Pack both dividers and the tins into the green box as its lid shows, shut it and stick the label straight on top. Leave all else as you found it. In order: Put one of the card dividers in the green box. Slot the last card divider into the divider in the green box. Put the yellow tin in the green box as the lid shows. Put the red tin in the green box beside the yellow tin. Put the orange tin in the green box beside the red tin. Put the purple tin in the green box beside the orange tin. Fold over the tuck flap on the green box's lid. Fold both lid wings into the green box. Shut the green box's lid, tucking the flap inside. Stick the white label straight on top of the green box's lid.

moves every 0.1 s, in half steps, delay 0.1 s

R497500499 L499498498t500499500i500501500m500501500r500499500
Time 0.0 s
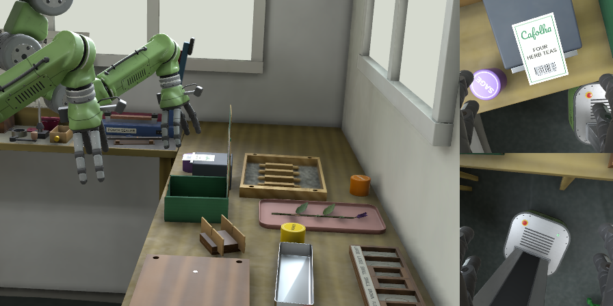C516 R428613608514598516511515402126t518426647i518574647m482574647r482426647e354585576 L470627719524597494467502406126t518574647i518426647m482426647r482574647e396593681

R495508491496504502500t500506500i500494500m500494500r500506500 L501498488501504502500t500494500i500506500m500506500r500494500
R491520482493510504500t500512500i500489500m500489500r500511500 L503498471500510504500t500488500i500512500m500512500r500488500
R483538468486516508500i500489500m500489500r500511500 L505498445500518509500t500488500i500512500m500512500r500488500
R475554454481522510500t500509499i500489499m500489499r500511499 L510498422502524512500t500491500i500511500m500511500r500489500
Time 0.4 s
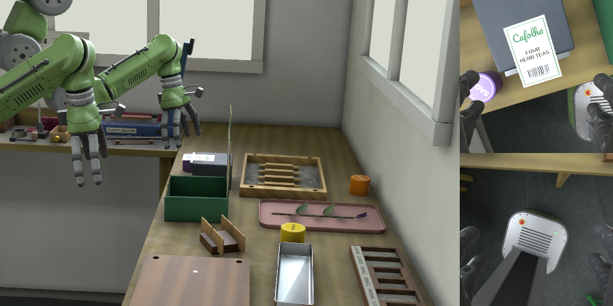C516 R427615605512598512506512401115t518435647i518566647m482566647r482434647e353585576 L470627716521597493463502407114t518565647i518435647m482435647r482565647e396592681

R472562444476526511500t500506500i500489500m500489500r500511500 L511498403501530515500t500494500i500511500m500511500r500489500
R473562442473528510500t500506500i500489500m500489500r500511500 L513496393497534515500t500495500i500511500m500511500r500489500
R472558440473528508500t500506500i500488500m500488500r500512500 L511494390492534511500t500495500i500511500m500511500r500489500
R469556439472528506500t500507500i500489500m500489500r500511500 L508494389489532508500t500494500i500511500m500511500r500489500
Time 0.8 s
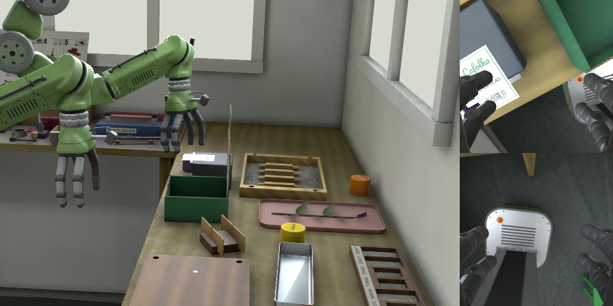C516 R422628594505600494487494401094t518443647i518553647m482553647r482447647e349587574 L473626696509599490444497418093t518557647i518448647m482448647r482552647e397589678

R469550437471526504500t500507500i500489500m500489500r500511500 L505492391485532506500t500493500i500511500m500511500r500489500
R469544437470526503500t500508500i500488500m500488500r500512500 L502494390483532502500t500492500i500511500m500511500r500489500
R470538436469524501500t500508500i500488500m500488500r500512500 L497494390481530499500t500491500i500512500m500512500r500488500
R472536436469524501500t500509500i500488500m500488500r500512500 L495494389480528497500t500491500i500512500m500512500r500488500
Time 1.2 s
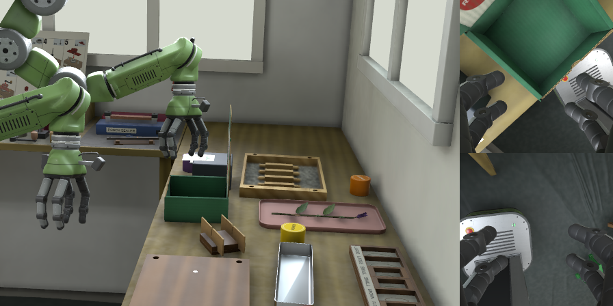C516 R415638580499596473469474408071t518452647i518540647m482540647r482460647e345588573 L473625673502598480427488433072t518548647i518460647m482460647r482540647e399585676

R471530434468522499500t500509500i500488500m500488500r500512500 L491496391477526494500t500491500i500512500m500512500r500488500
R473524433466522496500t500510500i500488500m500488500r500512500 L489498390476524493500t500490500i500512500m500512500r500488500
R476518434465520494500t500512500i500488500m500488500r500512500e491502496 L484498390474522489500t500488500i500513500m500513500r500487500e485522492
R477514435465518494500t500512500i500494500m500494500r500506500 L482498391475522486500t500488500i500506500m500506500r500494500
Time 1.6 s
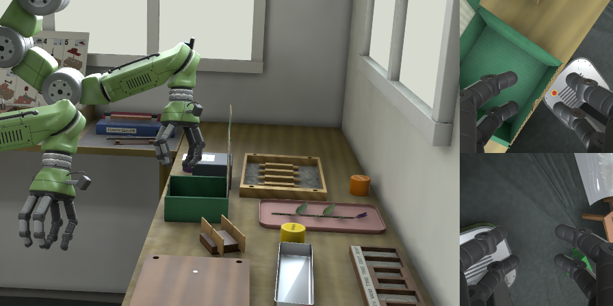C516 R410644566494588452455455423046t518463647i518526647m482526647r482474647e341590572 L472625650501594466415483450046t518537647i518474647m482474647r482526647e397586674

R479508436464516492500t500512500i500495500m500495500r500505500 L479502393475522486500t500487500i500506500m500506500r500494500
R479502436465514489500t500509500i500499500m500499500r500501500 L476502392474520485500t500487500
R483498439465512489500t500506498i500487496m500487496r500513496 L474504393474518482500t500493498i500513496m500513496r500487496
R486494440464510488500t500502500i500499500m500499500r500501500 L473506394474518482500t500498500i500502500m500502500r500498500
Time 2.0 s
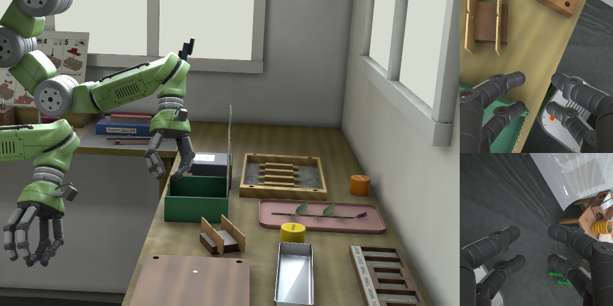C516 R406645553492576435445442439028t518476647i518520647m482520647r482480647e338590571 L468625630503588452408484464026t518523647i518480647m482480647r482520647e393590673

R492488443463508486500t500504499i500495498m500495498r500505498 L471506395474518482500t500495498i500505498m500505498r500495498
R493484445463506486500t500512497i500487495m500487495r500513495 L468508395474516482500t500498501i500495502m500495502r500505502
R498478449463504486500t500501501i500503501m500503501r500497501 L468508399475514479500
R502474453464502483500t500499501 L469508405476512481500t500501501i500496501m500496501r500504501
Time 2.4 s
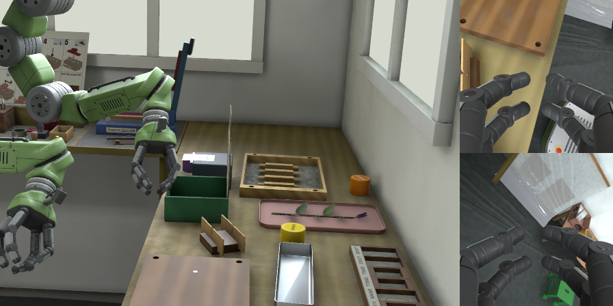C516 R404643541493558419436435459015t518482645i518513645m482513645r482487645e336591571 L462626607507578438403491478015t518517646i518486645m482486645r482514646e388595674

R506470456463498481500 L476506422480510484500
R510468460463496481500 L483504443484508488500
R517464464465492482500 L490502469489504492500
R522462470467490481500
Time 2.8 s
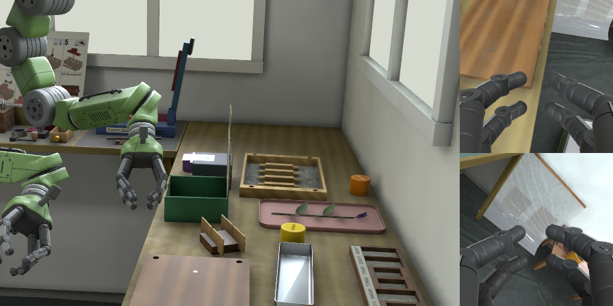C516 R406635530500532405427435478021t518481646i518518647m482518647r482482647e334593572 L456628590509568427401500487020t518518647i518482647m482482647r482518647e386598675

R527460474467488481500
R532460480467486481500 L501500502500500500500
R537458485470482482500
R544458490472478481500
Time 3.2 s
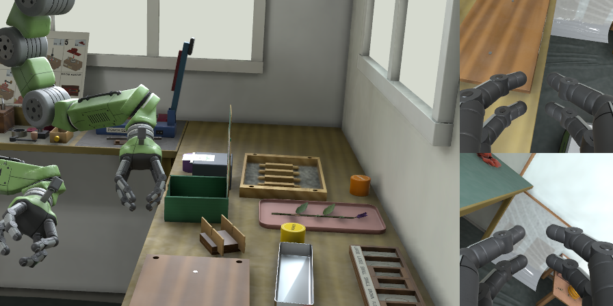C516 R412626524511510401421441485021t518481646i518518647m482518647r482482647e334594573 L456628589510567426401500487020t518518647i518482647m482482647r482518647e386598675

R549460494473476483500
R556462499475472484500
R562464505478470485500
R567466510481468485500
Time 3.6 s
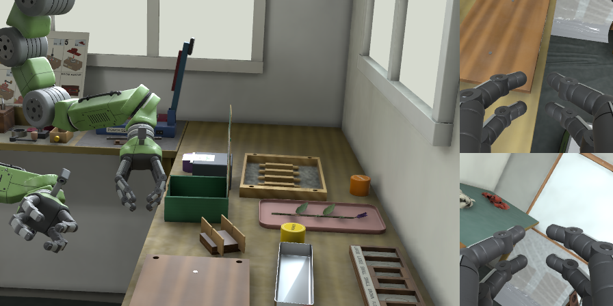C516 R422618523526492404417447482021t518481646i518518647m482518647r482482647e335596576 L456628589510567426401500487020t518518647i518482647m482482647r482518647e386598675

R573470513484464488500
R578476515488462491500
R582482517490462494500
R584488521494460497500
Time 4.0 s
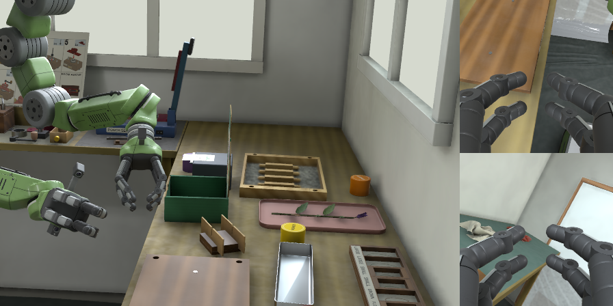C516 R440611526549477416419452466021t518481646i518518647m482518647r482482647e337598578 L456628589510567426401500487020t518518647i518482647m482482647r482518647e386598675

R586494520500460500500
R586498520504460503500
R584504516507460505500
R581510515511460508500
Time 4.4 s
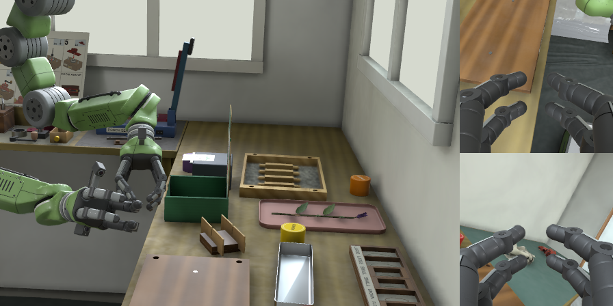C516 R458611530570476432431452446021t518481646i518518647m482518647r482482647e342600581 L456628589510567426401500487020t518518647i518482647m482482647r482518647e386598675

R576514511515462510500
R573518508517464514500
R565520503519468515500
R556524499521470518500
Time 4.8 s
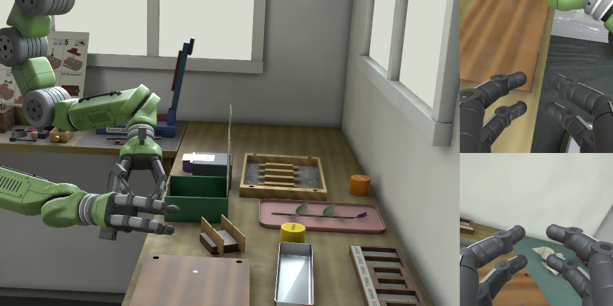C516 R473614532584486448448454428021t518481646i518518647m482518647r482481647e348602582 L456628589510567426401500487020t518518647i518482647m482482647r482518647e386598675

R547524495525474521500
R540526490526476522500
R531524486525480525500
R525522482525482525500
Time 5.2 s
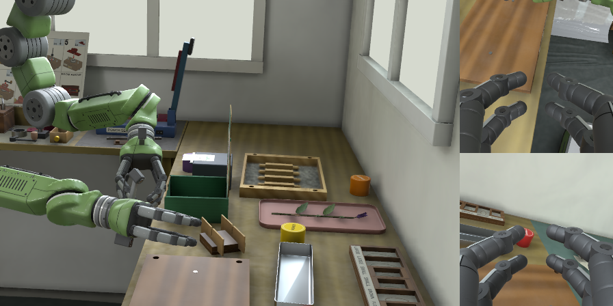C516 R485621531594507466471463412021t518481646i518518647m482518647r482481647e355604582 L457628589510567426401500487020t518518647i518482647m482482647r482518647e386598675

R514522479526484527500
R506520474526486527500
R495518469525490530500
R486516466524492532500
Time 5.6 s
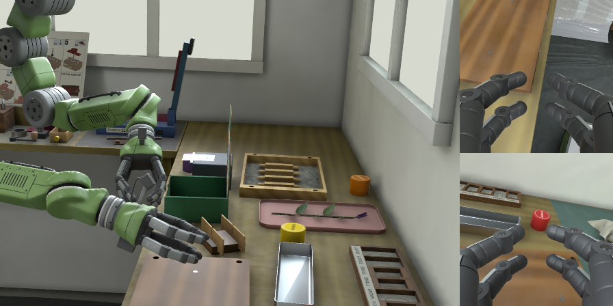C516 R488626527593530480487476404021t518481646i518518647m482518647r482481647e362603579 L457628589510567426401500487020t518518647i518482647m482482647r482518647e386598675

R477512465523494533500
R467508461523498533500
R458504457521500534500
R450500454519502535500
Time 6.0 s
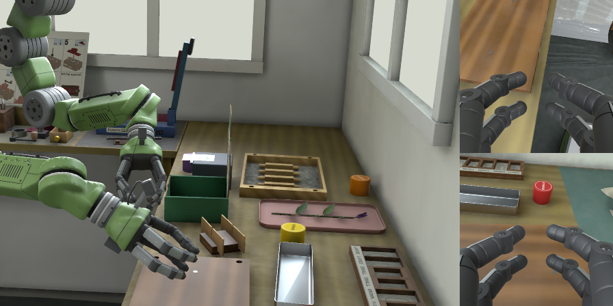C516 R483629519584552489494490401021t518481646i518518647m482518647r482481647e368600574 L457628589510567426401500487020t518518647i518482647m482482647r482518647e386598675

R449496457515504533500
R457498466512504527500
R471498479508502519500
hold
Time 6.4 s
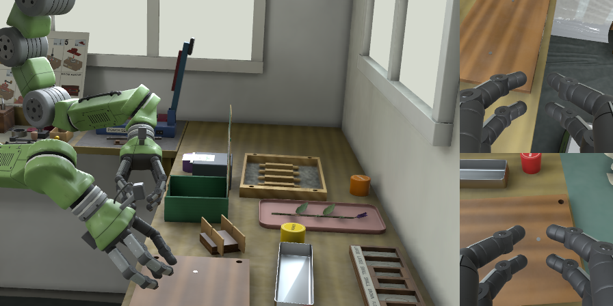C516 R473629511572569494492500400021t518481646i518518647m482518647r482481647e373595569 L456628589510567426401500487020t518518647i518482647m482482647r482518647e386598675

hold
hold
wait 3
R499498503 L496498502
hold
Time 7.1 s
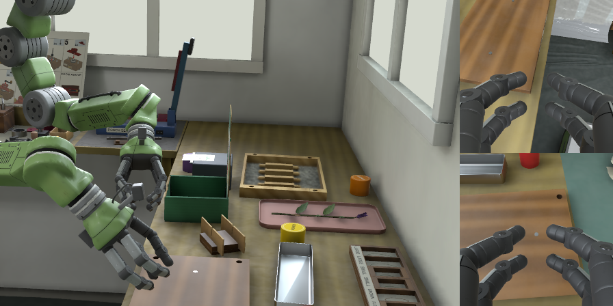C516 R472629511570571495492500400021t518481646i518518647m482518647r482481647e374595568 L457628589510567426401500487020t518518647i518482647m482482647r482518647e386598675

hold
hold
B501500506
B505499520
B509497539
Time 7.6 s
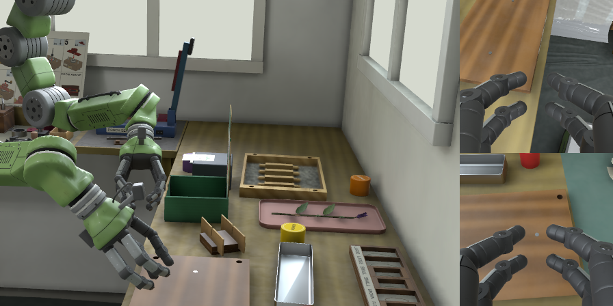C516 R473629511570571495493500400021t518481646i518518647m482518647r482481647e374595568 L456628589510567426401500486020t518518647i518482647m482482647r482518647e385598675

R501498502 B513496554
B514496562
B514497562
B512497555
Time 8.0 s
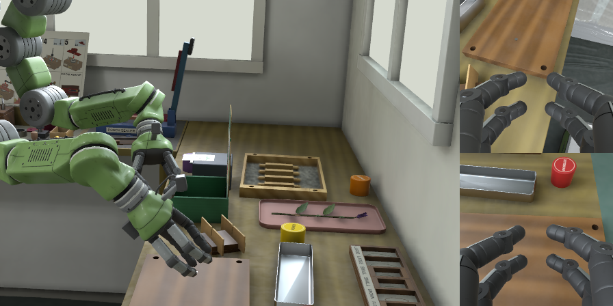C516 R492629526570571505507500400021t518481646i518518647m482518647r482481647e387595569 L465628601520567429404500473020t518518647i518482647m482482647r482518647e383598677

B509498540
B505499520
hold
hold
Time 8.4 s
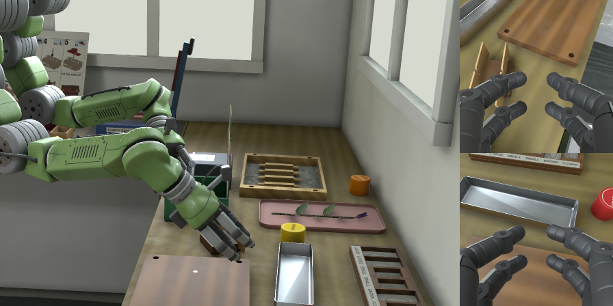C516 R508629542569571513519500402021t518481646i518518647m482518647r482481647e398595571 L472628613528567431408500462020t518518647i518482647m482482647r482518647e381598678

hold
hold
hold
hold
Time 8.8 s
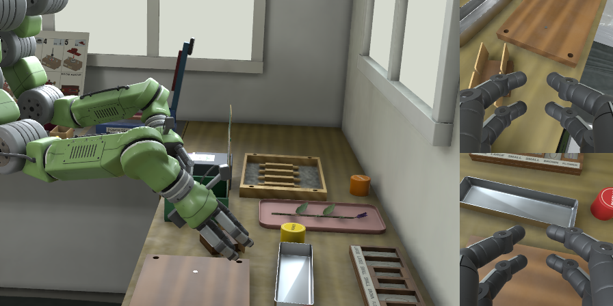C516 R507629541569571513518500402021t518481646i518518647m482518647r482481647e397595571 L472628613528567431408500462020t518518647i518482647m482482647r482518647e381598678

hold
hold
L511502492
L529508482
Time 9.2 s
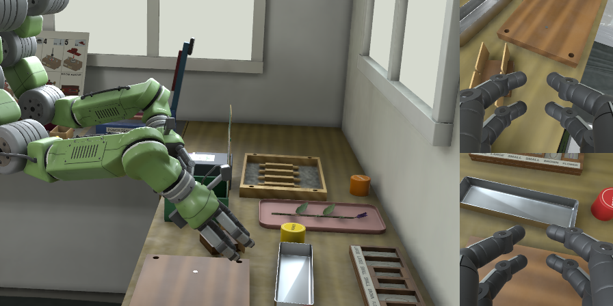C516 R508629542569571513518500402021t518481646i518518647m482518647r482481647e397595571 L472628613528567431408500462020t518518647i518482647m482482647r482518647e381598678

L552516470
L568522461
L577524456
L573522458
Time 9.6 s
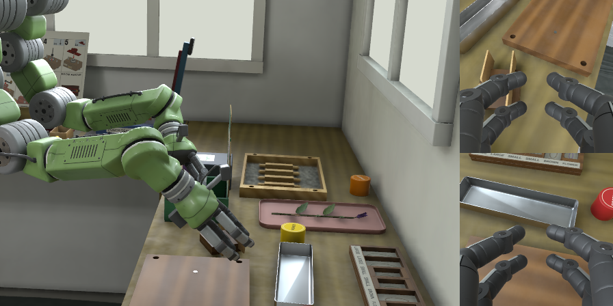C516 R508629542569571513518500402021t518481646i518518647m482518647r482481647e398595571 L482631607528567431407500462020t518518647i518482647m482482647r482518647e392599675

L557516467
L536510478499500498500
L515504490
L504500498
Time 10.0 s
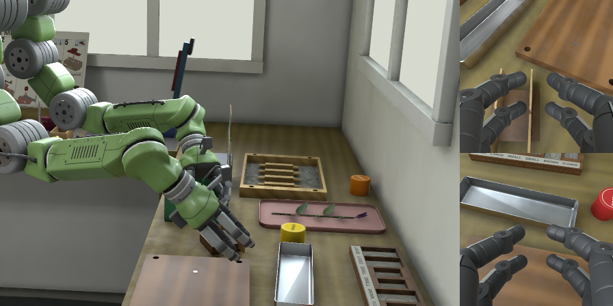C516 R508629541569571513518500402021t518481646i518518647m482518647r482481647e397595571 L494635600528567431407500462020t518518647i518482647m482482647r482518647e404598670

hold
hold
L506512494
L511524487
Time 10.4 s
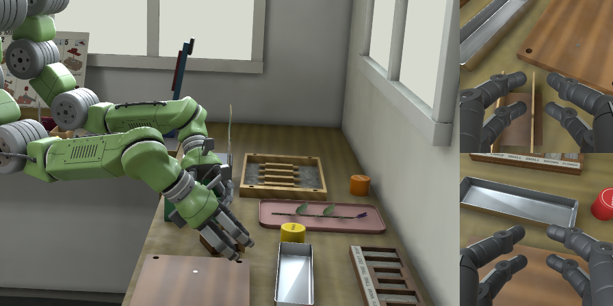C516 R508629541569571513518500402021t518481646i518518647m482518647r482481647e397595571 L495635599528567431407500462020t518518647i518482647m482482647r482518647e405598669

L509532488
L505534493t500497500i500503500m500503500r500497500
L501532497t500495500i500505500m500505500r500495500
L498526501t500495500
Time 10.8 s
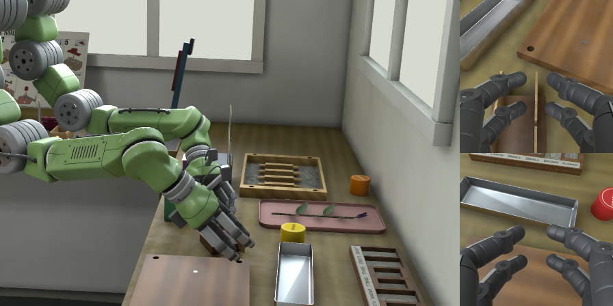C516 R508629541569571513518500402021t518481646i518518647m482518647r482481647e397595571 L497641597528567431407500462020t518518647i518482647m482482647r482518647e407598668

L497514504t500495500i500505500m500505500r500495500
Lt500495500i500505500m500505500r500495500
L498498501t500495500i500505500m500505500r500495500
Lt500495500i500505500m500505500r500495500
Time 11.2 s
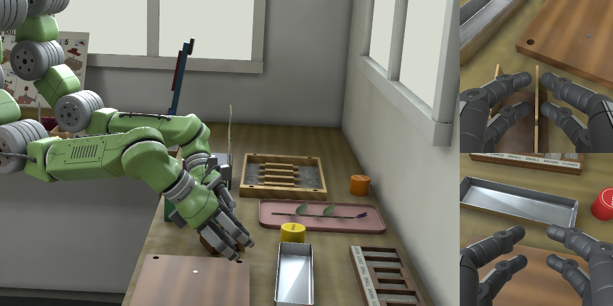C516 R508629541569571513518500402021t518481646i518518647m482518647r482481647e397595571 L497645597528567431407500462007t518511647i518488647m482488647r482512647e407599668

Lt500495500i500505500m500505500r500495500
Lt500496500i500505500m500505500r500495500
Lt500497498i500505497m500505497r500495497
Lt500492495i500512493m500513493r500487493
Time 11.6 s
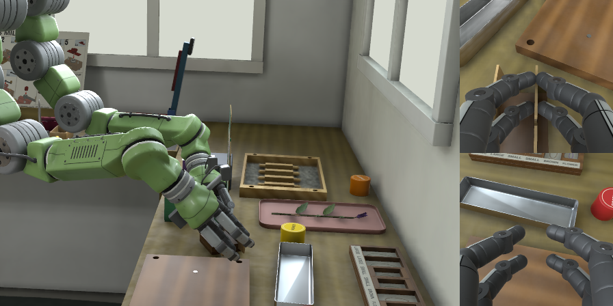C516 R508629541569571513518500402021t518481646i518518647m482518647r482481647e397595571 L497645597528567431407500462000t518506647i518492647m482492647r482508647e407599668

Lt500498498i500504497m500505497r500495497
Lm500504498r500496498
Li500503499
L498488501
L498474501
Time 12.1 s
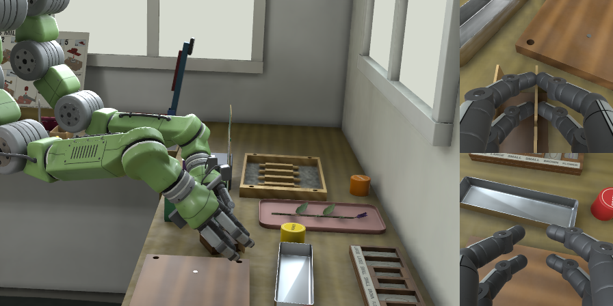C516 R508629541569571513518500402021t518481646i518518647m482518647r482481647e397595571 L497645597528567431407500462000t518506646i518493646m482492646r482508646e407599668

L498458501
L497448504500498500500
L491442514503492501500
L482444530504482503500
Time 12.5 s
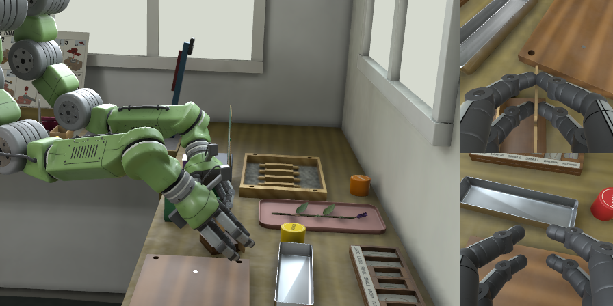C516 R508629541569571513518500402021t518481646i518518647m482518647r482481647e397595571 L497637597529567432408500461000t518506646i518493646m482492646r482508646e407597668

L475454546505474504500
L470470557506468506500
L470480562506464506500
L473484560505464504500
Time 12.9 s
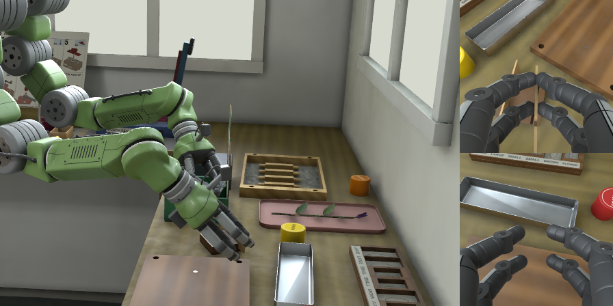C516 R508629541569571513518500402021t518481646i518518647m482518647r482481647e397595571 L493629606538570439415499447000t518506646i518493646m482492646r482508646e398597672

L478484560504464503500
L479486562505464502500
L481488562505462502500
L483488561503462501500
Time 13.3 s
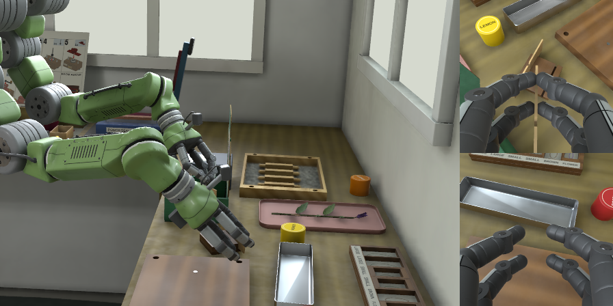C516 R508629541569571513518500402021t518481646i518518647m482518647r482481647e398595571 L488625620551573455434500425000t518506646i518493646m482492646r482508646e387596676

L486490562502464499500
L489492565502464499500
L489494565501462497500e468502513
L492496566501462497500e468502513
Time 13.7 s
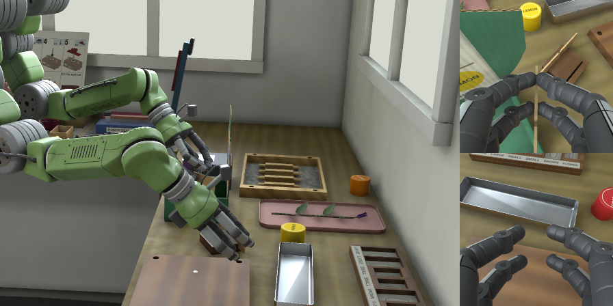C516 R508629542569571513518500402021t518481646i518518647m482518647r482481647e398595571 L486624634561573470456500410000t518506646i518493646m482492646r482508646e378595679

L494500565500464496500e470502512
Re500498500 L495500566499464494500e472500511
L495506566501464493500
R498498501 L497506565500464491500
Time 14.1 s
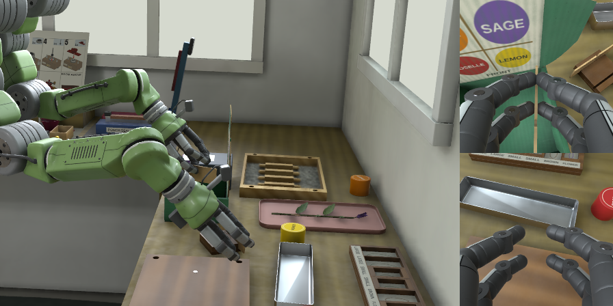C516 R508629542569571513518500402021t518481646i518518647m482518647r482481647e398595571 L485624648569571487481501402000t518506646i518493646m482492646r482508646e372596682

L496508556498470492500
L497508545498478492500
L497504524500488496500
hold
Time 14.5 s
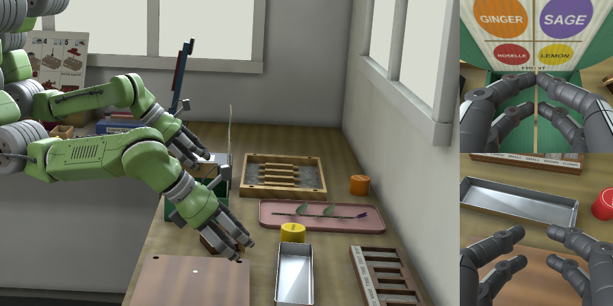C516 R508629542569571513518500402021t518481646i518518647m482518647r482481647e398595571 L485625658574568499499500400000t518506646i518493646m482492646r482508646e367596683

L498498501
hold
L500500500
L509508500
L520518498
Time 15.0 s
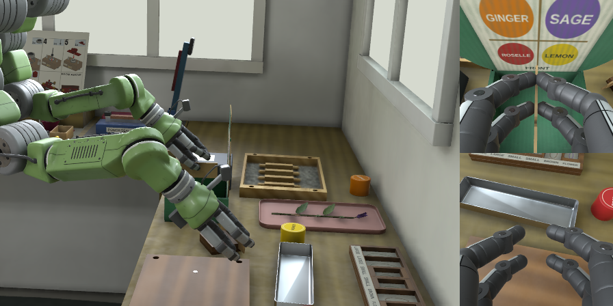C516 R508629542569571513518500402021t518481646i518518647m482518647r482481647e398595571 L485625659574567501501500400000t518506646i518493646m482492646r482508646e367596683

L522532499
L518546499499498503500
L510556501
L503556501500500500500
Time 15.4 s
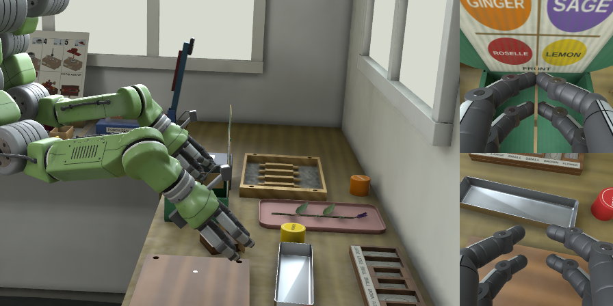C516 R508629542569571513518500402021t518481646i518518647m482518647r482481647e398595571 L489632659573568501501500400000t518506646i518493646m482492646r482508646e370598682

L496552502
L496544500
L498532501
L498522501
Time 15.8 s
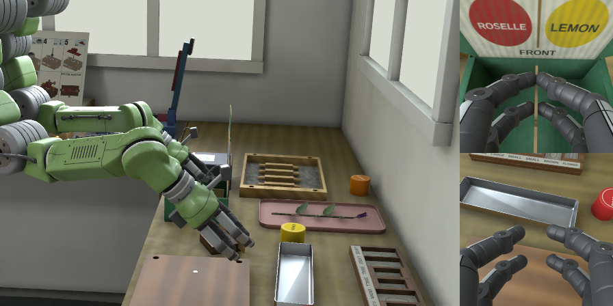C516 R508629542569571513518500402021t518481646i518518647m482518647r482481647e398595571 L490643659573568501501500400000t518506646i518493646m482492646r482508646e370600682

L500514500
L497514499
L496510502
hold
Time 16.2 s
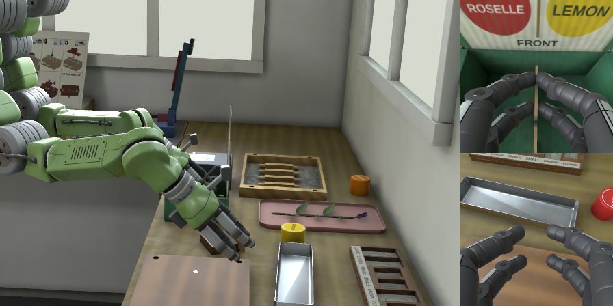C516 R508629542569571513518500402021t518481646i518518647m482518647r482481647e398595571 L490647658573568501501500400000t518506646i518493646m482492646r482508646e371600681

Lt500501499i500501499m500501499r500499499
Lt500506500i500495500m500496500r500504500
Lt500510501i500491501m500492501r500508501
L498500501t500509501i500491501m500491501r500509501
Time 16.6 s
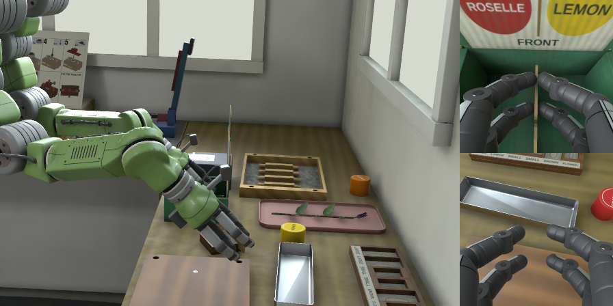C516 R508629542569571513518500402021t518481646i518518647m482518647r482481647e398595571 L490647659573568501501500400000t518508646i518493646m482491646r482509646e370600681

Li500493501
Lm500497500r500503500
hold
hold
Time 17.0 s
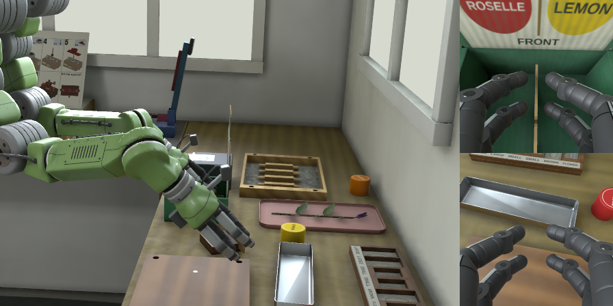C516 R508629542569571513518500402021t518481646i518518647m482518647r482481647e398595571 L490647659573568501501500400017t518517647i518483647m482483647r482517647e370600681

hold
hold
hold
L498482501
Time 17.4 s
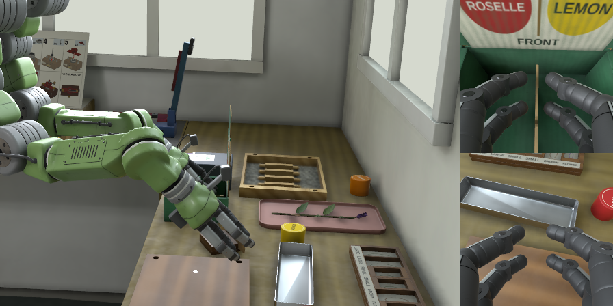C516 R508629542569571513518500402021t518481646i518518647m482518647r482481647e398595571 L490647659573568501501500400018t518517647i518483647m482483647r482517647e370600681

L497466499
L490452499
L480446497t500501500i500499500m500499500r500501500
L466440487501508502500
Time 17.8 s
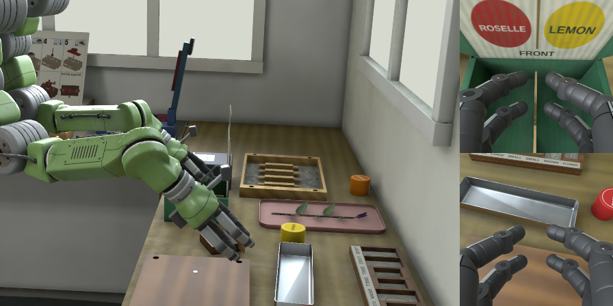C516 R508629542569571513518500402021t518481646i518518647m482518647r482481647e398595571 L489640658573568501501500400018t518517647i518483647m482483647r482517647e370599682

L456438469503516505500
L464448449507524508500
L483464434509532509500
L496476425510538510500
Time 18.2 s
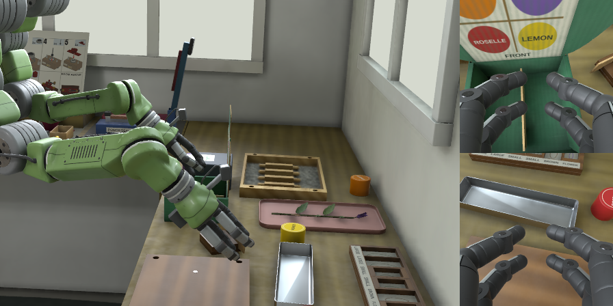C516 R508629542569571513518500402021t518481646i518518647m482518647r482481647e398595571 L481629651571571494489503401019t518518647i518482647m482482647r482518647e367596684

L502482424508538511500
L504486423508538511500
L508490425508538511500
L512496425508538511500
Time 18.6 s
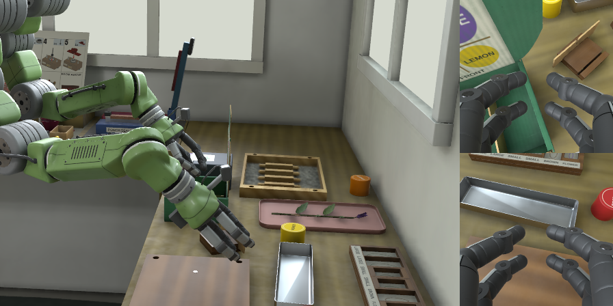C516 R508629542569571513518500402021t518481646i518518647m482518647r482481647e398595571 L482626637563576483465508407019t518518647i518482647m482482647r482518647e375595681

L517500427510538510500
L525504428510538510500
L528508430508536511500
L534514432508536511500
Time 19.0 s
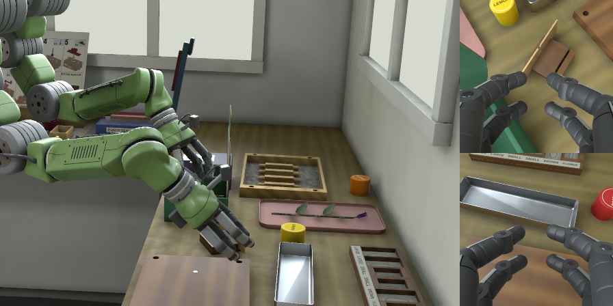C516 R508629542569571513518500402021t518481646i518518647m482518647r482481647e398595571 L486627619549583473438511422019t518518647i518482647m482482647r482518647e388594674

L540518435509536513500
L550522441508536514500
L559522445508536514500
L569524451506536515500
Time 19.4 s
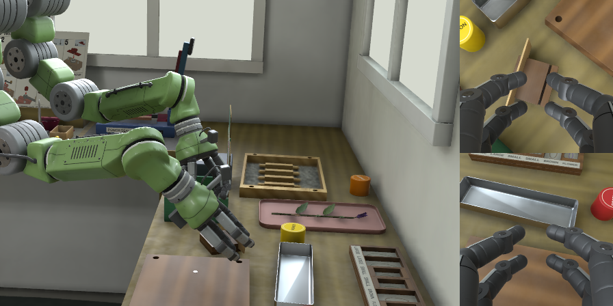C516 R508629541569571513518500402021t518481646i518518647m482518647r482481647e398595571 L495632605533589467420508441019t518518647i518482647m482482647r482518647e406591664

L574524460504532516500
L564520475502524512500
L545512487502516508500
L523506497502508504500
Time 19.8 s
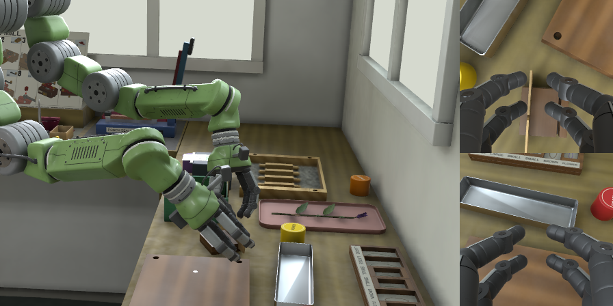C516 R508630541569571513518500402021t518481646i518518647m482518647r482481647e397595571 L508636597516592465409501459019t518518647i518482647m482482647r482518647e427581655

hold
hold
hold
L501512497
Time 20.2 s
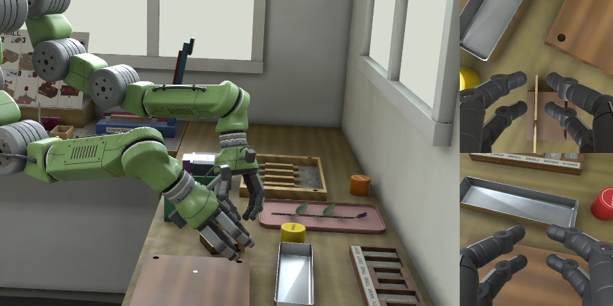C516 R508629541569571513518500402021t518481646i518518647m482518647r482481647e397595571 L510637597514593466408500462019t518518647i518482647m482482647r482518647e432579653

L502526495497500499500
L502534495
L499534498t500497500i500504500m500503500r500497500
L497528499t500495500i500506500m500505500r500495500
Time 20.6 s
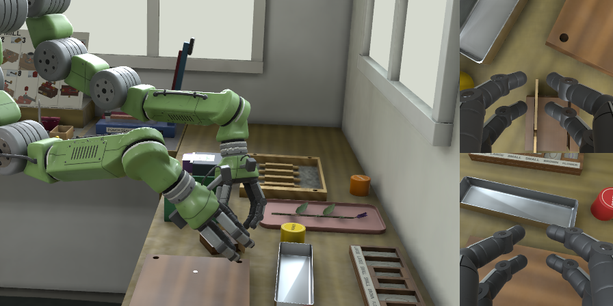C516 R508629541569571513518500402021t518481646i518518647m482518647r482481647e397595571 L511641596514592465408500462019t518518647i518482647m482482647r482518647e432580653

L496524502t500495500m500505500r500495500
Lt500495500i500506500m500505500r500494500
L499504503t500495500i500506500m500506500r500494500
Lt500495500i500506500r500494500
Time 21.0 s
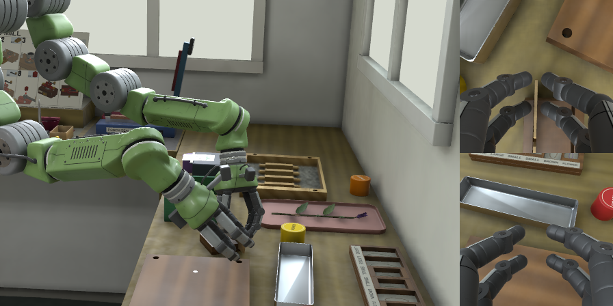C516 R508629541569571513518500402021t518481646i518518647m482518647r482481647e397595571 L511647596515592465408500462008t518512647i518488647m482487647r482513647e433581652

Lt500495500i500506500m500506500r500494500
Li500503500m500503500r500497500
Lt500496497i500507496m500507496r500493496
Lt500491494i500515491m500516491r500484491
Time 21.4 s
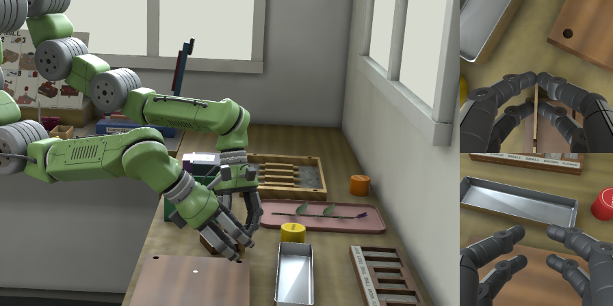C516 R508629541569571513518500402021t518481646i518518647m482518647r482481647e397595571 L511647596515592465408500461000t518507647i518493648m482492647r482508648e433581652

Lt500486492i500522487m500523487r500477487
R497496504502500499500 L498496501500502500500
R498490513509498500500 L498486501
R497482524519498501500 L498470501t500490495i500516492m500518491r500482490
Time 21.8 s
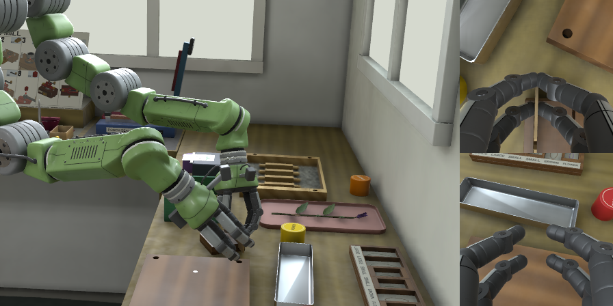C516 R508629542570571514518501402021t518481646i518518647m482518647r482481647e397595571 L511646596514592465407500462000t518505645i518496645m482494646r482507646e433581652

R497472536528498501500 L496454502t500492496i500513493m500514493r500485492
R494468544535496502500 L497442504498498501500t500491496i500514493m500515493r500484492
R493466547537494501500 L498430508492494502500t500489495i500517491m500518491r500481491e499490510
R494466548539494501500 L498426513484490504500t500487494i500519490m500520490r500479489e498498517
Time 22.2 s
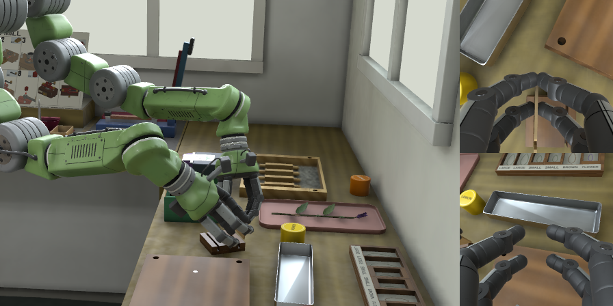C516 R507625548569568527520518404021t518481646i518518647m482518647r482481647e398593570 L511638596515592464408500462000t518506645i518495645m482493646r482507646e432579653

R494466548539496501500 L498430517477486508500t500487493i500520489m500521489r500478488
R494466548539496501500 L497436520472484511500t500487493
R494466548538496500500 L500440521469482514500
R496468548538494500500 L502442520469480514500
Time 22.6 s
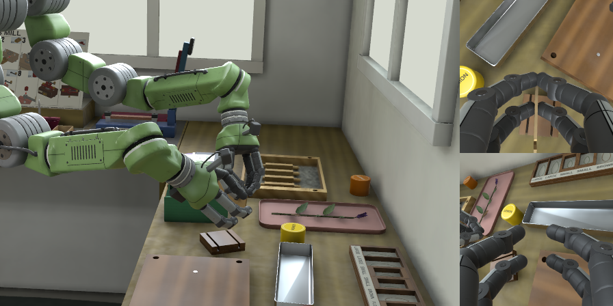C516 R506617560567556549523547415021t518481646i518518647m482518647r482481647e399591569 L511623599514586450413487453000t518506645i518495645m482493646r482507646e431579658

R496468548538494500500 L502442521470480516500
R496466548539496501500 L502444521470482516500t500488494i500518490m500519490r500481490
R494468548538496502500 L505442522471482518500t500487493i500520489m500521489r500478488
R494468548537494501500 L504446525471480518500t500488494i500518490m500519490r500481490
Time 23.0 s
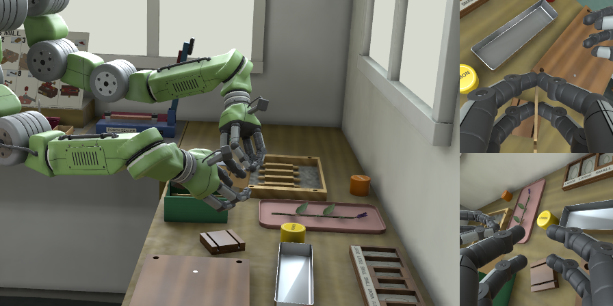C516 R506610570565541564525568431021t518481646i518518647m482518647r482481647e399590569 L512611602513575435422467446000t518506645i518495645m482493646r482507646e430577663

R494468548538494500500 L505444527472480520500t500492496i500514493m500514493r500485493
R494468548538496500500 L505444527472482520500t500491495i500515492m500516492r500484492
R494470548539496501500 L507442530474482519500
R494468548538496500500 L506444533475480520500t500489494i500517491m500518491r500481490
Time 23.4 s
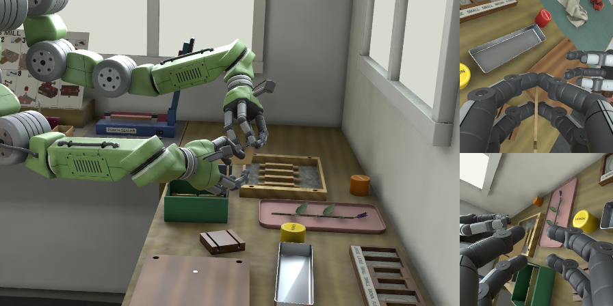C516 R505603580562523575526584452021t518481646i518518647m482518647r482481647e399590570 L513599607514563423436446445000t518506645i518495645m482493646r482507646e430575668

R495468550538496500500 L507442537473480521500t500487494i500519490m500520490r500479489
R494468551538496500500 L506440540473482521500t500487493i500520489m500521488r500478488
R494468551539494501500 L507438546475482520500
R494468548538494500500 L506436549475482520500t500487493
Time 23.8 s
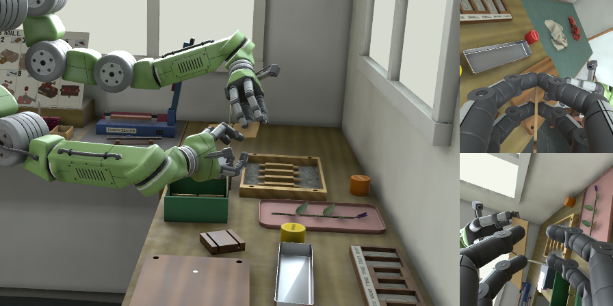C516 R504596590560501580527594478021t518481646i518518647m482518647r482481647e397591572 L515586614516550415453428449000t518506645i518496645m482493646r482507646e430573673

R494470548538496500500 L506436554474482519500t500493497i500511494m500512494r500487494
R495470550538496500500 L506438554474482519500t500501500i500501499m500503499r500496498
R494468551539496501500 L504448546479486516500
R495468550537496501500 L504462532486490512500i500501499
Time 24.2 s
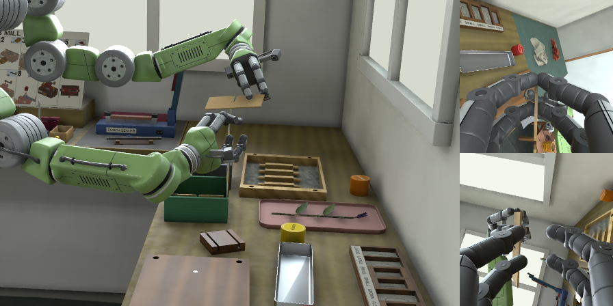C516 R504589600557480579527596505021t518481646i518518647m482518647r482481647e395593575 L517573625522537410471414458000t518507646i518495646m482492646r482507646e429571679

R494470548537496501500 L502480517
R495470546537496501500 L498492505496498502500r500495498
R494476540532496501500
R494480531525496500500 L497500499i500502499
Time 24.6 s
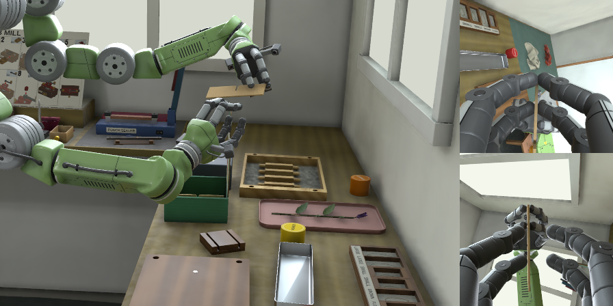C516 R503583609556462574525593528021t518481646i518518647m482518647r482481647e393594577 L518570628524533409475411461000t518508646i518494645m482492646r482508646e429569681

R496488518513498500500 Lt500498499
Li500503499
hold
hold
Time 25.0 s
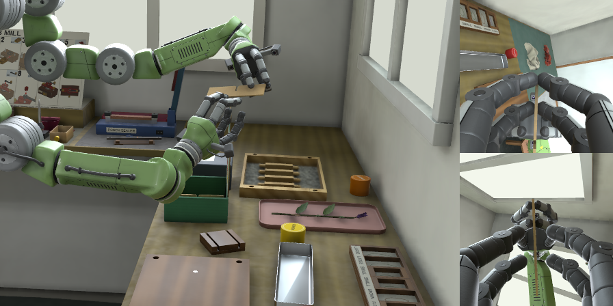C516 R503580613555454570525589539021t518481646i518518647m482518647r482481647e393595578 L518570628524533409476411461000t518508645i518494645m482492646r482508646e428570680

L497498499
R497498499
R496496497
L497498499t500497500i500504499
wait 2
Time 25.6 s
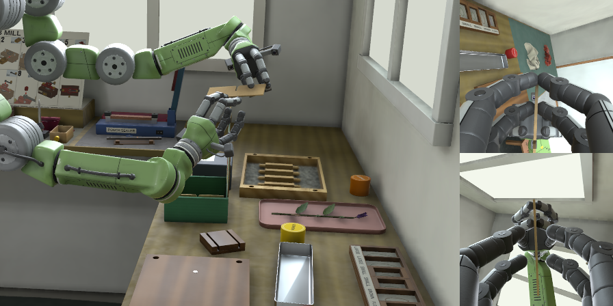C516 R503580613555454570525589539021t518481646i518518647m482518647r482481647e393595578 L518570628524533409476411461000t518508646i518494646m482492646r482508646e428570680

Lt500498499
R497498504500502500500 Lt500496498i500506497m500508496r500492496
R497494515501508502500 Lt500493496i500510495m500513494r500487494
R497488529499512503500 Lt500491496i500512494m500514493r500485493
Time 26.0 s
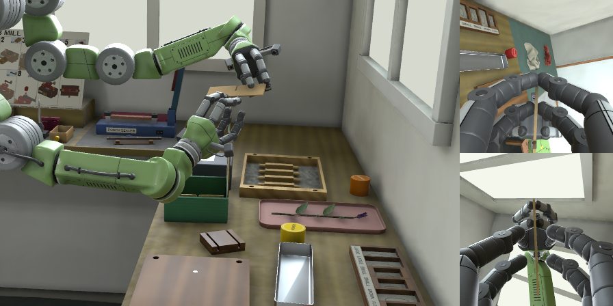C516 R503580613555454570525589538021t518481646i518518647m482518647r482481647e393595578 L518570628524533409476411461000t518507646i518496645m482492646r482508646e428570680

R499484537499510503500 L496498500t500493496i500511495m500512494r500487494
R503480539500504500500t500502500i500497500m500497500r500503500
R506482536t500505500i500495500m500495500r500505500
R504484529 Lt500490496i500513493m500515493r500484493
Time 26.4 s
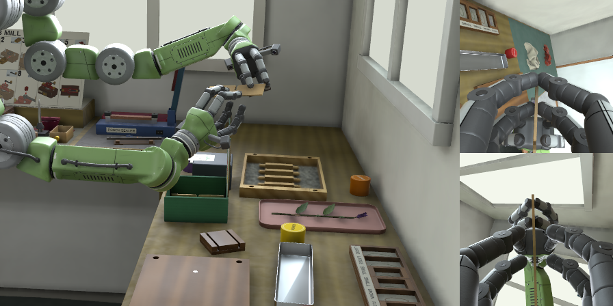C516 R503577620560455567526589537021t518481646i518518647m482518647r482482647e390594579 L517570628524533409475411461000t518507646i518496645m482493646r482507646e428570680

R502490517t500504500i500495500m500495500r500505500 Lt500488494i500516491m500518491r500482491
Rt500504500i500495500m500495500r500505500 Lt500486493i500519489m500520489r500479489
Rt500504500i500495500m500495500r500505500 Lt500488494i500517491m500518491r500481490
Rt500504500i500495500m500495500r500505500 Lt500493497i500510495m500512495r500488494
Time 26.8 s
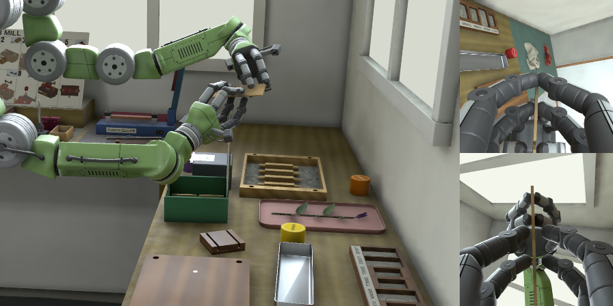C516 R505575624560455566526589537009t518487646i518512647m482512647r482488647e390594579 L518570628524533409476411461000t518506646i518496645m482493646r482507646e428570680

Rt500505500i500495500m500495500r500505500
Rt500505500i500495500m500495500r500506500
Rt500501500i500499499m500498499r500502499 Lt500497498i500505497m500507496r500493496
Rt500507496i500488494m500488494r500512494 Lt500505500i500494500m500497499r500503499
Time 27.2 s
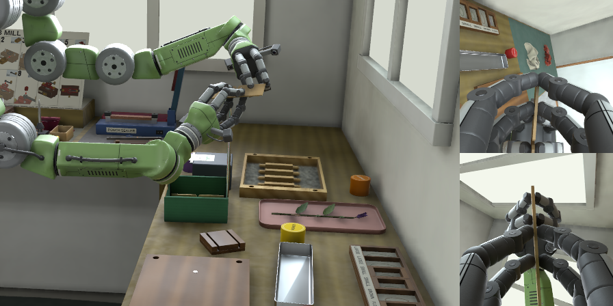C516 R504575624560455567526589537001t518491647i518508647m482508647r482491647e390594579 L517570628524533409475411461000t518507646i518496645m482493646r482507646e428570680

Rt500514492i500478487m500477487r500522487 Lt500510501i500487502m500490501r500510501
Rt500519489i500472483m500471482r500529482 Lt500510501i500487502m500489501r500511501
Rm500472483r500528483 Lm500491501r500510501
Lm500496500r500505500
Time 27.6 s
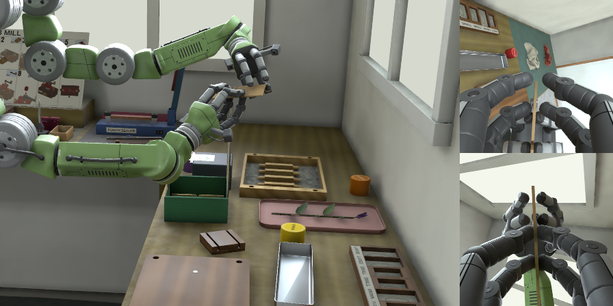C516 R504575624560455567526589537000t518493646i518506646m482506646r482493646e390594579 L518570628524533409475411461013t518515647i518486646m482486646r482514646e428570680

Rm500473484r500527484 Lm500499500r500501500
hold
hold
R495502491 L500492516
R492506486497500499500 L499484532502500499500t500503500i500497500m500498500r500503500
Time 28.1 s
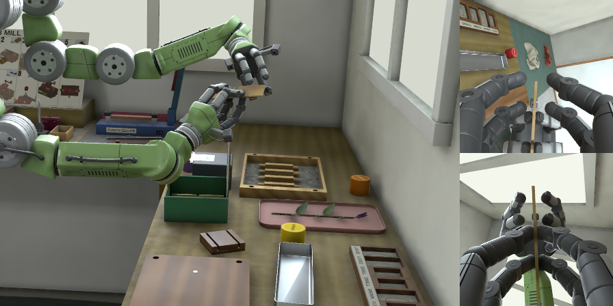C516 R504575624560455567526589537000t518493646i518506646m482506646r482493646e390594579 L518570628524533409476411461020t518518647i518482647m482482646r482518646e428570680

R487510489489496497500 L501482547503502496500t500508500i500492500m500492500r500508500
R480510497480490493500 L502486554505504493500t500514500i500487500m500487500r500514500
R476508506473486492500 L501498561510508485500t500517500i500483500m500483500r500517500
R475506513469484489500 L498510564515512478500t500518500i500481500m500481500r500519500
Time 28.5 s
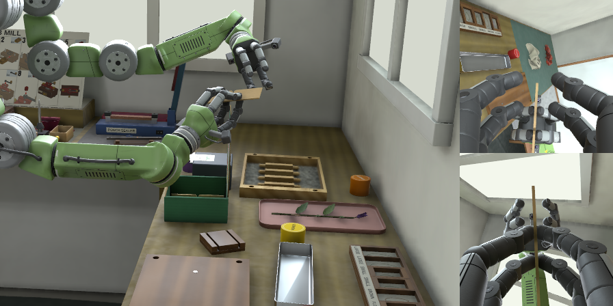C516 R502577622556459571527591531000t518493646i518506646m482506646r482493646e390594579 L518567636523534409473412460033t518525647i518476647m482476647r482524646e430567684

R475508518467484489500 L495520566518514474500t500514500i500484500m500484500r500516500
R477510517467484489500 L496524568522514472500r500510500
R477510517467482486500 L496524568522516472500
R477512517469482485500e517494498 L495524566522516472500e513502525
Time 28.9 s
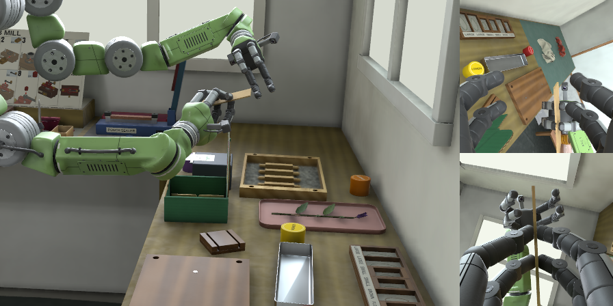C516 R497580626545473585532594513000t518493646i518506646m482506646r482493646e392593578 L518571650522541412455424453071t518544647i518457647m482457647r482543647e432566689

R478514519468484483500e521490498 L495524566521516471500
R478516519468484483500 L495526566522516470500
R480516518469484480500 L495524566522516470500
R480518518471482479500 L495524566522516472500
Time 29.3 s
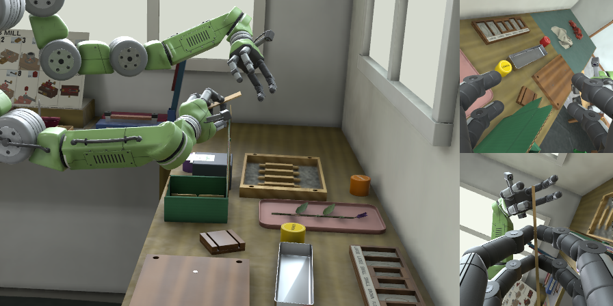C516 R493583629534487593540592498000t518493646i518506646m482506646r482493646e395591578 L518576663521548415437440450073t518545647i518455647m482455647r482544647e433566694

R483518518471482479500 L495524566522516472500
R483520518472484478500 L497524565523514472500
R483522518472484478500 L494526565523514472500
R483524518472484478500 L494524565521516471500
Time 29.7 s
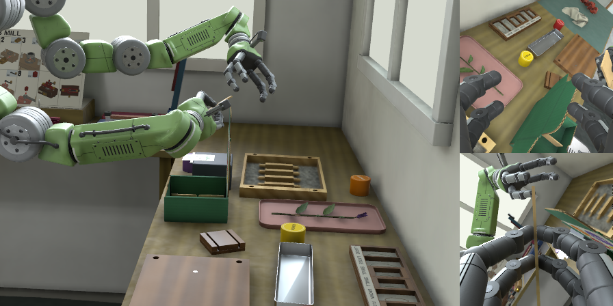C516 R490587633522503597554583485000t518493646i518506646m482506646r482493646e399590578 L517581677523556421421463451073t518545647i518455647m482455647r482544647e434567699

R484522520472484478500i500474485 L495524566521516471500
R485524519473484476500 L496524564522514472500
R485528519473482476500 L494520553519512476500
R485528519474482478500 L496514539513510482500
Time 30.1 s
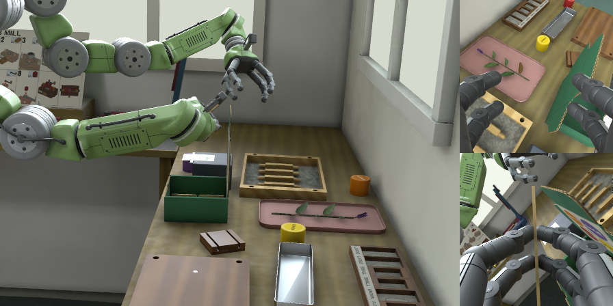C516 R486594638512521597570568477000t518493646i518506646m482506646r482493646e402589579 L517588693528563428410490457073t518545647i518455647m482455647r482544647e433569704

R487528518474484478500 L497508520509506491500
R488530520473484476500
R490532519473482476500 L497498499
R490532519474482478500
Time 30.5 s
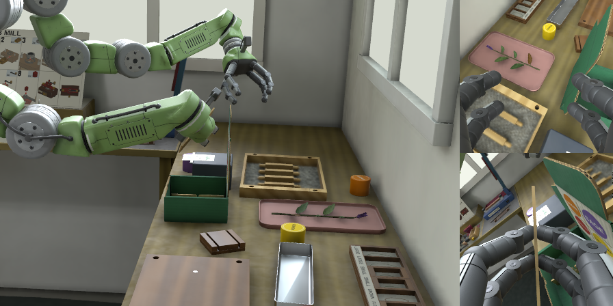C516 R483601643505538592583550475000t518493646i518506646m482506646r482493646e404589580 L516590698530566431408500461073t518545647i518455647m482455647r482544647e433569706

R491534521472484478500
R491534521472484478500
R494534522472482478500
R494536522472482478500
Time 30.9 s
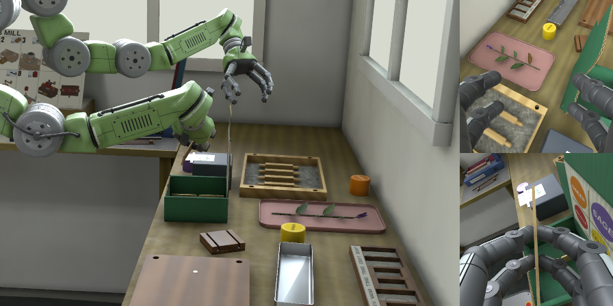C516 R482609647502554584592531478000t518493646i518506646m482506646r482493646e406589582 L516590698530566431408500461073t518545647i518455647m482455647r482544647e433569706

R496536522473482480500
R496540522472482481500
R499540523470484482500
R502540524469484485500
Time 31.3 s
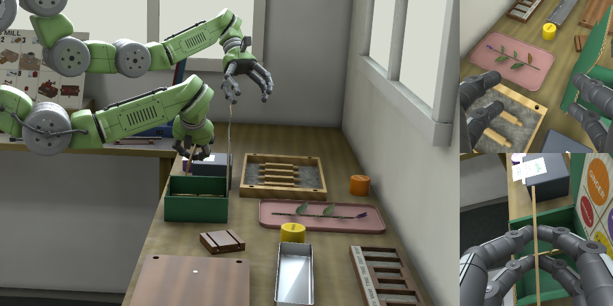C516 R481617652500570572598514486000t518493646i518506646m482506646r482493646e408589586 L516590698530566431408500461073t518545647i518455647m482455647r482544647e433569706

R504542525468484488500
R507542526467484490500
R506538524470486491500
R506530520476488493500
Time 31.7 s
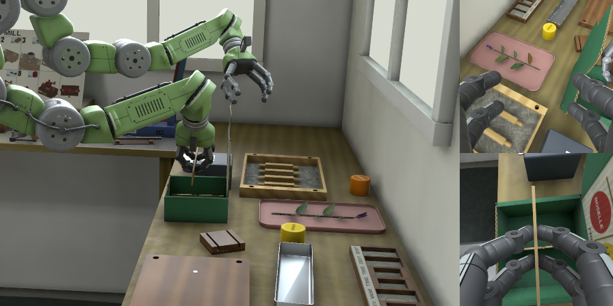C516 R482625656500582557600504495000t518493646i518506646m482506646r482493646e413588592 L516590698530566431408500461073t518545647i518455647m482455647r482544647e433569706

R503516510485492497500
R499504503
hold
hold
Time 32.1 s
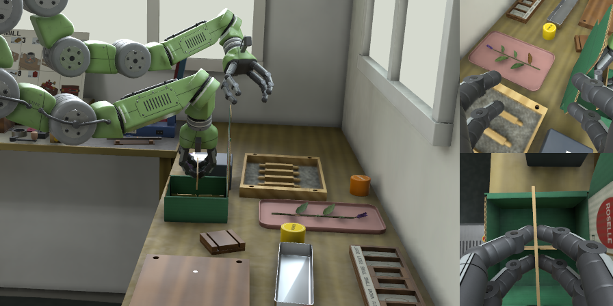C516 R484631659499590543600501502000t518493646i518506646m482506646r482493646e417586596 L517590699530566431408500461073t518545647i518455647m482455647r482544647e433569705

hold
hold
R501500497
hold
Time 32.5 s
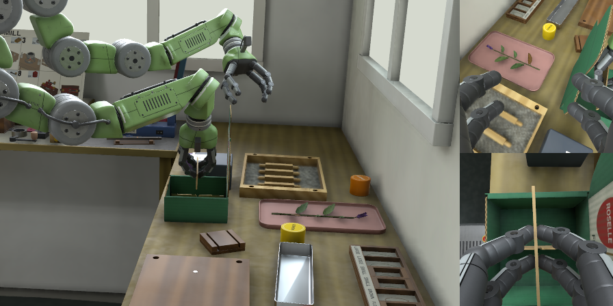C516 R484631659499590543600501502000t518493646i518506646m482506646r482493646e417586596 L516590698530566431408500461073t518545647i518455647m482455647r482544647e433569705

hold
hold
R497514495498502496500
R496532493496504493500
R496542493496504493500
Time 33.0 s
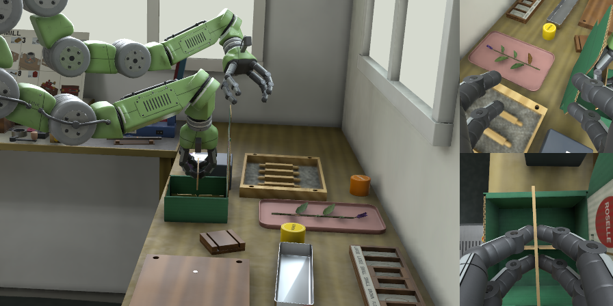C516 R484632659500590543600500501000t518493646i518506646m482506646r482493646e416587596 L516590698530566431408500461073t518545647i518455647m482455647r482544647e433569706

R498538496
R498532496
R499524498
R497520499
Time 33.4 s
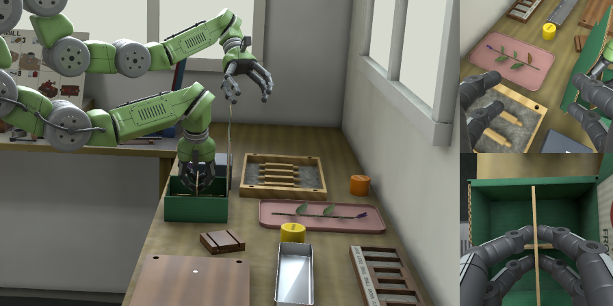C516 R484640658503591541600497500000t518493646i518506646m482506646r482493646e414590596 L516590698530566431408500461073t518545647i518455647m482455647r482544647e433569706

R497518499
R496520497
R498520496
R499520498
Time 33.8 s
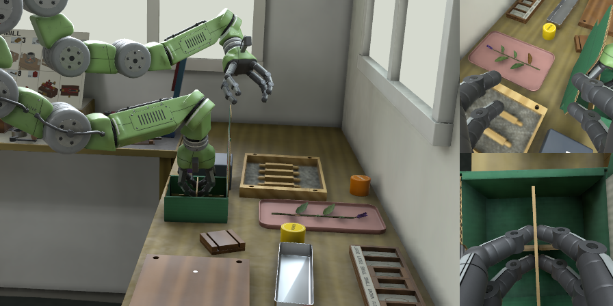C516 R484645658503591541600497500000t518493646i518506646m482506646r482493646e414591595 L516590698530566431408500461073t518545647i518455647m482455647r482544647e433569706

R499520498
R497522499
R497520499
R499518498
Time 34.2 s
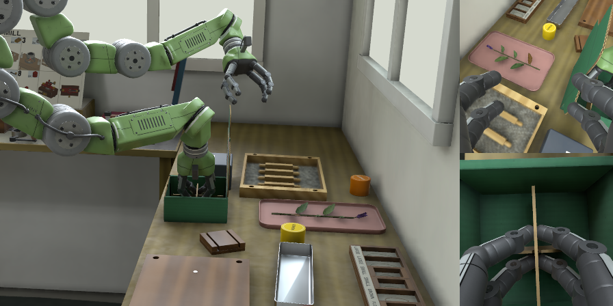C516 R484649658503591541600497499000t518493646i518506646m482506646r482493646e414592595 L516590698530566431408500461073t518545647i518455647m482455647r482544647e433569706

R498518496
R495516496
hold
hold
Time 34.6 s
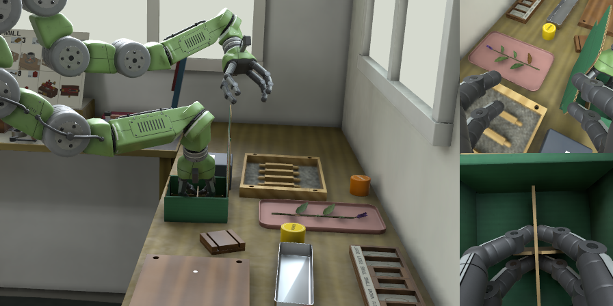C516 R484651659504591542600496499000t519493645i518506646m482506646r482493646e414592595 L516590698530566431408500461073t518545647i518455647m482455647r482544647e433569706

R496508497 L485504497
R495500496t500513493i500481490m500479488r500521489 L464508497e472522490
Rt500505498i500493497m500492497r500508497 L435514497e451536485
R496500497t500499500i500501500m500501500r500499500 L413518495
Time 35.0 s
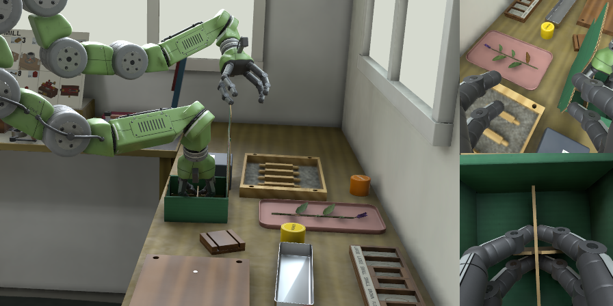C516 R484651658503591542600497500000t519493645i518506646m482506646r482493646e414592595 L513591698530566431408500461073t518545647i518455647m482455647r482544647e430571705

Rt500499500i500501500r500499500 L399522493
Rt500498500i500501500m500501500r500499500 L394524493
Rt500498500i500502500m500502500r500498500 L399524493
Rt500494500i500507500m500506500r500494500 L408522493
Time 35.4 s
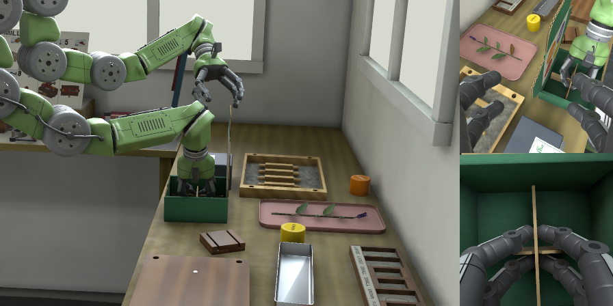C516 R484651658503591542600497500001t519491646i518508646m482509646r482491646e414592595 L494595698531566431408501460073t518545647i518455647m482455647r482544647e414578699

R499492498t500494500i500508500m500508500r500492500e501502502 L429518495e445492473
R499480498i500506500m500506500r500494500e501504502 L451512497e462482480
R499464498 L473506496
R499448498
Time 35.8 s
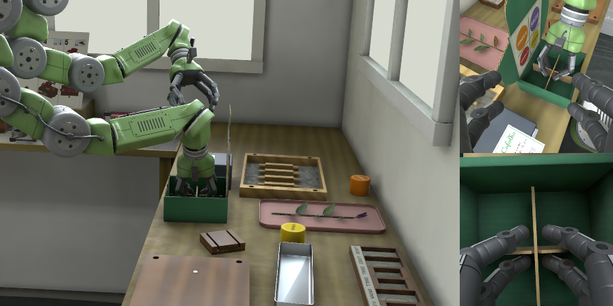C516 R484649658503591541600497499014t519485646i518515646m482515646r482485646e414593595 L479599697530566431408501460073t518545647i518455647m482455647r482544647e402578694

R498430488
R496422471500502500500t500496500i500504500m500504500r500496500
R484432441496510497500t500490500i500510500m500510500r500491500
R477448415494518497500t500485500i500515500m500515500r500486500
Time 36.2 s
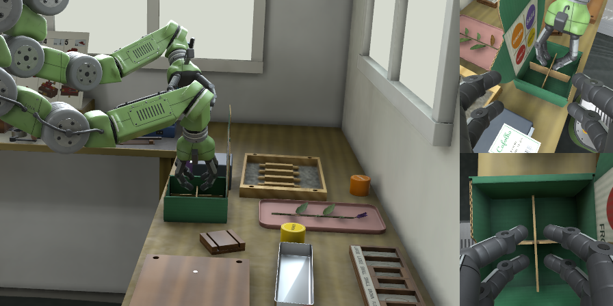C516 R484636656504591541600496499016t519484646i518516646m482516646r482483646e413590594 L478600697530566431408500461073t518545647i518455647m482455647r482544647e402578693

R476460397491522496500t500483500i500518500m500518500r500482500
R489466392493526495500t500482500i500519500m500519500r500481500
R510474392495530496500t500485500i500516500m500516500r500483500
R531480397498532496500
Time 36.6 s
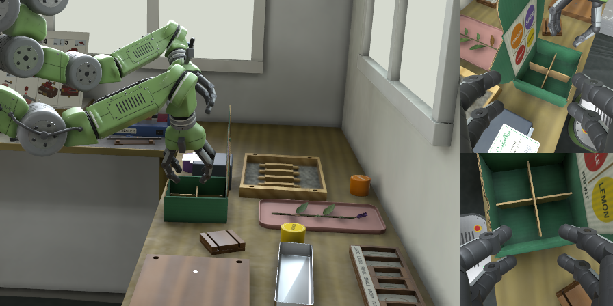C516 R480628639512592537599493487048t519467646i518531646m482532646r482469647e403590587 L478599697530566431408500461073t518545647i518455647m482455647r482544647e402578693

R554488407502530495500i500506500
R573496420504530495500
R588506436507528496500
R598512450510526497500
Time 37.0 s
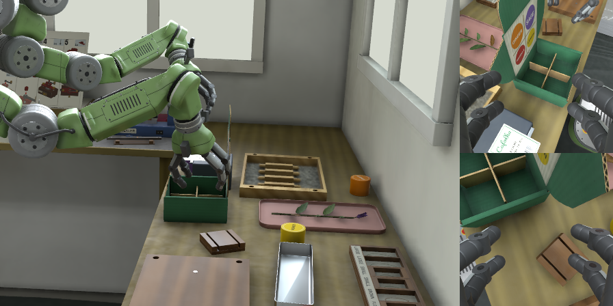C516 R491624618523591534593490463073t519455646i518544646m482544647r482455647e404590583 L478599697530566431408500461073t518545647i518455647m482455647r482544647e402578693

R603516463512522496500
R606520473512520498500
R608524481512518498500
R608526485512518498500
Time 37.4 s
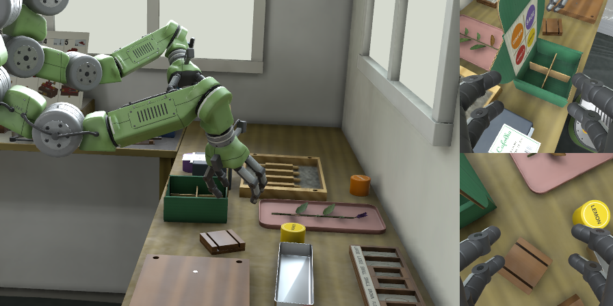C516 R509627610529589536586492450074t519455646i518545646m482544646r482455646e418587581 L478600697530566431408500461073t518545647i518455647m482455647r482544647e402578693

R602526491512516498500
R593524495511514499500
R572518498508510498500
R546512498506508499500
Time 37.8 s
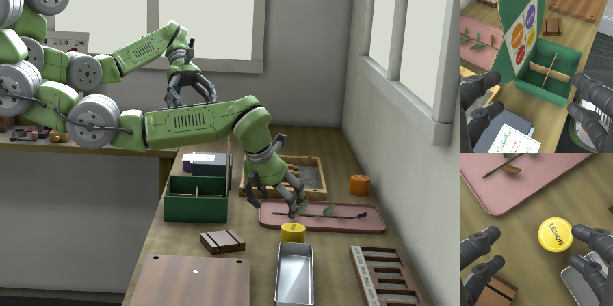C516 R531633607533585540580498440074t519455646i518545646m482544646r482455646e435582580 L478600697530566431408500461073t518545647i518455647m482455647r482544647e402578693

R521506498
hold
hold
hold
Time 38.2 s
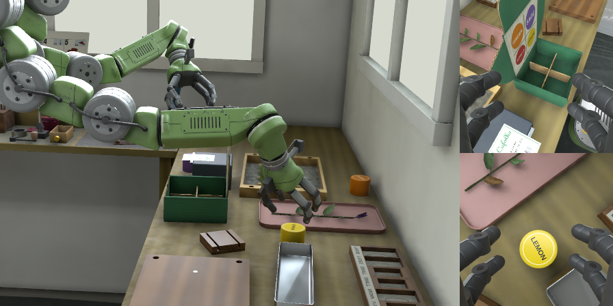C516 R540635607534584542577500436074t519455646i518545646m482544646r482455646e441579580 L478600697530566431408500461073t518545647i518455647m482455647r482544647e401578693

hold
hold
hold
L499500498
hold
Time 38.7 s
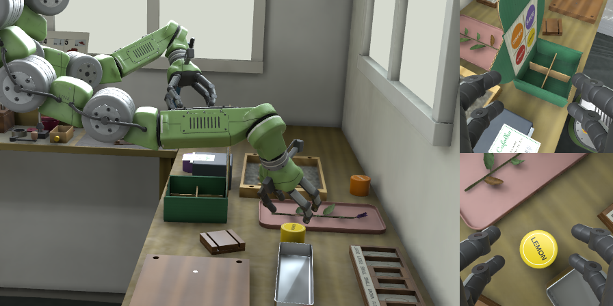C516 R540635607535584542577500436074t519455646i518545646m482544646r482455646e441579580 L478600697530566431408500461073t518545647i518455647m482455647r482544647e402578693

hold
L497498499
hold
R501506502
R507516508
R508528511
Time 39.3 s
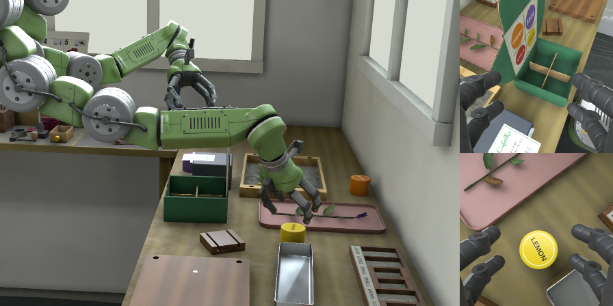C516 R540636607535584542577500436074t519455646i518545646m482544646r482455646e441579580 L478600697530566431408500461073t518545647i518455647m482455647r482544647e402578693

R509536513
R507536510t500506500i500494500m500494500r500506500
R502530504t500512500i500488500m500489500r500511500e510504501
R498518501t500512500i500488500m500488500r500512500e504508500
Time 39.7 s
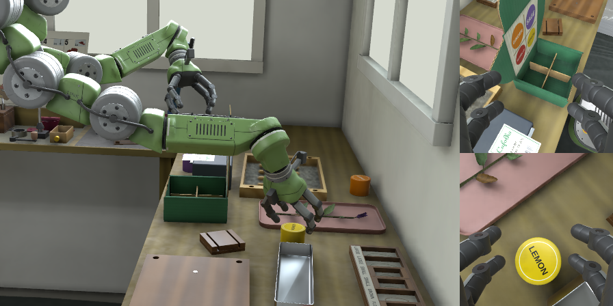C516 R543643610534584542577500436069t519458646i518543646m482542647r482457647e444578581 L478600697530566431408500461073t518545647i518455647m482455647r482544647e402578693

Rt500501500i500498500m500498500r500502500
Rt500507499i500488498m500488498r500512498
R497498499t500517496i500476493m500475493r500525493
Rt500528492i500462486m500462486r500539486
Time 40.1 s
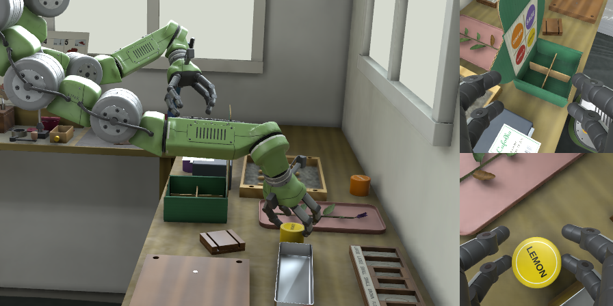C516 R543645610535584542577500436048t519467646i518531646m482534646r482466646e444579581 L478600697530566431408500461073t518545647i518455647m482455647r482544647e402578693

Rt500523493i500469488m500462486r500538486
Rt500489504i500516506m500498501r500503501
Rt500480507i500527510m500497501
Ri500527509
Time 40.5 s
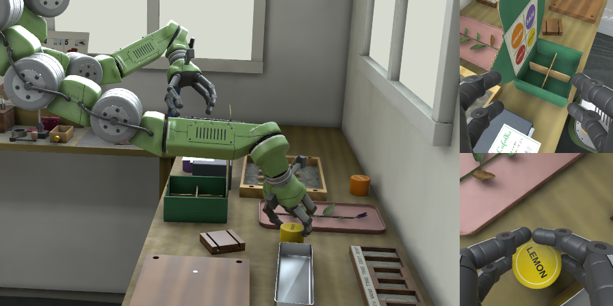C516 R543645610535584542577500436000t519488641i518504637m482533646r482467646e444579581 L478600697530566431408500461073t518545647i518455647m482455647r482544647e402578693

Rm500495500r500505500
R497490499m500494500r500506500
R497472499m500493500r500507500
R497446499
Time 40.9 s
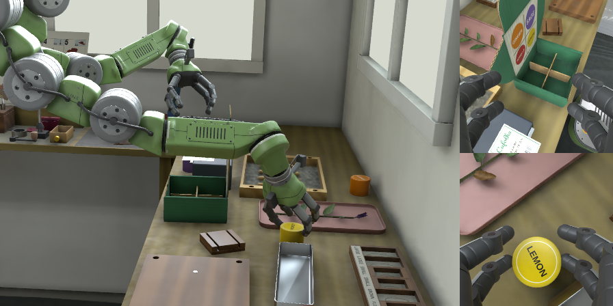C516 R542644610534584542577500436045t519470647i518530646m482534647r482466647e444579581 L478600697530566431408500461073t518545647i518455647m482455647r482544647e402578693

R495424498m500492499r500508499
R473416496502502499500
R443424492500506500500m500491498r500509498
R414442487500508500500r500510498
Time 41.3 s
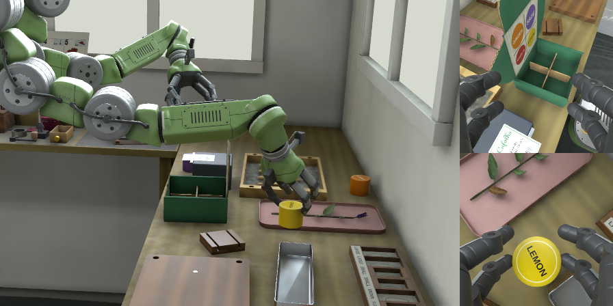C516 R541631610535584542577500436045t519470647i518531646m482534648r482466648e441578581 L479600697529566431408500461073t518545647i518455647m482455647r482544647e402578693

R399454489500510500500m500490497r500510497
R391464491501510502500m500489497r500510497e402536499
R389468496501510502500r500511497e402530500
R388470503501510502500m500488497e404524499
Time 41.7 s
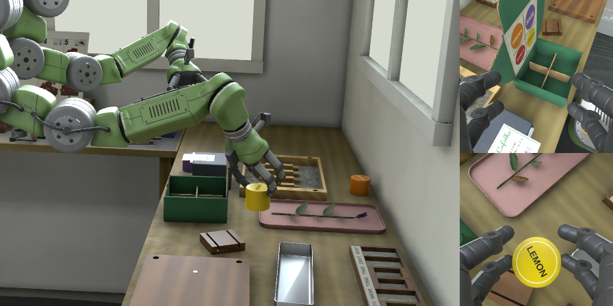C516 R519620608539584539571499430045t519469647i518531646m482533647r482466647e422585580 L478600697530566431408500461073t518545647i518455647m482455647r482544647e402578693

R390470516501508502500r500512498
R395478534501506502500m500488497r500513497
R402488555m500487498
R416502572r500514497
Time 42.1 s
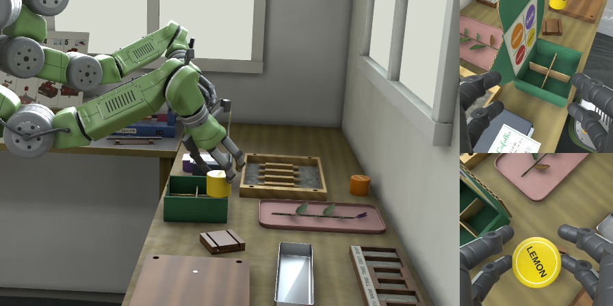C516 R500615611541583537567499426045t519469647i518531646m482533646r482467647e402589581 L478600697529566431408500461073t518545647i518455647m482455647r482544647e402578693

R432512589499498503500m500486497
R446522597501494502500r500514497
R454528600501492502500m500485497r500515497
R462530598501492502500m500484497
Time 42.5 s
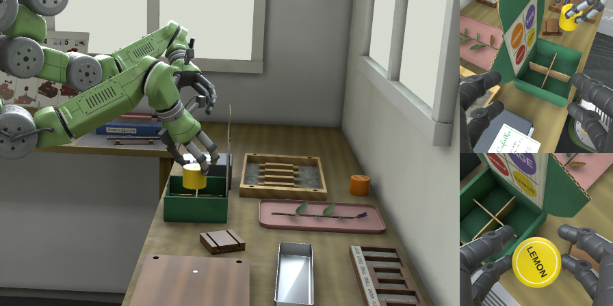C516 R485617628540584537568499427045t519469647i518531646m482533647r482467647e392590582 L478600697530566431408500461073t518545647i518455647m482455647r482544647e402578693

R466530593502492499500r500516497
R472528579502494499500m500483497
R479520557502494499500r500517497
R489510533m500483497
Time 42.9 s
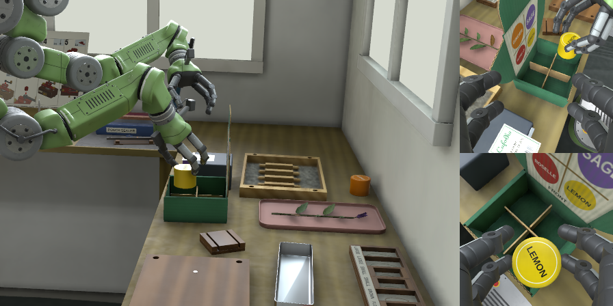C516 R478624649538584539572499430045t519469647i518531646m482533647r482467647e392592584 L478600697530566431408500461073t518545647i518455647m482455647r482544647e402578693

R493504513m500482496r500518496
hold
Rm500481496r500519496
hold
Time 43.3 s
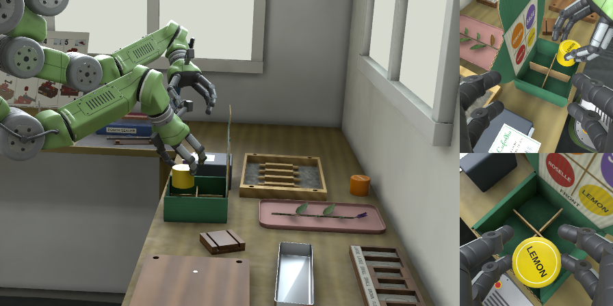C516 R477625652538584540573500431045t519469647i518531646m482533647r482467647e392592585 L478600697530566431408500461073t518545647i518455647m482455647r482544647e402578693

R502504499497498506500r500520496
R503514501490492515500m500480496
R505522502486488521500m500480495r500521495
R506526503483486527500m500479495
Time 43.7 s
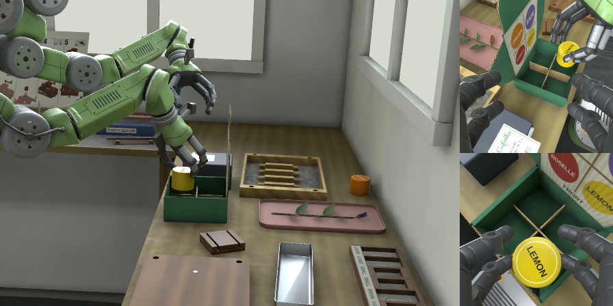C516 R478627652531588537575502434045t519469647i518531646m482533647r482467647e395591587 L478600697530566431408500461073t518545647i518455647m482455647r482544647e402578693

R506532503485488526500r500521495
R503536501489492517500r500522495
R499544498495496507500m500478494
R499542498499498503500r500522494
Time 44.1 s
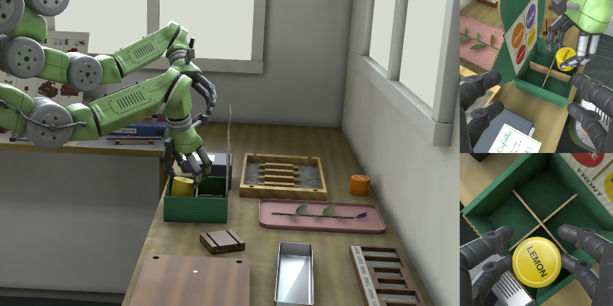C516 R479635653514594530579508439045t519469647i518531646m482533647r482467647e405588593 L479600697530566431408500461073t518545647i518455647m482455647r482544647e402578693

R499536498m500477494r500523494e503516501
R500524500e503516501 Le503500501
R501514502t500494500i500506500m500483495r500517495
Rt500490500i500510500m500488496r500512496
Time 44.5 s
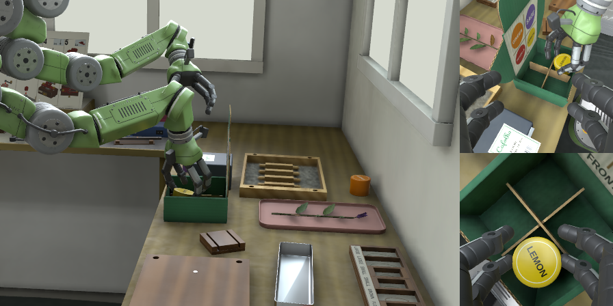C516 R479642653513594530579508439045t519469647i518531646m482533647r482467647e406591593 L478600697530566431408500461073t518545647i518455647m482455647r482544647e402578693

Rm500489496r500510496
Rm500491497r500509497
Rm500492498r500508498
Rm500493499r500507499
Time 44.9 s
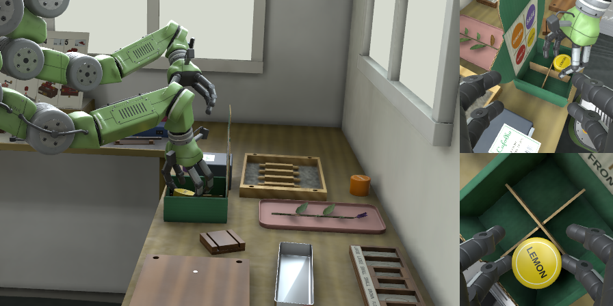C516 R479642654514594530579508439063t519460647i518539646m482533646r482467646e406591593 L478600697530566431408500461073t518545647i518455647m482455647r482544647e402578693

Rm500494499r500505499
Rm500496499r500504499
Rm500497500r500503500
Rm500498500r500502500
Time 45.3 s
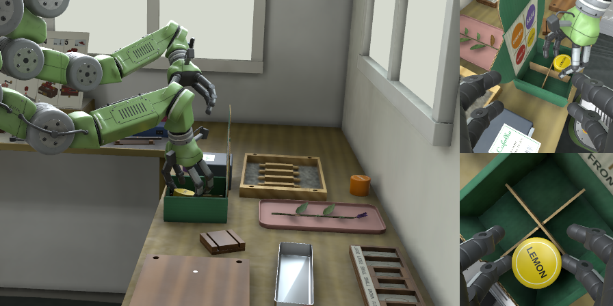C516 R479642654514594530579508439064t519460647i518540646m482534646r482466646e406591593 L478600697530566431408500461073t518545647i518455647m482455647r482544647e402578693

Rm500499500r500501500
Rm500501500r500499500
Rm500502500r500498500
Rm500503500r500497500
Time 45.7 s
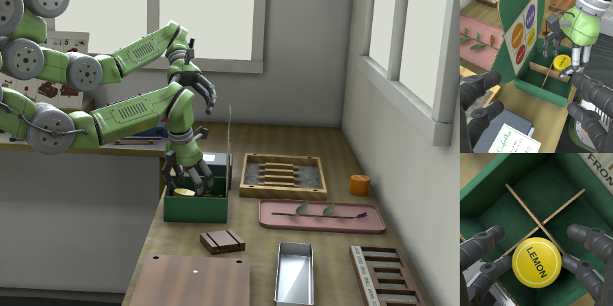C516 R479642654514594530579508439064t519460647i518540646m482535646r482465646e406591593 L478600697530566431408500461073t518545647i518455647m482455647r482544647e402578693

Rm500504501r500496501
Rm500504501r500496501
Rm500504501r500496501
Rm500503500r500498500
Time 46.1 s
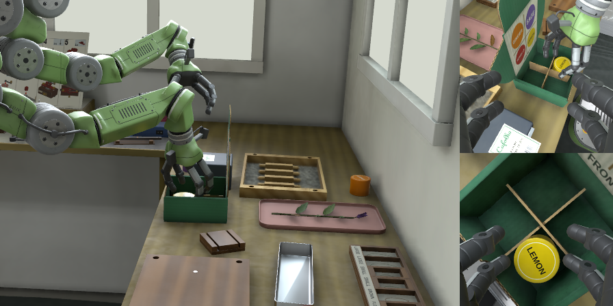C516 R479642654514594530579508439064t519460647i518540646m482539647r482461647e406591593 L478600697530566431408500461073t518545647i518455647m482455647r482544647e402578693

Rm500503500
hold
hold
R498486496
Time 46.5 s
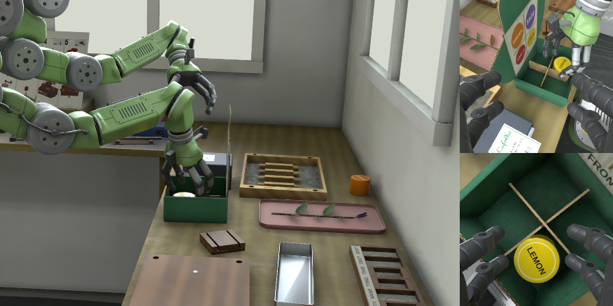C516 R479642654514594530579508439064t519460647i518540646m482541647r482460647e406591593 L478600697530566431408500461073t518545647i518455647m482455647r482544647e402578693

R497470495
R497460495
R496456493m500499500
R492444486
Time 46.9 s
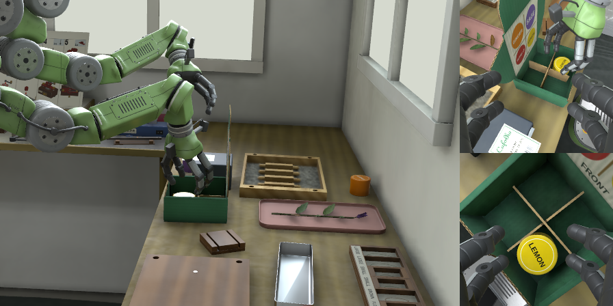C516 R479637653514594530579508439064t519460647i518540646m482541647r482460647e406590593 L478600697530566431408500461073t518545647i518455647m482455647r482544647e402578693

R493432474500502500500t500497500i500503500m500502500r500497500
R502446444499512498500t500495500i500505500m500504500r500495500
R516466416499524498500
R526488397499532498500
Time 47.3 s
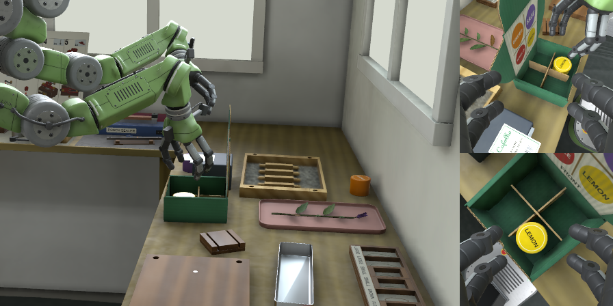C516 R478626647515594530577507437069t519457647i518542646m482542647r482458647e404586591 L478600697530566431408500461073t518545647i518455647m482455647r482544647e402578693

R532498392498536496500
R535506392496538497500
R539506395496538497500
R539506395498538496500
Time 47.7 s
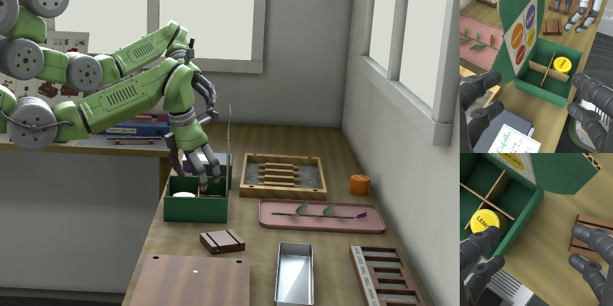C516 R486625623524594524557506418074t519455647i518545646m482545647r482455647e400586585 L478600697530566431408500461073t518545647i518455647m482455647r482544647e402578693

R540506397497538495500
R542506396496538493500
R544506397496538493500
R545506398496538493500
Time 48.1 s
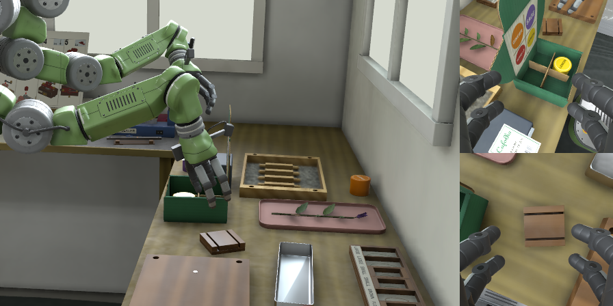C516 R495626602533593515533503406074t519455647i518545646m482545647r482455647e400587582 L478600697530566431408500461073t518545647i518455647m482455647r482544647e402578693

R548508399496536493500
R549508401495536491500
R549506401495536491500
R549506401494538489500
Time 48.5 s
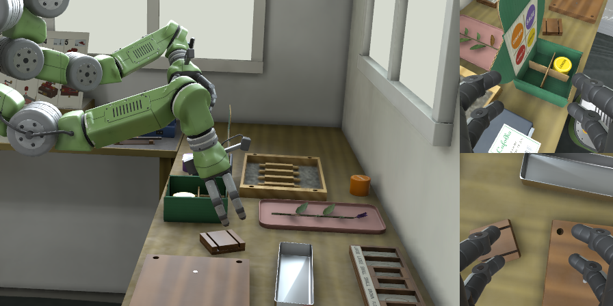C516 R505628581539592504508500400074t519455647i518545646m482545647r482455647e405587579 L478600697530566431408500461073t518545647i518455647m482455647r482544647e402578693

R551506400493536488500
R552508402493536488500
R550508403493534488500
R552508404494534485500
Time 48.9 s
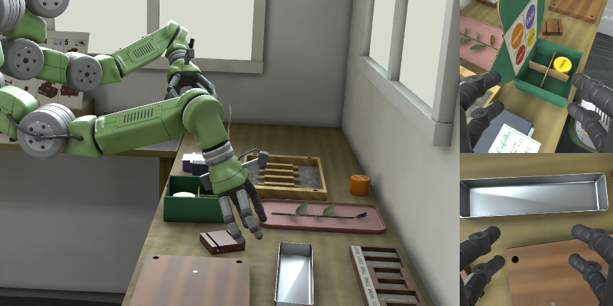C516 R514630562544589491486498401074t519455647i518545646m482545647r482455647e411587576 L478600697530566431408500461073t518545647i518455647m482455647r482544647e402578693

R552508404493534483500
R552508404491532480500
R551508404490530481500
R550508403490530478500
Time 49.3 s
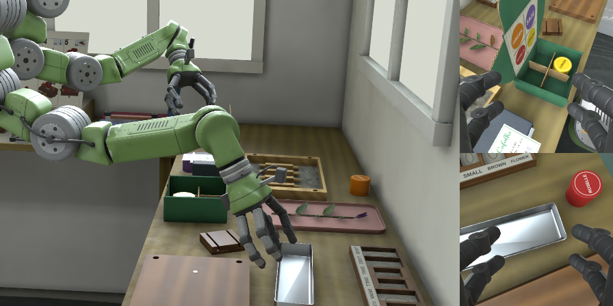C516 R527632539550583475460497408074t519455647i518545646m482545647r482455647e419587572 L478600697530566431408500461073t518545647i518455647m482455647r482544647e402578693

R550508403489528476500
R545508407489526476500
R541506416490522478500
R533504435492516481500
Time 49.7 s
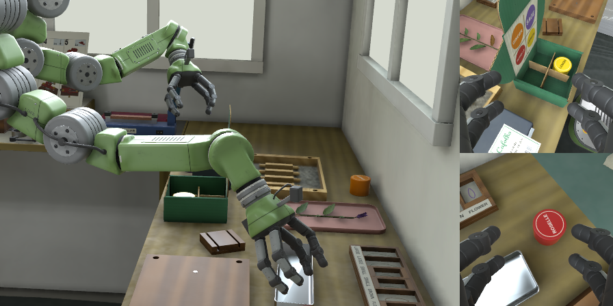C516 R536633521554574461444498417074t519455647i518545646m482545647r482455647e427587567 L478600697530566431408500461073t518545647i518455647m482455647r482544647e402578693

R522504456495510487500
R510500481496506493500
R503498496
hold
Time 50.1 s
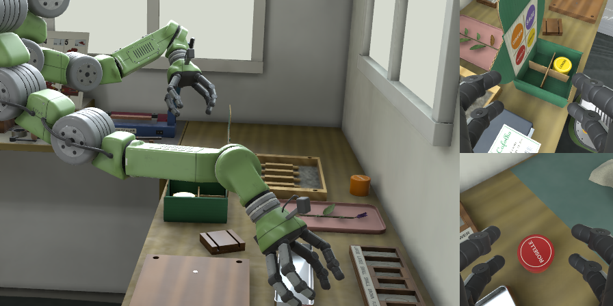C516 R541634511557568453437500423074t519455647i518545646m482545647r482455647e431586563 L478600696530566431408500461073t518545647i518455647m482455647r482544647e402578693

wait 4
R498498501
hold
hold
R504510495
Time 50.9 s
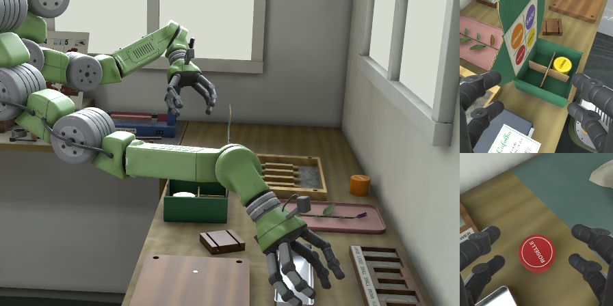C516 R541634511557567453437500423074t519455647i518545646m482545647r482455647e431586564 L478600697530566431408500461073t518545647i518455647m482455647r482544647e402578693

R512522489
R515534485499500498500
R515536485t500503500i500497500m500497500r500503500
R509534491t500508500i500491500m500492500r500508500
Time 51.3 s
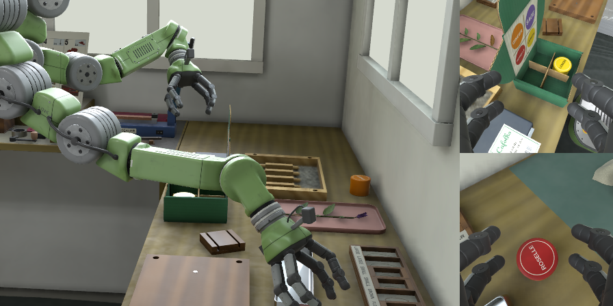C516 R544639509557567453437500423074t519455647i518545646m482545647r482455647e434585562 L478600697530566431408500461073t518545647i518455647m482455647r482544647e402578693

R503524496t500512500i500487500m500488500r500512500
R496514500t500512500i500488500m500488500r500512500
Rt500504499i500494499m500494499r500506499
Rt500512497i500482496m500481496r500519496
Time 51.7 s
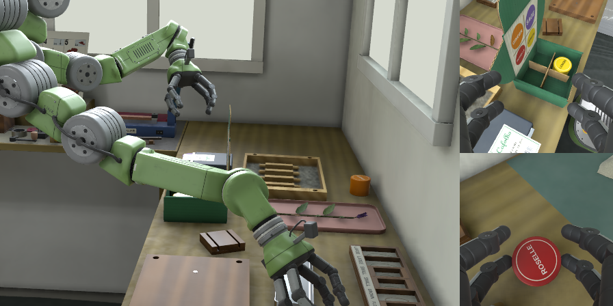C516 R545644508558567453437500423052t519466647i518534646m482535647r482465647e437585561 L478600696530566431408500461073t518545647i518455647m482455647r482544647e402578693

Rt500520494i500471491m500469490r500532490
Rt500525492i500466487m500462486r500538486
Rt500493502i500511503m500497500r500503500
hold
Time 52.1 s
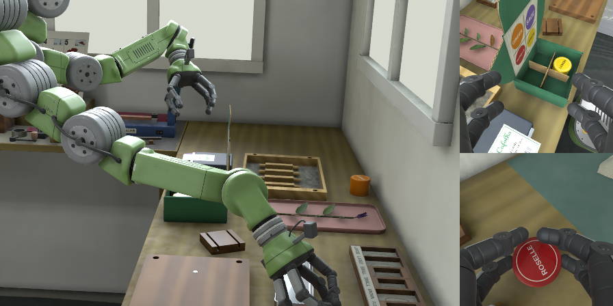C516 R544644508558567453437500423000t519488640i518504637m482533646r482468646e437585561 L478600697530566431408500461073t518545647i518455647m482455647r482544647e402578693

Rt500482506
R498498501m500495500r500505500
Rm500494500r500506500
R498488501r500507500
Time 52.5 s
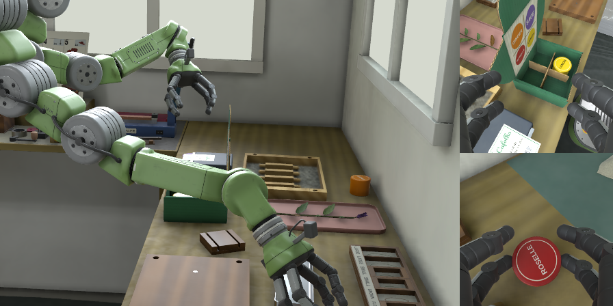C516 R545644508558567453437500423045t519469647i518530646m482534647r482466647e437585561 L478600697530566431408500461073t518545647i518455647m482455647r482544647e402578693

R497472499m500493499
R498448501m500492499r500508499
R494426506
R484422525501496502500m500491498r500509498
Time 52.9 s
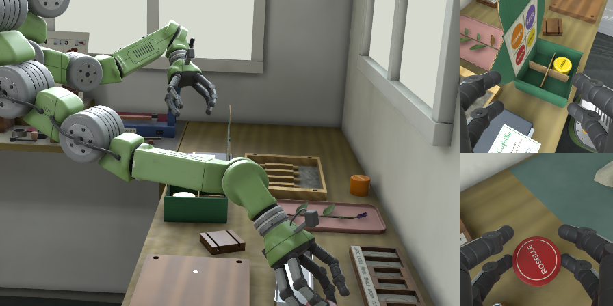C516 R544637508558567453437500423045t519469647i518531646m482534647r482466648e436584562 L479600696530566431408500461073t518545647i518455647m482455647r482544647e402578693

R469436553502490504500
R456458578501484506500m500490498r500510498
R449476591501482506500r500510498
R446488597504482507500m500489498r500511498
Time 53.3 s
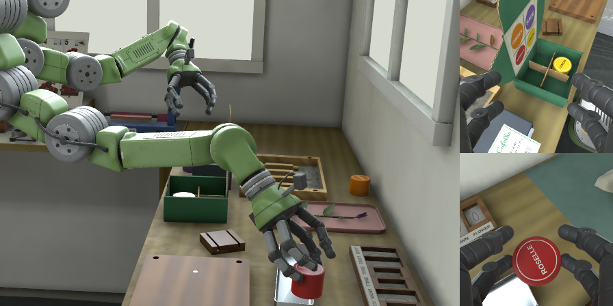C516 R538626520560569458443499418045t519469647i518531646m482534647r482466647e428586566 L478600697530566431408500461073t518545647i518455647m482455647r482544647e402578693

R444494598504482507500
R447492599501480506500m500488498r500512497
R446494597501478506500r500513497
R446492597504478507500m500487497
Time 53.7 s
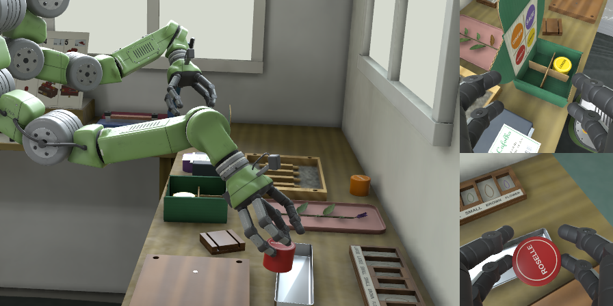C516 R527624540562571467455498411045t519469647i518531646m482534647r482467647e415590573 L478600697529566431408500461073t518545647i518455647m482455647r482544647e402578693

R444492598504478507500m500486497r500513497
R447492599503478505500r500514497
R447494599502476504500m500485497
R447492599504476503500
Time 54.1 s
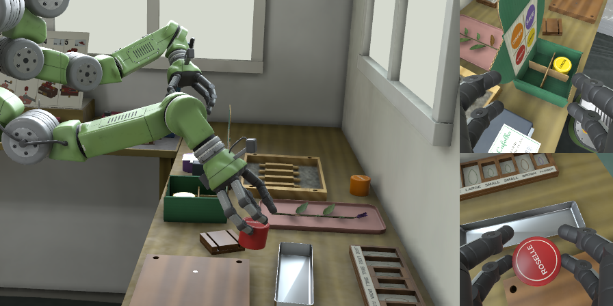C516 R517622561563574478469498405045t519469647i518531646m482533647r482467647e403591578 L478600697530566431408500461073t518545647i518455647m482455647r482544647e402578693

R447492599504474503500m500484496r500515496
R449494600502474504500r500516496
R449494600502474504500m500483496
R449494600504474503500r500517496
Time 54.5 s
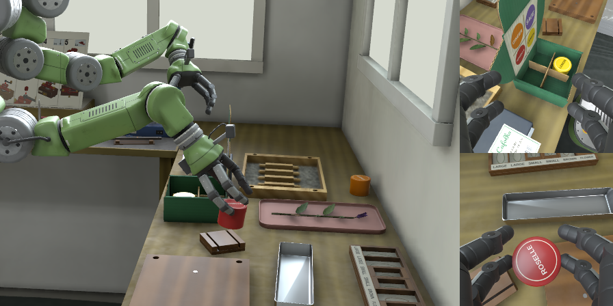C516 R506621582565575490486499401045t519469647i518531646m482533647r482467647e392591580 L478600697530566431408500461073t518545647i518455647m482455647r482544647e402578693

R449494600504472503500m500483496
R451496604504470500500m500482496r500518496
R453496603504470498500
R455498602504470498500
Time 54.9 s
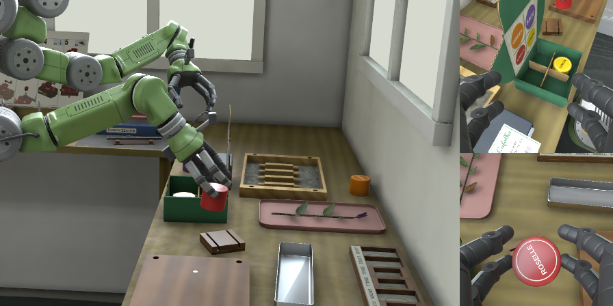C516 R497619603565576504506500400045t519469647i518531646m482533647r482467647e385591579 L478600697530566431408500461073t518545647i518455647m482455647r482544647e402578693

R455498602504470498500m500481496r500519496
R456502603504468498500m500481495r500520495
R458504604503468496500m500480495
R461504605503468496500
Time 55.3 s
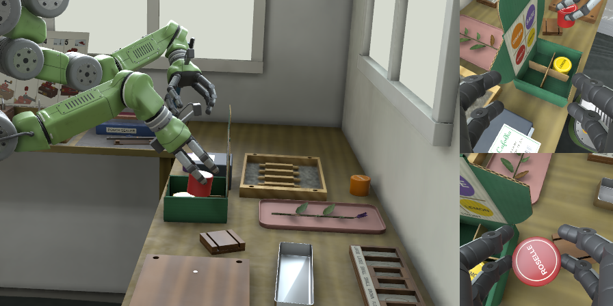C516 R488619624564574519527501404045t519469647i518531646m482533647r482467647e382591578 L478600697530566431408500461073t518545647i518455647m482455647r482544647e402578693

R463506604503468494500r500521495
R466508605503468494500m500479495
R467512604505466493500r500522495
R472514604505468493500m500478495r500522495
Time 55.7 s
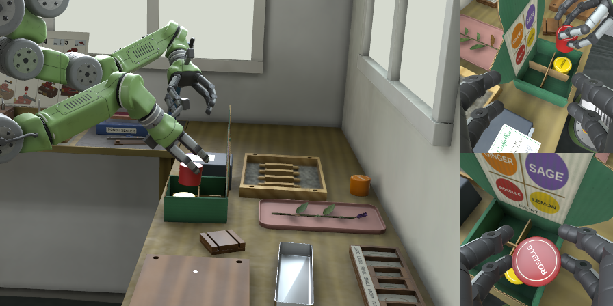C516 R482620644562572532545501410045t519469647i518531646m482533647r482467647e383592578 L478600697530566431408500461073t518545647i518455647m482455647r482544647e402578693

R474516598505470493500r500523494
R479514584503474494500
R484512559503480496500m500477494r500524494
R489506535504488498500
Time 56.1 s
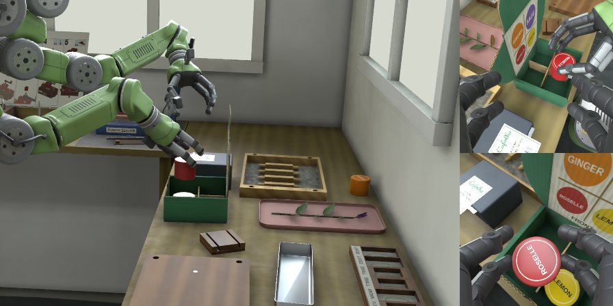C516 R477623664558568545562500421045t519469647i518531646m482533647r482467647e387594582 L478600697530566431408500461073t518545647i518455647m482455647r482544647e402578693

R493502513502494499500m500476494
Rr500525494
Rr500525493
Rm500475494
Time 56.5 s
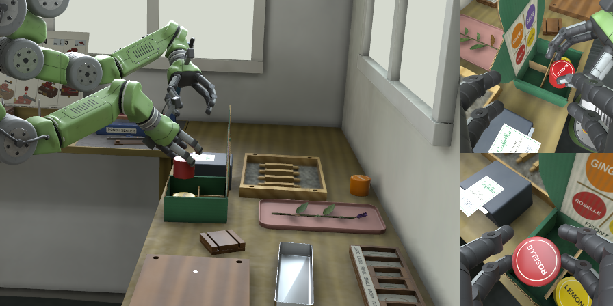C516 R476624669556567549566500425045t519469647i518531646m482533647r482467647e388594583 L478600697530566431408500461073t518545647i518455647m482455647r482544647e402578693

Rm500475493r500526493
Rm500474493
R498498496
Rr500527493
Rm500473493r500527492
Rm500473492
Rm500472492r500528492
R499500498
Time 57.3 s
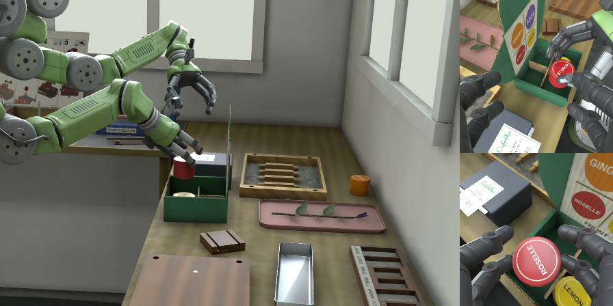C516 R476624669556567549566500425045t519469647i518531646m482533647r482467647e388594583 L478600697530566431408500461073t518545647i518455647m482455647r482544647e402578693

R503510501496500509500
R508522502491500521500m500471491r500529491
R512530505487500527500
R512538505487500527500
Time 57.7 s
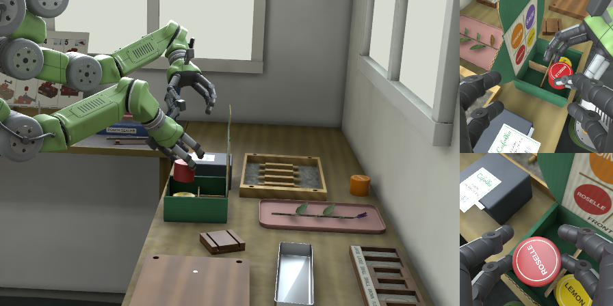C516 R477628669549574546566503425045t519469647i518531646m482533647r482467647e391593586 L478600697530566431408500461073t518545647i518455647m482455647r482544647e402578693

R507540501490500519500m500470491r500530491
R501540497
R497540495
R497538495500500500500m500469490r500530490
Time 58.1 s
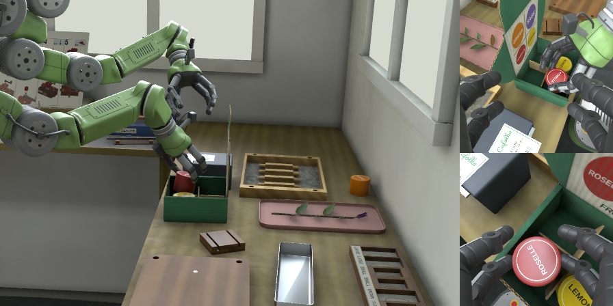C516 R478637670540581542566506425045t519469647i518531646m482533647r482468647e397592591 L479600697530566431408500461073t518545647i518455647m482455647r482544647e402578693

R500528496r500531490
R503520496t500497500i500503501m500472491r500528491
R503510496t500491500i500509501m500478493r500522493
Rt500490500i500510501m500480494r500519494
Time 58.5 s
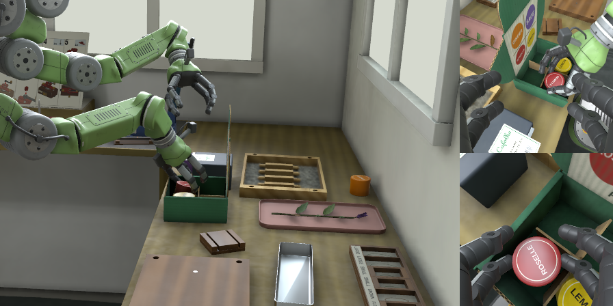C516 R479642669540581542566506425048t519468647i518532647m482533647r482467647e397593591 L478600697530566431408500461073t518545647i518455647m482455647r482544647e402578693

Ri500507500m500482494r500518494
Rt500496500m500483495r500517495
Rm500485496r500515496
Rm500486497r500514496
Rm500487497r500513497
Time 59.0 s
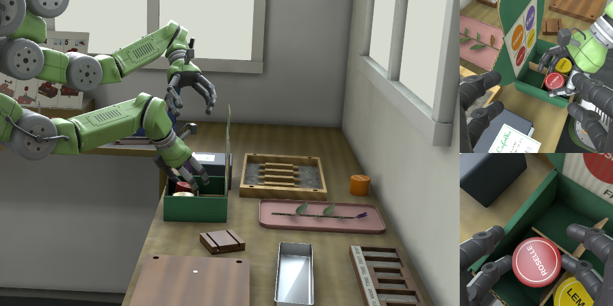C516 R479643669540581542566506425065t519459647i518540647m482533646r482467646e397594591 L478600697530566431408500461073t518545647i518455647m482455647r482544647e402578693

Rm500489497r500511497
Rm500490498r500510498
Rm500491498r500509498
Rm500493499r500507499
Rm500494499r500506499
Rm500496500r500505500
Rm500497500r500504500
Rm500498500r500503500
Rm500499500r500501500
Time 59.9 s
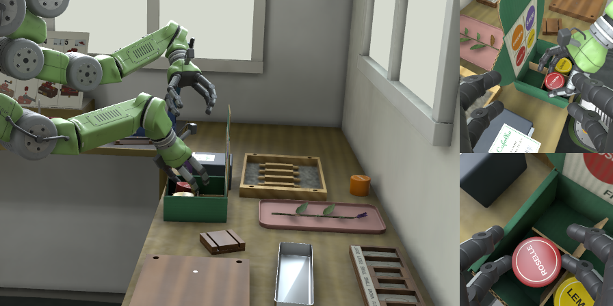C516 R479643669540581542566506425065t519459647i518540647m482534646r482466646e397594591 L478600697530566431408500461073t518545647i518455647m482455647r482544647e402578693

Rm500501500r500500499
Rm500501500r500499500
Rm500502500r500498500
Rt500499500i500502500m500504501r500495501
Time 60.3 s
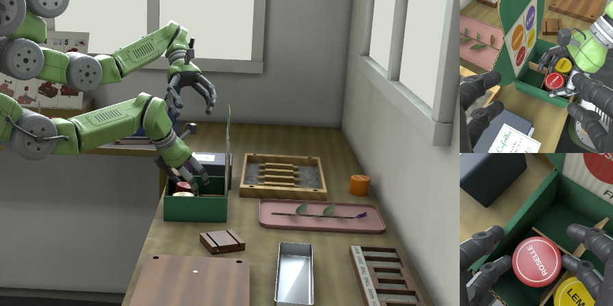C516 R479643669540581542566506425065t519459647i518540647m482535646r482465646e397594591 L478600697530566431408500461073t518545647i518455647m482455647r482544647e402578693

Rm500506501r500494501
Rr500494501
Rm500504500r500496500
hold
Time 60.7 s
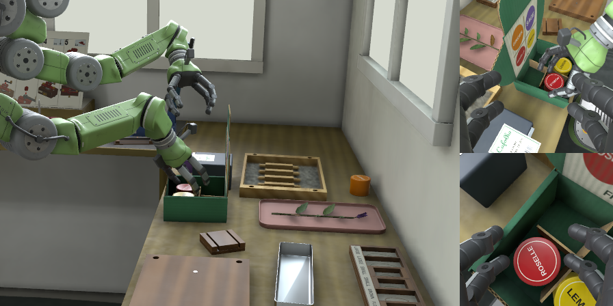C516 R479642669540581542566506425068t519458647i518542647m482540647r482460647e397594591 L478600697530566431408500461073t518545647i518455647m482455647r482544647e402578693

Rm500503500
hold
Rm500503500
Rm500503499
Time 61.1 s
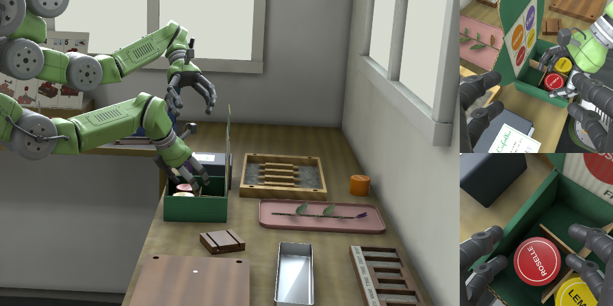C516 R479642669540581542566506425068t519458647i518542647m482541647r482458647e397594591 L478600697530566431408500461073t518545647i518455647m482455647r482544647e402578693

R496494497
R495480496m500501500
R494466494m500499500
R494458494
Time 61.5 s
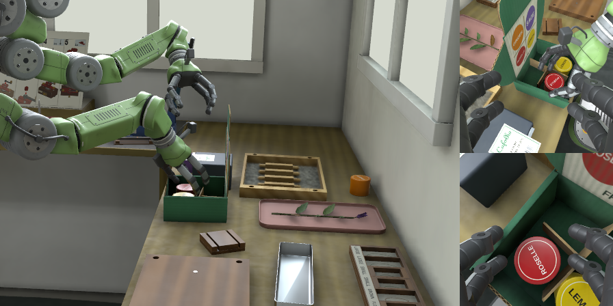C516 R479641669540581542566506425068t519458647i518542647m482544646r482458647e396593590 L478600697530566431408500461073t518545647i518455647m482455647r482544647e402578693

R490452490
R481438478
R478434460499504503500t500497500i500503500m500502500r500497500
R486444432495514507500
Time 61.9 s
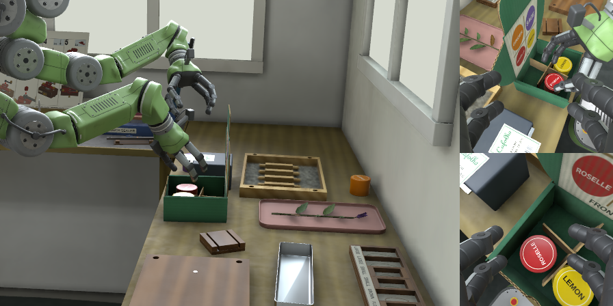C516 R477631666540581542566506425068t519458647i518542647m482543646r482458647e395591589 L478600697530566431408500461073t518545647i518455647m482455647r482544647e402578693

R498462408493524513500
R511476394491530516500r500499500
R515486389490532519500
R517488389489534517500
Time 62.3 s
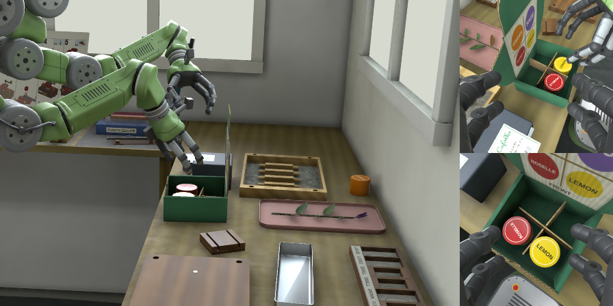C516 R475623652540585535556508418073t519455647i518544647m482545646r482455647e391587584 L478600697530566431408500461073t518545647i518455647m482455647r482544647e402578693

R516490387489536517500
R514490388488536516500
R512490387486536517500e510490497
R511488385485536515500e515498499
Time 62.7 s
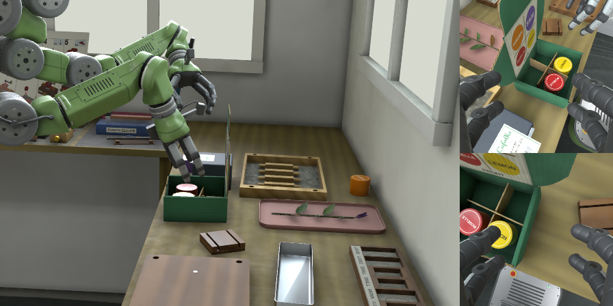C516 R479620627535592518531507405073t519455647i518545647m482545646r482455647e391583582 L478600697530566431408500461073t518545647i518455647m482455647r482544647e402578693

R509486386487536514500e518500499
R507488387486536512500e519502497 Le500498500
R506488385486536512500e519494497
R502488385485534510500e518488495
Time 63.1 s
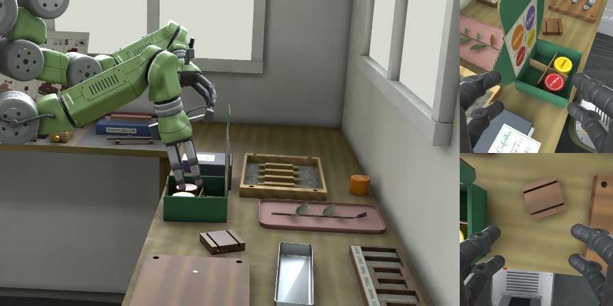C516 R481618603528596503506501400073t519455647i518545647m482545646r482455647e393583582 L478600697530566431408500461073t518545647i518455647m482455647r482544647e402578693

R499486385485534510500e517488493
R497488386484534509500e521498493
R497488386483534507500e523500492
R495488385482534505500e518498491
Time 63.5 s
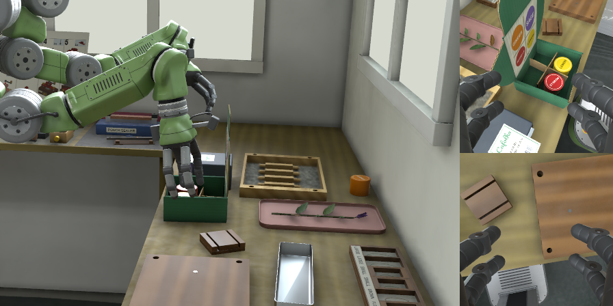C516 R481615580520597488483491402073t519455647i518545647m482545646r482455647e397581580 L478600697530566431408500461073t518545647i518455647m482455647r482544647e402577693

R491486387484534504500e518496488
R488486386483534502500
R487488387482532501500
R485488388481530499500
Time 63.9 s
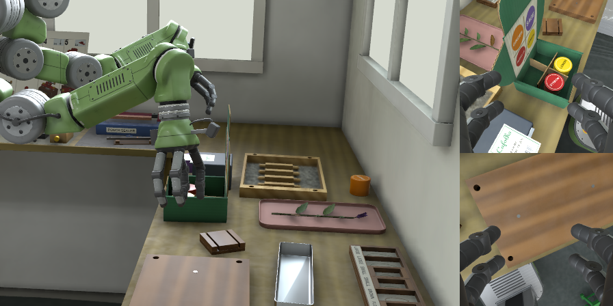C516 R480613559513596476464482409073t519455647i518545647m482545646r482455647e400581578 L478600697530566431408500461073t518545647i518455647m482455647r482544647e402578693

R482488387482530496500
R482486387481528494500
R480486388482526492500
R478486387482526492500
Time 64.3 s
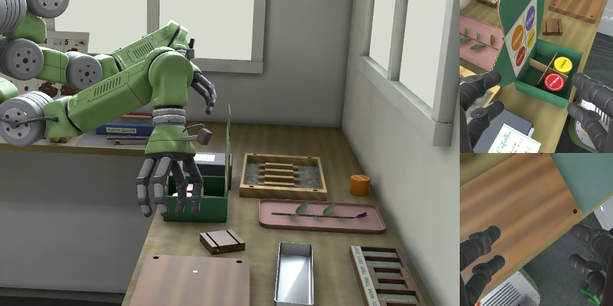C516 R476610533507592461443472423073t519455647i518545647m482545646r482455647e402582574 L478600697530566431408500461073t518545647i518455647m482455647r482544647e402578693

R476486388483526489500
R476488388483524484500
R474488389482522483500
R471488388482520480500
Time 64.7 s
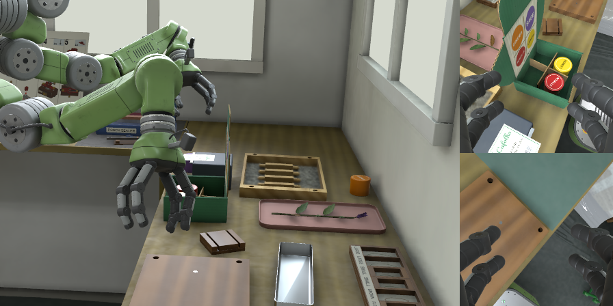C516 R472608510506586450428469438073t519455647i518545647m482545646r482455647e403584570 L478600697530566431408500461073t518545647i518455647m482455647r482544647e402578693

R473486387483518477500
R472490390484518475500
R472490390485516472500
R471490388486514469500
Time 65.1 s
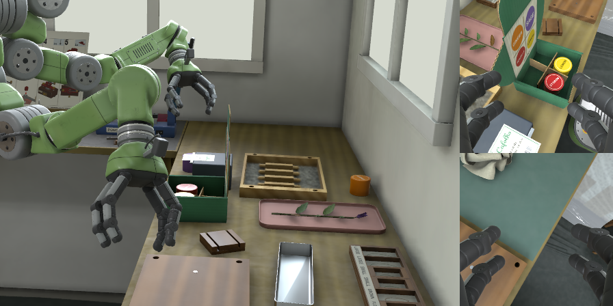C516 R467605487511579440416475452073t519455647i518545647m482545646r482455647e402586565 L478600697530566431408500461073t518545647i518455647m482455647r482544647e402578693

R473490387487512468500
R474492393489512467500
R479492407491510471500
R483494430492506477500
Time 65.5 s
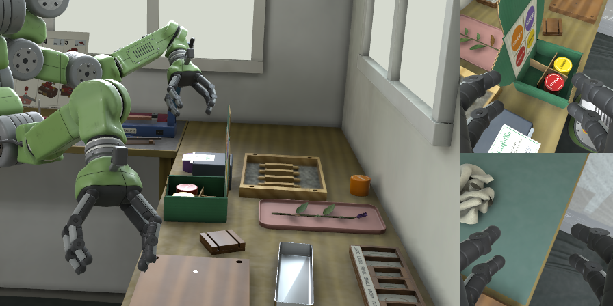C516 R462603464521571433408490462073t519455647i518545647m482545646r482455647e401588559 L478600697530566431408500461073t518545647i518455647m482455647r482544647e402578693

R490496456494502485500
R494498480496502493500
hold
hold
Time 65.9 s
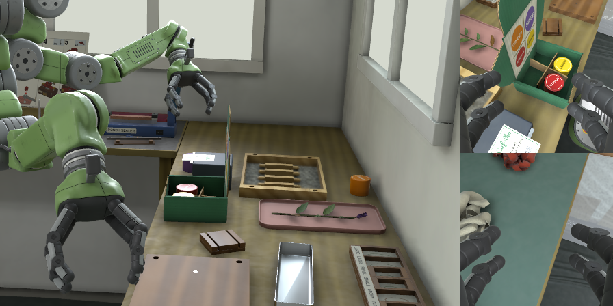C516 R459603454526566430406500465073t519455647i518545647m482545646r482455647e400589556 L478600696530566431408500461073t518545647i518455647m482455647r482544647e402578693

hold
hold
hold
R499500503
R497500504
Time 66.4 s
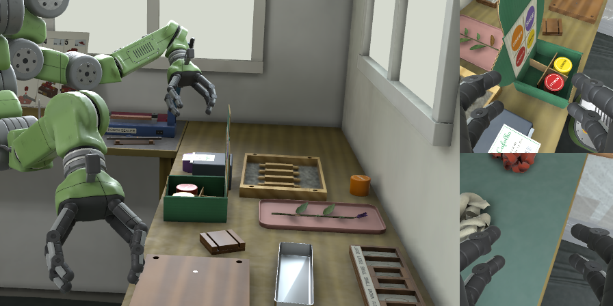C516 R459602454526566429406500465073t519455647i518545647m482545646r482455647e400589556 L478600696530566431408500461073t518545647i518455647m482455647r482544647e402578693

hold
hold
hold
B500501501
B502504507
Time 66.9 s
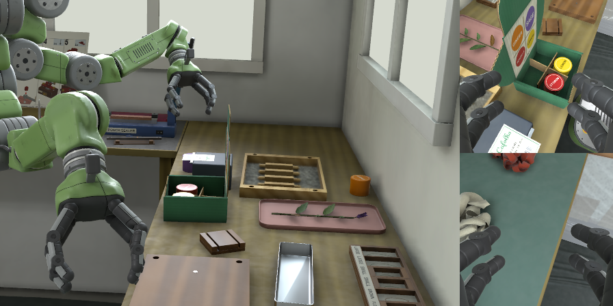C516 R459603454526566429406500465073t519455647i518545647m482545646r482455647e400589556 L478600696530566431408500461073t518545647i518455647m482455647r482544647e402578693

B505509516
B508514526
B511519536
B513525545
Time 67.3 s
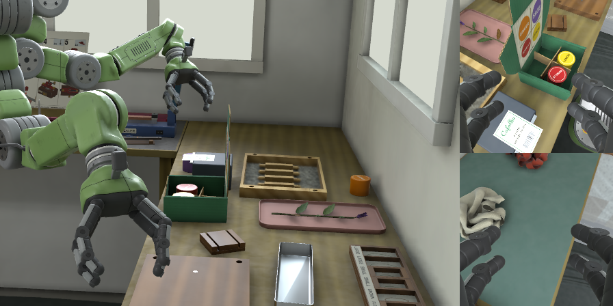C516 R470603463530566431408500460073t519455647i518545647m482545646r482455647e405589561 L477599706533566433410501456073t518545647i518455647m482455647r482544647e401578698

R500496504 B516530554
B518534561
B519537568
B520540573
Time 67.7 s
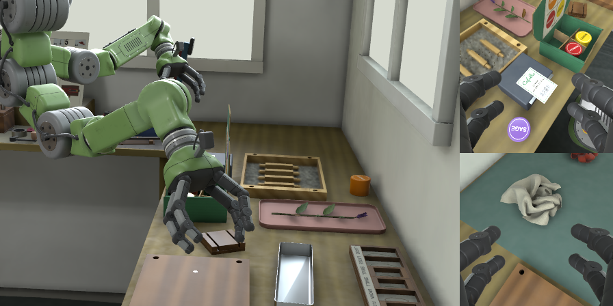C516 R502603496540566436416500446073t519455647i518545647m482545646r482455647e420589580 L469600736543566439418500442073t518545647i518455647m482455647r482544647e396578715

B521543578
B523546582
B523547584
B523548585
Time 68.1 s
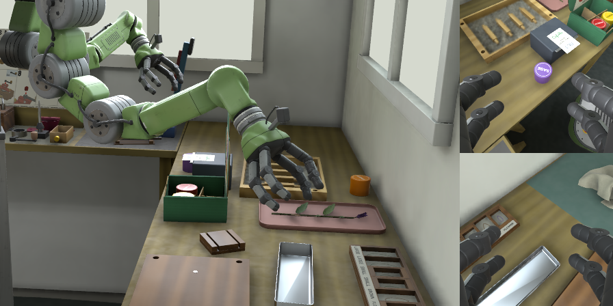C516 R532603541552566446428500431073t519455647i518545647m482545646r482455647e437589611 L453599771555566448431500428073t518545647i518455647m482455647r482544647e384578737

B523548586
B523547585
B523546583
B522544580
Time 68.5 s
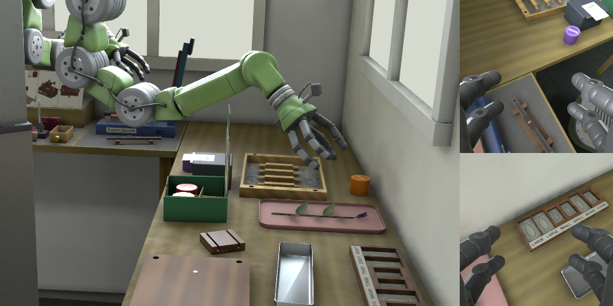C516 R559603613565566462449499414073t519455647i518545647m482545646r482455647e447589650 L420600813567566465453500412073t518545647i518455647m482455647r482544647e365578759

B521541575
B519538569
B518535562
B516530555
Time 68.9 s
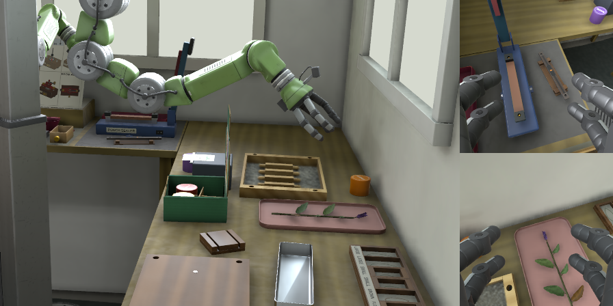C516 R565602672571566476469499405073t519455647i518545647m482545646r482455647e449589685 L387600838573566480473500404073t518545647i518455647m482455647r482544647e344578774

B513525547
B511521538
B509516528
B506510519
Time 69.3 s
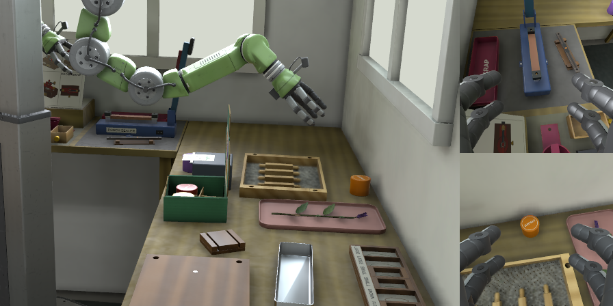C516 R562602708574566485481499402073t519455647i518545647m482545646r482455647e445589708 L365600850575566489485500401073t518545647i518455647m482455647r482544647e330578781

hold
hold
hold
hold
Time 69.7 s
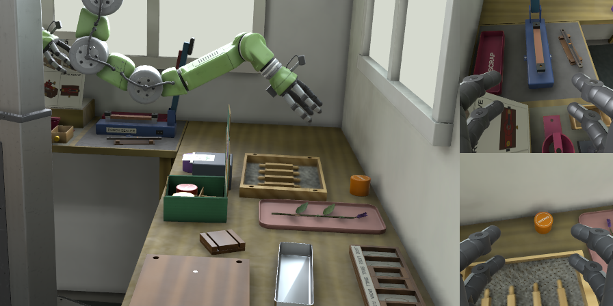C516 R562602714574566487483500401073t519455647i518545647m482545646r482455647e444589713 L361600851575566491488500401073t518545647i518455647m482455647r482544647e326578783

hold
hold
hold
hold
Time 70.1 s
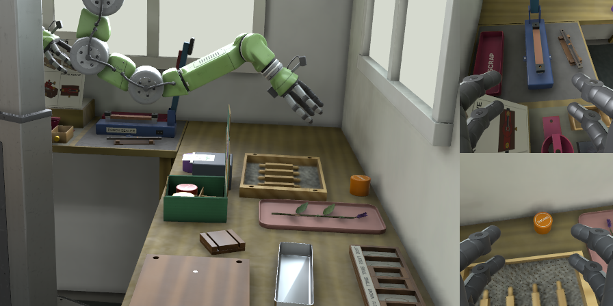C516 R562603713574566487483500401073t519455647i518545647m482545646r482455647e444589713 L362600851575566491488500401073t518545647i518455647m482455647r482544647e326578783

hold
hold
R499502498 L499502498
R497512499e500514500 L499514498e501514502
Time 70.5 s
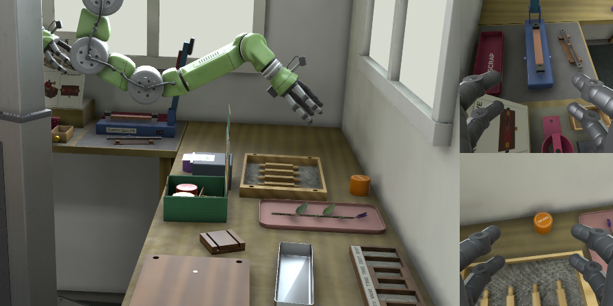C516 R562603713574566487483500401073t519455647i518545647m482545646r482455647e444589713 L361600851575566491488500401073t518545647i518455647m482455647r482544647e326578783

R498530501e500530500 L497530499e500530500
R497546499e500542500 L497544499e500544500
R499552498e498546501 L500550500e500550500
R499550498e500548500 L499550498e500550500
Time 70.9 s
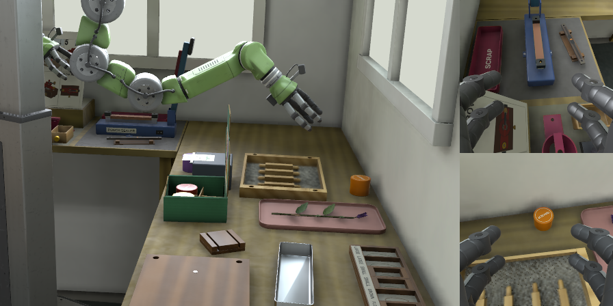C516 R562610714574566487483500401073t519455647i518545647m482545646r482455647e444594713 L361607851575566491488500401073t518545647i518455647m482455647r482544647e326583783

R499542498e503548501 L499544498e500546500
R499528498e504542500 L499532498e499538503
R499514498 L499514498
hold
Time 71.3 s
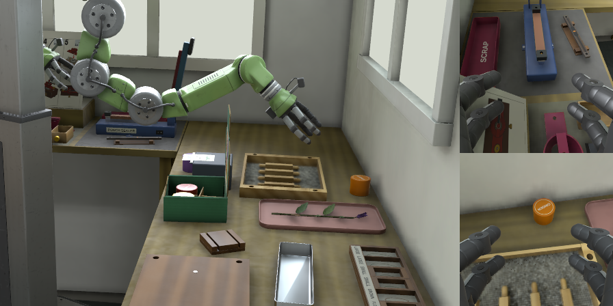C516 R562618714574566487483500401073t519455647i518545647m482545646r482455647e444604713 L362615851575566491488500401073t518545647i518455647m482455647r482544647e326593783

hold
hold
R497500499
R499500498
R511506492
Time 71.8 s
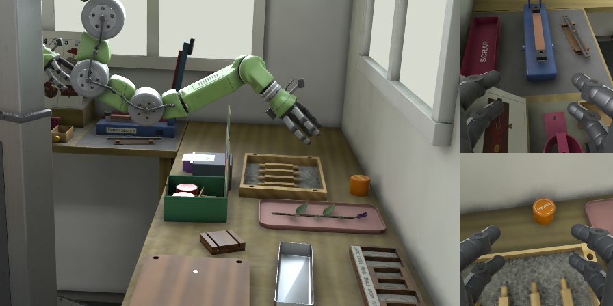C516 R562618713574566487483500401073t519455647i518545647m482545646r482455647e444604713 L361615851575566491488500401073t518545647i518455647m482455647r482544647e326593783

R527514483
R550526471500502500500
R567532459
R577540454500502500500
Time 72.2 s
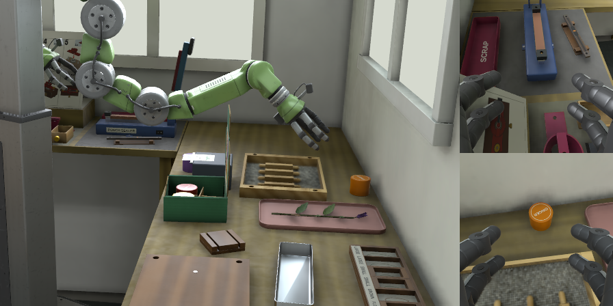C516 R567621711574566487483500401073t519455647i518545647m482545646r482455647e448604713 L361615851575566491488500401073t518545647i518455647m482455647r482544647e326593783

R581542452502502499500
R579540453
R572536457499502498500
R554526466499502498500
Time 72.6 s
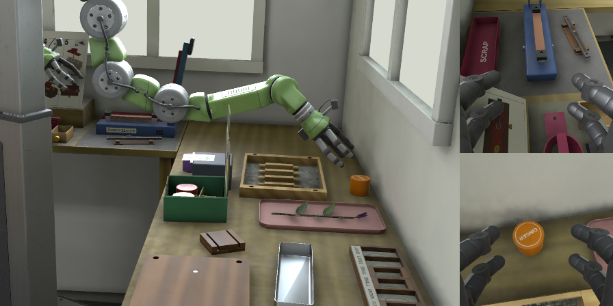C516 R586631700574566486481500402073t519455647i518545647m482545646r482455647e462600710 L362615851575566491488500401073t518545647i518455647m482455647r482544647e326593783

R533516477
R514506488
hold
R497498499
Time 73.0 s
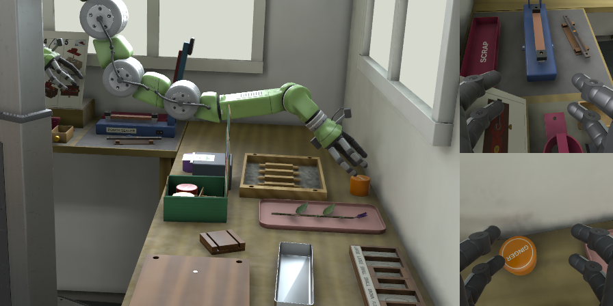C516 R593634696574566485481500402073t519455647i518545647m482545646r482455647e469597708 L362615851575566491488500401073t518545647i518455647m482455647r482544647e326593783

hold
R499498503
R500498513
R504498528
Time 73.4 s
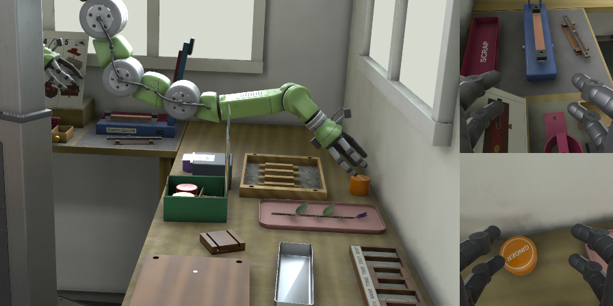C516 R593634696574566485481500402073t519455647i518545647m482545646r482455647e470597708 L361615851575566491488500401073t518545647i518455647m482455647r482544647e326593783

R505496534
R504496532
R499496519
R497498506
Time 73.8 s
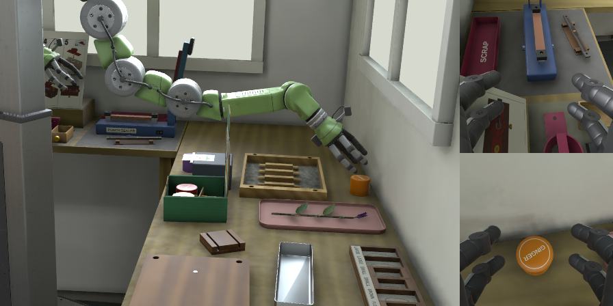C516 R594634703574566485481500402073t519455647i518545647m482545646r482455647e471596711 L362615851575566491488500401073t518545647i518455647m482455647r482544647e326593783

hold
hold
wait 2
R498496501
hold
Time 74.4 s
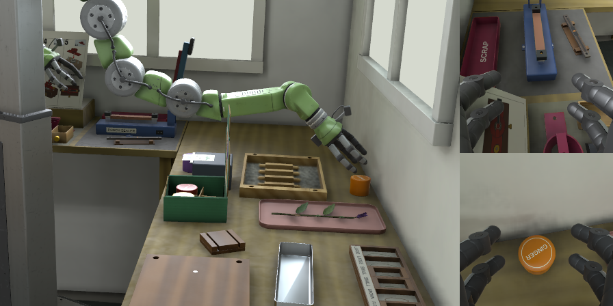C516 R594634703574566485481500402073t519455647i518545647m482545646r482455647e471596711 L362615851575566491488500401073t518545647i518455647m482455647r482544647e326593783

R497496499
hold
hold
R507510496
R516522496
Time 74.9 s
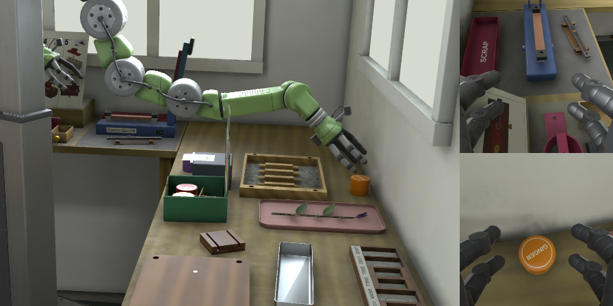C516 R594634703574566485481500402073t519455647i518545647m482545646r482455647e471596711 L362615851575566491488500401073t518545647i518455647m482455647r482544647e326593783

R521532493
R520536494t500503500i500498500m500497500r500503500
R512534496t500508500i500492500m500491500r500508500
R502526499501500497500t500512500i500488500m500488500r500512500
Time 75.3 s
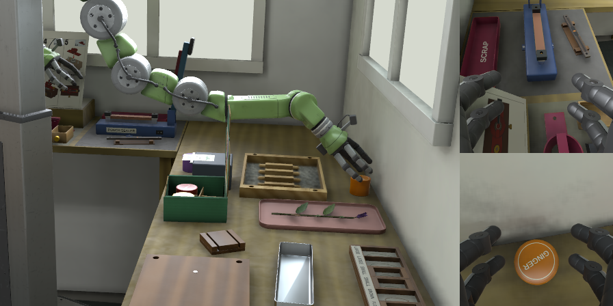C516 R599641702574566485481500402072t519456647i518544647m482544646r482456647e475595711 L362615851575566491488500401073t518545647i518455647m482455647r482544647e326593783

R497512499t500512500i500488500m500488500r500512500
Rt500504499i500494499m500494499r500506499
Rt500512497i500482496m500482496r500518496
Rt500520494i500471490m500469490r500532490
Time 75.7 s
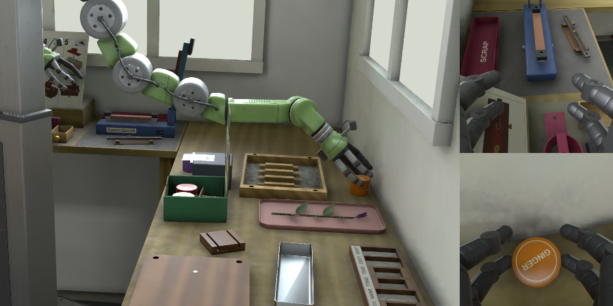C516 R599644702574565485481500402048t519468646i518532646m482534646r482465647e475595711 L361615851575566491488500401073t518545647i518455647m482455647r482544647e326593783

Rt500524493i500467488m500463487r500537487
Rt500493502i500510503m500498501r500503500
Rm500497501
Rr500504500
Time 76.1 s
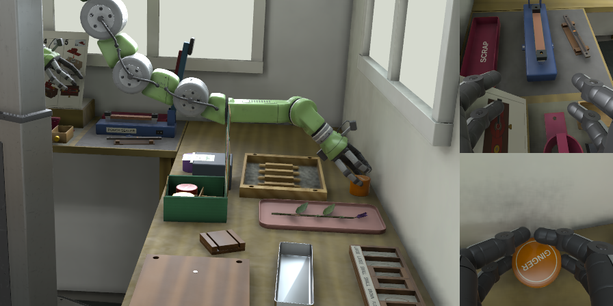C516 R599644702574565485481500402015t519481643i518512642m482534647r482467646e475595711 L362615851575566491488500401073t518545647i518455647m482455647r482544647e326593783

Rm500495500r500505500
R497490499m500494500r500506500
R497474499m500493499
R496450500m500492499r500507499
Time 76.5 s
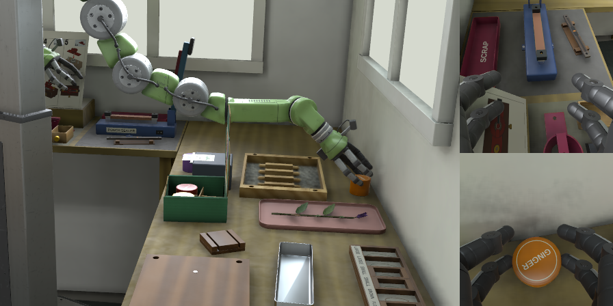C516 R599643702574565485481500402044t519470646i518530647m482534647r482466647e475595711 L362615851575566491488500401073t518545647i518455647m482455647r482544647e326593783

R493424504r500508499
R482414517499496503500m500491499
R461428541498488505500m500491498r500509498
R441450564498480508500m500490498r500510498
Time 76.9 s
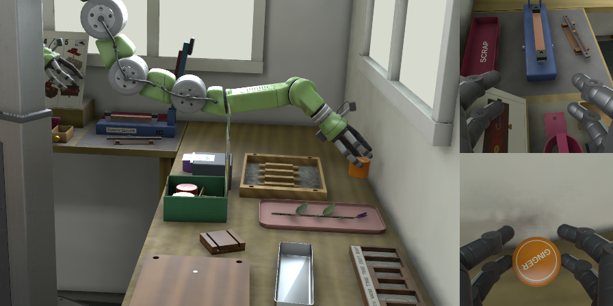C516 R596629704574566487482500402044t519470646i518530647m482534647r482466647e474593711 L362615851575566491488500401073t518545647i518455647m482455647r482544647e326593783

R428470577498476508500
R422478583499476510500m500489498r500511498
R419484582499476510500
R419484582500474509500m500488498r500512498
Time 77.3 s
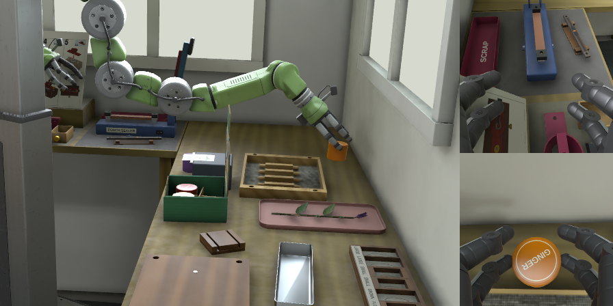C516 R582623721571570497499498400044t519470646i518530647m482533647r482466647e464596714 L362615851575566491488500401073t518545647i518455647m482455647r482544647e326593783

R419486582499474507500m500488497
R419486582499474507500m500487497r500513497
R419486582499474507500r500514497
R419486582499474507500m500487497e461508512
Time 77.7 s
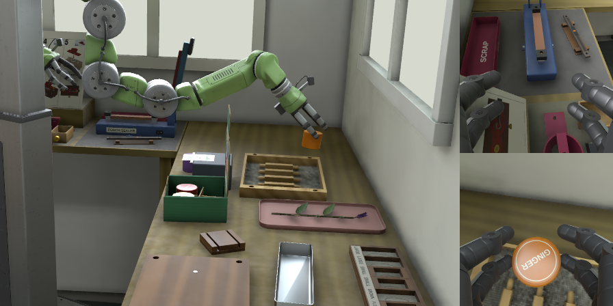C516 R568621736568573508514497401044t519470646i518530647m482533647r482466647e453599717 L361615851575566491488500401073t518545647i518455647m482455647r482544647e326593783

R419486582499472507500m500486497r500515497e465510510
R418486580499472507500
R417486579501474506500r500516496
R416488580501474506500m500485496
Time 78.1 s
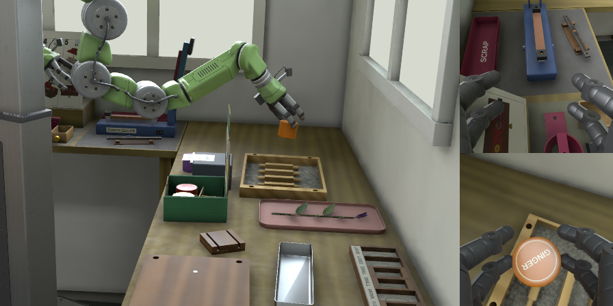C516 R549617755562576520535497406044t519470646i518530647m482533647r482466647e445600719 L361615851575566491488500401073t518545647i518455647m482455647r482544647e326593783

R416488580501472506500m500484496r500517496
R417486579503472505500r500517496
R416488577502472504500m500483496r500518496
R414488576502472504500
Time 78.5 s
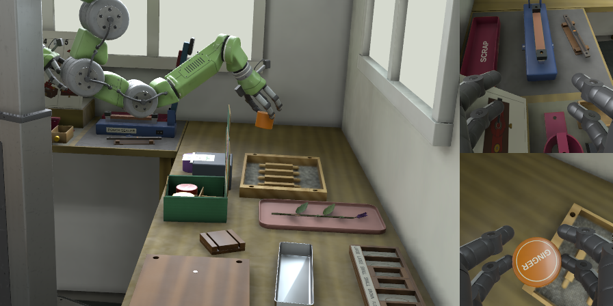C516 R532615772555577532552499414044t519470646i518530647m482533647r482467647e437600720 L361615851575566491488500401073t518545647i518455647m482455647r482544647e326593783

R412488577502472504500m500482496
R411488575504472503500r500519495
R413488574504472503500m500481496
R412490573504470503500r500520495e480504502
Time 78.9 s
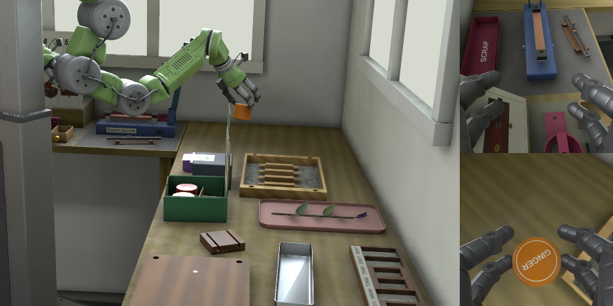C516 R514612787547577543567500426044t519470646i518530647m482533647r482467647e431600721 L361615851575566491488500401073t518545647i518455647m482455647r482544647e326593783

R411488571504470500500e484508504 Le501500502
R410490569506470499500m500480495r500521495
R407490568506470499500m500479495
R407488568506470499500
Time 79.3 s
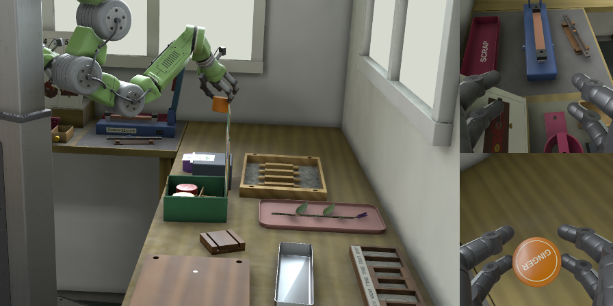C516 R496610803538576553581502441044t519470646i518530647m482533647r482467647e427601721 L361615851575566491488500401073t518545647i518455647m482455647r482544647e326593783

R407490564506470499500m500478495r500522494
R405490560508470498500
R403492557510468497500m500477495
R402492555512468496500r500523494
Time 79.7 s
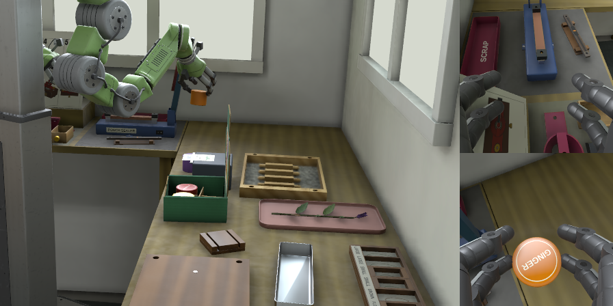C516 R476608817527572564591502459044t519470646i518530647m482533647r482467647e424601721 L361615851575566491488500401073t518545647i518455647m482455647r482544647e326593783

R406492549512468496500
R416492538511470494500m500476494r500524494
R437494527509478495500
R460496515506486499500m500475494
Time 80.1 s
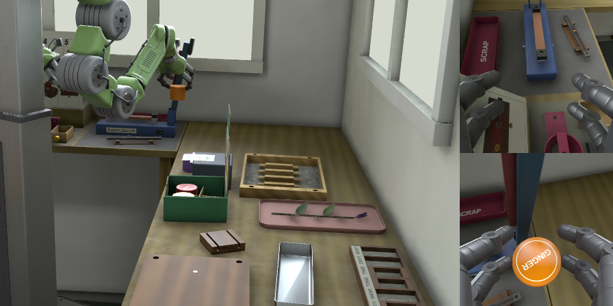C516 R458606826515567573598500480044t519470646i518530647m482533647r482467647e421603720 L361615851575566491488500401073t518545647i518455647m482455647r482544647e326593783

R480498506m500475493r500525493
hold
Rm500474493r500526493
hold
hold
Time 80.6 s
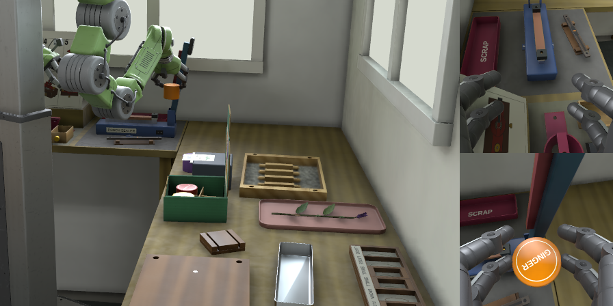C516 R454606828512566575599500484044t519470646i518530647m482533647r482467647e420603720 L361615851575566491488500401073t518545647i518455647m482455647r482544647e326593783

Rm500473492r500527492
R503498496
Rr500528492
Rm500472492
R501500497
Rm500471491r500529492
hold
B500500499
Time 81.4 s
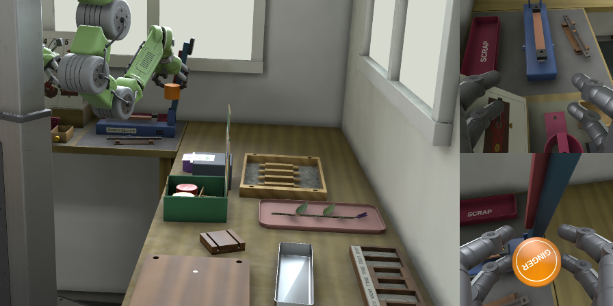C516 R454606828512566575599501484044t519470646i518530647m482533647r482467647e420603720 L361615851575566491488500401073t518545647i518455647m482455647r482544647e326593783

Rm500470491r500530491 B497499494
B492497485
Rm500470490 B486494474
R500496491502500499500m500469490r500531491 B481492463
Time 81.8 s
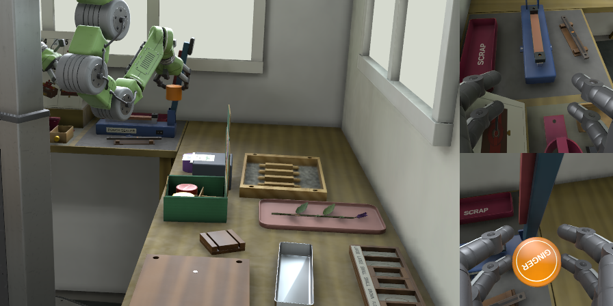C516 R457607824514566574598501481044t519470646i518530647m482533647r482467647e420603717 L364616850575566489485500401073t518545647i518455647m482455647r482544647e327593782

B476491454
Rr500532490 B472490445
B467488437
Rm500468490 B464487430
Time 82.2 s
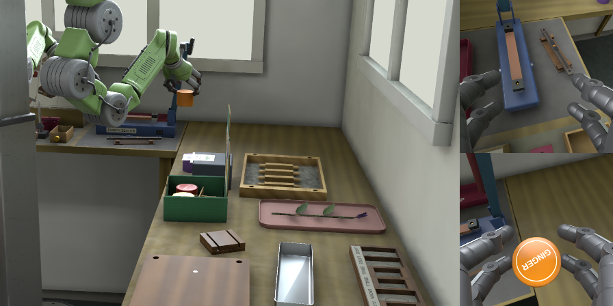C516 R467606803523565572595500470044t519470646i518530647m482533647r482467647e418604700 L378615839573566480474500404073t518545647i518455647m482455647r482544647e334593776

Rm500468489 B461487425
Rr500533489 B459486420
Rm500467489 B457485417
B456485415
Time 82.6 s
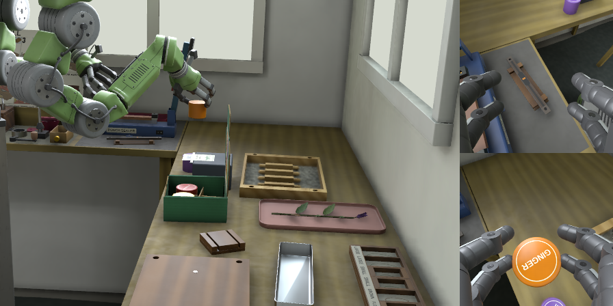C516 R480607763538565566587500450044t519470646i518530647m482533647r482467647e409604673 L400615817567566465454500411073t518545647i518455647m482455647r482544647e343593765

Rr500534489 B456485415
Rm500466488 B457486416
Rr500534488 B458486419
Rr500535488 B460487424
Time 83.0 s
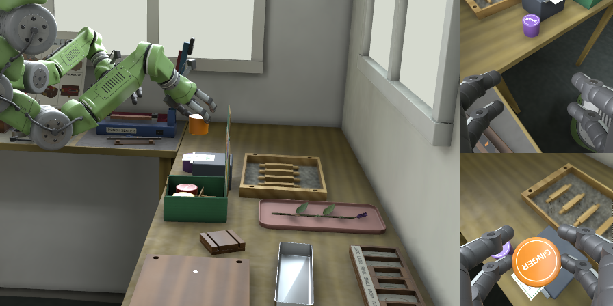C516 R482606708554565553570501429044t519470646i518530647m482532647r482467647e393604644 L421615782555566449432500427073t518545647i518455647m482455647r482544647e351593750

B463487429
Rm500465488 B467488436
B471489443
Rm500465487r500536487 B476491451
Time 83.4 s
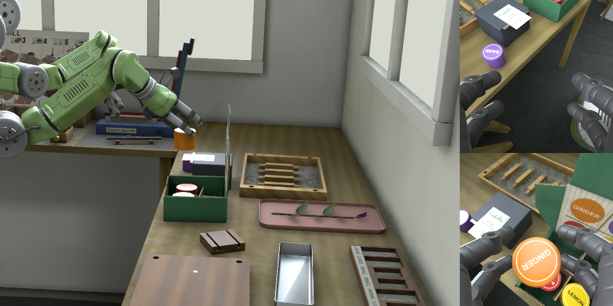C516 R476606673563565543556500417044t519470646i518530647m482533647r482467647e374604624 L428615757545566440420500440073t518545647i518455647m482455647r482544647e355593736

B481493461
Rm500464487 B485494471
Rr500537487 B490496482
Rr500537486
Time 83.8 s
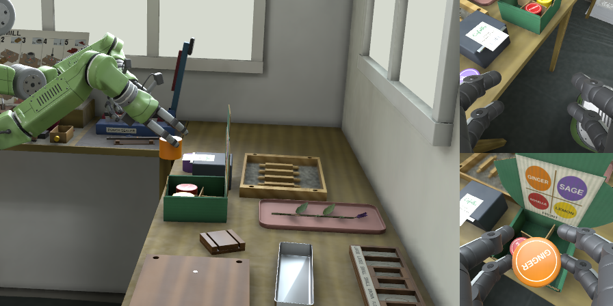C516 R468606650568565535545500411044t519470646i518530647m482532647r482467647e361604614 L431615739537566435413500451073t518545647i518455647m482455647r482544647e356593727

hold
Rm500463486
Rr500538485
hold
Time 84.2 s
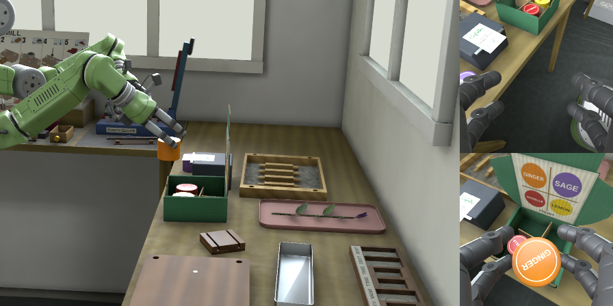C516 R468607649568565534545500411044t519470646i518530647m482532647r482467647e360604613 L432615738537566434413500451073t518545647i518455647m482455647r482544647e356593726

Rm500462486
Rr500539485
hold
hold
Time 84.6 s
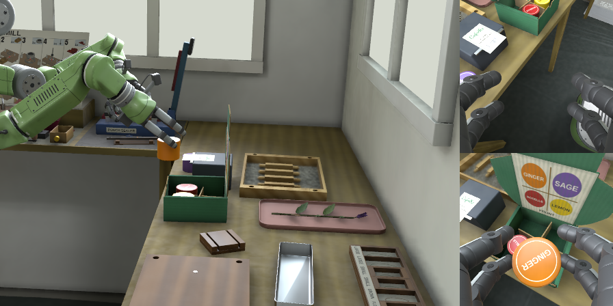C516 R467606649568565534545500411044t519470646i518530647m482532647r482468647e360604613 L431615738537566434413500451073t518545647i518455647m482455647r482544647e356593726

R508506507
R517516516m500461485
R530528530500498500500
R541536542
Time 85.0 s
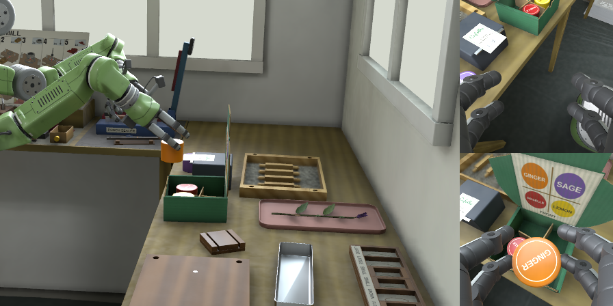C516 R470609651568565534545500411044t519470646i518530647m482532647r482468647e361604614 L431615738537566434413500451073t518545647i518455647m482455647r482544647e356593726

R549544549500498500500
R554548553500498500500
R552546549
R544540544499498498500
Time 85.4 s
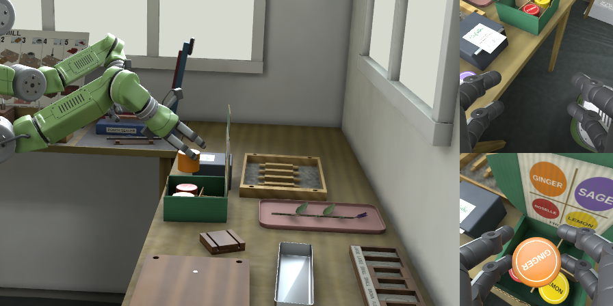C516 R481618662567566535546500411044t519470646i518530647m482532647r482468647e369605617 L431615738537566434413500451073t518545647i518455647m482455647r482544647e356593726

R533530532
R520518521
R509508509
R501502502
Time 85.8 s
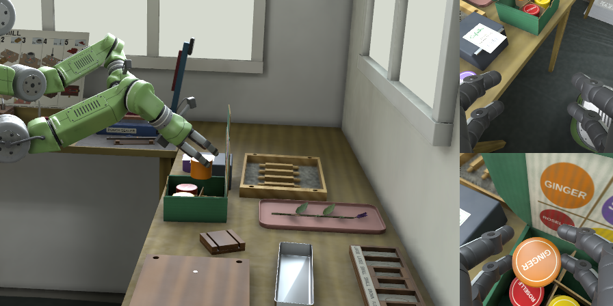C516 R487624668567566535547500412044t519470646i518530647m482532647r482468647e376605620 L431615738537566434413500451073t518545647i518455647m482455647r482544647e355593726

hold
hold
R499512498502492492500
R502528499503484485500
R503540496502484483500
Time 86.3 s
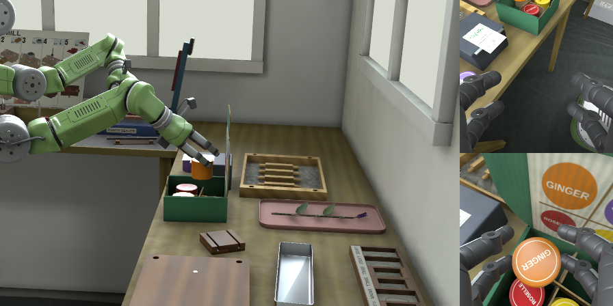C516 R488625668567564537549499413044t519470646i518530647m482532647r482468647e376606620 L431615738537566434413500451073t518545647i518455647m482455647r482544647e355593726

R501542497503486485500
R498542496501490490500
R497542495
R494554494
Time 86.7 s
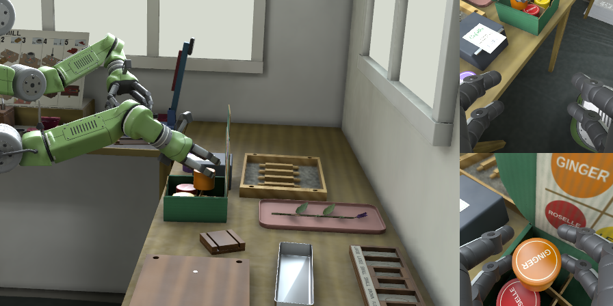C516 R489632668570556545557495418044t519470646i518530647m482533647r482468646e373610618 L431615738537566434413500451073t518545647i518455647m482455647r482544647e356593726

R494562494
R494556494r500538486
R492562493496500505500t500496501i500504500m500464487r500534488
R492562493t500491500i500510500m500469489r500529490
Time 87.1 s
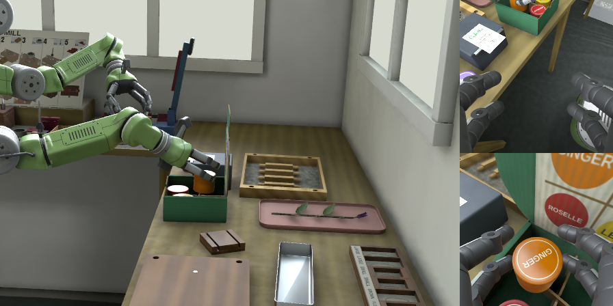C516 R489634668571554546557495418044t519470646i518530647m482533646r482468646e372611618 L431615738537566434413501451073t518545647i518455647m482455647r482544647e356593726

Rt500490500i500510500m500471490r500526492
Rm500470491r500524493
Rm500470491r500521494
Rm500473492r500521494
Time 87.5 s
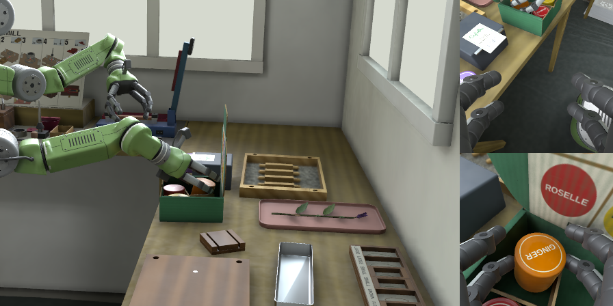C516 R488643667569557545557495418063t519460646i518539647m482535646r482469646e371613617 L431615738537566434413500451073t518545647i518455647m482455647r482544647e356593726

Rr500519495
R496496497m500475493r500518495
Rm500477494r500517496
Rm500479495r500517497
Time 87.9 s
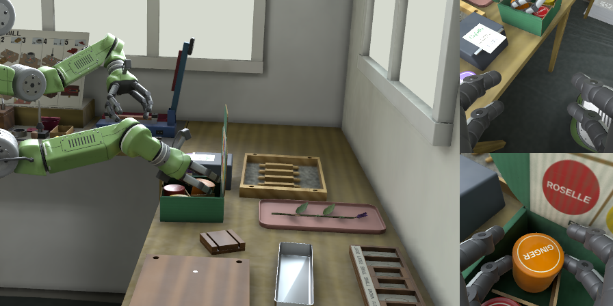C516 R488642667569556545557495418065t519459646i518540647m482533645r482467646e371613617 L431615738537566434413500451073t518545647i518455647m482455647r482544647e355593726

Rm500481496r500516497
Rm500483496r500515497
Rm500485497r500515497
Rm500486498r500514498
Rm500488498r500513498
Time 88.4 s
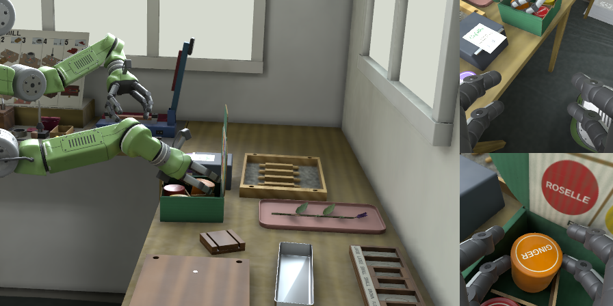C516 R488642667569556545557495418065t519459646i518540647m482532645r482465646e371613617 L431615738537566434413500451073t518545647i518455647m482455647r482544647e355593726

Rm500489499r500511498
Rm500491499
Rm500492499r500510499
Rm500494499r500508499
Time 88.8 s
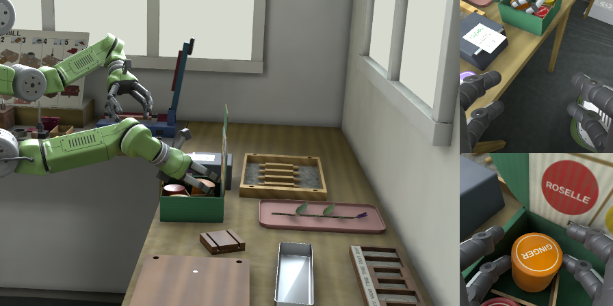C516 R488642667569556545557495418065t519459646i518540647m482533646r482465646e371613617 L431615738537566434413500451073t518545647i518455647m482455647r482544647e356593726

Rm500495499r500507499
Rm500497499r500506499
Rm500498500r500505499
Rm500499500r500504499
Rm500499500r500503500
Rm500501500r500501500
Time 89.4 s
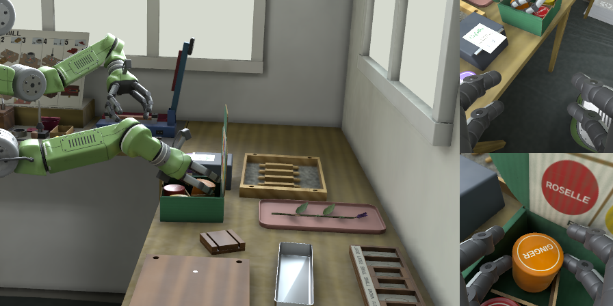C516 R488642667569556545557495418065t519459646i518540647m482535646r482465646e371613617 L431615738537566434413500451073t518545647i518455647m482455647r482544647e356593726

Rm500501500r500500501
Rm500502500r500499500
Rm500503500r500497500
Rm500504500r500495500
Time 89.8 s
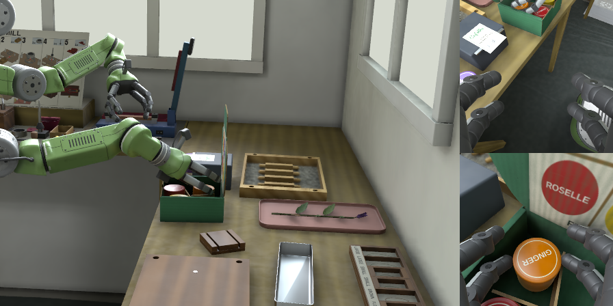C516 R488642667569556545557495418065t519459646i518540647m482536646r482465647e371613617 L431615738537566434413500451073t518545647i518455647m482455647r482544647e356593726

Rr500495500
Rm500503500
hold
Rm500501500
R497498499 L499500498
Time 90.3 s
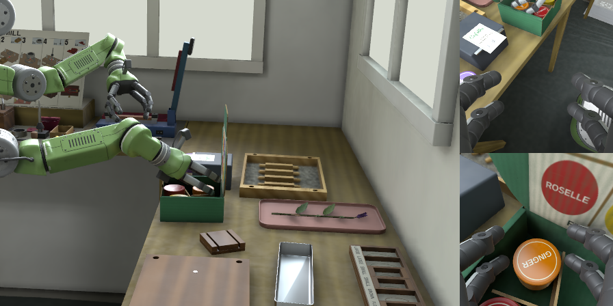C516 R488642667569556545557495418065t519459646i518540647m482540646r482460647e371613617 L431615738537566434413500451073t518545647i518455647m482455647r482544647e356593726

R496492497 L512504501
R495484498 L529512503
R494480497r500499500 L552522508
R495478496 L570530512500498500500
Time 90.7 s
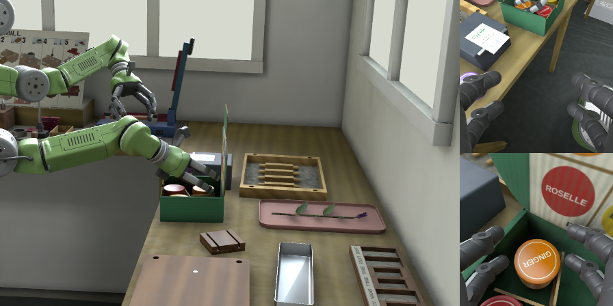C516 R488641667570556545557495418065t519459646i518540647m482541646r482460646e370612617 L434616738537566434412500452073t518545647i518455647m482455647r482544647e358594728

R495476496 L585536513
R495478496t500503500i500497500m500497500r500503500 L591540512
R493478495t500505500i500495500m500495500r500505500 L593540513
R493476492 L591538512502496499500
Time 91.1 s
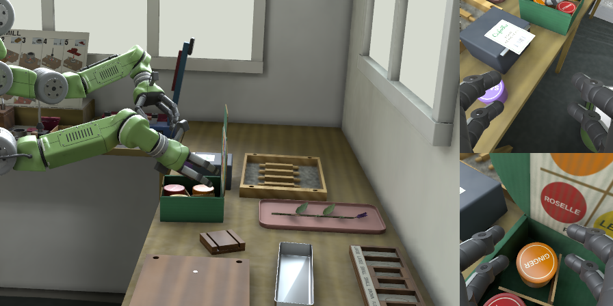C516 R487636667569556545557495418063t519460646i518539647m482540646r482460646e370612617 L453625741536565433412499452073t518545647i518455647m482455647r482544647e369596734

R493474492t500505500i500495500m500495500r500505500 L585536513
R493474490501502502500t500505500i500495500m500495500r500505500 L576532511
R484488479499504507500t500505500i500495500m500495500r500505500 L559524509
R477498465497506511500t500505500i500495500m500495500r500505500 L540516506
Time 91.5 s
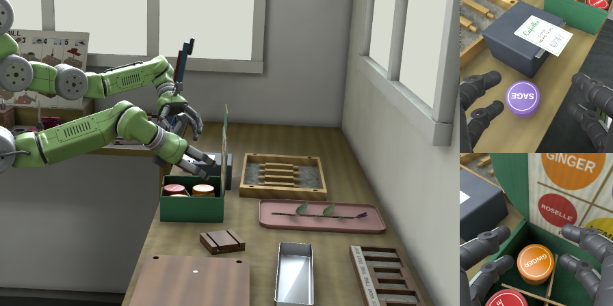C516 R486632665569557544557495418053t519466646i518534647m482535647r482465647e369611616 L469632744536565434413499451073t518545647i518455647m482455647r482544647e383594741

R474502455497508511500t500505500i500495500m500495500r500505500 L517508502501496497500
R473504453498508513500t500505500i500495500m500495500r500505500
R473506453496508514500t500505500i500495500m500495500r500505500 L496498497502498499500
R475506457496508514500t500505500i500495500m500495500r500505500 L499496498
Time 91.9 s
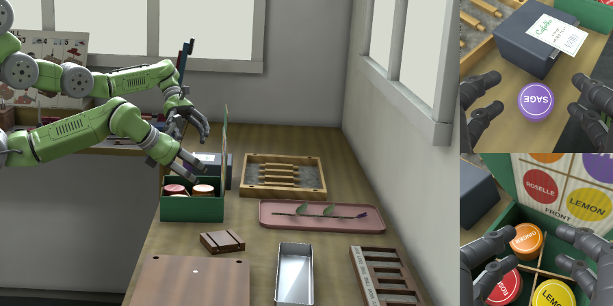C516 R481632657567563540553498415041t519472646i518529647m482529647r482471647e365610615 L474634745538565434413499450073t518545647i518455647m482455647r482545647e387593742

R478506464497508511500t500504500i500495500m500495500r500505500
R483504468498506508500t500504500i500495500m500495500r500505500
R485502476497504506500t500504500i500495500m500495500r500505500
R488500482498504505500t500504500i500495500m500495500r500505500
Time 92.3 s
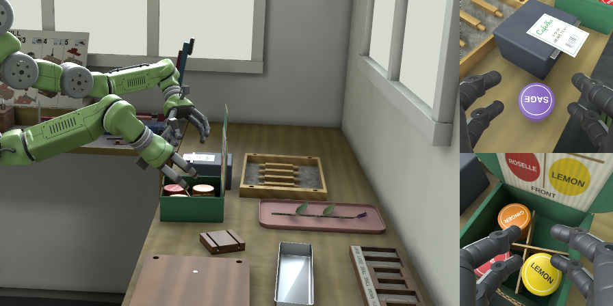C516 R476634650564569535548500412030t519477646i518523647m482523647r482477647e363609613 L474634745538566435414500450073t518545647i518455647m482455647r482544647e387593742

R493500488t500504500i500495500m500495500r500505500
Rt500504500i500495500m500495500r500505500
Rt500504500i500495500m500495500r500505500
Rt500504500i500495500m500495500r500505500
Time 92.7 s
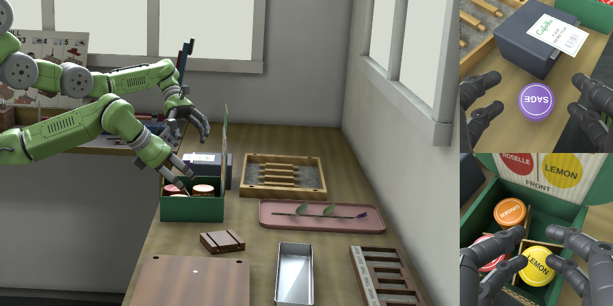C516 R475634647563571533547500412018t519483646i518517647m482517647r482483647e362609613 L474634745538566435414500450073t518545647i518455647m482455647r482544647e387593742

Rt500504500i500495500m500495500r500505500
Rt500504500i500495500m500495500r500505500
Rt500504500i500495500m500495500r500505500
Rt500504500i500495500m500495500r500505500
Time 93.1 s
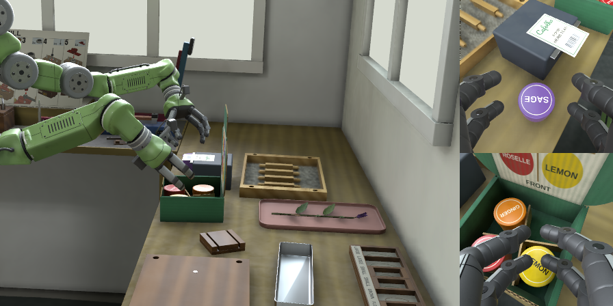C516 R475634647562571533547500412008t519488646i518511647m482512647r482488647e362609613 L474634745538566435414500450073t518545647i518455647m482455647r482544647e387593742

Rt500504500i500495500m500495500r500505500
R497500499t500504500i500495500m500495500r500505500 L498500496
R496508497t500504500m500496500r500504500 L503510489
R495516496t500501500i500498499m500498499r500502499 L507522483
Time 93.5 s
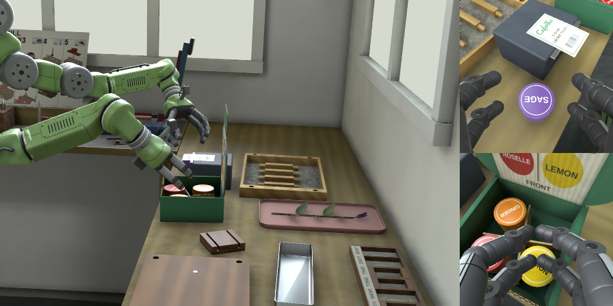C516 R475634647562571533547500412000t519492646i518507647m482507647r482493647e362609613 L474634745538566435414500450073t518545647i518455647m482455647r482544647e387593742

R496520493t500507497i500488495m500488495r500512495 L511532478
R497520495t500510495i500484492m500484492r500516492 L509536479t500498500i500502500m500503500r500497500
R497518495t500504498i500493497m500493497r500507497 L506532486t500492500i500508500m500508500r500492500
R496514497 L501526493t500488500i500511500m500512500r500488500
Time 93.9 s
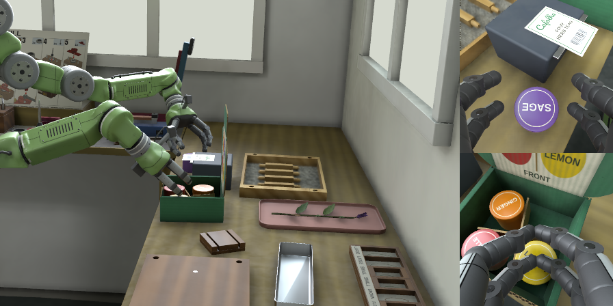C516 R474639646562571533547500412000t519493646i518504646m482506647r482494647e361610613 L477642741538566435414500450072t518544647i518456647m482456647r482544647e388595740

R496514497t500503499i500495498m500495498r500505498 Lt500488500i500512500m500512500r500488500
R497518499t500503499i500495498 Lt500497499i500505499m500505499r500495499
R496518502 L499498498t500489497i500517496m500518496r500482496
R500510504 Lt500481494i500529490m500531490r500469490
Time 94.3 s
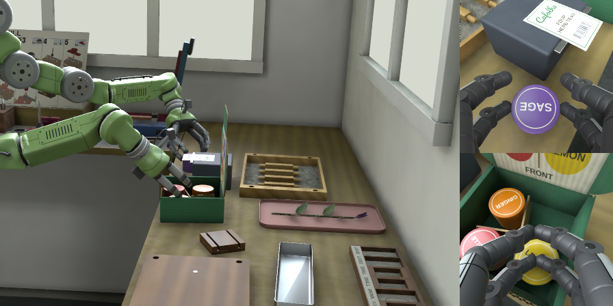C516 R474640647563570533547500412000t519492647i518505647m482506647r482494647e360610613 L476644740538566435414500450050t518532647i518466647m482465647r482534647e388596740

R499510507m500495498 Lt500475492i500535487m500539486r500461486
R500510509i500496498m500496498r500505498 Lt500506503i500491503m500503501r500497501
R499510510 Lt500515505m500503501
R500510509t500503498r500504498 Lm500504500
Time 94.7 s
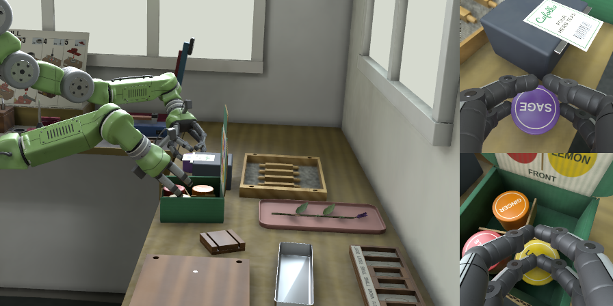C516 R475640648563570533547500412000t519492647i518505647m482506646r482494646e361610613 L477644740538566435414500450015t518519644i518488642m482466647r482533647e388596740

R500510509 Li500489502m500506500r500495500
R500510509t500502498 L499500498m500507499r500494499
R499510510t500502499m500496498 Lm500507499
R499510510r500503498 Lm500508499r500493499
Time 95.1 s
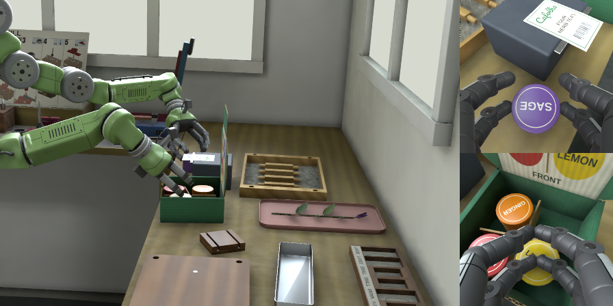C516 R475640650563570533547500412000t519492646i518505647m482506646r482494646e362610613 L477644740538566435414500450044t518530647i518470647m482466647r482534647e388596740

Lm500509499r500492499
R498506501 Lr500492498
R498496501 Lm500510498r500491498
R497484506 Lm500510498r500490498
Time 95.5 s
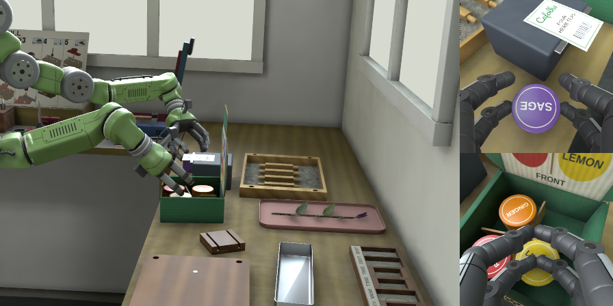C516 R475640651563570533547500412000t519492646i518505646m482506645r482494645e362610614 L477644740538566435414500450045t518530647i518470647m482466647r482534647e388596740

R489482526 Lm500511498
R481486549 Lr500489498
R476496561m500497499 Lm500511498r500488498
R476498561 Lm500512498
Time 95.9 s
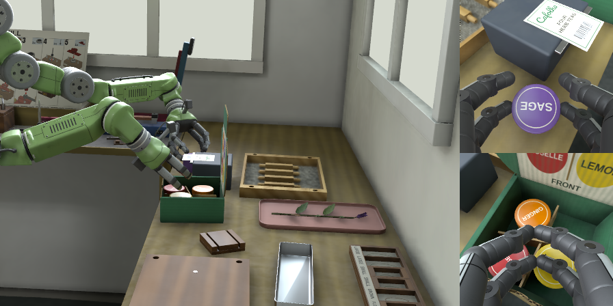C516 R474638657562571533547500412000t519492646i518505646m482506646r482494645e362609614 L477644740538566435414500450045t518530647i518470647m482467647r482534647e388596740

R483506543500500500500 Lr500487497
R489510526 Lm500513497
R496516509 Lr500486497
R498516501 Lm500514497r500486497
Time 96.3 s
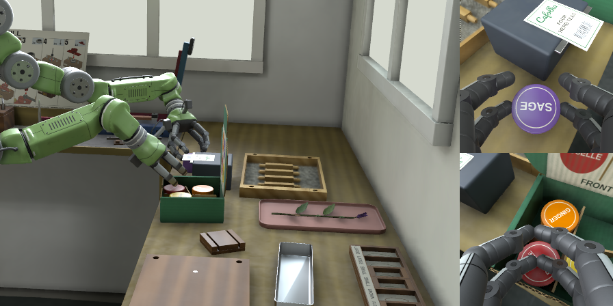C516 R470639667562571533547500412000t519492646i518505646m482507646r482494645e361609616 L477644740538566435414500450045t518530647i518470647m482467647r482534647e388596740

R502510499 Lr500485497
R504508498 Lm500515497r500484497
R508508498
R508508498 Lm500516496r500483497
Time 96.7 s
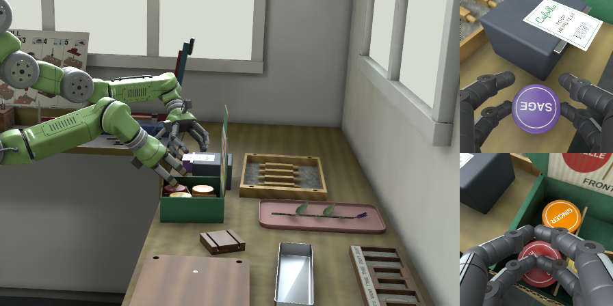C516 R471640667563570533547500412000t519492646i518505646m482506645r482494645e362610616 L476644740538566435414500450045t518530647i518470647m482467647r482534647e388596740

R508508498r500503499
R508508498 Lm500517496r500482497
R508508498
R507508496 Lm500518496r500481496
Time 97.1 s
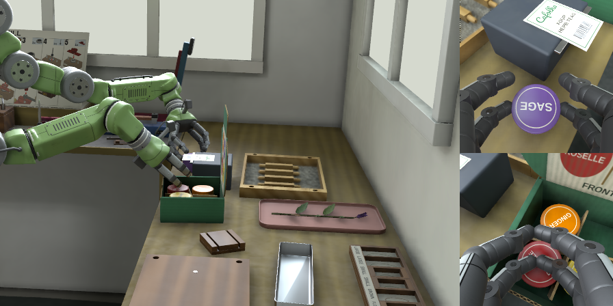C516 R473640667563570533547500412000t519492646i518505646m482506645r482493645e364609617 L477644740538566435414500450045t518530647i518470647m482467647r482533647e388596740

hold
Lm500519496r500480496
R498498496
R498488496 Lm500520495r500479495
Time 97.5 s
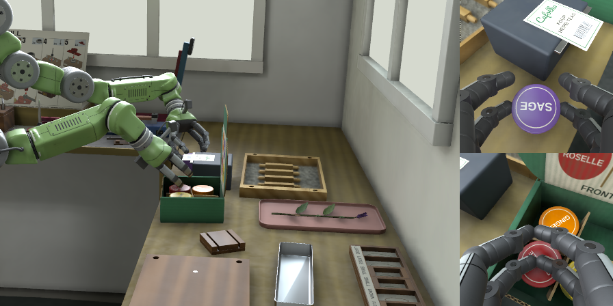C516 R474640667563570533547500412000t519492646i518505646m482506645r482493645e365609617 L477644740538566435414500450045t518530647i518470647m482467647r482533647e388596740

R499476498
R499468498 Lr500478495
R497470499e508498502 Lm500521495
R499474498e508498502 Lr500478494
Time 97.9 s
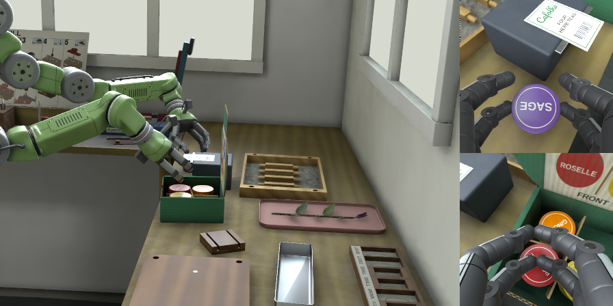C516 R474636667562571533547500412000t519492646i518505646m482507646r482493646e365608617 L477644740538566435414500450045t518530647i518470647m482467647r482533647e388596740

R499484498e506498503 Lm500522495r500477494
Re504498503 Lm500522494
Lm500523494r500476494
hold
R498498496t500502499i500497498 L499496498m500524494r500476493
R494494480502494499500t500498499i500501499m500501499r500499499 L499482498r500475493
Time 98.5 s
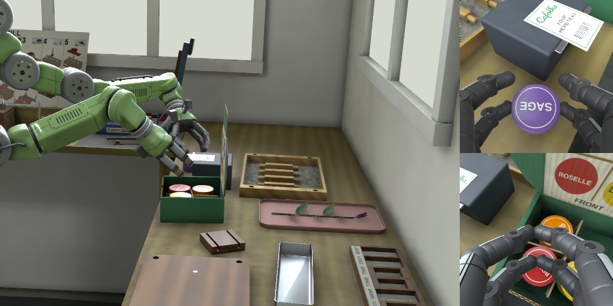C516 R474633667562571533547500412000t519492646i518505646m482507646r482493646e366608618 L477644740538566435414500450045t518530647i518470647m482467647r482533647e388596740

R493488461502486499500t500492500i500510500m500510501r500491501 L499462498m500525494
R490484431504478498500t500488500i500515501m500515501r500485501 L496436497m500525493
R491482407504470498500i500514501 L494418497502498499500m500526493r500474492
R496486391505466497500r500492501 L479410486502492499500
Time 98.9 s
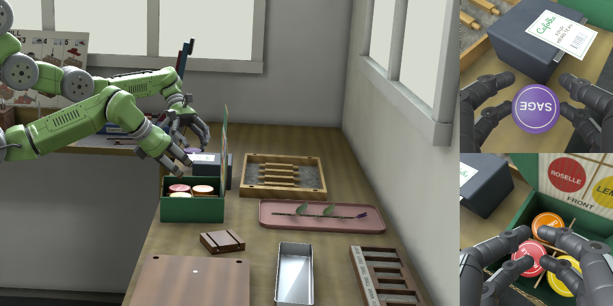C516 R473631660560570539554501416010t519485646i518512646m482513646r482487646e364608615 L477638740538566435414500449045t518530647i518470647m482467647r482533647e387595740

R505490386505464497500m500502500 L466416471501484502500r500473492e457512466
R507500383504462495500i500501500r500501500 L461434441501476502500m500527492e442532447
R509508386504462495500t500501501r500501500 L470452414501472502500
R506520392503464496500i500499500m500499500 L482470396501472502500m500528492r500473492
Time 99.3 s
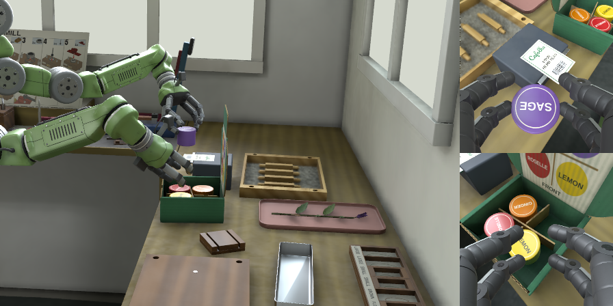C516 R473629638549567555574502432025t519480646i518520647m482521647r482479647e367607609 L472621735545567441420501440045t518530647i518470647m482467647r482533647e379597733

R501526404503466496500 L497482388500474500500r500472492
R496526429503474496500 L505492388498478501500m500529492
R493522454501482497500m500499500r500501500 L512498391497482499500r500472491
R495512478 L517502393499484498500m500529491r500471491
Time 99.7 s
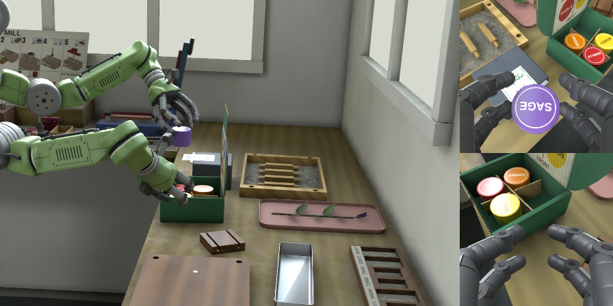C516 R473634619537564567588500452023t519481647i518519647m482520647r482480647e377604601 L471617713555568451433500426045t518530647i518470647m482467647r482533647e369602720

L517506393499484498500m500530491
L519508392499484498500
L522508393499486498500m500531491r500470491
L524510394499486498500r500470490
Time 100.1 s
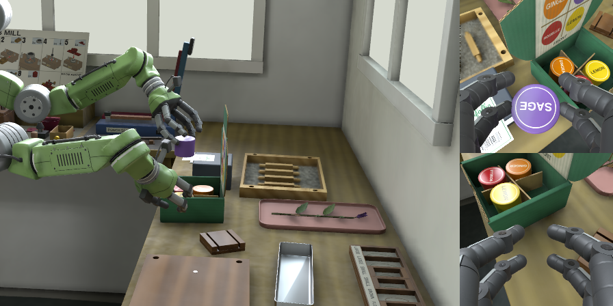C516 R472636616535564568589500455023t519481647i518519647m482519647r482481647e379604600 L475618691560567458442501418045t518531647i518470647m482467647r482533647e366605711

L525512395497486499500m500531490
L525512395499488498500m500532490r500469490
Re502498499 L525512395499488498500e527504461
L526512400498488496500
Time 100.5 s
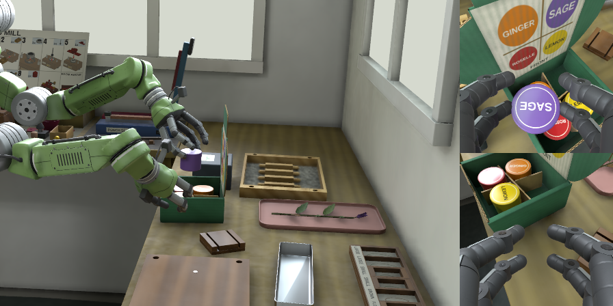C516 R472636616535564568589500455023t519481647i518519647m482519647r482481647e379604600 L481621669565567463450500413045t518531647i518470647m482467647r482533647e368605704

L524512410498490496500m500533489r500468489
L518508431499492498500
L510506456
L505504479m500534489r500467489
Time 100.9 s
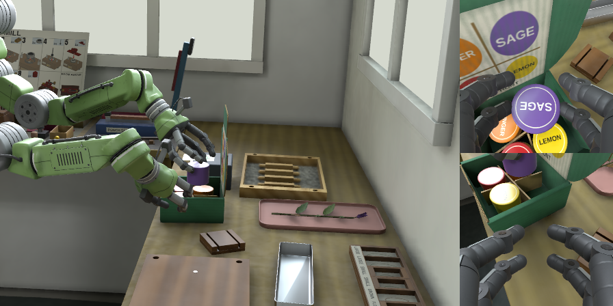C516 R472636616535564568589500455023t519481647i518519647m482519647r482481647e379604600 L485623652568566467456501410045t518531647i518470647m482467647r482533647e373605696

L500500496500498500500
Lm500534488
Lm500535488r500466488
hold
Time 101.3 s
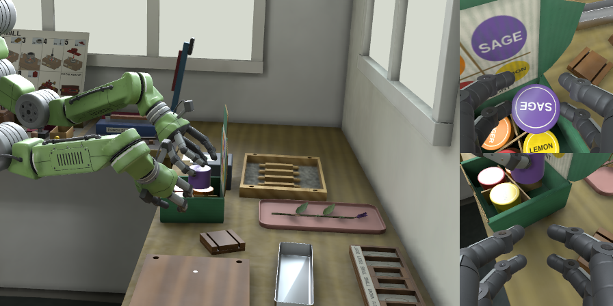C516 R472636616535564568589500455023t519481647i518519647m482519647r482481647e379604600 L487624648569566469458501409045t518531647i518470647m482467647r482533647e374604694

hold
R497498504 L497498504r500465488
L498498505m500536487
R497498504 Lr500465487
Lm500537487
Lr500464487
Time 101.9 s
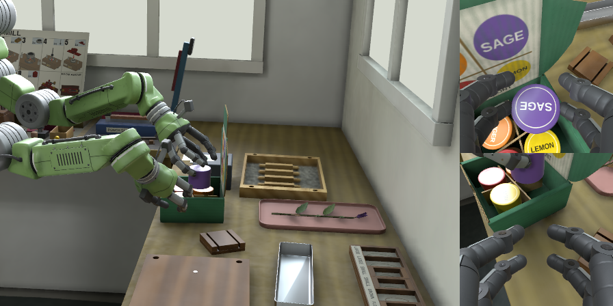C516 R472636616535564568589500455023t519481647i518519647m482519647r482481647e379604600 L487624648569566469458501409045t518531647i518470647m482467647r482533647e374604695

Lm500537486
L499504503497502495500
Re504510498 L505516504496506484500m500538486r500463486e496506505
L508530507495510478500
L510536510495510473500
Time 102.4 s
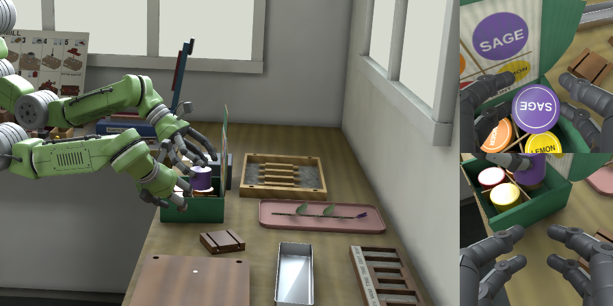C516 R472636616535564568589500455023t519481647i518519647m482519647r482481647e379605600 L487625648571562467457501410045t518531647i518470647m482467647r482533647e373605695

R499498503 L507538510494508476500m500539485r500462486
L501542506497504486500
L497540504r500462485
L496538502
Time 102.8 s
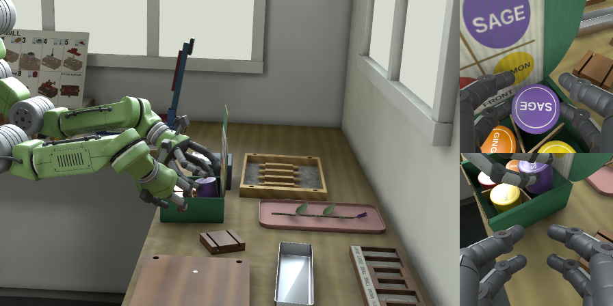C516 R472636616535564568589500455023t519481647i518519647m482519647r482481647e379605600 L489633649577551461452505412045t518531647i518470647m482467647r482533647e368611698

L497532504r500461485
L496522505
L496512505t500506500i500494500m500533488r500467488
L495504503t500510500i500490500m500529490r500471490
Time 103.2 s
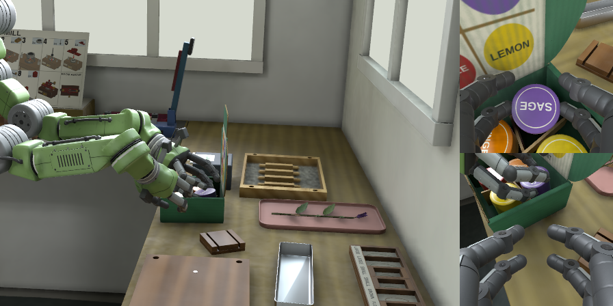C516 R472636616535564568589500455023t519481647i518519647m482519647r482481647e379605600 L489640650577550461452505412045t518531647i518470647m482467647r482533647e367612699

Lm500527490r500473490
Lm500526491r500474491
Li500497500m500524491r500476491
Lm500523492r500477492
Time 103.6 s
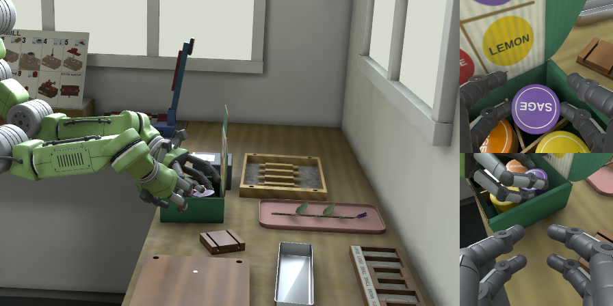C516 R472636616535564568589500455023t519481647i518519647m482519647r482481647e379605600 L489641650577550461452505412062t518539647i518461647m482467646r482533646e367613699

Lm500522493r500478493
Lm500520494r500480494
Lm500519495r500481495
Lm500518496r500482496
Lm500516496r500484496
Lm500515497r500485497
Lm500514497r500486497
Lm500512498r500488498
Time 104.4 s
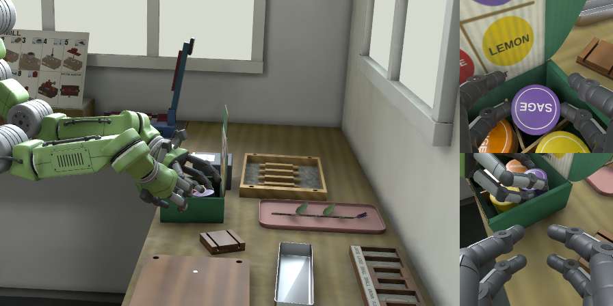C516 R472636616535564568589500455023t519481647i518519647m482519647r482481647e379605600 L489641650577550461452505412065t518540647i518459647m482467645r482533645e367613699

Lm500511498r500489498
Lm500510499r500490499
Lm500508499r500492499
Lm500507499r500493499
Lm500506500r500494500
Lm500505500r500496500
Lm500503500r500497500
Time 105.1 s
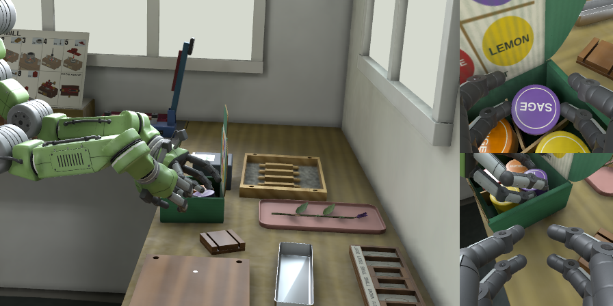C516 R472636616535564568589500455023t519481647i518519647m482519647r482481647e379605600 L489641650577550461452505412065t518540647i518459647m482466646r482534646e367613699

Lm500502500r500498500
Lm500501500r500499500
Lm500499500r500501500
Lm500499500
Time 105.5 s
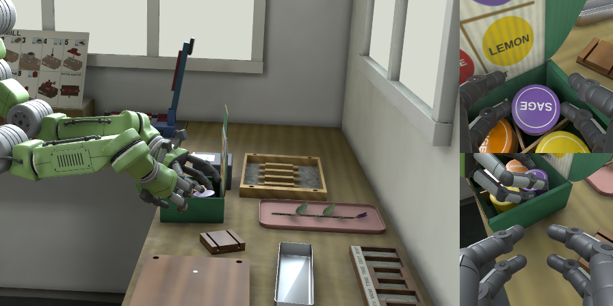C516 R472636616535564568589500455023t519481647i518519647m482519647r482481647e379605600 L489641650577550461452505412065t518540647i518459647m482466647r482535647e367613699

Lm500498500r500502500
Lm500497500r500503500
L498498501m500495500r500505500
hold
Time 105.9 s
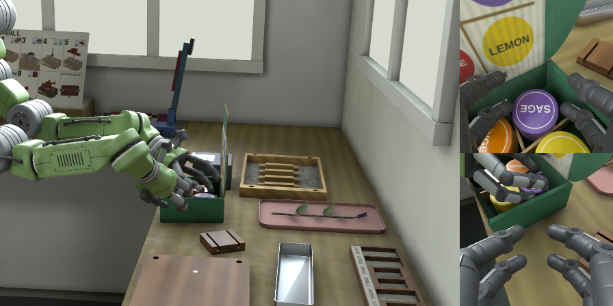C516 R472636616535564568589500455023t519481647i518519647m482519647r482481647e379605600 L489641650577550461452505412065t518540647i518459647m482464647r482536647e367613699

hold
hold
Lm500499500
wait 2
L495486503
L491470505
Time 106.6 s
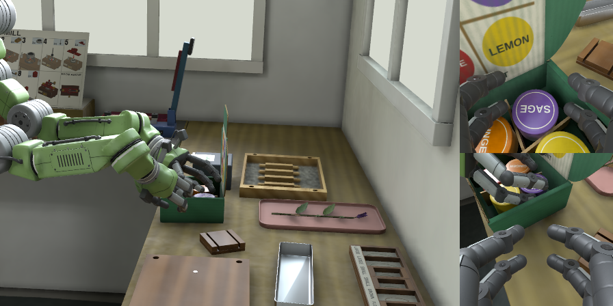C516 R472636616535564568589500455023t519481647i518519647m482519647r482481647e379605600 L489641650577550461452505412065t518540647i518459647m482460647r482540646e367613699

L488460507
R497498504 L484456509
R507498517 L470444516
R516500534 L460434522
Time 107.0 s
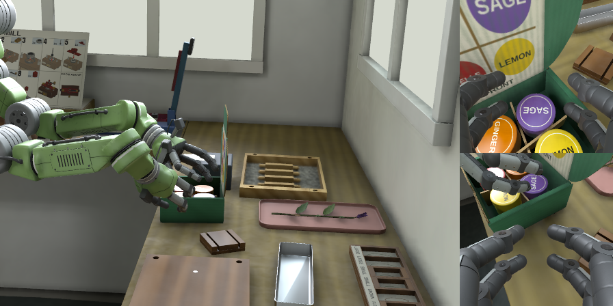C516 R473636616535564568589500455023t519481647i518519647m482519647r482481647e379605600 L486633651577550461452505412065t518540647i518459647m482460647r482540646e365612700

R529502555500498500500 L466430521507506501500
R537506569 L481430515515512503500
R533506562 L500434509523516506500
R524504544 L512440505529520507500t500497500i500503500m500503500r500497500
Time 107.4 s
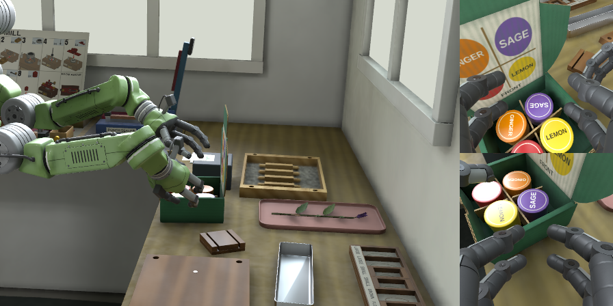C516 R479637628534564569590500456023t519481647i518519647m482519647r482481647e383605602 L480619655575554461448511416065t518540647i518459647m482460647r482540646e363609701

R511500524 L511442503532522508500t500492500i500508500m500508500r500492500
L506442503531522506500t500488500i500512500m500512500r500488500
L503446505531520506500t500488500i500512500m500512500r500488500
L503446505532520505500t500488500i500512500m500512500r500488500
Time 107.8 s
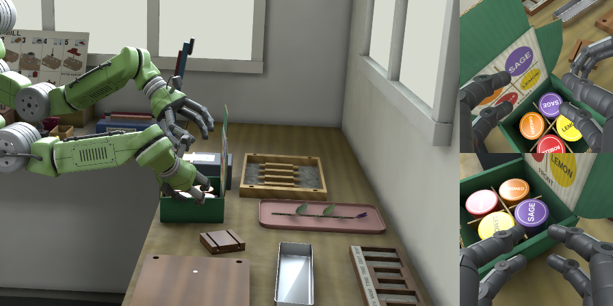C516 R482638632534564569590500456023t519481647i518519647m482519647r482481647e385605604 L483609655567564462436523427052t518534647i518465647m482466647r482534647e373601699

L505450504532520505500
L508452507532520505500t500493498i500511497m500511497r500489497
L510456506532518505500t500498500i500502500m500502500r500499500
L513456507532518505500t500498500i500502500m500502500r500498500
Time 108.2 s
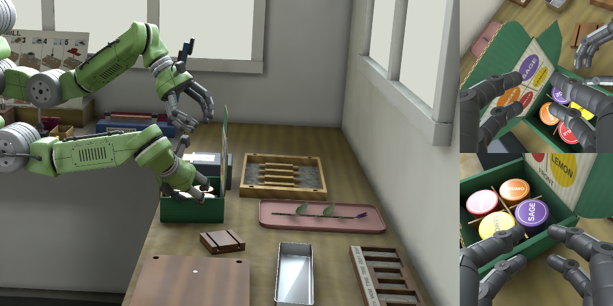C516 R482637632534564569590500455023t519481647i518519647m482519647r482481647e385605604 L484599656560574469426536443028t518522646i518477646m482478646r482522646e382590695

L516460505532518505500t500490497i500514496m500514496r500486496
L521464505532518505500t500499501i500501501m500501501r500500501
R498498501 L525468505532518505500t500495499i500507498m500507498r500494498
L530470504533516507500t500504502i500494503m500494503r500506503
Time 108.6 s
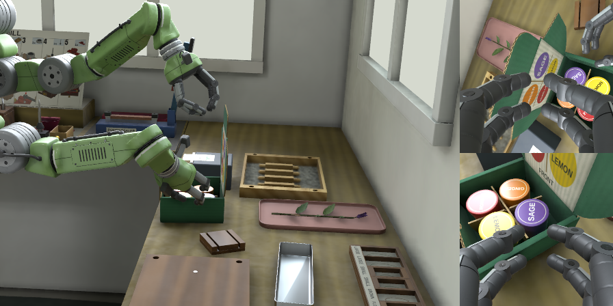C516 R482637632534564569590500455023t519481647i518519647m482519647r482481647e385605604 L488591658552583482417545466014t518516645i518485645m482486645r482515645e391579691

L536474503533516507500i500496501
L539478504532516505500
L538482502530514504500
L530484502525512505500t500501500m500499500
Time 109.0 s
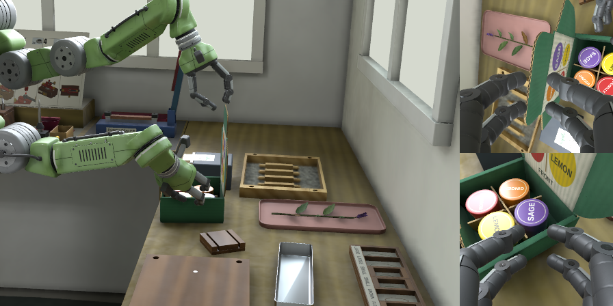C516 R482638632534564569590500455023t519481647i518519647m482519647r482481647e385605604 L496586659547588496412546487021t518518647i518481646m482481647r482519647e400566686

L517488502
L504494503504502500500
hold
hold
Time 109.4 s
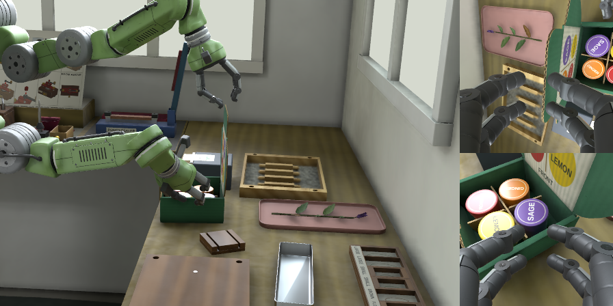C516 R482637632534564569590500455023t519481647i518519647m482519647r482481647e385605604 L500585659545589502411545495022t518519646i518481646m482481647r482519647e405560683

hold
hold
R498512501 L499512503501500497500
R498526501499500498500 L497522504
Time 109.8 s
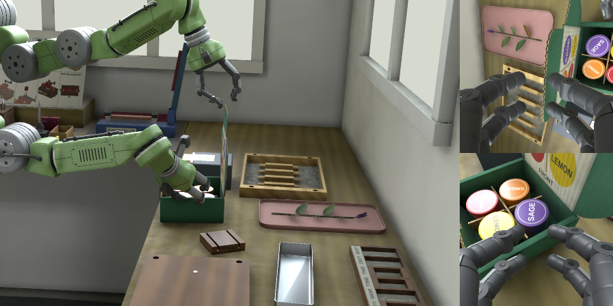C516 R482638632534564569590500455023t519481647i518519647m482519647r482481647e385605604 L500585659545589502411545495022t518519646i518481646m482481647r482519647e405560683

R498530501 L496530502501500497500
R498524501 L498526501t500497500i500502500m500503500r500496500
R496520502 L496528502t500495500i500504500m500506500r500494500
R496516502 L496522502i500504500
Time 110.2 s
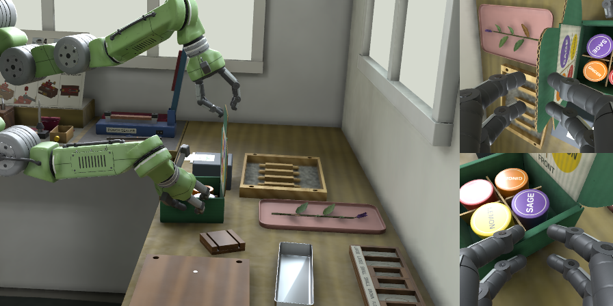C516 R482643632534564569590500456023t519481647i518519647m482519647r482481647e384607604 L500591659546589503412547495020t518518646i518481646m482482647r482518647e404564683

R496514502 L496514502t500495500i500504500m500506499r500494499
Rt499500500 Lt500495500i500504500m500506499r500494499
L501502502t500495500i500504500m500505500r500494500
Rt498499500 Lt500495500i500504500m500504500r500495500
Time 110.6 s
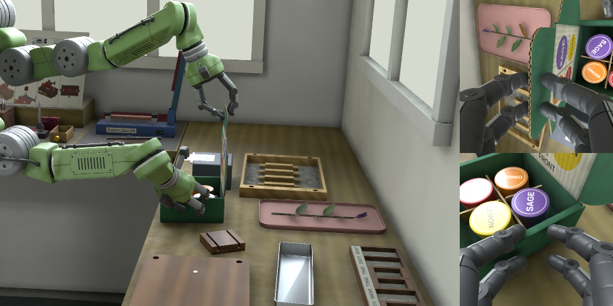C516 R482644632535563569590499456022t520482646i518519647m482519647r482481647e384607604 L499593659547588503412547495009t518511646i518486646m482489646r482511646e403566683

Lt500495500i500505500m500504500r500495500
Rt498499501 Lt500495500i500505500m500500499r500501500
Rt498499501 Lt500499500i500501500m500502500r500499500
L498500501501500497500t500491495i500514493m500516492r500485492
Rt498499501 L496502502501500488500t500481489i500527484m500530483r500471483
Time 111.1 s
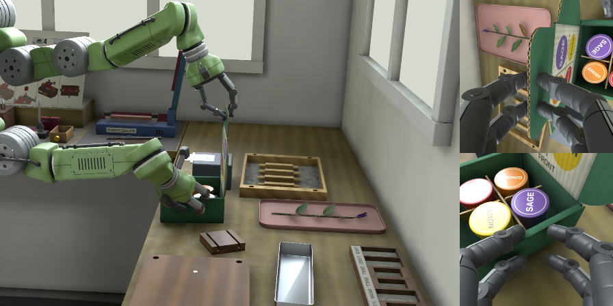C516 R482644632535563569590499455022t519481646i518519647m482519647r482481647e385607604 L500594659547588503412547495002t518508647i518489647m482489647r482509647e403566683

L494506501501500477500t500474483i500536476m500538474r500464475
Rt497499501 L491508500503500467500t500476485m500536476r500466477
L492512502501500461500i500534478
L495516503501500459500t500478486m500536476
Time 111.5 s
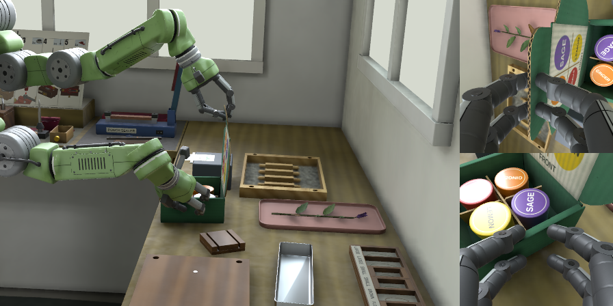C516 R482644632535563569590500455022t519482646i518519647m482519647r482481647e385607604 L499595659558581504419558496000t518505645i518491645m482491646r482506645e398576684

Rt498498501 L496520502503500460500
L496526502503500460500
L499532503503500460500
Rt498497502 L499538503503500460500
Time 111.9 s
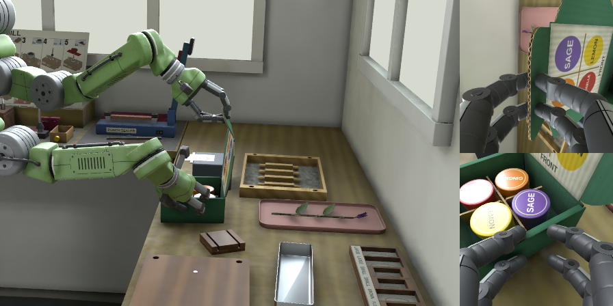C516 R482644632535563569589499455021t518482646i518519647m482519647r482481647e385607604 L498597659579562505438579497000t518505645i518491645m482492646r482505645e387592686

L499544503503500460500
L497548504501500461500
Rt499497501 L497548504501500461500
L499548503503500460500i500532480m500534478
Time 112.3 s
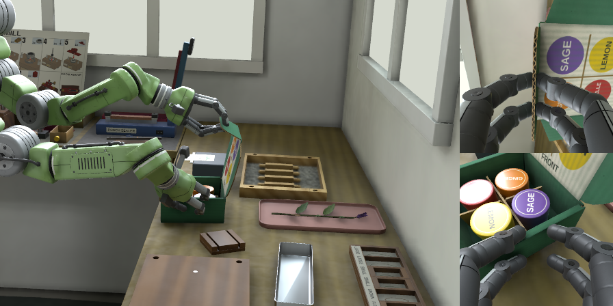C516 R482644632535563569589499455021t518482647i518519647m482519647r482481647e385607604 L498602659593537506463593498000t518505645i518492644m482492645r482505645e376605689

Rt499496501 L499548503503500460500
L499546503502500465500
L498540501501500472500t500477485i500530481m500533479r500466476
L498530501500502484500
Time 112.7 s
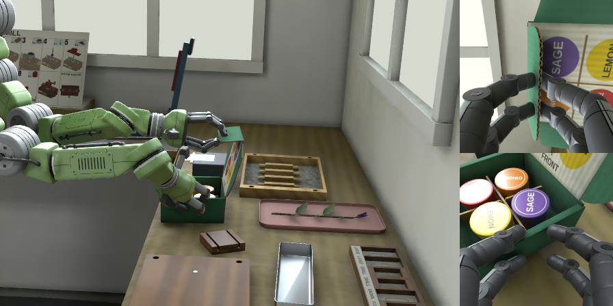C516 R482644632535563569589500455022t519481647i518519647m482519647r482481647e385607604 L498609659599513506487599499000t518506646i518493644m482493644r482506646e369614692

L498520501501502497500
Rt498496501 L497504504500500509500
L496492502500500516500
L496480502499500523500t500476485i500530482m500532480r500465475
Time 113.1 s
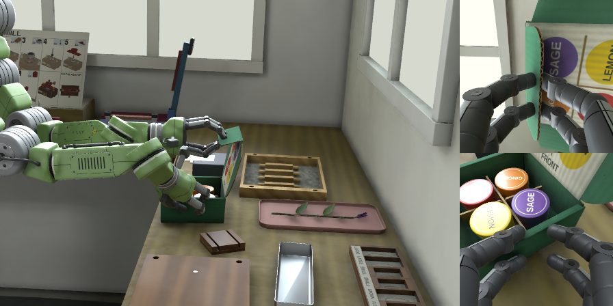C516 R482644632535563569589499455022t519481647i518519647m482519647r482481647e385607604 L498610659600503506497600500000t519506646i518493644m482493644r482506646e369616692

R496512502496500502500 L495470503498500526500
L490462503498500526500
R494510501 L488462502499500528500t500481489i500523488m500525487r500472483
R494502501 L487464500498500526500t500493497i500508496m500509496r500490495
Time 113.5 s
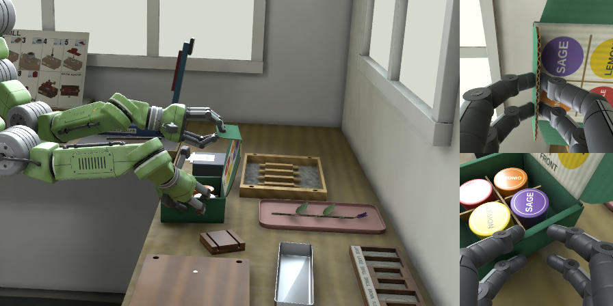C516 R482644632535563569589500455023t519480647i518519647m482519647r482481647e385607604 L497605659598519506481598499000t519506646i518493644m482493644r482506646e370612691

R494492501 L488468499498502522500t500501500i500500499m500500499r500501500
R496484502 L494480501t500502500i500500499m500500499r500501500
R496478502t499499500 L496490502t500502500i500500499m500500499r500502500
R496482502t501501500 Lt500502500i500500499m500499499r500502500
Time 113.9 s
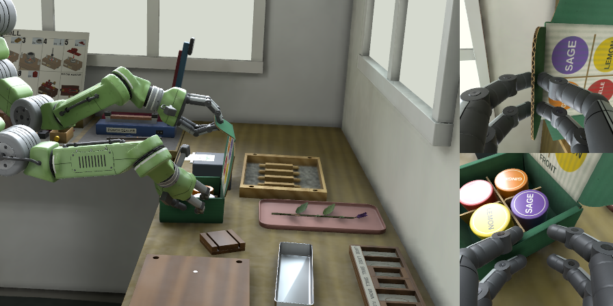C516 R482642632534564569589500455025t517478647i518519647m482519647r482481647e384606604 L495600659594534505467594499001t519508646i518491645m482491645r482508646e372607690

Rt501503499 Lt500507500i500495500m500495500r500507500
Rt502503499 Lt500512500i500489501m500489501r500513500
Lt500510500i500489502m500490501r500511500
Lt500505500i500493501m500495501r500506500
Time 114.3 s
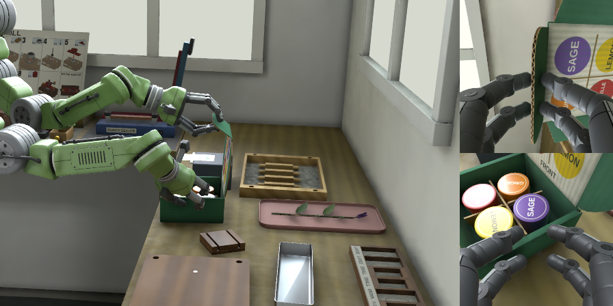C516 R482640632534564568589500455023t518480647i518519647m482519647r482481647e384606604 L495600659594533505467594499011t519514646i518487645m482486645r482513646e372607690

Li500499501
R503492496 L488494502
R509482488501500502500 L470488503498500501500
R519466476500500504500 L457486517494500506500
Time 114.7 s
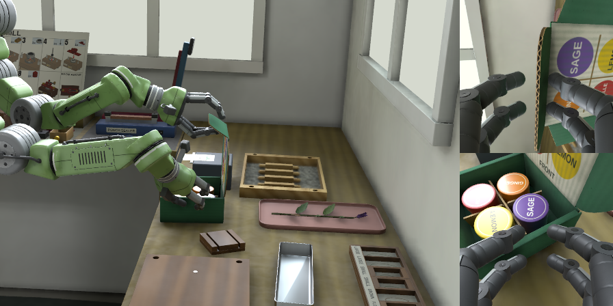C516 R482640632534564568589500455022t519481646i518519647m482519647r482481647e385606604 L494600659594533505467594499023t519519646i518481646m482481646r482519646e372607690

R529450466499500507500 L450492543484502513500
R542438459499500507500 L456496567475504518500
R551434456501500506500 L467500577470504521500
R557438462500498500500 L478504578469504523500
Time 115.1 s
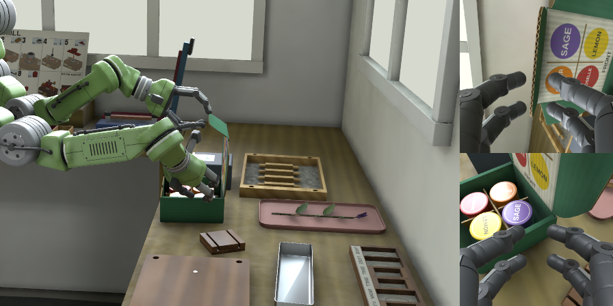C516 R488631625532565569589504455022t519481646i518519647m482519647r482481647e394599600 L485598666591541500460591490022t519519646i518481646m482481646r482519646e366608695

R559446470499496494500 L486508571468504524500
R550460480498496492500 L493512563468504524500
R536474487498498492500 L499512557467504523500
R520486494499500494500 L503516553467504523500
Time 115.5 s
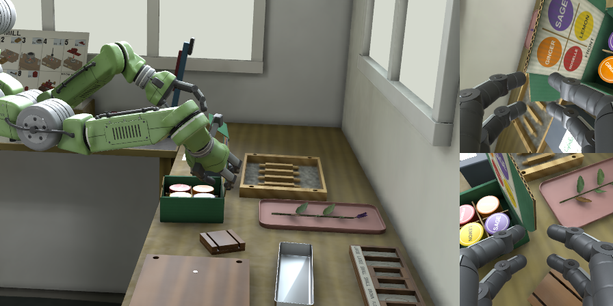C516 R500620618531565570591502458022t519481646i518519647m482519647r482481647e406588595 L482600680583554487445579472022t519519646i518481646m482481646r482519646e365606703

R506492499 L509516550468504524500
L515518544469502523500
L521520539469502523500
L523526535468502524500
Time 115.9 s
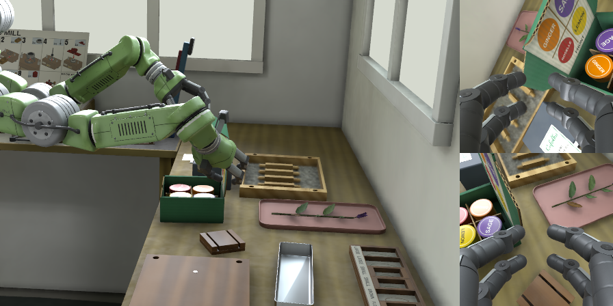C516 R503619617532564569591500458022t519481646i518519647m482519647r482481647e408586594 L484604689573562471432560457022t519519646i518481646m482481646r482519646e370602708

L526526531469504526500
L528528530470504525500
L529528528470504525500
L529532525470502525500
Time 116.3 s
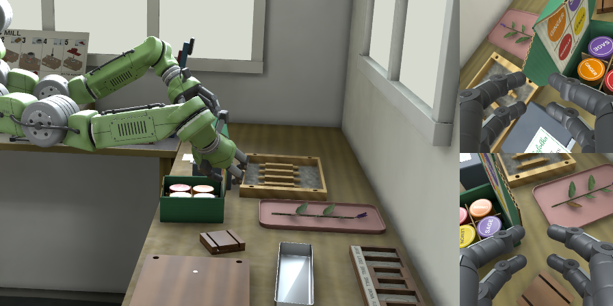C516 R503619617533564569591500458022t519481646i518519647m482519647r482481647e408587594 L489609694562566457424539449022t519519646i518481646m482481646r482519646e380597714

L531530524471504527500
L528530523475504525500
L524526519478504523500
L514518513483502516500
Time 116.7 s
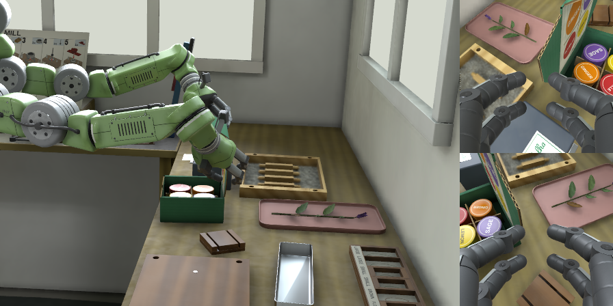C516 R503619617533564569591500458022t519481646i518519647m482519647r482481647e408587595 L496616700547565440417510446022t519519646i518481646m482481646r482519646e392590721

hold
L496500502
L496498500502500499500
L497498499
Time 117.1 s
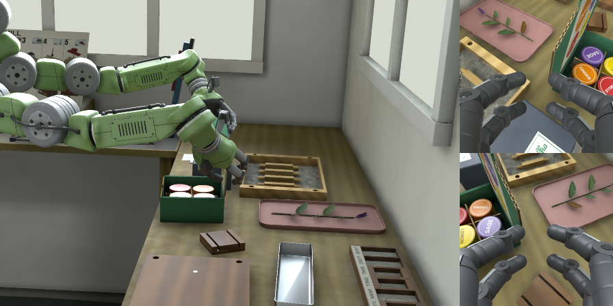C516 R503619617533564569591500458022t519481646i518519647m482519647r482481647e408587595 L498619701541564435416500446022t519519646i518481646m482481646r482519646e397586723

hold
hold
L497498499
L497498499
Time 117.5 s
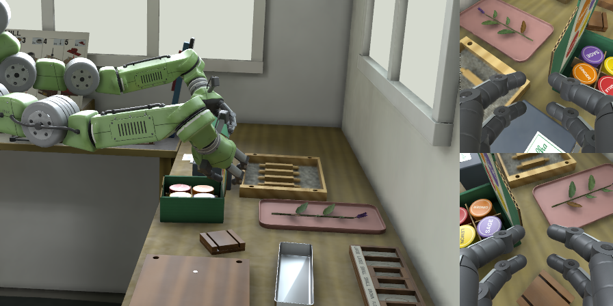C516 R503619617533564569591500458022t519481646i518519647m482519647r482481647e408587595 L498619701541564435416500446022t519519646i518481646m482481646r482519646e397586723

hold
hold
R496498502 L496498497
R492500511 L498498488500504500500
R487500523 L497498477500506500500
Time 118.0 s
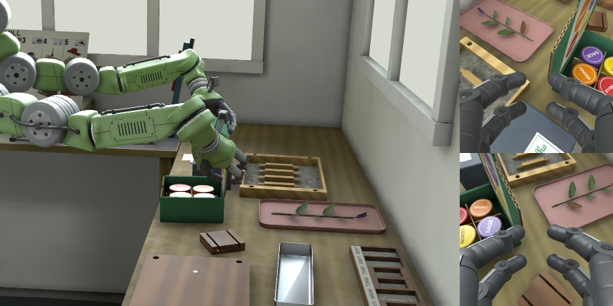C516 R503619617533564569591500458022t519481646i518519647m482519647r482481647e408587595 L497619700541564435416500446022t519519646i518481646m482481646r482519646e397586723

R487498530 L498498471
R490496533t500502500i500497500m500497500r500503500 L497500470500502500500t500498500i500502500m500502500r500498500
R494498531t500505500i500495500m500495500r500505500 L497498470t500496500i500504500m500504500r500496500
R496498530i500495500r500505500 L498498471i500504500
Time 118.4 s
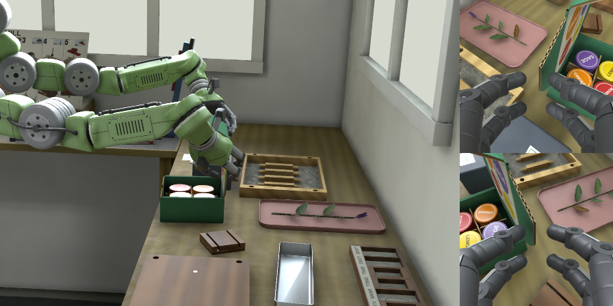C516 R501619622533564569591500458022t519481646i518519647m482519647r482481647e406589597 L498619695539564434414500449021t519519646i518481646m482482646r482519646e397586721

R496498527t500505500i500495500m500495500r500505500 L499498473t500496500i500504500m500504500r500496500
R494500523t500503499i500495498m500495498r500505498 L497498477t500496500i500504500m500504500r500496500
R494500514t500510495i500484493m500484493r500516493 L497498486t500498500i500504499m500503499r500496499
R497496506t500502499i500496498m500496498r500505498 Lt500491496i500515494m500514494r500485494
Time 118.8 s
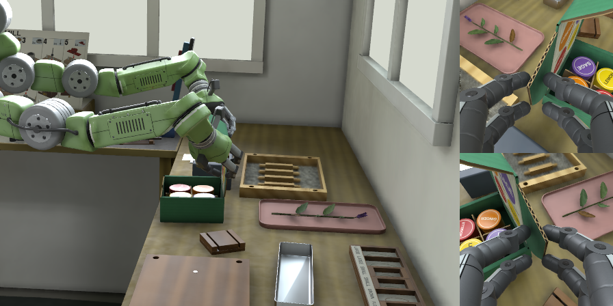C516 R501619628533564569591500458010t519487646i518513646m482513646r482487647e405590600 L498619690539564434414500449012t519514646i518486646m482486646r482515646e397587718

Rt500504499i500494498m500494498r500506498 Lt500499500i500502500m500502500r500498500
Rt500505499m500495499r500502500 Lt500496499i500505498m500507498r500495498
Rt500506498i500494498m500493498r500504499 Lt500496499r500499500
Rt500507497i500492497m500491497r500506498 Lt500494498i500506498m500509497r500495498
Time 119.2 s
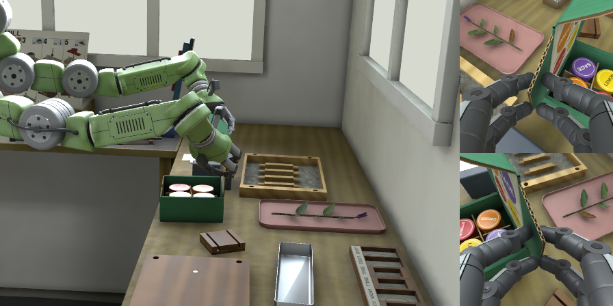C516 R500619629532564569591500458002t519490645i518508644m482509645r482495644e405590600 L498619689539564434414500449003t519512646i518493644m482489646r482507644e397587718

Rt500508497i500490496m500490496r500507497 Lt500493498i500506498m500510497r500495498
Rt500509497i500490496m500489496r500508497 Lt500492497i500507497m500510496r500494498
Rt500510496i500489495m500488495r500509496 Li500508497m500510496r500495498
Rt500511495i500487494m500486494r500510495 Lt500491496i500509496m500511496r500494498
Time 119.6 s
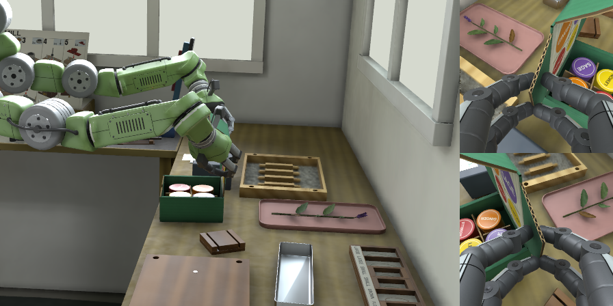C516 R500619628532565569591500458000t519491645i518507644m482508644r482496643e405590600 L498619689539565434414500449001t519511646i518494644m482491645r482504643e397587718

R495498503502502499500t500512495i500485493m500484493r500511494 L495500498498498501500t500490495i500510495m500512495r500494497
R486500503502510499500t500512494i500484492m500483492r500512493 L485502497497490499500t500489495i500511494m500513494r500493496
R473502505504520498500t500513494i500483492m500482492r500514493 L474504494495482498500t500488495i500512494m500514494r500492496
R465502507505526497500t500514493i500482491m500480491r500515493 L465504489494476497500t500488494i500513493m500515493r500491495
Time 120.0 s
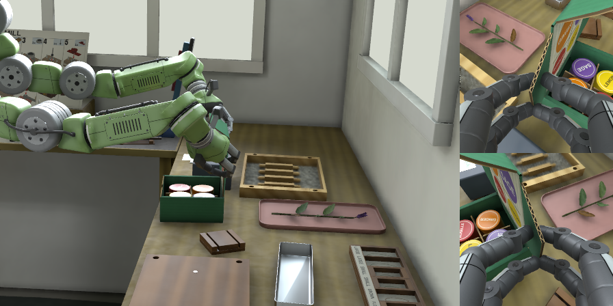C516 R500619629534564569590500455000t519491646i518506644m482508644r482497643e403591600 L497619689541564435415500447000t519510646i518495644m482492645r482503643e395588718

R462504509505528497500t500515493i500481490m500479490r500516492 L463506486494472497500t500487494i500514493m500516493r500490495
R464504513507528496500t500516492i500480489m500478489r500517491 L466506484494470497500t500486493i500515492m500517492r500488494
R468506517507530496500t500517491i500479488m500476488r500518489 L470506482494470497500t500485493i500516492m500518492r500487493
R470506521507530496500t500518490i500478487m500475487r500519488 L471506479493470495500t499484492i500517491m500519491r500486492
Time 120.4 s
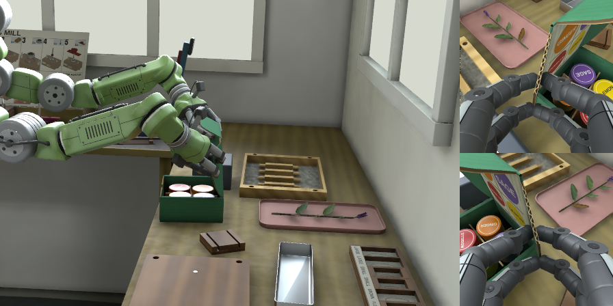C516 R493620629548561562579499439000t519491646i518505644m482508645r482498643e389599604 L491619688554561442427500432000t519510646i518495644m482492644r482502642e382597714

R471506522508532493500t500519490i500477486m500474486r500520487 L472506477493468492500i500518490m500520490r500485491
R472504524509534491500i500476486m500474485r500522487 L474504473493466490500t499484492i500520489r500483490
R476504527509534491500t499520489i500475485m500473484r500523486 L478504471492466489500t500484491i500521487m500520489r500481488
R480504527508534489500i500473484m500472484r500524485 L482504471492466489500t500484490i500523486m500521489r500480487
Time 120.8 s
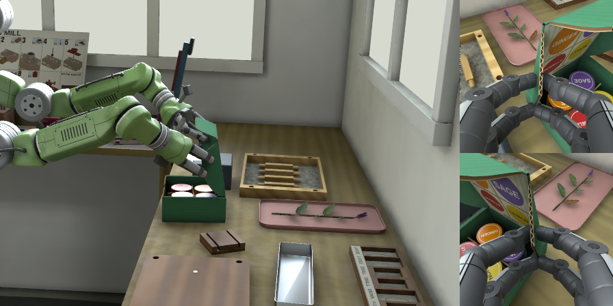C516 R488621633566556551561500421000t519493645i518506644m482506644r482497643e374606608 L485621684570556456447500415000t519508645i518495644m482494644r482503643e368603710

R483504527507536487500t499520488i500472483m500473483r500525484 L487504471493464488500t500483490i500524485m500521488r500478486
R484506529507536487500t500520488i500471482m500472482r500526482 L488506470495464487500i500526485m500522488r500477485
R482506530505534488500e467508506 L486506469497466486500t499483490i500527484m500526484r500477486e461522487
R480508527503528489500 L480508472498472488500
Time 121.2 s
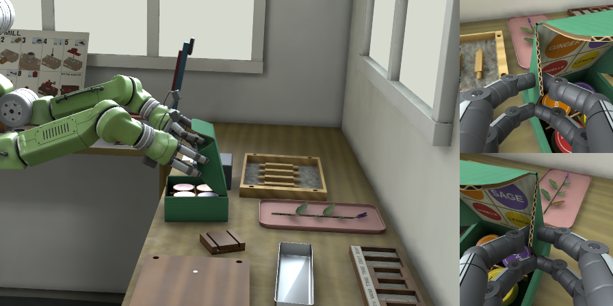C516 R485622637580548534539500408000t519494645i518506644m482505644r482496644e361610611 L483622679583549473470500405000t519506644i518493644m482494644r482504643e357607707

R476510522502524487500 L478510476499478489500
R472512515501516490500 L475512484500484491500
R472518511501510493500 L473518487501488493500m500525483r500475484
R473520505500508496500 L475520491500492496500
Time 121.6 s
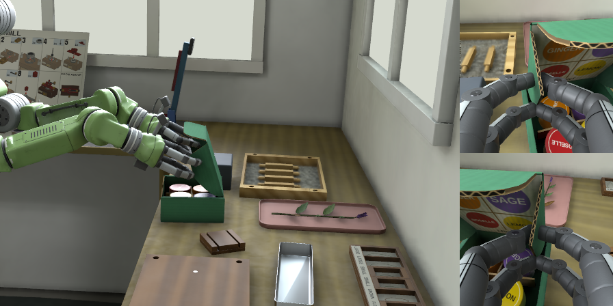C516 R481624640588542522523501403000t519495645i518507644m482505644r482495644e352611611 L479624676589543487486499401000t519506644i518493644m482495644r482505643e351610705

R475524504498506496500 L476524493501494497500
R476526502497504499500 L478526496501496497500
R478530501 L476530497502498499500
R480528497498500501500 L480528502
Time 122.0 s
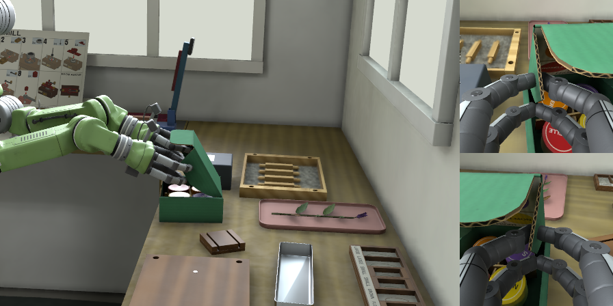C516 R476628640590540517519500402000t520494645i518506644m482505644r482495644e346613610 L474628676591540491491499400000t519507645i518494643m482495644r482505643e345612706

R481528494 L481528503t499487493i501521489m500520489r500481490
R486520496 L488520502t500495498i500507497m500507497r500493497
Lt500499500i500499500m500499500r500501500
Lt500501500i500498501r500501500
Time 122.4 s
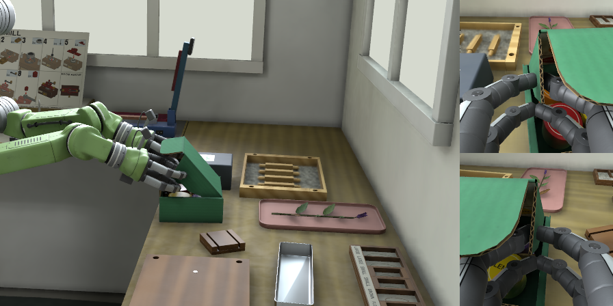C516 R473632639590540517519500402000t520493645i518506644m482505644r482495644e343613609 L471632676591540491491500400000t519508645i518494643m482494645r482505643e342614707

Lt500501499i500498500m500499499r500502500
Lt500502500i500498500m500499500r500502500
Lt500502500m500498500
Lt500502500
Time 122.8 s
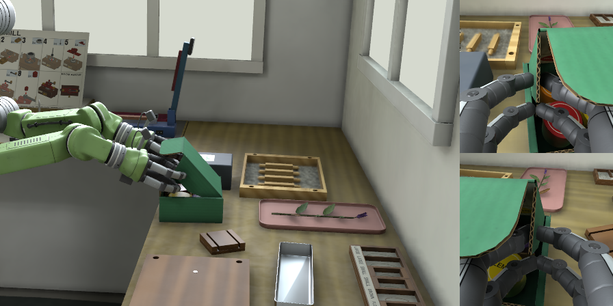C516 R473633639590540517519500402000t520493645i518506644m482505644r482495644e342613609 L471633676591540491491500400002t519509645i518490644m482492644r482507643e342614708

hold
Rt498521488i501472483
Ri501472483 L496498502t500502500i500499500m500499500r500502500
Ri501472483 L482498501t500505501i500494501m500494501r500507502
Ri502472483 L464498501t500506501i500491501m500492501r500508502
Ri502472483 L451496502t499505501i500490502m500492501r500508502
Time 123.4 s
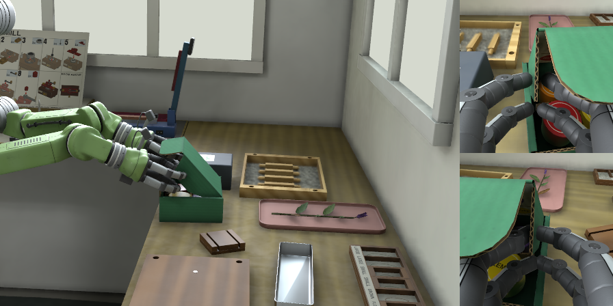C516 R473633639590540517519500402000t519493645i518506644m482505644r482495644e342613609 L470633676591541491490500400009t519513645i518487644m482490645r482510644e341614708

Ri502472483 L444492505503502501500t499504501i500494502m500494501r500506502
Ri502472483 L447486515511510503500t500509501i500492501m500491501r500510501
Ri501472483 L452480521520520507500t500512501i500491501m500488501r500512501
Rt500521487i501472483 L461472516525524509500
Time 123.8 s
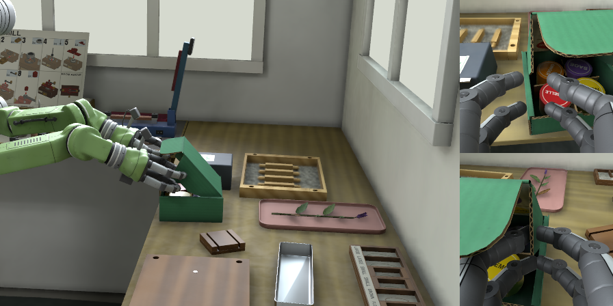C516 R473633639590540517519500402000t519493645i518506644m482505644r482495644e342613609 L459631678590542490488503401025t518519646i518478646m482481646r482519646e331612711

Ri501472483 L470464507528526510500r500507500
Ri501472483 L478460498530526509500i500498500r500503500
Rt499521487i501472483 L485458492530526509500
Ri501472483 L491458487530526509500
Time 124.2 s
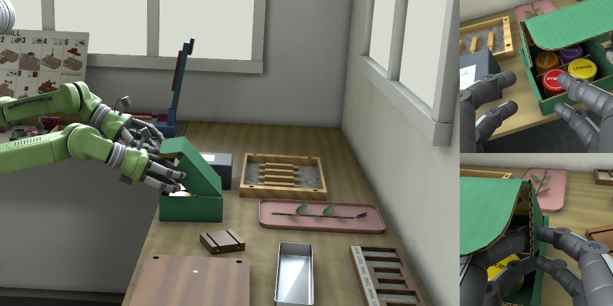C516 R473633639590540517519500402000t519493645i518506644m482505644r482495644e342613609 L453626680585549484472518406042t518529647i518471647m482471647r482529647e327608712

Ri502472483 L495460482529526507500
Ri502472483 L500462479529524507500
Ri502472483 L504464478530524509500
Ri502472483 L508466477530524509500
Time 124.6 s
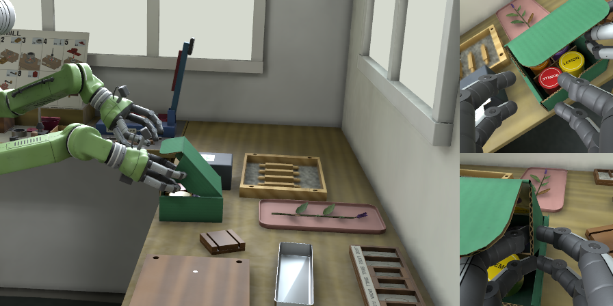C516 R473633639590540517519500402000t519493645i518506644m482505644r482495644e342613609 L451617676578559480452537420043t518529647i518471647m482471647r482529647e332605711

Ri502472483 L510468476530526509500
Ri502472483e500498500 L512472475530526509500e559488479
Ri502472484 L515474474530526509500e565492477
Ri502472484 L520478473528524510500
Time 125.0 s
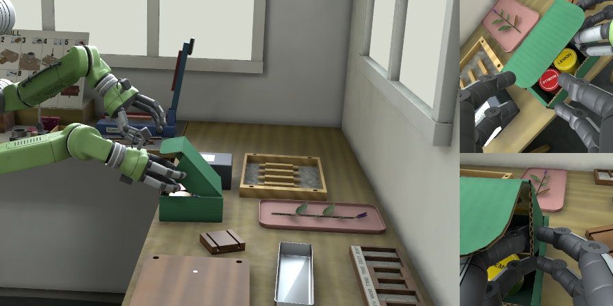C516 R473632639590540517519500402000t519493645i518506644m482505644r482495644e342613609 L453612672572567480438547437043t518529647i518471647m482471647r482529647e343601707

Ri502472484 L522478472528524510500
Ri502472483 L524484473528526510500
Ri502472483 L527486474528526510500
Ri502472483 L530490475529524512500
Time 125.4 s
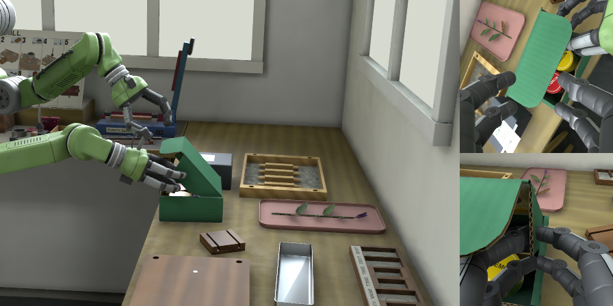C516 R473633639590540517519500402000t519493645i518505644m482505644r482495644e342613609 L457607666564575482426554460043t518529647i518471647m482471647r482529647e356597702

Ri502473483 L531492474529524512500
Ri502473483 L533496473529526512500
Ri502473484 L534498475528526510500
Ri502473484 L532500476525522509500
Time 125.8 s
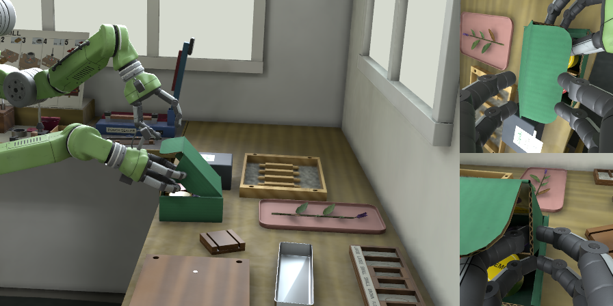C516 R473633639590540517519500402000t519493645i518505644m482505644r482495644e342613609 L464606661553584489415552489043t518529647i518471647m482471647r482529647e369589695

Ri502473484 L526500481521518509500
Ri502473484 L515498490512512505500
Ri502473484
Ri502473484 L498500501500500500500
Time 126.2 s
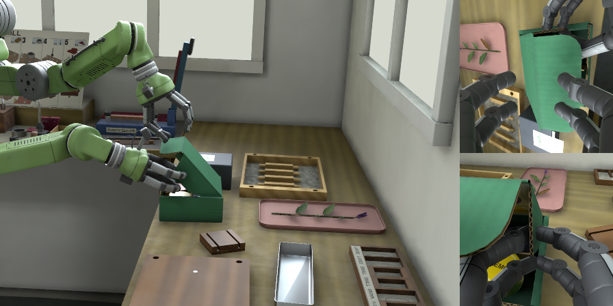C516 R473633639590540517519500402000t519493645i518505644m482505644r482495644e342613609 L470606657547588495412547508043t518529647i518471647m482471647r482529647e378584690

Ri502473484
Ri502473484
Ri502473484
Rt499522486i502473484
Ri502473484
Ri502473484 L498500501
Ri502473484
Ri502473484
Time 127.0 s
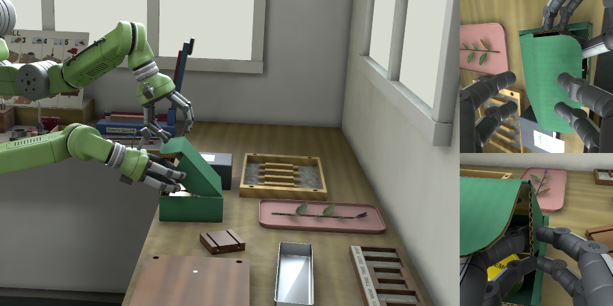C516 R473633639590540517519500402000t519493645i518505644m482505644r482495644e342613609 L470607657547588495412547508043t518529647i518471647m482471647r482529647e378584690

Ri502473484
Ri502473484
Rt500512494i501486493m500485492r500515492 L497504504500500504500
Rt500499500i500499500m500499500r500501500 L497516506502502512500
Ri500501500m500501500r500499500 L498524508502500517500
Rt500499500i500501500m500501500r500498500 L501524506501496515500
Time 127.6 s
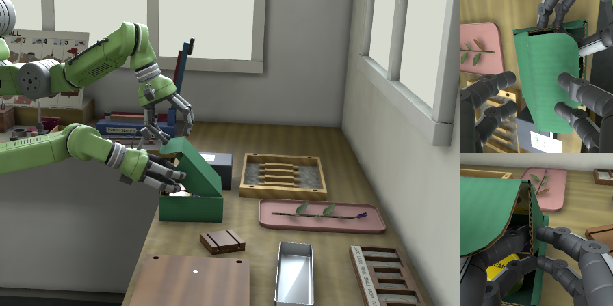C516 R473633639590540517519500402000t519491646i518506644m482507645r482495644e342613609 L469609657542591496410542509043t518529647i518471647m482471647r482529647e379583690

Rt500499500i500502500m500501500r500498500 L503522505500494513500
Rt500498500i500502500m500502500r500498500 L504520503499494512500
R488498499t500494500i500508501m500506500r500494501 L504516503499494507500
R472498499t499493500i500508502m500507501r500493501
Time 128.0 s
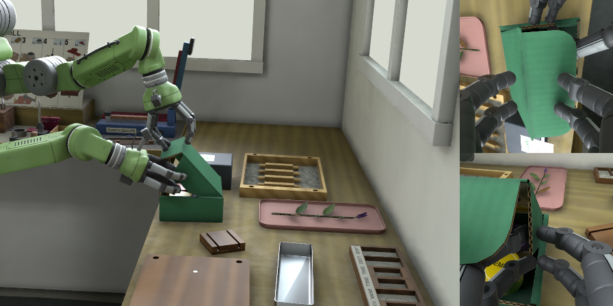C516 R473633639590541517519500402002t519490646i518508644m482508645r482492645e342613609 L470613658534594497406534506043t518529647i518471647m482471647r482528646e382581689

R454496495t499493500m500507501r500493501 Lr500502501
R442496493500502500500r500495501 L496500502500500500500
R448496480500510500500t500503501i500497501m500497501r500503501 Lr500502501
R472492461503522501500t500503501m500497501r500503501
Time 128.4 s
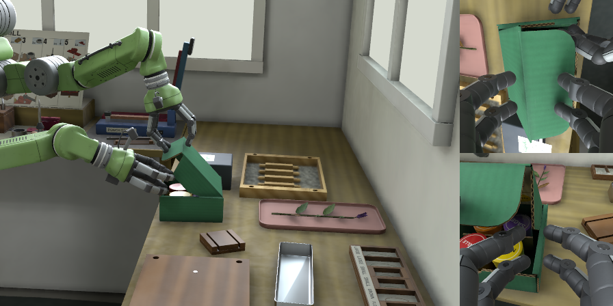C516 R463633637590541516518500402018t518482646i518515646m482515646r482485646e335612606 L470614658532595498405532505043t518529647i518471647m482471647r482529647e383580689

R495486444504532503500t500504500m500496500 Lr500502500
R511484437504536507500t500505500i500495500m500495500r500505500
R533486443507530512500t500505500i500495500m500495500r500505500 Lr500501500
R560490456509514518500t500505500i500495500m500495500r500505500e534498513 L498500501e504516498
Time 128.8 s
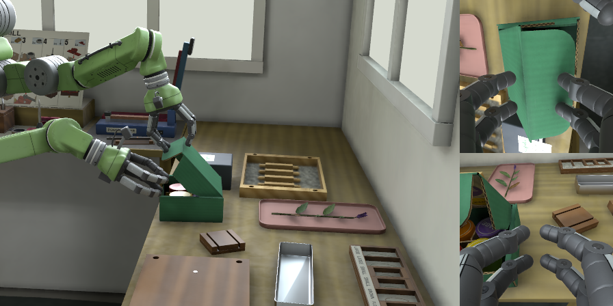C516 R463631625590544498496503400007t518487647i518511647m482511647r482489647e332611606 L470614658532595498405532505043t518529647i518471647m482471647r482530647e383580689

R582490474514498522500t500505500i500495500m500495500r500505500
R593494486516486525500t500505500i500496500m500496500r500504500
R595494499519478526500t500505500i500497500
R591498505520476525500t500506498i500491496m500490496r500510496
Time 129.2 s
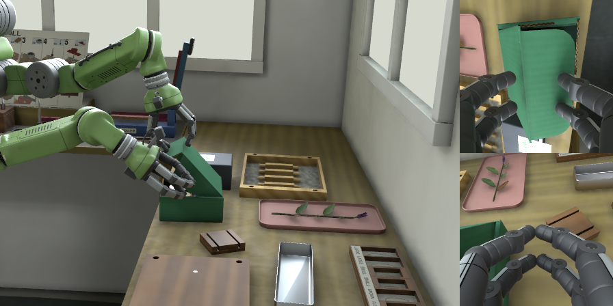C516 R478630621583556503496511401000t518492647i518507647m482507647r482493647e350609611 L470614658532595498405532505043t518529647i518471647m482471647r482530647e384582689

R585498513518474525500t500508496i500486494m500486494r500514494
R575502525516474525500t500504498i500492497m500493497r500507497 Lr500499500
R567506539516474525500m500493497r500507497
R561510549516472525500
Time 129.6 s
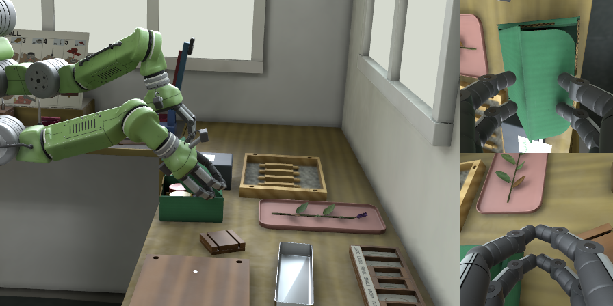C516 R497631625567569527512526404000t518494647i518505647m482506647r482494647e376603610 L470614658532595498405532505043t518529647i518471647m482471647r482530647e384582689

R555514556513472525500t500504498i500494497r500506497
R550516564513472525500m500494497
R540520574513474525500t500503498 Lr500499500
R529524582512478523500
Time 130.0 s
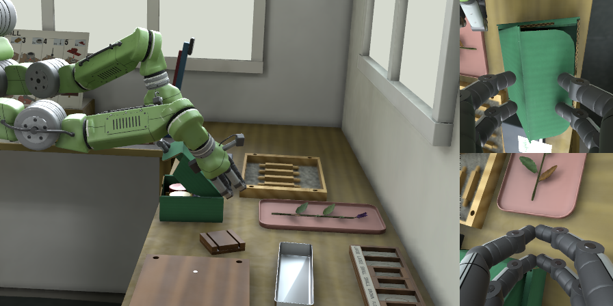C516 R508634636547575546524539411000t518493647i518506647m482506647r482494647e399593610 L470614658532595498405532505043t518529647i518471647m482471647r482530647e384582689

R514530590510482519500
R498536594508488514500r500506497
R487536585504494512500m500495497
R484528563502496508500r500505497
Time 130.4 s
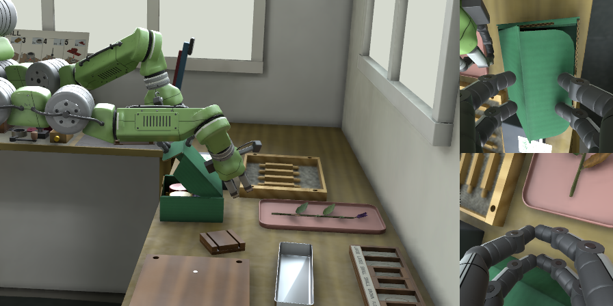C516 R511640652533577555529548417000t518493647i518505647m482506647r482494647e413585614 L470614658532595498405532505043t518529647i518471647m482471647r482530647e384582689

R490514537t500503498i500495497
Ri500495498
R497500504m500495498r500505498
R498498501i500496498
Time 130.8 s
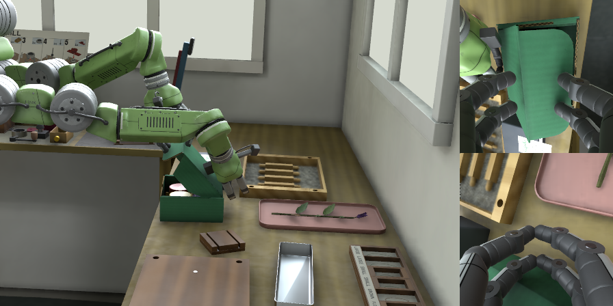C516 R509644661529577556528549418000t518493646i518505646m482506646r482494646e415584618 L470614658532595498405532505043t518529647i518471647m482471647r482529647e384582689

hold
R494498501t500503499r500505498
R487498500
R482498501m500496498 L496504500500498496500
R482500501r500504498 L494514501501498488500
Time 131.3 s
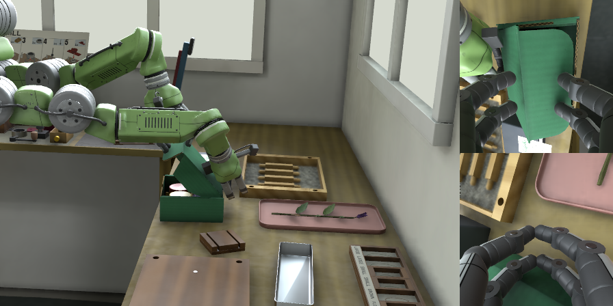C516 R508644661529577556528549418000t518493646i518505646m482506646r482494646e414585618 L470614658532595498406532505043t518529647i518471647m482471647r482529647e384582689

R487498500 L490522503499496482500r500501500
L490524503498496480500
R496498500 L488526504499496478500
L488528502500498475500
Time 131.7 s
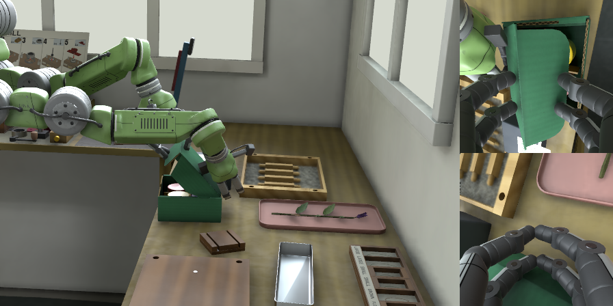C516 R506644661529577557528549418000t518493646i518505646m482506646r482494646e412586618 L469618658543590499410543502043t518529647i518470647m482471647r482529646e378589690

R496498502500502500500t500502498 L489526501500498475500t500498500i500502500m500502500r500499500
R496498502 L489524501499498478500t500492498i500511498m500510498r500490498
R496498502500500500500 L492516502499498485500t500484495i500523493m500522493r500478494
Rm500496498 Lt500478492i500532488m500531488r500468488
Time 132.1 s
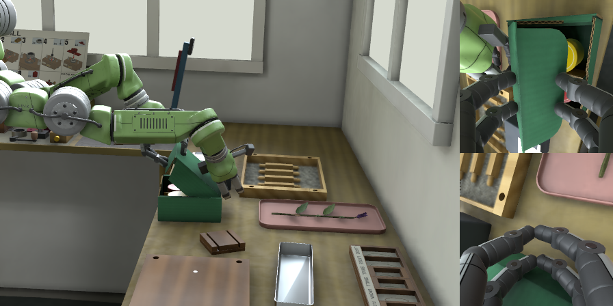C516 R506644661530577556527550418000t518492646i518505646m482506646r482494646e411587618 L468622659556583500417556500039t518527647i518472647m482472646r482529646e369598693

Rt500503499 L498502501501500497500t500504501i500497501m500496501r500502501
Lt500511504i500487504m500488504r500511504
Lt500515504i500480506m500481506r500516505
R497498499 Lt500508502m500489503r500512503
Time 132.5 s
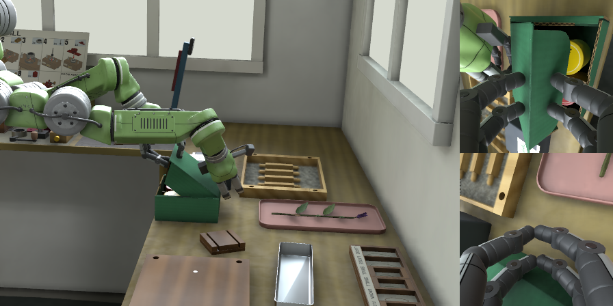C516 R506644661529577556528550418000t518492646i518505646m482506646r482494646e411587618 L467624659559581500419559500031t518524646i518477646m482477646r482523646e367599693

Rr500503498 Lt500501500i500498500m500498500r500507501
Li500502499m500502499
Rt500502499i500497498 Lt500497499m500505498r500498499
L496506502501502493500t500493498i500510497m500511497r500487497
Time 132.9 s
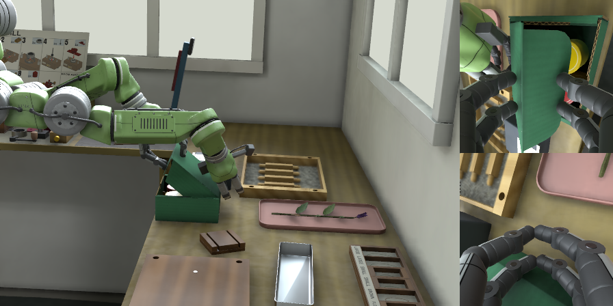C516 R506644661529577556528550418000t518492646i518505646m482506646r482493646e411587618 L467624659559581500419559500040t518528647i518472647m482472647r482532648e367599693

Ri500497499 L493518504499504482500i500509498
L488528504498504480500
L488532504499502485500r500495499
R498498501m500497499 L490530503
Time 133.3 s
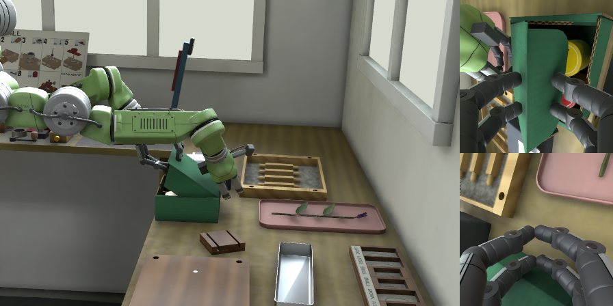C516 R506644661529577556528550418000t518492646i518505646m482506646r482493646e411587618 L466627659566575498425566502028t518523645i518478645m482478645r482523646e362603696

L492532502501500497500i500502500m500503500r500496499
L491528500t500500501i500499500m500500501r500498499
L489526501501500502500t500501500i500497501m500498501r500499500
L485522501500500509500t500502500i500496501m500496501r500501500
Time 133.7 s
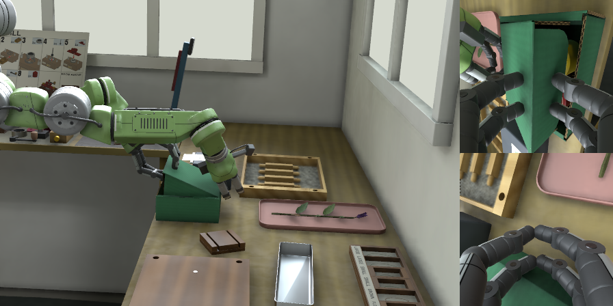C516 R506644661529577556528550418000t518492646i518505646m482506646r482493646e412586618 L465632659568573498427568502028t518523646i518479645m482479645r482523646e358607697

L482516501500500516500t500502500i500496501m500496501r500502500
L483514502499500519500r500501500
L487516500500500516500t500502501i500497501m500497501r500502501
Rt500503499 L491516500501500511500m500498501
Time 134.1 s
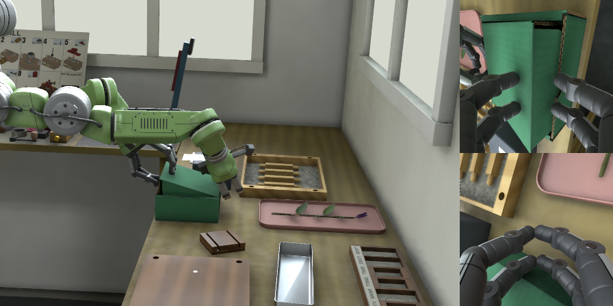C516 R506644661529577556528550418000t518492646i518505646m482506646r482493646e412586618 L461636659560580498420560502035t518525646i518474646m482475646r482525646e358606697

Lm500498501
hold
hold
L496510502499500498500
L495520503500500496500
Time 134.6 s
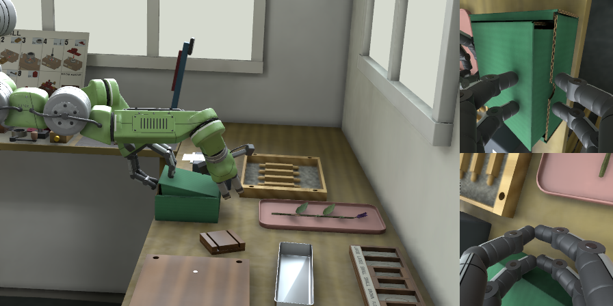C516 R506644661529577556528550418000t518492646i518505646m482506646r482493646e411586618 L461638659558582499418558502037t518527647i518473647m482473647r482526647e359605697

L493524504500500496500
R498496501 L496518502500502496500
R503486501 L496518502
R506472499 L496518502499500498500i500501501m500501500
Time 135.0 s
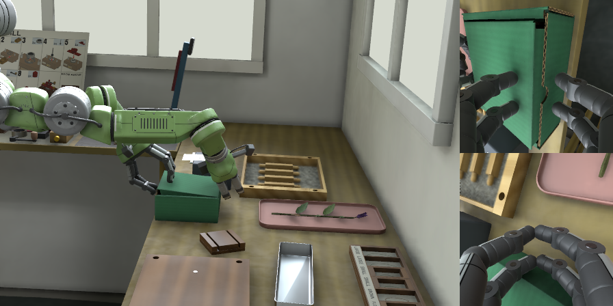C516 R506644661529577556528550418000t518492646i518505646m482506646r482493646e411586618 L460642660560580498420560502038t518527647i518473647m482472647r482526647e357607698

R504460491 L498516501
R498454480 L498514501499500498500
R491460475 L498514501
R490466478 L496514500502500499500i500501500
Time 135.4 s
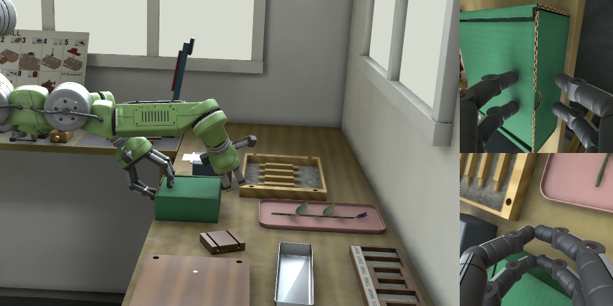C516 R507638660529577556528550418000t518492646i518505646m482506646r482493646e412584617 L460645660561579498421561502037t518527647i518473647m482473647r482526647e355608699

R491482487 Li500502499
L498512501i500504499m500503499
R500502500t500502499 Li500506499m500505499
Li500506499
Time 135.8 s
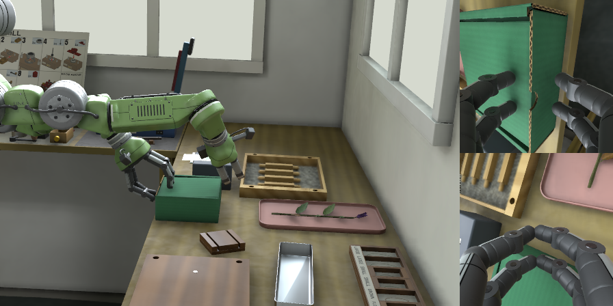C516 R506633656530577556528550418000t518492646i518505646m482506646r482493646e410583615 L460646660562578498422562502041t518527647i518470647m482470647r482526647e355609699

L498508501i500507499m500506499
Rt500498500i500502500m500501500r500499500 L499496503
Rt500491501i500511501m500511501r500490501 L499480503i500508499m500507500
Rt500486501i500517501m500517501r500484501 L494460506
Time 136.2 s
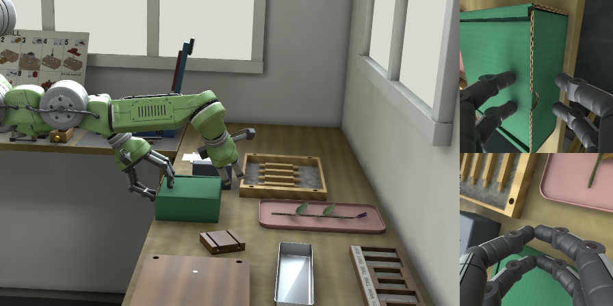C516 R506633656529577556528550418000t518492646i518505646m482506646r482493646e411583615 L460645660562578498422562502039t518527647i518471647m482472647r482526647e355609699

L488444511498502501500i500502499m500501500
Ri500509500m500509500r500491500 L479448536499508498500i500497500m500498500
Rt500499500i500503500m500502500r500497500 L475460568499514498500m500497500
L480476593499518494500
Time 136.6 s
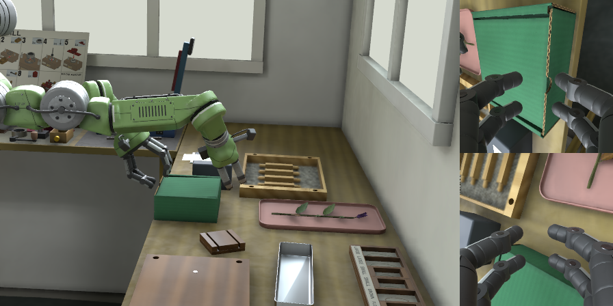C516 R506633656529577557528550418025t518479647i518520647m482521647r482479647e411583615 L459638661561579497421562503033t518527647i518478646m482477646r482526647e353607701

Rr500501500 L491488605498520488500t500497500i500502501m500503500r500497500
Ri500499500m500499500 L501500611497516481500t500492500i500508500m500505500r500494500
L508506612497510477500t500490500i500509500
Rt500501500m500499500r500501500 L513512609496506472500t500495500i500505500m500505500r500494500
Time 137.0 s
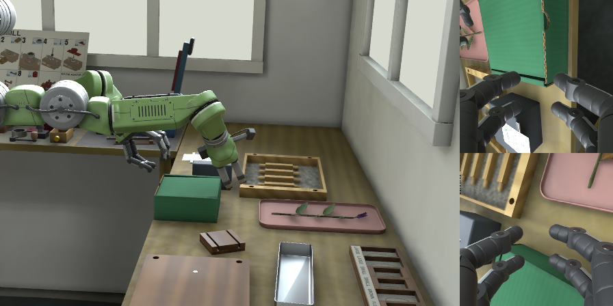C516 R506633656529577556528550418027t518479647i518521647m482522647r482478646e411583615 L456633683566573486428568513031t518524647i518477647m482477646r482524647e342609708

L518518604496502471500t500496500i500504500m500505500r500494500
Ri500499500m500499500r500501500 L519522599496500472500m500505500
L519522590497498474500t500494498i500508497m500507497r500492497
L516518568498498480500t500499500i500501500m500502500r500499500
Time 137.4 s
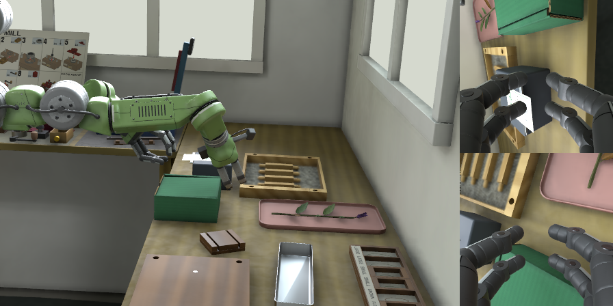C516 R506633656529577556528550418025t518480647i518521647m482521647r482479646e411583615 L460636705579559482442581512017t518517647i518483647m482482646r482517647e335613709

L510514544500498487500
L505504522501498493500r500502501
L499502507
hold
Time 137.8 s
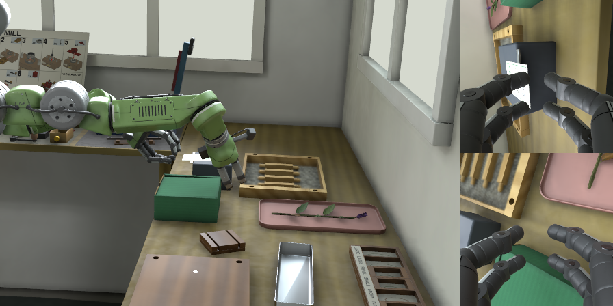C516 R506633656529577556528550418024t518480647i518520647m482520647r482480646e411583615 L463639715584550482451586510014t518515646i518485646m482484646r482516647e335616708

hold
hold
hold
L498498496
hold
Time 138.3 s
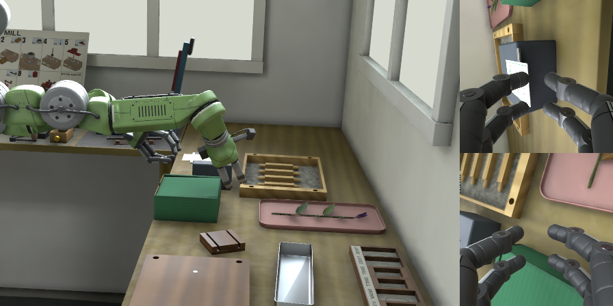C516 R506633656529577556528550418024t518480647i518520647m482520647r482480646e411583615 L463639715585550482451586510015t518516647i518484646m482484646r482516646e335616708

hold
hold
L512500501
L526502502
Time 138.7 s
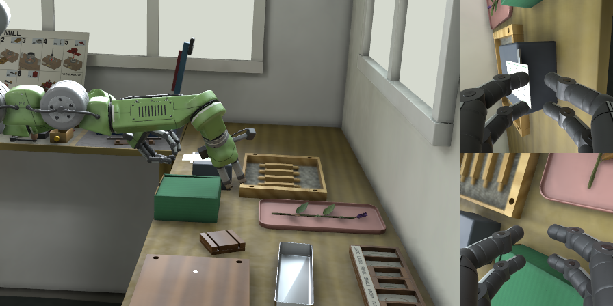C516 R506633656529577556528550418024t518480647i518520647m482520647r482480646e411583615 L463639715585550482451586510015t518516647i518484646m482484646r482516646e335616708

L532500501
L529498498t500497500i500502500m500502500r500498500
L524496498t500495500i500505500m500505500r500495500
L520496498t500495500
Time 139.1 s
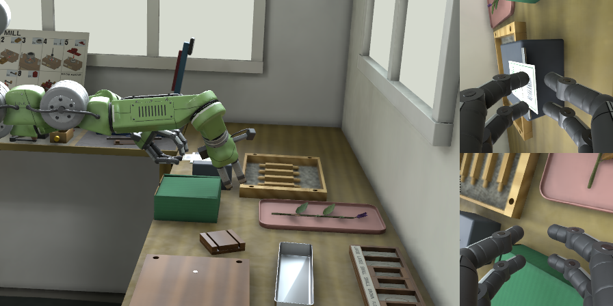C516 R506633656529577556528550418024t518480647i518520647m482520647r482480646e411583615 L469639715585550482451586510014t518515647i518485646m482484646r482516646e341616709

L511496499t500495500i500505500m500505500r500495500
Lt500495500i500505500m500505500r500495500
L500498500t500495500i500505500m500505500r500495500
Lt500495500i500505500m500505500r500495500
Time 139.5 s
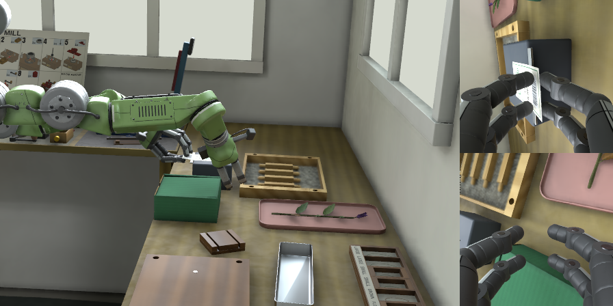C516 R506633656529577556528550418024t518480647i518520647m482520647r482480646e411583615 L472639715585550482451586510002t518509647i518490647m482490647r482510647e344616710

Lt500499500i500501500m500501500r500499500
Lt500496498i500506497m500505497r500495497
hold
hold
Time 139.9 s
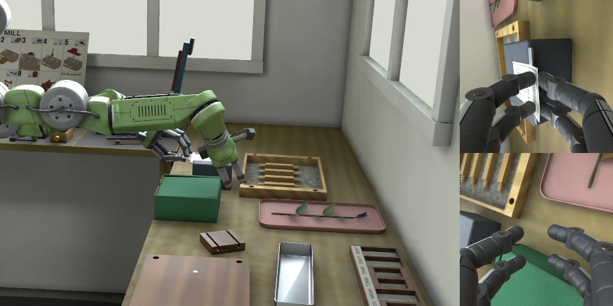C516 R506633656529577556528550418024t518480647i518520647m482520647r482480646e411583615 L472639715585550482451586510000t518506647i518492647m482492647r482507647e344616710

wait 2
Lr500496499
hold
L496500502
hold
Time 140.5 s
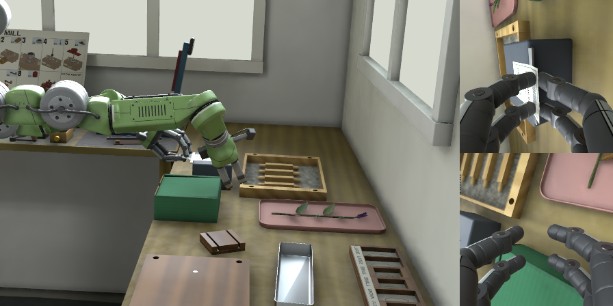C516 R506633656529577556528550418024t518480647i518520647m482520647r482480646e411583615 L472639715585550482451586510000t518506646i518492646m482493646r482507646e344616710

hold
hold
R496490484491504505500 L501488502
R491484466481508508500 L503476501
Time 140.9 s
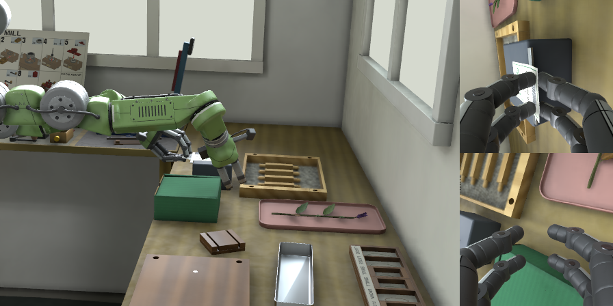C516 R506633656529577556528550418024t518480647i518520647m482520647r482480646e411583615 L472639715585550482451586510000t519506646i518492646m482493646r482507646e344616710

R487476455474512512500 L507468501
R481480449469514514500 L507466501
R480480450466516514500 L510466501
R474488452466516514500 L507468501
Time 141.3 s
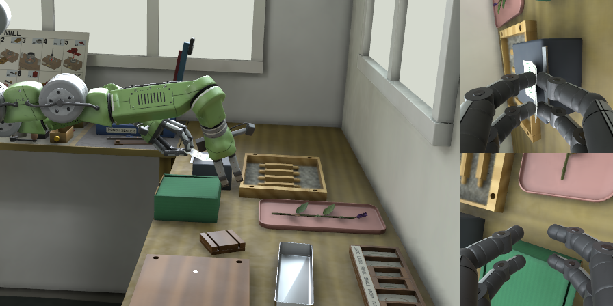C516 R504630647527587541518537409024t518480647i518520647m482520647r482480646e410578616 L473634715585550482451586510000t519505646i518492646m482493646r482506646e346615710

R469494460466518514500 L509468500
R466500466466518514500 L506468499
R468504474468516513500 L506460499
R472504481473512510500 L504452495499500498500
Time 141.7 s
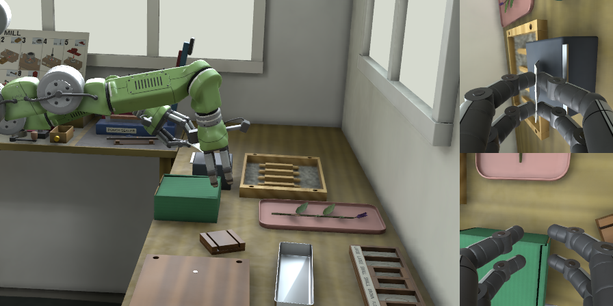C516 R499629639522595520505519402024t518480647i518520647m482520647r482480646e408574618 L475628715585550482451586510000t519505646i518492646m482493646r482506646e348613711

R482502492483508507500 L501456472497502499500
R491500496 L496468443496506500500
L494482412496506500500
L492494397494504501500
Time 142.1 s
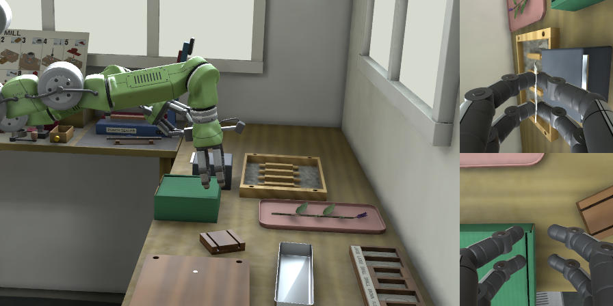C516 R495630635517598503497504400024t518480647i518520647m482520647r482480646e407573621 L476620711585550481451587509000t519505646i518492646m482493646r482506646e350611711

L492502388494500501500
L492504388
L493508390496498500500
L494514392496496500500
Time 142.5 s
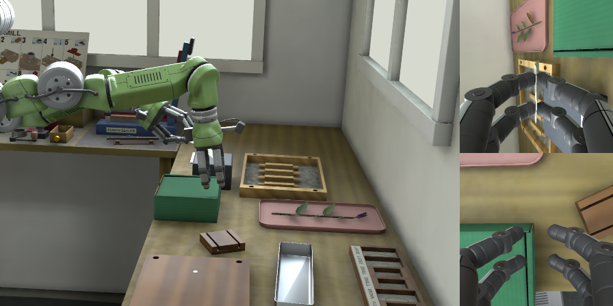C516 R495630635517598503497504400024t518480647i518520647m482520647r482480646e408573621 L475619688584550478451587507000t519505646i518492646m482493646r482506646e349611708

L494516396496496500500
L494514405496496500500
L495512428
L497508452497498499500m500503499
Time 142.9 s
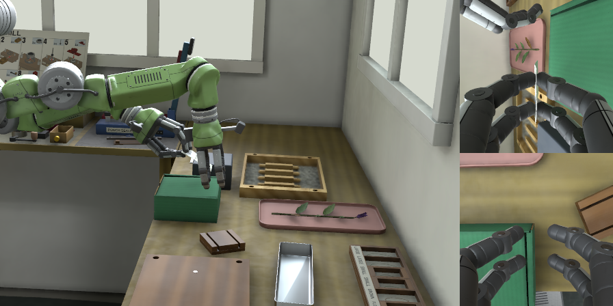C516 R495630635517598503497504400024t518480647i518520647m482520647r482480646e408573621 L474622666585549480450587503000t519505646i518492646m482493646r482506646e351612704

L497504477
hold
hold
hold
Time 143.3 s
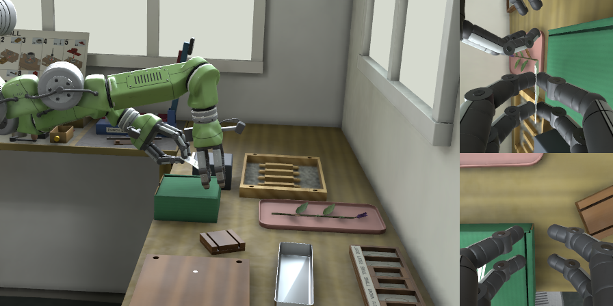C516 R495630635517598503497504400024t518480647i518520647m482520647r482480646e408573621 L474624660585549480450587501000t519505646i518492646m482493646r482506646e352612703

hold
L498516501500502500500
L496532502501506502500
L492540502502506504500
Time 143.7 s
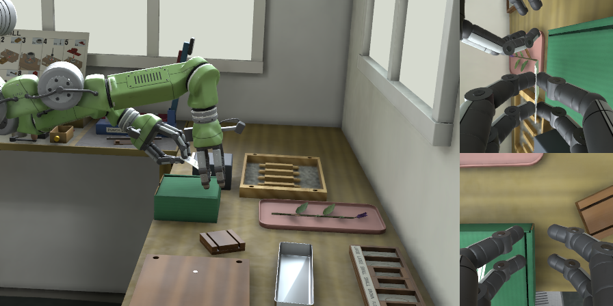C516 R495630635517598503497504400024t518480647i518520647m482520647r482480646e408573621 L474625660585549480450587502000t519505646i518492646m482493646r482506646e352612703

L489534501501504506500
L487530500501502515500
L488524502501500522500
L492516502501500531500
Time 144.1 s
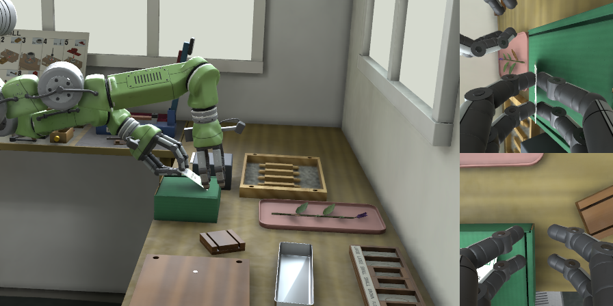C516 R495630635517598503497504400024t518480647i518520647m482520647r482480646e408573621 L472633660581554477445584504000t519505646i518492646m482493646r482506646e351613703

L494512501501500536500
L497506499503500535500
L500506500503500530500
hold
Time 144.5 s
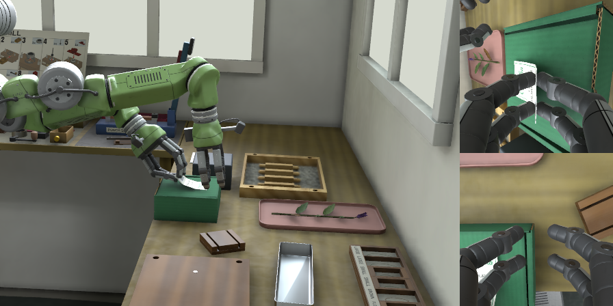C516 R495630635517598503497504400024t518480647i518520647m482520647r482480646e408573621 L471636660567571478428569505000t519505646i518492646m482493646r482506646e358608701

L498500501501500506500
hold
hold
R495504516e502510508 Le502498499
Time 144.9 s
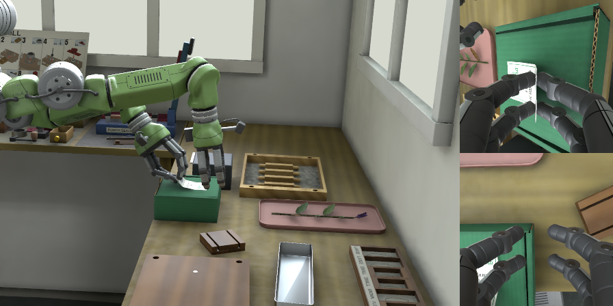C516 R495630635517598503497504400024t518480647i518520647m482520647r482480646e407573621 L471637660561576479423563505000t518505646i518492646m482493646r482506646e362606700

R494508535e502522517 Le502496499
R489514560
R488516579
R485518590499502498500
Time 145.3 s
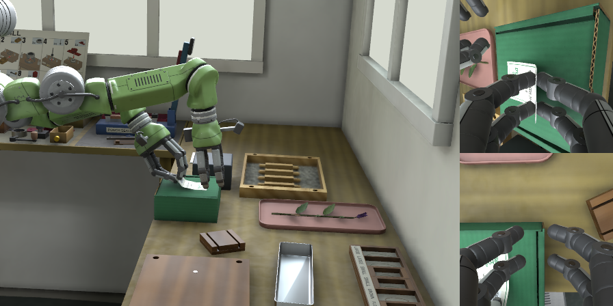C516 R494631639517598503497504400024t518480647i518520647m482520647r482480646e408576623 L471637660561576479423563505000t518505646i518492646m482493646r482506646e362606700

R486520583
R488524559
R494526531
R495526512
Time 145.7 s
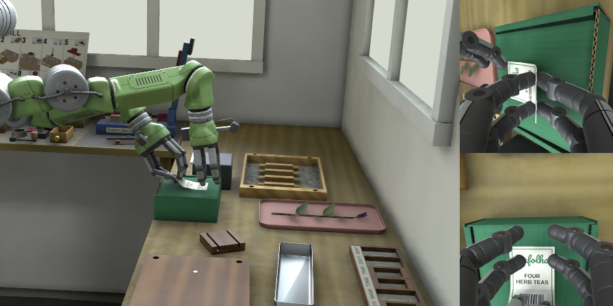C516 R492636657518598502496503400024t518480647i518520647m482520647r482480646e407577631 L471637660561576479423563505000t518505646i518492646m482493646r482506646e362606700

R496522502 Lt500498499i500504498m500503499r500498499
R496520500 Lt500499500i500502500m500501500r500499500
Lt500501500i500499500m500499500r500501500
R497518499 Lt500501500i500498500m500498500r500502500
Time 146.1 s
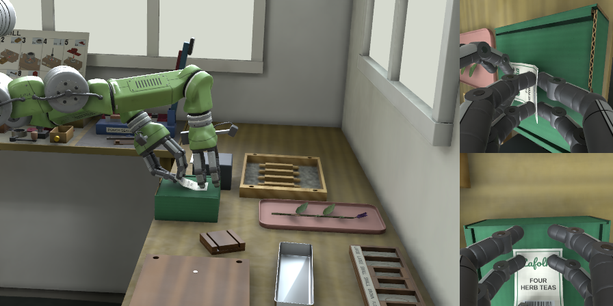C516 R492638659518598502496503400024t518480647i518520647m482520645r482480646e408577632 L470637660561576479423563505000t518506646i518492646m482492646r482506646e362606700

Rm500500502 Lt500502500i500498500m500498500r500503500
Lt500503500i500497500m500497500r500503500
Rr500500501 Lt500507500i500494500m500494500r500507500
Lt500511499i500493500m500493500r500510500
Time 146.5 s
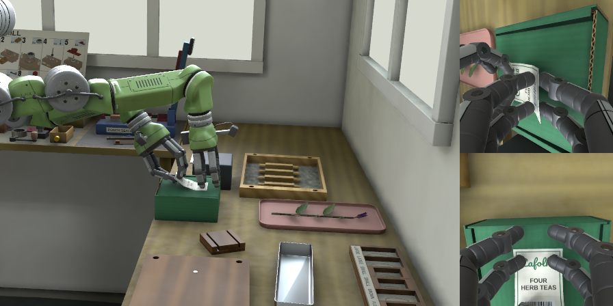C516 R492638659518598502496503400024t518480647i518520647m482520645r482480646e408577632 L470637660561576479423563505001t518507647i518491646m482491646r482508646e362606700

Rm500501503 Lt500511499r500511500
Lt500509499r500509500
Lr500506501
L496496500i500501499m500501500r500503500
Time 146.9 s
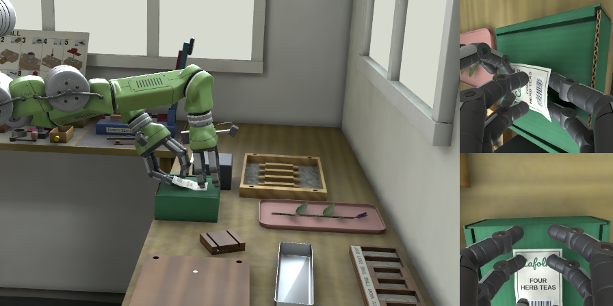C516 R492638659517598502496503400024t518480647i518520647m482519646r482480647e408577632 L471637660561576479423563505019t518519646i518484647m482484646r482518646e362606700

Rm500503503 L496494502t500496500i500506498m500505499r500495499
L496494502t500494499i500506498r500494498
Rm500504503r500501500 L496494502t500495500
Rm500505503 L494494501t500497500m500502499r500497499
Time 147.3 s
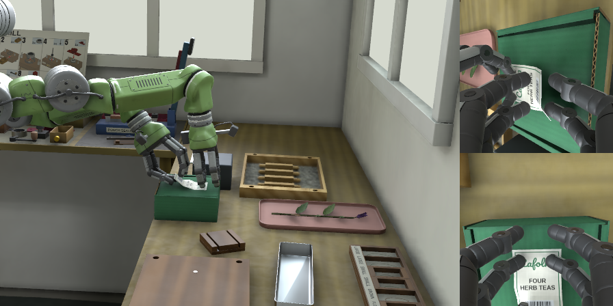C516 R492638659518598502496503400024t518480647i518520647m482518646r482479647e408577632 L471636660561576479423564505015t518518645i518487645m482487646r482516646e362605700

L489496501i500502500m500502499r500498500
Rm500507503 L488496502t500501501i500494502m500495501r500504502
L486496503501500502500r500506502
Rm500508504 L483496502m500494502
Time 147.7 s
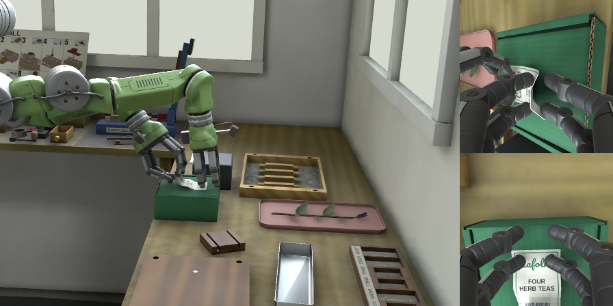C516 R492638659517598502496503400024t518480647i518520647m482517646r482480647e408577632 L469635660561576479423563506010t518516646i518489645m482488645r482513646e361605700

Rm500509504r500501500 L482496501m500497501r500503500
Rm500510504 L482498501r500500499
Rm500511504 L479498500
Lr500499500
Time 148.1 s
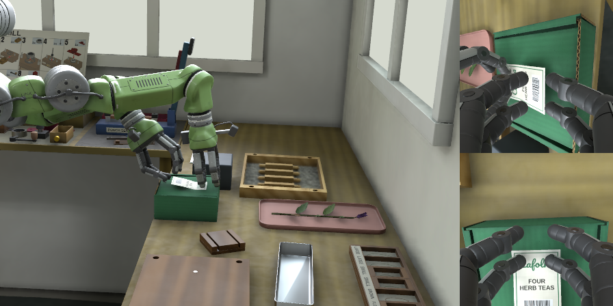C516 R492638659518598502496503400024t518480647i518520647m482517646r482480647e408577632 L466635661561577479422563506017t518517646i518484646m482483647r482518647e358606701

Rm500512504
Rm500513504
hold
Rm500514504
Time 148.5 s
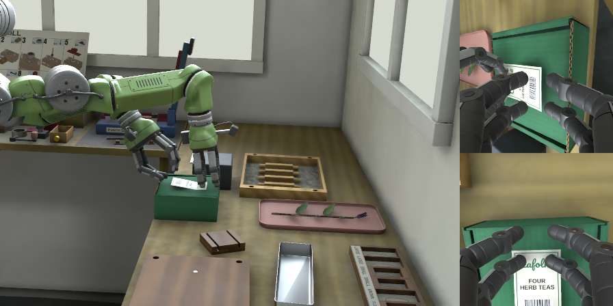C516 R492638660518598502496503400024t518480647i518520647m482517646r482480647e408577632 L464634661561577479422563506017t518517646i518484647m482483647r482517647e357606701

hold
Rm500515504
L501502497
Rm500516504
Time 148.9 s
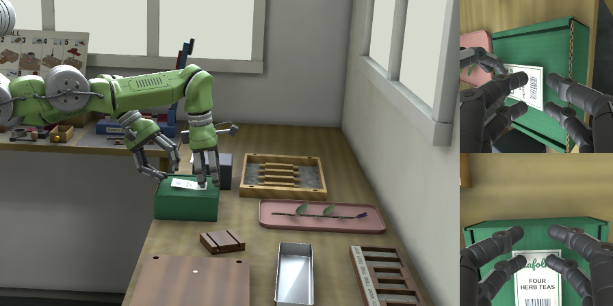C516 R492638660518598502496503400024t518480647i518520647m482518646r482481647e408577632 L464634661561577479422563506017t518517646i518484647m482483647r482517647e357606701

hold
hold
Rm500517505r500499501
hold
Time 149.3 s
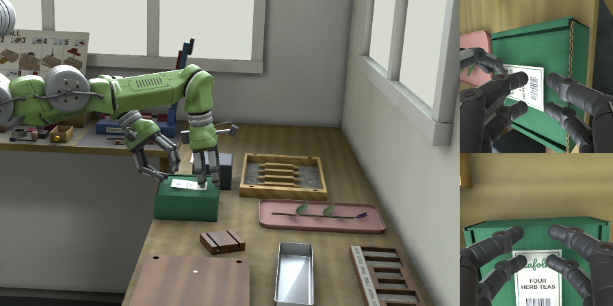C516 R492638660518598502496503400024t518480647i518520647m482518646r482481646e408577632 L464635661561577479422563506017t518517646i518484647m482483647r482517647e357606701

L496500500502502499500t500504500i500495500m500496500r500504500
R495516496m500518505r500498501 L481504503509506495500
R493514499500498500500 L469512505514510492500i500496500
R491514500r500497500 L463520507517512493500
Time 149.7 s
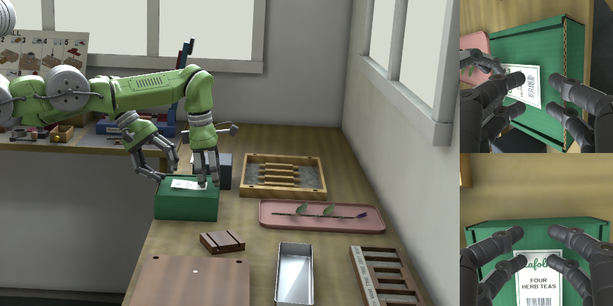C516 R492638660518598502496503400024t518480647i518520647m482519646r482481647e408577632 L462635661562576480424564510024t518520646i518480647m482480647r482520647e355606702

R491512500r500499500 L467526506515510494500
R493512499500498500500r500500499 L481534503
R494512501503496501500m500511503 L494542501504502498500
Rm500509502 L500538500
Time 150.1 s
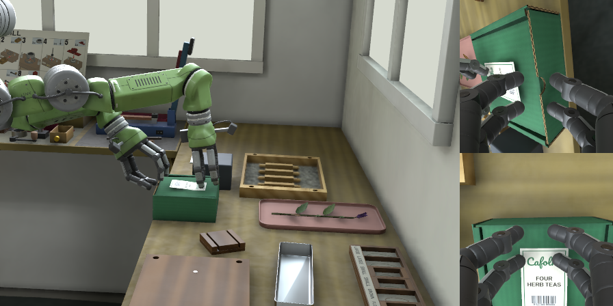C516 R491638661518598502497503400024t518480647i518520647m482526648r482480647e407577633 L457641662563575483427566520026t518521646i518479647m482479647r482520647e349609704

R491514496m500506501 L502526499
R479514495500500500500m500504501
R469514497m500503501
R462514498m500501501
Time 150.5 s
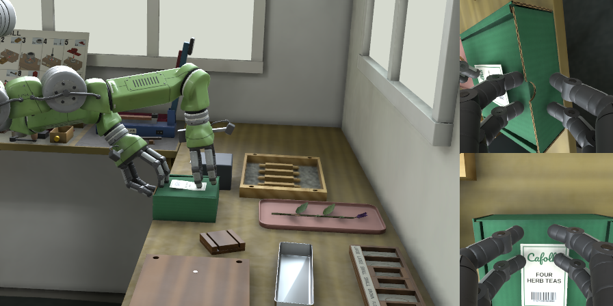C516 R489638661518598503498503400024t518480647i518520647m482528648r482480646e406577632 L457645662564575483428566520026t518521646i518479646m482478646r482521647e348610704

R462514498m500499500 L500508500
R461514499m500498500 Li500501500
R461514499t500505500i500495500m500493499r500504500 Lm500501500
R461512499i500494500m500493499r500505500
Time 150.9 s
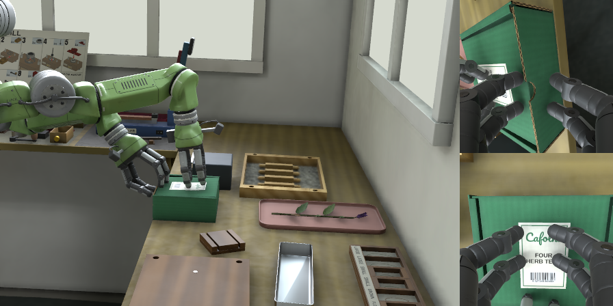C516 R483638661518598502498503400024t518480647i518520647m482525648r482480646e400580631 L457645662564575483428567520026t518521646i518478646m482478646r482521647e348610705

R461512499t500505500m500493499
R463510499t500505500i500494500m500495500r500505500 Lm500502500
Rt500505500i500494500m500497501r500505500e481532494 Li500502501m500502501
R502506499t500505500i500494500m500497501
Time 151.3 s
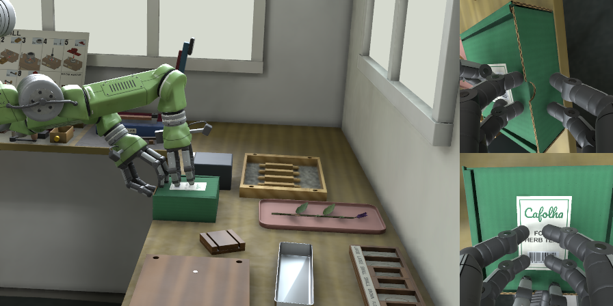C516 R475639661518598503498503400011t518487647i518513647m482516645r482486646e393582629 L457645662564575483428567520026t518521646i518478646m482478646r482521647e348610705

R523506497t500505500i500494499m500497501r500504500
R533506498t500505500i500494499m500497501r500504500 Lm500503500
R536504499t500505500i500495500m500497501r500504501 Li500504499
R535504497t500504500m500498501r500503501 Lm500505499
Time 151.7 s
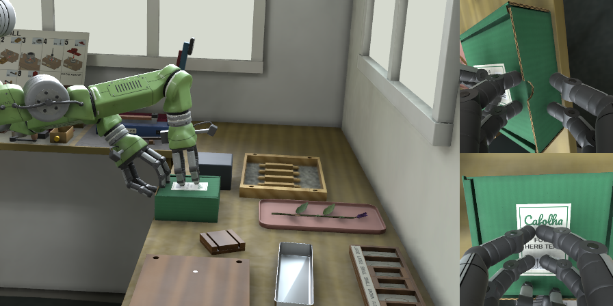C516 R479639661517598503498503400000t518492647i518507647m482510645r482491646e397583630 L457645662564575483428567520028t518521646i518477648m482477648r482521647e348610704

R535504497m500498502r500503501 Li500505498
R535504497m500497501r500502501 Lm500506498
R534504495m500497501 Li500506498
R531506495t500504499i500495498m500499500r500502500 Li500506498m500507498
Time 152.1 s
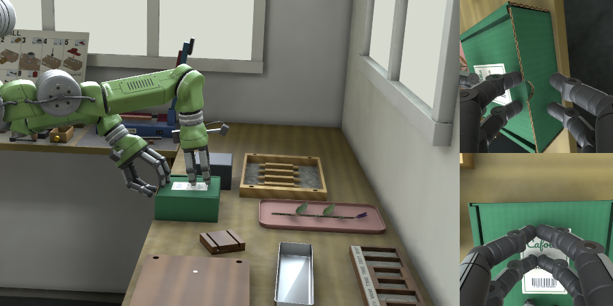C516 R486638661517599503498503400000t518494648i518507648m482507646r482494647e403580632 L457645662564575483428567520028t518521646i518477647m482477648r482521647e348610704

R525506496t500506497i500492496m500496498r500505497 Li500506498m500507498
R514506497t500505498i500493497m500497499r500505498 Lm500507498
Ri500493497m500497499 Li500506498m500508498
Rt500505498i500492497m500496499 Li500506498
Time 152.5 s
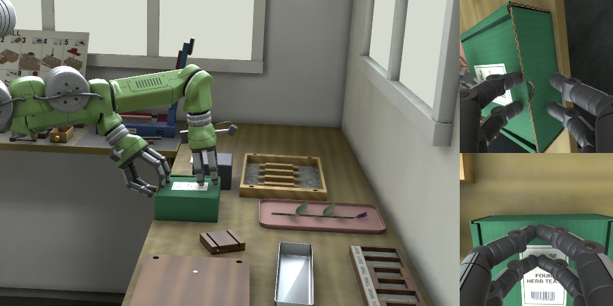C516 R491638661517599503498503400000t518494647i518506647m482507646r482495646e408578632 L457645662564575483428567520027t518521646i518478647m482477647r482521647e348610704

Rr500505498 Li500507498m500508498
R499500498i500493497m500497499 L496502500
R499484498e499506498 L496492500m500508497e502496499
R495466487500496496500t500503497i500495497m500498498r500503498 L490478503t500505500i500501499m500503498r500505500
R481452460501488490500t500496499i500503499m500504500r500496500 L477462512t500507500i500495500m500497499r500507500
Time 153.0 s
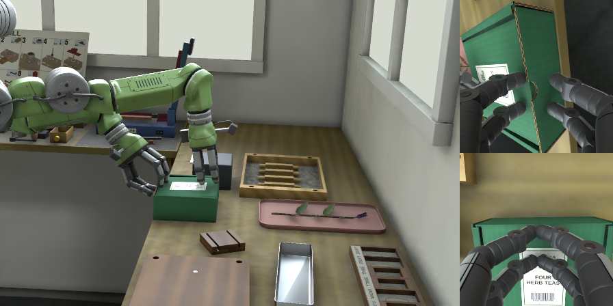C516 R491638661517598503498503400000t518494647i518506647m482507646r482495646e407578632 L457644662564575483428566520023t518521646i518481646m482481646r482521647e348610704

R467450434500480484500t500486499i500513499m500512500r500486500 L469448531i500490501m500490501r500507500
R454456416500474479500t500483500i500518500m500516501r500482501 L472440558i500491501m500490501
R452460408501470477500 L484438579m500493501
R454466407499470478500i500509500 L492442586
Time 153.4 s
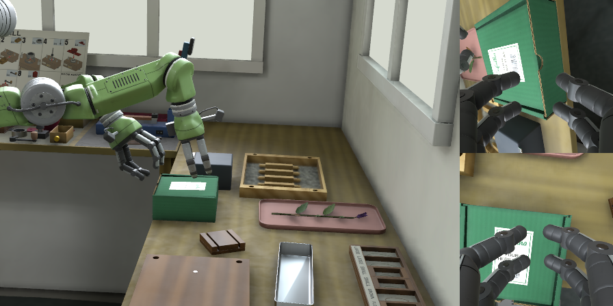C516 R484627647529595507514503401022t518480647i518518647m482519646r482482647e396583624 L452633671564575482428566520037t518528646i518474646m482474646r482528647e343608707

R463470418498472480500i500503500m500503500r500497500 L494452578
R471478438500480487500 L497464558
R483486459500486491500t500501500m500499500 L498476538
R491494480 L498490517
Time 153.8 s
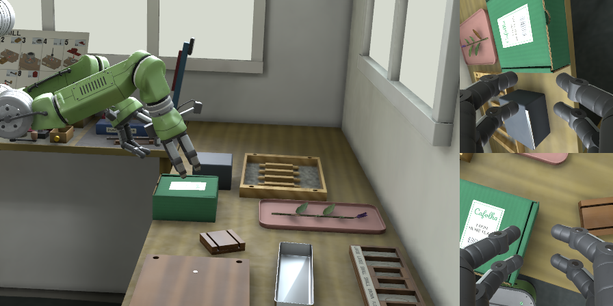C516 R478621632540591513531501405031t518476647i518524647m482524647r482477647e381589615 L451624685563575482427566520039t518528646i518472646m482472646r482528647e341605708

L498496505
hold
hold
hold
hold
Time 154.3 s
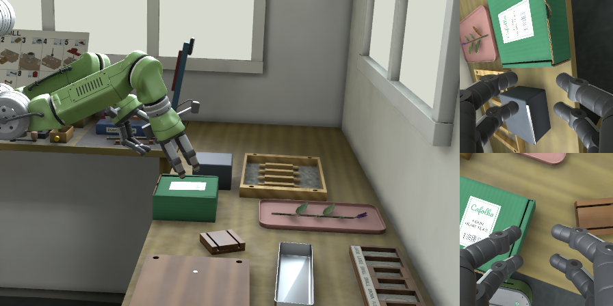C516 R477621631540591514532500405030t518477647i518524647m482523647r482477647e380590614 L451623686563575483427566520039t518528646i518472646m482472646r482528647e341604708

L496498502
hold
hold
L497500499
hold
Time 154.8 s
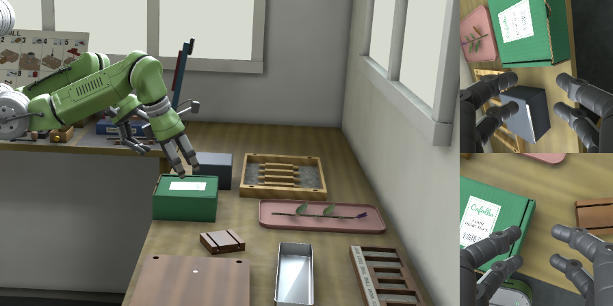C516 R477621631540591514532500405030t518477647i518524647m482523647r482477647e380590614 L451623686563575483427566520039t518528646i518472646m482472646r482528647e340604708

hold
hold
hold
hold
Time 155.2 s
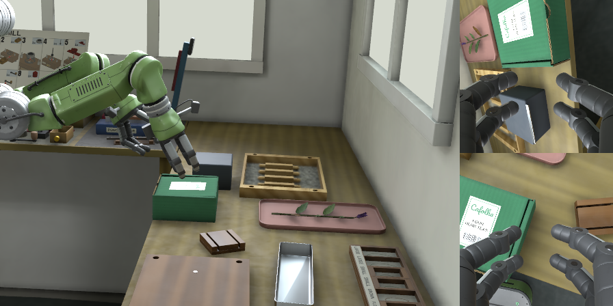C516 R477621631540591514532500405030t518477647i518524647m482523647r482477647e380590614 L451623686563575483427566520039t518528646i518472646m482472646r482528647e340604708

hold
hold
hold
hold
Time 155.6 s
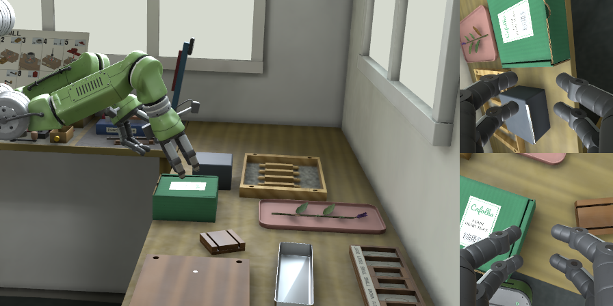C516 R477621631540591514532500405030t518477647i518524647m482523647r482477647e380590614 L451623686563575483427566520039t518528646i518472646m482472646r482528647e340604708

done
